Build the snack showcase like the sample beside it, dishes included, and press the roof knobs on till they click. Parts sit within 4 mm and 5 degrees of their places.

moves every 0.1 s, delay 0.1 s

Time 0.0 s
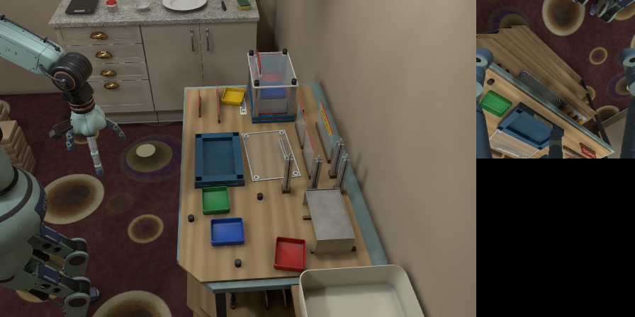C543 R405690457500600500470500595142t500418647i571541647m429541647e325593469

hold
R501496500
R501489501e500490500
R501484501500500499500e500482499
R502486500e501481499
R501496500500500501500e503490499
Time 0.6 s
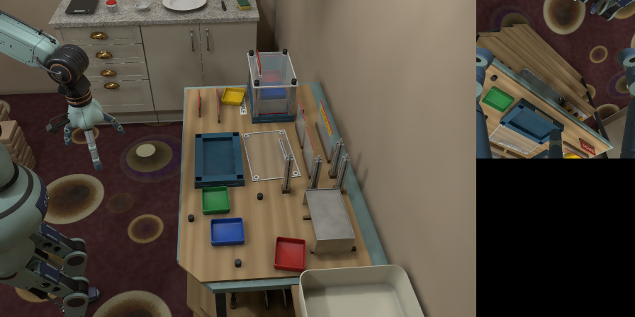C543 R406683457502600500470500595142t500418647i571541647m429541647e325587469

R497502499
hold
hold
hold
hold
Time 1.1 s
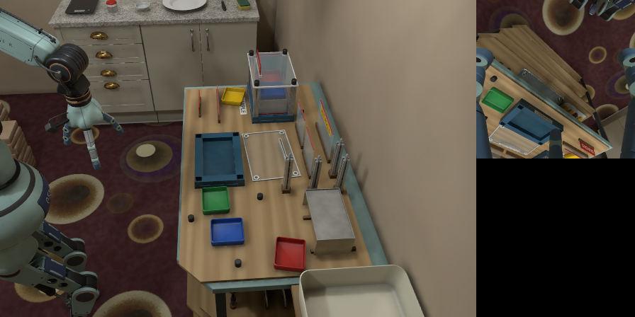C543 R405684457501600501470500595142t500418647i571541647m429541647e325587469

B504498500
B514495500
B526490500
B537485500
R505501500 B546481500
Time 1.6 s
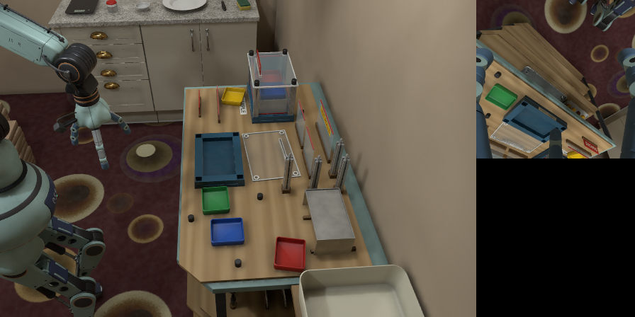C543 R415684456501600500470500595142t500418647i571541647m429541647e336587468

B552478500
B556477500
B558477500
B557477500
B552479500
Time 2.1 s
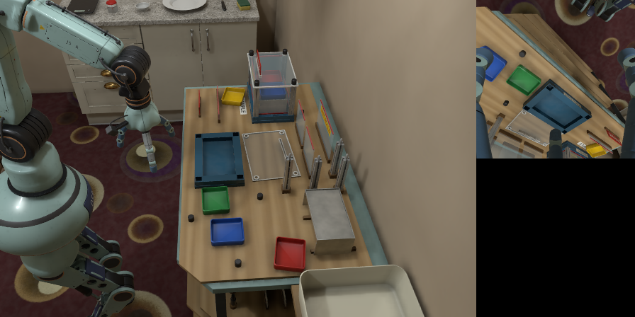C543 R445684454501600501470500595142t500418647i571541647m429541647e362587466

B544482501
B536485501
B525489500
B513494500
hold
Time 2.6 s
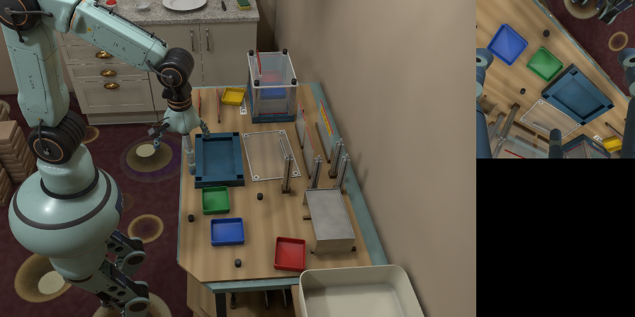C543 R468684453500600501470500595142t500418647i571541647m429541647e387587464

hold
hold
hold
hold
hold
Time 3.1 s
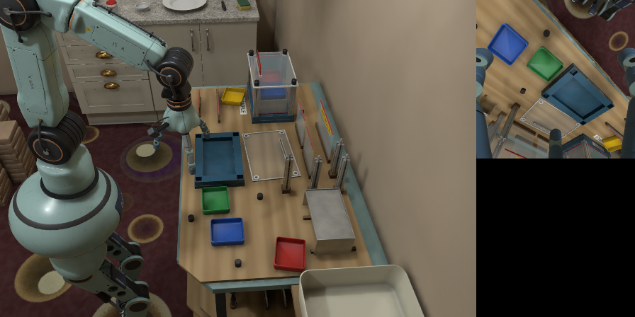C543 R467684453501600501469500595142t500418647i571541647m429541647e387587464

hold
R508500501500502500500t500505500i495497500m505497500
R520501502500505500500t500512500i490494500m510494500
R534505505500506501500t500511500i490494500m510494500
R545508509500505501500t500509499i491495499m509495499
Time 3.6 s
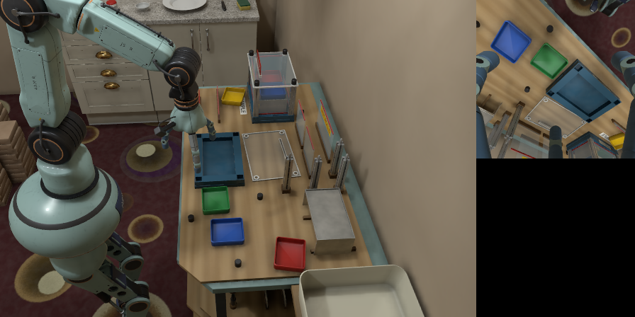C543 R475685454500600500475500597126t500429647i561535647m439535647e395588463

R553510512500504500500t500506500i491495500m509495500
R556511514500504499500t500505500i490495500m510495500
R557512514500504499500t500506500i490494500m510494500
R559513515500503499500t500507500i490494500m510494500
R559513516500503499500t500508500i490494500m510494500
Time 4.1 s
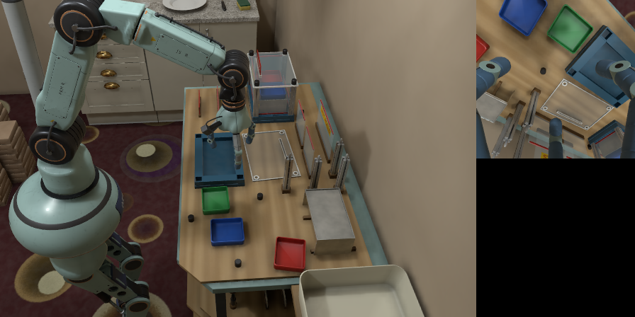C543 R506691461499600500482500598097t500439647i547527647m453527647e424598463

R558513516500503499500t500508500i490494500m510494500
R556513516500503499500t500508500i490494500m510494500
R552512515500504499500t500509500i490494500m510494500
R543510512500505499500t500509500i489494500m511494500
R534508510500505498500t500511500i489494500m511494500
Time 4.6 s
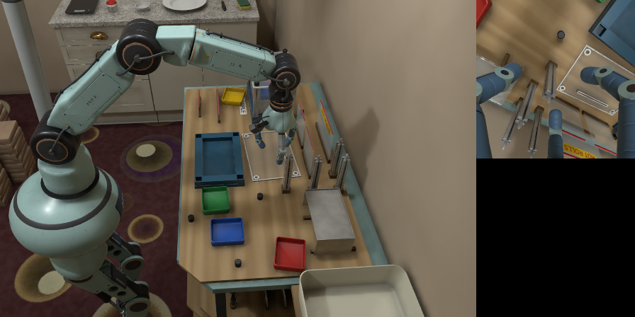C543 R534698469498600500489500599065t500453647i532518647m468518647e449618466

R525506507500504498500t500512500i490494500m510494500
R516504503t500512500i495497500m505497500
R508502501t500512500i496498500m504498500
Rt500504499i498499499m503499499
Rt500510496i485491493m516491493
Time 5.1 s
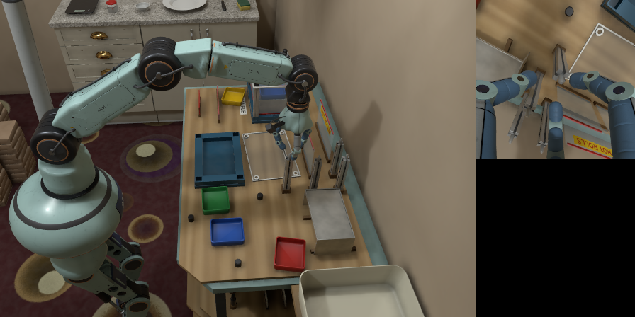C543 R542700471500600500493500600039t500470647i522513647m478513647e455626467

Rt500505500i499500500m500499500
Rt500502501
Rt500499501i505503502m495503502
Rt500501501i503501501m497502501
hold
hold
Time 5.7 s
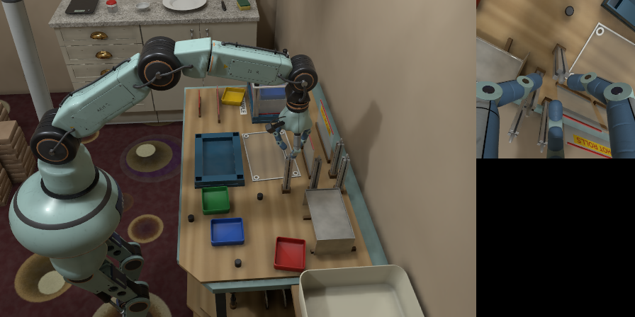C543 R542700471500600500493500600033t500475647i521512646m479512646e455626467

hold
hold
R500508503501501500500
R500517505
R500526504
R500530501t500506500i496498500m504498500
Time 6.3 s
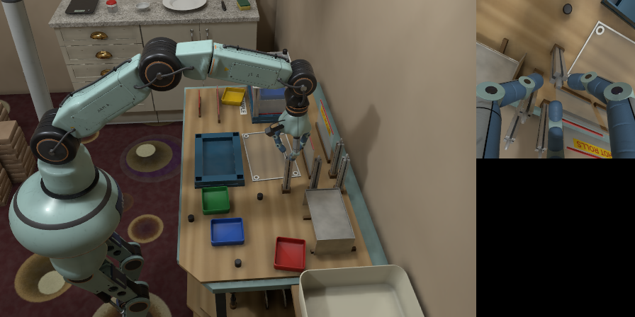C543 R542706473500600500494500600033t500475647i521512647m479512647e456627468

R500527500
R500519500t500506500i496498500m504498500
R500510500t500506500i496498500m504497500
R500503500t500506500i496498500m504497500
Rt500506500i499500500m501500500
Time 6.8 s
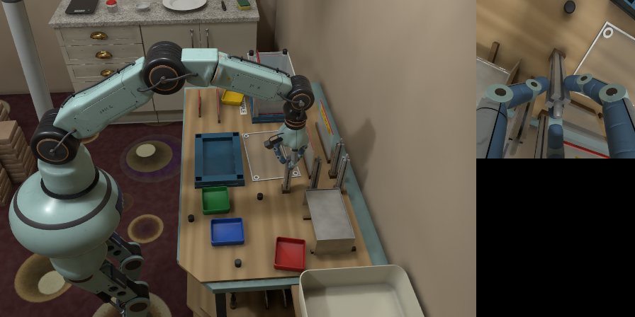C543 R542715473500600500494500600020t500485647i517509647m483509647e457630468

hold
Rt500506497i491495496m509495496
Rt500510493i482490490m518490490
Rt500514491i477487486m523487486
Ri478489487m522489487
Rt500513493m521490488
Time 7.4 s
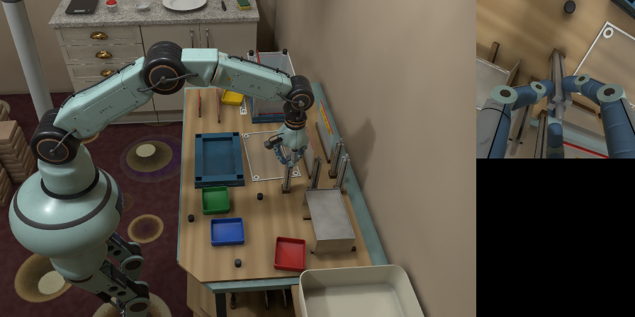C543 R542715473500600501494499600014t500489645i515507646m485507646e457630468

Rm521491488
Ri479491488
R500499500
R500492500
R499484500
R496480500499500499500
R492482501498500498500
R480488505497500497500
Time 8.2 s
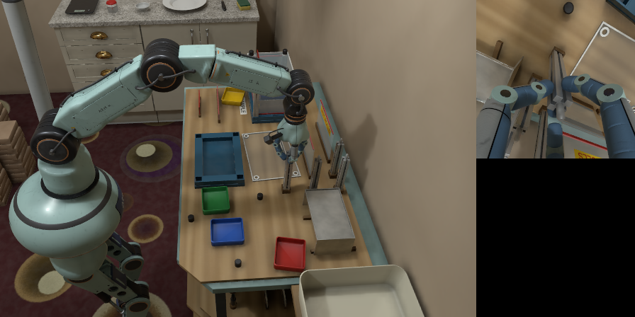C543 R541710472501600500494500600013t500489645i515508646m485507646e456627468

R466493510496500496500t500512494i478491488m522492488
R454494516496500497500
R447494520497500498500
R447494519498500498500
R451495517498500498500
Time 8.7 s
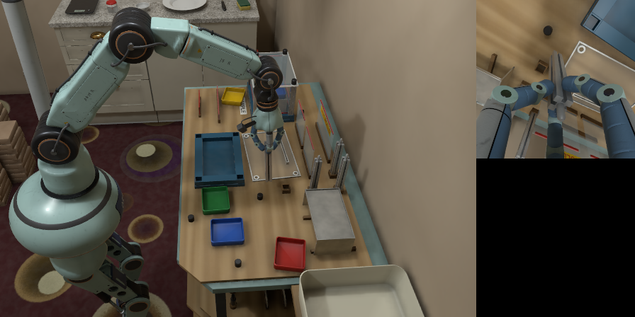C543 R522705479507600494494507600013t500490645i515508646m485508646e438608472

R457496512497500497500i477491487
R465498507496500496500
R477501503497500497500
R488505501498500498500
Rt500511494i477492487m523492487
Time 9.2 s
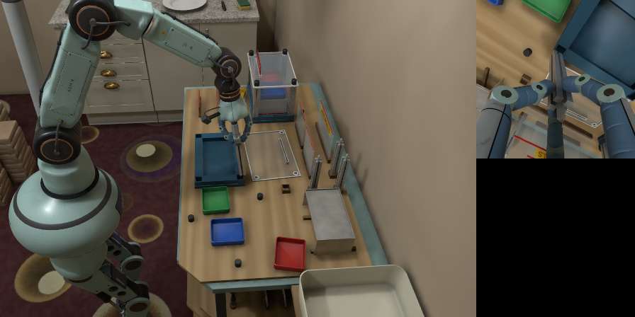C543 R500704485515598488495513599013t500490645i515508646m485508646e419596473

R499501500
hold
hold
hold
R500502498501499500500
R499504497503498500500
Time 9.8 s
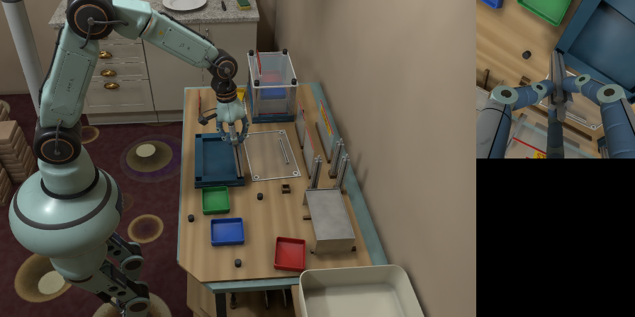C543 R500705485515598488494513599014t500490645i515508646m485508646e419596473

R499504496503498500500
R499504497502499500500
R500504499t500510494m523493487
R499503501
R498502502
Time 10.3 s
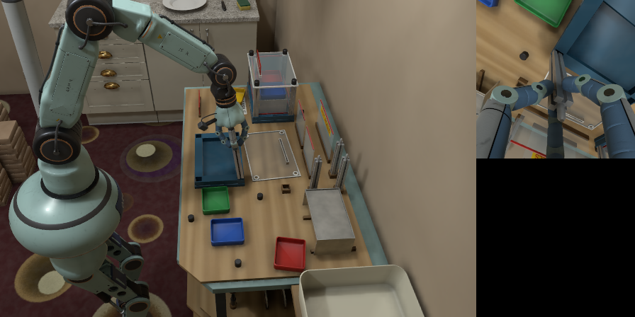C543 R500707483515599492492509599013t500490645i515508646m485508646e419596472

R498501502
R498500501501500501500
R500501499502500502500
R503502497502500503500t500509495i476493486m523493487
R505502497503500503500
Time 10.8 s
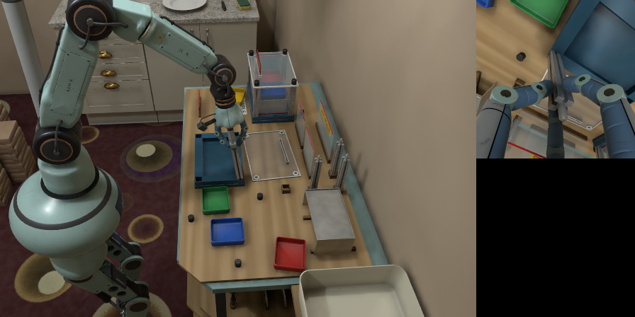C543 R499708484514599493492508599013t500490645i515508646m485508646e420596472

R504502497503500504500
R504503496503500504500
R499500501500500499500
R497501502499500498500
Rt500508496
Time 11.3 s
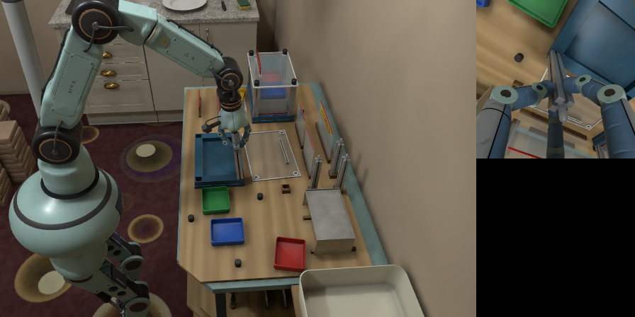C543 R500708483510599497492504600013t500490645i515509646m485508646e422597471

R500500500500500501500
hold
hold
R499495500500500501500t500508496m524494487
R499491500
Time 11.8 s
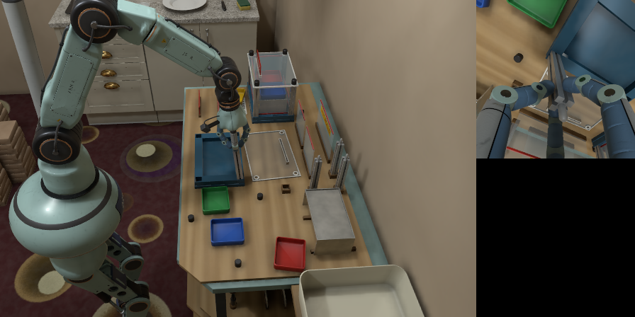C543 R500708483510599497492504600014t500490645i515509646m485508646e422597471

R500493500
R500497500
hold
R500500500t500507497
hold
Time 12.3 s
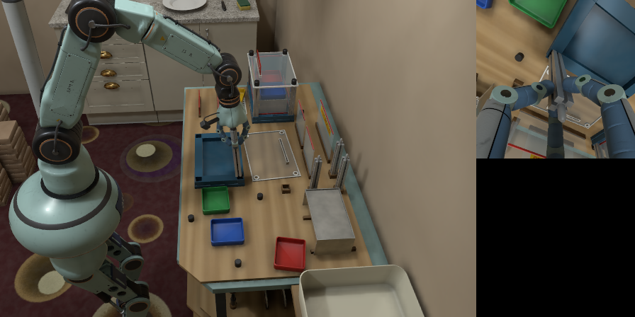C543 R500705483509600497492504600014t500490645i515509646m485508646e421597471

R500500500499499498500
R499500500498499496500
R499500500498499495500m525494486
R499500500499499496500
R499500500499500498500
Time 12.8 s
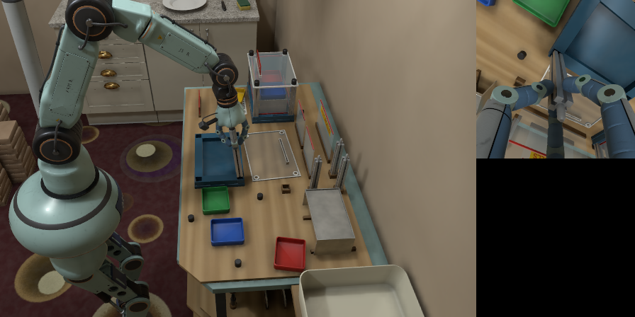C543 R500706483515599495490507599014t500490645i515509646m485508646e418596471

hold
Ri476493486
Rt500507497
hold
R500501501498500500500t500506497
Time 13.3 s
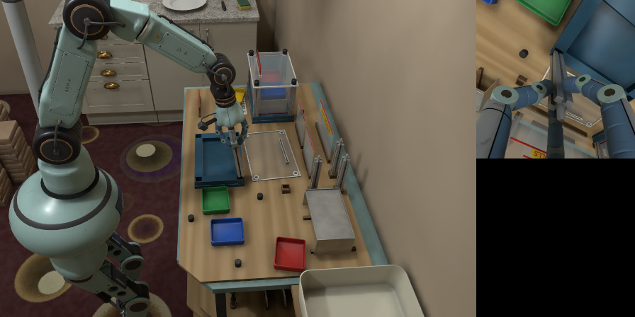C543 R500706483516599494491508599014t500490646i515509646m485508646e418596472

R500502501497501500500
R500504501
R500504500i475493486m525495487
R499503501
R498501502
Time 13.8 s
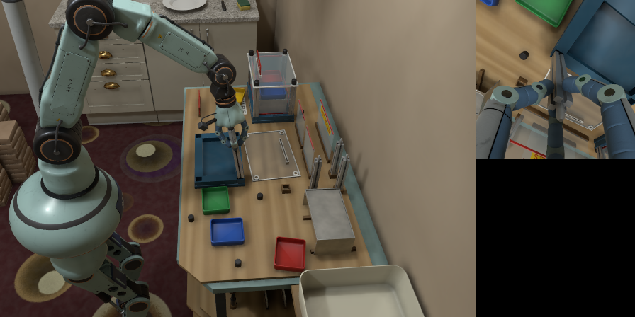C543 R500707483516598491492510599014t500490646i515509646m485508646e419596472

R497500502500500501500m525495486
R498500501
R501502499502500502500
R503502497503500503500
R505502496503500504500
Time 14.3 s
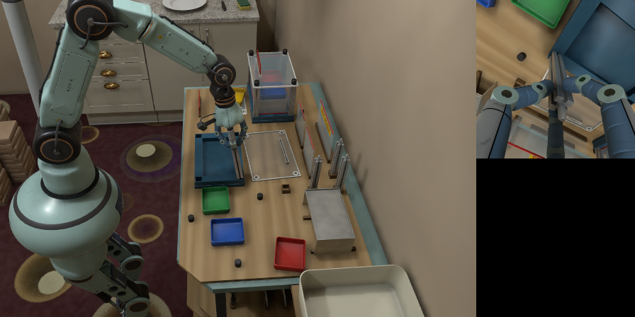C543 R499708484514599492491509599014t500490646i515509646m485509646e420596472

R505502496503500504500
R504502496503500503500t500505497
R504502497503500503500
R503502497503499503500
R504502497503499503500i475493485
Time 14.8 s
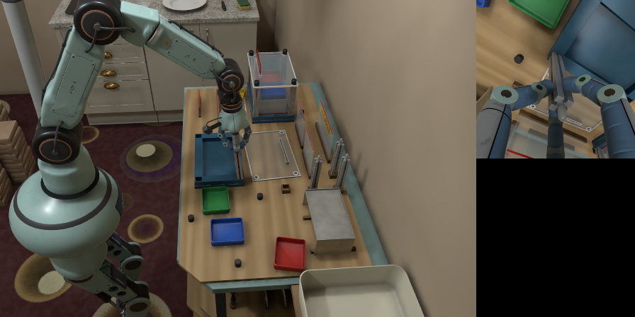C543 R501709482507600498491502600014t500490645i515509646m485509646e425599471

R504503496503500503500
R504503497503500503500t500505498
R504504497502500503500
R503504497501500502500
R502505498501500501500
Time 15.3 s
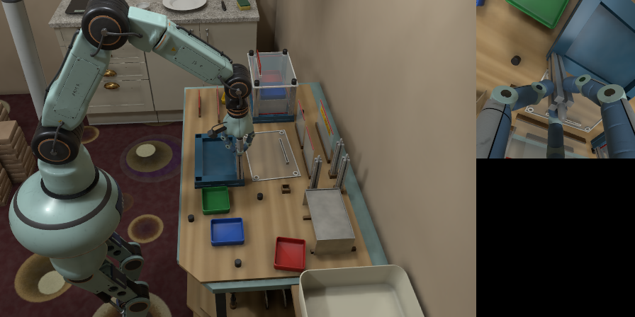C543 R503711480501600503490497600014t500490646i515509646m485509646e429601470

R501504499501500501500
hold
R500500500
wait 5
Rt500503499i485495493m515495493
Rt500501500i497499499m503499499
Rt500498500i501501500m499501500
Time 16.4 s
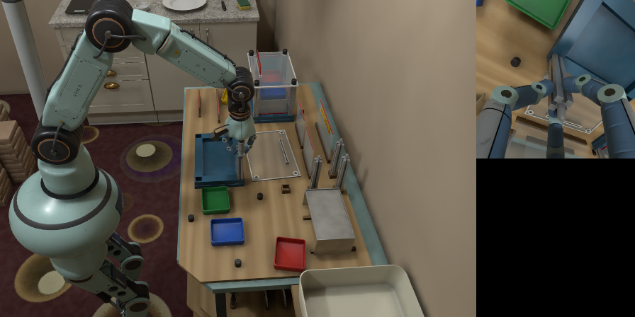C543 R504712480500600504490496599016t500489646i516509647m484508646e430602469

Rt500496500i503502500m497502500
Rt500489500i506504500m494504500
Rt500488500i508505500m492505500
Ri504503500m495503500
Ri501500500m500501500
Rt500499501i499499500
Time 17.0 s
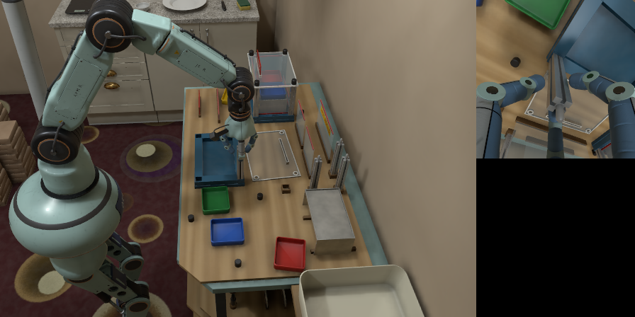C543 R504712480500600504490496599035t500476646i523513647m477513646e430602469

hold
hold
hold
hold
hold
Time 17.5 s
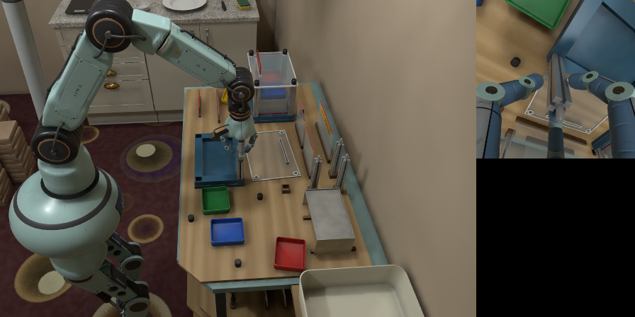C543 R504712480500600504490496599034t500475647i522513646m478513646e430602469

hold
hold
R499492500
R499484500
R500477500
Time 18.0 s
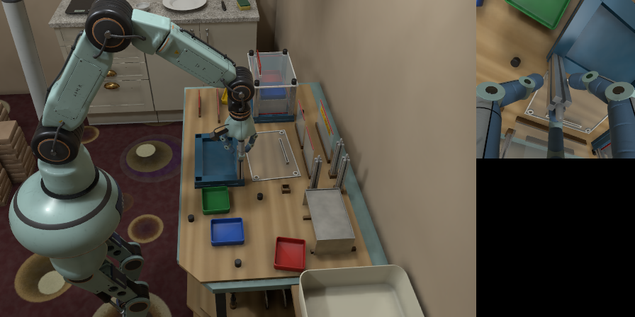C543 R504709480501600504490496599034t500475647i522513646m478513646e428601469

R501474500500502500500
R503476500500508499500
R508481500500515498500
R515483499500522497500
R521485497501526496500
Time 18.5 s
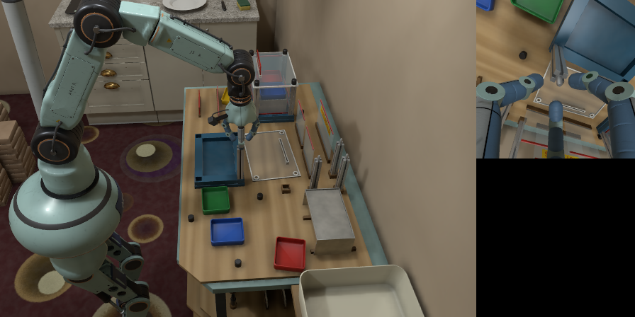C543 R506697480503600504507496600034t500475647i522513646m478513646e425599469

R527489496501527495500
R530492496502528495500
R534495495503528495500
R537497494503528495500
R540501494504528495500
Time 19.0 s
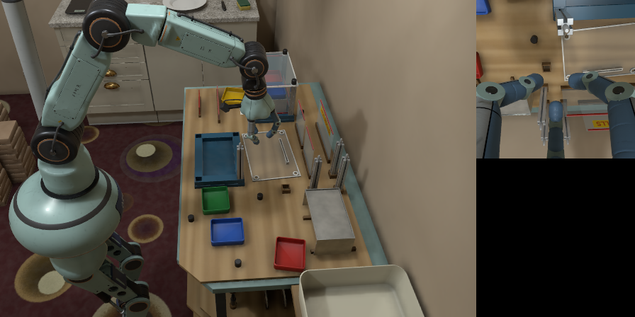C543 R523692477513599503555490583034t500475647i522513646m478513646e433604468

R543504493505528494500
R546507492505528494500
R548509491505528494500
R547510492506526495500
R543509493506525495500
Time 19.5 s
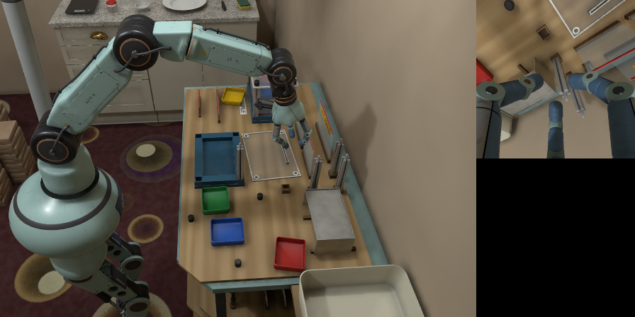C543 R547695473524597502588478542034t500475647i522513646m479513646e449618467

R534508495506522495500
R524506497505517495500
R514503498503512497500
R507501499502508498500
R504500500
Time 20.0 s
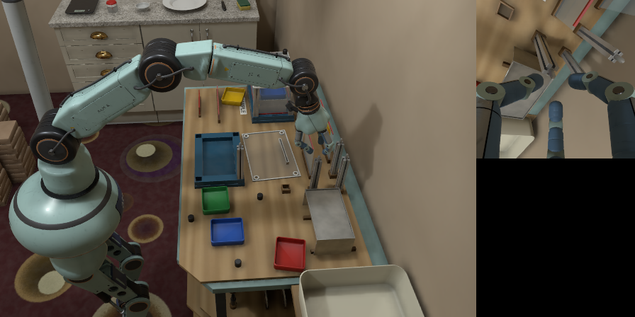C543 R561698471530595502595470510034t500475647i522513646m479513646e456627467

hold
R500501500500500500500
hold
R499501500
R499506500
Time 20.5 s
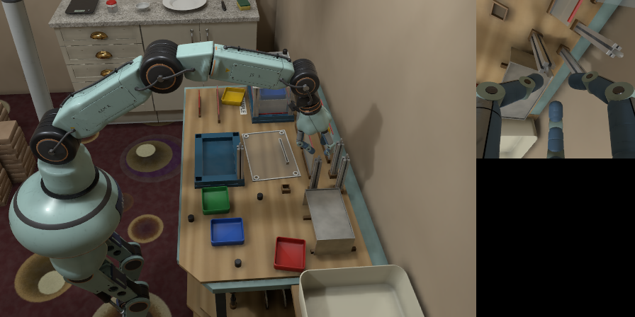C543 R562699471531595502595469507034t500475647i522513646m479513646e456628467

R499512500501500500500
R500519500
R500524500
R500526500
R500525500t500506500i496498500m504497500
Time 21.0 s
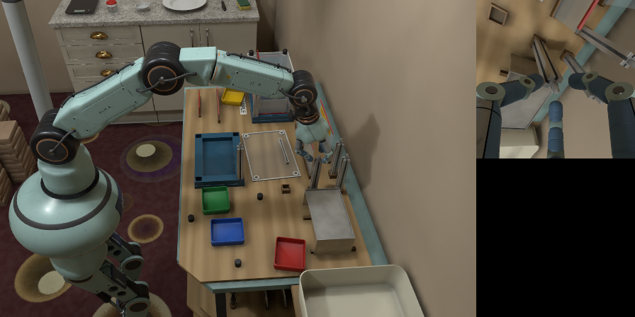C543 R562708471531595502595469506034t500475647i522513646m479513646e457629466

R500519500
R500513500t500506500i496498500m504497500
R500506500t500506500i496498500m504498500
Rt500506500i496498500m504498500
Rt500506500i496497500m504498500
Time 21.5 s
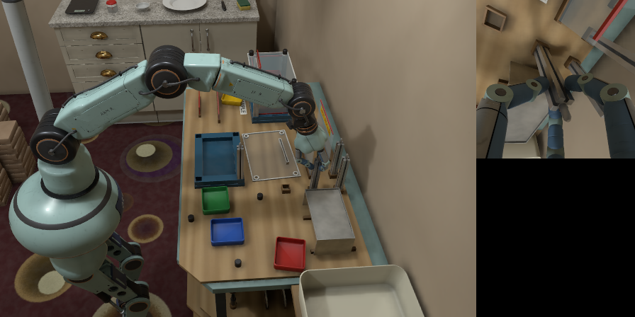C543 R562716471531595502595469506021t500485647i517510647m483510647e459631467

Rt500504498i495497498m505497498
Rt500508495i487493493m513493493
Rt500513492i480490488m520489488
Rt500514492i480490488m520489487
Rm520490488
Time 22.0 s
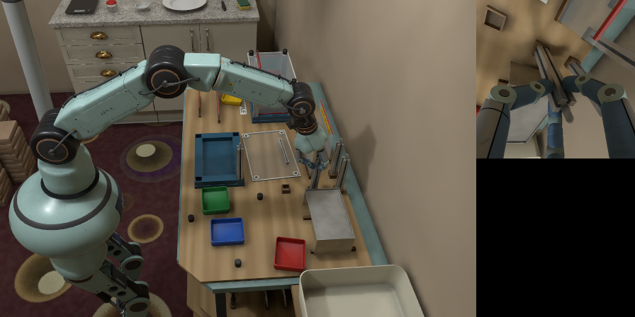C543 R562716471531595502595469506015t500488645i515508646m485507646e459631466

Rt500512493
Rm520491488
hold
R500499500
R500492500
R500484500t500511494i480492488m520492488
R498481501
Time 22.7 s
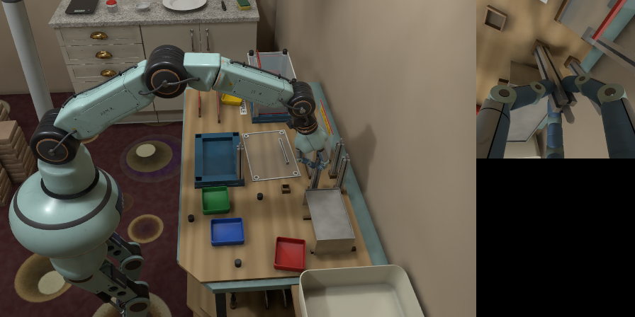C543 R562713471531595502595469506014t500489645i516508646m485507646e458630466

R494483502499500501500
R485489507498500502500
R475495513498500502500
R465497522498500502500
R458498530498500502500i479493488m521493488
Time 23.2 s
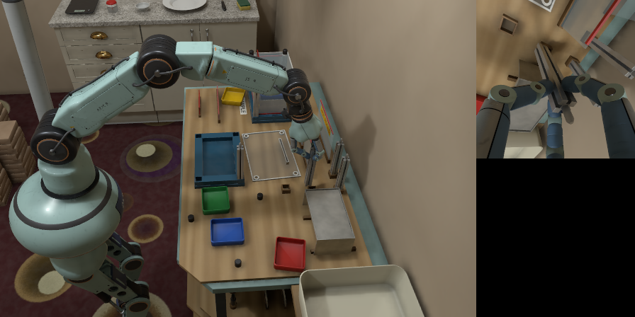C543 R554707475529596500595471507014t500489645i515508645m485507646e451620470

R454498535498500502500
R453498536498500502500
R454498536499500502500
R455498536499500502500
R454496537499500502500
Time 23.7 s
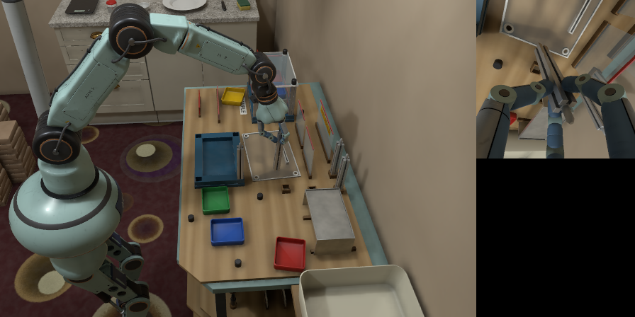C543 R529706494527596497596474508014t500489645i515508645m485507646e434606478

R455495537498500502500
R455494536498500502500
R455492536499500503500
R456490535499500503500t500510495i478494488m522494488
R455489536499500502500
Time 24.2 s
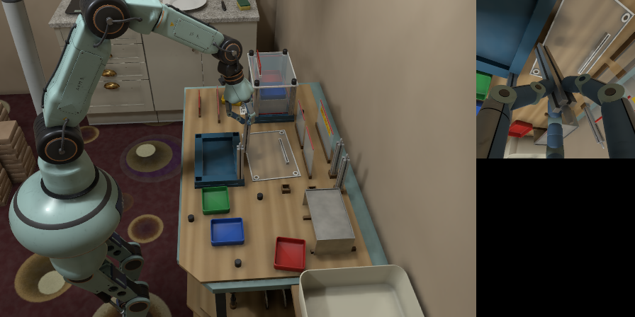C543 R506703512524597494597476509014t500489645i515508645m485507646e422600482

R455488536499500502500
R455488535498500502500
R458492531498500502500
R461498527498500503500
R467506520498500503500
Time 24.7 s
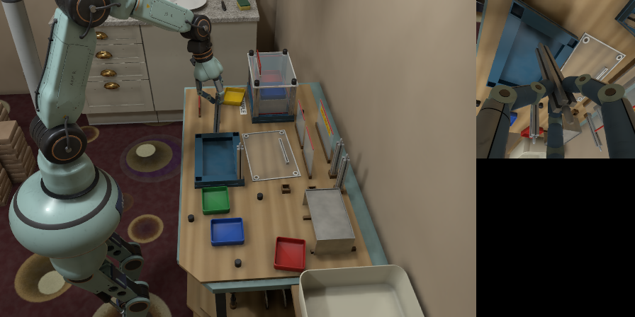C543 R481697531522597491597479510014t500489645i515508646m485508646e410595486

R474513512
R485516505499500502500
R494513501
R498508500t500509496
hold
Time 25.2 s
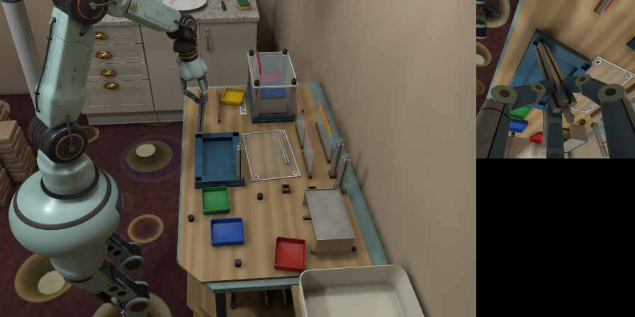C543 R470703537518598488598483510014t500489645i515508646m485508646e409595489

hold
hold
R500501500
R499503499500500501500
R497504499499500501500
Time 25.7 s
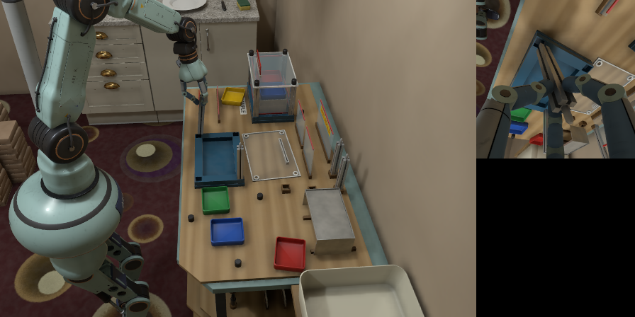C543 R469705537518598488598483510014t500489645i515508646m485508646e409596489

R497505500
R497505500499500501500t500508495i478495488m523495487
R498504500
R499504500
R500504500t500507497
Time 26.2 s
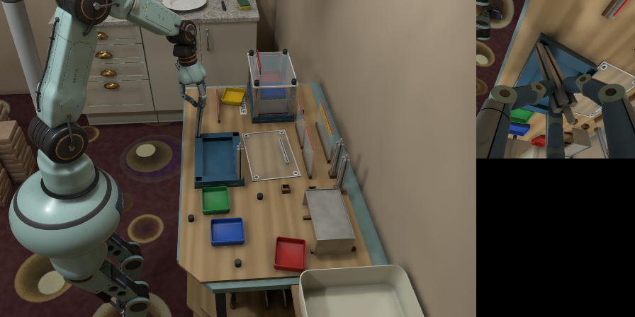C543 R468707537516598487598485510014t500490645i515509646m485509646e410596491

R501503501
R502501502
R502501502501500500500
R501501501501500499500t500506497
R499501499502500498500
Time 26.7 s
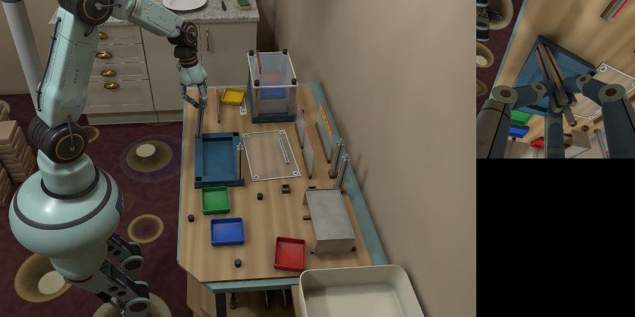C543 R469709537517598488598484510014t500489645i515509646m485509646e410597491

R497501497503500497500
R496502495504500497500i477495488
R496502496504500497500
R496502496503500497500
R496503496503500497500
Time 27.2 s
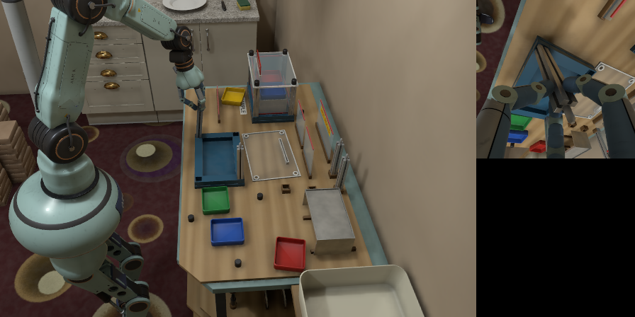C543 R467710535522597494597478509014t500489645i515509646m485509646e407595488

R496503496503500497500t500505497
R497502496503500497500
R497502496503500498500
R497503496503500498500t500505498m524494487
R497504497503500498500
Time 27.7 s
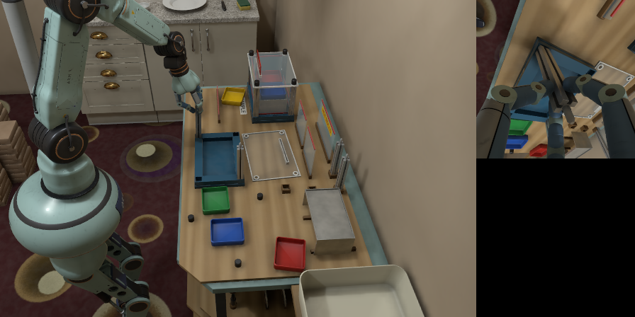C543 R465711534526596499596474508014t500489645i515509646m485509646e405593485

R497504498502500498500
R498504498i477495487
R499503499501500499500
R500500500500500500500
Rt500504498
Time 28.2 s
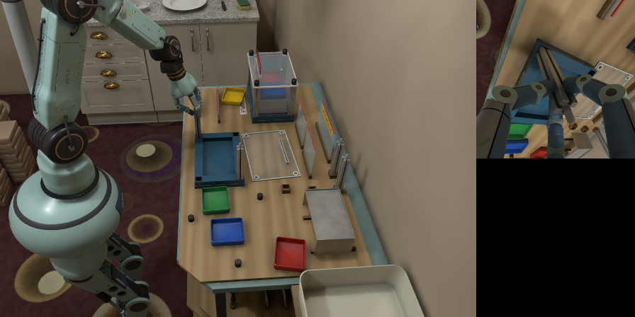C543 R464712533529596501595471507014t500489645i515509646m485509646e404592484

R501500501
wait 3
Rt500503498i482496491m518495490
Rt500501499i494499497m507499497
Rt500499500i501501500m499501500
Rt500497500i502501500m498501500
Rt500495500i504502500m496502500
Rt500489501i507504500m493504500
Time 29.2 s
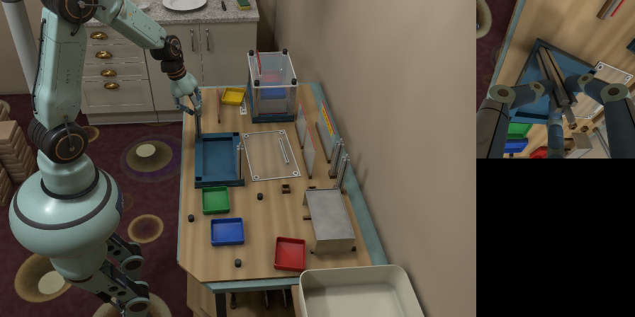C543 R464712533529596501596471507020t500487645i518510646m483510646e404593484

Rt500490501
Rt500493501i501501501m498501501
hold
hold
Rt500499500
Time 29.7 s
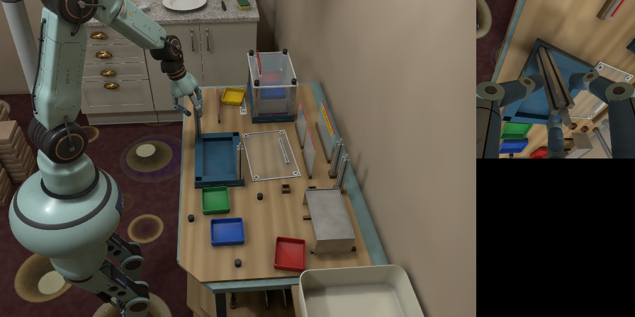C543 R464712533529596501596471507034t500476646i522513647m478513647e404593484

hold
hold
hold
hold
hold
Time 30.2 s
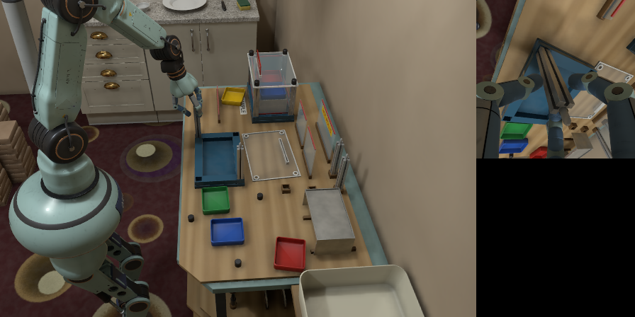C543 R464712533529596501596471507034t500475646i521513647m478512647e404593484

hold
hold
hold
hold
hold
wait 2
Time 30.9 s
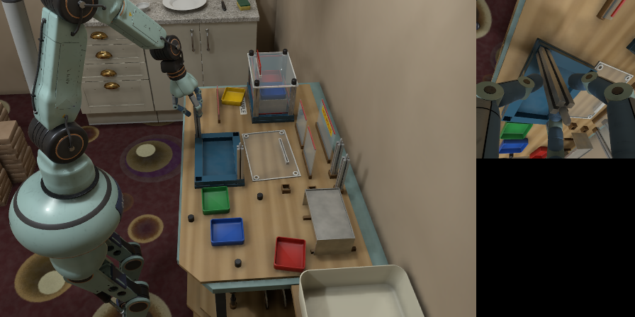C543 R464712533529596501596471507034t500475646i521513647m478512647e404593484

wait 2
R500492500
R500483500
R500476500
R500474498t500498501i502501500m498501500
R504475493500500498500
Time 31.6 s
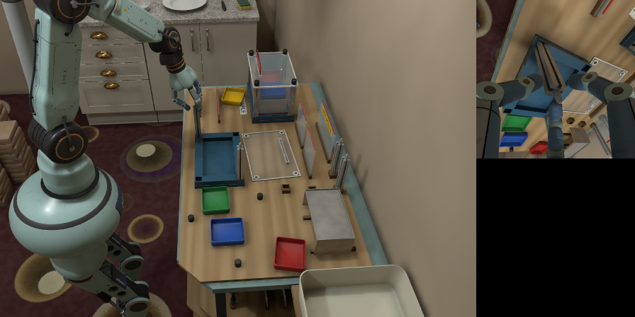C543 R464704533529596501596471507034t500475646i521513647m478512647e401591481

R510478487500500495500t500498500
R521484481500500495500i501500500
R533488477500500496500
R543493475500500496500
R548497473500500497500
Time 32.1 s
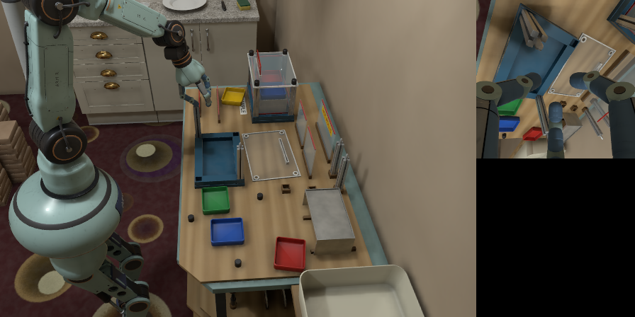C543 R479694522536593502593464507038t500473647i523514647m477513647e398589474

R549500473500500498500
R550501473500500498500
R550502474500500497500
R551503474
R551503474500500498500
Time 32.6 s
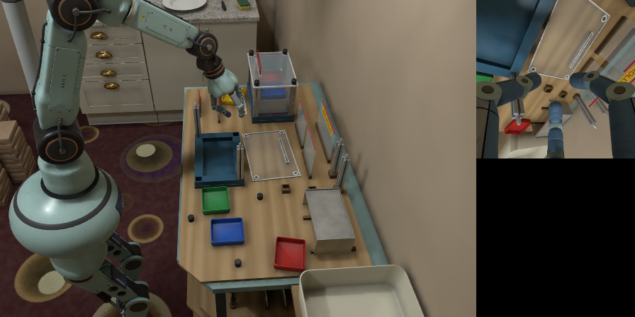C543 R506695508539592502592461507038t500473647i523514647m477513647e412593476

R551503474500501498500
R550503475500501498500
R550503476500500498500
R550502475
R551502475500500497500
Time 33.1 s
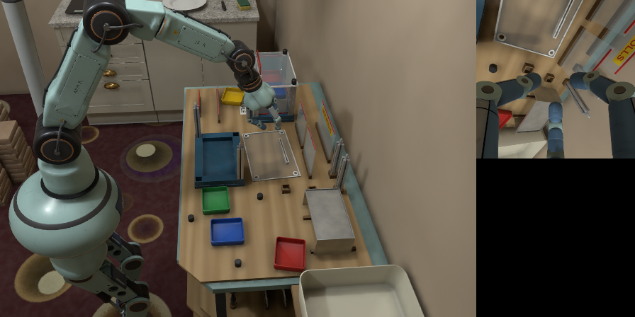C543 R531696495541591502591459506038t500473647i523513647m477513647e426600475

R551502475500500497500
R551502475500500497500
R550501476500500497500
R550501477500500497500
R548502479500500497500
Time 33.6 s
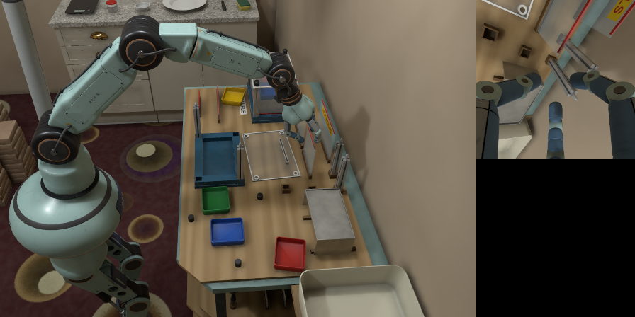C543 R562697480545589503589455506038t500473647i523513647m477513647e449619470

R545502481500500496500
R540501484500500495500
R534501488501500495500
R524501494501500495500
R516501497500500496500
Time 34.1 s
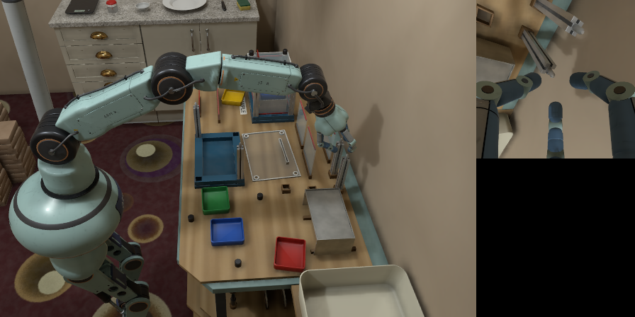C543 R582698472550586504586449506038t500473647i523513647m477513647e463639467

R508500499
hold
hold
hold
R500506501500500499500
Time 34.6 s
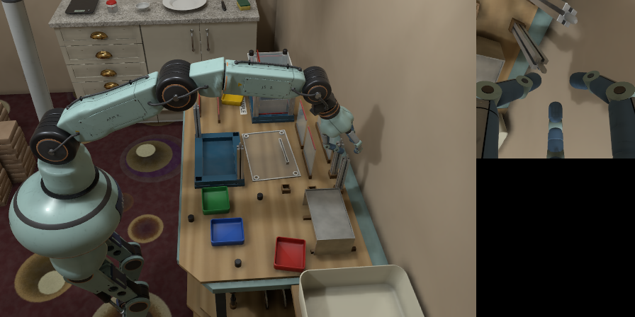C543 R584698472552585503585448506038t500473647i523513647m477513647e464641466

R500513502501500499500
R500520502
R500526500
R500528500
R500525500t500505500i495497500m505497500
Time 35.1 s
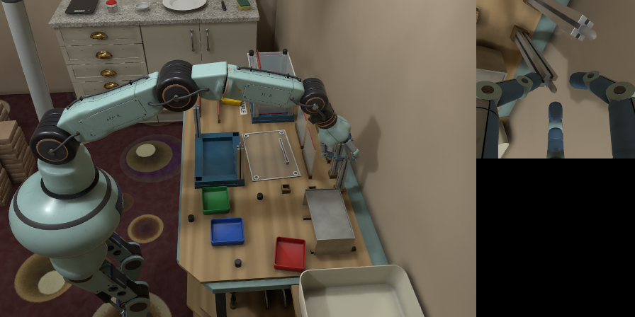C543 R584709472553585504585447506038t500473647i523513647m477513647e464642467

R500519500
R500513500t500505500i495497500m505497500
R500507500t500505500i495497500m505497500
Rt500505500i495497500m505497500
R500500500t500505500i495497500m505497500
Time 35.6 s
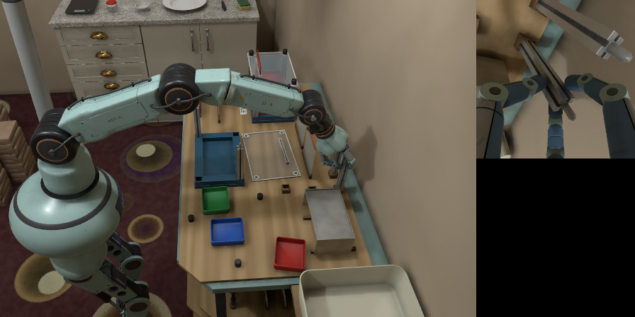C543 R584715472553585504585447506024t500480647i517510647m483510647e465644467

Rt500503498i495497497m505497497
Rt500508496i487493493m513493493
Rt500513493i480489488m520489488
Rt500515493i479490487m521490487
Rt500514493
hold
Ri480491488
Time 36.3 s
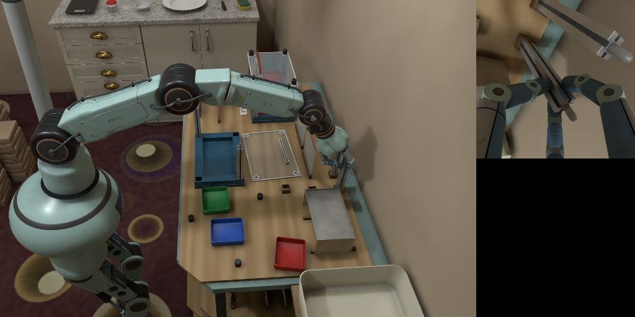C543 R584716472553585504585447506017t500484645i515507646m485507646e465644467

Rt500512494
R500499500
R500492500
R499485500
R493484500501500501500
R484486500501500502500
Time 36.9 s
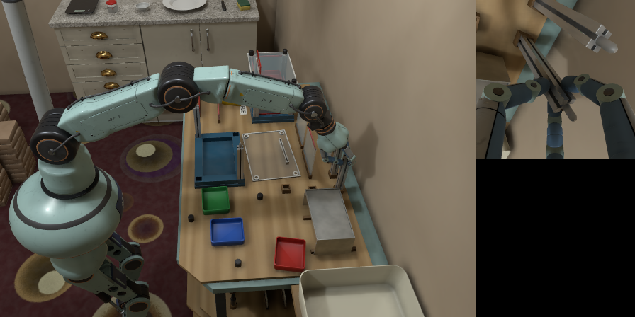C543 R582711473552585505585448505017t500484645i515507646m485507646e464641467

R470489503502500504500i479492488m521492488
R458492508503500507500
R450495513503500507500
R449497517503500506500
R448499522502500506500m522493488
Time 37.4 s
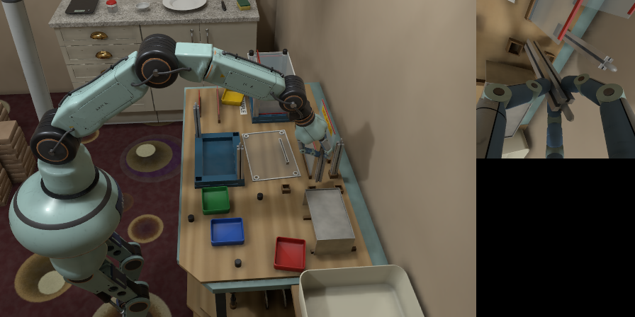C543 R560707478544589509589455503016t500485645i515507646m485507646e450620468

R448501525502500505500
R449502527501500504500
R450501529501500504500t500510495i478493487
R452499532501499504500
R453498534501499503500
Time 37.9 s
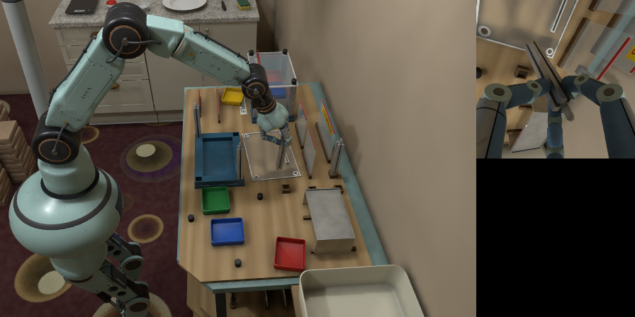C543 R535707491539592510592461502016t500485645i515507646m485507646e437607472

R456496535501500503500
R460493537501500503500
R464489540502500503500m523494487
R467487542502500503500
R472488543502500503500
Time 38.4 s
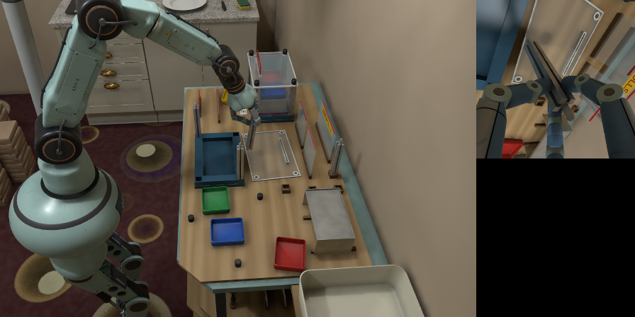C543 R510703514534593513594465501016t500485645i515508646m485508646e420598478

R477491541501500503500
R485498535501499503500t500509496i477494488m522493488
R492506526502499502500
R498511515
R501511506
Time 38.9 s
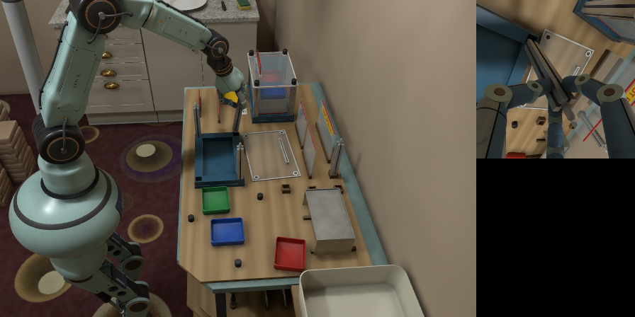C543 R503703531531594515595469501016t500485645i515508646m485508646e419598484

R502507502
hold
hold
hold
R500501499t500507497i477494487m523494487
R499503499501501501500
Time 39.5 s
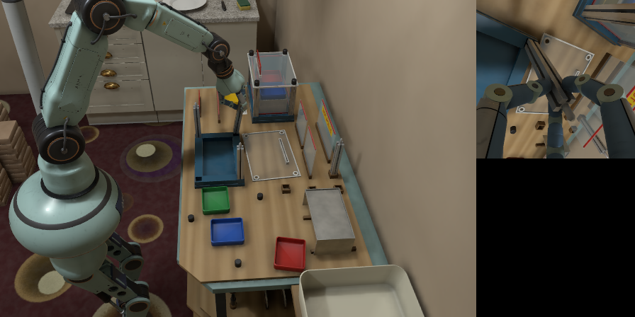C543 R503705531531594515595469501016t500486645i515508646m485508646e420599484

R499505498501501502500
R500505499501500501500
R500504500
R501503499
R502502498
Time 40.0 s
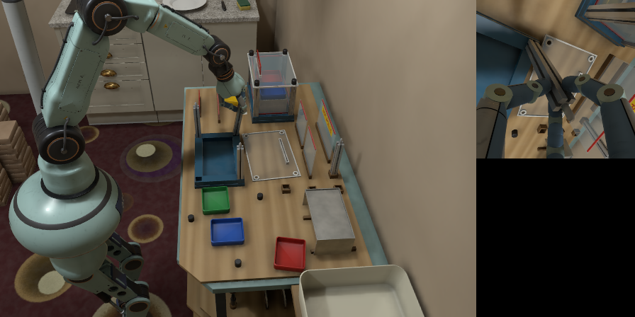C543 R503707531529594516595470500016t500485645i515508646m485508646e421600484

R502501498t500507497i476494487
R501501499499500500500
R499501500498500498500
R497502502497500497500t500506497
R496502503497500497500
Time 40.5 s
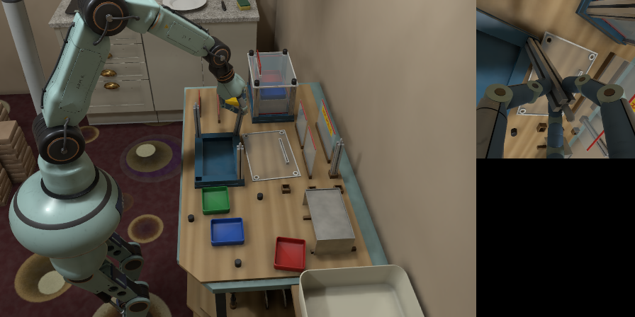C543 R504708530531594515595468501017t500486645i515509646m485508646e422600485

R496502504497500496500
R496502504497500496500
R496502503497500497500m524494486
R496502503497500497500i476494487
R496502504497500497500t500505498
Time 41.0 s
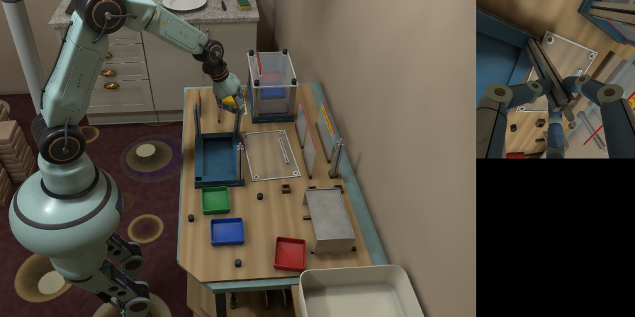C543 R501709532537593509593463503017t500486645i515509646m485508646e420600487

R496502503497500497500
R496503503498500497500
R497503503498500497500m524495486
R498504503498500498500
R498504503499500498500
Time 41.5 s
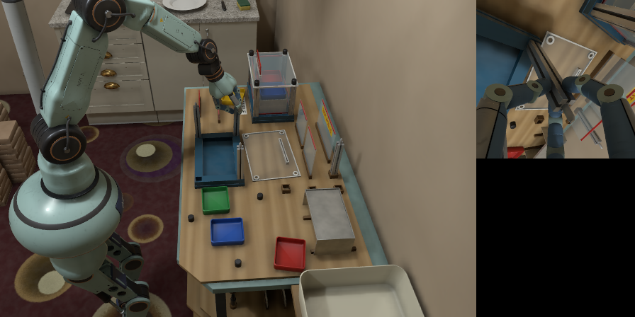C543 R499711534542591505591458505017t500485645i515509646m485508646e419600489

R498503502
hold
Rt500504498i476495486
hold
R500501500
Rt500502499i486496494m514496494
R500501499499500500500t500501500i498499500m501500500
Rt500498500i501501500m498501500
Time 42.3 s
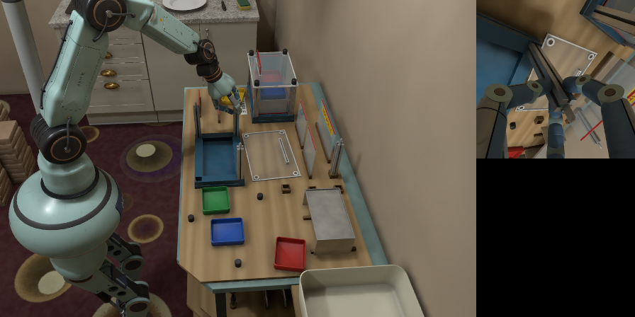C543 R499712535543590505590457505017t500485645i515509646m485509646e419600490

Rt500496500i503502500m497502500
Rt500492501i505503500m496503500
Rt500493501i505503500m495503500
Rt500495501m497502500
Rt500497501i501501500
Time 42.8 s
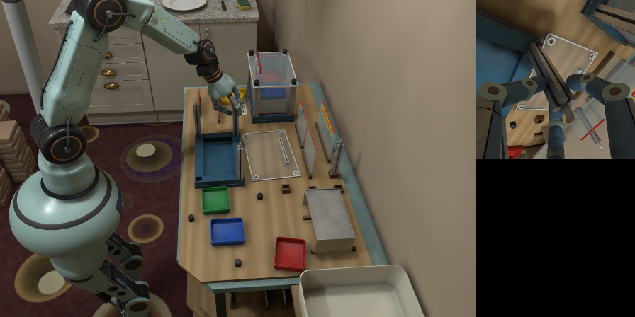C543 R499712534543590504590457505031t500477646i521512647m479512647e419600490

hold
hold
hold
hold
R500491500
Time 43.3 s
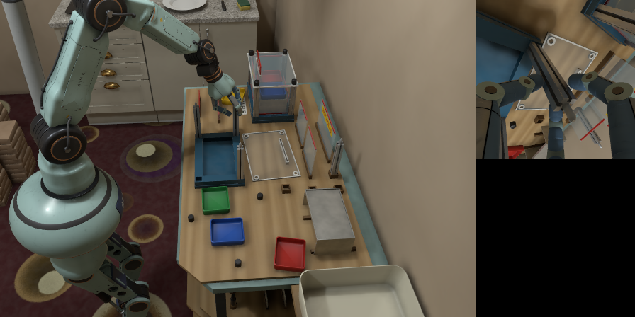C543 R499712534543590504590457505034t500476646i522513647m479513647e419600490

R500482500
R500475500
R499473499
R493477492500500503500
R486484483499500505500t500505500i496497500m504497500
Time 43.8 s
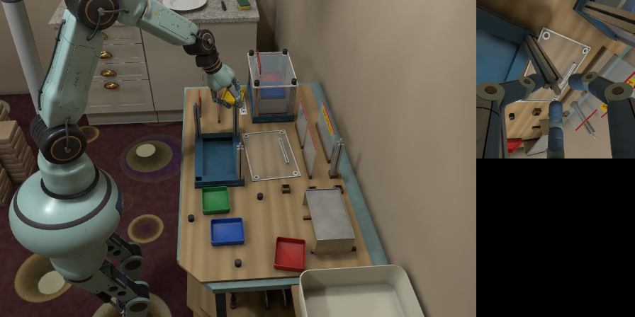C543 R498701534542590504590457506034t500475646i522513647m479513647e413596485

R482495471499500507500
R481505462499500508500i496497500m504497500
R482514454499500508500t500504499i495497498m505497498
R484520450499499508500t500501500i499499500m501500500
R485523449499499507500
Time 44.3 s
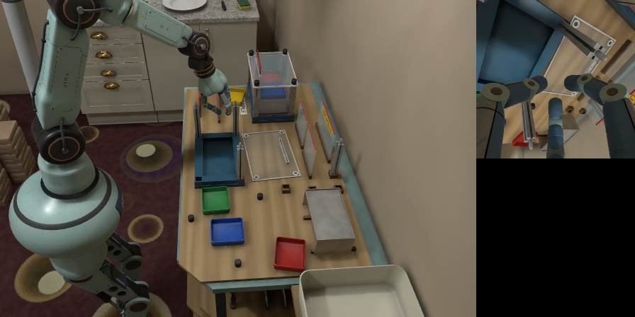C543 R489703514530595503595470506021t500482646i516509646m484509646e408592476

R486525450499500507500m499501501
R488525450499500507500
R489525449499500508500
R489524449499500508500
R490524449499499507500
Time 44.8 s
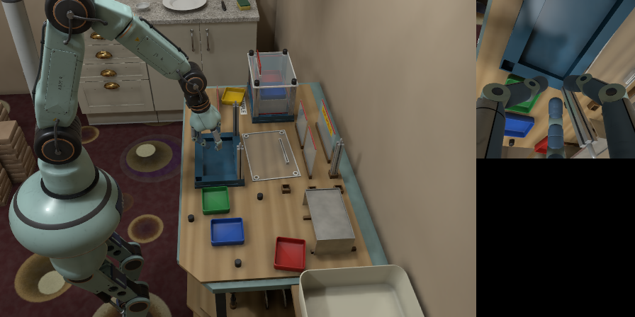C543 R481716486517598503598483507022t500481646i517509647m483510647e411593470

R491524451498499507500
R492526453498499508500
R493526461499500507500
R494524471499500506500
R496520483498500505500
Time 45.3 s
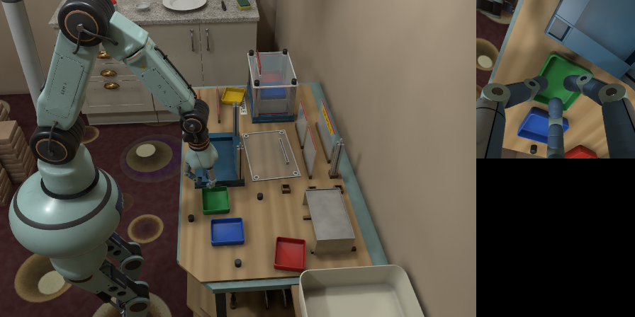C543 R476730461504600502600496508022t500481646i517509647m483510647e423598463

R498515493498499503500
R499508498
R500502499
hold
hold
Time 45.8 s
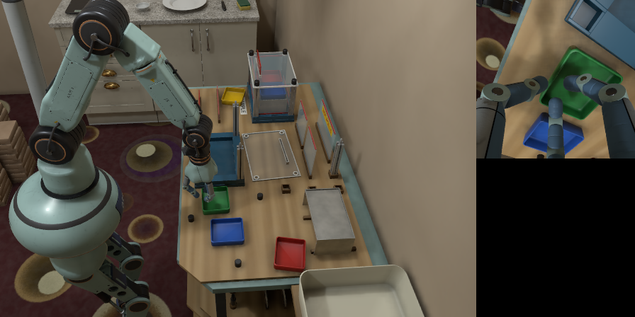C543 R475735458500600500600500509022t500481646i517509647m483510647e427600462

R500507501t500504500i495498500m505497500
R500514502
R500516501t500505500i495497500m505497500
R500514500t500505500i495497500m505497500
R500507500t500505500i495497500m505497500
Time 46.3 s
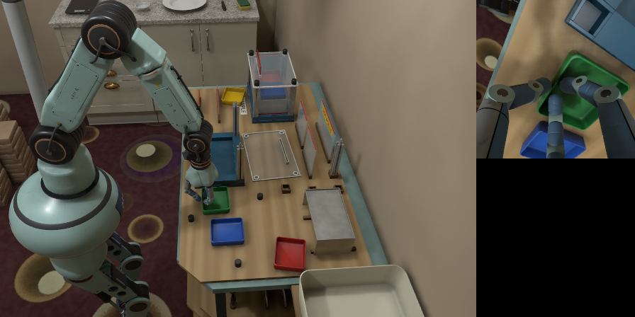C543 R475742458500600500600500509010t500487647i511507647m489507647e432603462

R500502500t500505500i495497500m505497500
Rt500499500i495497499m505497499
Rt500502499i498498498m503498498
Rt500507496i493495495m507495495
Rt500513494i488492492m512492492
Rt500514493i485490490m515490490
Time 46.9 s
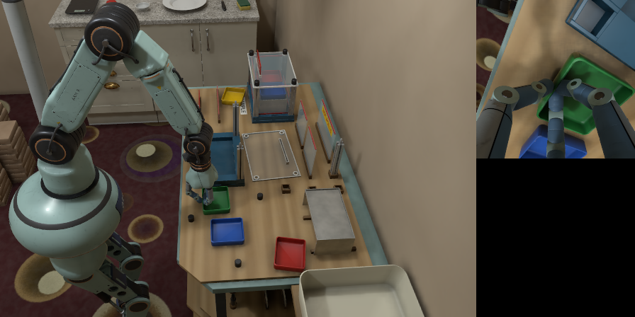C543 R475742458500600500600500509001t500490646i506504646m494504646e432603462

Rm514490490
Rt500513493
hold
Ri487490491
R500499500
R500492501500498500500
R499482501500495500500
R497469503501488500500
R495460508501480500500m512489491
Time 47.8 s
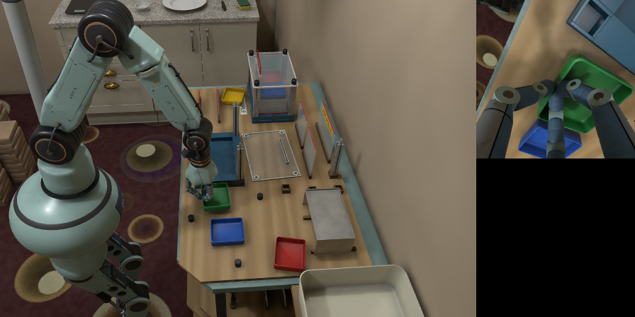C543 R475734459500600501598500519000t500490646i506504646m494504646e426599463

R496459517501473499500
R497464527501470499500
R500475539501470500500
R504486549501470500500
R507495553502470500500
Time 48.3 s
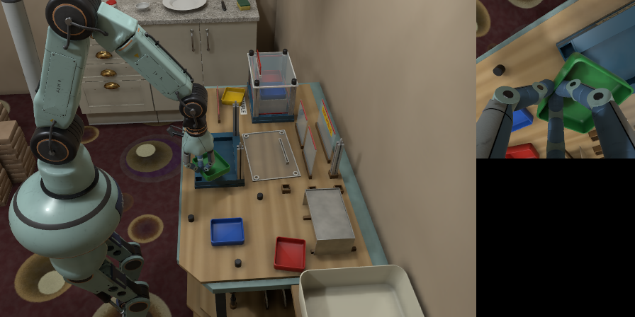C543 R474718476501600502575498567000t500490646i506504646m494504646e413593468

R507500552502469500500i486491490m515491490
R508505546502470499500
R510509541502470499500
R512513535502470499500
R513515530502472499500
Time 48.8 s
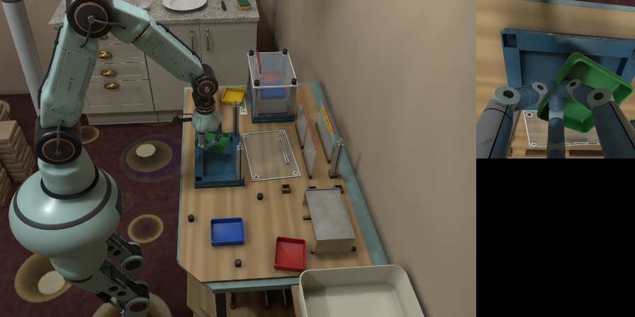C543 R479721501500600504525496597000t500490646i506504646m494504646e420597477

R513516522502476499500
R512517515502480499500
R509515508501487499500
R505512504501493499500
R502507501
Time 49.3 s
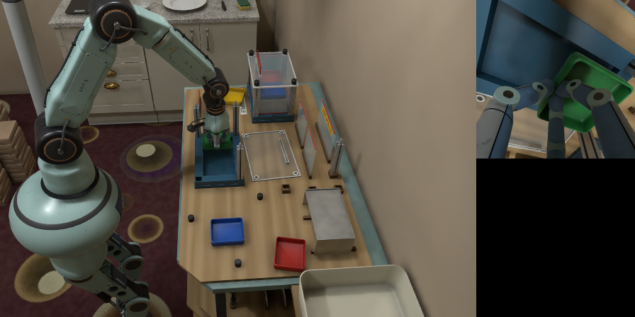C543 R484729508499600506494494600000t500490646i506504646m494504646e428603482

R500502500500500500500
R500500500500500500500
hold
hold
R501504499499501500500
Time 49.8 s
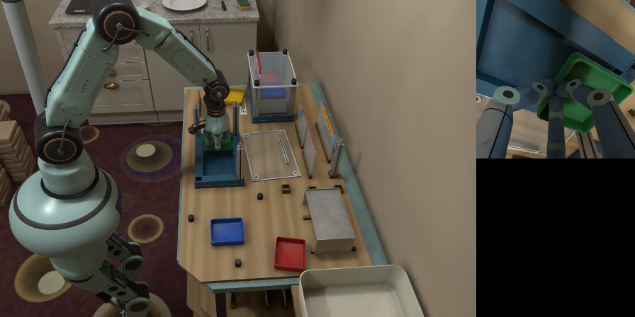C543 R484730508499600506493494600000t500490646i506504646m494504646e429604482

R501509499
R501513499
R500515499
R500515500
R500512500
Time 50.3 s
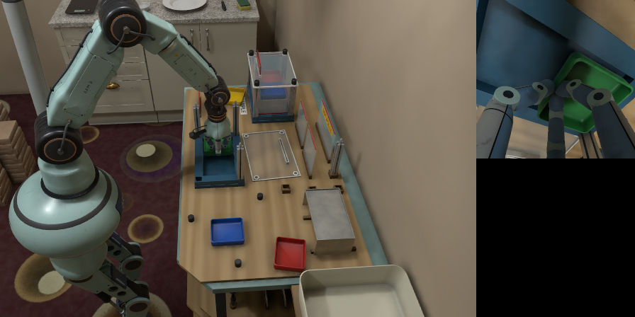C543 R485737508499600505494495600000t500490646i506504646m494504646e433607484

R500507500
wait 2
Rt500509495i489493492m511492492
Rt500503499i496497498m504497498
R500500500499500500500t500499500i501501500m499501500
Rt500497500i503502500m497502500
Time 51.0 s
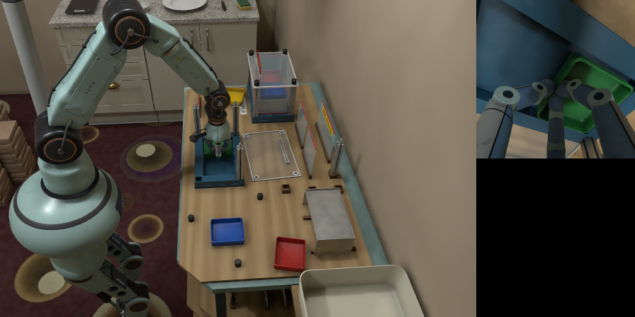C543 R485739508499600505494495600002t500490647i506505646m494505646e434608484

Rt500495500i504502500m496502500
Rt500492500i507503500m493503500
Rt500495500i507503500m493503500
Rt500498500
hold
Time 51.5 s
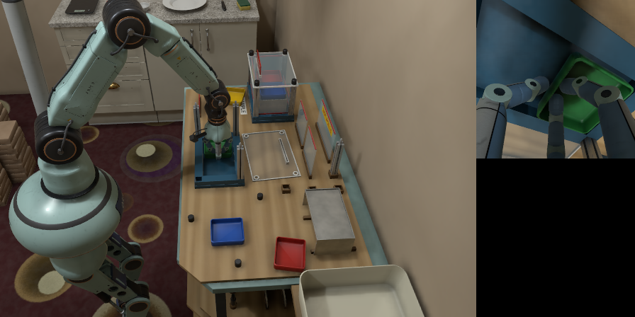C543 R485739508499600504494495600016t500482647i513508646m487508646e434608484

hold
R500491500
R499481500
R497470500500501499500
R495463501500502500500t500499500i501500501m499500501
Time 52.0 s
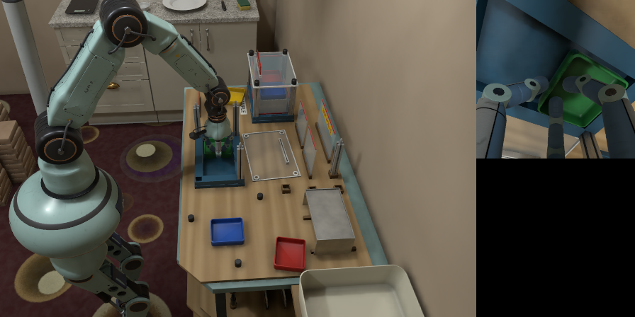C543 R485733508500600504494495600020t500482647i515509646m485509646e429604482

R494456507500503500500
R494454515499504500500m499500500
R496461527499504500500
R499473538500504500500
R504488548500504500500
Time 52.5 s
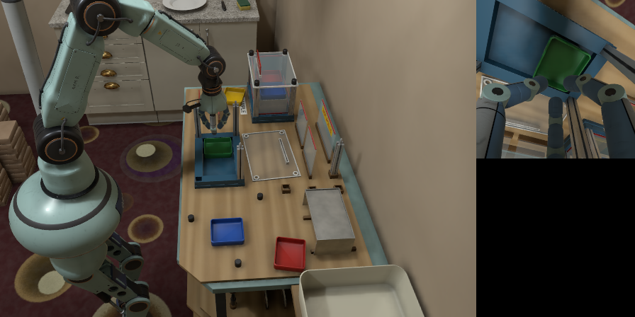C543 R482711517501600504501496600022t500481647i516509647m484509647e418598482

R506499554499503500500
R507508558500503500500
R507512557500503500500
R508516557500503500500
R508520555500503500500
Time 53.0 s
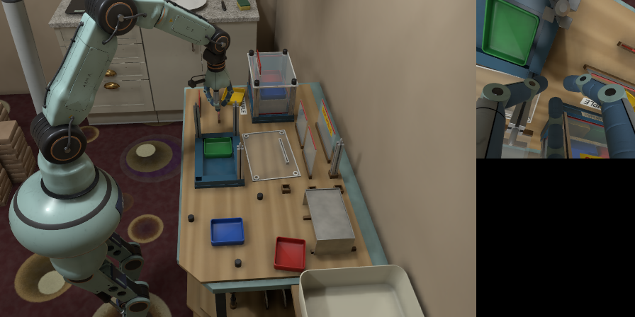C543 R485713547501600502507498600022t500481647i516509647m484509646e427609499

R508524554500503500500
R509527553501503500500
R510529550501504500500
R511529546500504500500
R511526540500504500500
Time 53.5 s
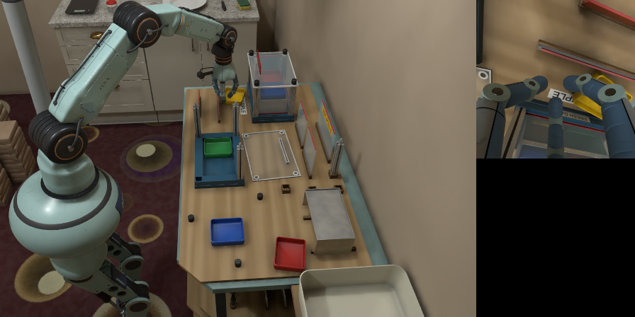C543 R490727576500600501514499599022t500481647i516509647m484509646e435632519

R512520533500503499500
R511513523500503499500
R509508514
R505504507
hold
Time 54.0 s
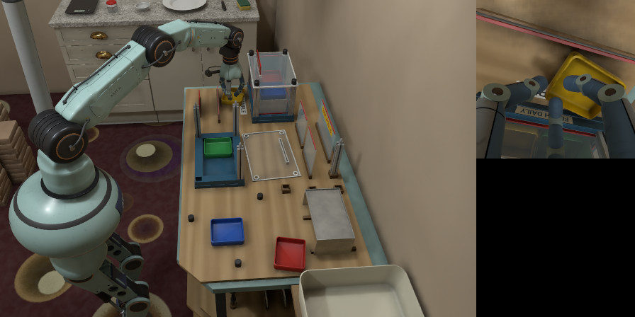C543 R495735589500600500518500598022t500481647i516509647m484509646e439649527

hold
hold
R500508501500501500500t500505500i495497500m504498500
R499516502
R499519502500501500500t500505500i494497499m504498500
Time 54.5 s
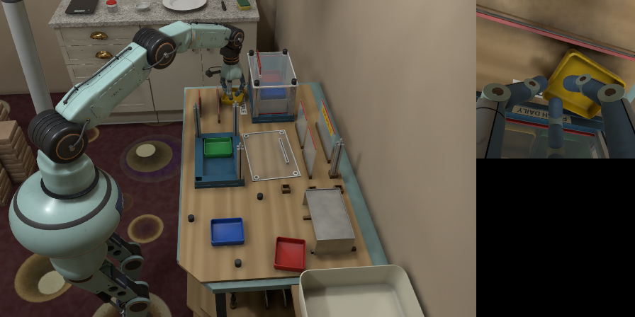C543 R495737590500600500519500598017t500484647i514508647m485509647e439651527

R500516501t500505500i494497499m504497500
R500509500t500505500i495497500m504497500
Rt500501500i496497500m504497500
R500500500t500499500i500499500m505497500
Ri501500499m505497499
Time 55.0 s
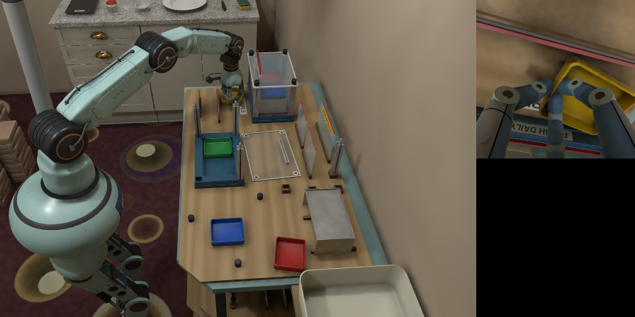C543 R495743590500600500520500598006t500488647i508505647m490506647e440653528

Rm505497499
Rt500507497i492496496m506497496
Rt500512494i486492492m511494492
Rt500515492i482490489m515491489
Rt500513493
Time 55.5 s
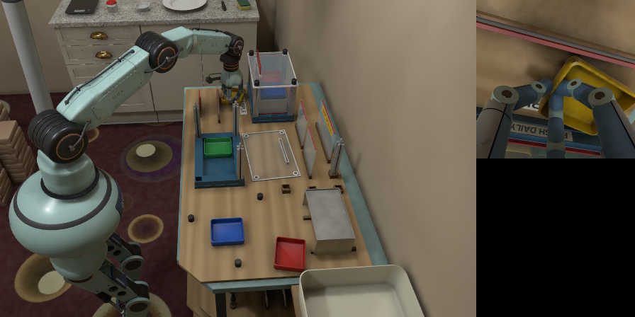C543 R495743590500600500520500598000t500489646i506504646m494504646e440653528

hold
Ri485491490
R500498500
R500492500
R499483499
R497471496500502500500
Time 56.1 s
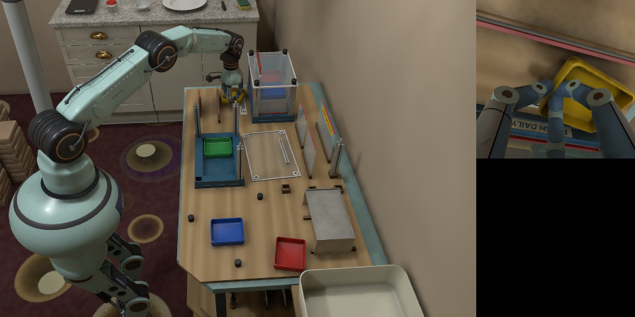C543 R495739590500600500520500598000t500490646i505504645m494503646e439650527

R494461493501505500500
R491452489501507500500
R489447485500508500500
R489446483500509500500
R489447481500510500500
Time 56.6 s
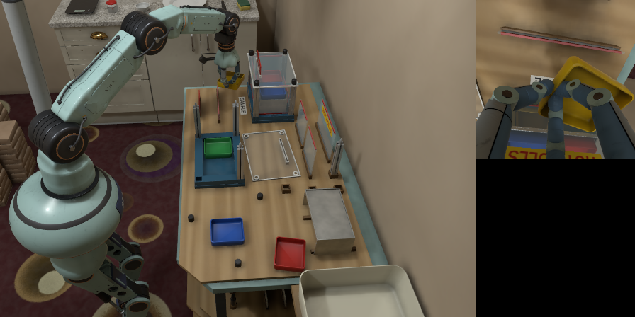C543 R490713584501600501533498594000t500490646i505504645m494503646e433629519

R488450476500511501500
R487453471500513501500
R486459466500514501500
R485466460500514501500
R486480455499515501500
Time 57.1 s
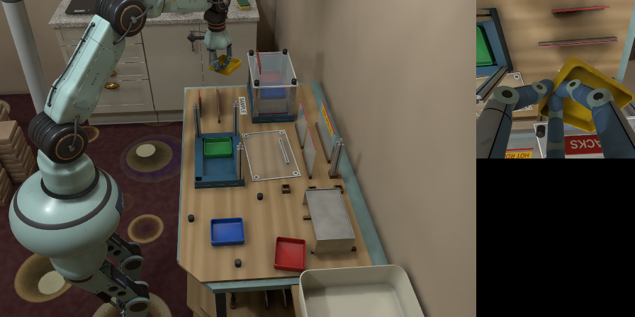C543 R483689567501600502554498584000t500490646i505504645m494503646e423609504

R486493451499516501500
R487504448499516502500
R488509446499516502500
R489511444499517501500
R489511445499517501500
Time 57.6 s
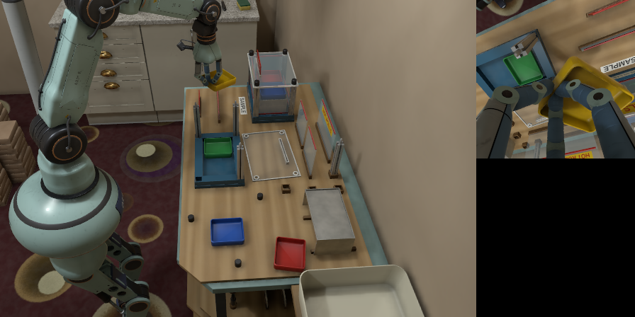C543 R476690541499600501576500565000t500490646i505504645m494503646e415598489

R489511447499517501500
R490512448498518501500
R491513448499518500500
R493516447499519500500
R496524452499519500500
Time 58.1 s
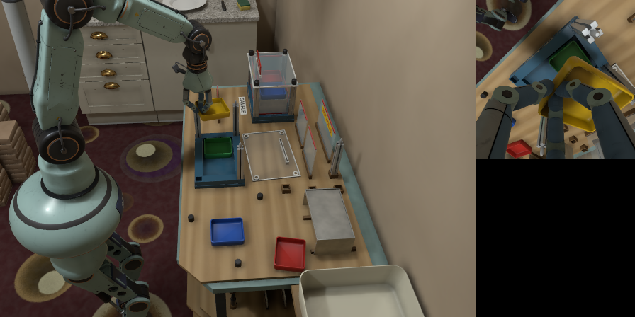C543 R470698508498600501594501533000t500490646i505504645m494503646e404591474

R501535460499517500500
R506544473499514501500
R509547484499511501500
R509544492499508500500
R508536498499504500500
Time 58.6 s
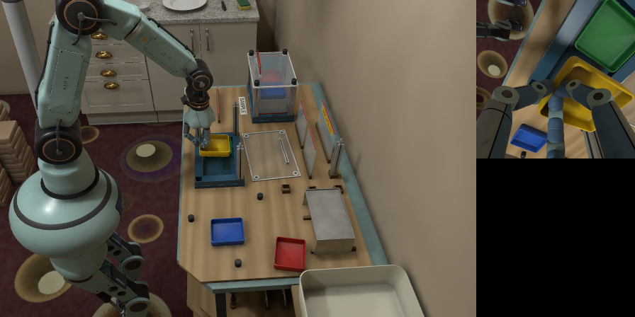C543 R473721495497600501600503508000t500490646i505504645m494503646e417595475

R506525501500502500500
R503516501500501499500
R501508500
hold
hold
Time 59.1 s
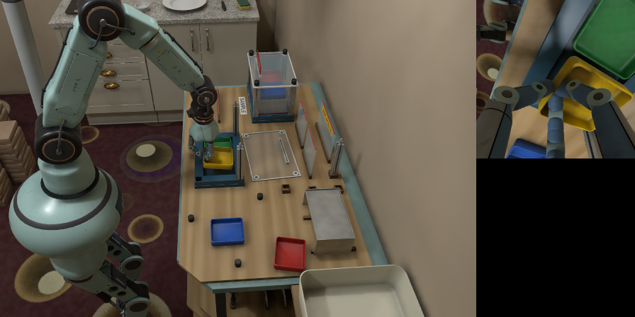C543 R475729495497600500600503506000t500490646i505504645m494503646e423599477

hold
R500502500499498497500
R501506499499497495500
R501511499
R500515500
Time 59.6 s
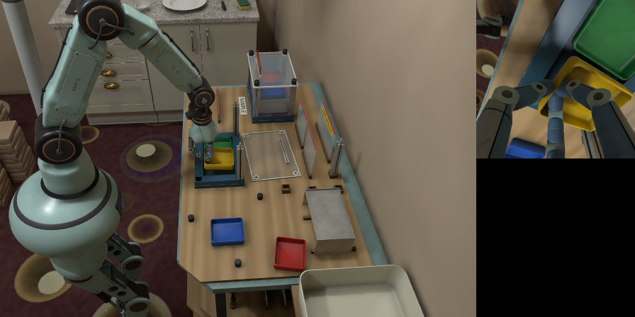C543 R475731494502600499600498509000t500490646i505504645m494503646e424599478

R500515500
R500512500
R500507500
hold
hold
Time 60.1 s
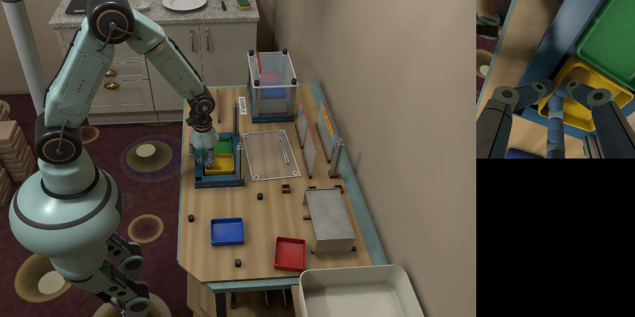C543 R475737494502600499600498509000t500490646i505504645m494503646e427602479

hold
Rt500506497i492495495m508496495
Rt500501500i499500500m501500500
Rt500498500i502501500m498501500
Rt500496500i503502500m497502500
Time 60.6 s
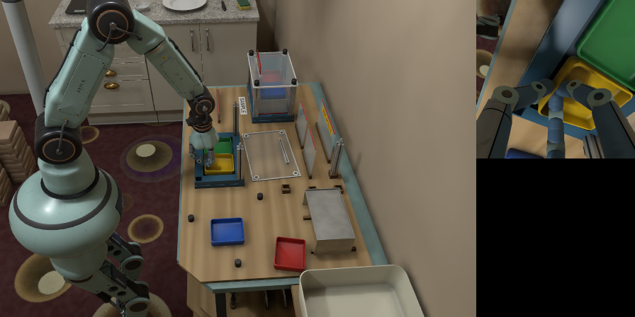C543 R475737495502600499600498509003t500488647i507505646m493505647e427602479

Rt500493500i507503500m493504500
Rt500493500i507503500m493504500
Rt500497500i506503500
Rm497501500
Rt500501500i502501501
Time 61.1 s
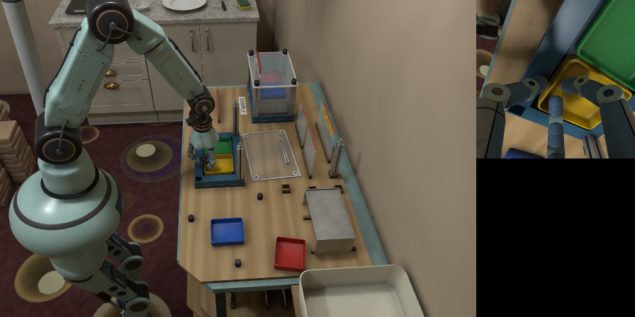C543 R475737495502600499600498509019t500481647i514509646m486509646e427602479

hold
hold
R500492500
R501481501t500499500i501500500m498501500
R502468504
R505458508
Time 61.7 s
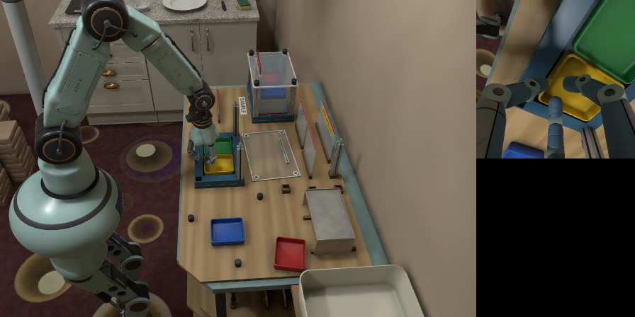C543 R476729495502600499600498509021t500481647i516509647m484509646e422598477

R508453517
R510453527499500501500
R512459537
R513467545
R514478551500500501500
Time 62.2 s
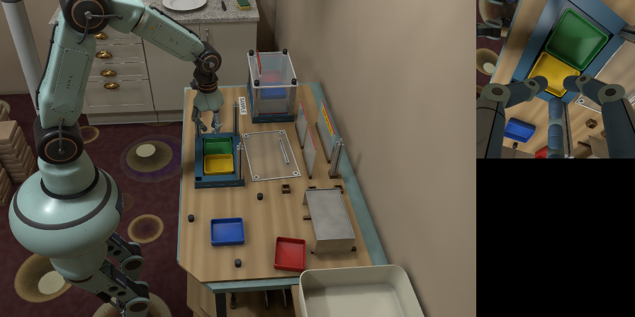C543 R481706512501600498600499509022t500481647i516509647m483510646e415595479

R514486555
R513492558500500501500
R511495558
R509499557500500500500
R507501558
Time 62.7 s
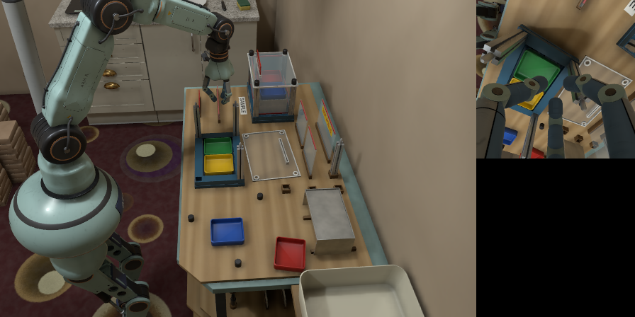C543 R488701543500600497600501509022t500481647i516509647m483510646e424605495

R504504559
R501507559501501501500
R496510556
R492514553
R489520551
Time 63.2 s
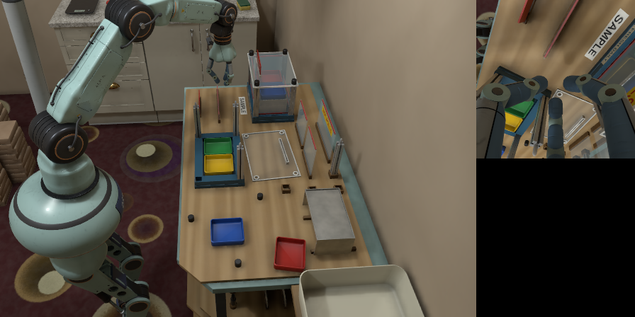C543 R487705571498600497600502508022t500481647i516509647m483510646e430618510

R487526548
R488534543
R491540536502500499500
R496540525
R499535515502500499500
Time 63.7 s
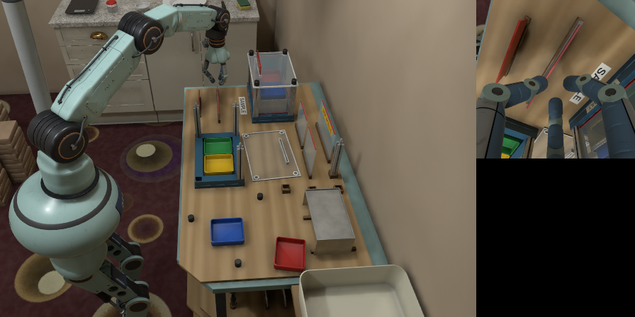C543 R481724595499600498600501508022t500481647i516509647m483510646e431640528

R500527507
R501517503
R501509501
hold
hold
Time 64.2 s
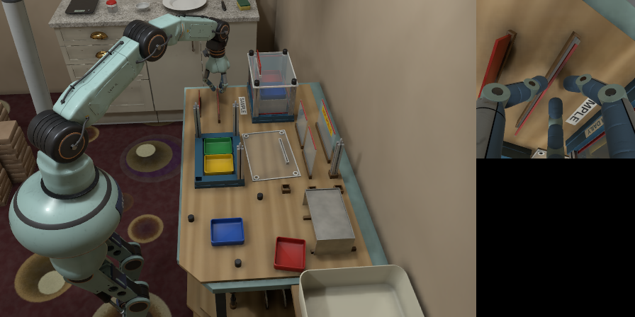C543 R481733598500600499600500508022t500481647i516509647m483510646e432645531

hold
R500501492501501500500
R501504484t500505500i495497500m504498500
R501508479
R501513478t500505500i495497500m504498500
R501514483t500505500i495497500m504498500
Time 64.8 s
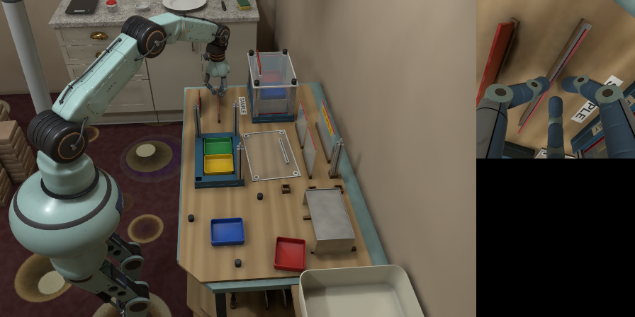C543 R482736590500600500600500507014t500485647i512507647m486508646e433638526

R501511490t500505500i495497500m504498500
R500507496t500505500i495497499m504497500
Rt500500499i494496499m504497500
Rt500499499m504497500
Rt500507497i493495495m506496496
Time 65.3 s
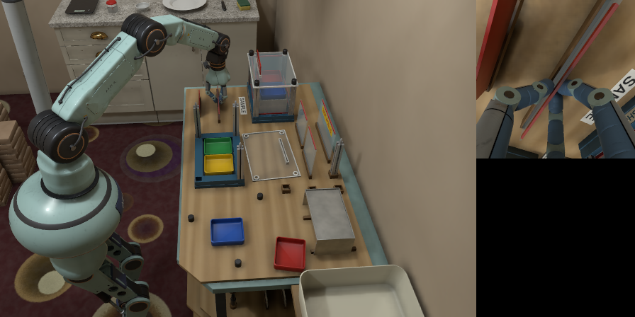C543 R482739587500600500600500507004t500488647i507505648m491505647e433638525

Rt500514494i486491490m513492491
Rt500519491i481488485m519489486
Rt500517491m518489487
hold
hold
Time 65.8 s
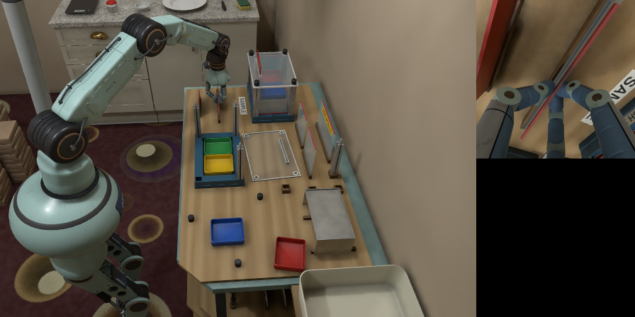C543 R482740587500600500600500507000t500491646i505505646m493505646e433638525

R501492500
R500483499
R498480494
R495482486
R496481472
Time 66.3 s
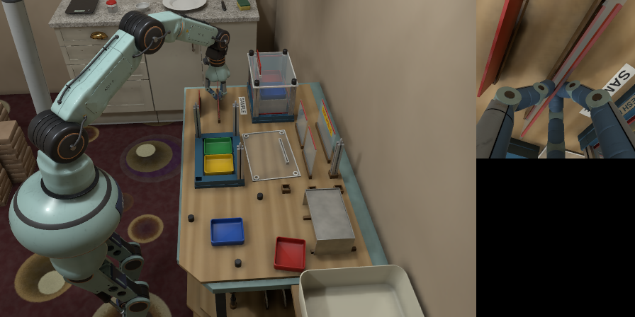C543 R482734586500600501600500507000t500491646i505505646m493505646e432634524

R499479458
R504478447m515489488
R508479442t500517490
R510479441
R511477443
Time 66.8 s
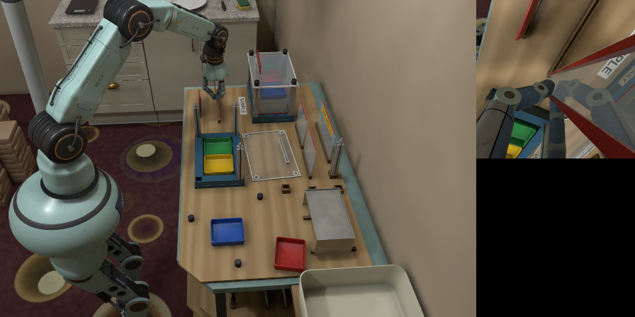C543 R483720562500600501600500507000t500491646i506504646m496505645e428613505

R512474446
R511473447
R512472447500501500500
R512472447
R513472448499500500500
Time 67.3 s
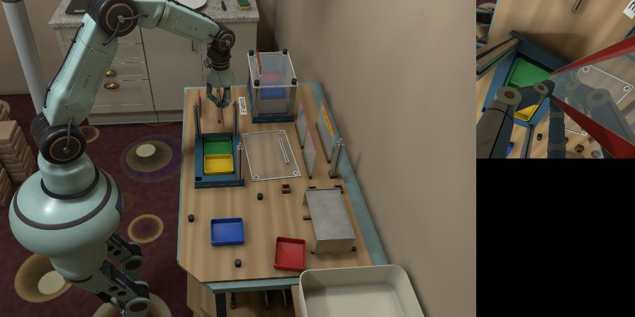C543 R488707535500600502600500507000t500491646i506504646m495505645e424603490

R515472450
R517475456
R520479464
R521487479
R520495491499500501500
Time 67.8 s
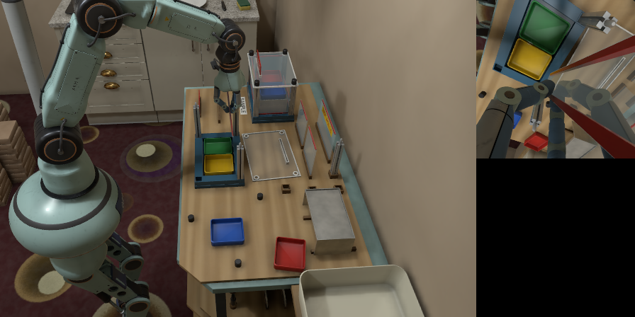C543 R498692508500600501600500507000t500491646i506504646m495505645e422599478

R512505498
R504510500
R500507500
hold
hold
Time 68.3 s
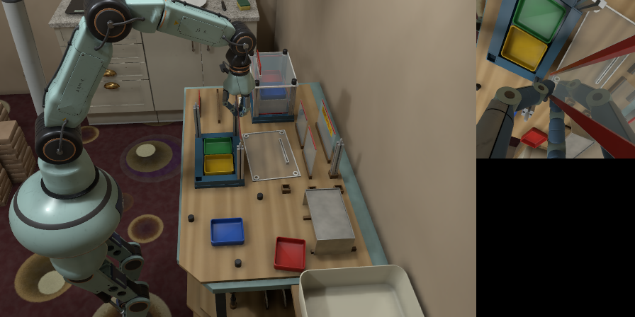C543 R503694507499600501600501507000t500491646i506504646m495505645e426601479

hold
R498496500
R495492501
R487495506
R480503515
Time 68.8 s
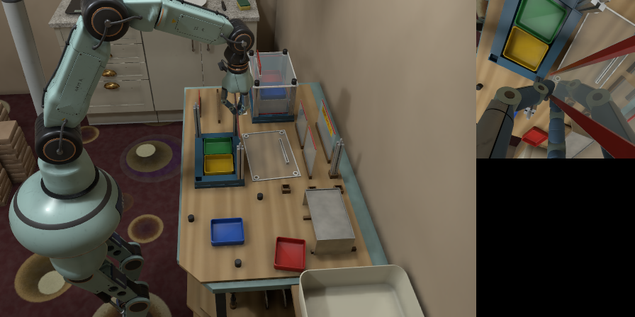C543 R500692508500600501600500507000t500491646i506504646m495505645e423599479

R479509529
R480514543
R484518550
R489519553500500500500
R494521554
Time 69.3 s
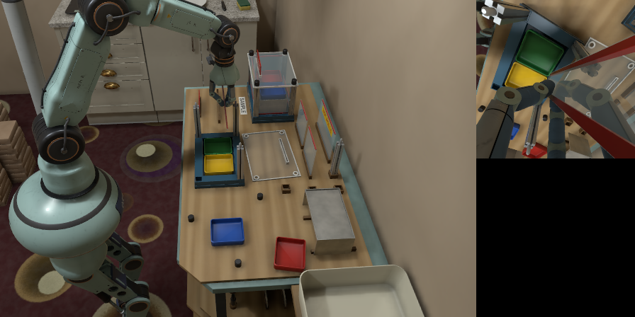C543 R491699528500600500600500507000t500491646i506504646m495505645e422600485

R499522554
R503524550
R507525545
R510526535
R511525525
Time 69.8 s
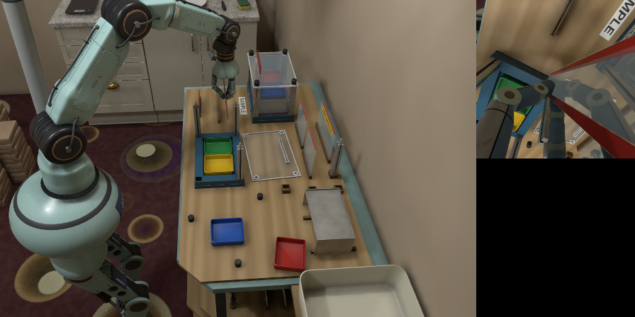C543 R491712555499600500600501507000t500491646i506504646m495505645e430613502

R508521513
R504515505
R501508501500500499500
hold
hold
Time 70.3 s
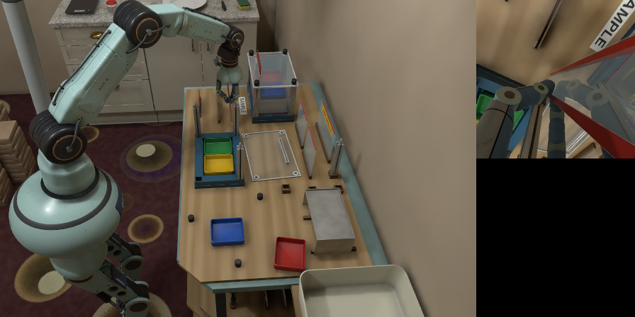C543 R494720561500600500600500507000t500491646i506504646m495505645e435621508

hold
R500501499
R500503499
R500505500
R500505500
R500505500
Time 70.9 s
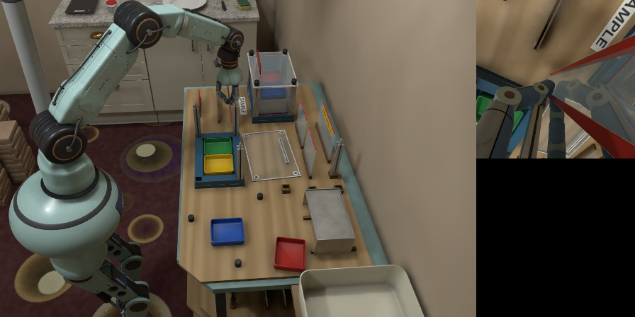C543 R494722560500600500600500507000t500491646i506504646m495505645e435621508

R500505500
R500505500
R500505500
R500505500
R500505500
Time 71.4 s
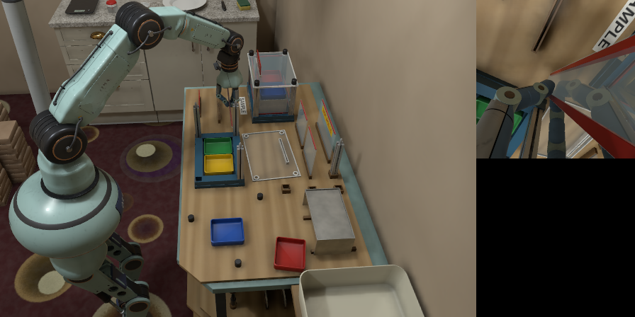C543 R494725560500600500600500507000t500491646i506504646m495505645e436622509

R500505500
R500506500
R500500500
hold
hold
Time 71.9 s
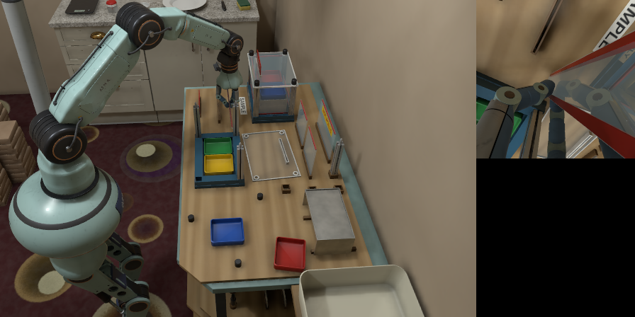C543 R494726561500600500600500507000t500491646i506504646m496505644e436623509

hold
R500500500
hold
R500501500
R500502502
R500503503
R500503503
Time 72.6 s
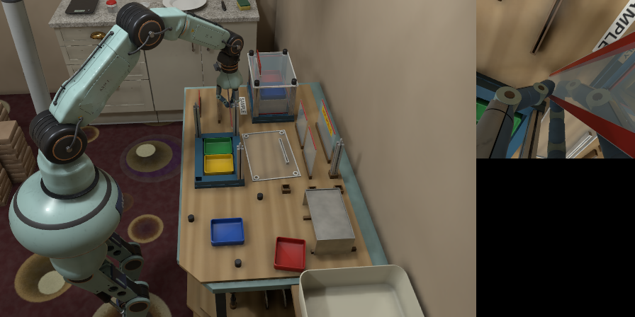C543 R494726561500600500600500507000t500491646i506504646m496505644e436623509

R499503503
R499503503
R500503503
R500503503
R500503503
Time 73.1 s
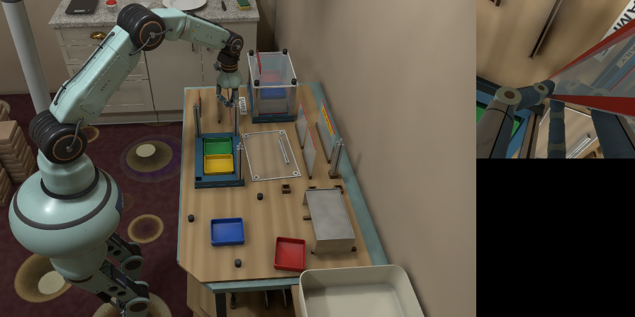C543 R494727563500600500600500507000t500491646i506504646m496505644e436624511

R500503503
R500503503501500500500
R500503504
R500503503
R499503503
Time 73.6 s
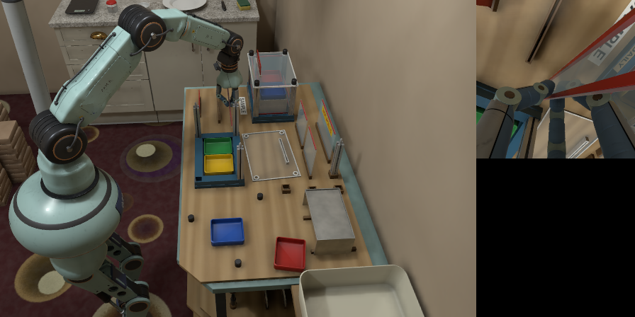C543 R494728565500600500600500507000t500491646i506504646m496505644e437625512

R499503503
R500503503
R500503503
R500503503
R500503503
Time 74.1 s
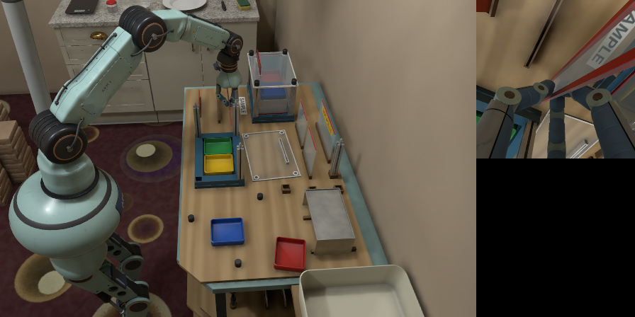C543 R493729567500600500600500507000t500491646i506504646m496505644e437627513

R500503503
R500503503
R500503503
R500503503
R500503503
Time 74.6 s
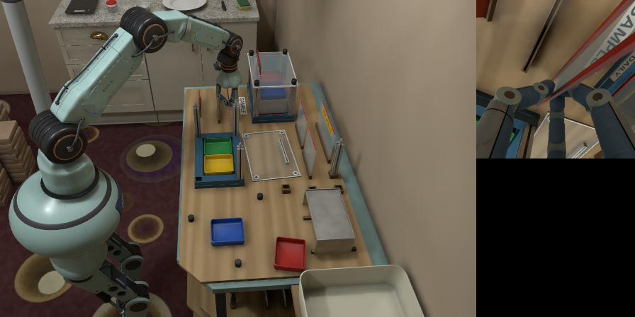C543 R493730568500600500600500507000t500491646i506504646m496505644e437628514

R500503503
R500503503
R500503503
R500503503
R500503503
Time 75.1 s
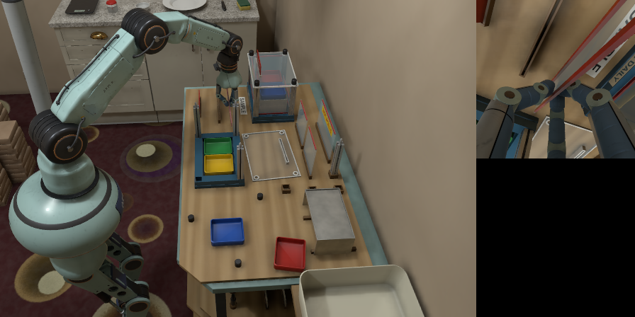C543 R493731570500600500600500507000t500491646i506504646m496505644e437629515

R500503503
R500503502
R500503502
R500503503
R500504503
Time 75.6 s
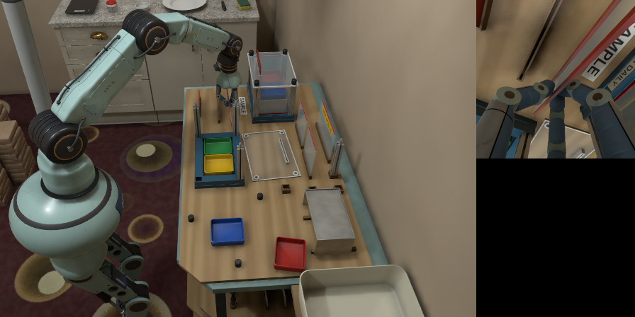C543 R493733571500600500600500507000t500491646i506504646m496505644e437631516

R501503502
R501503502
R500503502
R500503502
R500503502
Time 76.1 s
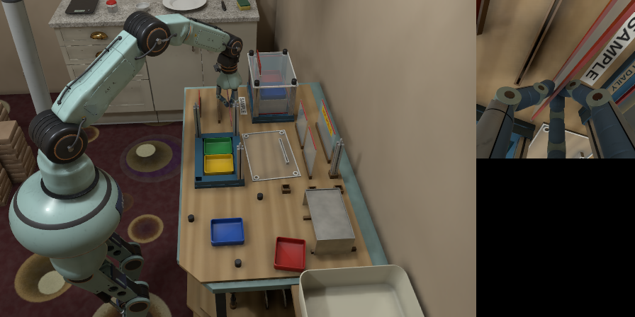C543 R493734572500600500600500507000t500491646i506504646m496505644e438632517

R500504503
R500504503
R500503502
R500503502
R500503502
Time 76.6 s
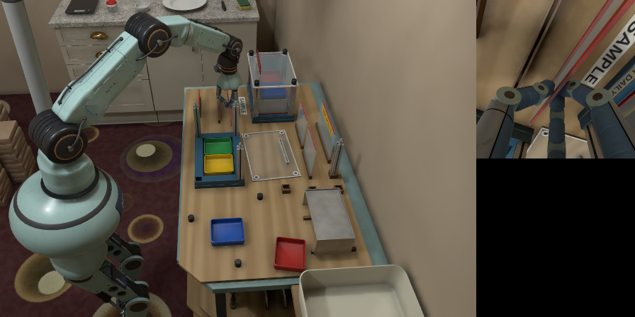C543 R493735573500600500600500507000t500491646i506504646m496505644e438634518

R500503502
R500503502
R500504502
R500504502
R500503502
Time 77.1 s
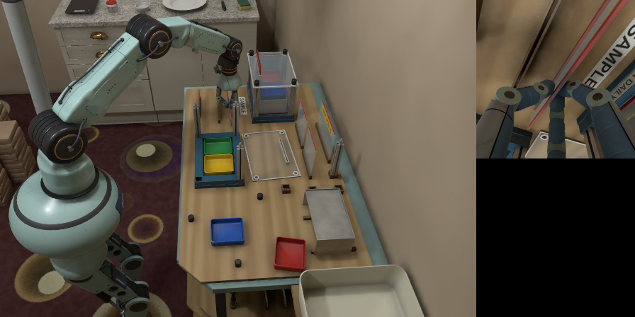C543 R493737575500600500600500507000t500491646i506504646m496505644e438635519

R500504502
R500505502
R500505502
R500503501
R500503501
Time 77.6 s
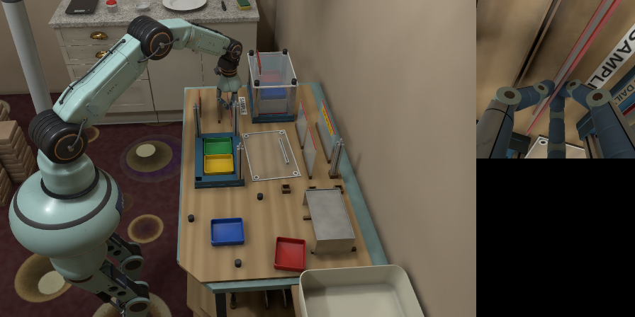C543 R493739575500600500600500507000t500491646i506504646m496505644e439637520

R500503501
R500504502
R500504502
R500504501
R500504501
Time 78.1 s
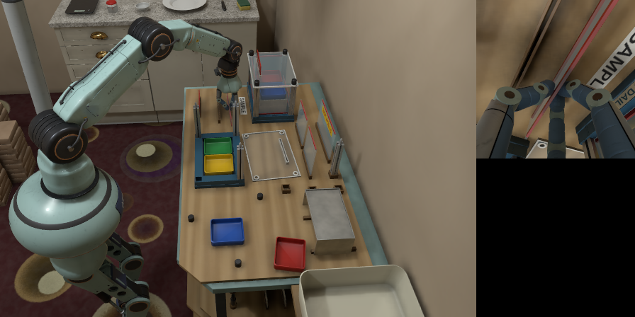C543 R493741576500600500600500507000t500491646i506504646m495505644e439638520

R500505502
R499506502
R499506502t500516491
hold
R500504502
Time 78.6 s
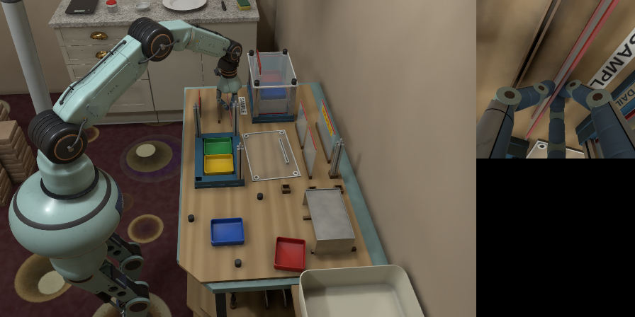C543 R493741576500600500600500507000t500492646i505505646m495505644e439638520

hold
hold
hold
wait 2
R500507501
R499509501
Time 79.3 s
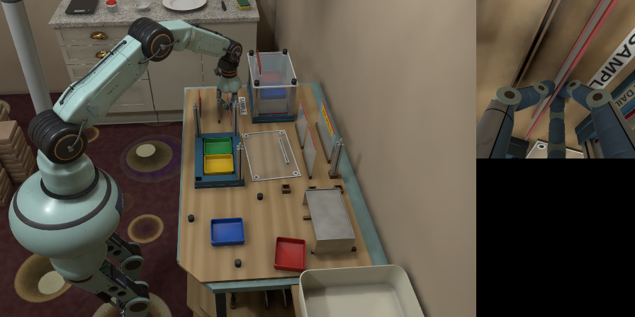C543 R493741576500600500600500507000t500492646i505505646m495505644e439638520

R499512501
R501501501
hold
R500501501
hold
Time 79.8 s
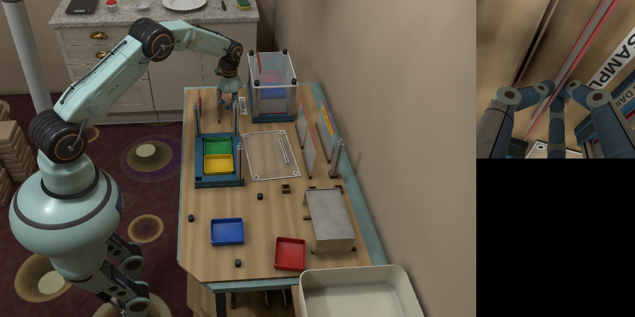C543 R493741577500600500600500507000t500491646i505504646m495505645e439638520

hold
hold
R499497500
R499493500
R500491500
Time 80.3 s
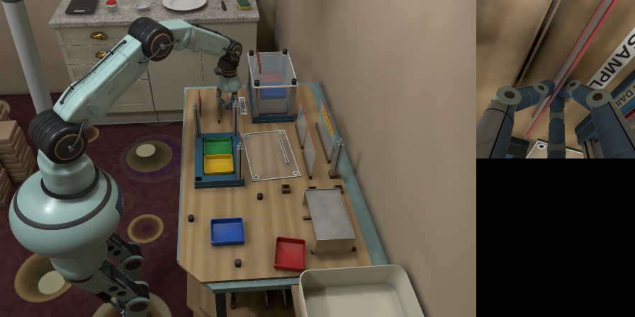C543 R493740577500600500600500507000t500491646i505504646m495505645e439638520

R500492500
hold
R500498500
hold
hold
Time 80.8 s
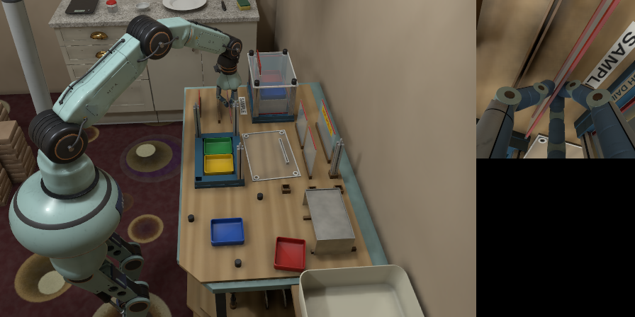C543 R493737577500600500600500507000t500491646i505504646m495505645e438636520

R497495495
R494488489
R491481476
R488477463500500501500
R488473454
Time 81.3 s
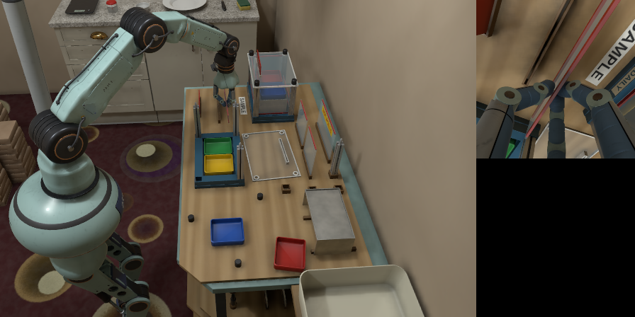C543 R490731569500600501600500507000t500491646i505504646m495505645e436629516

R489471449499501501500
R491471448
R493472448
R496471447499501502500
R498470447
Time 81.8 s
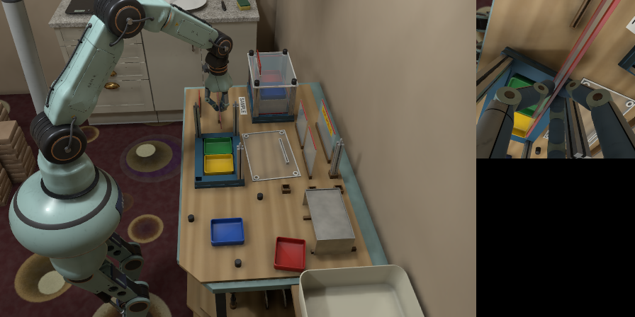C543 R485716541499600501600501506000t500491646i505504646m495505645e427608497

R503471449
R508471451500500501500
R515471453
R521472456499501501500
R525476464499501501500
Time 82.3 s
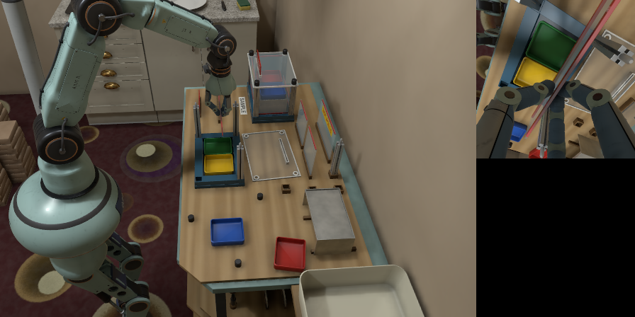C543 R489699514498600501600502505000t500491646i505504646m495505645e420598481

R527481473499501501500
R526488484
R523496494500500501500
R513505499
R504511500
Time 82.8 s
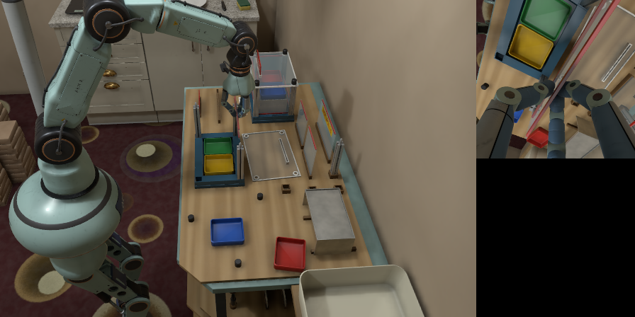C543 R503693504496600501600504504000t500491646i505504646m495505645e426601478

R500508501
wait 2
R500500500
R500501500
R500503503
R499505506
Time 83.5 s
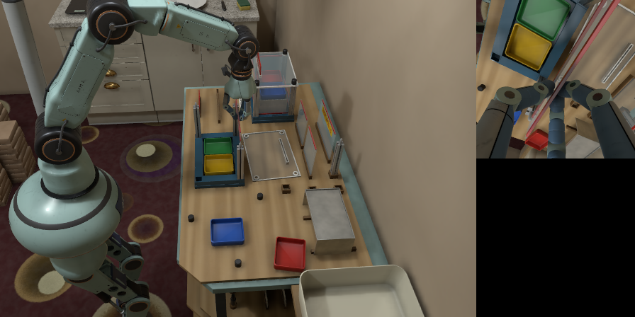C543 R503695504496600501600504504000t500491646i505504646m495505645e427602478

R500508505
R500509502
R500506500
hold
hold
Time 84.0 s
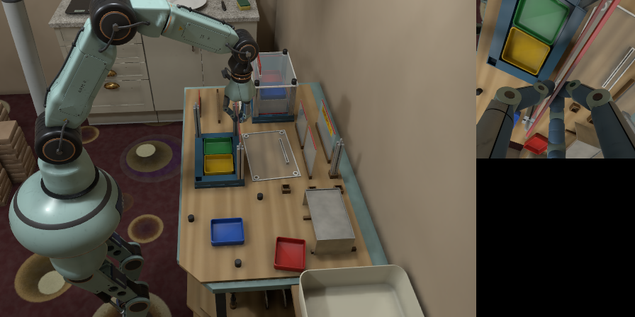C543 R503699506496600501600504504000t500491646i505504646m495505645e429603479

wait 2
R500501500501500500500
R500503501
R500505500
R500506500
R500505500
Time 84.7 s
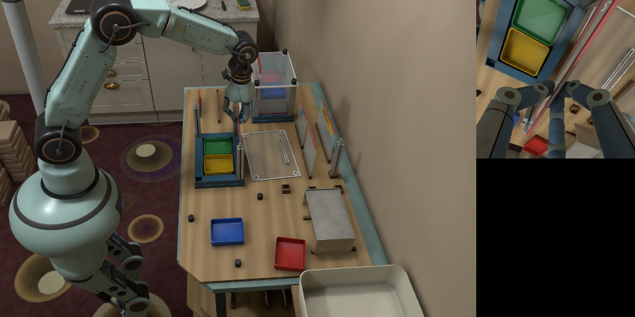C543 R503700506496600502600504504000t500491646i505504646m495505645e429603479

R499505500
R499506500
R500504501
hold
hold
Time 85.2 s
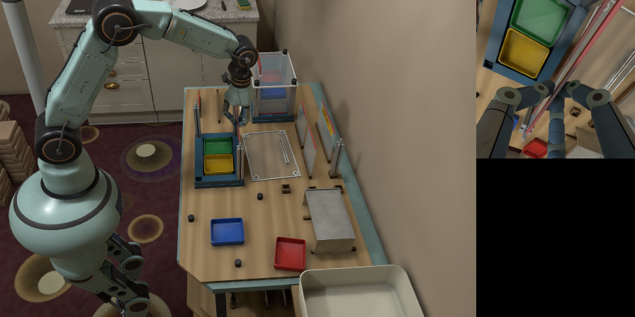C543 R503703506496600502600504504000t500491646i505504646m495505645e430603479

R500508500499499500500
R500517501498499500500
R500526501498499500500
R500533501499499500500
R500538501
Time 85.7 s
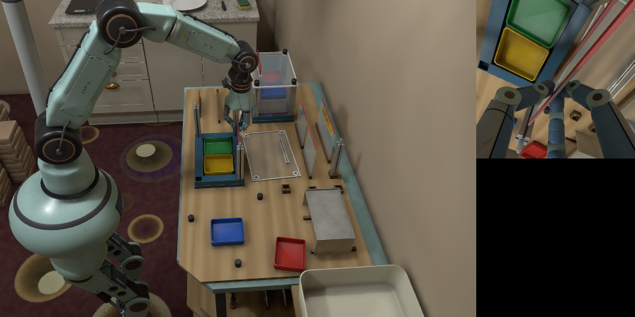C543 R502712506496600500600504505000t500491646i505504646m494505645e434607481

R500539501
R500535500
R500529500
R499523501
R500520504
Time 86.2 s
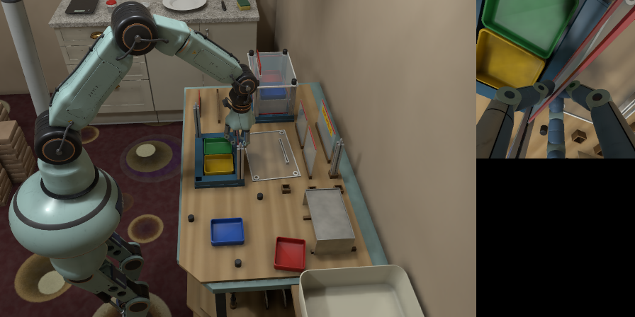C543 R502729505496600500600504506000t500491646i504504646m494505645e440613483

R500512505
hold
hold
hold
hold
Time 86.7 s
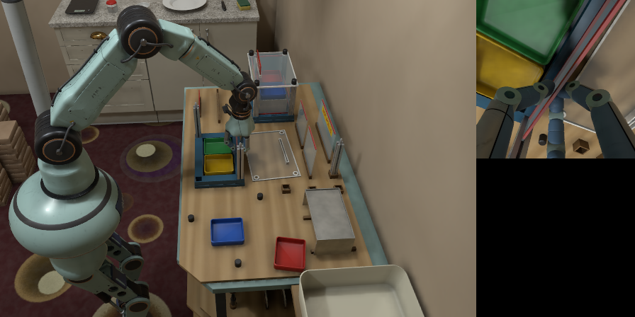C543 R502733505496600499600504506000t500491646i504504646m494505645e442614484

R500500501500500500500
hold
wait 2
R500500500500500500500
hold
hold
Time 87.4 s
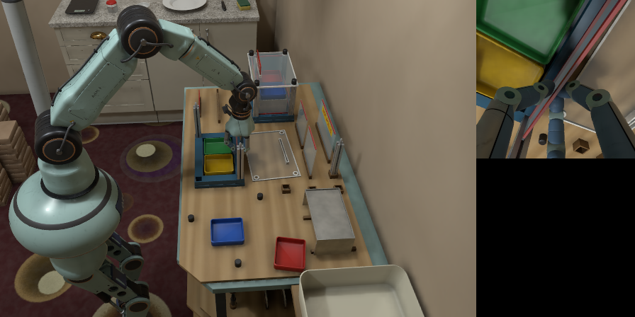C543 R502733505496600498600504506000t500491646i504504646m494505645e442614484

Ri483488486m515489488
R500500500i484488486
Rm514489488
hold
Ri485488487m513490489
Ri486488487
R500500501t500509495i494493493m505494494
R500499503t500501500i503499500m496499500
R500499504501500500500t500498500i506501501m494501501
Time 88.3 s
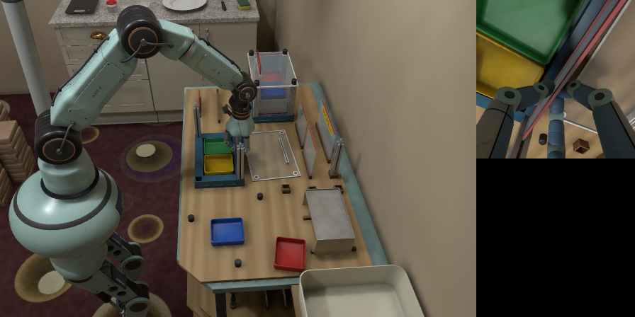C543 R502733505496600499600504506001t500491647i505505645m493505643e442614484

R500499503t500496500i508501501m493501501
Rt500493499i511504501m491503501
Rt500493499i510504501m492504501
Rt500496500i506503501m495503502
Ri502501501m499501502
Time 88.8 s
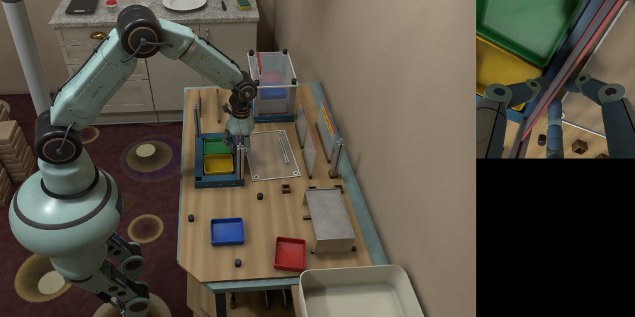C543 R502733506496600499600504506021t500482646i517509646m483509645e441614484

Ri499500500m501500501
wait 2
R500492500m501500500
R499483500
R495478498501497500500i499500500
R487478496502493500500i498500500m501500500
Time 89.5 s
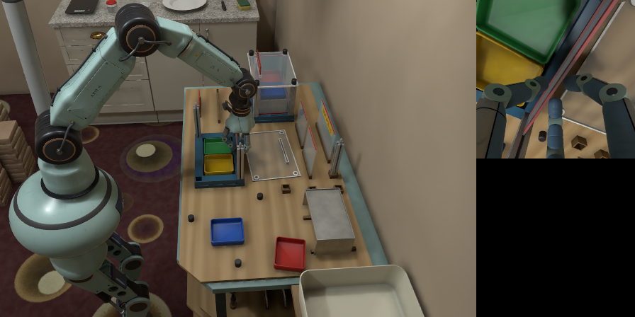C543 R502729506496600499600504506022t500482646i517509646m483509646e440612484

R475477493503488500500
R463477491504484500500
R456477491504483499500
R453477491504484499500
R449477491504484500500
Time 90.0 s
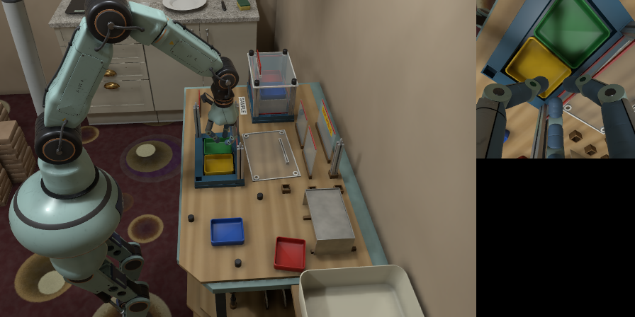C543 R487716503497600505596502529020t500482646i515509646m484509646e424600478

R447477490503483500500
R446477490504483499500
R447478490504483499500
R449479490504483499500
R453481491503485499500
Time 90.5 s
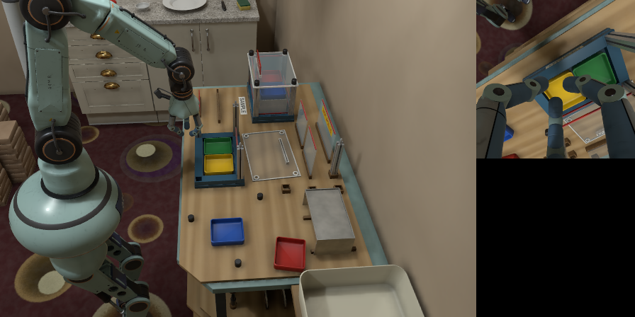C543 R456703497498599512580495560020t500482646i515509646m484509646e388587465

R458484492502488500500
R464487494502490500500
R474492496501493500500
R482495498
R492498499500499501500
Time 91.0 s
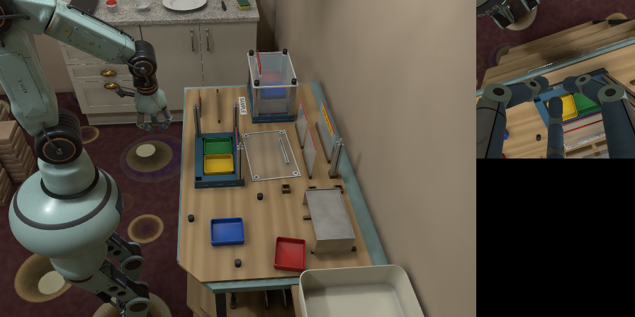C543 R436695494498599515567490574020t500482646i515509646m484509646e368587458

hold
hold
hold
hold
B500499500
B499496500
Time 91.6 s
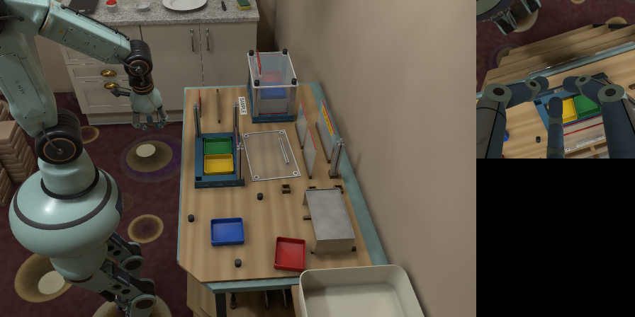C543 R435695493497599515567491574020t500482646i515509646m484509646e368587458

R500500500 B498493500
B497490500
B497488500
B496485500
B495483500
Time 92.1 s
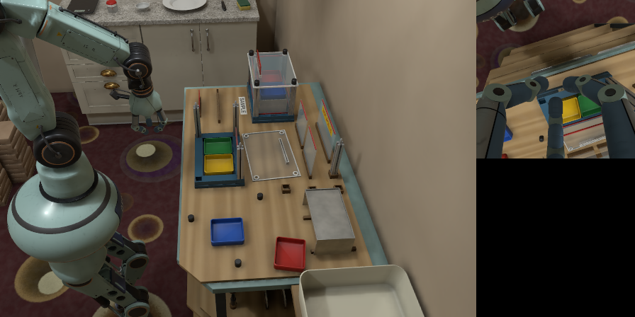C543 R435695488497599515567491574020t500482646i515509646m484509646e368587451

B495480500
B494478500
B494475500
B493473500
B492472500
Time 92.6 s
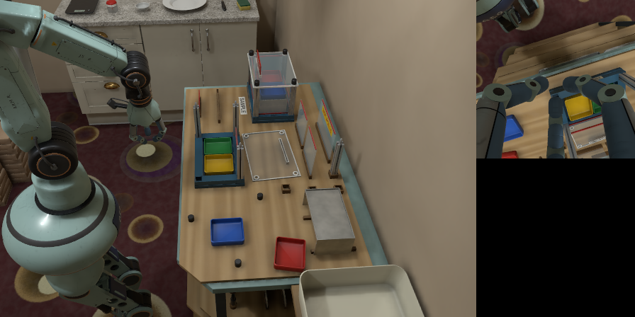C543 R436695476497599515567491574020t500482646i515509646m484509646e369587438

B492470500
B491468500
B491466500
B491465500
B491464500
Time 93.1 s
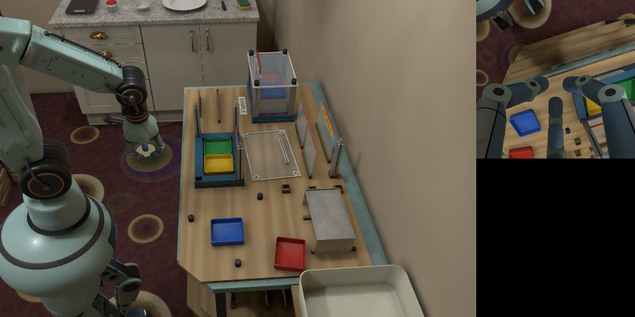C543 R437695458497599515567491574020t500482646i515509646m484509646e370587420

B490463500
B490462500
B489461500
B489461500
B490460500
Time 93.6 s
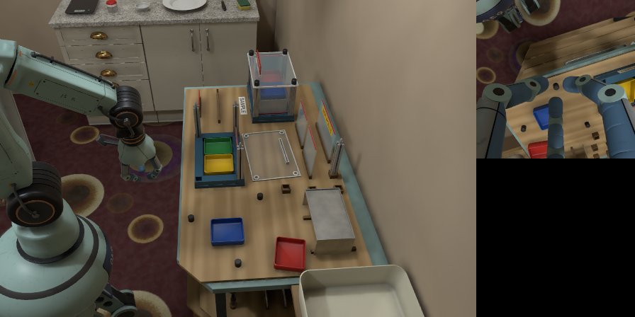C543 R438695439497599515567491574020t500482646i515509646m484509646e371587403

B490460500
B490461500
B489462499
B490462499
B490462500
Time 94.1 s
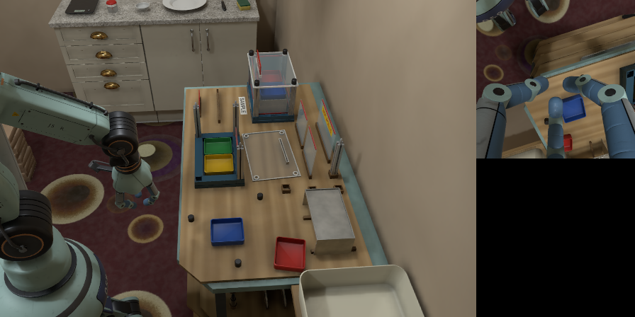C543 R440695414497599515567491574020t500482646i515509646m484509646e373587376

B490463500
B490465500
B491466500
B492467500
B492469500
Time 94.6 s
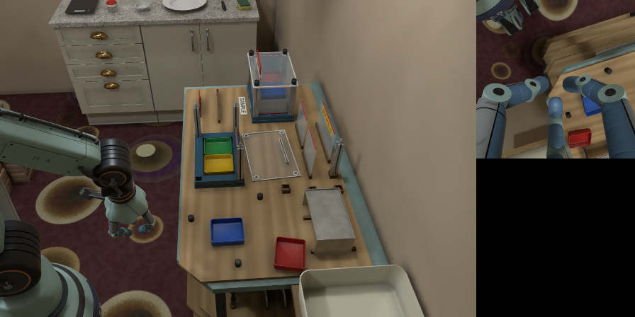C543 R441695394497599515567491574020t500482646i515509646m484509646e374587356

B492471500
B492472500
B493474500
B494477500
B495479500
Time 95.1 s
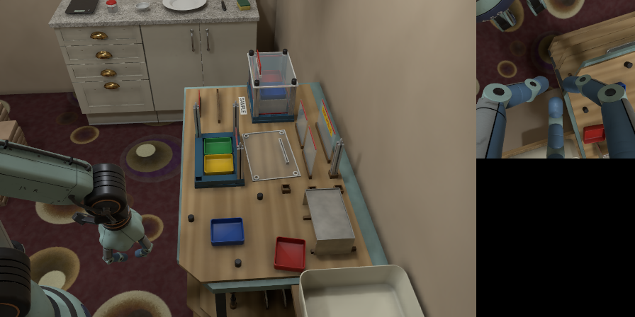C543 R442695377497599515567491574020t500482646i515509646m484509646e375587341

B495481500
B496484500
B496487500
B497489500
B498492500
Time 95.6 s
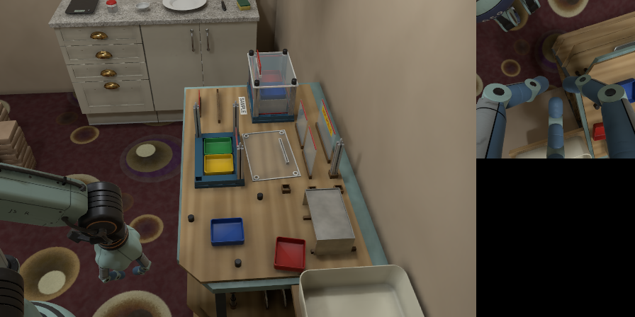C543 R443695368497599515567491574020t500482646i515509646m484509646e375587332

B499495500
hold
B502497500
B508492500
R501500499 B515484500
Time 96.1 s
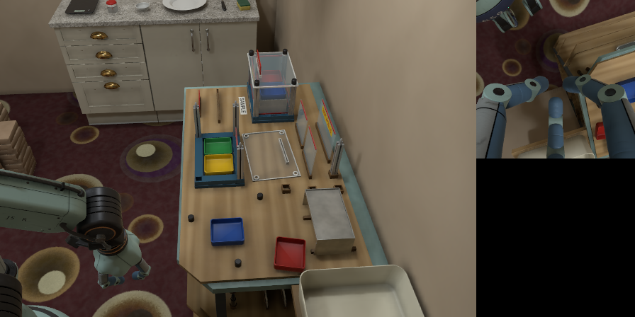C543 R443695366497599515567491574020t500482646i515509646m484509646e377587330

B521477500
B526471500
B529468500
B530468500
B529469500
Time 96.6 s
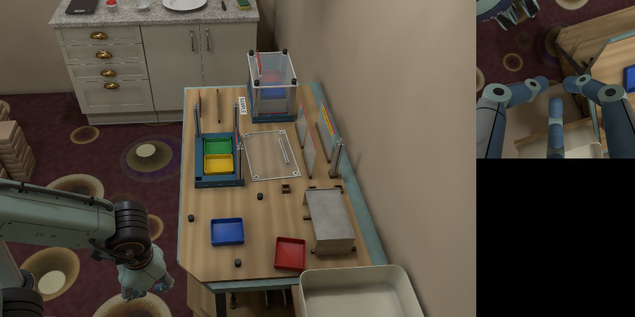C543 R458695358497599515567491574020t500482646i515509646m484509646e391587322

B526471500
B522476500
B517482500
B510489500
hold
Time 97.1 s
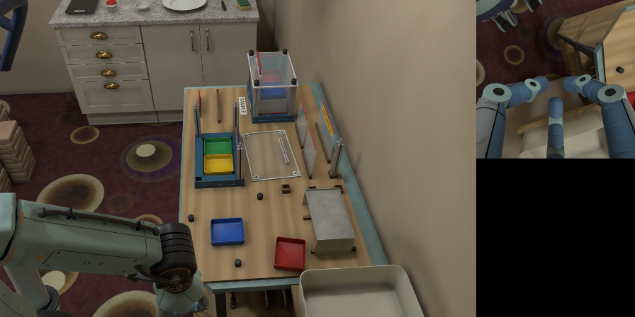C543 R477695347497599515567491574020t500482646i515509646m484509646e409587312

hold
hold
hold
hold
hold
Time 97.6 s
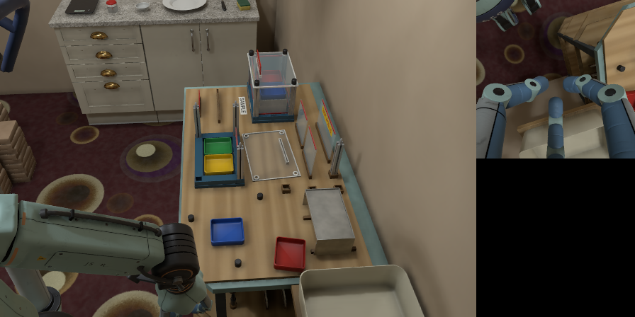C543 R476695347497599515567491574020t500482646i515509646m484509646e409587312

hold
R499499500500499500500t500498500i502500500m499501500
R497493500501496499500t500486500i512506500m489507500
R496486501503492497500t500475500i522512500m478512500
R499481508504489496500t500467500i530517500m470517500
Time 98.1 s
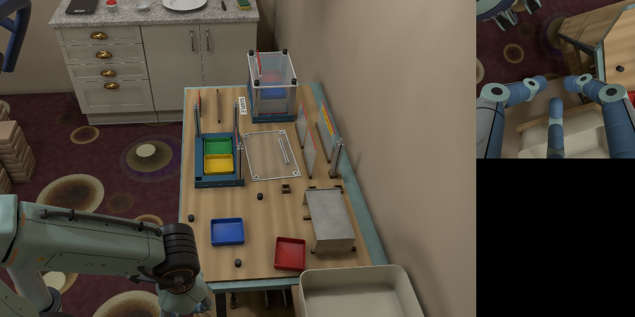C543 R476693348498599516564489576035t500473647i521512646m479513646e405588310

R506481519504488495500t500464500i533519500m467519500
R516487533504489496500t500467500i533519500m467519500
R523494543503491497500i522513499m478513499
R529500548502494497500t500487499
R532504550502496498500
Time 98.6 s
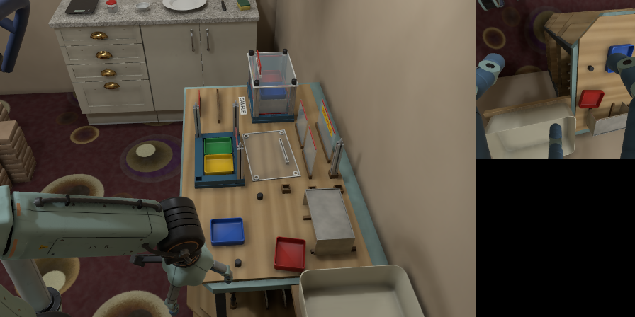C543 R481686361501598522548481586132t500427647i564537648m436537648e411587310

R534508549502497498500t500498500
R536510547502498498500
R539513543502498499500
R542515540501498499500
R545518538501498499500
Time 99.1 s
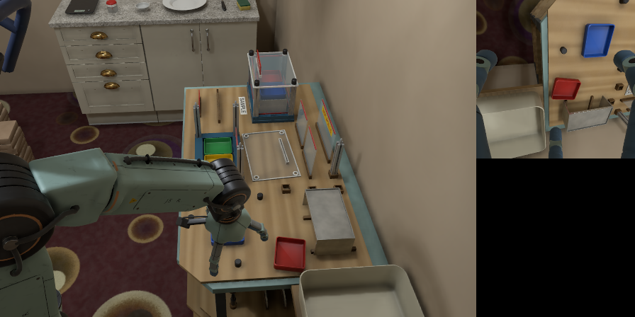C543 R503691388502597524542478588140t500422647i567539647m433539647e442590329

R546520535501498499500
R548521530501498500500
R549523526501498500500
R549524524501497499500
R551525523501496499500
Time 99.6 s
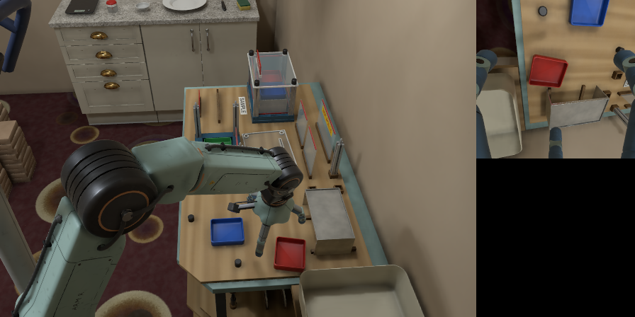C543 R525701404500597524538478590140t500422647i567539647m433539647e462601343

R551524522501494499500
R550522522501492498500
R549520524502488497500
R548518524503484496500
R541514521504483495500
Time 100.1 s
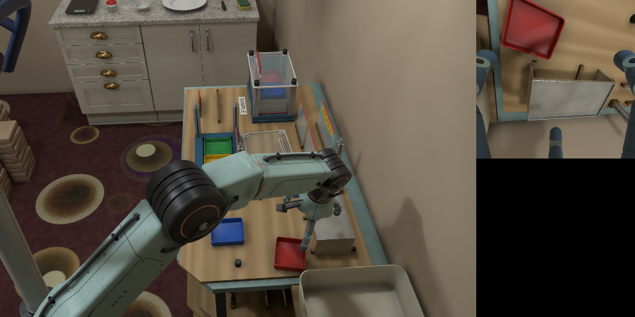C543 R554714419498597526520475595140t500422647i567539647m433539647e487631358

R532509517505483495500
R520504512504487495500
R511502507502492496500
R505500503501496498500
hold
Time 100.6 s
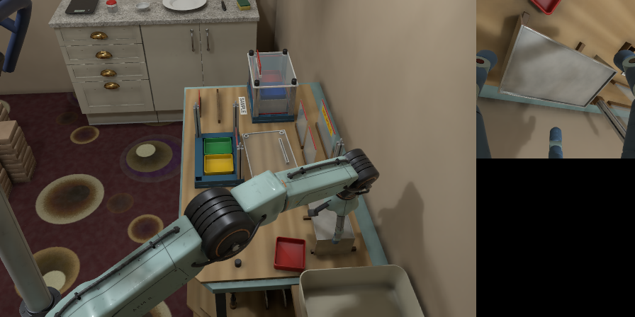C543 R566717426498595530496470595140t500422647i567539647m433539647e494645362

hold
hold
R504507501
R507515502501500500500
R505525502
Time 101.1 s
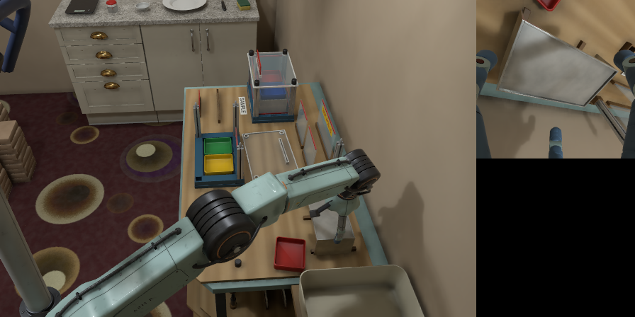C543 R568720427498595531495469595140t500422647i567539647m433539647e496649362

R502529501t500506500i496498500m504497500
R500526500
R500519500i496498500m504498500
R501510500t500502500i496498500m504498500
Ri496498500m504498500
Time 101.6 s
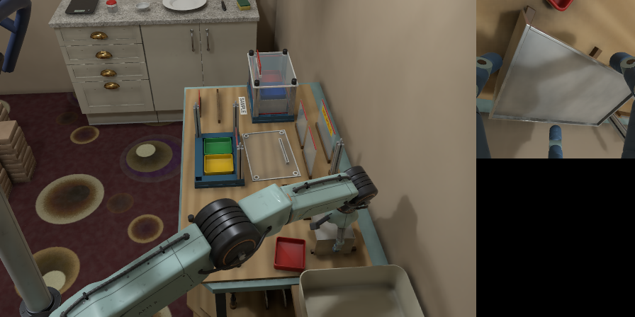C543 R569731427498595531495469595129t500428647i563536647m437536647e497654363

Rt500502500i496498500m504498500
Rt500503499i501500500m504498500
Rm500500499
Rt500499500i498499500m501500500
Rt500504501i490495501m508495501
Rt500510502i483490502m516491502
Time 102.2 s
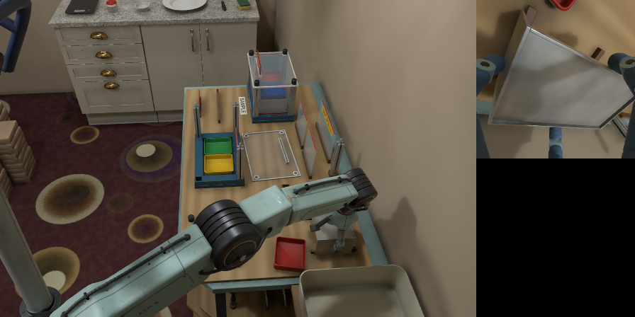C543 R569732427498595531495469595123t500431646i562535646m441534646e497654363

Rt500514502i479488502m520489502
hold
Ri480491501
Ri480493501m520492501
hold
R500499500
R500492500
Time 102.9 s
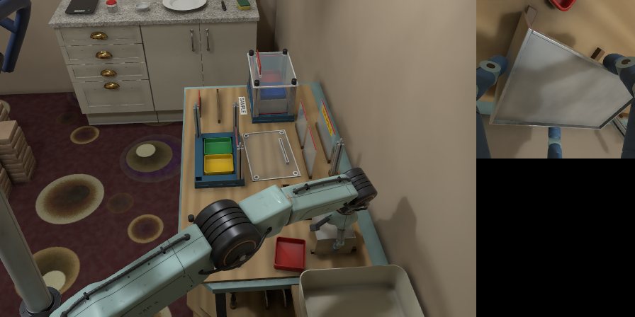C543 R569732427498595531495469595116t500434648i559532647m442531647e497654363

R499483500
R497473499501500499500
R494466498502500497500i479494501m521493501
R488456498503500496500
R481449499504500496500
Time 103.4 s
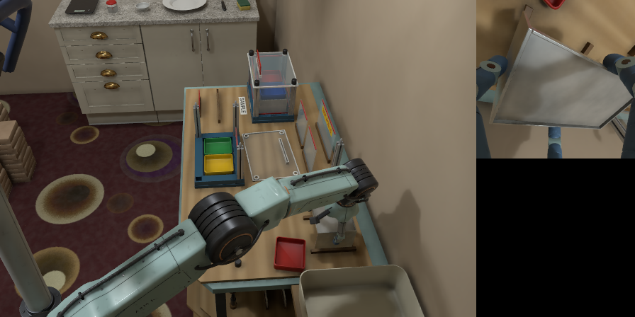C543 R568722427500595532494468595116t500434648i559532647m442531647e495646361

R475451505503500497500
R470454512503500497500
R465460519
R461468524501500499500
R459477529501500500500
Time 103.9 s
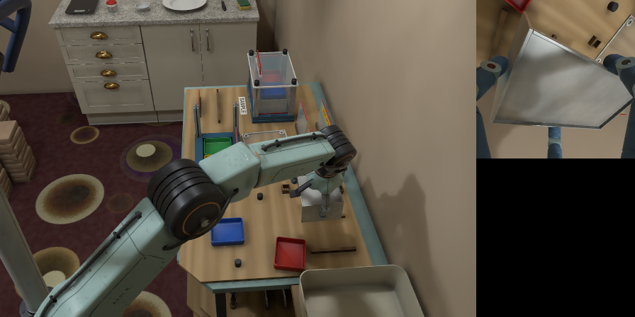C543 R551695433507593537492463593116t500434648i559532647m442532647e477619358

R458482533i478494501m522494500
R457486533500500501500
R455489532500500502500
R453491530500499502500
R451493527
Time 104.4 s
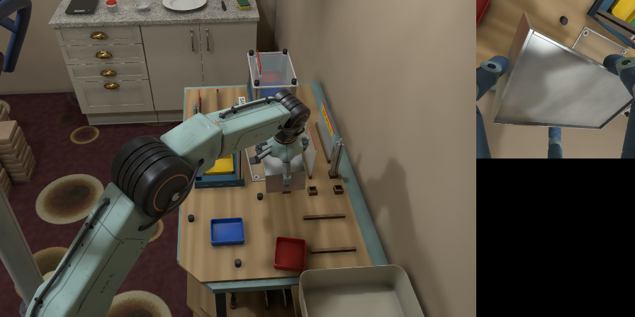C543 R527687450506593537493463593116t500435648i558533647m442532647e465613364

R450493523500499502500
R448494518
R448497513500500502500t500509500i478494501m522494501
R449499510500500502500
R453505512
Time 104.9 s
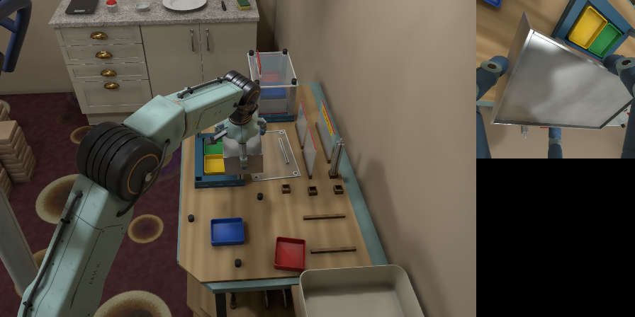C543 R502685460503593536493464593116t500435648i558533647m442532647e455608365

R460513517499499502500
R470522525
R480529532499499502500
R490534538
R498537540499500501500t500507501i478495501m522494501
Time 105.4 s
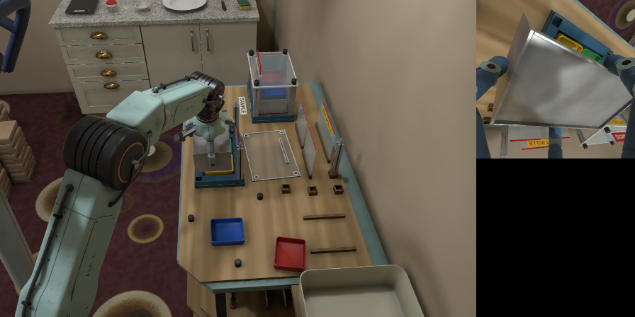C543 R482694472500594534493466594116t500435647i558533647m442533647e449611373

R504538540499500501500
R508536538499500501500
R509531532m523495501
R509525526500500500500
R506517516
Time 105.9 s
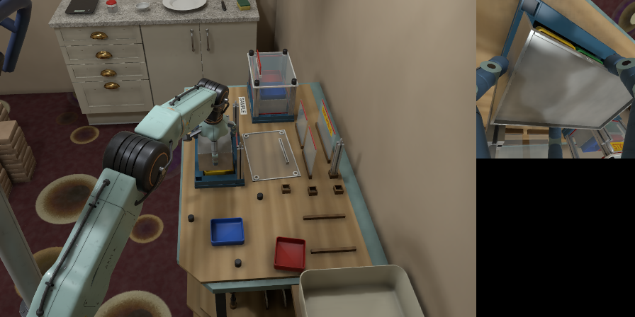C543 R484715494498595531494469595117t500435648i558533647m442533647e454643395

R503512508
R501505503
hold
Ri477495501
Rt500506501
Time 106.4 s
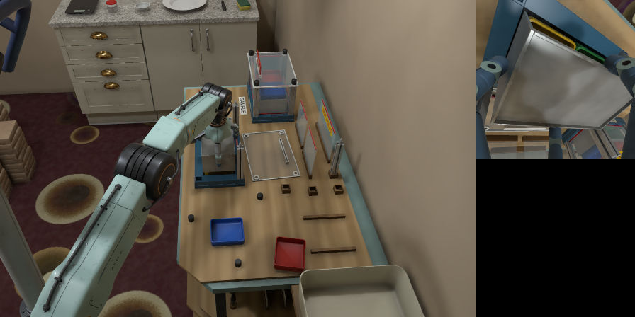C543 R485720497498595531494469595117t500435648i558533647m442533647e455648397

hold
R500501500501500501500m523495501
R500502500
R500503500
R500504500
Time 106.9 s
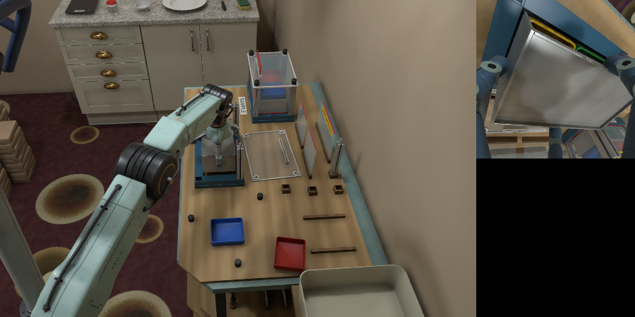C543 R485721497498595531494468595117t500435648i558534647m442533647e455648397

R500505500
R500505500
R500505500
R500505500t499505500m524496501
R500505500
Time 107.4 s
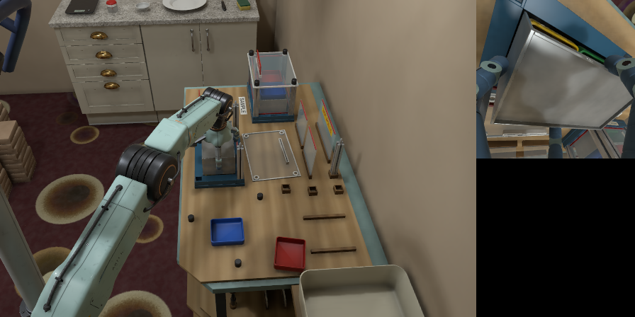C543 R485725497497595531494468595117t500435648i558534647m442533647e455649397

R500505500
R500505500
R500505500
R500505500
R500504500
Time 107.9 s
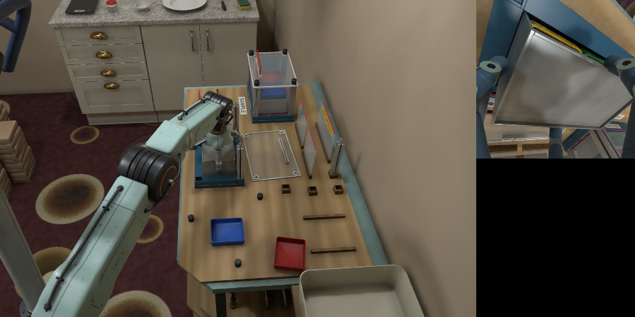C543 R485728497497595531494468595117t500435648i558534647m442534647e455651398

R500503500
R500502500
Rt499505501
Rt499505501
hold
Rt500503500i484495501m516495501
Rt500501500i495499501m505499501
Rt500499500i501501500m499501500
Rt500497500i502502500m497502500
Rt500493500i504503500m496503500
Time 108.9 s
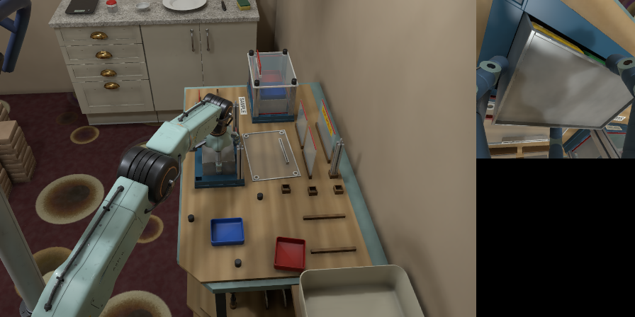C543 R485729497498595532494468595120t500434648i561535647m441535647e455651398

Rt500493500i505503500m495503500
Rt500495499i503501500m497501500
Ri500499500
Ri499499500
Ri499500500
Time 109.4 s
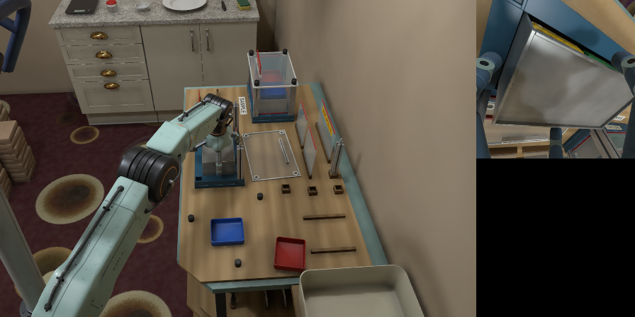C543 R485729497498595532494468595132t500427647i564537647m436537647e455651398

hold
hold
R500492499
R499483496
R496473487500502500500
R493466476500503500500
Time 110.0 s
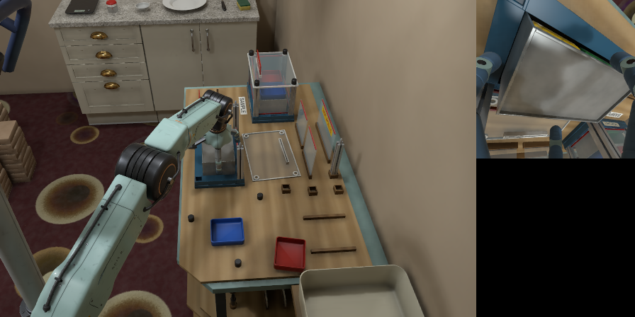C543 R485722495498595532495468595132t500426647i564537647m436537647e455643395

R491462465499504501500
R491462458499505501500
R493470454499506501500
R495481451499506501500
R499492447499507501500
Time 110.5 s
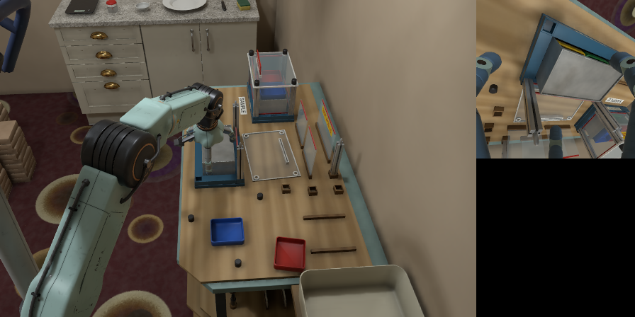C543 R481705472500595532505468595132t500426647i564537647m436537647e450615376

R503500443499508501500
R509504445499508502500
R515505450498509502500
R521505459497509502500
R526505466497509502500
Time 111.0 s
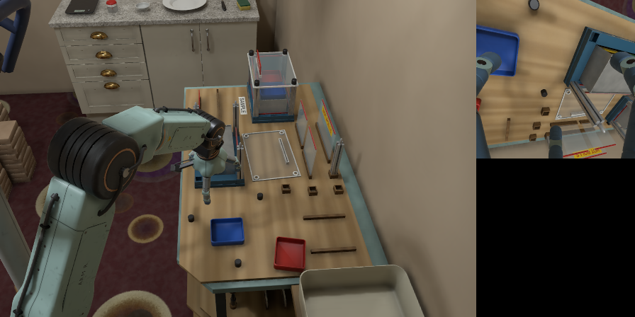C543 R487706444503595531521470593132t500426647i564537647m436537647e450602359

R528503473497508501500
R526500477498507501500
R520499483499505501500
R513499489
R507499495499501500500
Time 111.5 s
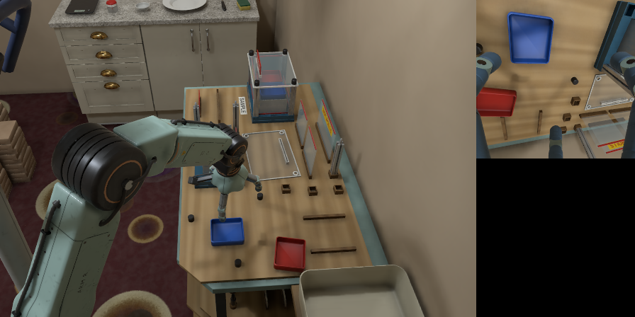C543 R499707433503596528531472591132t500426647i564537647m436537647e453601354

hold
hold
hold
B499502500
B497506500
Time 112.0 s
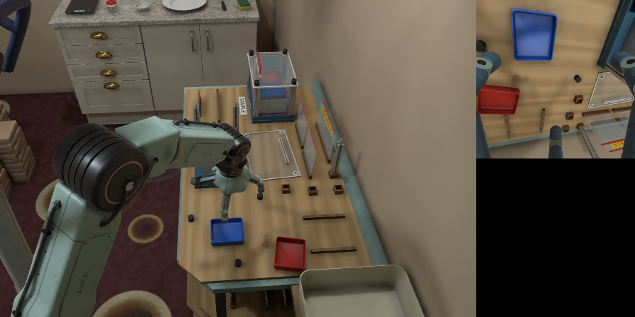C543 R500706432504596527532473591132t500426647i564537647m436537647e453601354

B493512500
B489518500
B486524500
B484528500
B482531500
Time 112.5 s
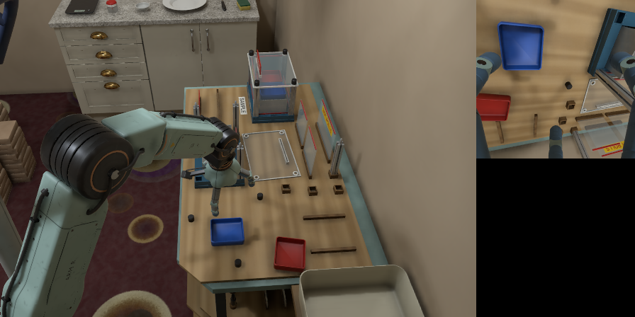C543 R490706441504596527532473591132t500426647i564537647m436537647e444601363

B481533500
B480535500
B480534500
B481533500
B483530500
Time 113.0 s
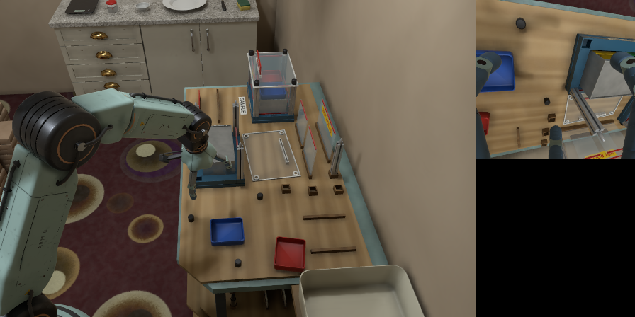C543 R476707454504596527532473591132t500426647i564537647m436537647e431601374

B485526500
B488522500
B491517500
B494511501
hold
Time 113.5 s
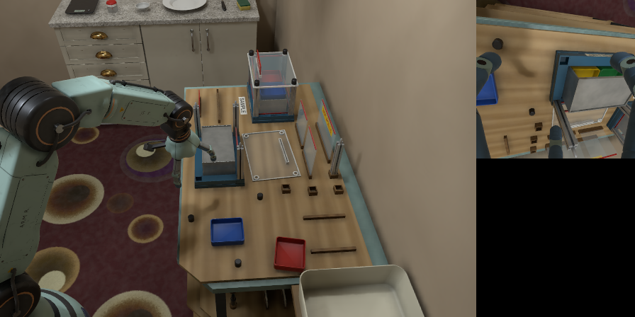C543 R465707464504596527532473591132t500426647i564537647m436537647e419601386

B500501500
B501503499
B501506500
B502509500
B502511500
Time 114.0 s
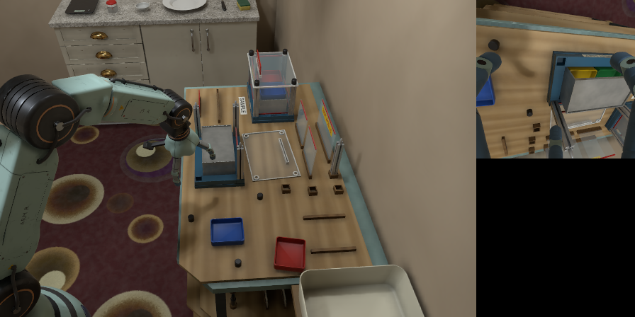C543 R464706466504596527532473591132t500426647i564537647m436537647e418601388

B503514500
B503516500
B504518500
B505520500
B505522500
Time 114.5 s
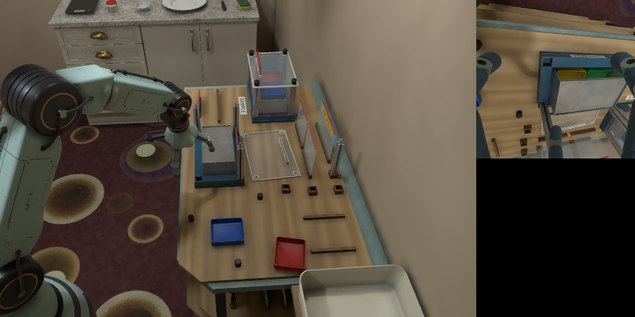C543 R464706474504596527532473591132t500426647i564537647m436537647e418601395

B506525500
B506527500
B506528500
B507530500
B508532500
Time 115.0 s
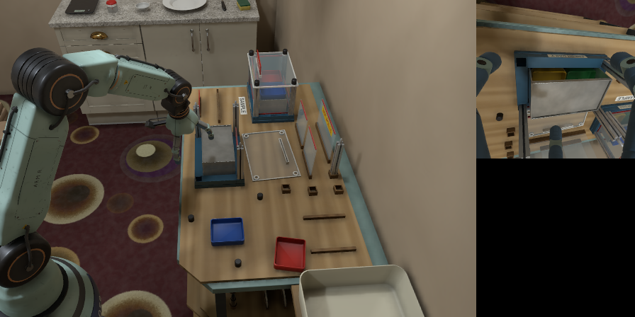C543 R462706489504596527532473591132t500426647i564537647m436537647e416601409

B508533500
B508534500
B508535500
B508536500
B509538500
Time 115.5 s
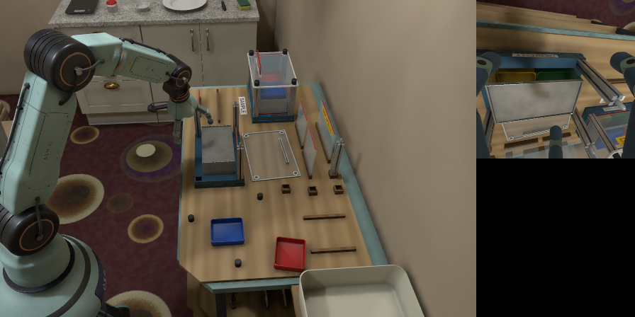C543 R460706510504596527532473591132t500426647i564537647m436537647e414601432

B509539500
B509539500
B509539500
B509540500
B509540500
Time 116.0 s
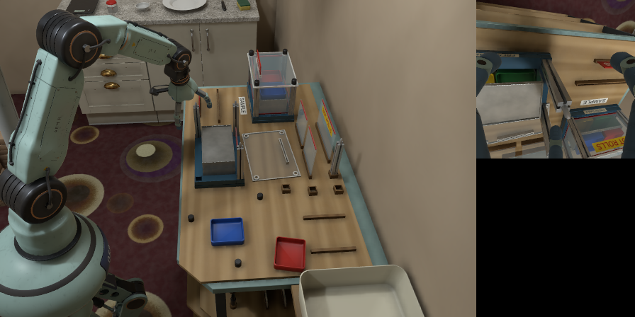C543 R459706530504596527532473591132t500426647i564537647m436537647e413601449

B509540500
B509539500
B509538500
B509538500
B509538499
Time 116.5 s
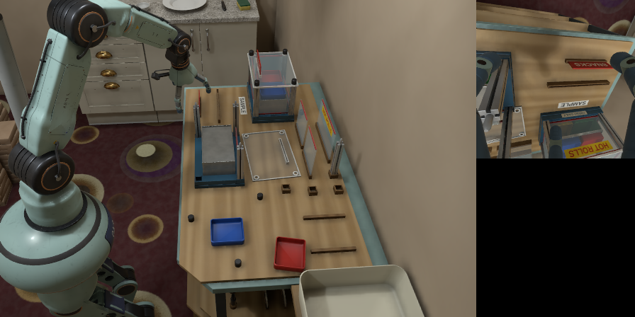C543 R456706554504596527532473591132t500426647i564537647m436537647e410601476

B509537499
B508536500
B508535500
B508534500
B507532500
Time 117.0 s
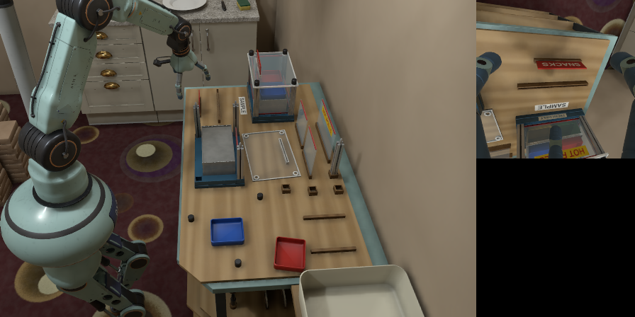C543 R455707574504596527532473591132t500426647i564537647m436537647e409601496

B507530500
B507528500
B506527500
B506525500
B505523500
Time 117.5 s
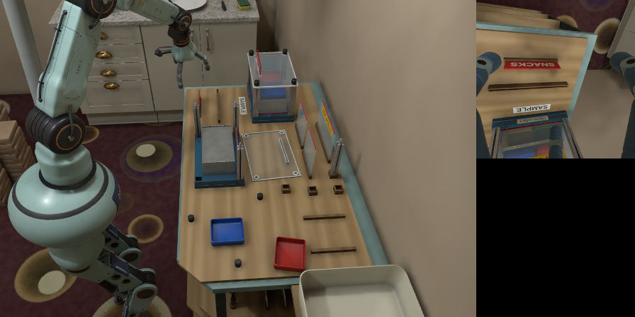C543 R453707590504596527532473591132t500426647i564537647m436537647e407601512

B505521500
B504518500
B504516500
B503514500
B503512500
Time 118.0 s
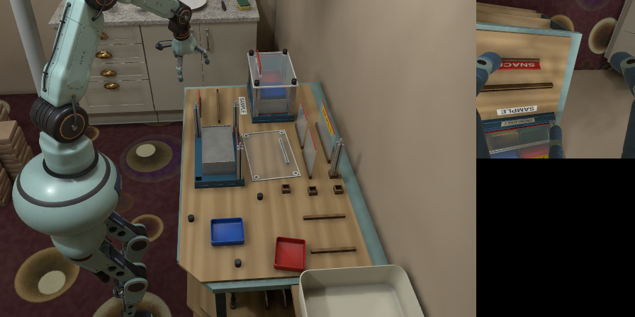C543 R453707600504596527532473591132t500426647i564537647m436537647e406601522

B502509500
B501506500
B501504500
hold
hold
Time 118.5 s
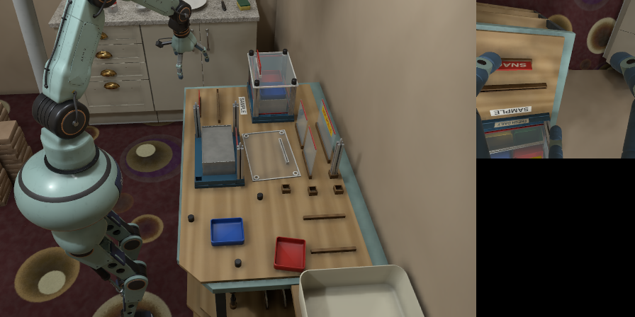C543 R452706603504596527532473591132t500426647i564537647m436537647e406601525

hold
hold
hold
hold
B502501500
B506504500
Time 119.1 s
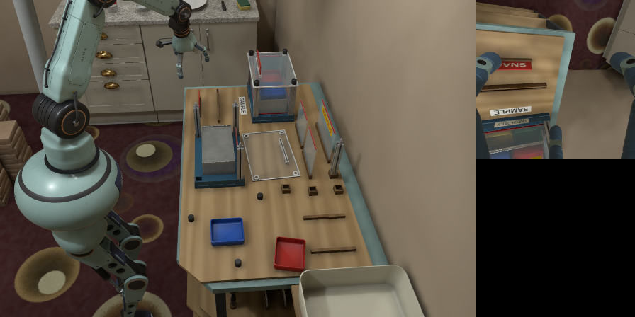C543 R452706603504596527532473591132t500426647i564537647m436537647e406601525

B508505500
hold
hold
hold
hold
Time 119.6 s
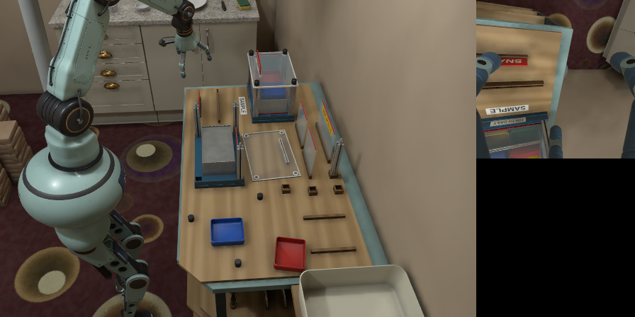C543 R454707606504596527532473591132t500426647i564537647m436537647e408601527

hold
hold
hold
hold
hold
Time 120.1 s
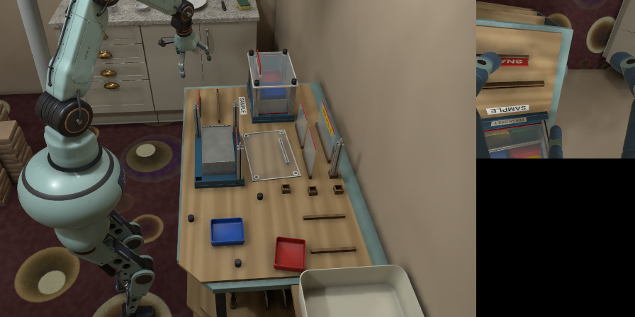C543 R454706605504596527532473591132t500426647i564537647m436537647e408601527

hold
R503493499500504500500t500506500i495497500m505497500
R508485495499508501500t500512500i490494500m510494500
R516482486499511501500i490494500m510494500
R525483477499514501500t500507500i490495500m509494500
R533486469499515501500t500504500i490494500m510494500
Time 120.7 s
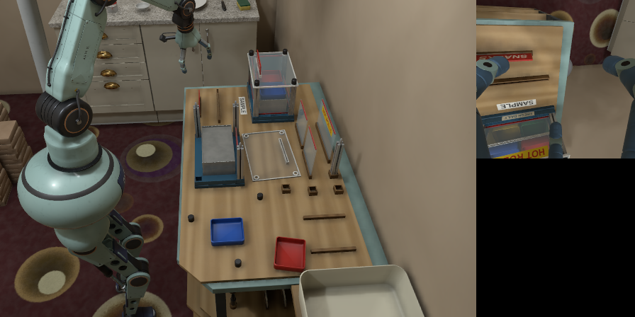C543 R458701603506596526541474587112t500437647i555532647m444532647e407600525

R538491464499514501500t500504500i490494500m510494500
R540494461500513501500t500506500i490494500m510494500
R540496459500512501500t500508500i490494500m510494500
R541499458499511501500t500509500i490494500m510494500
R541501458499511500500t500508500i490494500m511494500
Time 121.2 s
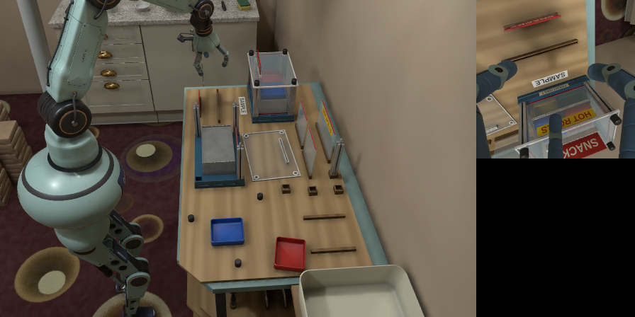C543 R481696580510597523565476572080t500447647i539523647m460523647e413599515

R540501459500511500500t500509500i489494500m511494500
R539502459500511500500t500512500i489494500m511494500
R540503458499511500500t500512500i489494500m511494500
R540504457499511500500t500512500i489493500m511494500
R540505458500511500500t500513500i495497500m505497500
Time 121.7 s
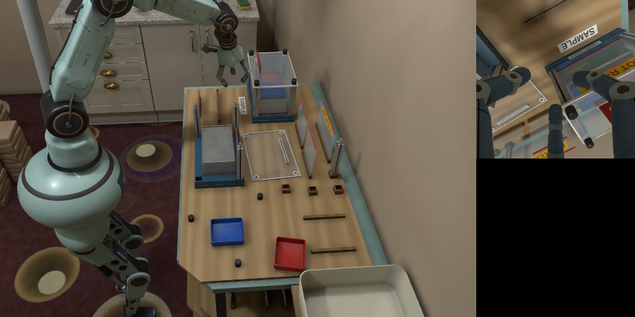C543 R503697557513597521579477557045t500463647i523514647m476514647e423603510

R540506458500510500500t500513500i495497500m505497500
R539507457500510500500t500507499i498499499m502499499
R539508457500510500500t500503498i492495497m508495497
R539508457500510500500t500505500i498499500m502499500
R540509457500510499500t500504499i495497498m505497498
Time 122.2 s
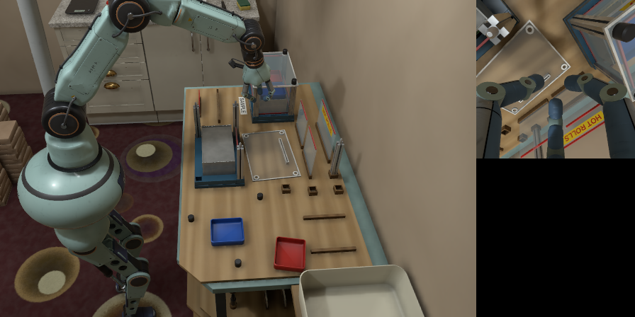C543 R525701533516597519588478541023t500477646i515508646m485509646e436611503

R540509457500511499500t500508497i491495495m509495495
R540509458500511499500t500501500i499500500m501500500
R540509461500511500500t500504499i497498498m504498498
R540508463501512499500t500497501i504502502m496502502
R536507470501512499500t500498502i506503503m494503503
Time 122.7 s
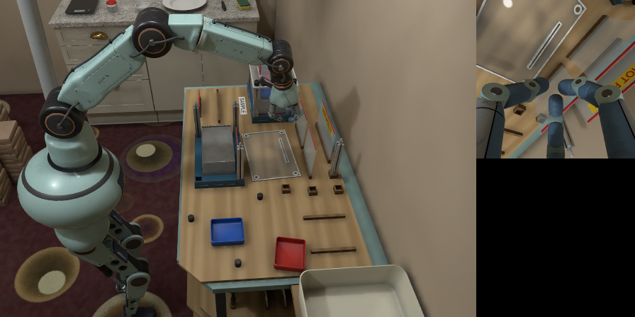C543 R547706510519597516595478522011t500484645i510506644m490506644e452627494

R531506477501511499500
R523504487500509498500
R516502494500507498500
R508500498
R502501499500501500500
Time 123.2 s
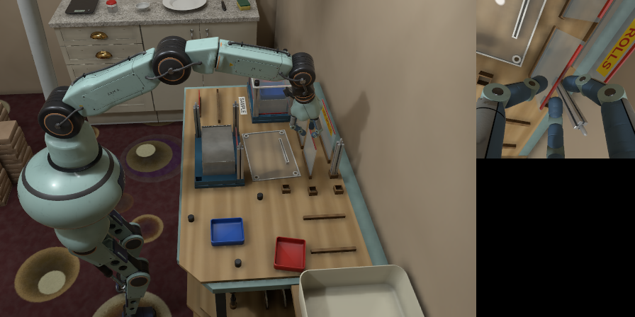C543 R560708501523596514597476505022t500481647i516509647m484509647e459640491

R500500500
hold
R501500501
R506501503
R510504504t500506500i495497500m505497500
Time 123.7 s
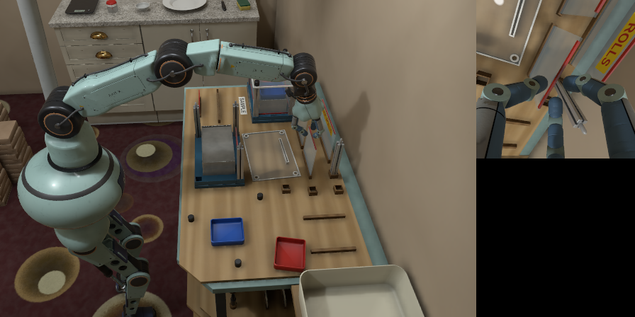C543 R561708501523596513597476505022t500481647i516509647m484509647e460642492

R508512503
R504518502t500506500i495497500m505497500
R501520501t500506500i495497500m505497500
R500517500t500506500i495497500m505497500
R500510500t500500499i494497499m505497499
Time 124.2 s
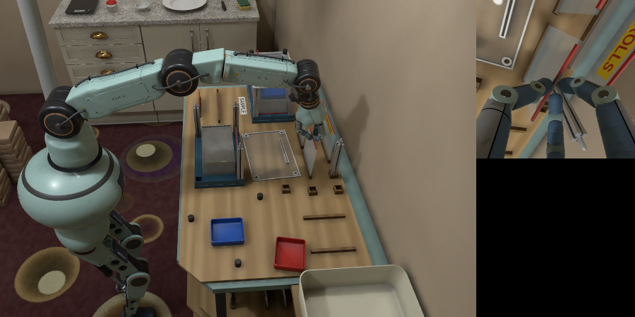C543 R564716502523596513597476505007t500489647i510506647m490506647e463648492

Rt500499499i494496499m506496499
Rt500508496i492494495m508495495
Rt500515494i486491490m514491490
R500499500t500519490i480488484m519488484
R501492500i481488485m519488485
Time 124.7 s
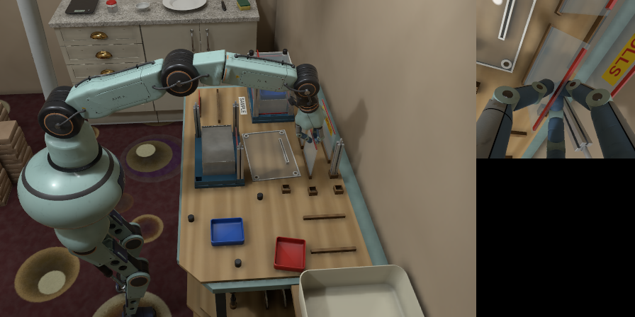C543 R564718502523596513597476505000t500491647i506505647m494505647e463648492

R501484500
R497478500500498500500m518488486
R493474500499496500500
R484471502497491500500
R474468505496485501500
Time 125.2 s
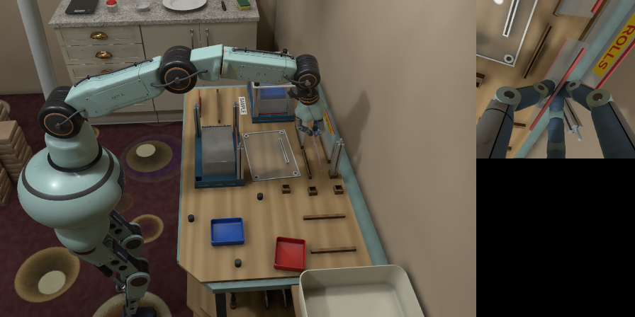C543 R562707502522597513597476510000t500491646i505505646m494504646e459640492

R466466509495481502500t500517491
R462467513494478503500
R459467517494475504500
R457468520494473505500
R456470522495473505500
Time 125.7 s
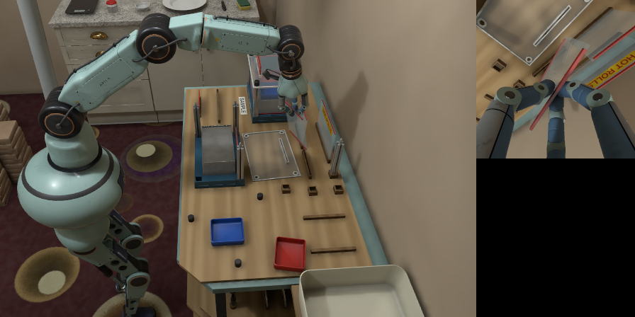C543 R542689509514598511585483549000t500491647i505505646m494504646e445619496

R454473523495473506500
R454477522496473505500
R455480522497474505500
R453483523498474505500
R450485524499473505500
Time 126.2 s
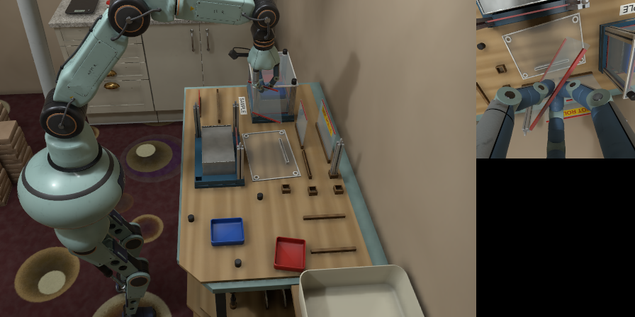C543 R517676521502600507551493585000t500491647i505505646m494504646e428604501

R449487524499473505500
R450489522499474505500
R455491519500477505500
R462493515500480505500
R471497509500484504500
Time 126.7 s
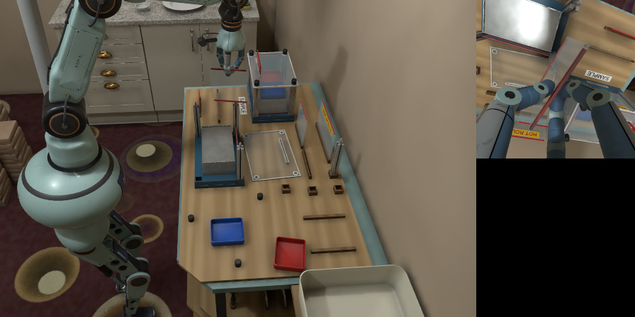C543 R492670532493600504511497599000t500491647i505505646m494504646e415596502

R480501504501489503500
R490506502501494502500
R497510500
R500508500
R501503500
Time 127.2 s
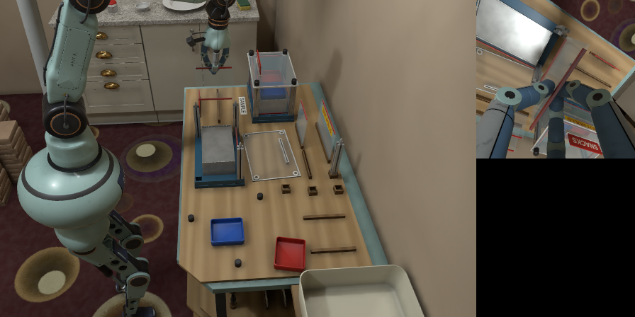C543 R483672534488599503493496600000t500491647i505505646m494504646e410594502

hold
hold
R500502500497499500500
R501504500495498499500
R501507501
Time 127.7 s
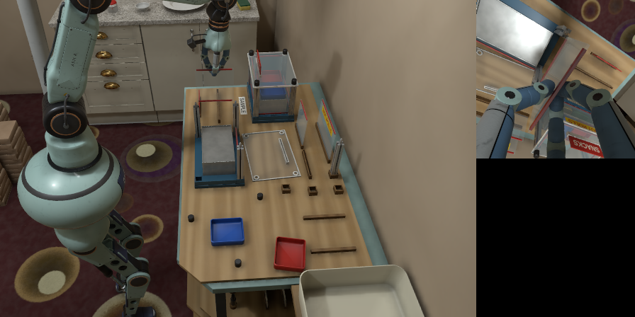C543 R483673534488599500492499600000t500491647i505505646m494504646e411595503

R500508501499499500500
R500506499
R500502499
hold
hold
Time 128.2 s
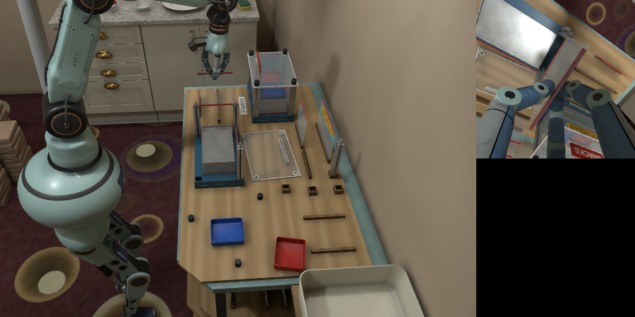C543 R483676534488599498491501600000t500491647i505505646m494504646e411595504

hold
R499500501
R499502501
R500504500
R500505500
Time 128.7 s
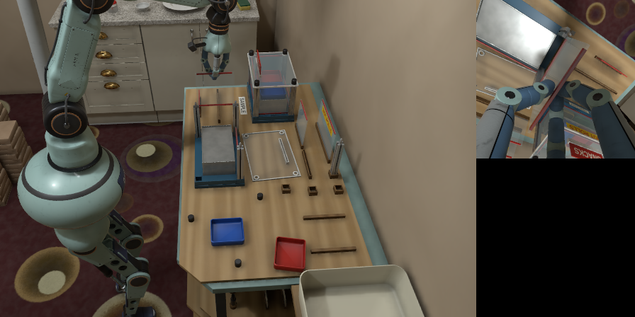C543 R483677535488599498491501600000t500491647i505505646m494504646e411595504

R500505500
R500505500
R500506500
R500505500
hold
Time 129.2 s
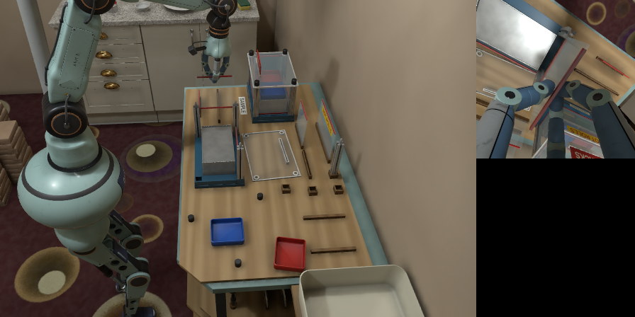C543 R483680535488599498491501600000t500491647i505505646m494504646e412595504

hold
R500508500
R500518500
R500526500501500500500
R501532500
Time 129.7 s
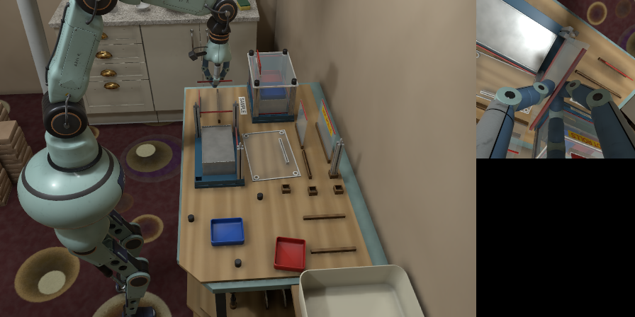C543 R483686535488599498491501600000t500491647i505505646m494504646e413596504

R501536500
R500538500
R500534500
R500529500
R500521500
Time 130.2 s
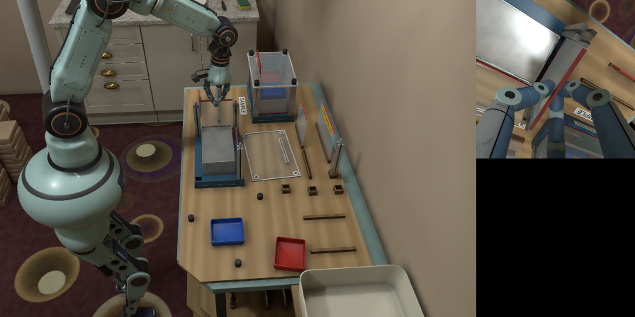C543 R483706534488599499491500600000t500491647i505505646m494504646e420600507

R500514500
R500506500
R499502500
hold
hold
Rt500509496i490494494m510494494
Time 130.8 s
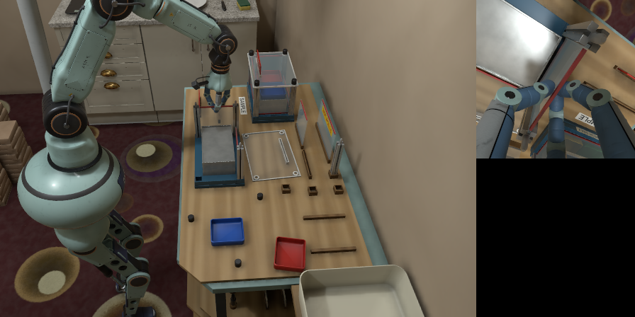C543 R483710534488599499491500600001t500490647i506505647m494505646e421601507

Rt500501500i499500500m501500500
Rt500498500i502501500m498501500
R500501500t500496500i503502500m497502500
Rt500491499i508504499m493503499
Rt500491499i508503500m493503500
Rt500496499
Rm496501501
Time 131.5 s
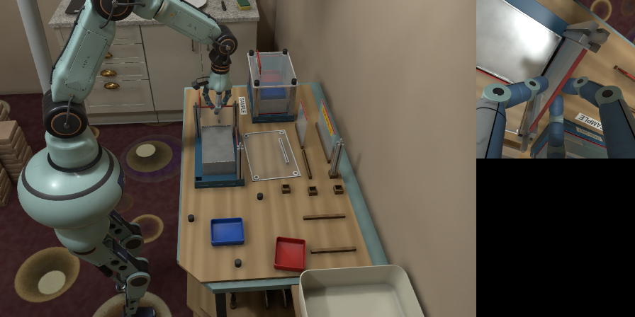C543 R483710534488599499491500600018t500481646i513509646m487508646e421601508

Rt500501500
hold
hold
R500492500
R501483500
R504477500500503499500
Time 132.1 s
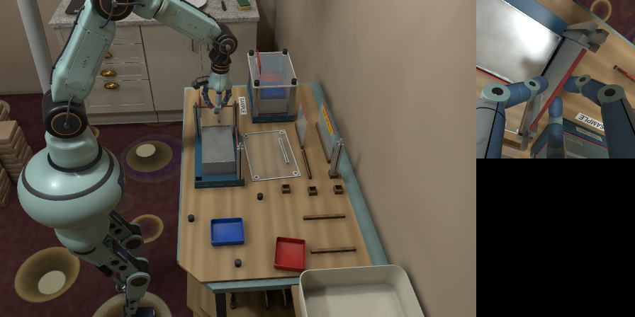C543 R483708534488599499491500600020t500482646i515509647m485509647e420600507

R509475500499506497500t500494500i506503500m494504500
R520476497499511495500t500491500i508504500m492505500
R532480492499516493500
R542486486500519492500
R548491482501521491500
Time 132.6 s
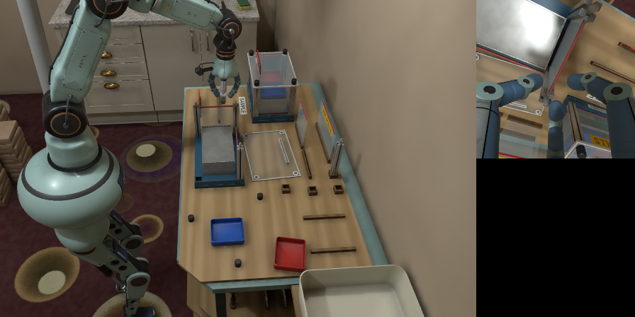C543 R492696533495600499507501600035t500474646i522513647m478513647e419599506

R551495479501521490500
R552497478501521490500
R551499477502521490500
R552500475503522490500
R551500474505522490500
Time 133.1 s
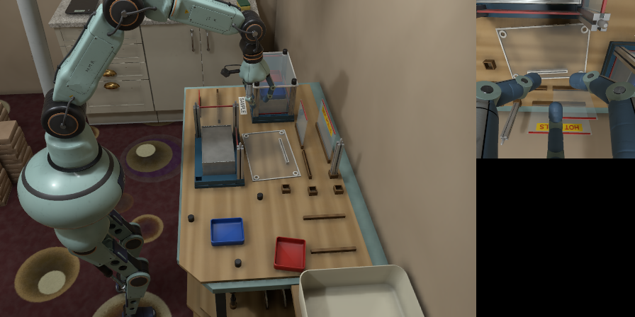C543 R523693520514599500549493587038t500473646i523513647m477514647e433608502

R551501474505522489500
R551502473506522489500
R551503473507523489500
R549504472508523489500
R548504472509523489500
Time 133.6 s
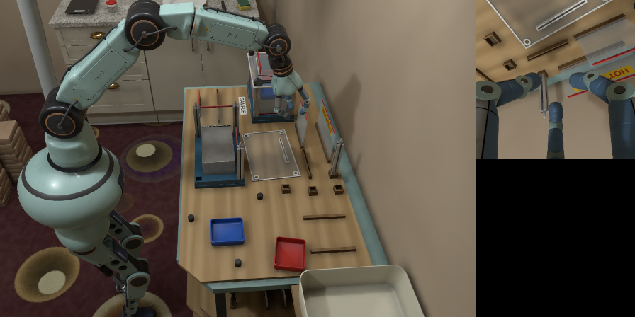C543 R548694507530595502576475561038t500473646i523513647m477514647e444618497

R547504472510522489500
R546505474511521489500
R540505478510519490500
R534504484509516492500
R524503491507511494500
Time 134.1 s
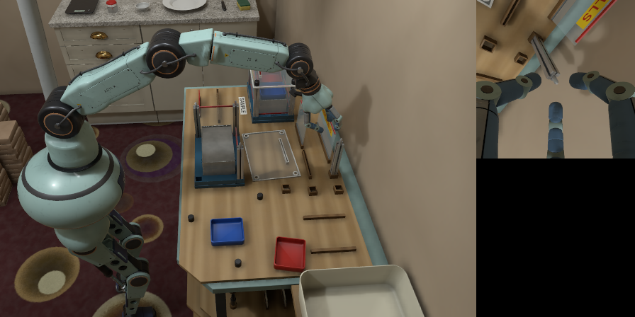C543 R573696493548588503586453520038t500473646i523513647m477514647e456634491

R515503496505507496500
R507501498502504498500
hold
hold
hold
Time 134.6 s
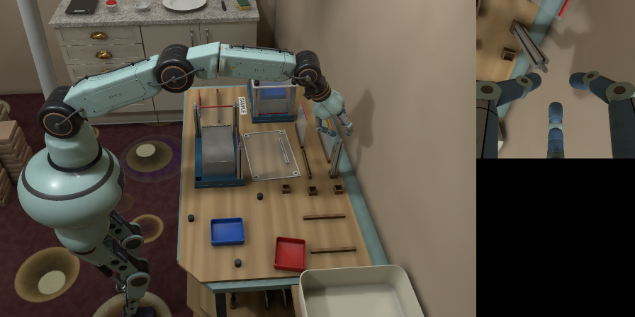C543 R581697490553585503585447505038t500473646i523513647m477514647e460643489

R503506500
R505513500500499500500
R504522500
R502527500
R501530501
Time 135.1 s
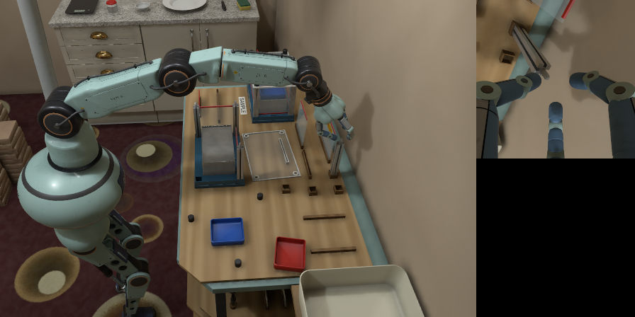C543 R582702490553585504585447506038t500473646i523513647m477514647e462646489

R500528501t500504500i496497500m504497500
R500522500
R500515500t500504500i495497500m505497500
R500508500t500504500i495498500m505498500
Rt500504500i495498500m505498500
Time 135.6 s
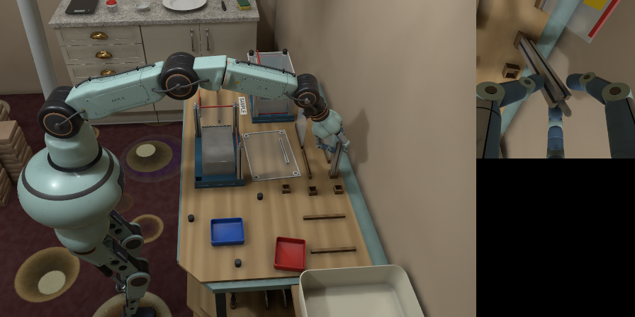C543 R582715490553585504585447506029t500477646i519511647m480511647e463649489

Rt500504501i495497500m505497500
Rt500499500i498499499m502499499
Rt500505497i491495495m509495495
Rt500512494i484491490m516491490
Rt500516493i480489488m520489488
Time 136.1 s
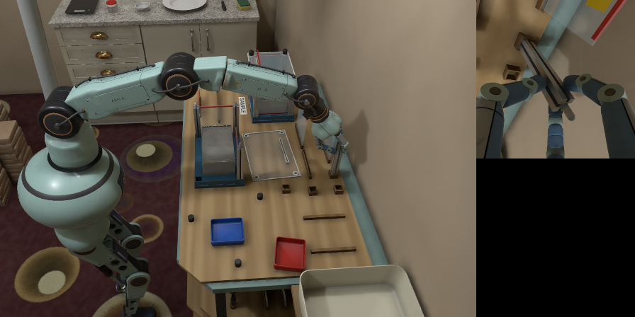C543 R582716490553585504585447506021t500480646i516508646m484509646e463649489

hold
Rt500512494i480491489m520491489
hold
Rm520492489
R500498500
R500491500
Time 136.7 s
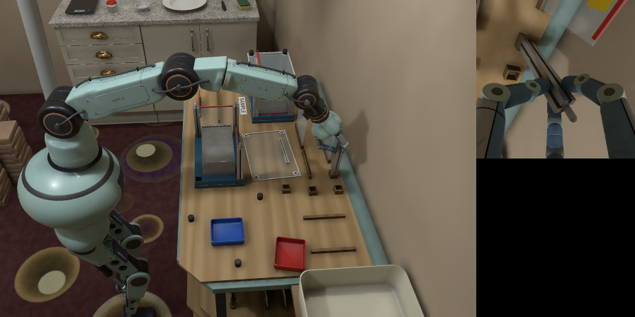C543 R582715490553585504585447506017t500483645i515507646m485507646e463649489

R500484500
R498477500500498500500
R495472499498495501500i479492488m520493489
R489463499496489503500
R483456499494483504500
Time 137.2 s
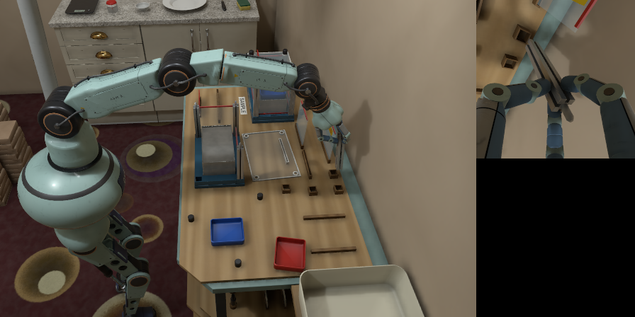C543 R581704490552586505585448512016t500485644i515507646m485507646e462646489

R477449498493478505500t500508496i478493488m521493488
R471449498493477506500
R467451497493476505500
R462454497494476505500
R457459495495478505500i478494488m522494488
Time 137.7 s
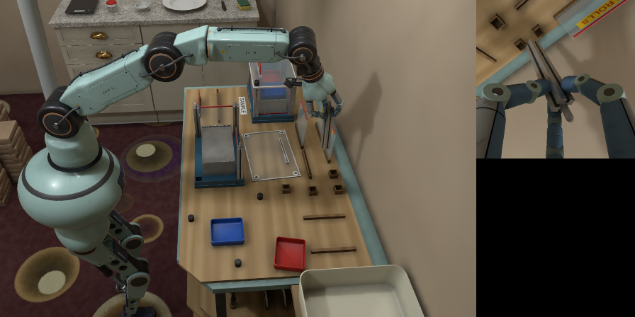C543 R566678489541590512575459552016t500485644i515507646m485507646e455633486

R452465494496479505500
R448475494497482505500
R443483493498485505500
R442493492499489504500
R441501491500491504500t500507497i477494488m523494488
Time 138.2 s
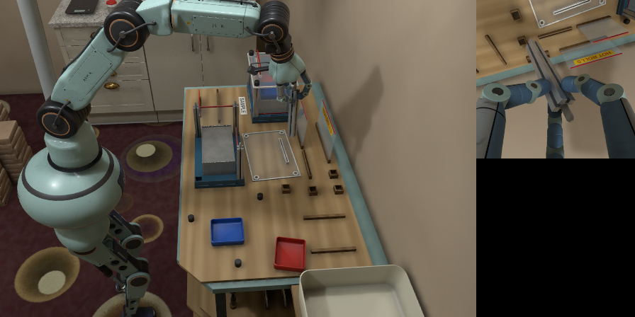C543 R535663485528594519555468577016t500485644i515507646m485507646e431605484

R440507491500493505500
R442510492499495504500m522495488
R442511493499495503500t500506497
R441511493500494503500i477494487m523494487
R441512494500493502500
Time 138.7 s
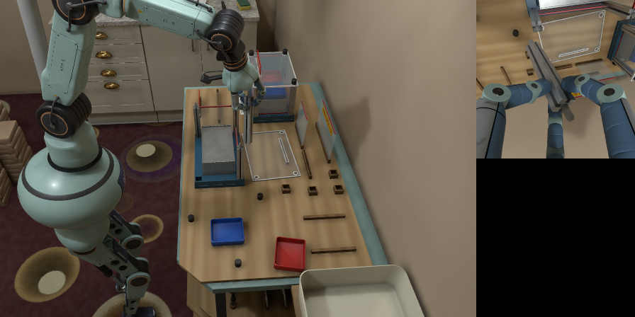C543 R506667481522595521548471583016t500485644i515508646m485508646e411594486

R443513496499493501500t500506498m523495488
R445514499499493499500t500505498
R447517501500491498500i477495488
R454524503500487497500
R464533503499483497500
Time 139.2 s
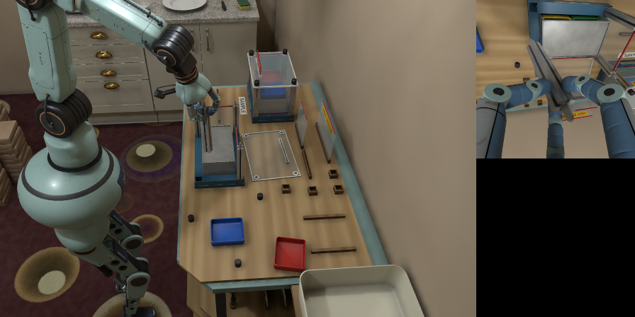C543 R474677481521595525530470590016t500485644i515508646m485508646e383587491

R476541502499480498500i477495487
R485546501500477499500
R493544500500478500500t500504498
R498538500500482500500
R500527500500488500500i476495487
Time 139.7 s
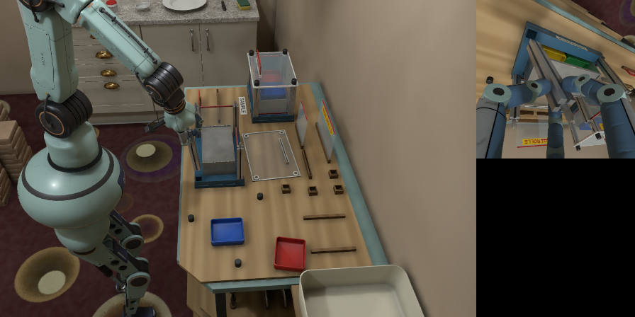C543 R466700481513594531494470595017t500485644i515508646m485508646e392588488

R500518500500493500500
R500508500
Ri476496487m523496487
Rt500503499
hold
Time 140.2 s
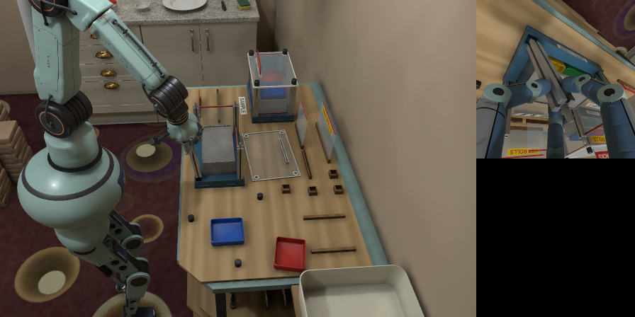C543 R466705481511594532488470594017t500485644i515508646m485508646e397589486

R500500500
R500502499499500500500
R501504498498500500500
R501505498498500500500m524496488
R501505499
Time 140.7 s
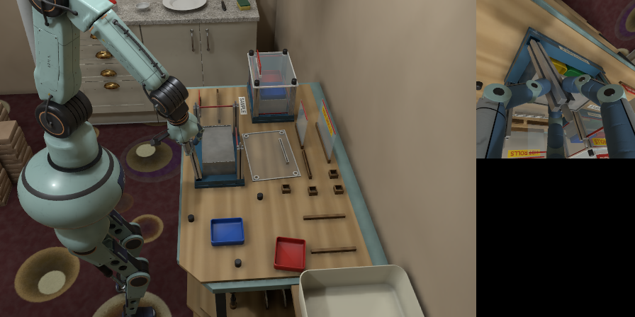C543 R466706481511595530488471595017t500485644i515508646m485508646e397589486

R500504500
R499503501m524496487
R498501502
R498501502
R498501501500501501500
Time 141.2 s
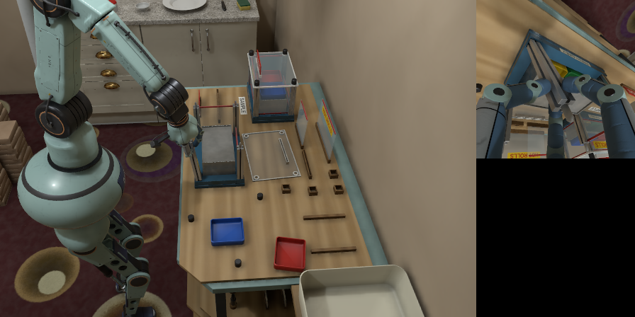C543 R465708481511595529488472595017t500485644i515508646m485509646e398589486

R500501499501501502500t500502499
R503501498503500503500
R504502497503499503500
R505502496503500503500
R504502496503500504500
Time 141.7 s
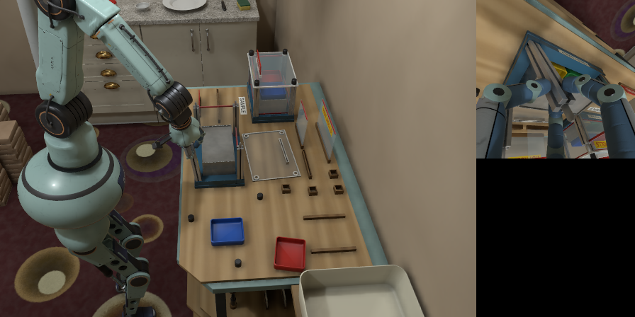C543 R466709480507594533490467594017t500485644i515508646m485509646e402591484

R504502496503500504500
R504503496503500503500
R504503496503500503500
R504502496503500503500
R504502496502500503500
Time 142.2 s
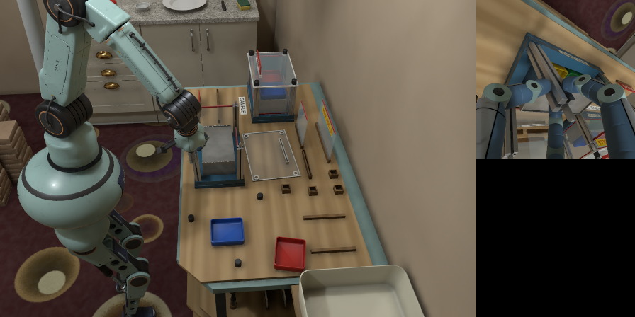C543 R468710478500592539492462592017t500485644i515508646m485509646e409593480

R503503497502500502500
R502504498502500502500
R502505498
R502504499501500501500
R500500500500500500500
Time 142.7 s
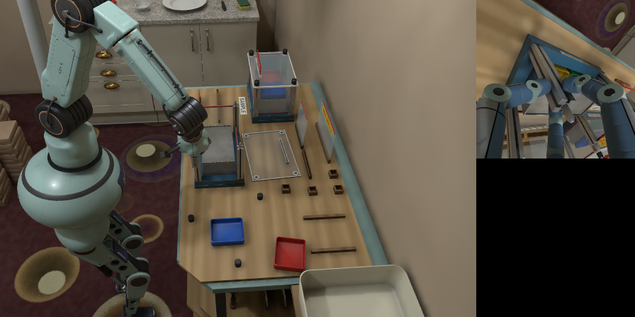C543 R470712477497591541493459591017t500485644i515509646m485509646e413595478

hold
hold
hold
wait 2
Rt500501500i477493487m523494488
Ri489497495m511497495
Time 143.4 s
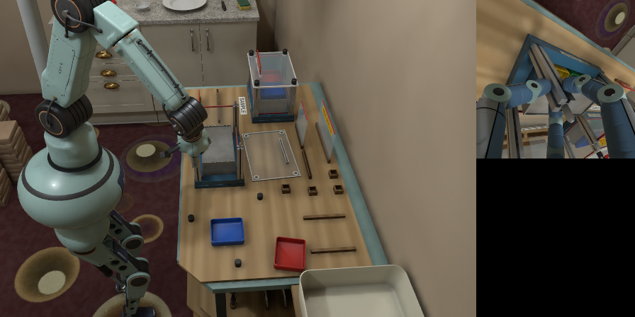C543 R470712477498591541493459591017t500485644i515508646m485509646e413595479

Rt500500499i500501500m500501500
Rt500498500i502502500m498502500
Rt500496500i503502500m497502500
Rt500496501i503502500m497502500
Rt500497500
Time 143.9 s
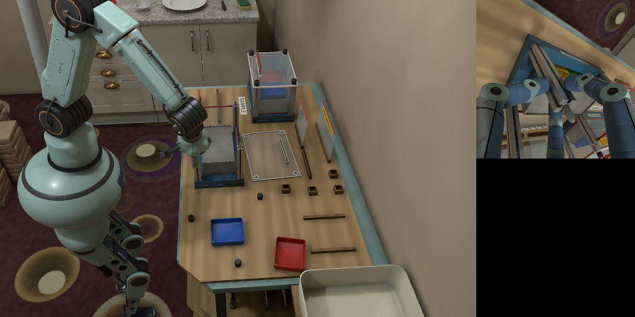C543 R470712477498591541493459591024t500482644i518510646m482510646e413595479

Rt500498500i502502500
Rt500498501i502501500m499501500
Rt500497501m499501500
Rt500497501i501501500m499501500
Rt500497501m499501500
hold
Ri501500500
R500494500
R500487500
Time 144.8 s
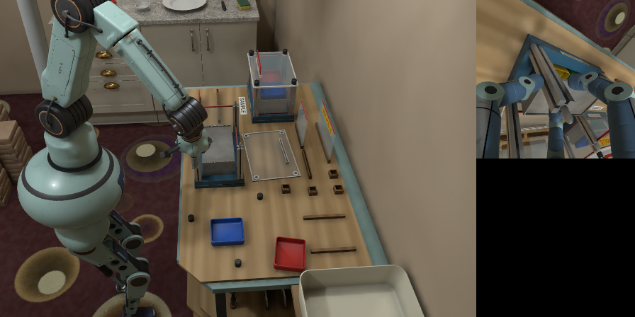C543 R470712477498591541493459591033t500476646i521512646m479513646e413595479

R500479500
R500473500
R504473498499503502500t500499500
R511476493498508503500t500500501i499500500m500499500
R520485485496513505500t500504500i496498500m504498500
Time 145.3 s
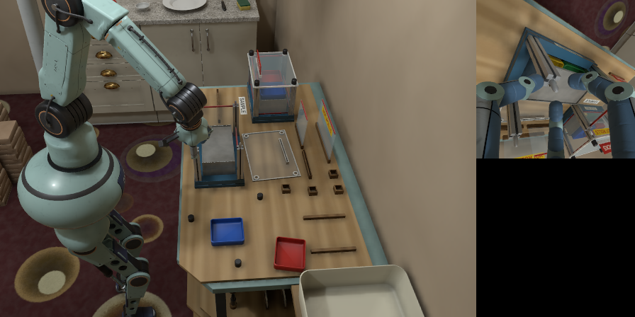C543 R471699476498592540497460592034t500475646i522512646m479513646e406592481

R528493475495519507500
R533501468494523509500t500505500i496498500m504498500
R536507462493525509500t500503499i497498499m503498499
R537512460493527509500t500508497i490494496m509494496
R537516459493528508500t500504499i495497498m504497498
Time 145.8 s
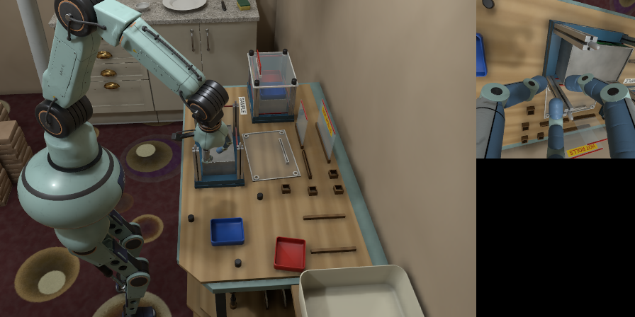C543 R486698462498595532534471590023t500481646i517510646m483510646e417598476

R535519460492528507500t500508497i490494495m510494495
R534521461492528506500t500496502i505503503m496503503
R534524462492528505500
R533527462491528504500
R532530464491528503500
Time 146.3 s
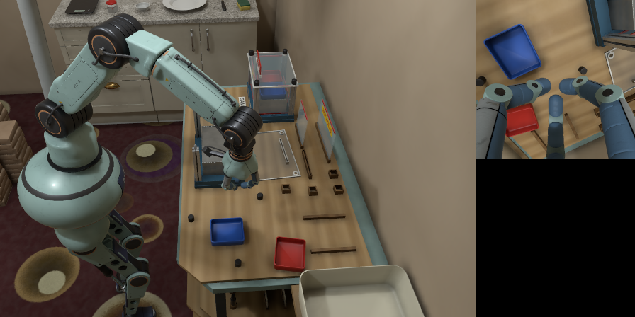C543 R507710438498598518581491558019t500482646i515509646m486509646e438616462

R530532465492529502500
R529534466492529501500m499500500
R529534466492528500500
R526531470493525500500
R521526475495520500500
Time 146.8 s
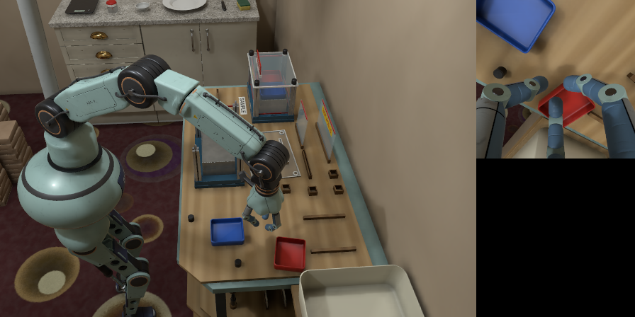C543 R521726420499600506599500514022t500481647i517510647m484510647e449634455

R516520482496515499500
R511513488497510499500
R507507494498505500500
R503503498
hold
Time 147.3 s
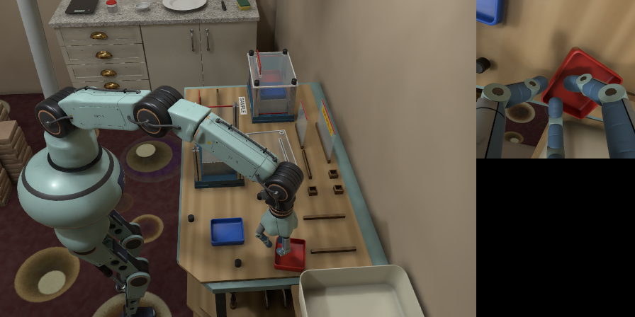C543 R529735411500600500599500488022t500481647i517510647m484510647e455650451

hold
R500501500500501500500t500501500i498499500m501499500
R501508501500502500500t500505500i495497500m505497500
R502515502500502500500
R501517501t500505500i495497500m505497500
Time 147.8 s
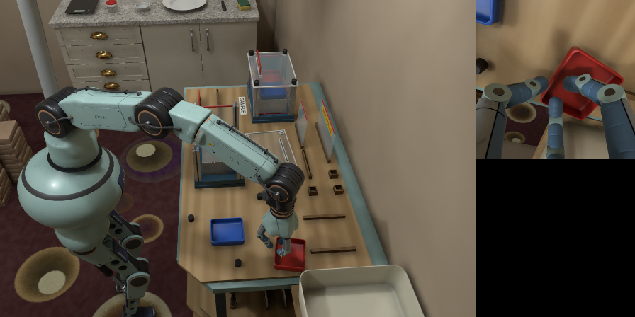C543 R530738411500600500599500486016t500484647i514508647m486508647e455653451

R500515500t500505500i495497500m505497500
R500509500t500505500i495497500m505497500
Rt500505500i494497500m505497500
Rt500500499i494496499m501500499
Rt500506497i493495496m507496496
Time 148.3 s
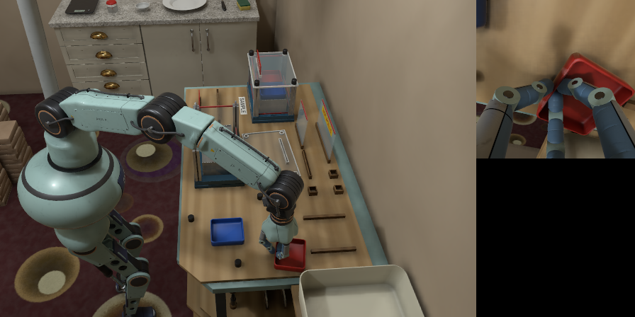C543 R530743412500600500599500486005t500489647i508505648m491505648e456655450

Rt500511494i489492491m512492491
Rt500515492i486490488m516490489
hold
hold
R500492500
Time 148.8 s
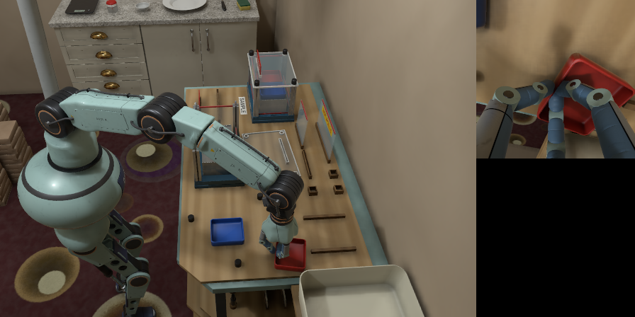C543 R530743412500600500599500486000t500490646i506504646m494504646e456655450

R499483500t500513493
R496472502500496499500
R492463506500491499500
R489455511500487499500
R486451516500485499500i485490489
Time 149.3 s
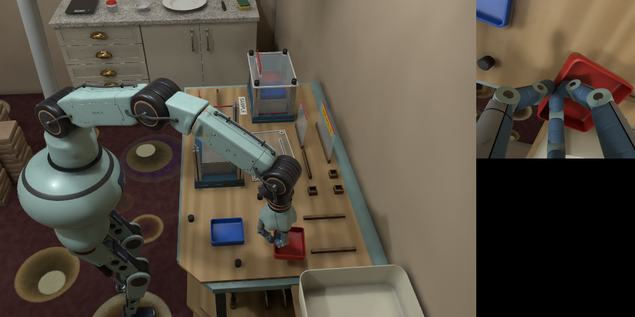C543 R527726414501600500600499498000t500490646i505504646m495504645e451640453

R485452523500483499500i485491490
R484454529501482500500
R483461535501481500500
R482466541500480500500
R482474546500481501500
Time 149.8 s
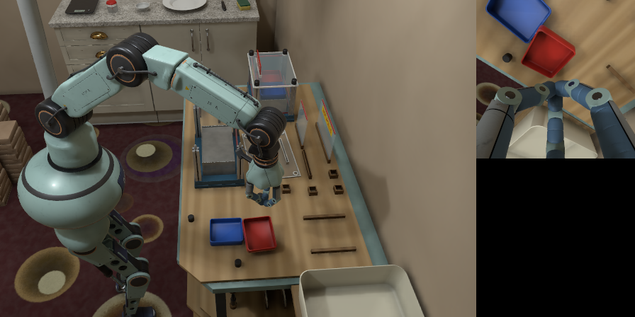C543 R519704429503600500596497529000t500493645i505502646m494503645e442621462

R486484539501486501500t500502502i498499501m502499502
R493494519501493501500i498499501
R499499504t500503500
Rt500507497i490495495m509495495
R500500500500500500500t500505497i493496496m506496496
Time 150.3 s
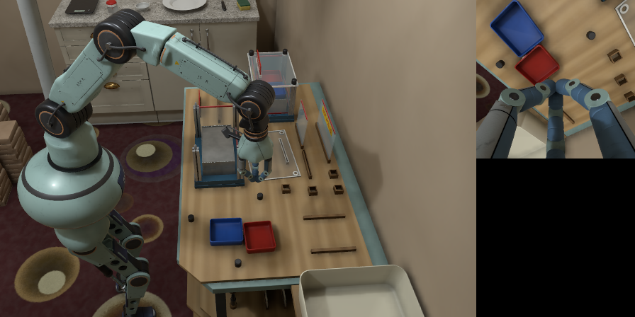C543 R514698441502600501590497544000t500493648i507504648m494504648e435611471

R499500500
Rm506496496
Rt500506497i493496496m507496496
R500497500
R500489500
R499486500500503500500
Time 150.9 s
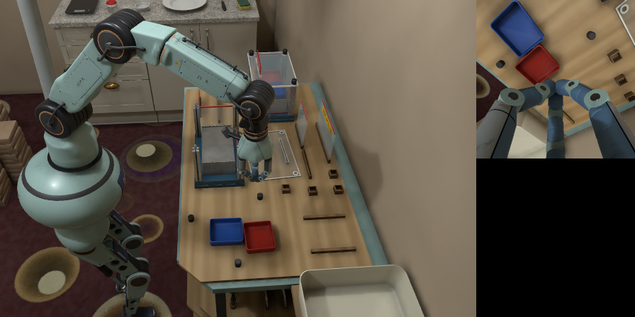C543 R514698441502600501590497544000t500493647i506503648m494504648e434610471

R498490501500509500500
R496496501500515500500t500504498i494497497m505497497
R494499502500522501500t500498499i500501498m499500498
R492501503501527501500t500491499i507505499m492504499
R491503503501529500500t500489499i510506499m490506499
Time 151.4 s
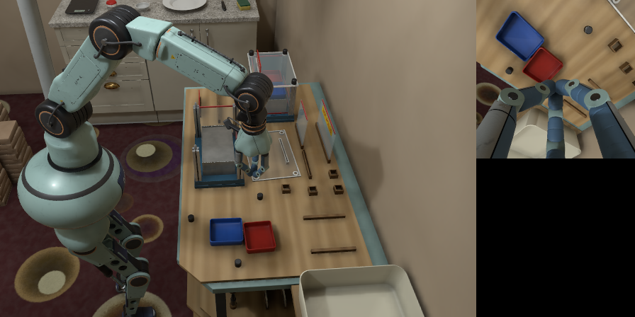C543 R512694442502600501598498519001t500491647i507504647m493504647e431608472

R491506503500529500500m492505500
R491508504500529501500
R490513504500528501500
R489519504500524501500
R491526503501523501500
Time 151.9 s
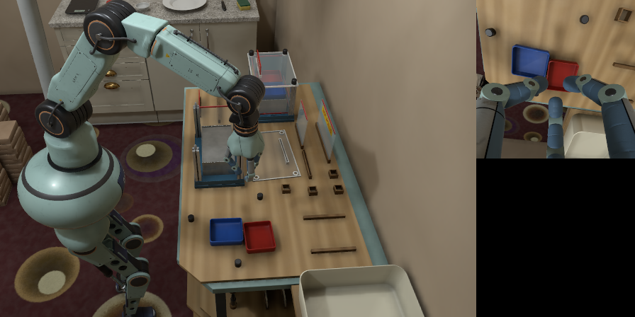C543 R507699444501600500594499465022t500481646i516510647m484509646e429606473

R495535499501525500500
R501540493500526500500
R508536489500523500500
R513532487500522500500
R514530488499525500500
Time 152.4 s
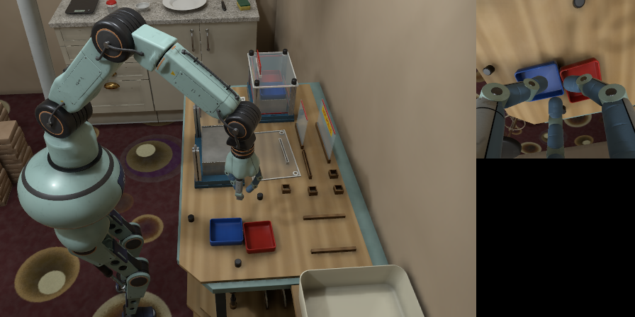C543 R507717441501600501569500428022t500481646i517510647m484509646e437613469

R515529489499527500500
R515526491500527500500
R513523493500526500500
R511519495499522500500
R508513497499517499500
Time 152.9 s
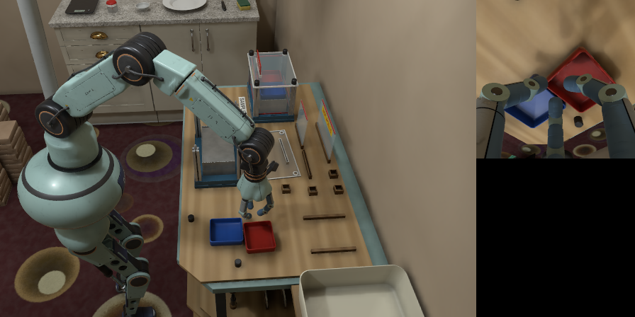C543 R514732436499600500526500403022t500481646i517510647m484509646e446625465

R505509498500512499500
R503505499500507500500
hold
R501500500
hold
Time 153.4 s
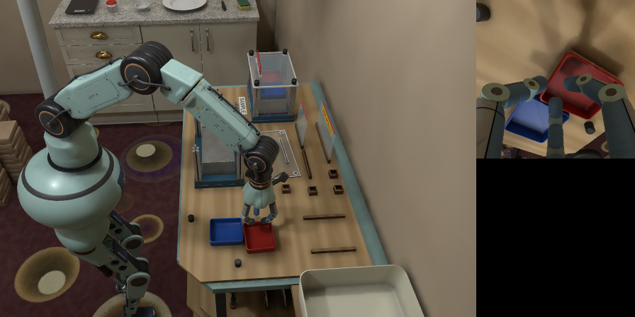C543 R517735435500600500510500401022t500481646i517510647m484509646e448627464

hold
R499508500t500504500i495497500m504498500
R499515501
R499517501501499499500t500504500i495497500m504498500
R500514500t500504501i495497500m504497500
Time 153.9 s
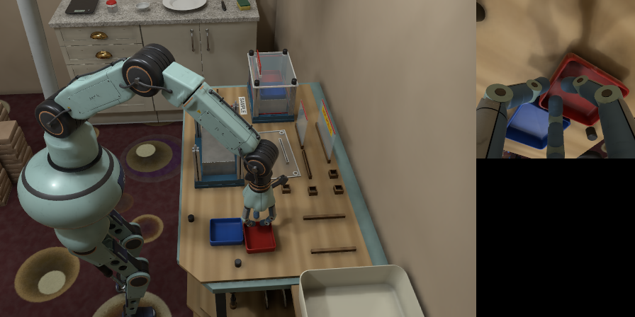C543 R516740436500600500511500401014t500485646i512507647m487508647e449629464

R500508500500500500500t500504501i495497500m504497500
R500503500t500505500i495497500m504497500
Rt500501500i495497500m505498500
Rt500500499i495497499m503499500
Rt500507497i494495495m506496496
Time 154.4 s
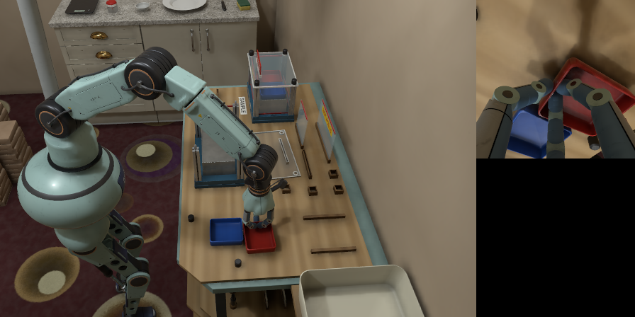C543 R516743436500600500511500401004t500488647i507505648m492505647e450631463

Rt500512494i488492491m511493492
Rt500515493i484490488m515491489
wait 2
R500491500
R500481500
R499473500500497500500
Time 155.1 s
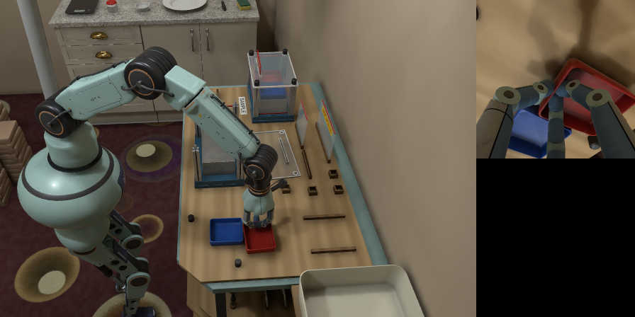C543 R516740436500600500511500401000t500490646i505504646m494504646e448629464

R498468501500493499500
R496458504500485499500
R493450509499478499500
R489448517499475498500
R485451525500474498500
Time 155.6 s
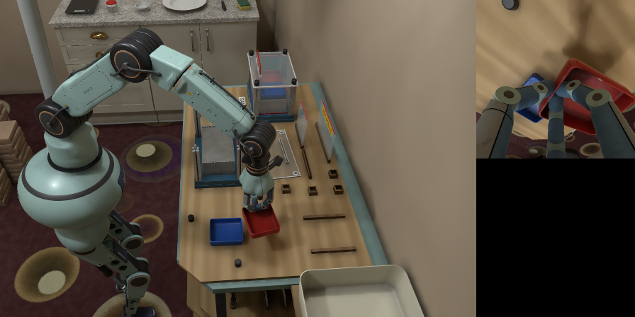C543 R515721437502600500532499405000t500491646i505504646m494504646e441618467

R481457533500476498500
R477465540499480499500
R475473545499483499500
R474479549500485499500
R473483550500487499500
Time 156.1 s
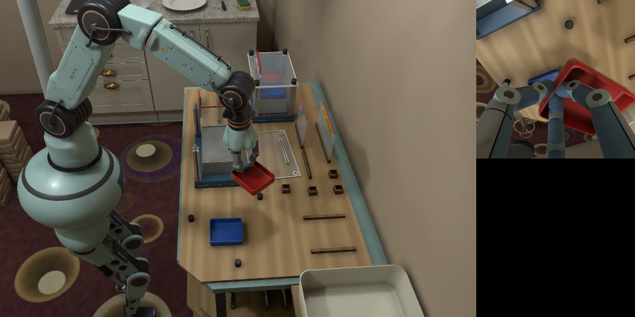C543 R503698459507600500570495429000t500491646i505504646m494504646e420598482

R473486551500487499500
R474490552500486499500
R475492553500485499500
R476495552500485499500
R477499550500485499500
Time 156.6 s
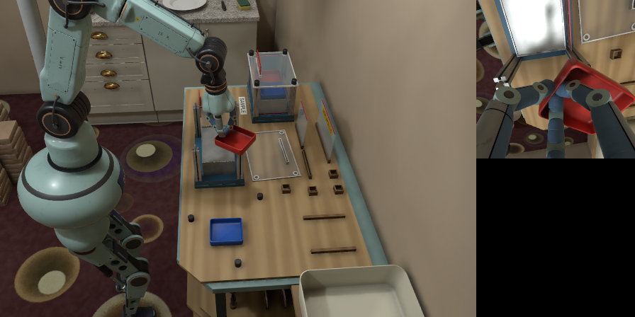C543 R488692487510600501586492450000t500491646i505504646m494504646e402591491

R478504549500484500500
R479511546499482500500
R482521539499479500500
R483531532499477502500
R487536521498479503500
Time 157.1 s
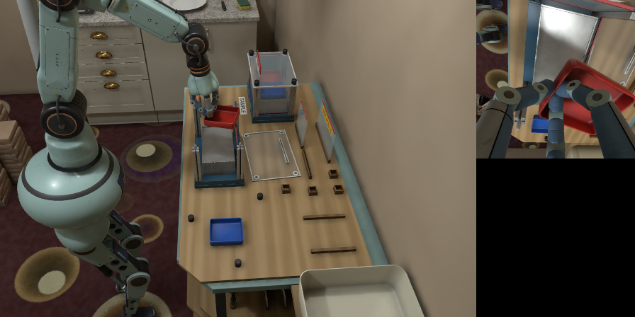C543 R478696510510599501597490479000t500491646i505504646m494504646e397589495

R492535511498482502500
R495526504499488502500
R498517500500494501500
R499508500
R500503500
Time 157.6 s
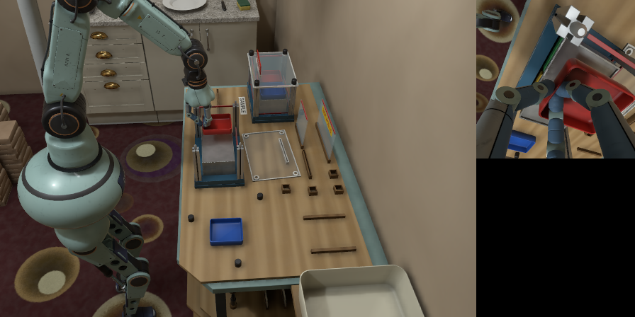C543 R473712516506600501600494507000t500491646i505504646m494504646e405592498

hold
hold
R499503502500500501500
R497508504499500501500
R498513504
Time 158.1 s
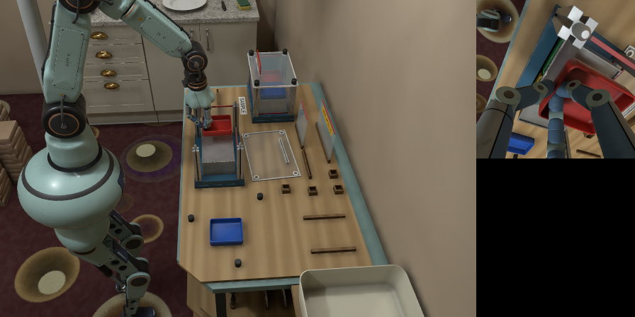C543 R473714516505600501600495507000t500491646i505504646m494504646e407593499

R500515502
R500515500
R500512500
R500507500
hold
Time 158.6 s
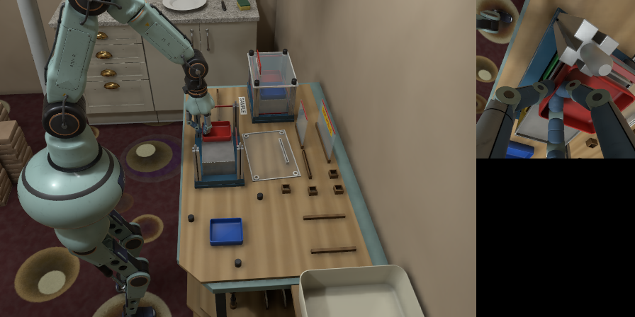C543 R472721517505600500600495507000t500491646i505504646m494504646e412595500

hold
hold
Rt500507497i492495495m507495496
Rt500501500i499500500m501500500
Rt500498500i502501500m498501500
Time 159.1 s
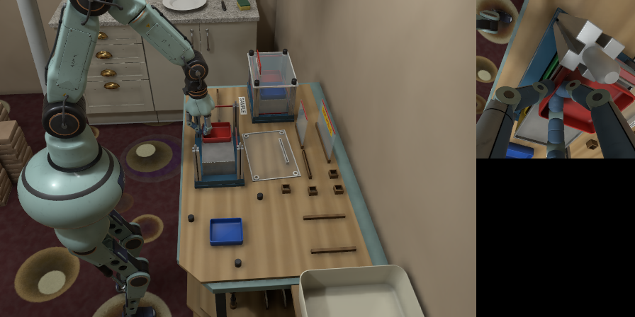C543 R472721517505600500600495507002t500490647i506505647m493505646e412595500

Rt500496499i504502499m497502499
Rt500492499i508504499m493503499
Rt500492500i509504500m493503500
Rt500496500i506502501
Rm497501501
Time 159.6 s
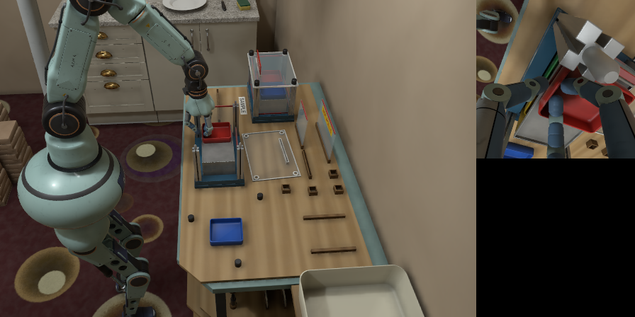C543 R472721517505600500600495507019t500481646i514509646m486509646e412595500

Rt500501500
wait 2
R500492500
R499485500
R493486497
R485492493t500499500i501500500m499501500
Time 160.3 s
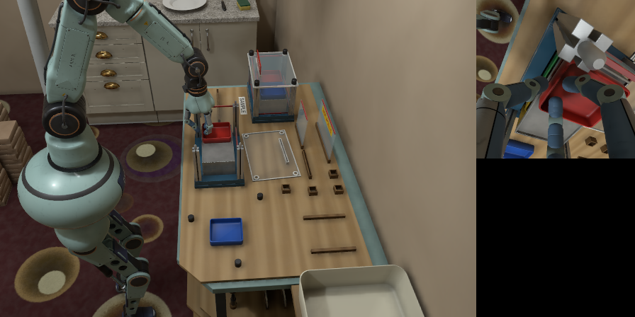C543 R472717517505600500600495507020t500482646i515509647m485509646e408593499

R476497483
R471501473
R472504463
R476506457
R481508452499500500500
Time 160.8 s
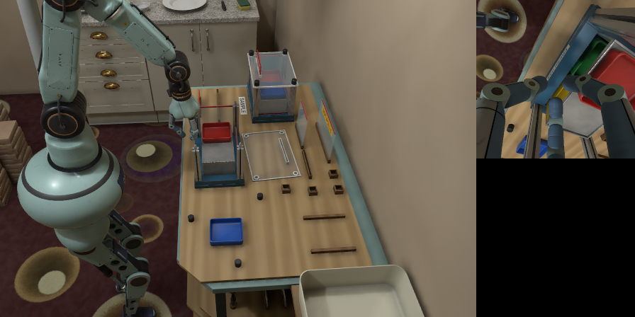C543 R460717505506600500600494508022t500481646i516509647m484510646e398590495

R486509448
R493510448
R498511449
R504512449498500500500
R510513450
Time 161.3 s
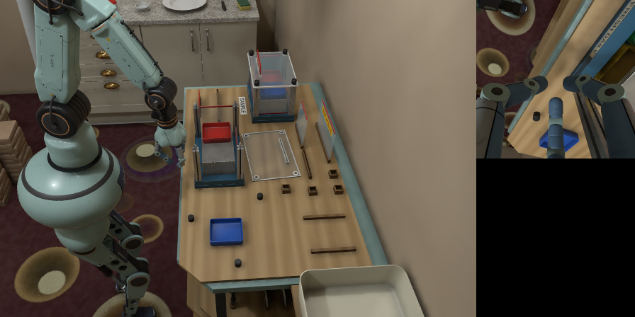C543 R453722478506600500600494508022t500481646i516509647m484510646e398589489

R516515450
R522516449
R527516451
R529515454499500501500
R533513457499500502500
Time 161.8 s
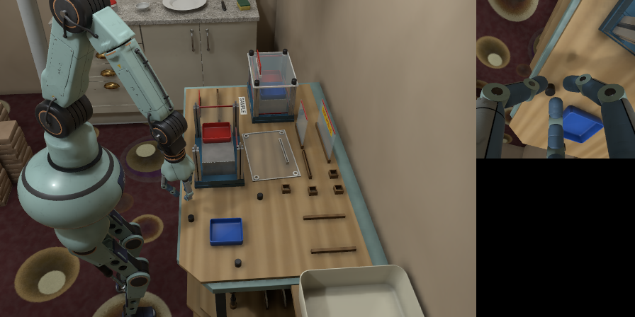C543 R464730448506600499600494508022t500481646i516509647m484510646e417598473

R536511460499501502500
R534509467500500503500
R529506475500500503500
R522503484500500502500
R515501491
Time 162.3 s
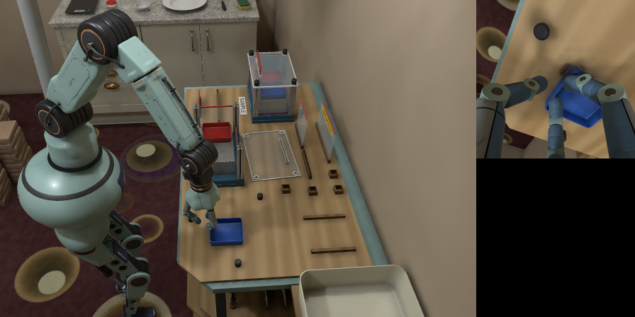C543 R481735430500600500600500507022t500481646i516509647m484510646e431610463

R507500496500500500500
R502500499
hold
hold
R499507500500502500500t500505500i495497500m504497500
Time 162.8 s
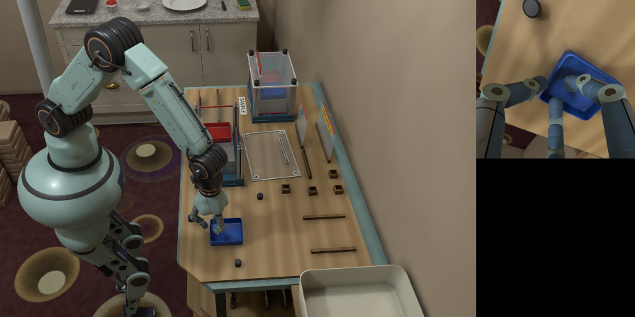C543 R484736429500600500600500507022t500481646i516509647m484510646e432611462

R497514500500503500500
R498517500t500505500i495497500m504497500
R500514500500501499500t500505500i495497499m504497500
R500509500t500505500i495497499m504498500
Rt500503500i495497500m505498500
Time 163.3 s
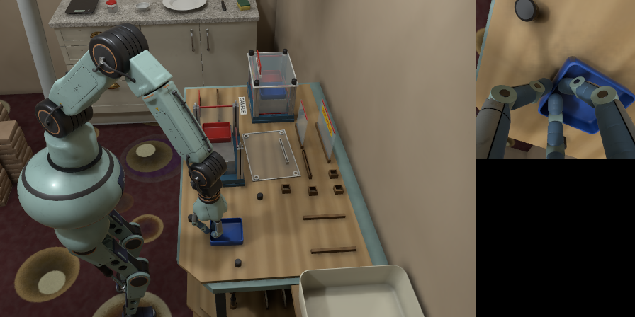C543 R483743429500600500600500504007t500488647i509505647m489506647e434614460

Rt500499500i501500500m505498500
Ri501500500m505497500
Rt500501499i499499499
Rt500507497i492495496m506496495
Rt500512495i486492492m511493491
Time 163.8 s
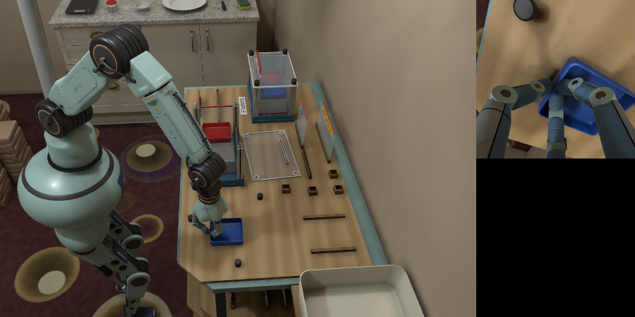C543 R483743429500600500600500504003t500488647i508505646m494504647e434614460

Rt500514493i483490489m515491488
hold
hold
R500491500m514491490
R500481500
R500468501
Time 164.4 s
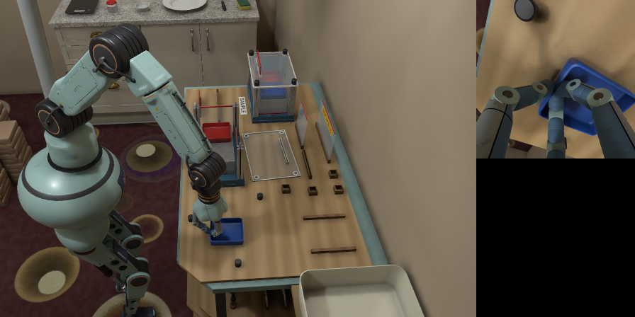C543 R483740429500600500600500504000t500490646i506504646m494504646e433612461

R501457502499500499500
R500448505499500498500
R499444511499499497500
R497448519500499497500
R494456528500500498500
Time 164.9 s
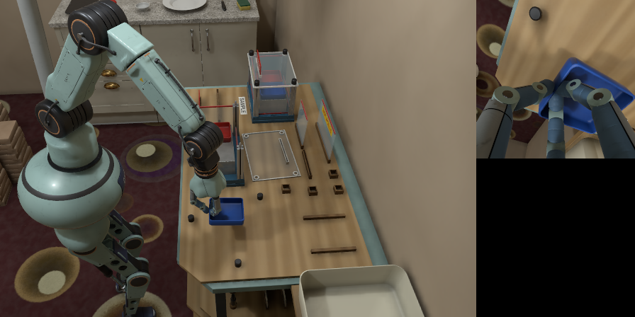C543 R483714432504600498600496505000t500490646i506504646m494504646e418599471

R492469538500500498500
R490481547501499498500
R489487554501499498500
R490489557
R491490556501500499500
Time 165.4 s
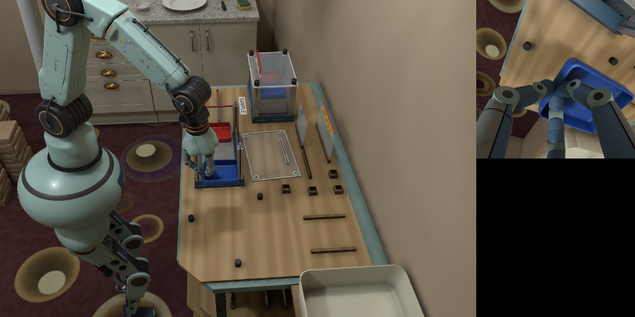C543 R478700457508600498599492506000t500490646i506504646m494504646e402591485

R493491554
R495493552502499499500
R497497550
R498507544
R498519536501499502500
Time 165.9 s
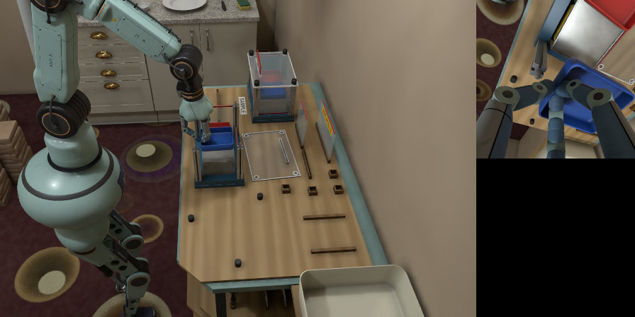C543 R475697485510599499599490507000t500490646i506504646m494504646e395589491

R499529524
R500533513501500502500
R500527506501500502500
R500518502
R500508500
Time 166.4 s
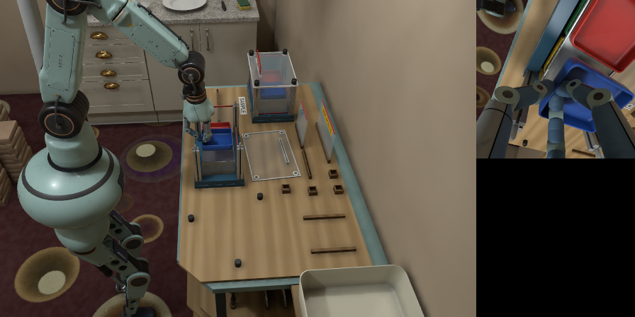C543 R474711495506600500600494507000t500490646i506504646m494504646e405591493

hold
R500500500
hold
R500501500
R500505500500499500500
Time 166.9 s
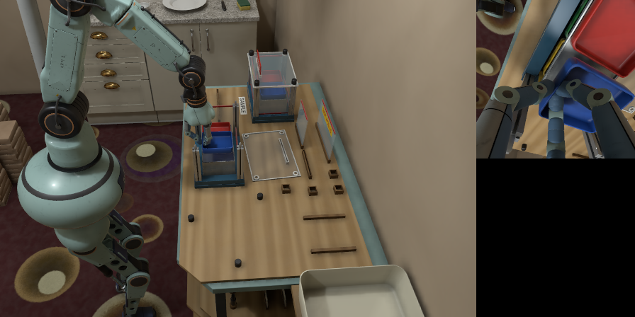C543 R474713495506600501600494507000t500490646i506504646m494504646e405592493

R500510500500499499500
R500514500
R500515500
R500513500
R500511500
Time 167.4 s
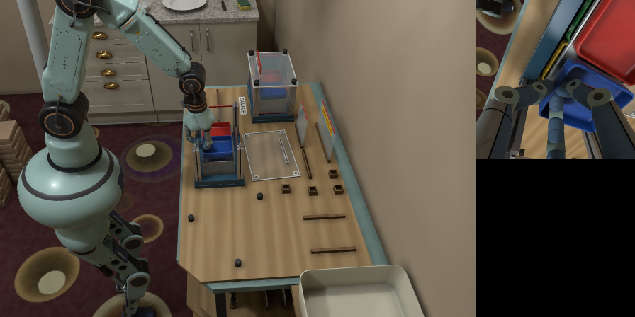C543 R474718495507600501599493508000t500490646i506504646m494504646e409593493

hold
hold
R499500500
hold
R500500500t500509496i488493493m511493493
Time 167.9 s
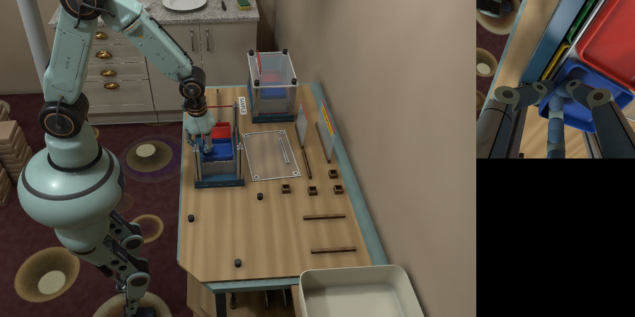C543 R474721495507600501599493508000t500490646i506504646m494504646e411594493

Rt500503499i496497498m504498498
Rt500499500i501500500m499500500
Rt500497500i503501500m497501500
Rt500495499i504502499m496502499
Rt500492500i508504500m493504500
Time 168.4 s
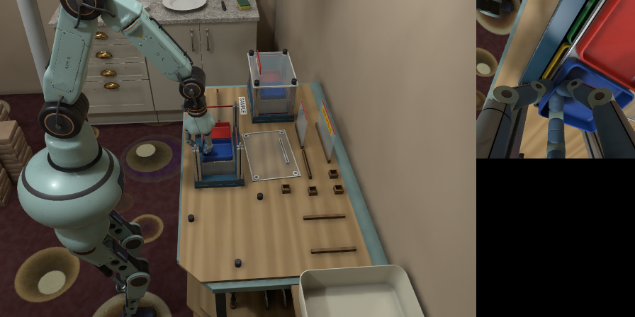C543 R474721495507600501599493508004t500488647i507505646m493505646e411594493

Rt500495500m493504500
hold
Rt500501500
hold
hold
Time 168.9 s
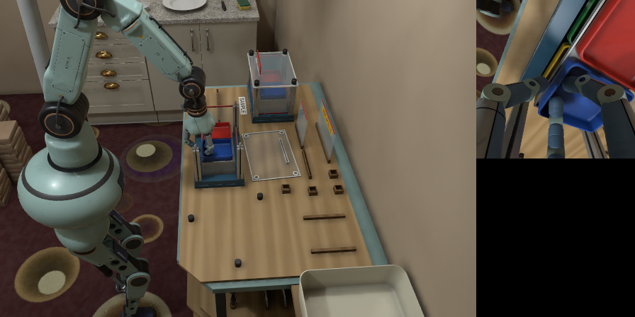C543 R474721495507600501599493508020t500482646i515509646m485509646e411594493

R500492500
R501485500
R506483501501500498500
R513485502503500497500
R526488506503500496500
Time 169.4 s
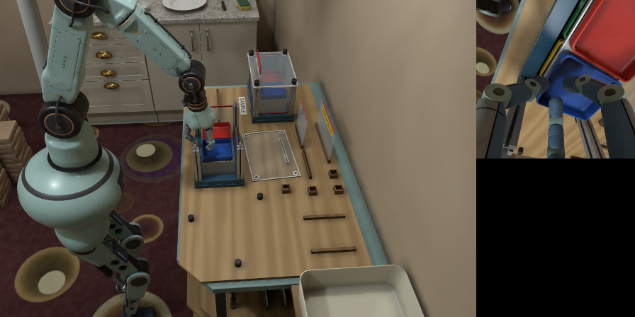C543 R477715495510599503599490508020t500482646i515509646m485509646e407592492

R538491509503500497500
R548494513502500498500
R553497515501500498500
R551500515
R549501514501500499500
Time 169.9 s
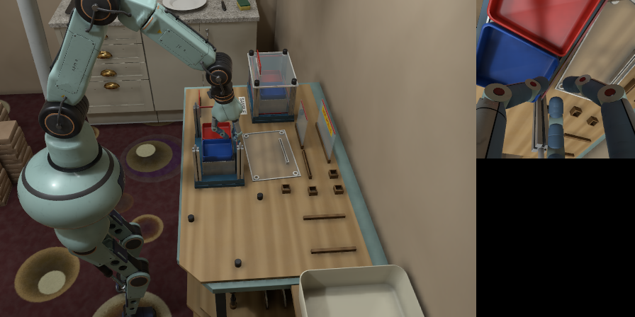C543 R500712501513599505599487507020t500482646i515509646m485509646e418597494

R549504513502500498500
R550506512503500497500
R544505511504500495500
R536503509505500493500
R524501506504500494500
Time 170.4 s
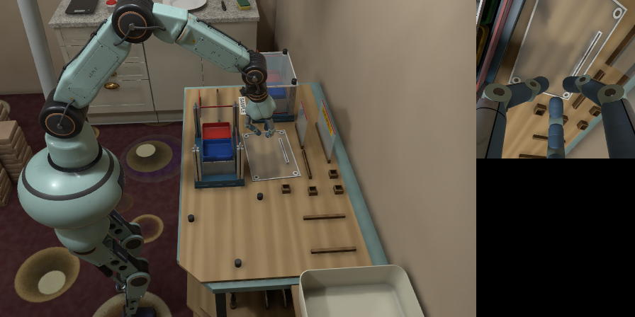C543 R527714509519598511598481506020t500482646i515509646m485509646e438612496

R515500503503500495500
R508499501
hold
R500500500
hold
hold
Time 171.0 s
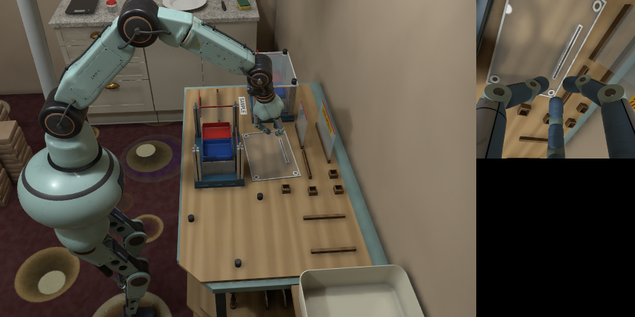C543 R531714510523596514597476506020t500482646i515509646m485509646e440613496

B502504500
B504512500
B507520499
B509525499
B511529499
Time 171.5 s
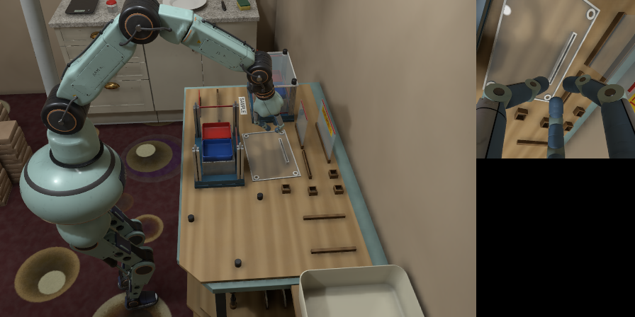C543 R531714515523596514597476506020t500482646i515509646m485509646e440613500

B512531500
B511530500
B510527499
B508521499
B506515500
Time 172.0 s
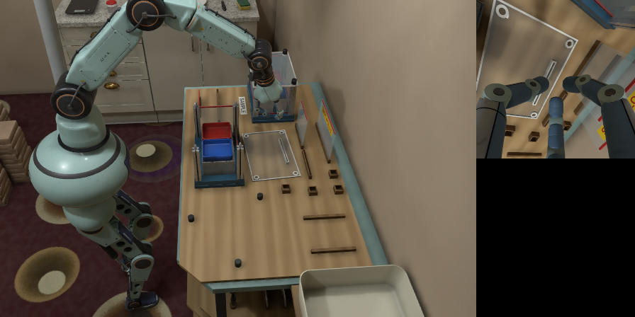C543 R532714534523596513597476505020t500482646i515509646m485509646e441613520

hold
hold
hold
hold
hold
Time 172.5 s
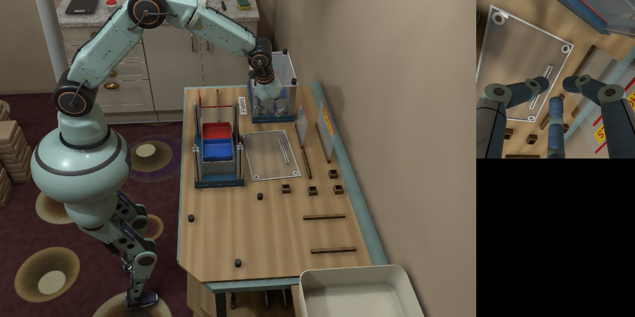C543 R532714535523596514597476505020t500482646i515509646m485509646e441613521

hold
hold
hold
R506498501t500499500i501500500m499500500
R514496502
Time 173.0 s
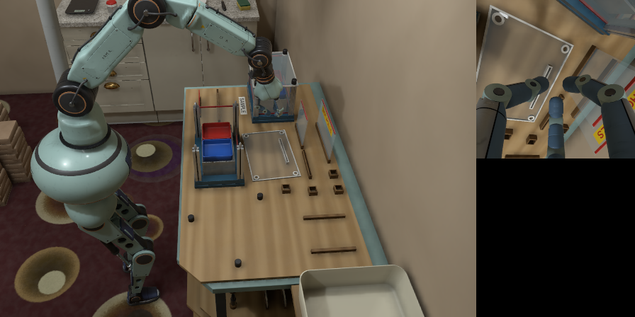C543 R533714535523596514597476505020t500482646i515509646m485509646e441614521

R523493504t500499500
R530492505500500501500
R534491506
R535493506
R532495506500500499500
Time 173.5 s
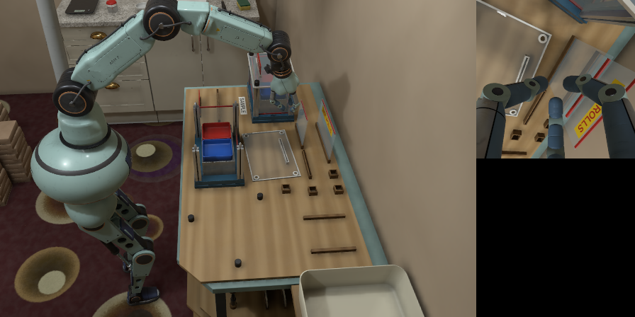C543 R549709538521597513597478506021t500481646i516509646m484510646e452626523

R527497505
R520498503
R513500502500500498500
R506501501
hold
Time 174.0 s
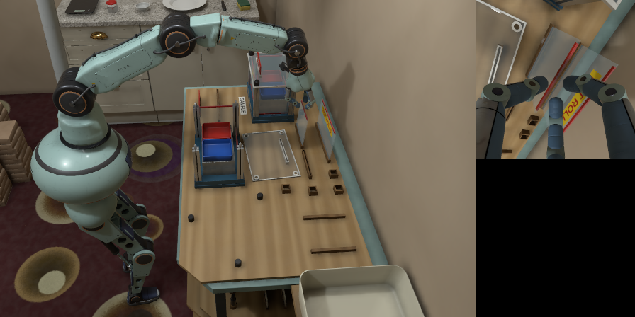C543 R559709539523596513597476506021t500481646i516509646m484510646e458637523

hold
hold
R505503500501501500500
R508507501t500505500i496498500m503498500
R506514501
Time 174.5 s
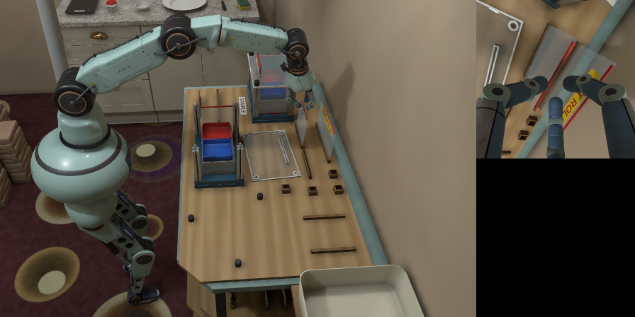C543 R561710539523596514597476505020t500482646i515509647m484509646e460640523

R502518501t500505500i496498500m503498500
R500517500t500505500i496497500m503498500
R500513500t500499500i496497500m503498500
R501506500t500499500i496497500m503498500
Ri495497500m504498501
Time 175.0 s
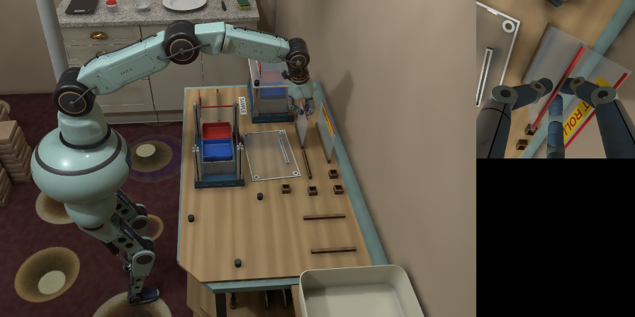C543 R561718540523596514597476505009t500486647i509505647m489506646e461642524

R500500500i495497500m504498500
Ri495497500m504497500
Rm505497500
Rt500503499i495497497m504498498
Rt500509495i487493491m511494492
Rt500515492i480489485m518490486
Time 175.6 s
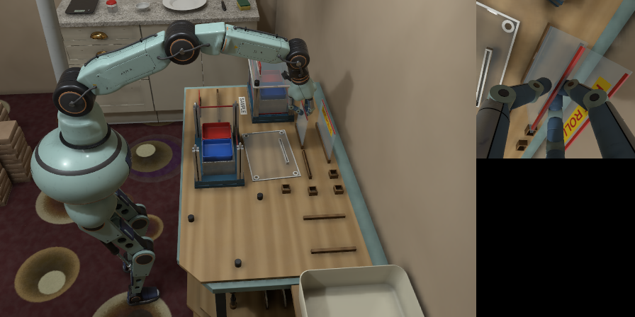C543 R561718540523596514597476505003t500486647i506503648m493503647e461642524

Rt500516492i479488484m519490486
hold
hold
R500493500
R500485500t500514492
R499478500500502501500
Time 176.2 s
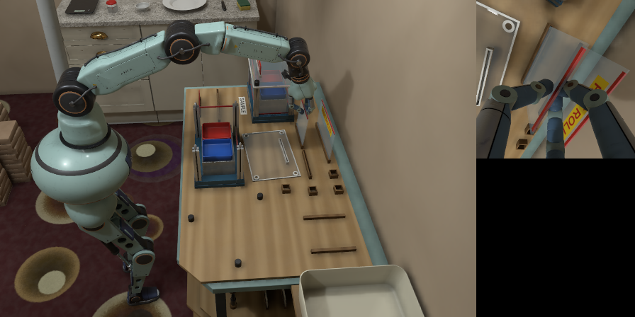C543 R561715540523596514597476505000t500489646i505503647m494503646e461641523

R496476498500504501500
R487474494501511502500
R477472489502519504500i480489485
R471471482503522504500
R468474477503522504500
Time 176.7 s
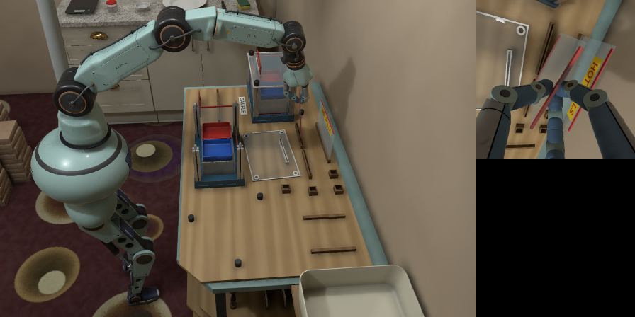C543 R553700535522597511596481480000t500489645i504502647m494503646e452627522

R466475472502522504500
R465477469502522504500
R464478466502522504500
R462479464501522504500
R462480463501521503500
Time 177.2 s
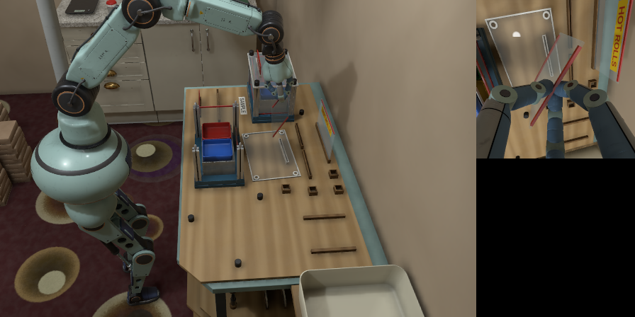C543 R533687517520598507580488441000t500489645i504502647m494503646e435608516

R462481464501521503500
R462481464501521503500
R461481463501520502500
R461482464501520501500
R461482464501520501500
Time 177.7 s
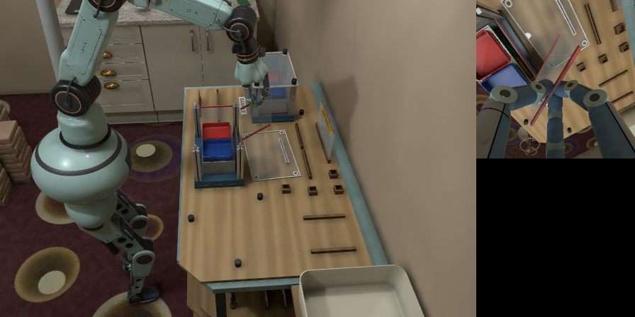C543 R512677497519598502551492414000t500489645i504502647m494503646e416596511

R461482465501520502500
R462483466501521502500
R463486470501520503500
R467490477501519503500
R475496487501515504500
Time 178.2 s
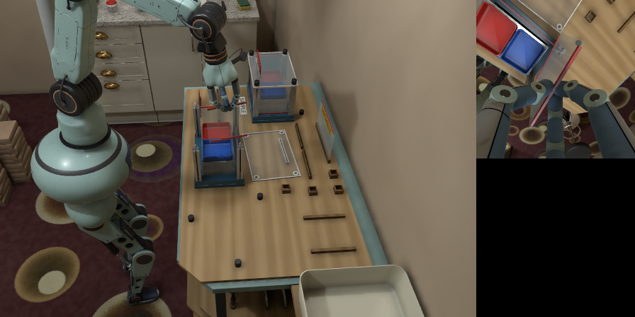C543 R491669480516599498516496401000t500489645i504502647m494503646e401590511

R484501494501510504500
R492507498500506503500
R498510500
R500508500
hold
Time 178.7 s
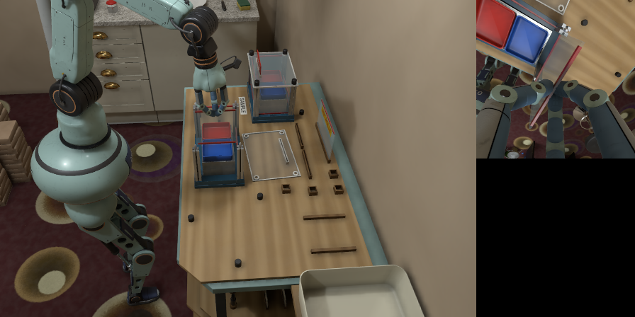C543 R487672479512599498506497400000t500489645i504502647m494503646e400590511

hold
hold
R502502499498500500500
R503505498497500499500
R502508499
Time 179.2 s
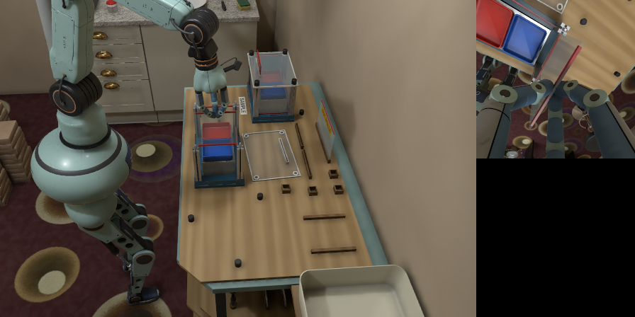C543 R487673478512599496506495400000t500489645i504502647m494503646e400590511

R500508500
R500505500
hold
hold
hold
R500500499500500501500
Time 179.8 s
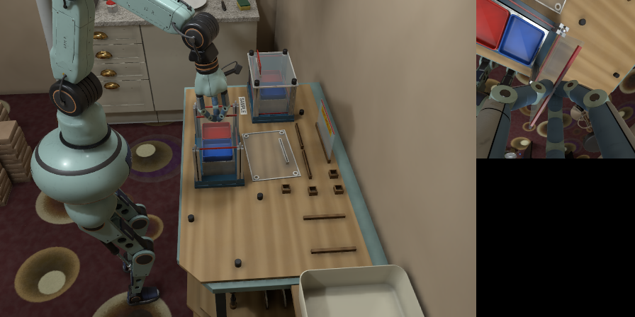C543 R487676478513599495506494400000t500489645i504502647m494503646e401590511

R500501499
R500503500
R500505500
R500506500
R500506500
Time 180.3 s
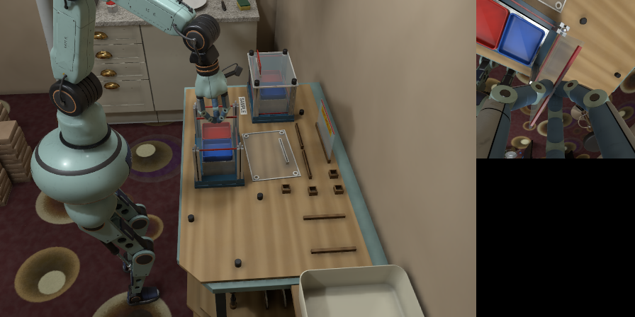C543 R487678478512599495506494400000t500489645i504502647m494503646e402590511

R500506500
R500505500
R500503500
hold
hold
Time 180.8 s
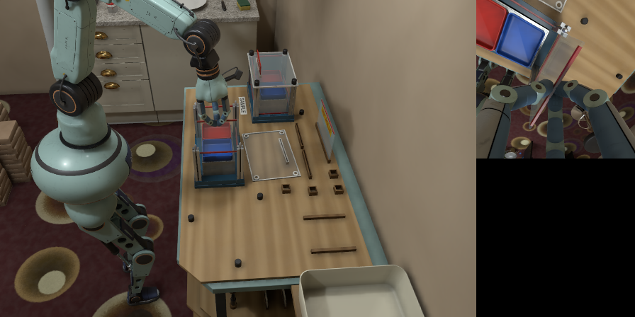C543 R487680478512599495506494400000t500489645i504502647m494503646e402590510

R500508500499500500500
R500517501
R500526501
R500532500
R500537500
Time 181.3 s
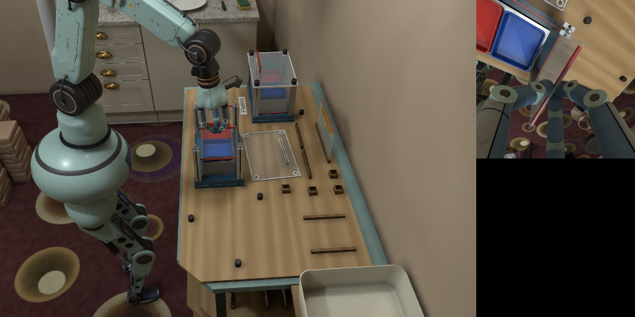C543 R487691478511599494506493400000t500489645i504502647m494503646e406591509

R500538500
R500535500
R500528500
R500521500
R500514500
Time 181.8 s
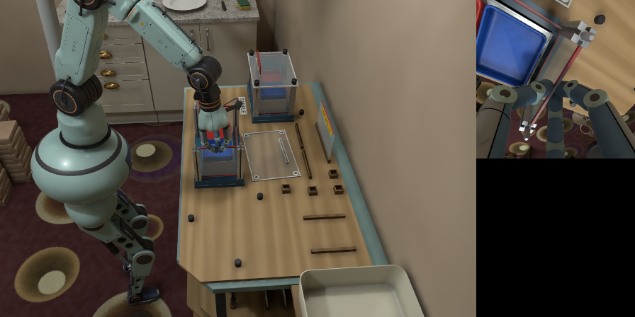C543 R487708478511599494506493400000t500489645i504502646m494503646e413595507

R500506500
R500506500500500501500
hold
hold
R501500500500500500500
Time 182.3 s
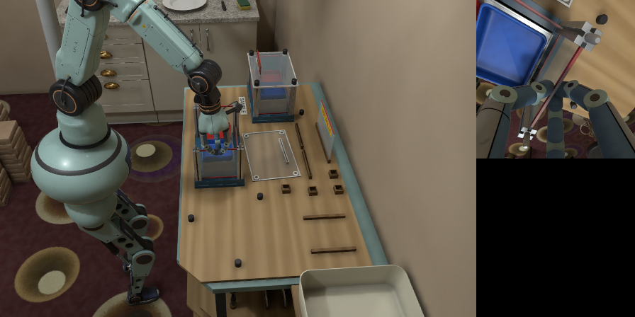C543 R487708478511599494506493400000t500490645i504503646m494503646e414595507

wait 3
R500500500
hold
Ri481488485
Rm517490487
Ri482488485
R500502500t500511494i486490487m513492489
R500505500t500503498i498497494m502498495
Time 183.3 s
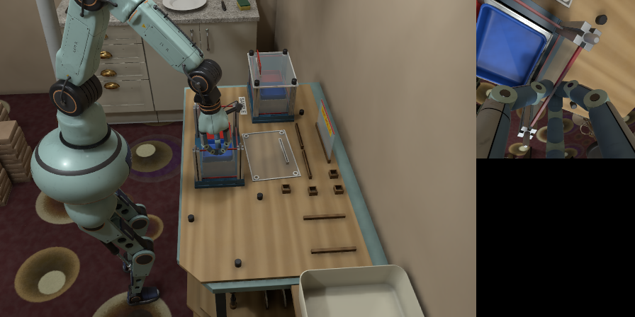C543 R487708478512599494506493400000t500489645i504503646m494503645e414595507

R499505500t500495501i511504500m491504500
R499504500500500501500t500493502i514505502m487505502
Rt500493502i514505503
Rt500496501i507504501m494503502
Rt500499500i502502500m499501501
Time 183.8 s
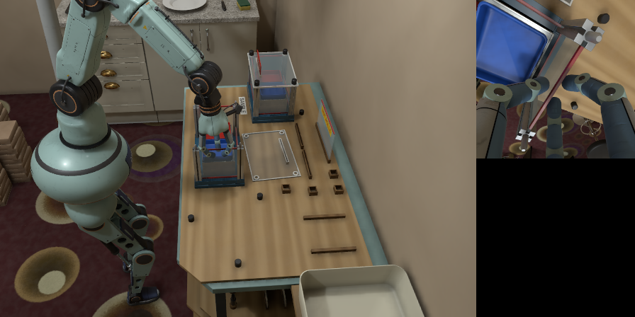C543 R487709478511599494506493400022t500482647i518508647m482508646e414595507

Ri499500500
Rm502500500
Ri498500500
hold
R500495500
R500487500
R503479500500498499500i499500500m501500500
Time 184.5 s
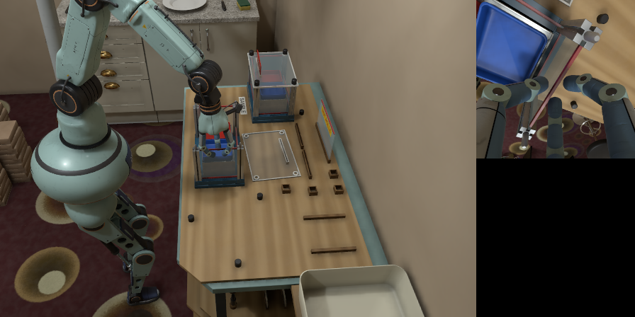C543 R487707478511599494506493400021t500482646i517509646m483509646e413594507

R508475500499494499500t500498500i501501500m499501500
R517477505499489498500t500493500i505503500m495504500
R529483512499484497500
R539490521498480496500
R545497528498479496500
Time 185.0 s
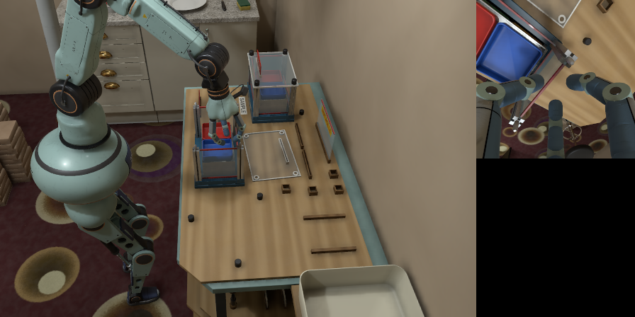C543 R497697482516599495525491404032t500476646i520512646m480512646e412594508

R548501533498480495500
R547505534498481495500
R546507535497481495500
R547508536497481494500
R547508537496481494500
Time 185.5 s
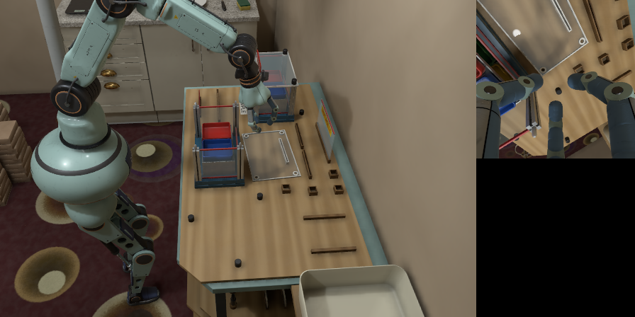C543 R526699502526596498561482423034t500475646i521512646m479513647e429603513

R546508537496481494500
R545508537495480493500
R544508536495479493500
R543508536494479493500
R544509537493477492500
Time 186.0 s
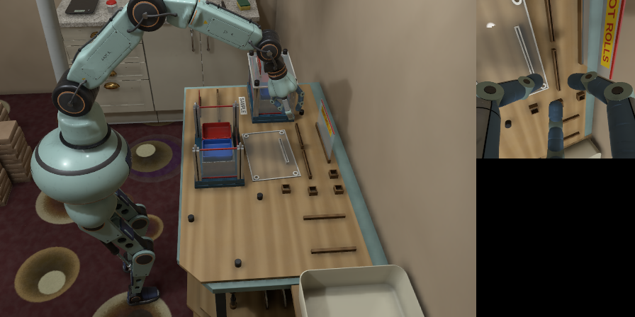C543 R550703522537593500582467453034t500475646i521512646m479513647e444617520

R544508536492477492500
R543507533491478492500
R540506527491479493500
R537505520492481494500
R530504513494485495500
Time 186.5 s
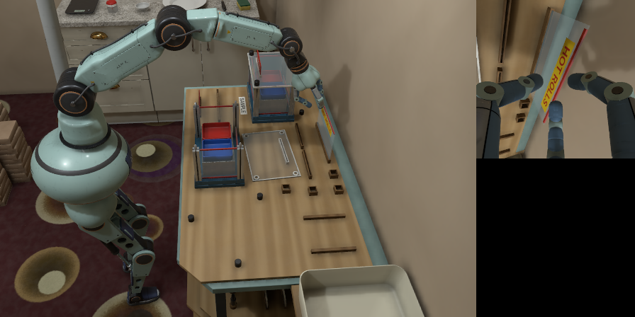C543 R573706539547588503588453495034t500475646i521512646m479513647e458637527

R521503507496490496500
R512501502497495498500
R504500500499498499500
hold
hold
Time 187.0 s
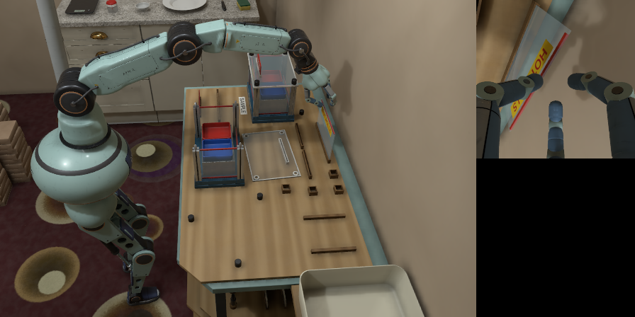C543 R579707541550587504587450506034t500475646i521512646m479513647e461645527

R501500498
R502503492
R503508485t500505500i496498500m504497500
R503515481
R502521481t500505500i496498500m504497500
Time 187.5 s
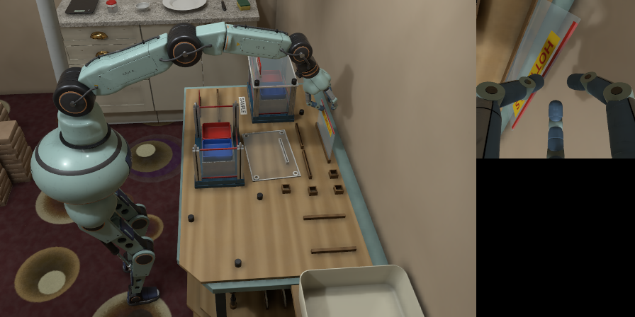C543 R580709536550587504586450506029t500478646i520511647m480511647e462645526

R501521486t500505500i496498500m504498500
R500517492t500505500i496498500m504498500
R500509497t500505500i496498500m504498500
R500503499t500505500i496497500m505498500
Rt500505500i496497500m505498500
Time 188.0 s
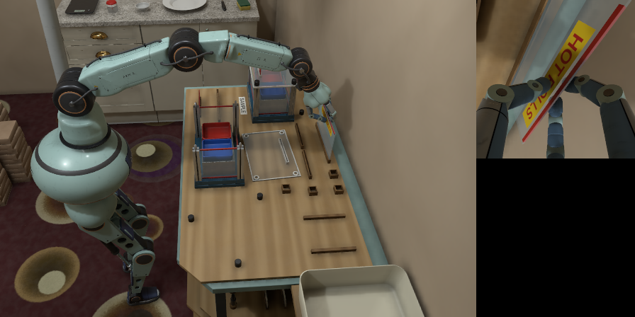C543 R580718531550587504586450506015t500485646i514508647m486508647e463648523

Rt500505500i496497500m505497500
Rt500499500i495497500m505497500
Ri494497499m505496499
Ri494496499m506496499
Ri494496499m505496499
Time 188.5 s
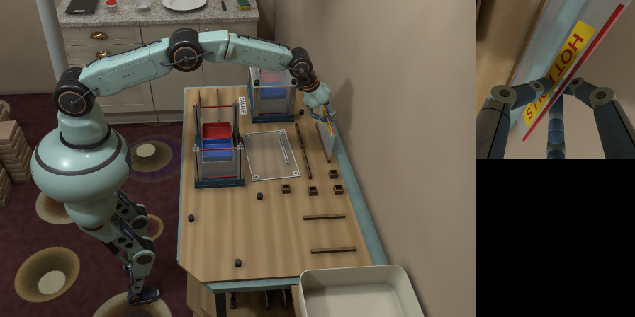C543 R580718531550587504586450506006t500486647i508505647m492505647e463648523

Rt500505498i495496497m505496497
Rt500507497i493496495m507495495
Rt500508497i492496495m508495495
Rt500508497
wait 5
R500492500
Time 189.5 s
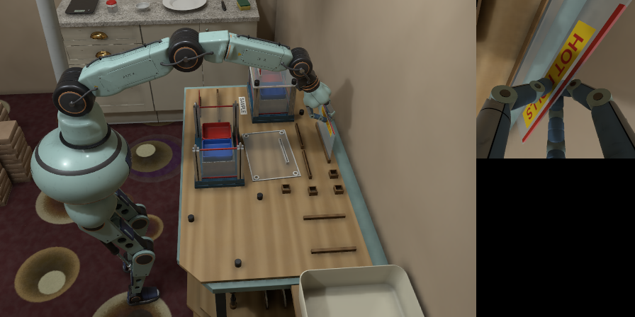C543 R580718531550587504587450506003t500487647i506505647m494504647e463648523

R500484500
R500477500
R500475500
R500474500
R500474500t500507497i492495495m508495495
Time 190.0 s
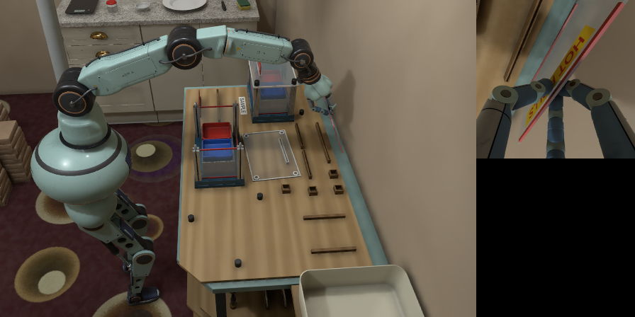C543 R580708531550587504586450506001t500488647i506504647m494503647e462645522

R500473500t500508496i491494494m510494494
R500474500t500509496i490494493m511494493
R499476500i489494493m512493493
R497478499t500510495i488493492m512493492
R489484498499501502500t500511494i487492491m513492491
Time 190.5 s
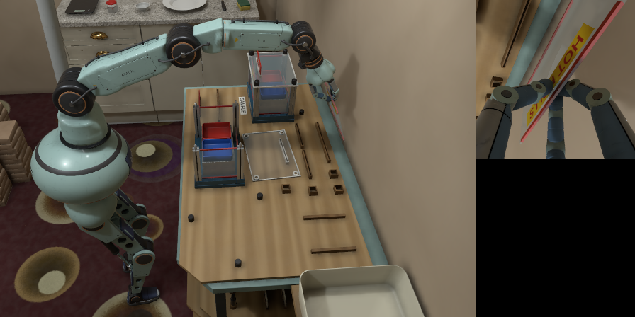C543 R580694531550587504586450506000t500489647i506503646m494503647e461643522

R478491498499501504500t500512494i486492491m514492490
R467490497500500505500t500513494i485492490m515491490
R458487495500500506500t500513493i484491489m516491489
R454484494500500506500t500514492i483490488m517490488
R453483493500500506500t500515492i482490487m518489487
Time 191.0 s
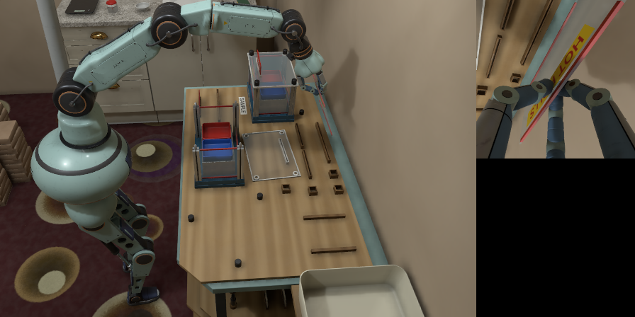C543 R564687529543590503590457505000t500489646i506503646m495503646e448621521

R451482492499500506500t500515491i481489486m519489486
R449482491499500506500
R448483489500500506500
R447484487500500506500
R447484486499500506500
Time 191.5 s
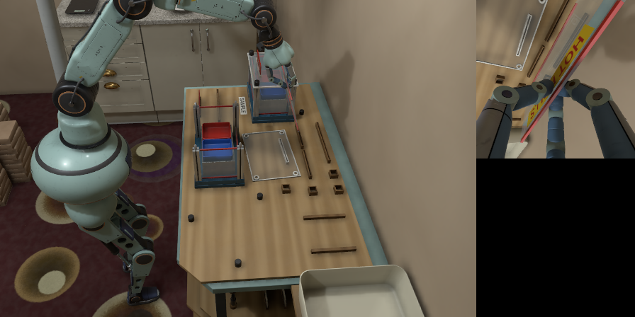C543 R536678524535594502594465506000t500490646i506503646m495503646e426601519

R447485486499500505500
R447486485500500505500
R447487484500500505500
R447488483500500505500
R447488483500500505500
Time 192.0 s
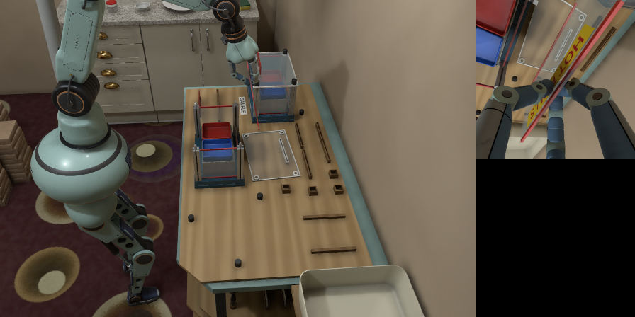C543 R506670516527596502596473506000t500490646i506503646m495503646e401590517

R447489483499500506500
R447492484499500507500
R451496486500500509500
R457500488500500510500
R467505492499500510500
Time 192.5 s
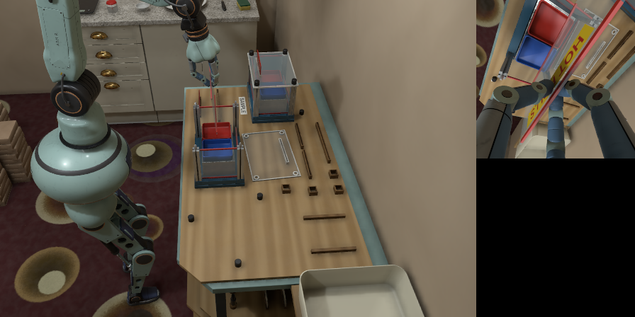C543 R478666507516599501598484506000t500490646i506503646m495503646e382587518

R478509496499500510500
R490512498
R497513499
R500508500500500501500
hold
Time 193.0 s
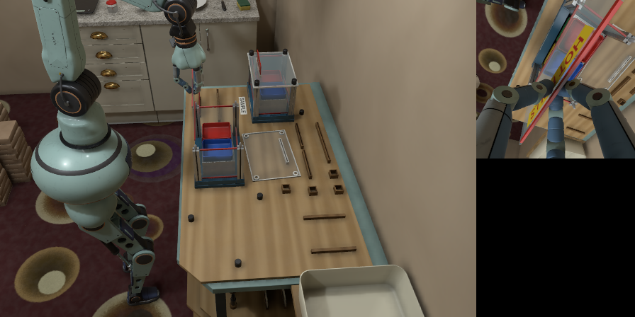C543 R469672505506600501600494506000t500490646i506503646m495503646e382587518

hold
hold
R499502501500500498500
R499506502500500497500
R499508502
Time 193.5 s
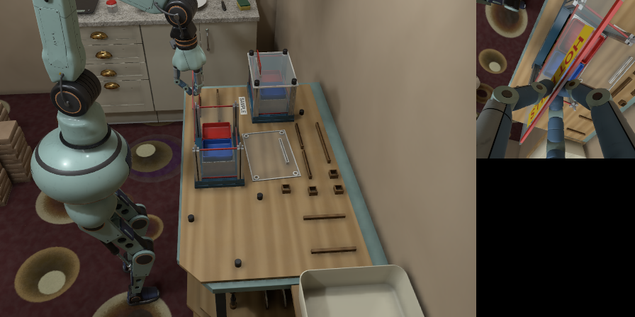C543 R469673506507600501600493506000t500490646i506503646m495503646e381586518

R500507501500500499500
R500504500
hold
R500500500
hold
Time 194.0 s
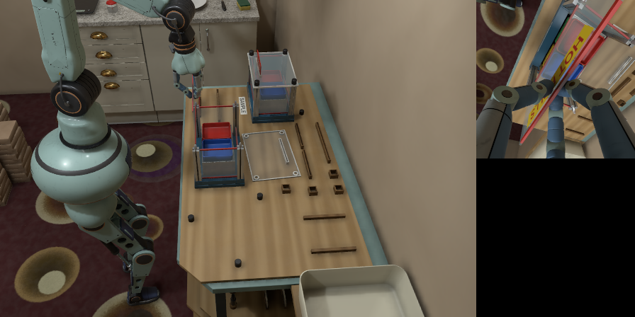C543 R469676506508600501599492506000t500490646i506503646m495503646e381586518

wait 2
R501501500500501499500
R501503500
R500505500
R499505500
R500505500
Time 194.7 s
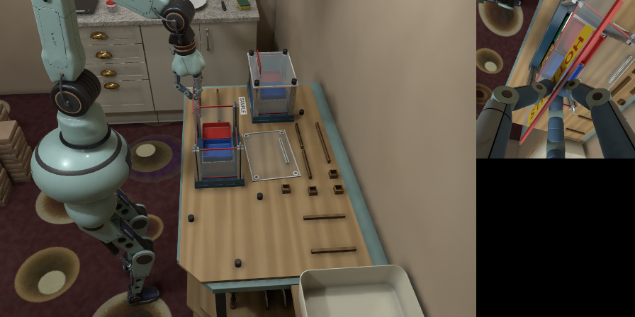C543 R469677506509600501599491505000t500490646i506503646m495503646e381587518

R500506500
R500499500
Rt500515492
hold
hold
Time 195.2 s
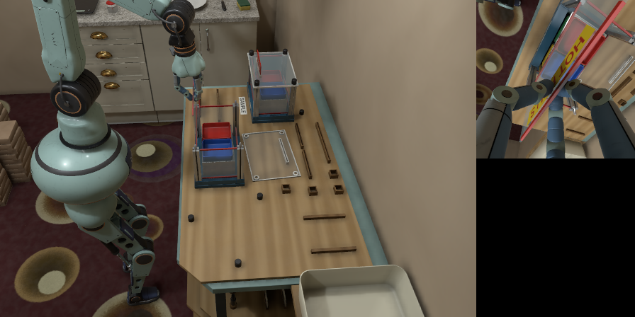C543 R469678506509600501599491505000t500489646i505503646m495503646e382587518

hold
hold
R500496501
R499492501
R499494500
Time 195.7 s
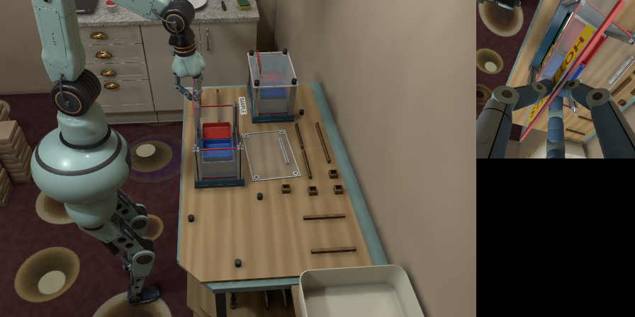C543 R469677506509600501599491505000t500489646i505503646m495503646e381586518

hold
hold
hold
R501499500500499502500
R501499500500499503500
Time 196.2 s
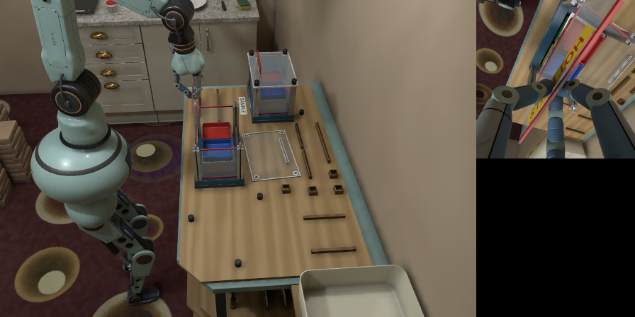C543 R469676506509600501599491505000t500489646i505503646m495503646e381586518

R501500500500499503500
R500500500500499503500
hold
hold
R500500500
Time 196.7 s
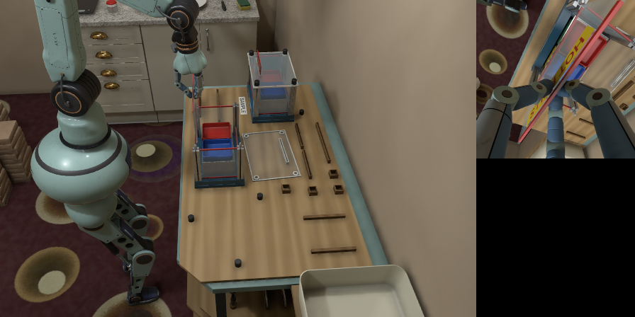C543 R469676506504600501600496507000t500489646i505503646m495503646e384587517

hold
hold
R500500499500500501500
R500501499500499502500
hold
hold
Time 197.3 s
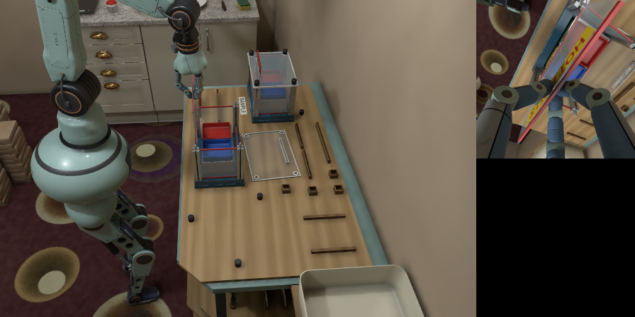C543 R469676506503600501600497508000t500489646i505503646m495503646e385587517

hold
R500499501500500501500
hold
R500500501500500501500
hold
hold
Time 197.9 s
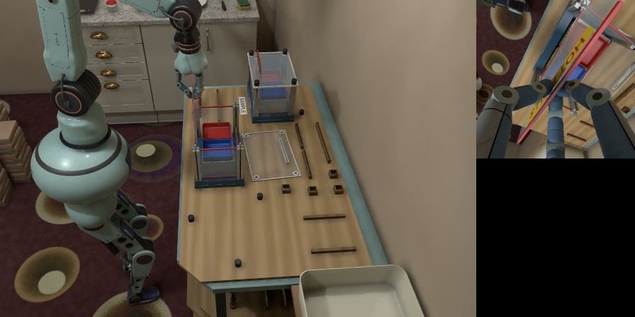C543 R469676506501600501600499508000t500489646i505503646m495503646e386587517

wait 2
R500500499499499501500
R500502499
R501504500
R500505500
R500505500
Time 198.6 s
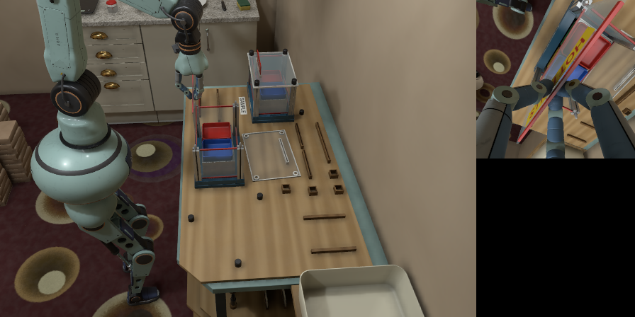C543 R469677506500600500600500509000t500489646i505503646m495503646e387587517

R500505500
R500505500
R500505500
hold
hold
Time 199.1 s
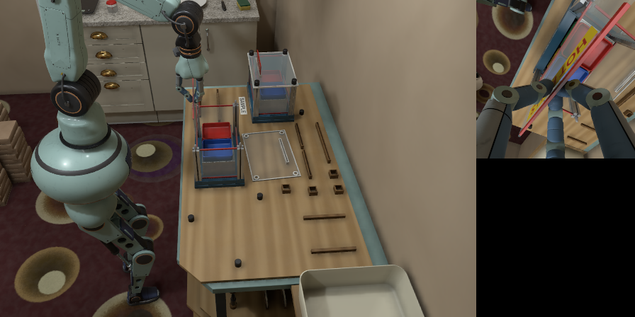C543 R469680506500600500600500509000t500489646i505503646m495503646e388587517

hold
R500496500
R500491500
R500490500
R500492500
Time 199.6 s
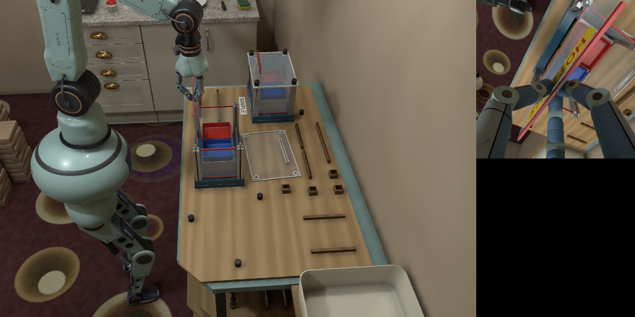C543 R469677506500600500600500509000t500489646i505503646m495503646e387587517

R500495500
hold
hold
hold
R500499501497501500500
R500499503495502500500
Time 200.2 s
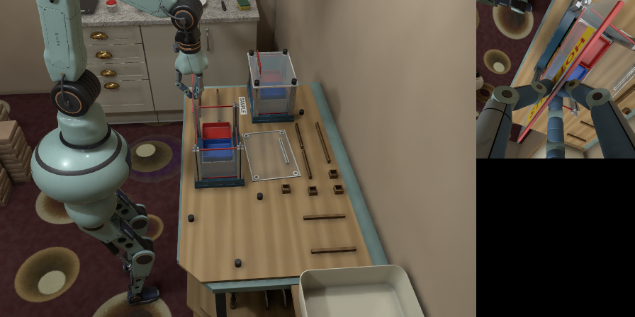C543 R469676506500600498600500508000t500489646i505503646m495503646e386587517

R500500504493503500500
R500500503492503500500
R500500503494502500500
R500501502496502500500
hold
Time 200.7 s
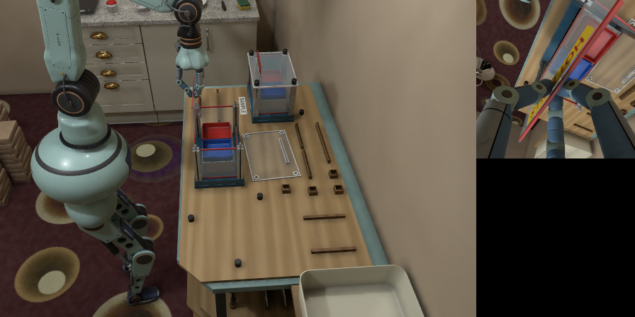C543 R469676507500599488600501504000t500489646i505503646m495503646e386587517

R500500500499500500500
hold
hold
hold
hold
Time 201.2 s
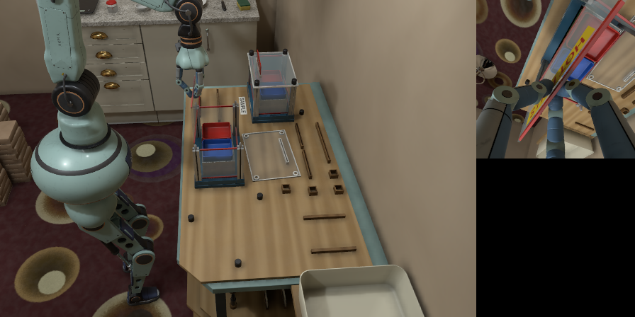C543 R469676507500599486600501504000t500489646i505503646m495503646e386587517

R499500500500501499500
hold
R499500501
hold
hold
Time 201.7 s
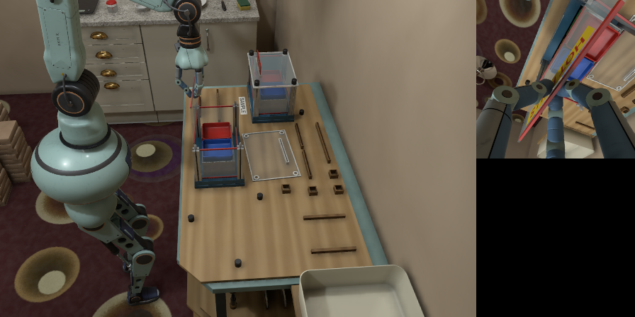C543 R469676508501599486600500503000t500489646i505503646m495503646e385587517

hold
hold
R500500499500500499500
R501502499
R500504500
R500505500
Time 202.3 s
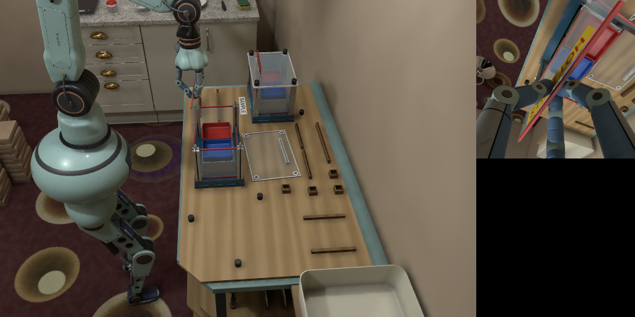C543 R469677507501599486600499503000t500489646i505503646m495503646e385587517

R500505500
R500506500
R500506500
R500504500
hold
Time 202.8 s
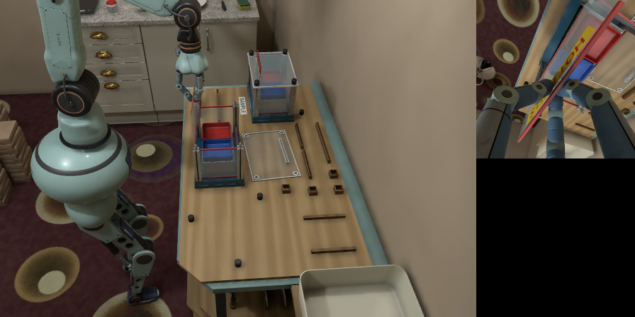C543 R469680507501599486600499503000t500489646i505503646m495503646e386587517

R500500500
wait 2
R500508500
R500517500
R500526500m519489486
R500533500501500500500
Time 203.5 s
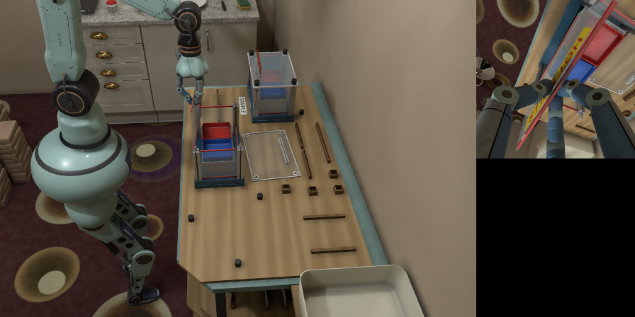C543 R469685508501599486600499503000t500489646i506503646m495503646e389587517

R500537500
R500539499
R500536498
R500530496
R500522496
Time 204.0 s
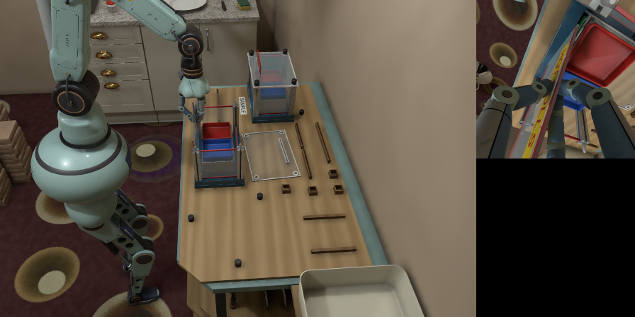C543 R469703509501599486600499502000t500489646i507503646m496503645e398589518

R500515497
hold
R500507496
Ri480489486
hold
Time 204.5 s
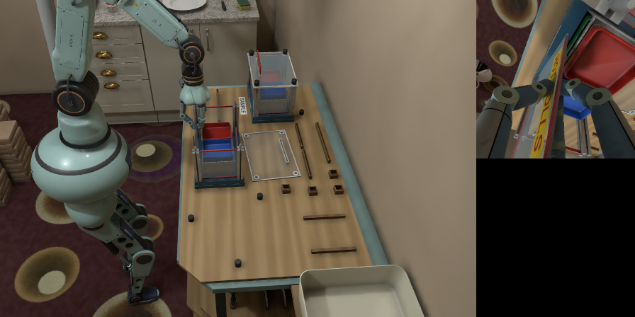C543 R469708508502599483600499503000t500489646i507503646m496503645e401590518

hold
hold
hold
hold
hold
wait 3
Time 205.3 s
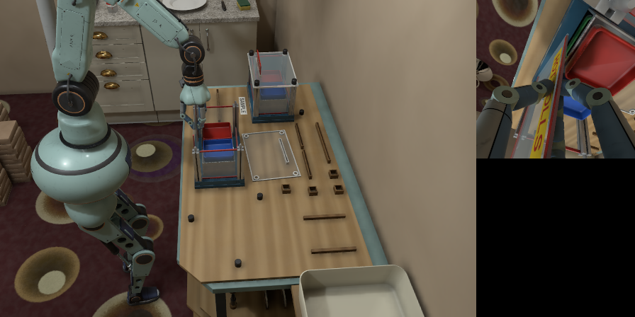C543 R469708508502599483600499503000t500489646i506503646m496503645e401590518

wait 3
R499501498
R499496499
R500490500
R500483500
R500472499
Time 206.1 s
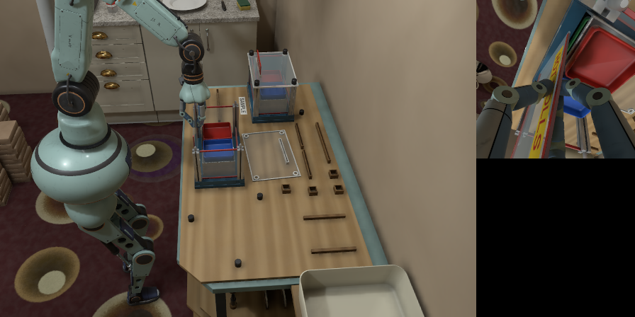C543 R469704509502599486600499503000t500489646i506503646m496503646e398589518

R500463498
R499459498
R500458498
R500457499
R500457499
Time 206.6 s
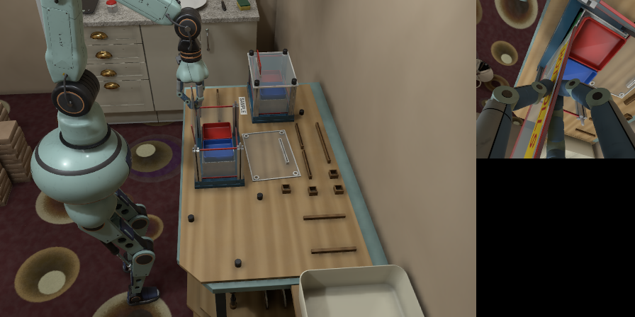C543 R469682508502599487600498503000t500489646i506503646m496503646e387587517

R500460498
R500465498
R500474499
R500483500
R500493500
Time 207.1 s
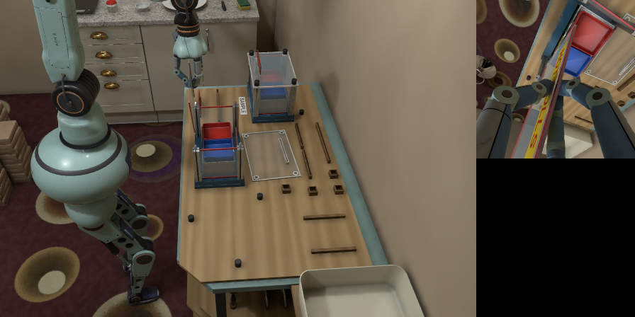C543 R469666507502599487600499503000t500489646i506503646m496503646e382587517

R500498500
hold
hold
R501493499
R503487498501500500500
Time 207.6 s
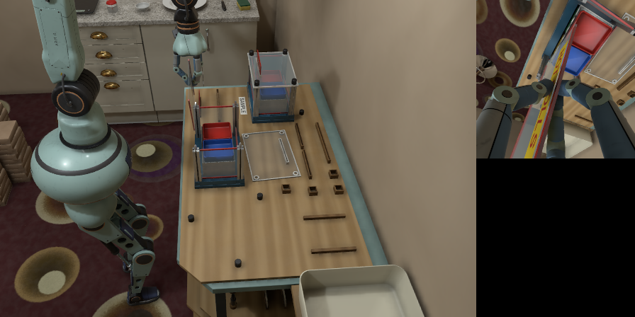C543 R469664507502599487600499503000t500489646i506503646m496503646e382587517

R510486491505500500500
R517490482508499500500
R520497470510499501500
R519505461509500501500
R517512453508500501500
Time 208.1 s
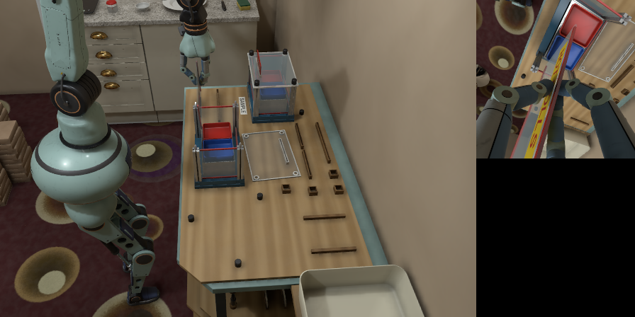C543 R477661495501600501600499503000t500489646i506503646m496503646e392588515

R514517451508500500500
R513521452507500500500
R512525454506500500500
R511530455506499500500
R509533455506499500500
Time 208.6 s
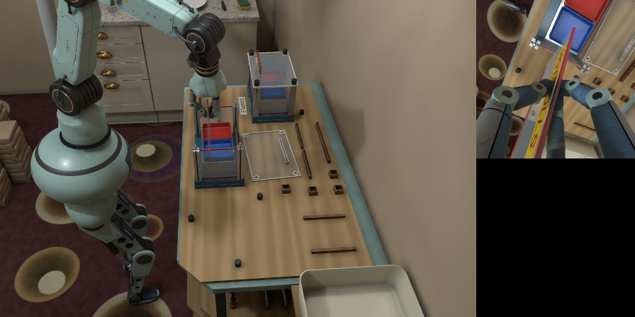C543 R484673469500599516600500504000t500489646i506503646m496503646e410594502

R508536457506500500500
R507538460507500500500
R505540466507500500500
R503541471508500500500
R500538481508500500500
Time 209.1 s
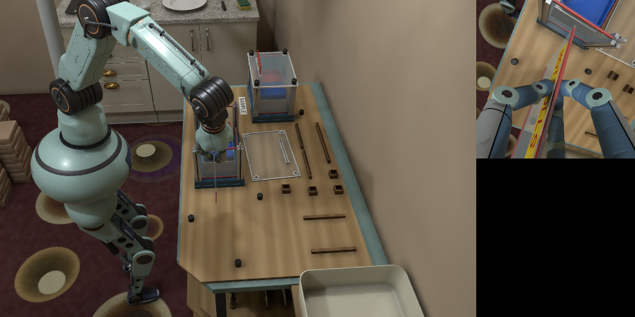C543 R487695449499595530600500504000t500489646i506503646m496503646e424607483

R498534490507500500500
R498524496504500500500
R499516499
R499508501500500500500
hold
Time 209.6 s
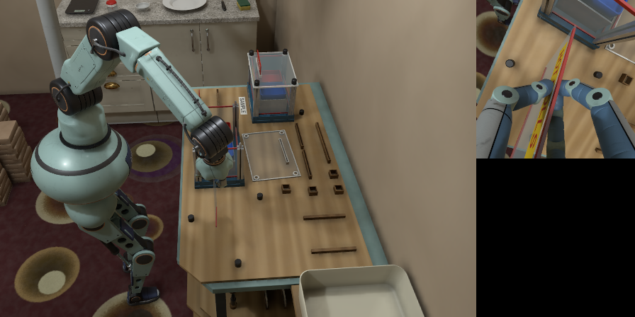C543 R487707446499593537600500504000t500489646i506503646m496503646e428612477

R500499500
hold
hold
hold
R500501500
R500503500
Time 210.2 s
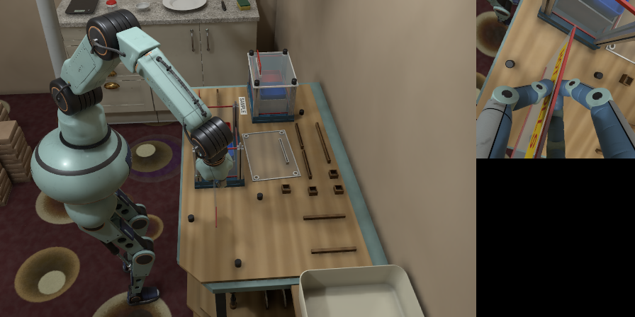C543 R487707447499593537600500504000t500489646i506503646m496503646e428613477

R500505500
R501505500
R501505500
R500505500
R500505500
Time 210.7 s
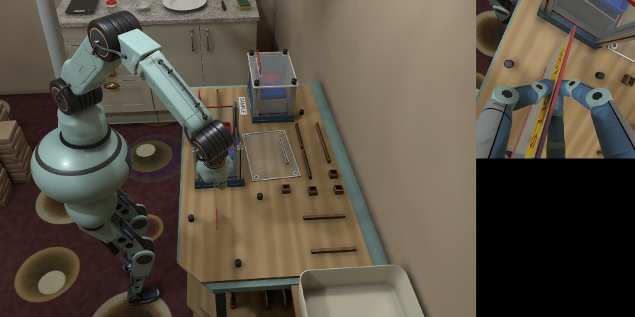C543 R487709447499593537600500504000t500489646i506503646m496503646e429614476

R500505500500500501500
R500500500500500500500
R500499500500500500500
hold
hold
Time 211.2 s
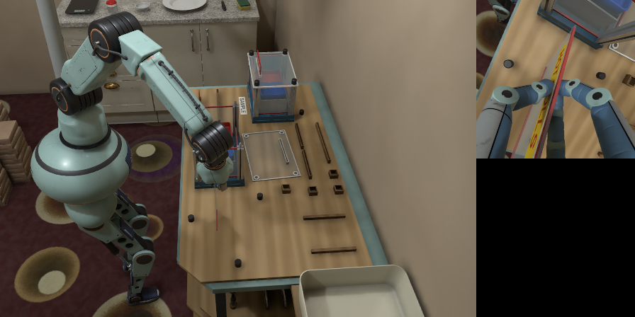C543 R487710446498593537600500504000t500489646i506503646m496503646e429614476

hold
hold
hold
R500501499499500500500
R500502497498500500500
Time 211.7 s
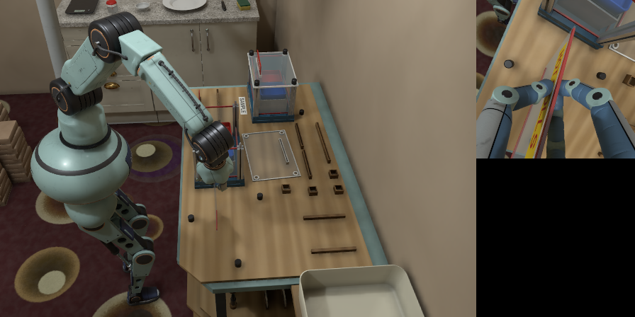C543 R487710446498593537600500504000t500489646i506503646m496503646e429614476

R500503496498500500500
R500503495498501500500
R500504495497501500500
R501504495497500500500
R501504495497500500500
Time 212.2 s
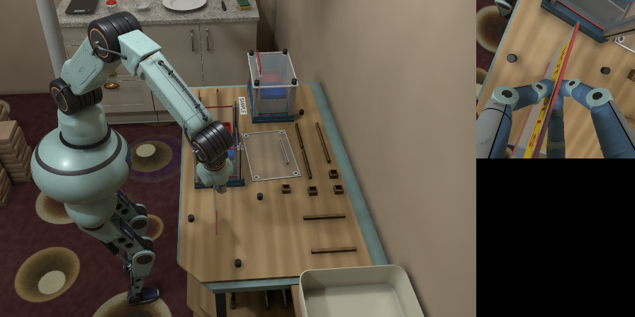C543 R487710444499594533600500503000t500489646i506503646m496503646e429614476

R500504495497500500500
R500504496497500500500
R501504496497500500500
R501504495497500500500
R500504495497500500500
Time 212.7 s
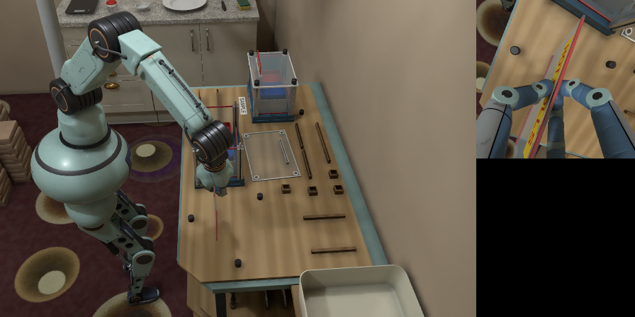C543 R487711440499596528600500503000t500489646i506503646m496503646e429614476

R500504495497500500500
R501504496497500499500
R501504496497500499500
R500503495497500500500
R500504495497500500500
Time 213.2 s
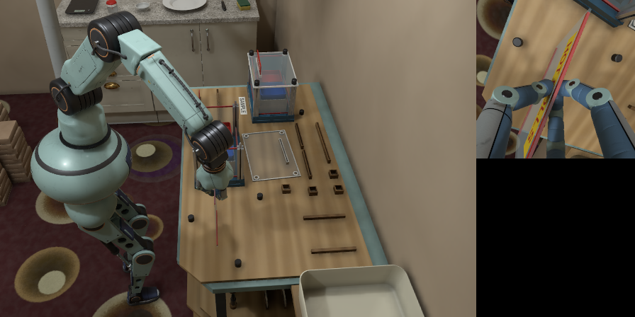C543 R487712438499597523600500504000t500489646i506503646m496503646e429614476

R501504495497500500500
R500503496497500500500
R500503496497500500500
R500504496497500500500
R501504495497500500500
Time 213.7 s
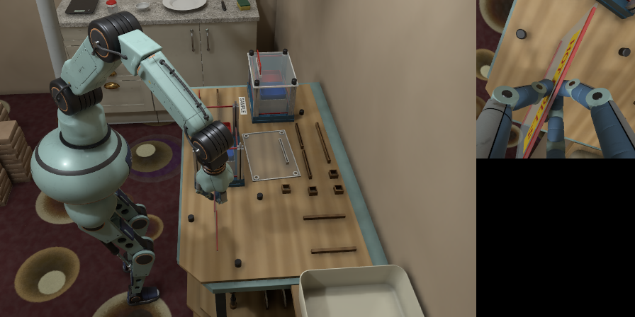C543 R487713435499598518600500504000t500489646i506503646m496503646e429614476

R501503496497500500500
R500503496497500500500
R500503496497500500500
R500504495497500500500
R500503496497500499500
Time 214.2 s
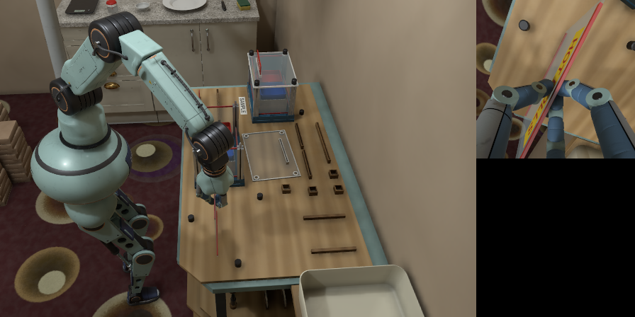C543 R487715432499599513600500504000t500489646i506503646m496503646e429614476

R500503496497500499500
R501503496497500500500
R501503496497500500500
R501503496497500500500
R500503496497500500500
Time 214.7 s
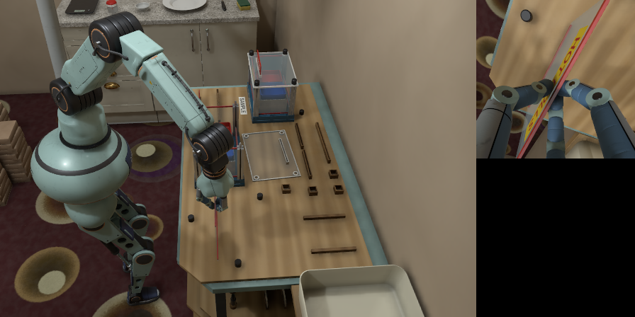C543 R488716430500600509600500504000t500489646i506503646m496503646e429614476

R500503496497500500500
R500503496497500500500
R500503495497500500500
R500503496497500500500
R501503496497500499500
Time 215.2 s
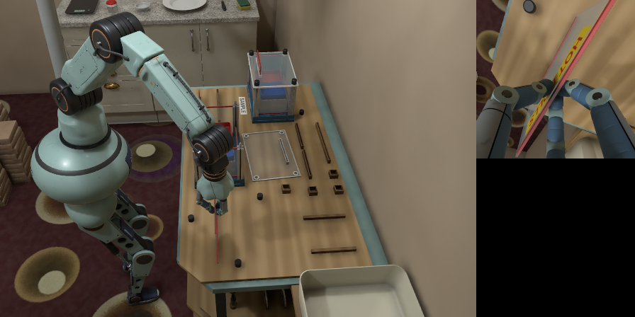C543 R488718427500600504600500504000t500489646i506503646m496503646e430614476

R501504496497500499500
R500504496498500500500
R500503496
R500502498499500500500
hold
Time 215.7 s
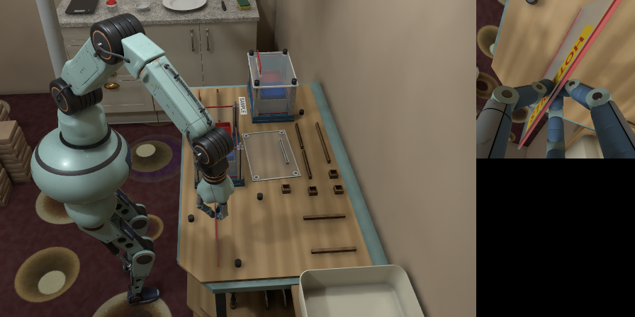C543 R488719425501600501600499504000t500489646i506503646m496503646e430615476

R500501500
R500502500
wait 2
R500493500
R499484501
R499470502
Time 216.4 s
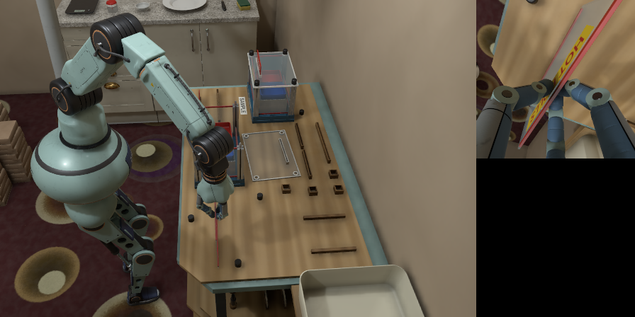C543 R488717425501600501600499504000t500489646i506503646m496503646e429613477

R498459504
R497451509
R496448514
R495450522
R494454529
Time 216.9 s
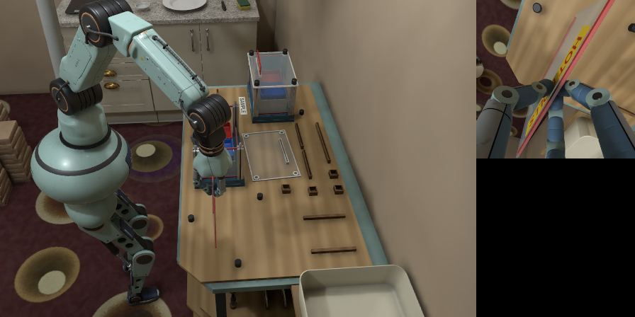C543 R487693430501600500600499504000t500489646i506503646m496503646e421603486

R492461538
R491470546
R491478551
R490484553
R490487553
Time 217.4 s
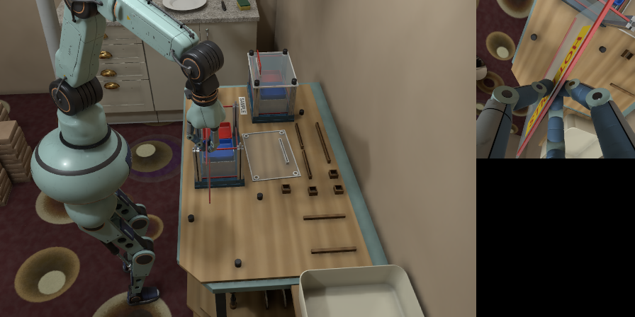C543 R482676454501600500600499504000t500489646i506503646m496503646e408593502

R490487553
R489488552
R489488552
R489489552501500500500
R489491551
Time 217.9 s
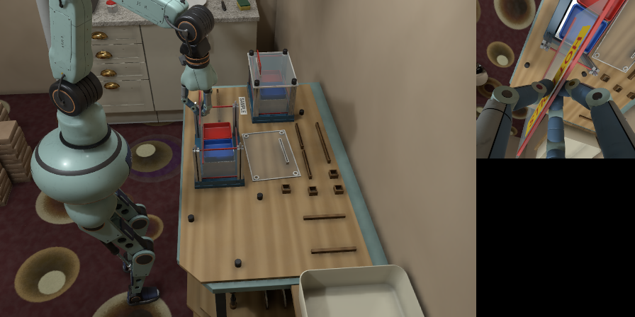C543 R477669480501600500600499504000t500489646i506503646m496503646e397589512

R488496546
R489502540
R491510528501499501500
R492516517
R496516507501500501500
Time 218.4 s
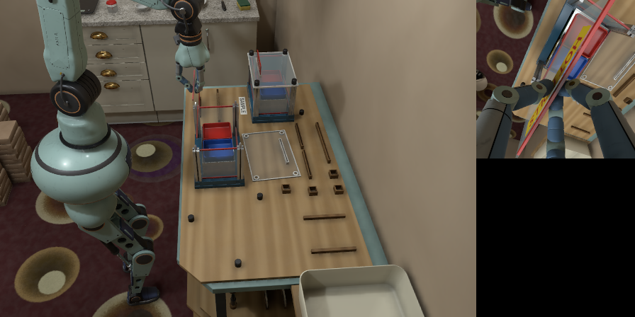C543 R470670504500600500600500505000t500489646i506503646m496503646e385587517

R499513502
R500508500
hold
R500500500
hold
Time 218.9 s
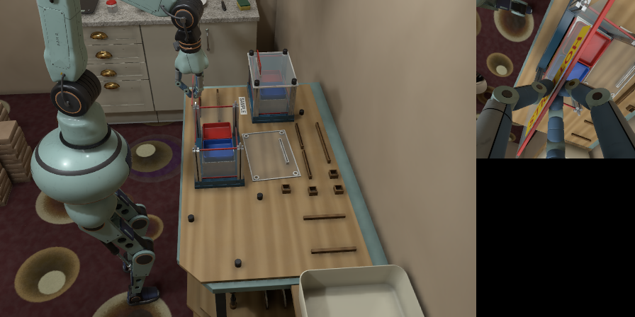C543 R469675505500600501600500504000t500489646i506503646m496503646e386587517

hold
R500499499503500500500
R500498499506500501500
R500497498508500501500
R501498498508500501500
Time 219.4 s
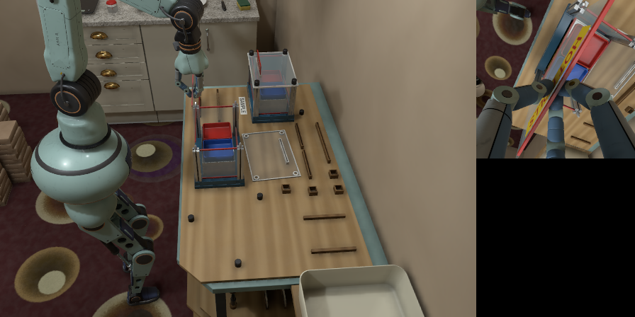C543 R469674505499600507600501505000t500489646i506503646m496503646e388587517

R501501498506500501500
R501506499
R500509500502500500500
R500509501
R500506500500500500500
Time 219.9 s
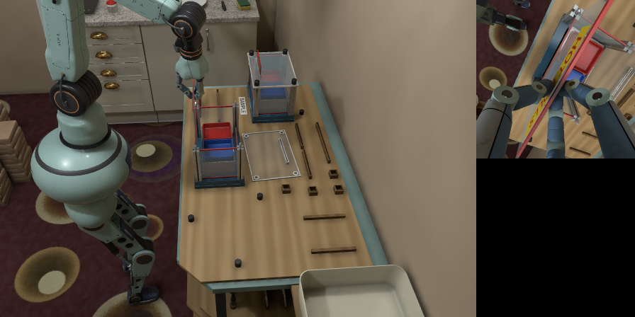C543 R470677505498599515600501504000t500489646i506503646m496503646e390587516

hold
hold
hold
hold
R500500500
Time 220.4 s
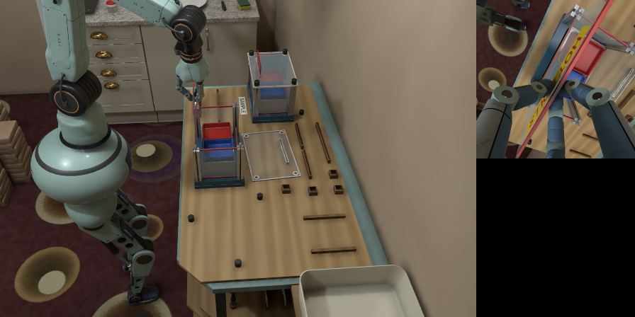C543 R470678505498599515600501505000t500489646i506503646m496503646e390587516

R499502500
R499504500
R500505500
R500506500
R500505500
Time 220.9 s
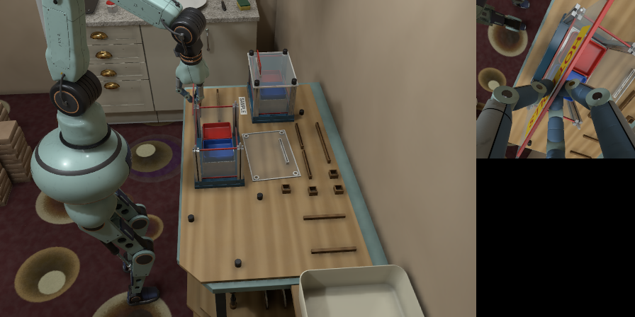C543 R469680505498599515600501505000t500489646i506503646m496503646e391588515

R500505500
R500505500
hold
hold
R500501500
R500508500501500500500
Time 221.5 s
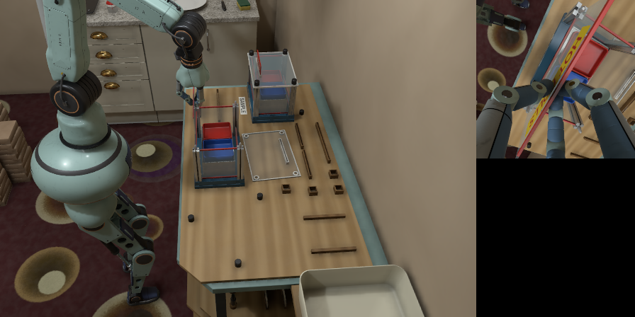C543 R469682505498599515600501505000t500489646i506503646m496503646e392588515

R500516500
R500524499
R500531500
R500536500
R500537500
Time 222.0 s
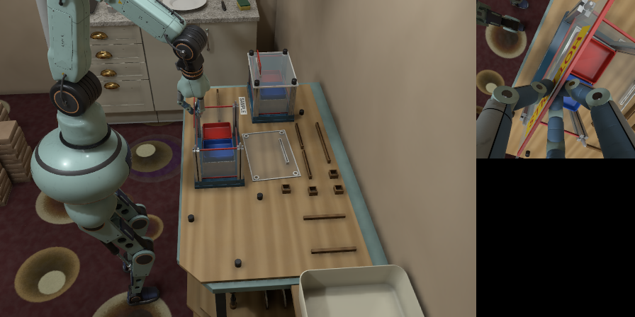C543 R469694505498599515600502504000t500489646i506503646m496503646e398589514

R500534500
R500529500
R500521501
R500513501
R499506500
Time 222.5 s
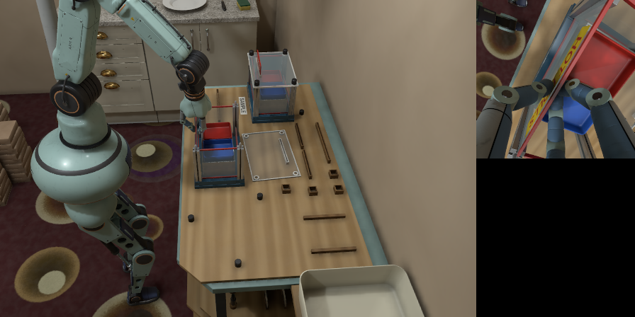C543 R469710505498599515600502505000t500489646i506503646m496503646e406592512

hold
R500500500
hold
Rt500512494i485492490m514492490
Rt500504498i495497497m505497497
Rt500499500i501500500m499500500
Rt500497500i503501500m497501500
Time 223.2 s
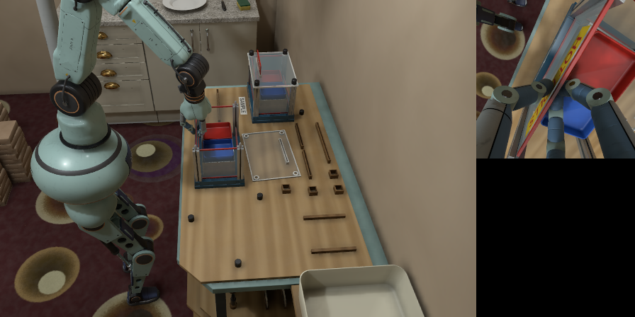C543 R469711505498599515600501504002t500488647i507504646m495504646e407592512

Rt500495500i504502500m496502500
Rt500492500i507504500m491505500
Rt500494500i506504500
Rt500499500
hold
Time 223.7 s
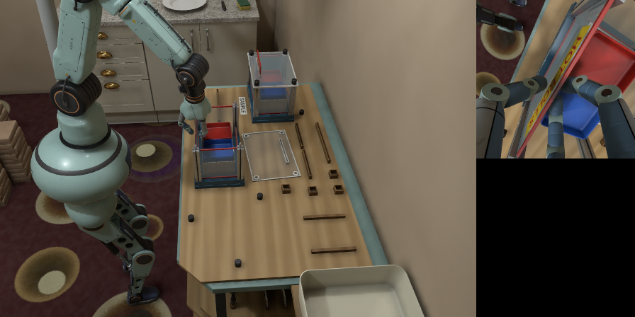C543 R469711505498599515600501504019t500480647i514508646m486509646e407592512

Ri501501500
hold
hold
R500492500
R500484500
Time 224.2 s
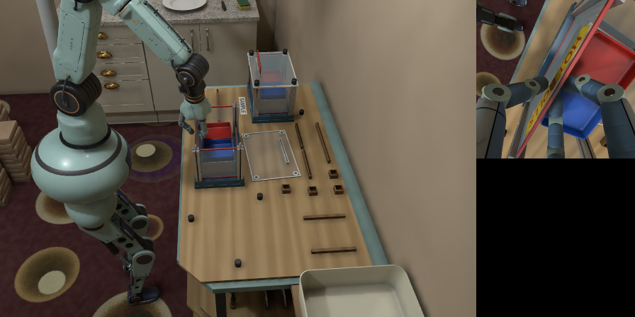C543 R469710505498599515600501504019t500482647i515508646m485509646e406591512

R500478500
R502478500t500496500i504503500m496502500
R512485500498499500500
R524496502497498500500
R536505506496499500500
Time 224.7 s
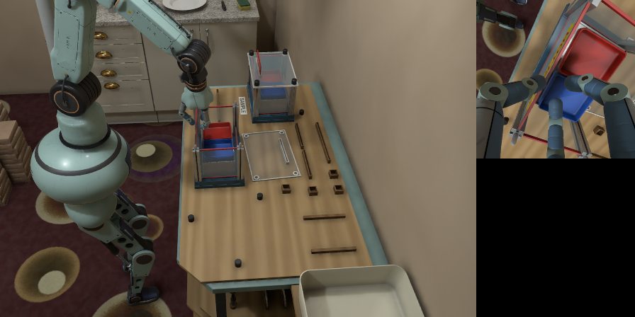C543 R474701505498599513600501506027t500478647i518511646m482511646e405591513

R544512509496499499500
R547519512496499499500
R547523514496499499500
R547525515497499498500
R547526515497499498500
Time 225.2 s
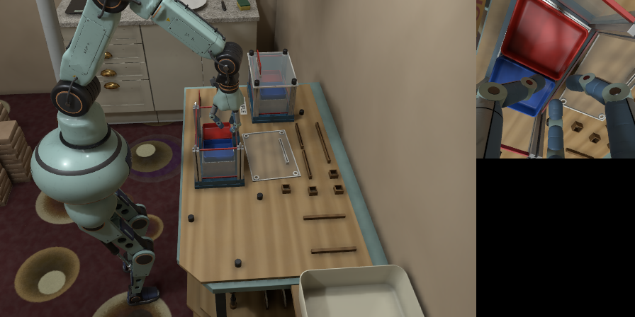C543 R499712511498600506600501508028t500478647i519511646m481511646e427602514

R546526514497498498500
R546526513497499498500
R546525511497499499500
R546525509496499499500
R545524508496498498500
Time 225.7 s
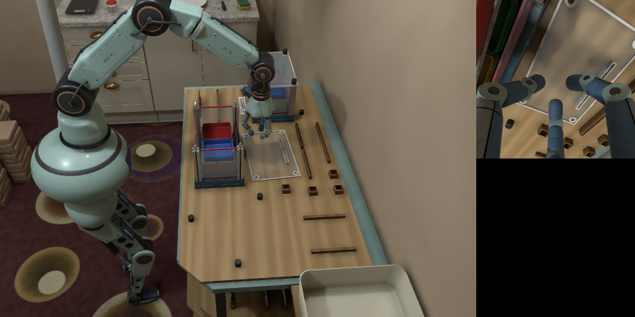C543 R524726518499600499599501510028t500478647i519511646m481511646e448621518

R542523507496498498500
R536521505495498498500
R530518503495499499500
R521512502495499499500
R513509502496499499500
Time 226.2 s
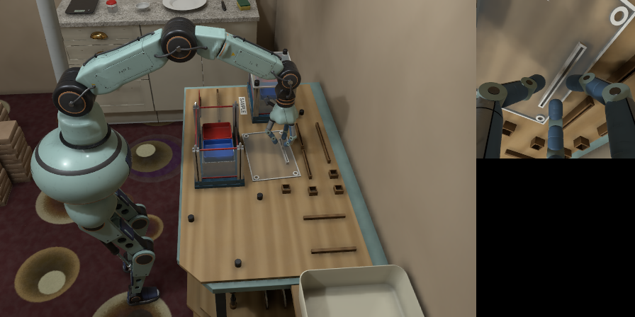C543 R542736520500600490599501513028t500478647i519511646m481511646e461642522

R506504501498499499500
R502501500499499499500
hold
hold
R500502496
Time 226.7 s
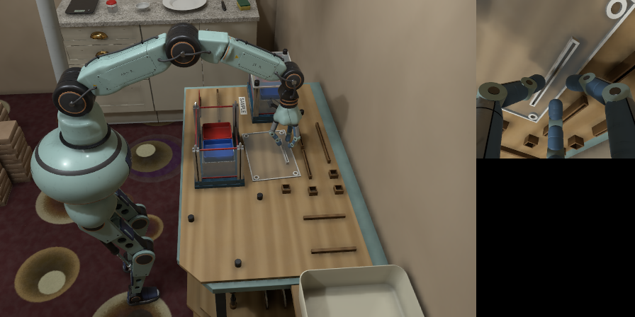C543 R544737521501599488599500514028t500478647i519511646m481511646e462644522

R499506492t500505500i497498500m504498500
R499511493
R500515497t500505500i496498500m504497500
R500514499t500505500i496498500m504497500
R500510500t500505500i496498500m504497500
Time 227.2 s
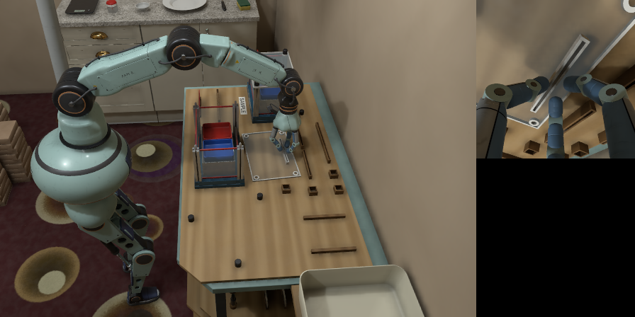C543 R544743518501599488599500514018t500484647i515509646m485508647e463646521

R500506500t500500499i496497500m505498500
Rt500500499i496497500m501500500
Rt500502499i501500500m501499499
Rt500518492i484490489m519488487
Rt500532480i468481472m534480469
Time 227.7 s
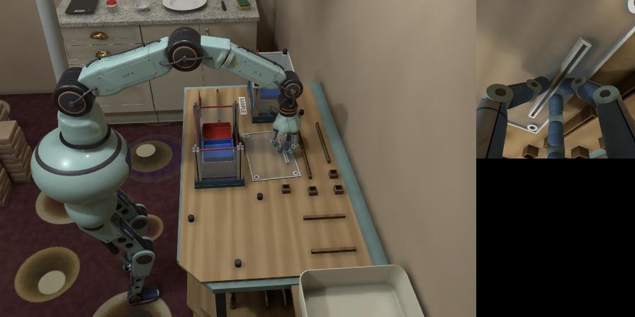C543 R544744518501599488599500514009t500485646i510506645m491506645e463647521

Rt500539468i461476456m539476455
R500499500i465477460m534476460
R500492500t500537470i465477459m535476458
R500481500t500536471
R499467500500505499500
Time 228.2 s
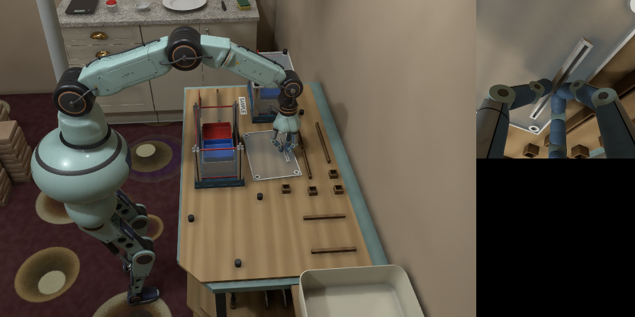C543 R544742518502599488599500514003t500487645i506507643m496507643e463646521

R499455500501512499500
R498446499502517499500
R497442499502519498500
R494440498502522498500
R492441497502524498500
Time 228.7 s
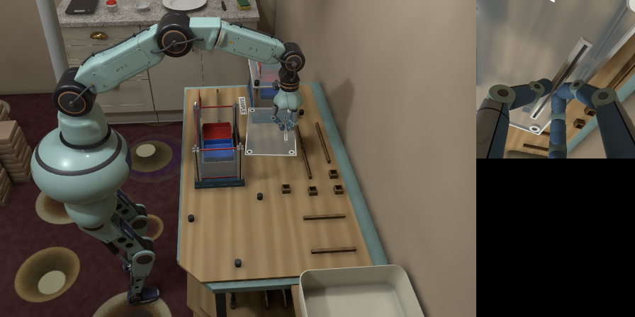C543 R542712518502600491598496482003t500487645i506506643m496507643e456631520

R489442495502527498500
R486445494503529498500
R483453493503530499500
R480462492503530499500
R476474491503530499500
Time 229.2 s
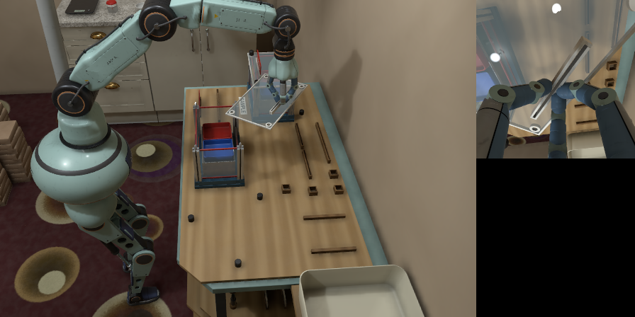C543 R534685514502600495575495434003t500487645i506506643m496507643e446618517

R473483490503531499500
R471491490503531499500
R470495490503531499500
R468497491503531500500
R467499492504531500500
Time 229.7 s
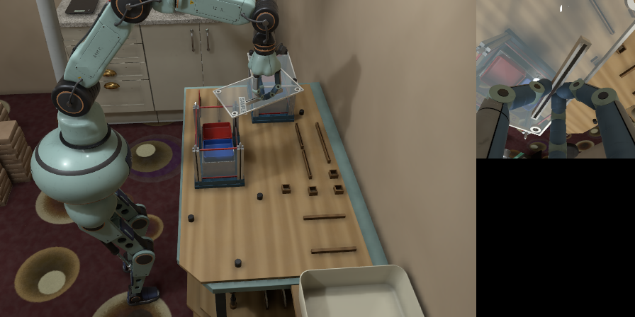C543 R520680509503600498530497405003t500487645i506506643m496507643e433606515

R467502492504531500500
R466503493503530500500
R465505495503530500500
R464507496504531500500
R465509497504530501500
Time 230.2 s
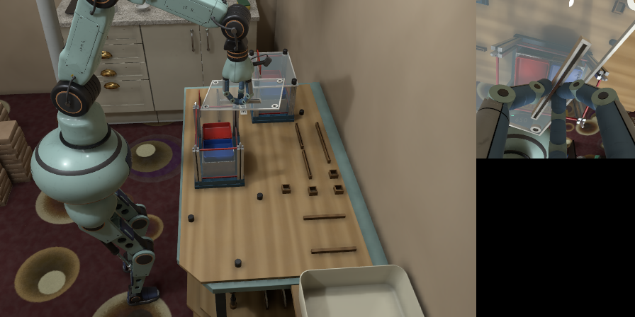C543 R499682506504600504467505406003t500487645i506506643m496507643e413594514

R465510497504530501500
R466510498504531501500
R468510499504531502500
R472510499504531502500
R475510499504530502500
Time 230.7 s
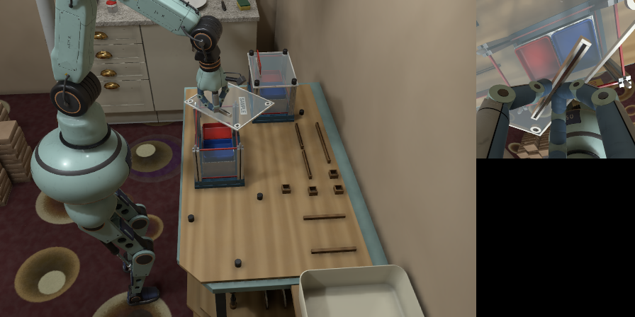C543 R483688505505600508423509436003t500487645i506506643m496507643e402590514

R478509499504529502500
R482509500504529503500
R486508500504526503500
R490507500503520502500
R494506500502513501500
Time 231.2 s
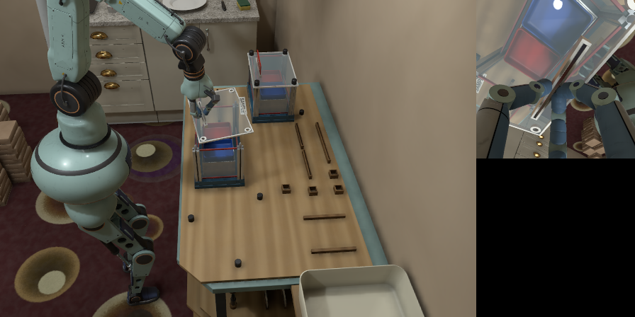C543 R472693505506599512401507488003t500487645i506506643m496507643e395588515

R497506501501506501500
R500503500500502500500
R500501500
hold
hold
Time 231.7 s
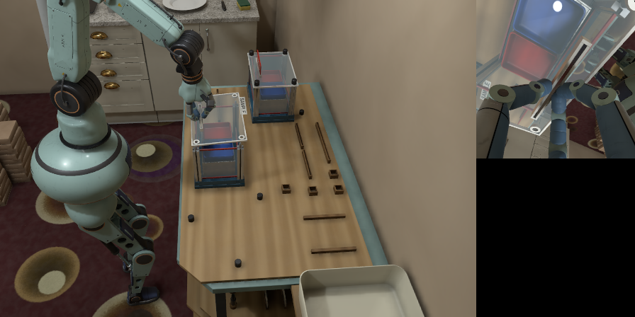C543 R472695505506599513400506494003t500487645i506506643m496507643e395588515

R500498501500501501500
R501497501500503502500
R501498501499503503500
R500498501
R500499501500501501500
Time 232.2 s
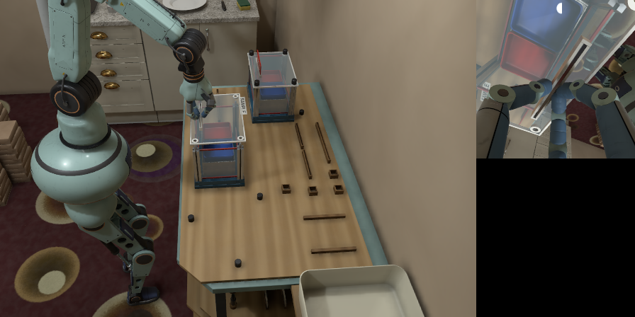C543 R472695505502599512400503497003t500487645i506506643m496507643e396589515

hold
hold
hold
hold
R499501500
R499503500500499500500
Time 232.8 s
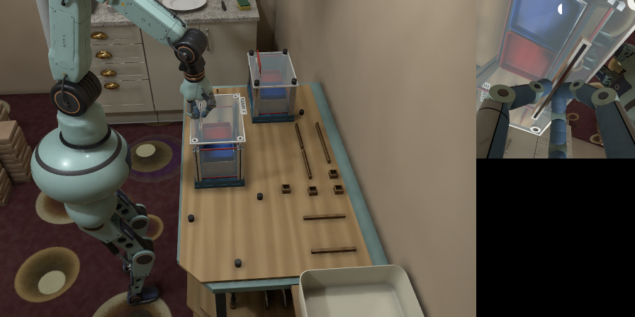C543 R472695506502599512400502498003t500487645i506506643m496507643e397589515

R500504500
R501505500
R500505500
R500505500
R500504500
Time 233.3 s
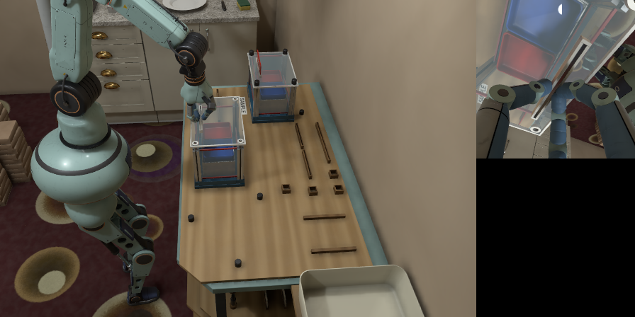C543 R472698506501599512400502497003t500487645i506506643m496507643e398589514

R500504500
R500505500
R500505500
R500505500
R500505500
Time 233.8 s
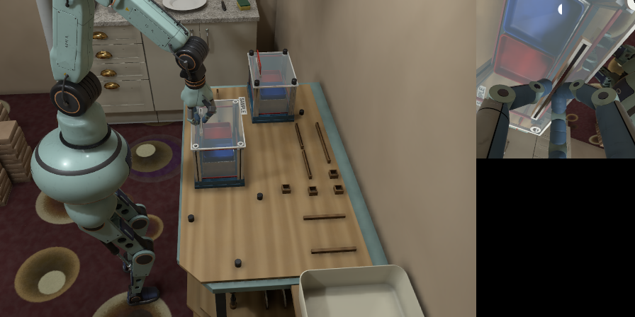C543 R472701506501599512400502497003t500487645i506506643m496507643e400590514

R500505500
R500504500
hold
hold
R499501500t500526483i474483476m525482476
Rt500507497i493495496m507495496
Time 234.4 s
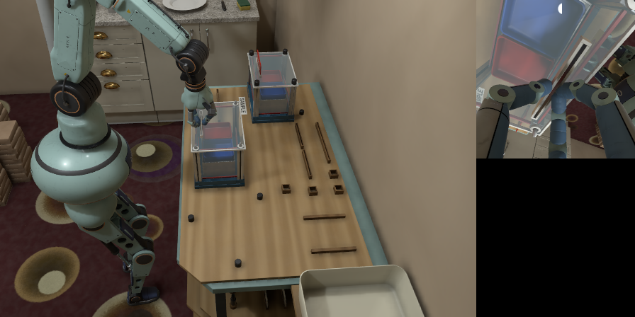C543 R472703506501599512400502497003t500487645i506506643m496507643e401590514

Rt500498500i501501500m499501500
Rt500497500i503502500m497502500
Rt500495499i505502500m494503500
Rt500494500i507502501m491502501
Rt500493501i507502502m491502502
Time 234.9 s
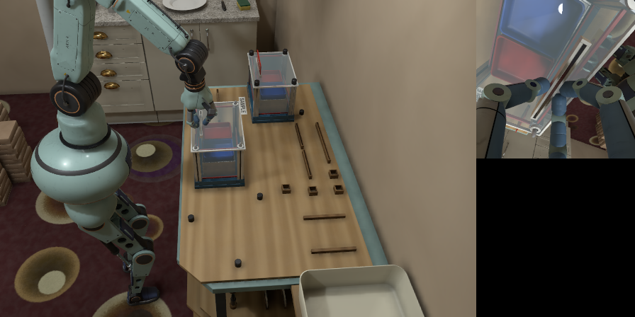C543 R471703506502599512400502497013t500483645i510509644m492509643e401590514

Rt500493502i506502503m493501503
Ri507502503
R501500500t500499500i503500501m499499500
Rt500508497i494495497m509494495
R500499500t500516494i485491492m517489490
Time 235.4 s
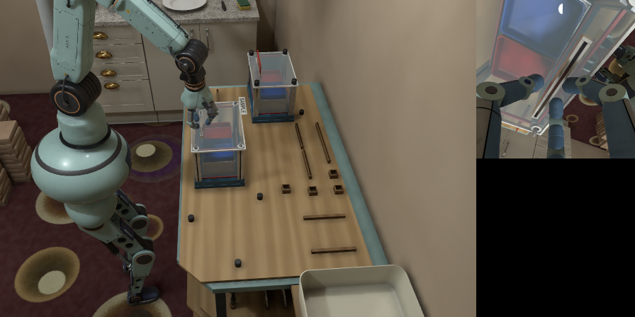C543 R472703506502599512400502497023t500477646i514509645m484510646e401590514

Rt500519491i480488487m521487486
Rt500495503i510505505m490505505
Rt500494503i514507506
Rt500493503i513506505
Rt500497501i506503502
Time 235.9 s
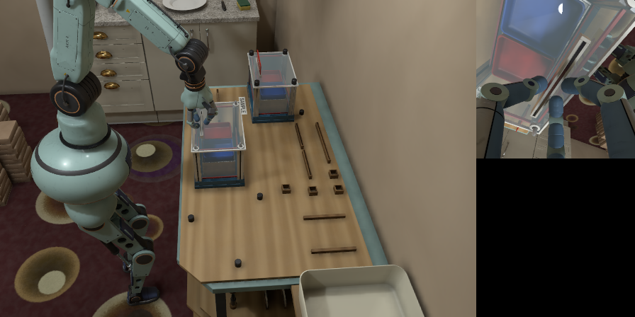C543 R471702506502599512400502497022t500479646i515509646m485509646e401590514

R500500500t500501500m498501500
R500498500
R500491500i503501501
R499486500500499500500i501500500
R497488501499495500500i499500500
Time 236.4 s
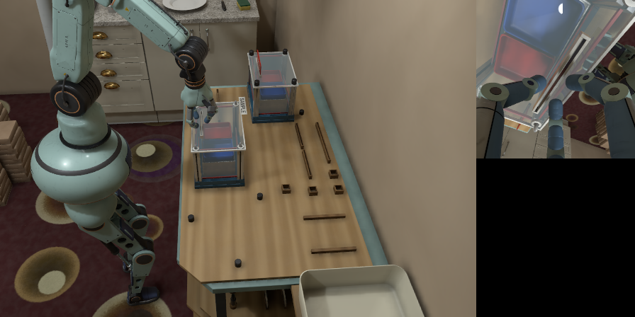C543 R472699506502599512400502497027t500479647i519511647m481511646e399589514

R494492502499489499500t500502499i498499499m501499499
R490497504499481498500t500509496i488493495m511494495
R486500506499475498500t500502499i497498499m502499499
R485501510499472497500t500509496i487493493m512493494
R485502514499471497500t500496502i504502502m496502503
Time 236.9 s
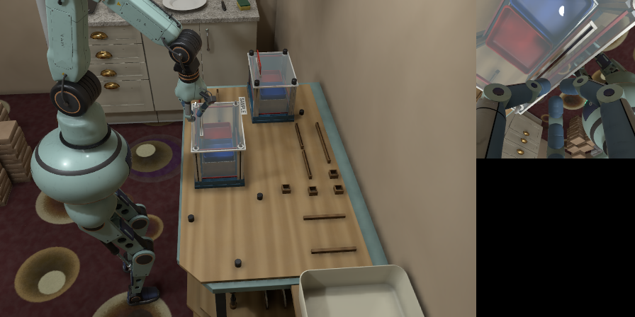C543 R466697509501599510409505460012t500485644i511507644m488507643e392588516

R484503518499471498500
R484504521499471498500
R484505526499471498500
R484507531499471498500
R485508536499471498500
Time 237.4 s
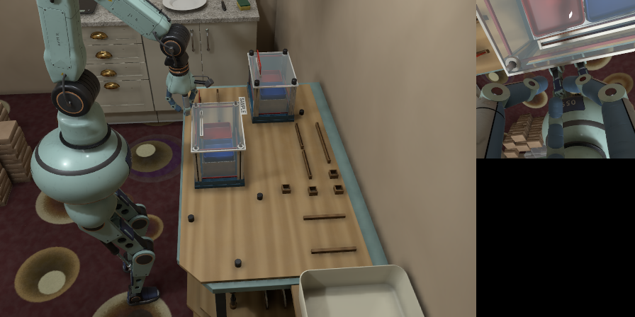C543 R458699520501600508440507420021t500481646i516509646m484509647e386587517

R486509540499471498500
R489511542500471498500
R492513542500471499500
R497515543500470499500
R501517543500471499500
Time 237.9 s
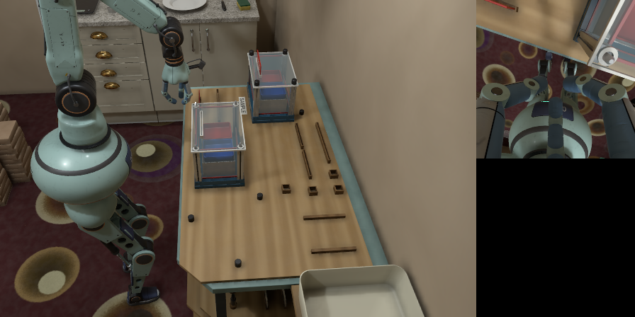C543 R451706544500600505498505400022t500481646i516509646m483510647e388587519

R505520544500471499500
R508522544500471498500
R512523544500471498500
R515523542500471499500
R515522538499472499500
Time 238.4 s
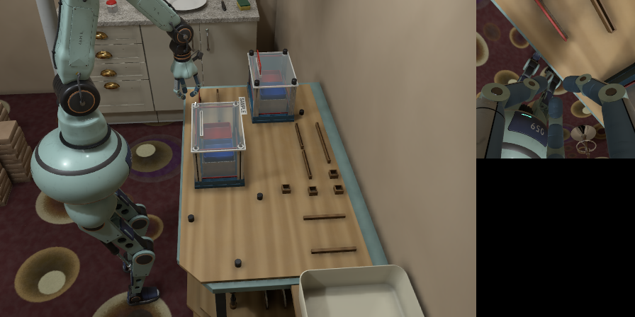C543 R456718568500600503552503414022t500481646i516509646m483510647e405593532

R513520533500472499500
R512517528500471499500
R511515524500471499500
R509513519499471500500
R507511515499471500500
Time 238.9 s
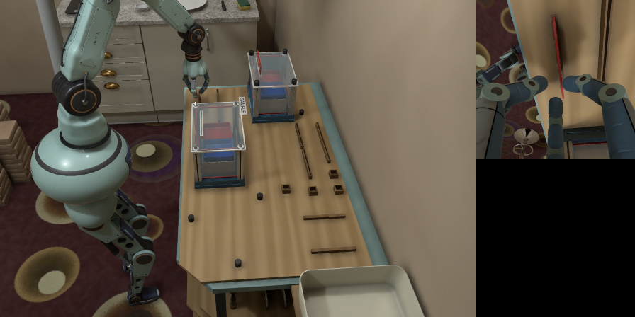C543 R462727583500600501589501454022t500481646i516509646m483510647e416600544

R506509512500471500500
R505506509500473500500
R504504506500477500500
R503503504499482500500
R502502502500488500500
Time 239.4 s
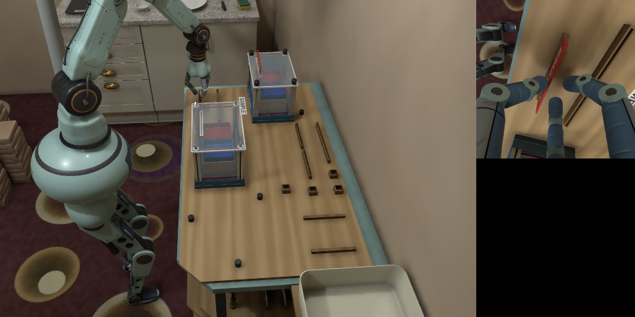C543 R464730587499600500600501499022t500481646i516509646m483510647e419604548

R501501501500492500500
hold
hold
R498503496500499499500
R497506493t500505500i496498500m505497500
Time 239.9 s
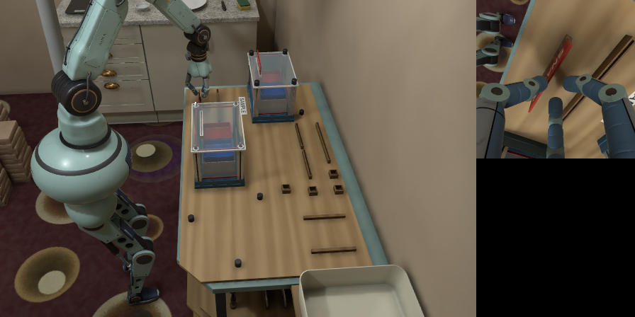C543 R464731587500600500600500507022t500481646i516509646m483510647e419604548

R498511494
R499515497t500505500m505497500
R500514499t500505500i496498500m505497499
R500511500t500505500i496498500m505497499
Rt500505500i496498500m505497500
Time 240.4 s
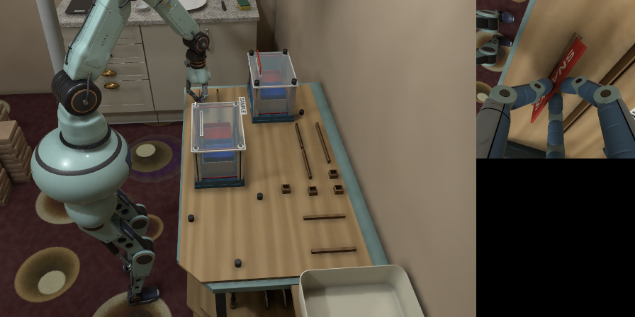C543 R464738585500600500600500507007t500489647i511506646m491506646e422606550

Rt500499500i496498500m499500500
R500501500t500499500i496497500
R500501500i495497500
Rt500501500i497498500m500499500
Rt500507497i493495495m508495496
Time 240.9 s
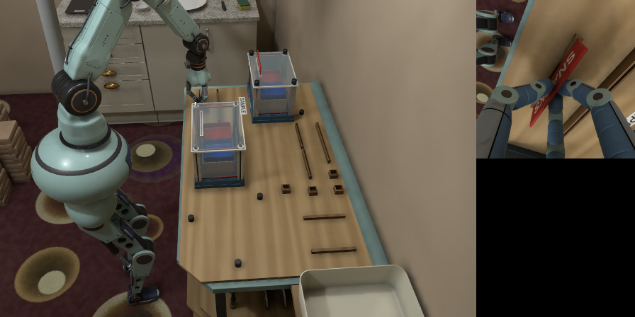C543 R464738585500600500600500507005t500488647i506505648m490505646e422607550

Rt500513493i486491489m516491491
Rt500517490i482489485m519489487
hold
Rm518490487
hold
R500499500
R500492500
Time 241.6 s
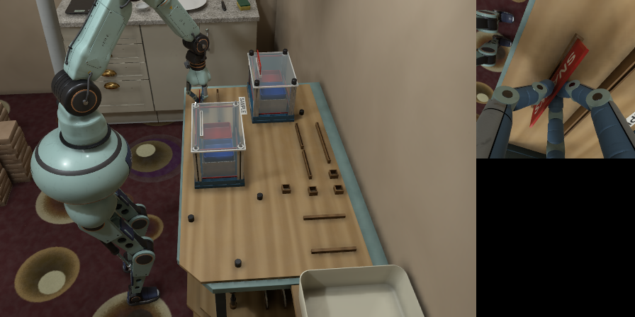C543 R464738585500600500600500507000t500490646i505504645m494504645e422607550

R500485500m517490488
R499481499
R496481496
R488483488501500500500
R481484479
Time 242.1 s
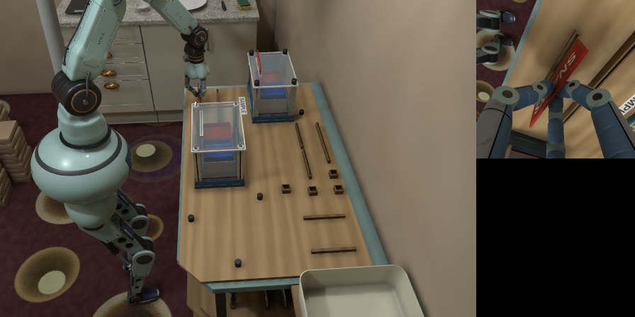C543 R461729583500600501600500507000t500490646i505504645m494504645e416601545

R480480468500500499500
R482475460i483489487
R487472457500500500500
R494471456500500501500
R499470455
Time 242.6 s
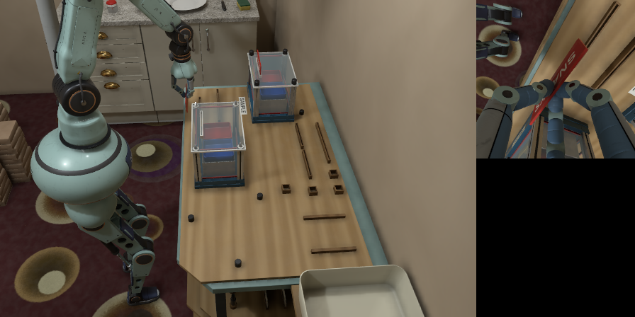C543 R453715562502600502600498507000t500490646i504504645m494504645e400590528

R503471454499500501500
R506472453
R509474453498500501500
R511476453
R513479453
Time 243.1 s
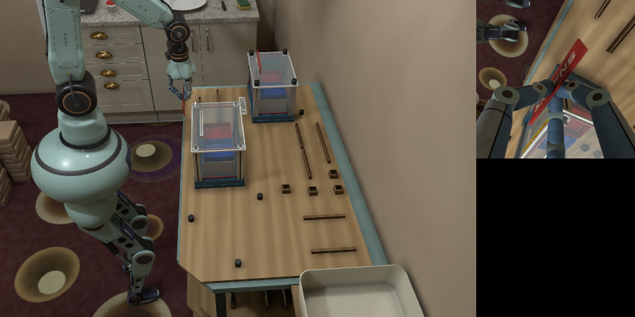C543 R457700536501600501600499507000t500490646i504504645m494504645e387587519

R515481452
R517481451
R520484453
R522487459
R524491469
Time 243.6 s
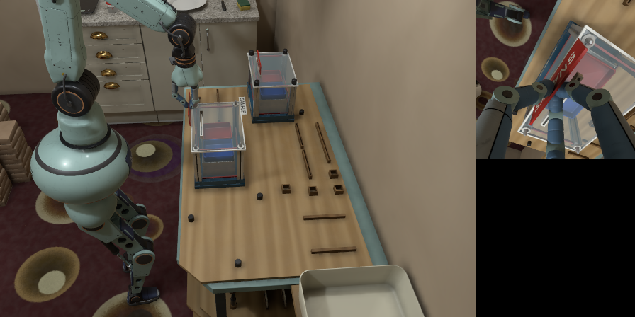C543 R466691511500600501600500507000t500490646i504504645m494504645e389587517

R524495478
R518500488
R510504495
hold
hold
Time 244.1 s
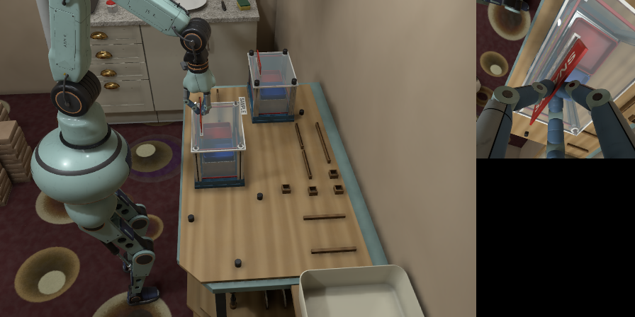C543 R474691505500600500600500507000t500490646i504504645m494504645e396589516

R500501500
hold
hold
R500500500499500501500
R500500500498500503500
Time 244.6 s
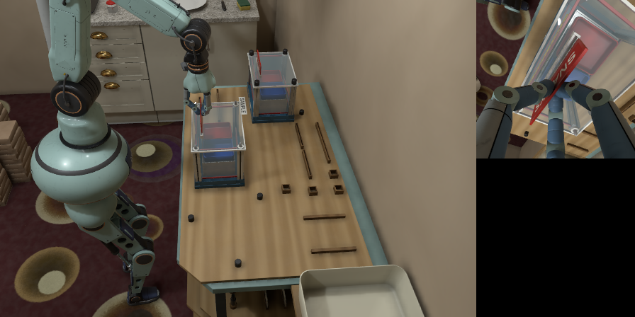C543 R474691505500600500600500507000t500490646i504504645m494504645e396589516

R500501501498500503500
R500503501
R500502500
R500500500500499500500
hold
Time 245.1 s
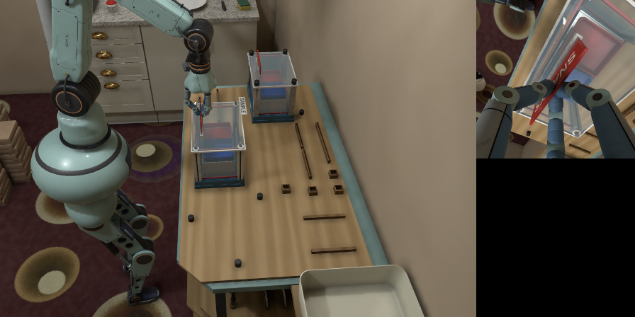C543 R474692505497600498600503507000t500490646i504504645m494504645e398589516

hold
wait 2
R500501500499500500500
R500503500
R500505500
R500506500
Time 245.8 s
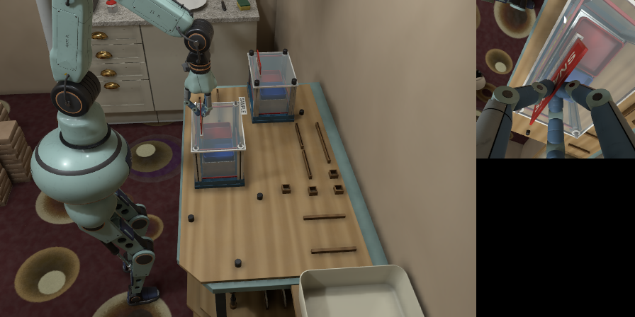C543 R474693505497600497600503508000t500490646i504504645m494504645e398589516

R499506500
R499506500
R500505500
hold
R500500500
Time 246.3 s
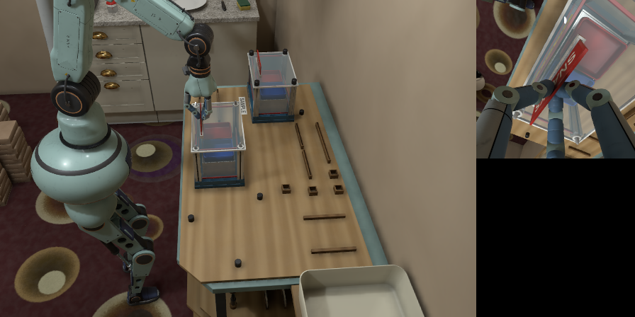C543 R474695505497600497600503508000t500490646i504504645m494504645e400590516

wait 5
Rt500513493i485490489m515491490
Rt500506497i494496496m506496496
Rt500499500i501500500m499500500
Rt500497500i502501500m498501500
R500500500t500496500i504502500m496502500
Rt500493500i508504500m494503500
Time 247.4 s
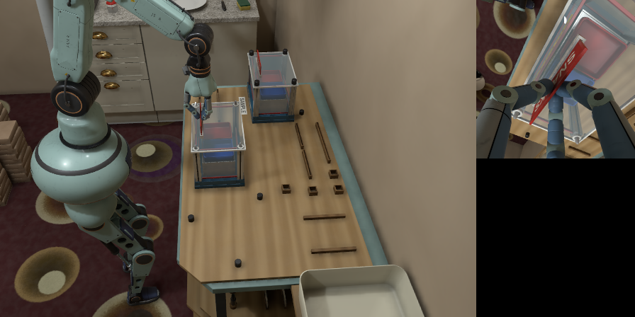C543 R474695505497600497600503508004t500487646i506505646m492505645e400590516

Ri508504501m494503501
Rt500498500m495503501
hold
Ri502500500
hold
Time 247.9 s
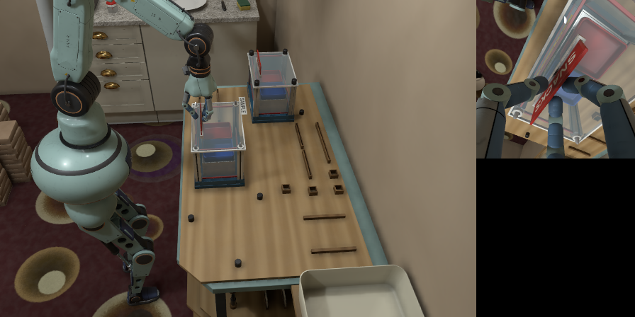C543 R474695505497600497600503508019t500482646i514509646m485509646e400589516

Ri501500500
hold
hold
hold
R500492500
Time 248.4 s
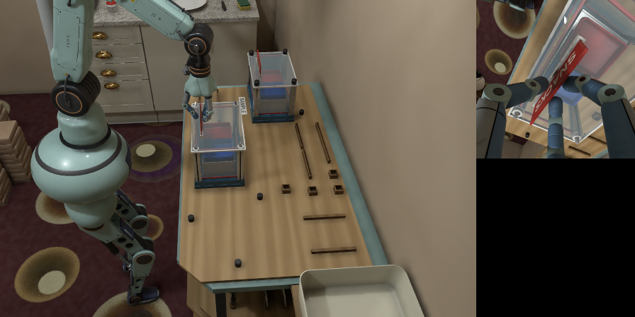C543 R474695505497600497600503508019t500482646i515509646m485509646e400589516

R501484500
R503482499500502500500
R508485498500505501500t500494500i505503500m495503500
R520492493500510501500
R532499487501514500500
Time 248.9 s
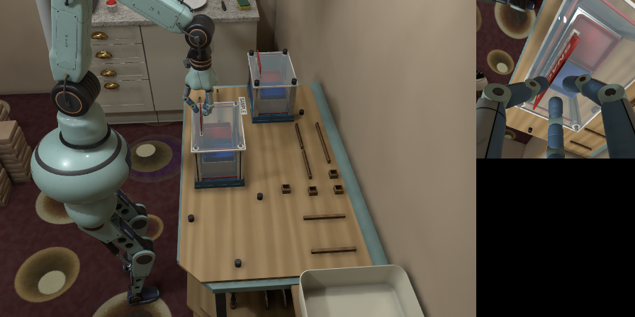C543 R475688505497600497600504504022t500481646i516509646m484509646e398589516

R540504481501516500500
R544506475500516499500
R544508469499516499500
R542510464500517499500
R538512460500516498500
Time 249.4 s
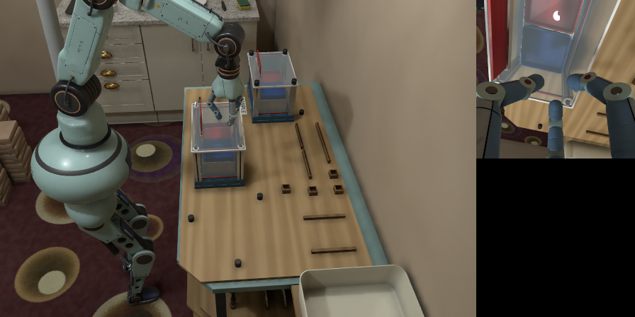C543 R499691491496600499596504472031t500476646i520512646m480512646e423600508

R533513458500516498500
R528516461500516499500
R524522465499515499500
R520528473499514498500
R517532481499513497500
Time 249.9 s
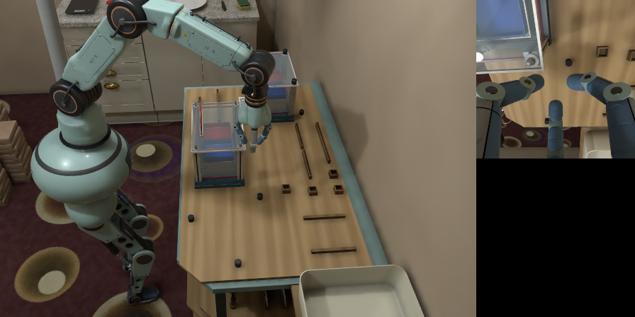C543 R515700471497600501584503445031t500476646i520512646m480512646e439613497

R513531489499510498500
R508529495500507498500
R504526498
R501524500
R500524501
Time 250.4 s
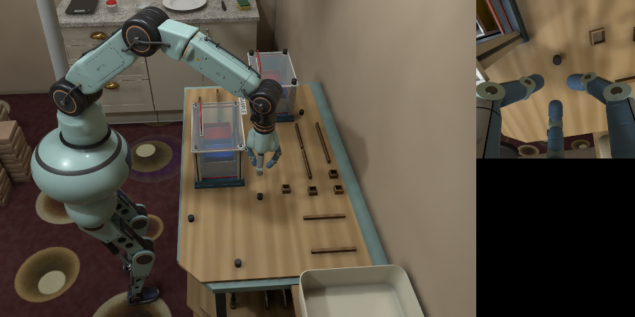C543 R520716466500600501575501434031t500476646i520512646m480512646e445621494

R499524501
R500523500
R500523500
R500524500
R500523500
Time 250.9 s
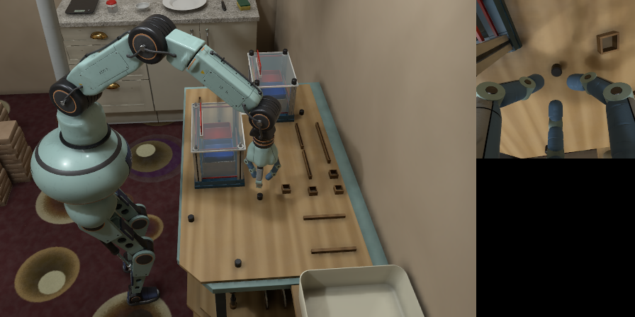C543 R520728467500600501575501434031t500476646i520512646m480512646e448624493

R500520500
R500514500
R500508500
R500502500
hold
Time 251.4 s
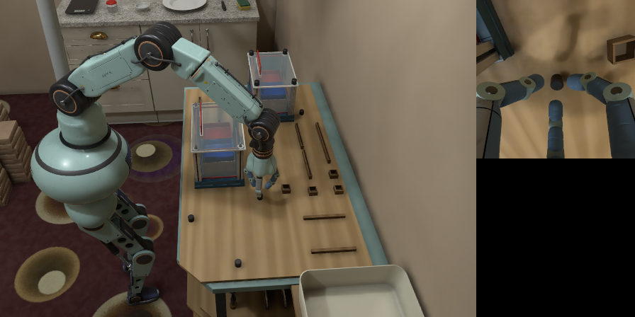C543 R520738467500600501575501434031t500476646i520512646m480512646e450628492

hold
R500506496499501500500t500504500i496498500m503498500
R500512493
R500516495t500504500i496498500m503498500
R500516498t500504500i496498500m504498500
R500509500t500504500i496498500
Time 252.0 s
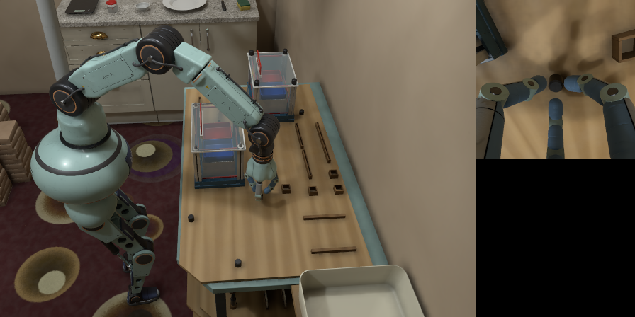C543 R520743465500600500575500434023t500481646i517510646m483510646e452632491

R500503500t500504500i496498500m504498500
Rt500504500i496497500m504498500
Rt500499500i500499500m504498500
Rt500505498i493495496m506496497
Rt500512494i485491491m513492492
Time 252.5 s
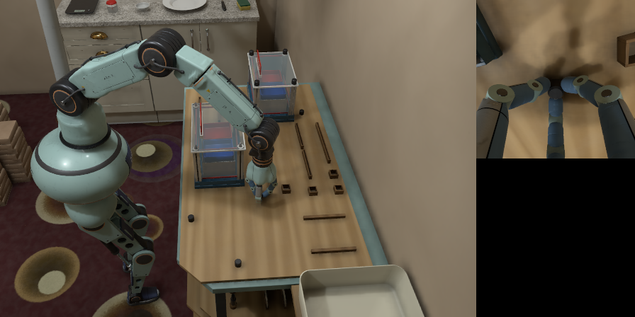C543 R520744465500600500575500434016t500484647i514508647m486508647e452632491

Rt500515493i482490489m516491490
Ri483491490
Rt500513493
hold
hold
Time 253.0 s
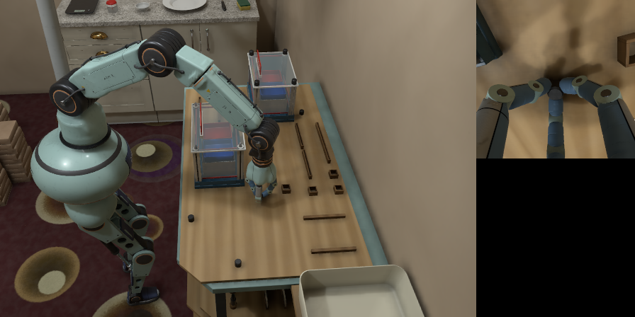C543 R520744465500600500575500434013t500486646i512507646m488508646e452632491

R501492500
R502483500
R504471499
R506460499
R506453500t500512494i484492490m515490490
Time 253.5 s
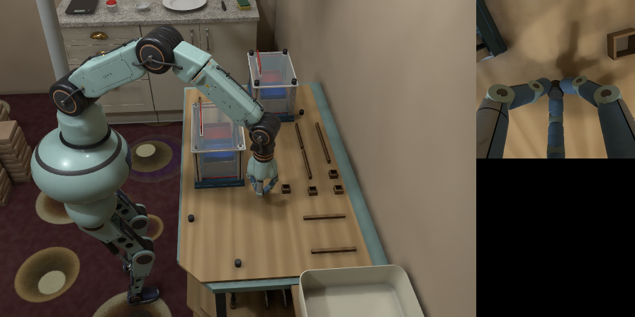C543 R521737464500600500575500434012t500486646i512507646m488508646e451629492

R505451503500500499500
R501455508
R496461513499500499500
R489465517499500497500
R483467520499500496500
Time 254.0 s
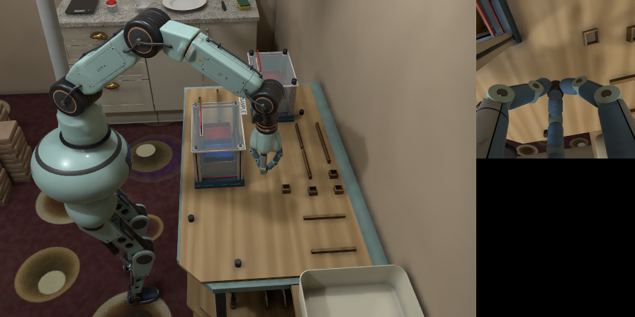C543 R521711468502600499575497434012t500486646i512507646m487507646e441615497

R477469521499500497500
R473472520
R473478517501500502500
R475488513502499505500t500514492i482490489m518489488
R483498507502499506500
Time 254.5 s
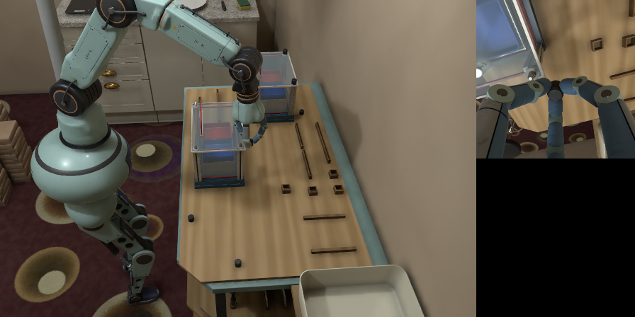C543 R508696479505600498575495434012t500486646i512507646m487507646e426602504

R491504503501500504500
R497504501
R499501500500500501500
hold
hold
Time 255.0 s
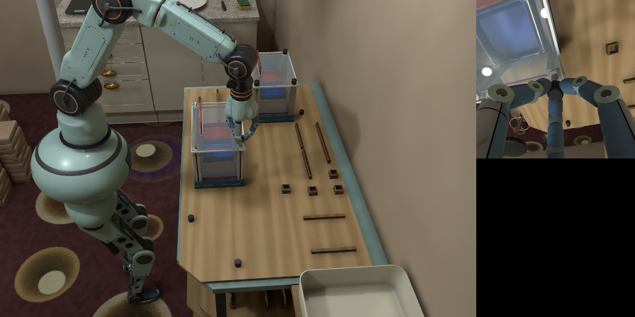C543 R504697480500600500575500434012t500486646i512507646m487507646e426602504

R500501500
R500502501501500501500
R500503502502500502500
R500504501502500501500
R500506500
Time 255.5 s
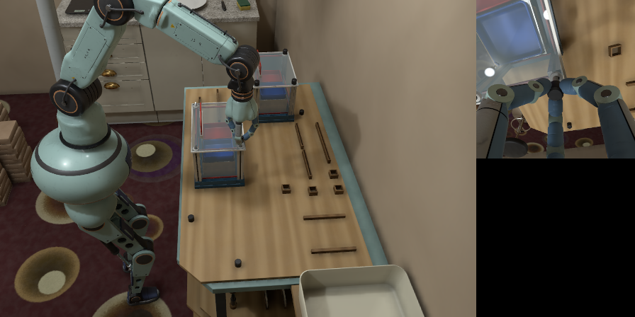C543 R504698481498600502575503434012t500486646i512507646m487507646e428603504

R500506500
R500506500
R500505500
R500505500
R500506500
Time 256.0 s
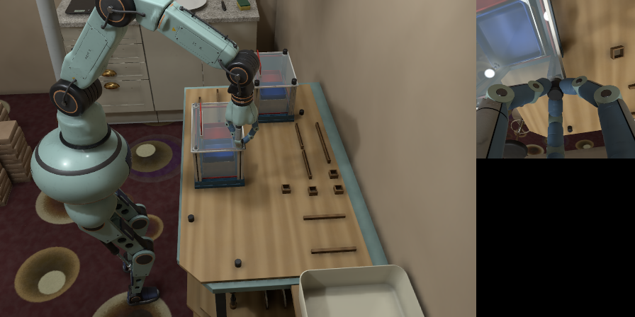C543 R504701481498600502575503434012t500486646i512507646m487507646e428604503

R500506500
R500504500
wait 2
Rt500521488i474486481m526484480
R500504500t500532476i462479463m538478462
R501506500t500536472i459477457m541476455
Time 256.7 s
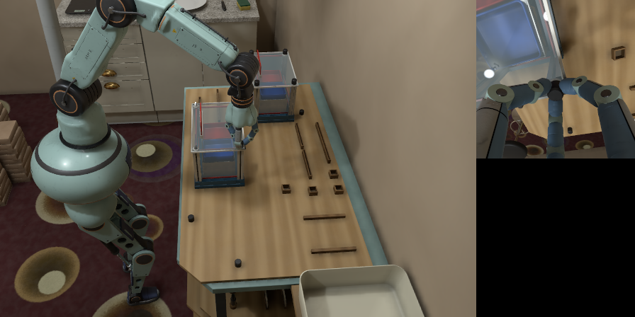C543 R504702481498600502575503434012t500486645i511507645m487507645e429604503

R500507500m541476455
R500508500t500534473
R500510500
R500511500
R500512500i460477456m541476456
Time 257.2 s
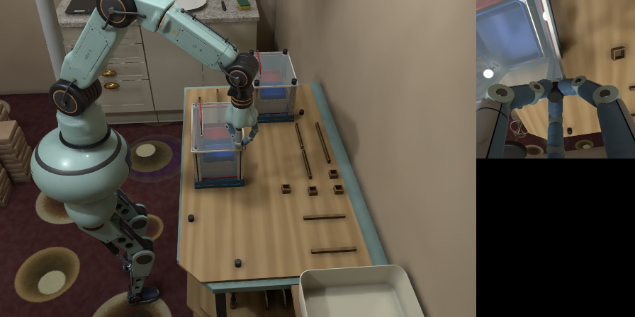C543 R504703481499600502575502434010t500488644i511506644m487507645e429604503

R500513499
R501501499500500500500
hold
R501502500
hold
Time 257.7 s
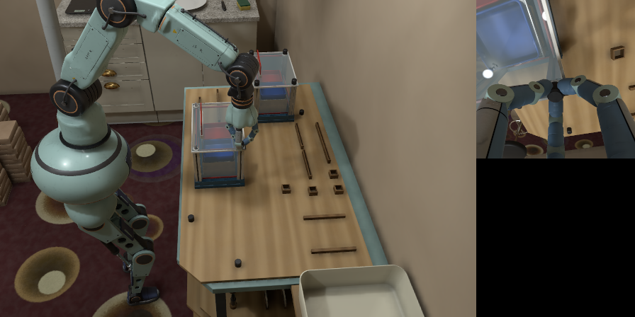C543 R504703481499600501575502434010t500488644i511505644m488507645e429604503

hold
hold
R500501500501500501500t500530479i463480465m537478465
Rt500514493i482490489m518489489
R500500500t500499500i500500501m500500501
Rt500498500i502501500m498501500
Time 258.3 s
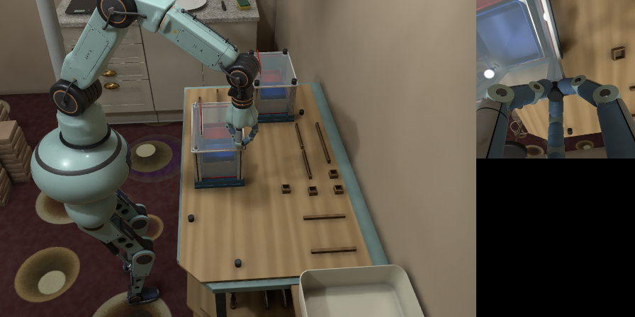C543 R504703481498600502575503434011t500487645i511505645m488508645e429604503

R500499500t500496499i503502499m497502499
R500498500t500493500i507505500m494503500
Rt500491501i509506501m493504501
Rt500494501i506505501m495503501
Rt500498501
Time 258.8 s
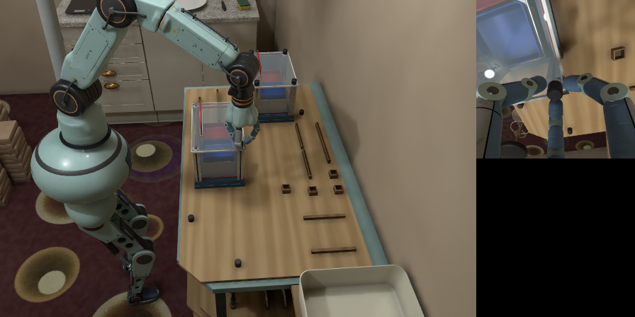C543 R504702481498600502575503434030t500477645i520511646m480512646e429604503

hold
R500499500t500500501
R500492500
R498485499
R491484499499500500500
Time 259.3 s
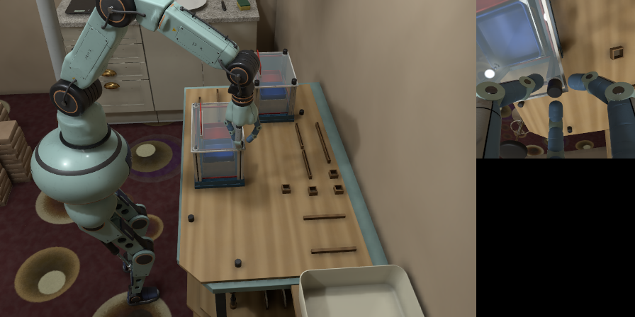C543 R504700481498600502575503434033t500476647i521512646m479513646e429604503

R482486497t500501499
R475493489t500501500i499500501m500499501
R472499479
R471505470
R470509464
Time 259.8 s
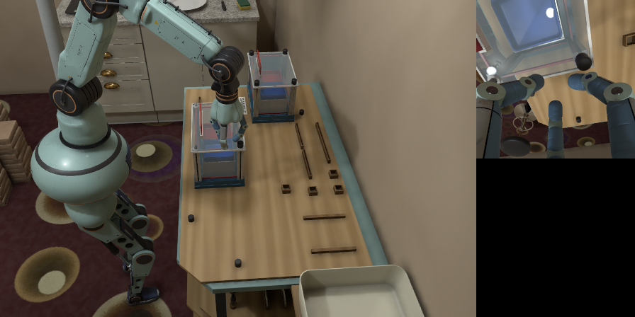C543 R491696472499600502575502434032t500477647i521513647m479512647e418598503

R468510461t500499500
R467511461500500501500
R468514463
R471519466
R475531473
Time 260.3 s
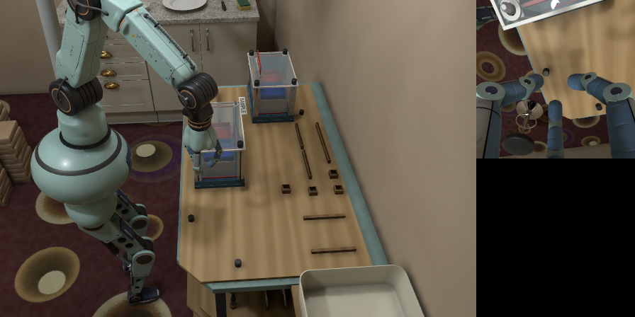C543 R474704451498600502575503434032t500476647i521512647m479512647e414597495

R481542481499500500500
R486549488
R491550493498500499500
R494546496
R496538499
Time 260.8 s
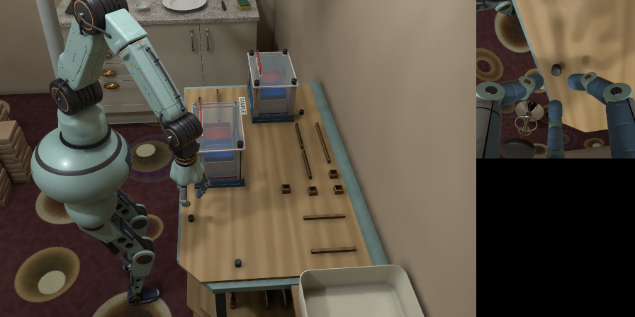C543 R466729445499600500575501434032t500476647i521512647m479512647e421604486

R498526500
R499517501
R500508501
hold
hold
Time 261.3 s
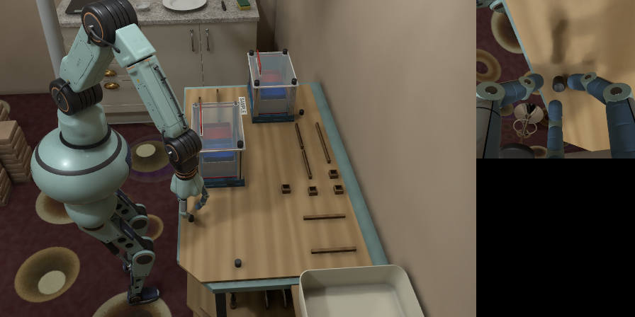C543 R466737445499600500575501434032t500476647i521512647m479512647e425607483

R501500494500500499500
R501503489t500505500i495497500m505497500
R501509492
R501514497t500505500i495496500m506497500
R500515499t500505500i495496500m506497500
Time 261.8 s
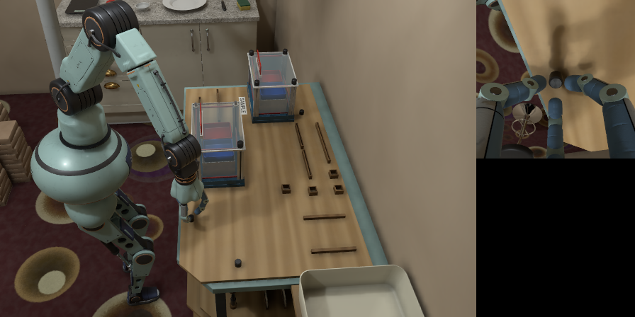C543 R466741442500600500575500434022t500480647i516510647m483509647e427610480

R500513500t500505500i495497500m506497500
R500508500t500505500i494497499m506497499
Rt500503499i495497498m505497498
Rt500509495i488493493m512493493
Rt500515492i481489488m519489488
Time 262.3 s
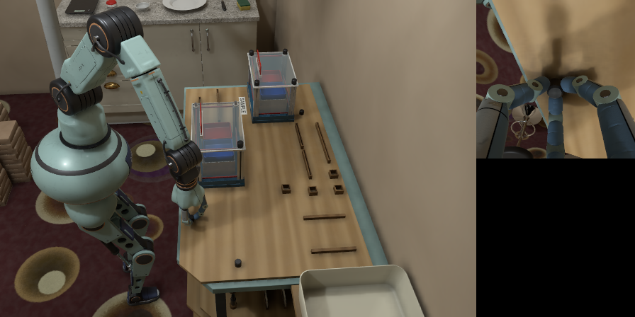C543 R466744442500600500575500434014t500484647i513508647m488507647e428612479

R500499500t500516491i479487486m520488486
R499492501
R498483502500498500500i481488487
R496471505500495500500
R493461509500492500500
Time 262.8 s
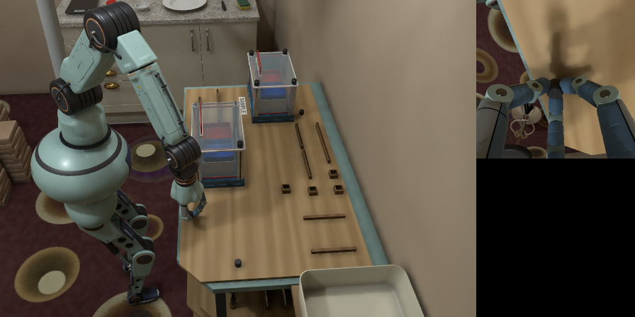C543 R466739443500600500577500436012t500485646i512507647m489507646e426609480

R490455516500489500500
R488452523500488500500
R487454531500487500500
R487460537500486500500
R488467543501487500500
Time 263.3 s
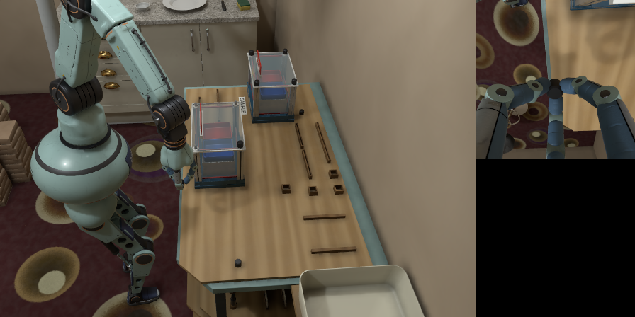C543 R459712457501600499590498456012t500485646i512507646m489507646e407593500

R489472548501487500500
R490478551500487500500
R491482554500487500500
R493485554501487500500i481487487m518488488
R495488553501488500500
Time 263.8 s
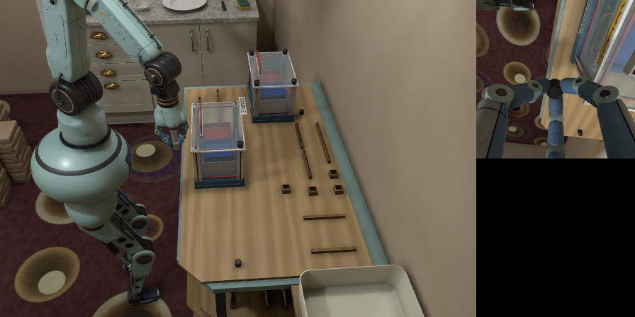C543 R454700485502600499598498479012t500485646i512507646m489507646e388587515

R499490553501487500500
R502492554501486500500
R506494556501486501500
R509496555501486501500
R513497551501485501500
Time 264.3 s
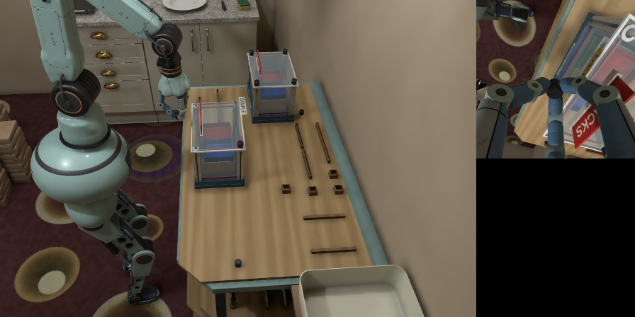C543 R455696511502600499600498502012t500485646i512507646m489506646e380586518

R516498544501484501500
R520500536501484501500
R522501527501485501500
R517504516501490501500
R510506506501495500500
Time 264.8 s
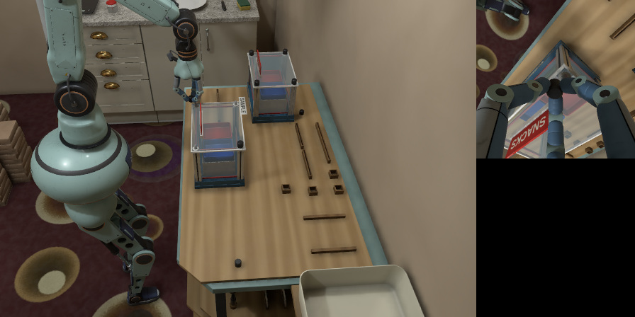C543 R465696531500600499595501531012t500485646i512507646m489506646e391588519

R504504501501497499500
R501501500i482486487m517487488
hold
hold
R501501500
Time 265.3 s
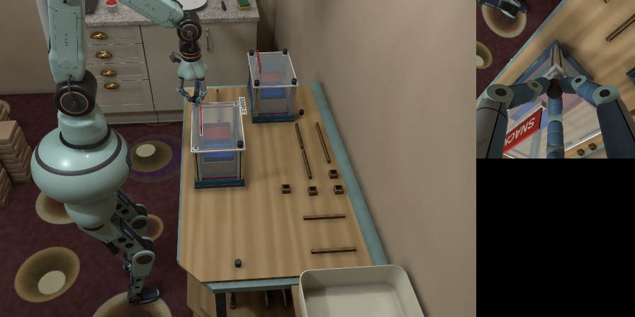C543 R466697532501600500594499533012t500484646i512506646m489506646e393588519

R502502501501501499500
R502504501
R501505500
R500505500
R500506500
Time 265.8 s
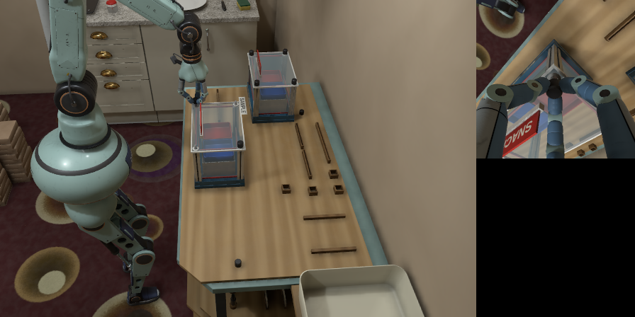C543 R467699532501600501595498532012t500484646i512506646m489506646e394588519

R500506500
R500506500
R500505500
R500505500
hold
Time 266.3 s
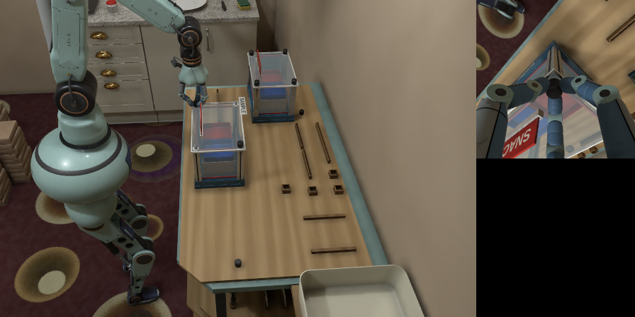C543 R467702532502600501595498532012t500484646i512506646m489506646e395589520

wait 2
R500503499t500524485i474483479m525483480
R500504499t500535474i462477461m537477462
R500506500t500538470i459475454m540475455
R500507500
R500508500
R500509500
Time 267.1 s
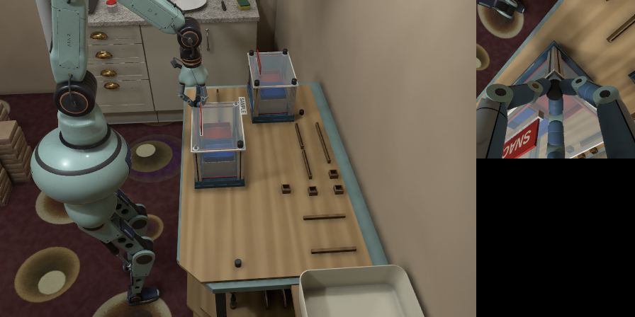C543 R467702532502600501595498532010t500486645i510507645m490506645e396589520

R500511500t500536472i459476454m541476454
R500512500
R501500500
hold
hold
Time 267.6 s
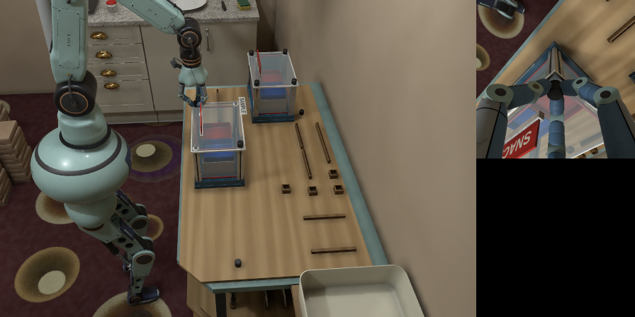C543 R467703532501600501595498532010t500486644i510508645m490508645e396589520

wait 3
Rt500528481i466479468m534479468
Rt500510495i486491492m514492492
R500500500t500499500i501500500m499500500
Rt500497500i502502500m498502500
Rt500496500i503503500m497502500
Rt500492500i507504500m491505500
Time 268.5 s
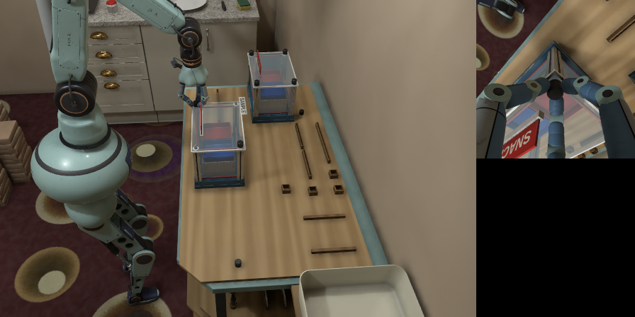C543 R467702532502600501595498532015t500483645i513509646m488508646e396589520

Rt500492501i508503500
Rt500497502i506502501m494502501
Rt500500501i503500501
R500499500
hold
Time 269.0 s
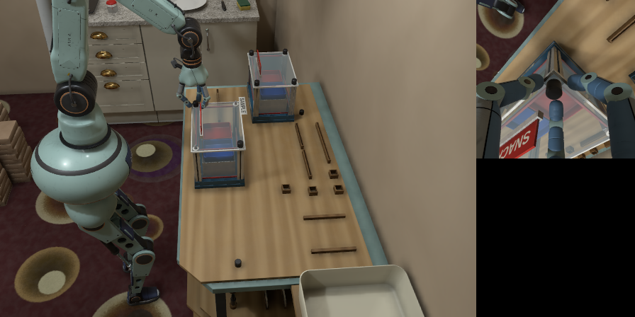C543 R467703532501600501595498532032t500476647i521512646m480512646e396589520

R500498499
R500497499
R500498500
hold
hold
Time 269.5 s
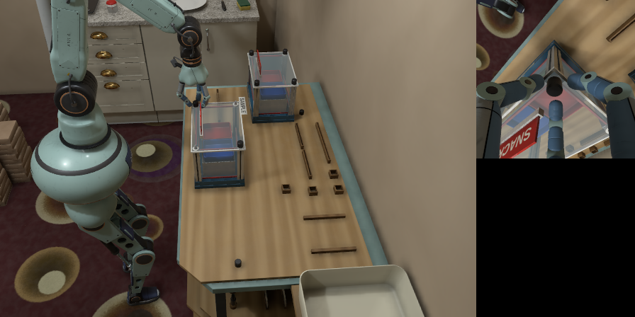C543 R467702532502600501595498532032t500477646i521512647m479512647e395588520

R500491500
R500482499500501500500
R500474496500507500500
R501470492500513501500
R503473482500516501500
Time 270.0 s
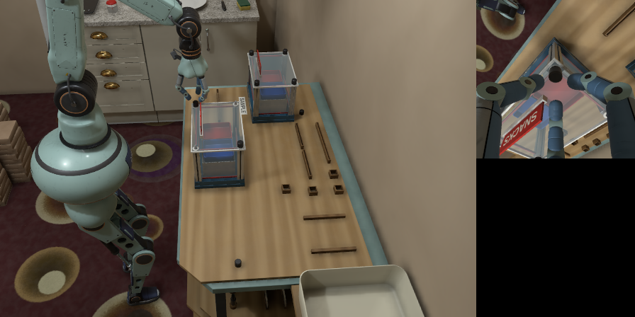C543 R467693531502600501597498525032t500477646i521512647m479512647e391588519

R505479472500517501500
R506488461500515500500
R508496451500514500500
R509503446500512501500
R510508443499511501500
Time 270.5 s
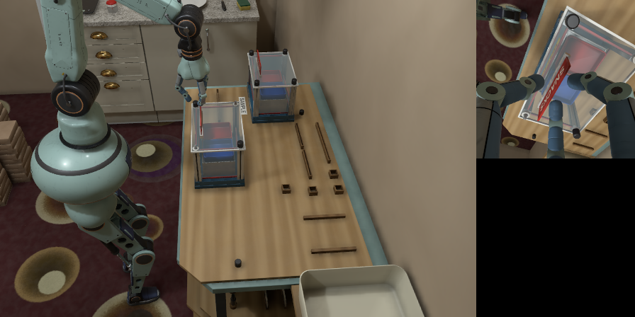C543 R471685507500600502600500495032t500477646i521512647m479512647e391588516

R511512443499510500500
R512514444499508500500
R513515443499508500500
R514516444499508500500
R516517444499508500500
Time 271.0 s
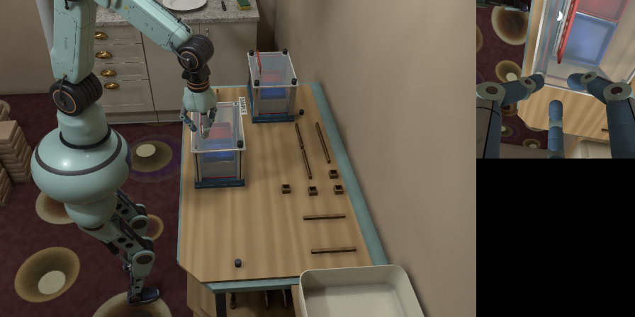C543 R477693476500600502597500478032t500477646i521512647m479512647e405592508

R517517445499508500500
R518518445499507500500
R518518446499507500500
R519519446499507500500
R520520446498507500500
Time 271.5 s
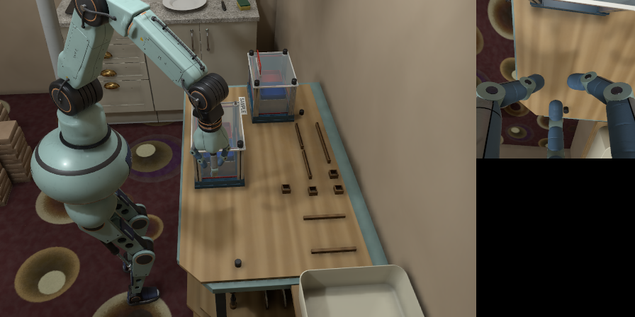C543 R486702446499600502593501464032t500477646i521512647m479512647e422602491

R521522447498507500500
R521524449499508500500
R520528451499508499500
R518531454499509499500
R516537458499510500500
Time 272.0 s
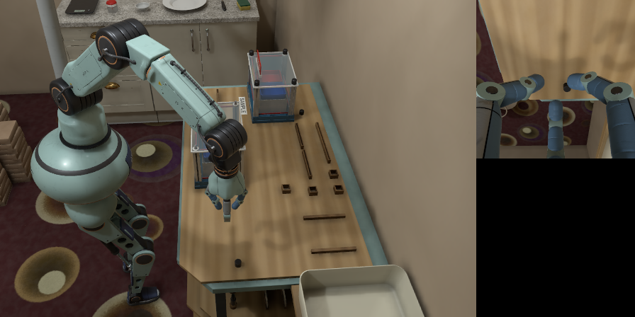C543 R497715419499600502586501450032t500477646i521512647m479512647e435622471

R514542464499511500500
R511543475499510499500
R507537486498509499500
R504528493498507500500
R502519498499504500500
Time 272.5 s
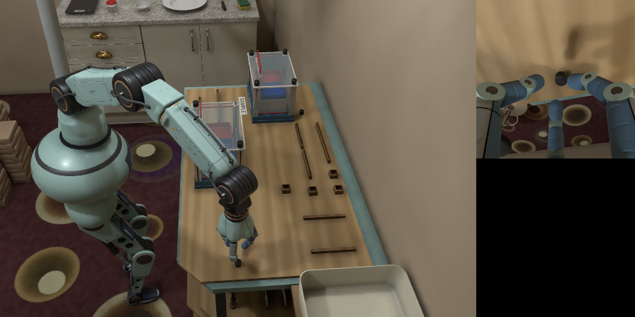C543 R501735406499600500576501435032t500477646i521512647m479512647e442641461

R501510500
hold
R500500500
hold
R500500499
R501502496
R503505492500500499500t500504500i495498500m504497500
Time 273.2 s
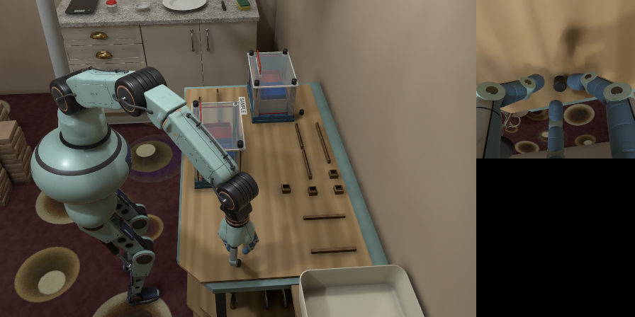C543 R501738406499600500575501434032t500477646i521512647m479512647e442642461

R503510493
R501514496t500504500i495497500m505497500
R501514499t500504500i495497500m505497500
R500511500t500504500i495497500m505497500
R500505500t500504500i495497500m505497500
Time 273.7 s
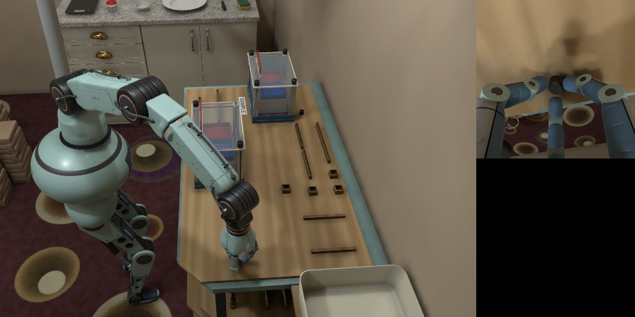C543 R502744403500600500575500434018t500482646i515509647m485508647e443648459

R500502500t500501500i499499499m502499499
Rt500506497i491495495m509495495
Rt500512494i484491490m516491490
R500499500t500515492i480488487m520489487
R500495500500499500500
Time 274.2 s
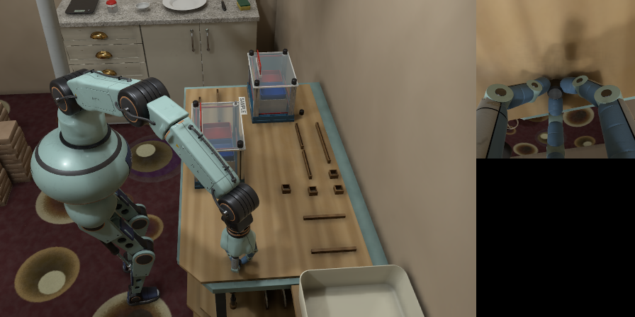C543 R502745403500600500575500434013t500485646i512507646m488507646e443648459

R499490502500497500500
R496486510500494500500m518490488
R493483520501491500500
R489478531501490500500
R487474539500491500500
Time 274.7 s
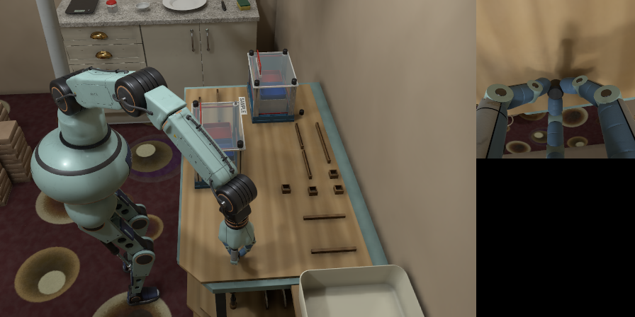C543 R501739408500600500581500441012t500485646i512507646m488506646e442641462

R486471543500492501500
R485470545500494501500
R485470545501495501500
R485470544501495501500
R485470545501494501500
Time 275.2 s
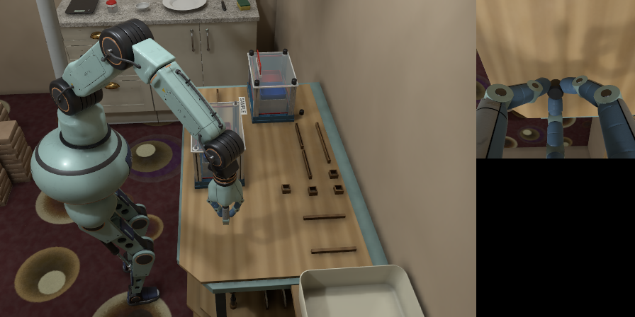C543 R492722433500600500588500453012t500485646i512507646m488506646e431613481

R484470545501494501500
R484471545501494500500
R483472543501494500500
R482473542501493501500
R481474541500492501500
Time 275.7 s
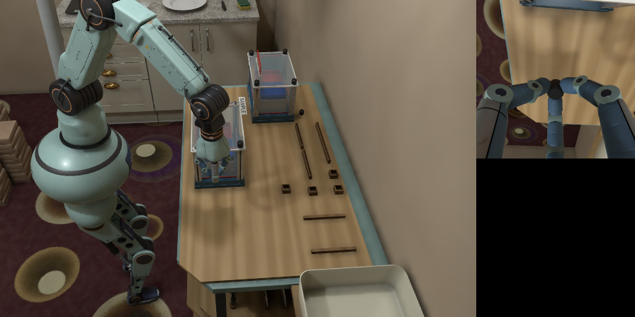C543 R484707455501600500593499463012t500485646i512507646m488506646e420600495

R481478537500491500500m518491489
R481482533501492500500
R481487526501493501500
R482492519501494501500
R487499511
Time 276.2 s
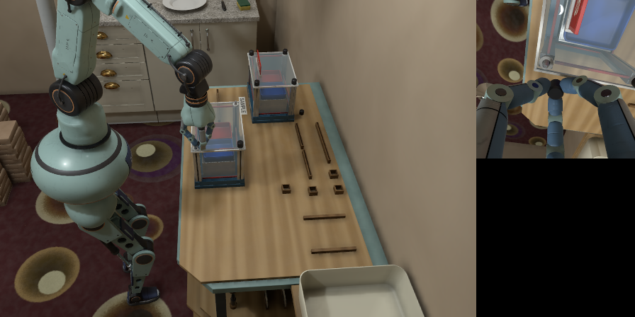C543 R474696474501600500597499478012t500485646i513507646m488506646e404591508

R493504505
R498504502
R499502500500499500500
hold
hold
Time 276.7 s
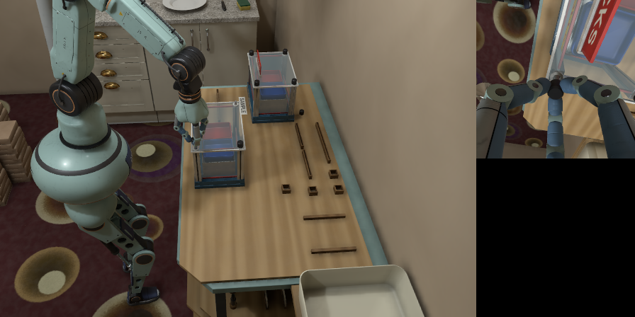C543 R470697478500600500598500481012t500485646i513507646m488506646e401590509

R501500500
R502501500501501502500
R502503500
R502505500
R501505500m518492490
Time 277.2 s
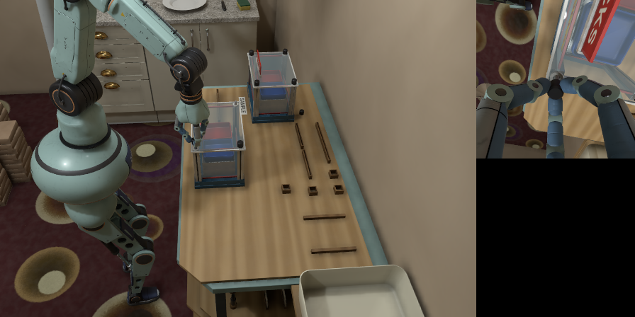C543 R470698478498600501598502480012t500485646i513507646m488506646e403591509

R500505500
R500506500
R500506500
R500506500
R500505500
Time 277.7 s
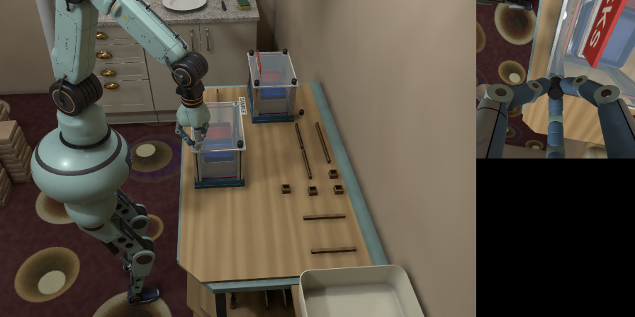C543 R470700478498600501598502480012t500485646i513507646m488507646e404591508

R500504500
hold
hold
Rt500517490i477486483m521489486
R500503500t500528481i465480468m534481471
R500505500t500535472i458476453m541477456
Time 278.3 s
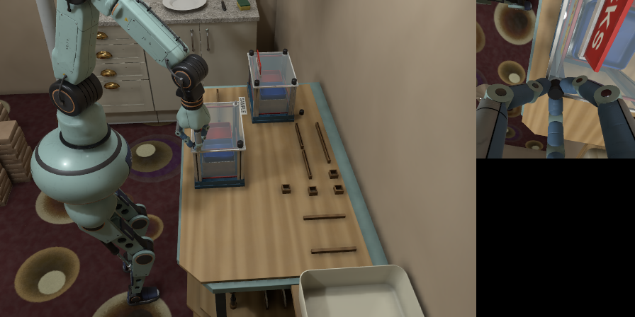C543 R470702478499600501598502480012t500485645i512507646m488507646e405591508

R500506500
R500507500m541479457
R500508500500500501500t501533474i459474454
R500509500i460473455
R501511500t500532475i461473455m542479455
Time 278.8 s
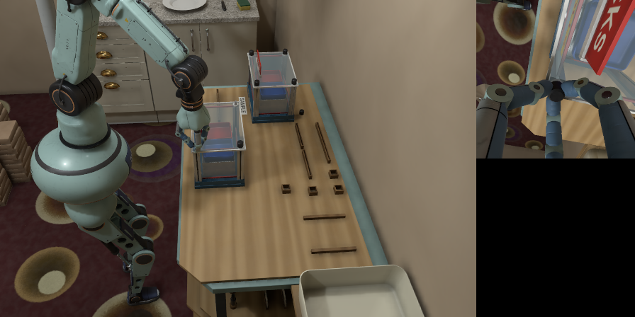C543 R470703478499600501598502480010t500488643i510510644m487503645e406592508

R501511500
R501500499500500500500
Ri462473457m543481456
hold
R500501500
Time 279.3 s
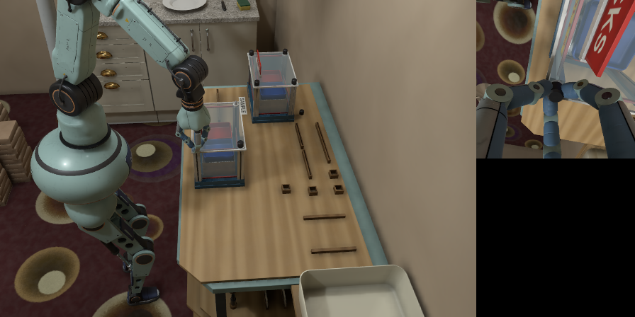C543 R470703478499600501598501481010t500488643i508510644m486500644e405592508

hold
hold
hold
Ri466471458m545487456
R500500500500500500500
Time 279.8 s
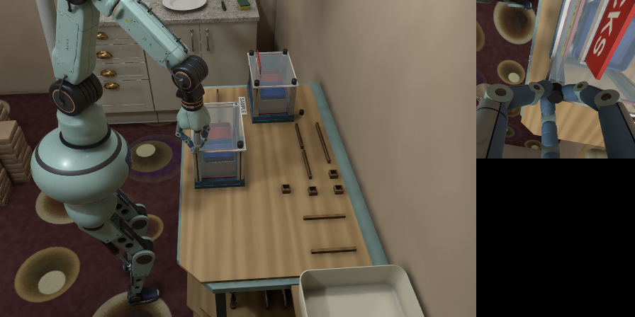C543 R470703478499600501598501481011t500488643i505512643m485496644e405591508

Ri467469459m546489457
hold
hold
Rt500528479i468470460m545488458
R501500498t500514492i484483487m523492486
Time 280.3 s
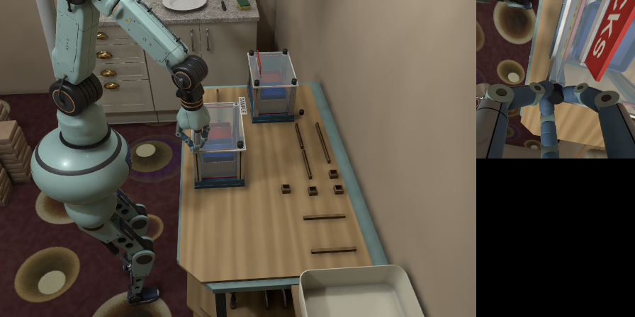C543 R470703478499600501598501481011t500489643i504513643m485496644e405591508

R501500498501501501500t500499500i501500500m500501500
Rt500498500i503501500m498503500
R500500498t500496500i505502500m497504500
Rt500491501i511502501m493508501
Rt500488502i515501502m494513502
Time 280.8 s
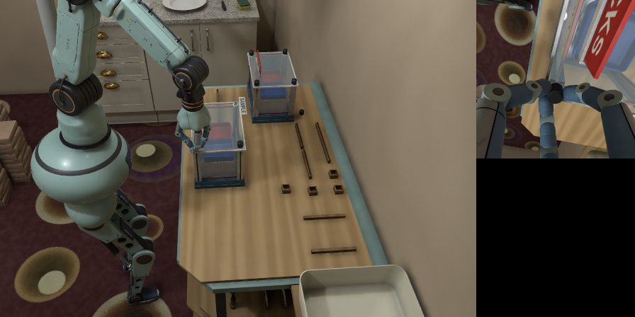C543 R470703478498600502598502481018t500484644i508515643m482498644e406592507

Rt500491502i511499502m497512502
Rt500497502i506498502m500508502
Ri504498502m501504501
R500500500i504498502
R500499500m500501500
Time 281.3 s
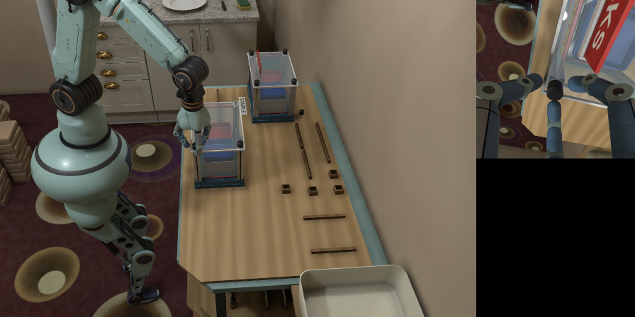C543 R470703478498600502598502481033t500474646i519513645m478511646e406592507

R500498500i504499502m500501500
R500498500
Ri500501500
hold
Ri498501499
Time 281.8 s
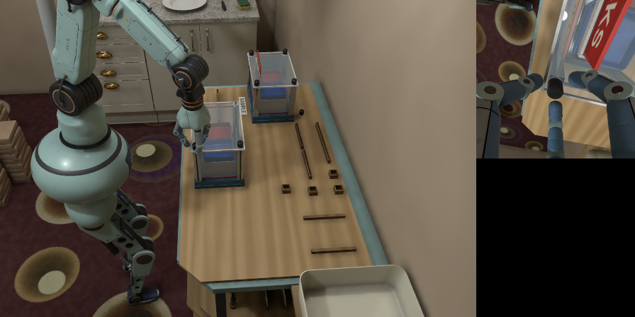C543 R470702478498600502598502481035t500475647i523512647m478512647e405591508

hold
R500495500
R500488500
R502484497499502500500
R505484493499505501500
R510483484499508501500
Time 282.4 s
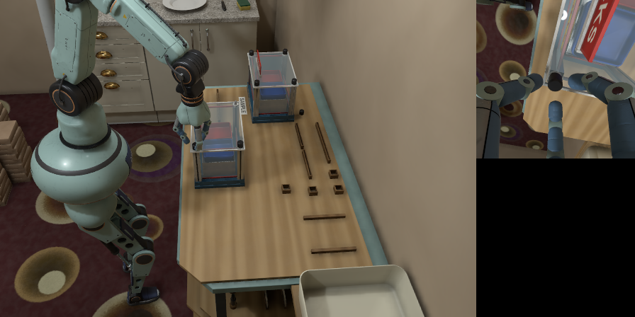C543 R471698477498600501598502479034t500475647i521513647m478512647e403591508

R514483473499510501500
R516481463499511501500
R517480457498511501500
R516480454498511501500
R515481454498511501500
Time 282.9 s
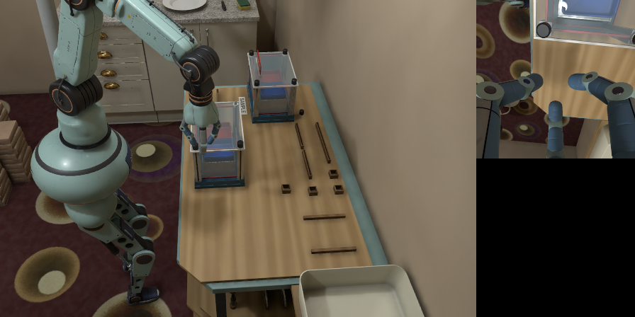C543 R478687461496600500592504462034t500475647i521513647m478512647e410594502

R514485459498510501500
R512489467498509501500
R509493476498507500500
R506496484498504500500
R503498491499502500500
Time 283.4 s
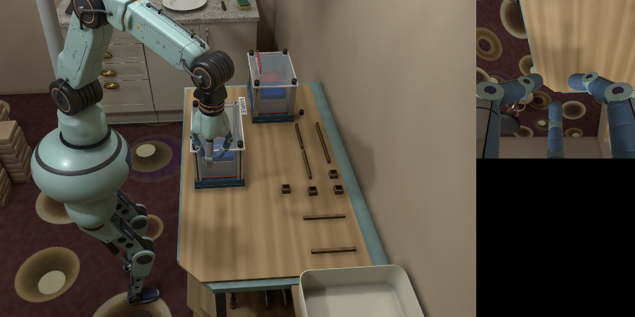C543 R485680441494600498584504446034t500475647i521513647m478512647e418600492

hold
hold
hold
hold
B500501500
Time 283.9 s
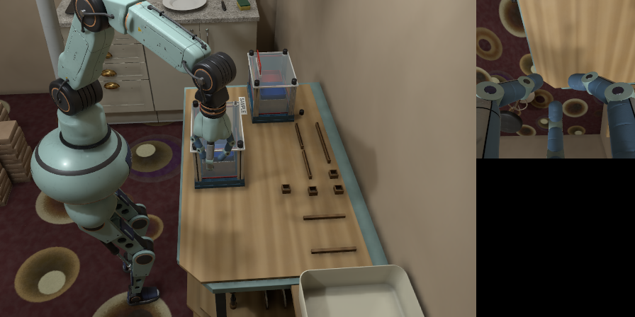C543 R486680439494600497583504445034t500475647i521513647m478512647e420601491

B501503500
B502506500
B502508500
B502510500
B503512500
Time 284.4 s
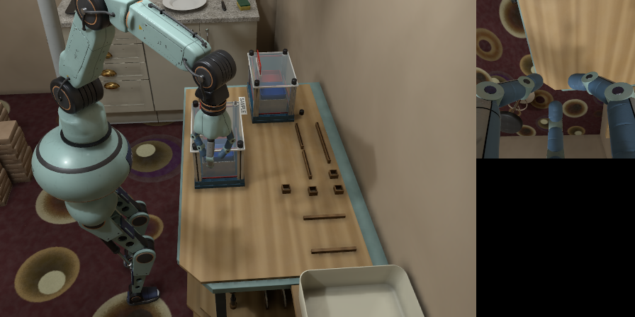C543 R486680442494600497583504445034t500475647i521513647m478512647e419601493

B504514500
B505516500
B505518500
B505520500
B505522500
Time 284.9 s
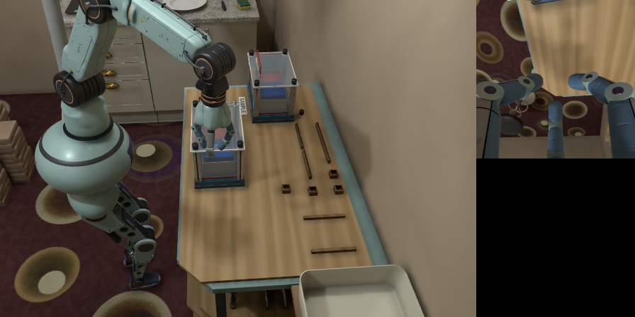C543 R485680452494600497583504445034t500475647i521513647m478512647e419601504

B506524500
B507525500
B507527500
B507529500
B508530500
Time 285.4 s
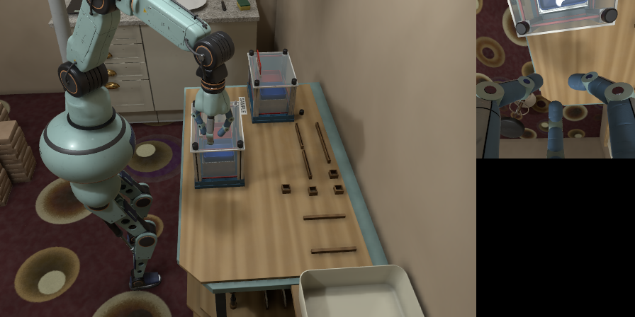C543 R484680466494600498583504445034t500475647i521513647m478512647e418601518

B509531500
B509532500
B509534500
B509535500
B509536500
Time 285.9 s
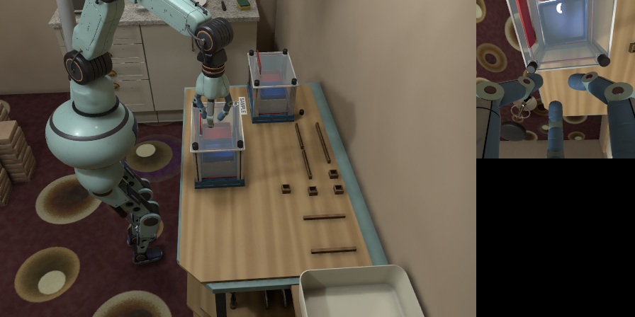C543 R483680485494600497583504445034t500475647i521513647m478512647e417601537

B509537500
B510538500
B510538500
B510539500
B510539500
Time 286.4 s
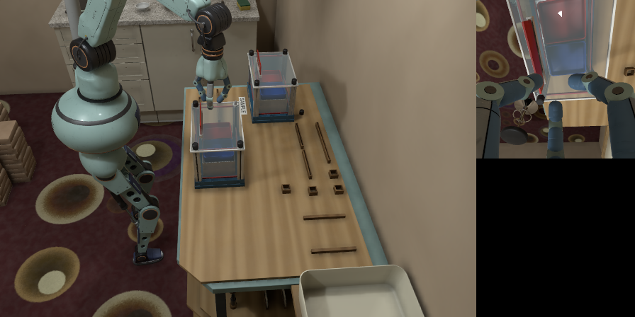C543 R482680507494600497583503445034t500475647i521513647m478512647e416601559

B511540500
B511540500
B511540500
B510540500
B510540500
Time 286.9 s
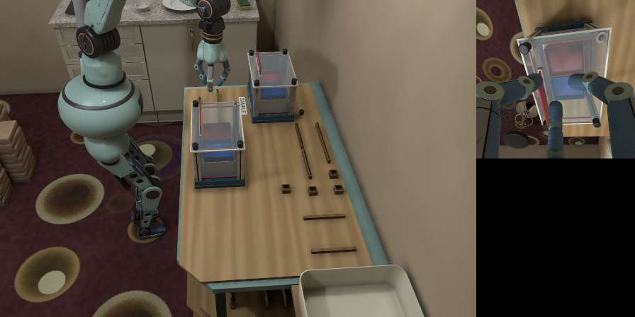C543 R481680529494600497583504445034t500475647i521513647m478512647e414601581

B510540500
B511539500
B511539500
B510539500
B510538500
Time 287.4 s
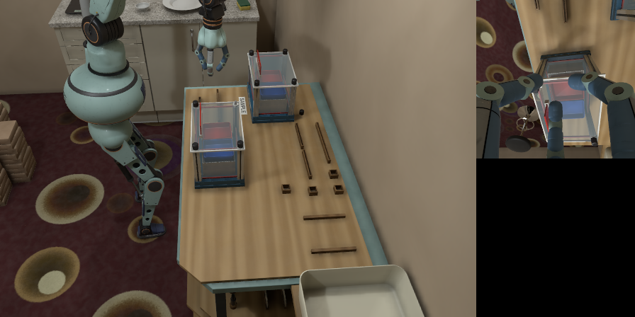C543 R480680550494600497583504445034t500475647i521513647m478512647e414601599

B510537500
B509536500
B509535500
B509534500
B509533500
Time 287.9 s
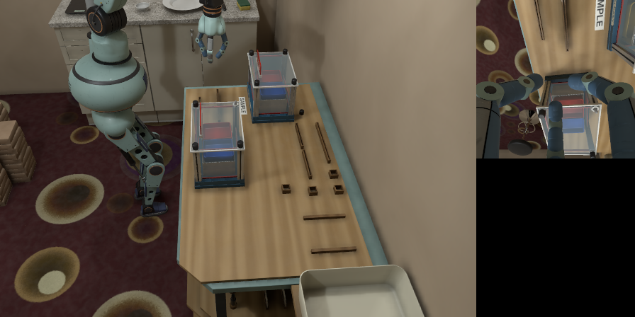C543 R478680570494600497583503445034t500475647i521513647m478512647e412601620

B508532500
B508531500
B508529500
B507527500
B507525500
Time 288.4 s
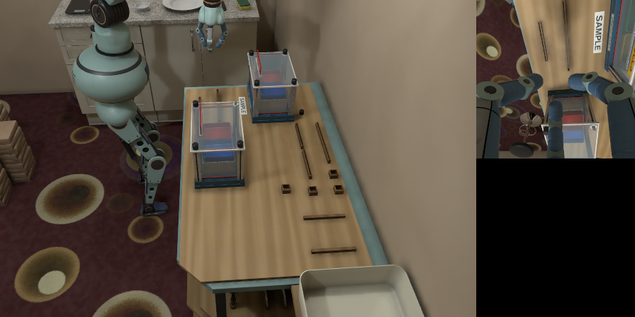C543 R477680589494600497583503445034t500475647i521513647m478512647e411601641

B506523500
B506523500
B505521500
B505518500
B504516500
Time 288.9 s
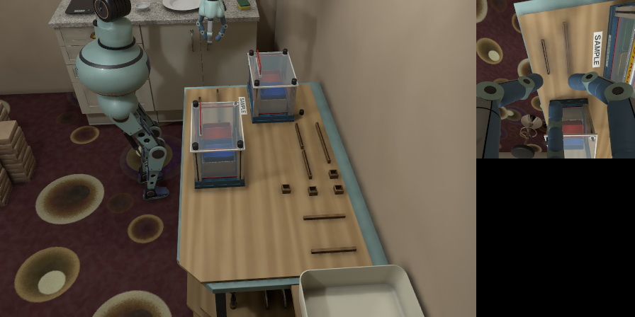C543 R477679601494600497583503445034t500475647i521513647m478512647e411601651

B504514500
B503513500
B503511500
B502508500
B502506500
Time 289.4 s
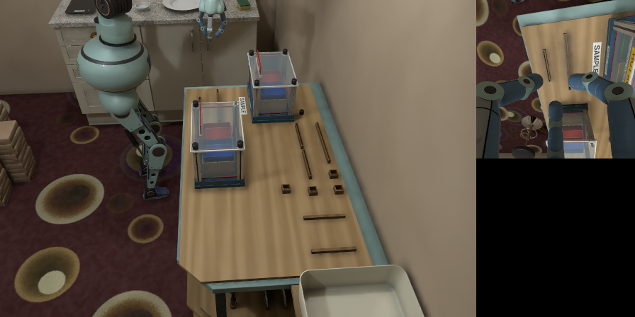C543 R476679609494600497583503445034t500475647i521513647m478512647e410601660

B501504500
hold
hold
hold
hold
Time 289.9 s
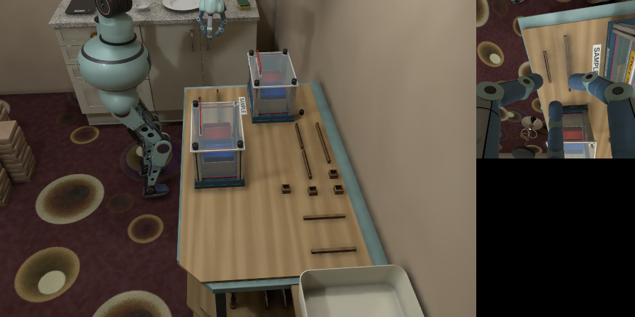C543 R476680609494600497583503445034t500475647i521513647m478512647e410601661

hold
R499500501500496500500
R498500502500490500500
R496499504501483500500
R494499507501477499500
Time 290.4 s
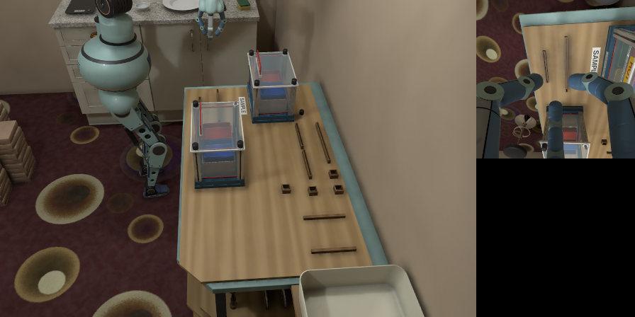C543 R475679610495600497590504457034t500475647i521513647m478512647e409600662

R493500511501472499500
R493500515501470499500
R493500520501470500500
R493500526501471500500
R493500533501472500500
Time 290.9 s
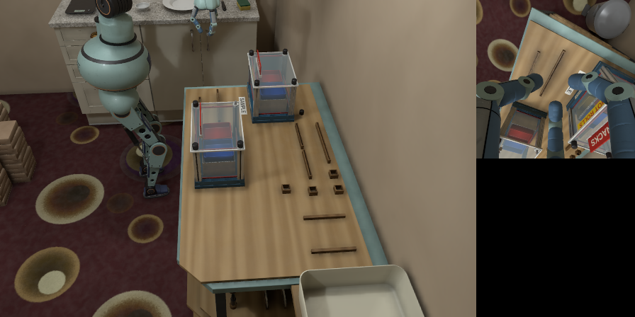C543 R472679618498600496600503505034t500475647i521513647m478512647e404596667

R492501539500473500500
R491500546500473499500
R488499553500471499500
R484498554500470500500
R482497551500469500500
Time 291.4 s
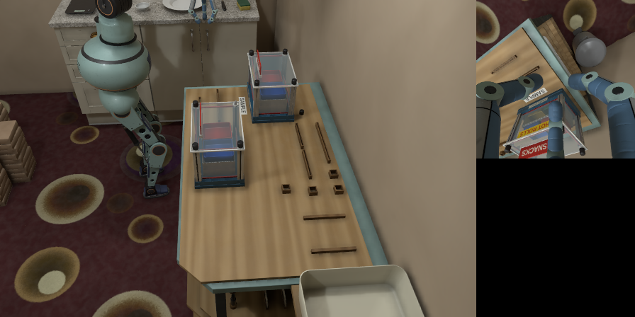C543 R466679646501600495579502561034t500475647i521513647m478512647e388589682

R480497545500470500500
R478497539500471500500
R479497529500474501500
R482499520500479501500
R487500511501485501500
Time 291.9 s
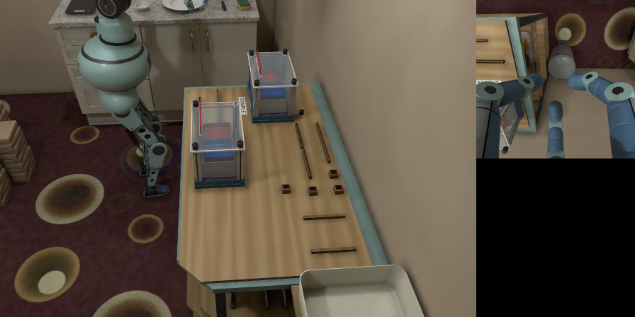C543 R455678665504600495539503592034t500475647i521513647m478512647e372587688

R491500504501491501500
R496500501500496500500
hold
hold
hold
B503499500
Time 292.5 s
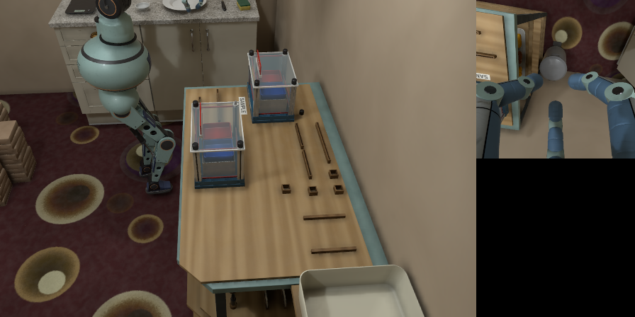C543 R452678666504600495531503595034t500475647i521513647m478512647e369586689

B511498500
B523496500
B536494500
B546492499
B553490499
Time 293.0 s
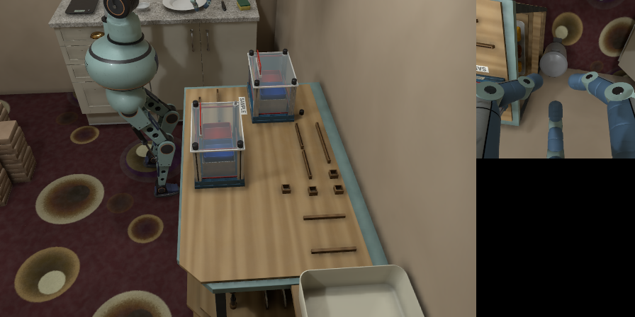C543 R467678668504600495531503595034t500475647i521513647m478512647e384586691

B558489499
B562489500
B562489500
B560489500
B555490499
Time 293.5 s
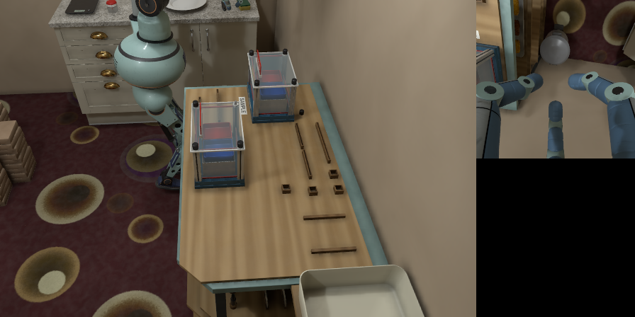C543 R501678672504600495531503595034t500475647i521513647m478512647e418586695

B549491499
B539493500
B529495500
B517497500
hold
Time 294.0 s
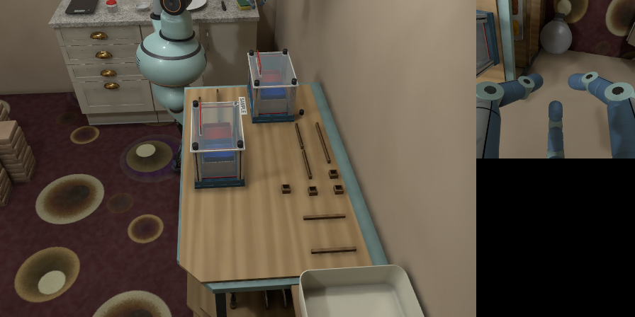C543 R521678675504600495531503595034t500475647i521513647m478512647e438586698

hold
R499495499500504500500t500502500i498499500m502499500 B500500500
R503491497500509500500t500505499i494496498m506496498
R510488492499516500500t500518492i478487488m522487488
R512486486499521500500t500507498i492495497m508495497
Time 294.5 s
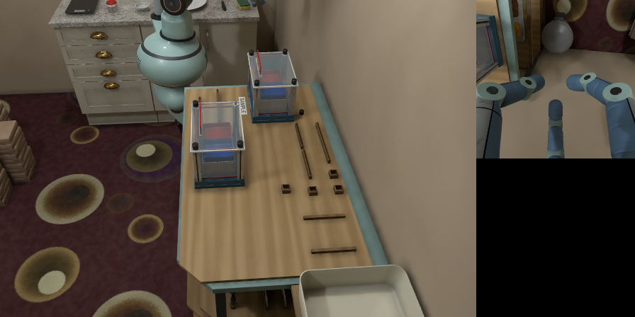C543 R522674673503600494544504590016t500483644i513508643m486508643e439586698

R513489477499525500500t500495502i506503503m494503503
R517493468499528499500
R521499460498530499500m492505504
R522503455498530499500
R522507452498529499500
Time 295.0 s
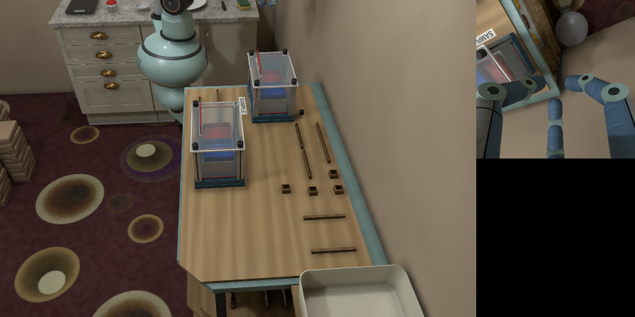C543 R532672654500600492584504555027t500478646i519511646m481511647e453588692

R522510451497529499500
R524512450497529499500
R525513449497529498500
R525514450496530498500
R525515452496530498500
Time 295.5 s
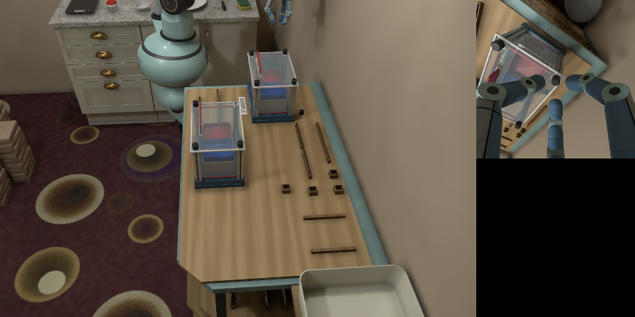C543 R545678627496599489600504502028t500478646i519511646m481511647e474597678

R526516453496529497500
R526517453495529497500
R525519456495528497500
R525521458495529496500
R522523464495528496500
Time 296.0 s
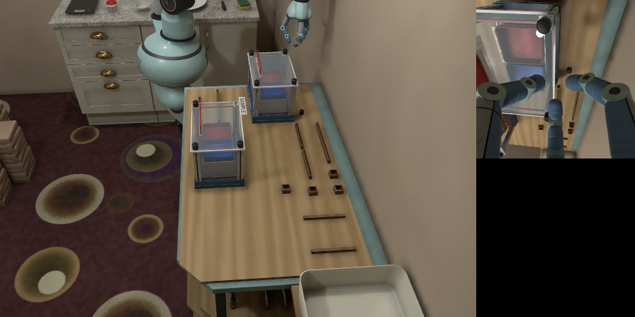C543 R558688602493599485586498448028t500478646i519511646m481511647e491614661

R518525470495526496500
R514524480496522497500
R510522487497518497500
R507517493497513498500
R504512496498509498500
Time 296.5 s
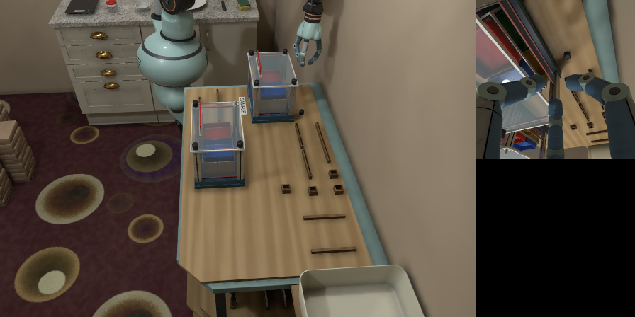C543 R565700591491598482559491420028t500478646i519511646m481511647e500628653

hold
R500502500
hold
hold
R504502494499500500500
R508506487
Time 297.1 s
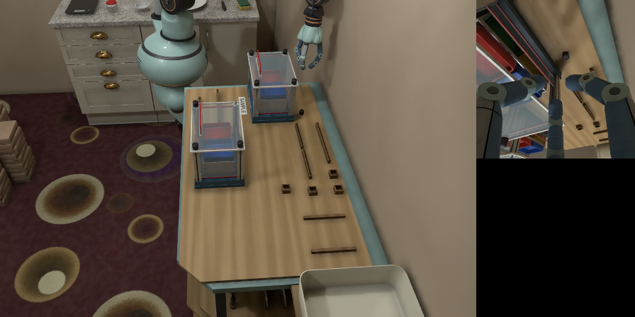C543 R565702591491598482556490418028t500478646i519511646m481511647e500628653

R510513479499500499500
R510520474499499498500
R506527476498499498500
R501533481
R497540488
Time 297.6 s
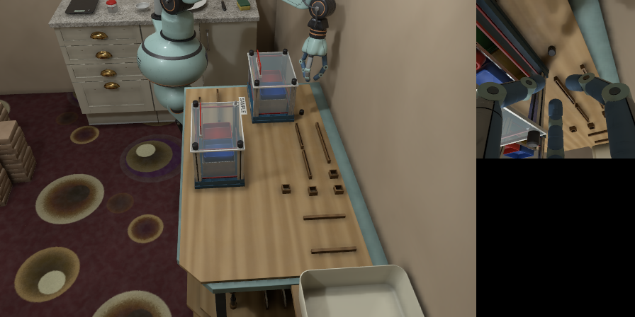C543 R569711580493598480556487418028t500478646i519511646m481511647e504642645

R494545494
R494543499501500501500
R494536502502500502500
R496524502501500502500
R497516502501500501500
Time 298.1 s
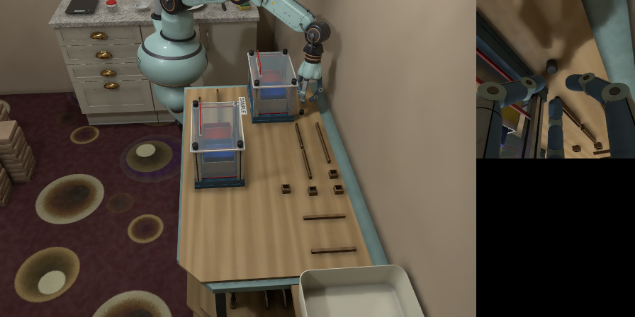C543 R567732577492598480557488418028t500478646i519511646m481511647e506650642

R499507501
hold
R500500500
hold
R500502500
R498508497
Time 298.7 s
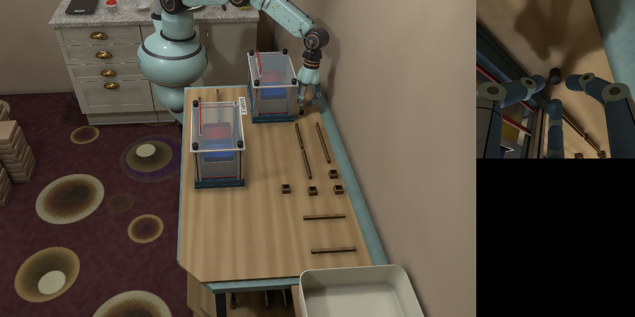C543 R566737578491598481557490418028t500478646i519511646m481511647e506652642

R497515495t500504500i496498500m505498500
R498518496
R499516498t500504500i496498500m505497500
R499510499t500504500i496498500m505497500
Rt500504500i496498500m505497500
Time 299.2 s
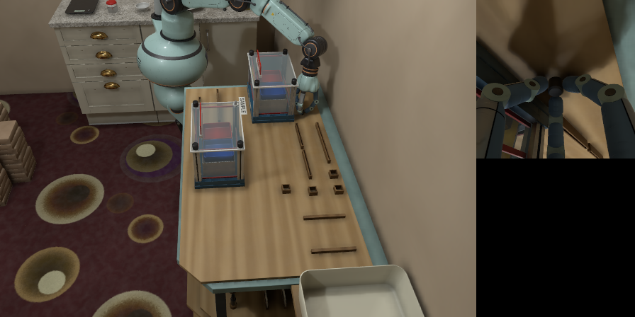C543 R565745576491598481557490418018t500483646i515509646m486508647e507656640

Rt500504500i496498500m505497499
Rt500503499i496497498m505497497
Rt500509495i488493493m512492492
R501500500500500501500t500514492i481489488m519489487
Rt500515491i481489487m519489487
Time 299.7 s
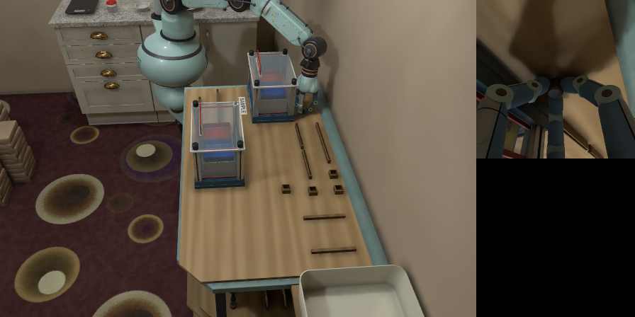C543 R565745576490598481557490418012t500485646i513507646m489507646e507656640

R500500500t500515492m518489488
Ri482489488m517489489
hold
hold
R501492500
R501483500
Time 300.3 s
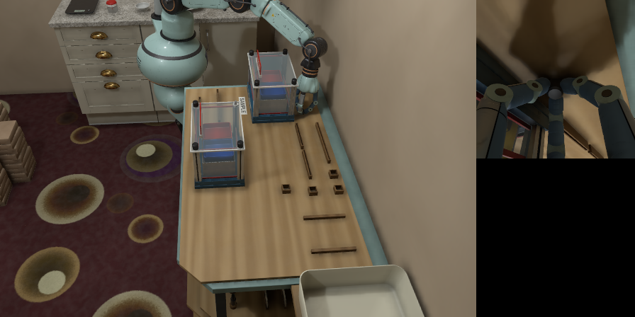C543 R565745576490598481557490418012t500485646i512507646m490507646e507656640

R502473501
R502467501
R502464501
R502464501
R503464501
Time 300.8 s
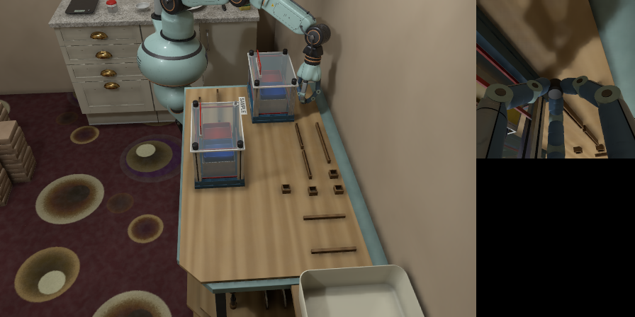C543 R566728576490598481557490418012t500485646i512507646m490507646e505649642

R503463501
R502463501i483488488m516488489
R500463500
R494459497501500500500
R485457494
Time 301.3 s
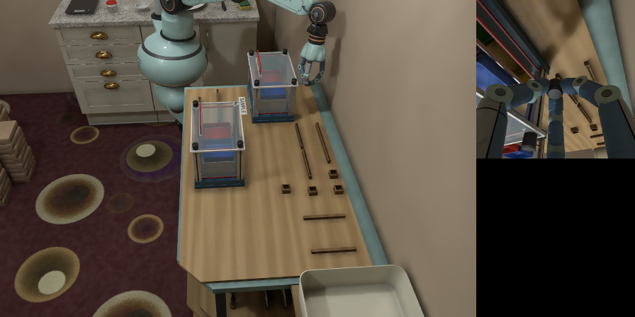C543 R567710577490598481557490418012t500485646i512507646m490506646e505647642

R474463487501500499500
R464472480
R457482475
R455491472501501500500
R453495471
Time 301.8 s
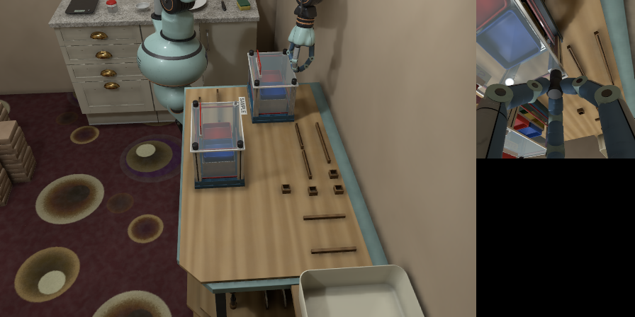C543 R552692568492598483557490418012t500485646i512507646m490506646e495634640

R452497471501500500500
R452498470
R453499471
R453498472500500499500
R454498472501500499500
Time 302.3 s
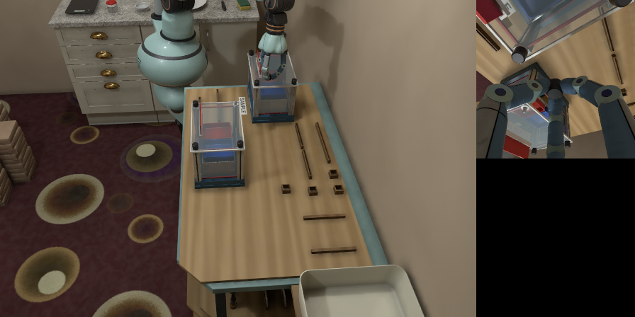C543 R523690550492598484556491418012t500485646i512507646m490506646e478625633

R456500473
R459504473
R468510476501500500500i484487488m515489490
R479514481
R489515487
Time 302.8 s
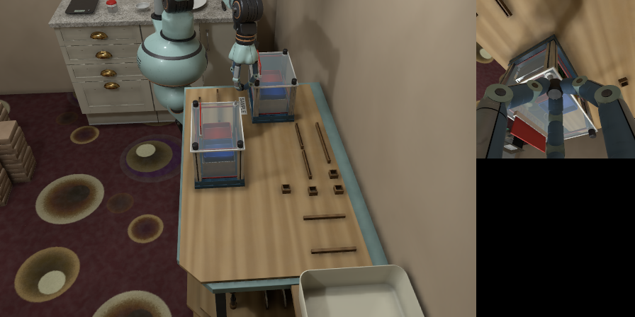C543 R502693536494599486556492418012t500484646i512507645m489506646e470630624

R497513494
Rt500513493i486490491m512490492
R501502500t500511495i489491493m509492495
hold
R500500500t500512494
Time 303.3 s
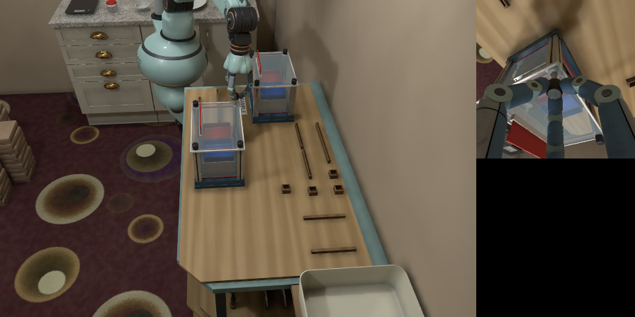C543 R500697534493599486556492418012t500484646i512507645m489506646e470632623

R500500500501500500500i490491493
R499501499503501501500
R499503499505501501500
R499505499
R499506500
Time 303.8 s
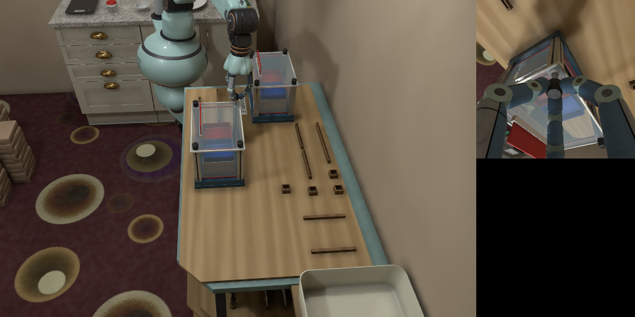C543 R500698534492599490556496417013t500484646i513506646m489506646e470636620

R500505501
R501505500
R500506500
R500506500
R500505500
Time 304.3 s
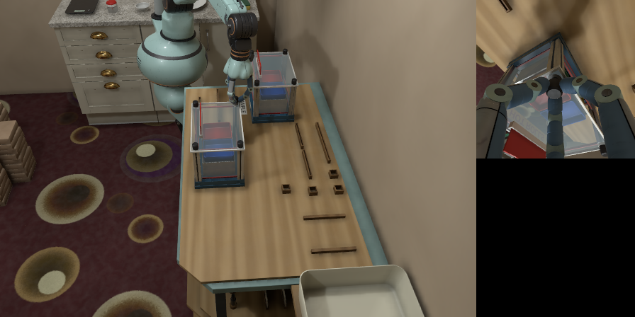C543 R500701534492599491556497417013t500484646i513506645m489506646e470637620

R500504500
hold
hold
hold
R500501500t500520488i480486485m520487486
R500503500t500528481i470480474m530482475
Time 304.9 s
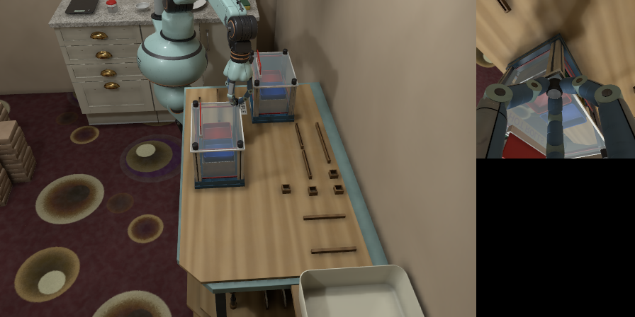C543 R500702534492599491556497417012t500484646i512506645m489506646e470637620

R500505500t500529481i470480474m530481474
R500506500t500530479i468479471m531479471
R500508500t500532476i465477465m534477466
R500509500t500535473i462475460m537475460
R501511500t500536471i462474457m538475457
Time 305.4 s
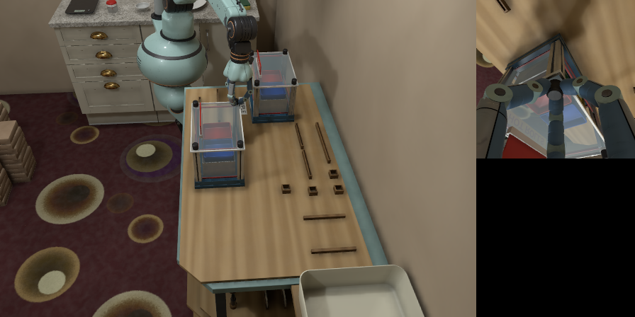C543 R500703534493599490556496417010t500486644i511507644m490507645e470636620

R501513499i462474458
R500513499t500535473i461476457m540476454
hold
hold
R501513499
R501514499
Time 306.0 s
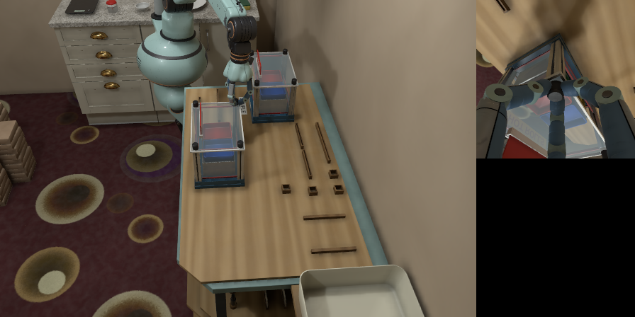C543 R500704534493599490556496417010t500487644i510509644m491508645e470636620

R501516499
R500518499
R501519499
R501521499
R501522499t500533475i461475458
R501524498
R501525498
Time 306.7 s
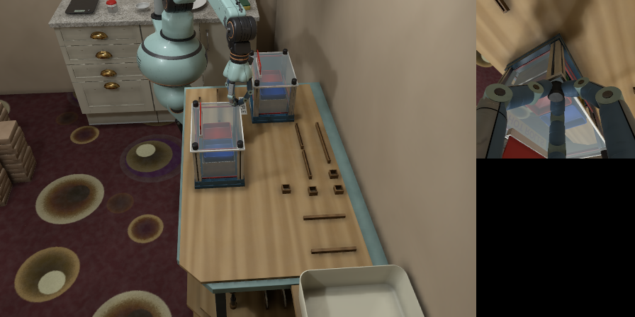C543 R500704534493599489556495417010t500487643i510509644m491508645e470636620

R501502497501500500500
R501502498501500501500
hold
hold
hold
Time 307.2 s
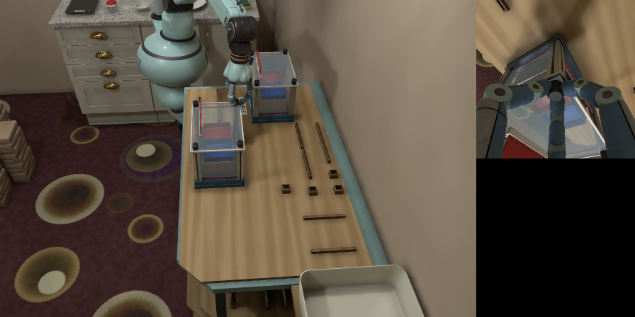C543 R500703534493599490556496417010t500487644i510509644m491508645e470636620

hold
hold
hold
R500502500501501500500
R500501500t500527482i468479471m533479469
R500500499t500510495i487492493m513492492
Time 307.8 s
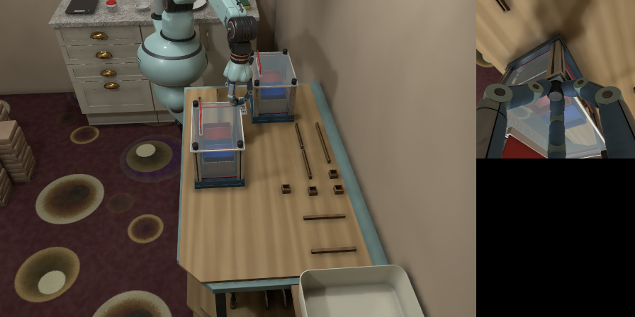C543 R500703534493599491555496417010t500487644i510509644m491508645e470637620

R500499500t500499500i500501500m499500500
R500499500t500497500i502502500m498502500
R500498500t500496500i503502500m497502500
R500496500t500491501i508503501m491505500
R500496500t500491501i508503501m490504500
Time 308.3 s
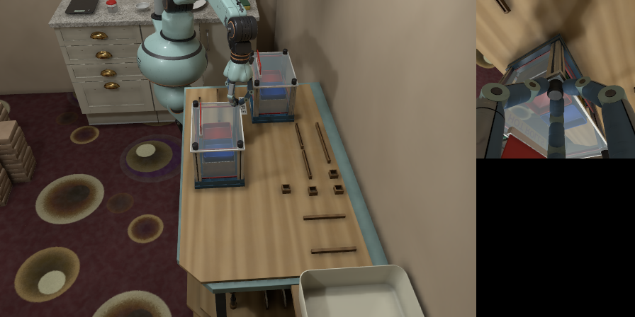C543 R500703534492599491555497417019t500482645i514511645m487510646e470637620

Rt500496501i506502501m493503500
Rt500499501m497501501
Ri502500501m499500501
hold
R500498500
R500492500
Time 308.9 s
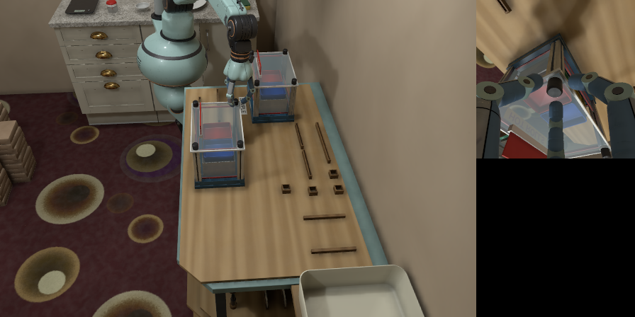C543 R500702534492599491555497417034t500475646i522513647m478513647e470637620

R499486501500499500500
R497484507500497500500
R494485515499494500500t500495500i504502500m496502500
R489485528500490500500
R485484537501487500500
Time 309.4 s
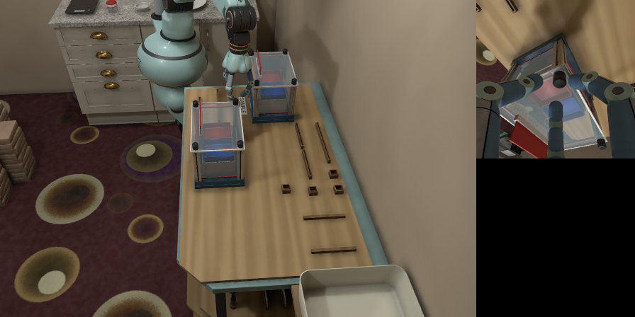C543 R499695537493599490559496419036t500474646i523513647m478513647e469630624

R483484540501486500500m498501500
R484485538501485501500
R486487535501485501500
R488488530501485501500
R490491522501489500500
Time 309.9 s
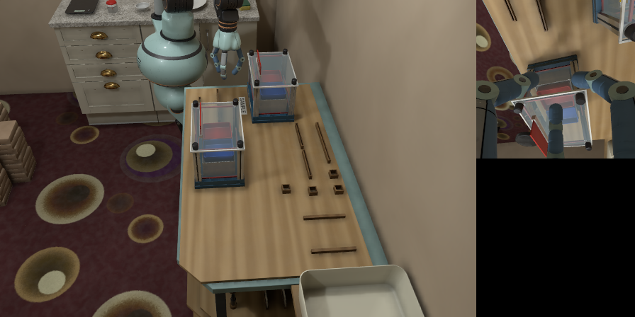C543 R490686558496599489580497440044t500470646i526515647m474515647e461604647

R494494515501493500500
R497498507
hold
R500500499
hold
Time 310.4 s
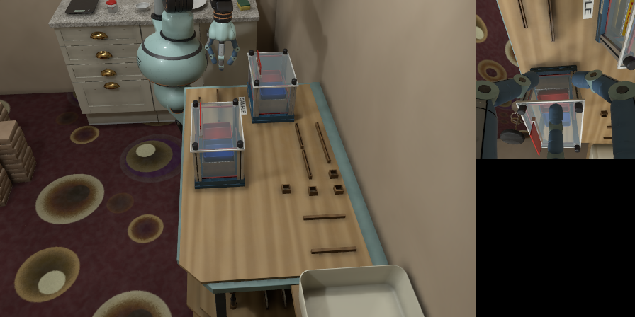C543 R487684564497599489585497448044t500470646i526515647m474515647e459601650

hold
hold
hold
hold
hold
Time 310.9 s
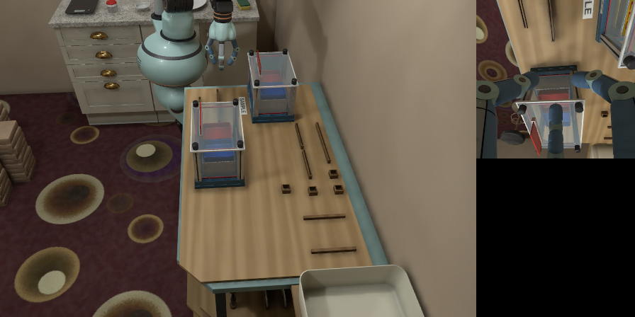C543 R487684564496599489585497448044t500470646i526515647m474515647e459601650

hold
hold
hold
hold
hold
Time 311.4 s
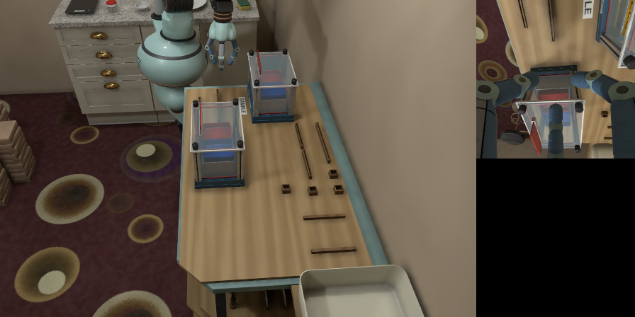C543 R487684564496599489585497448044t500470646i526515647m474515647e459601650

done
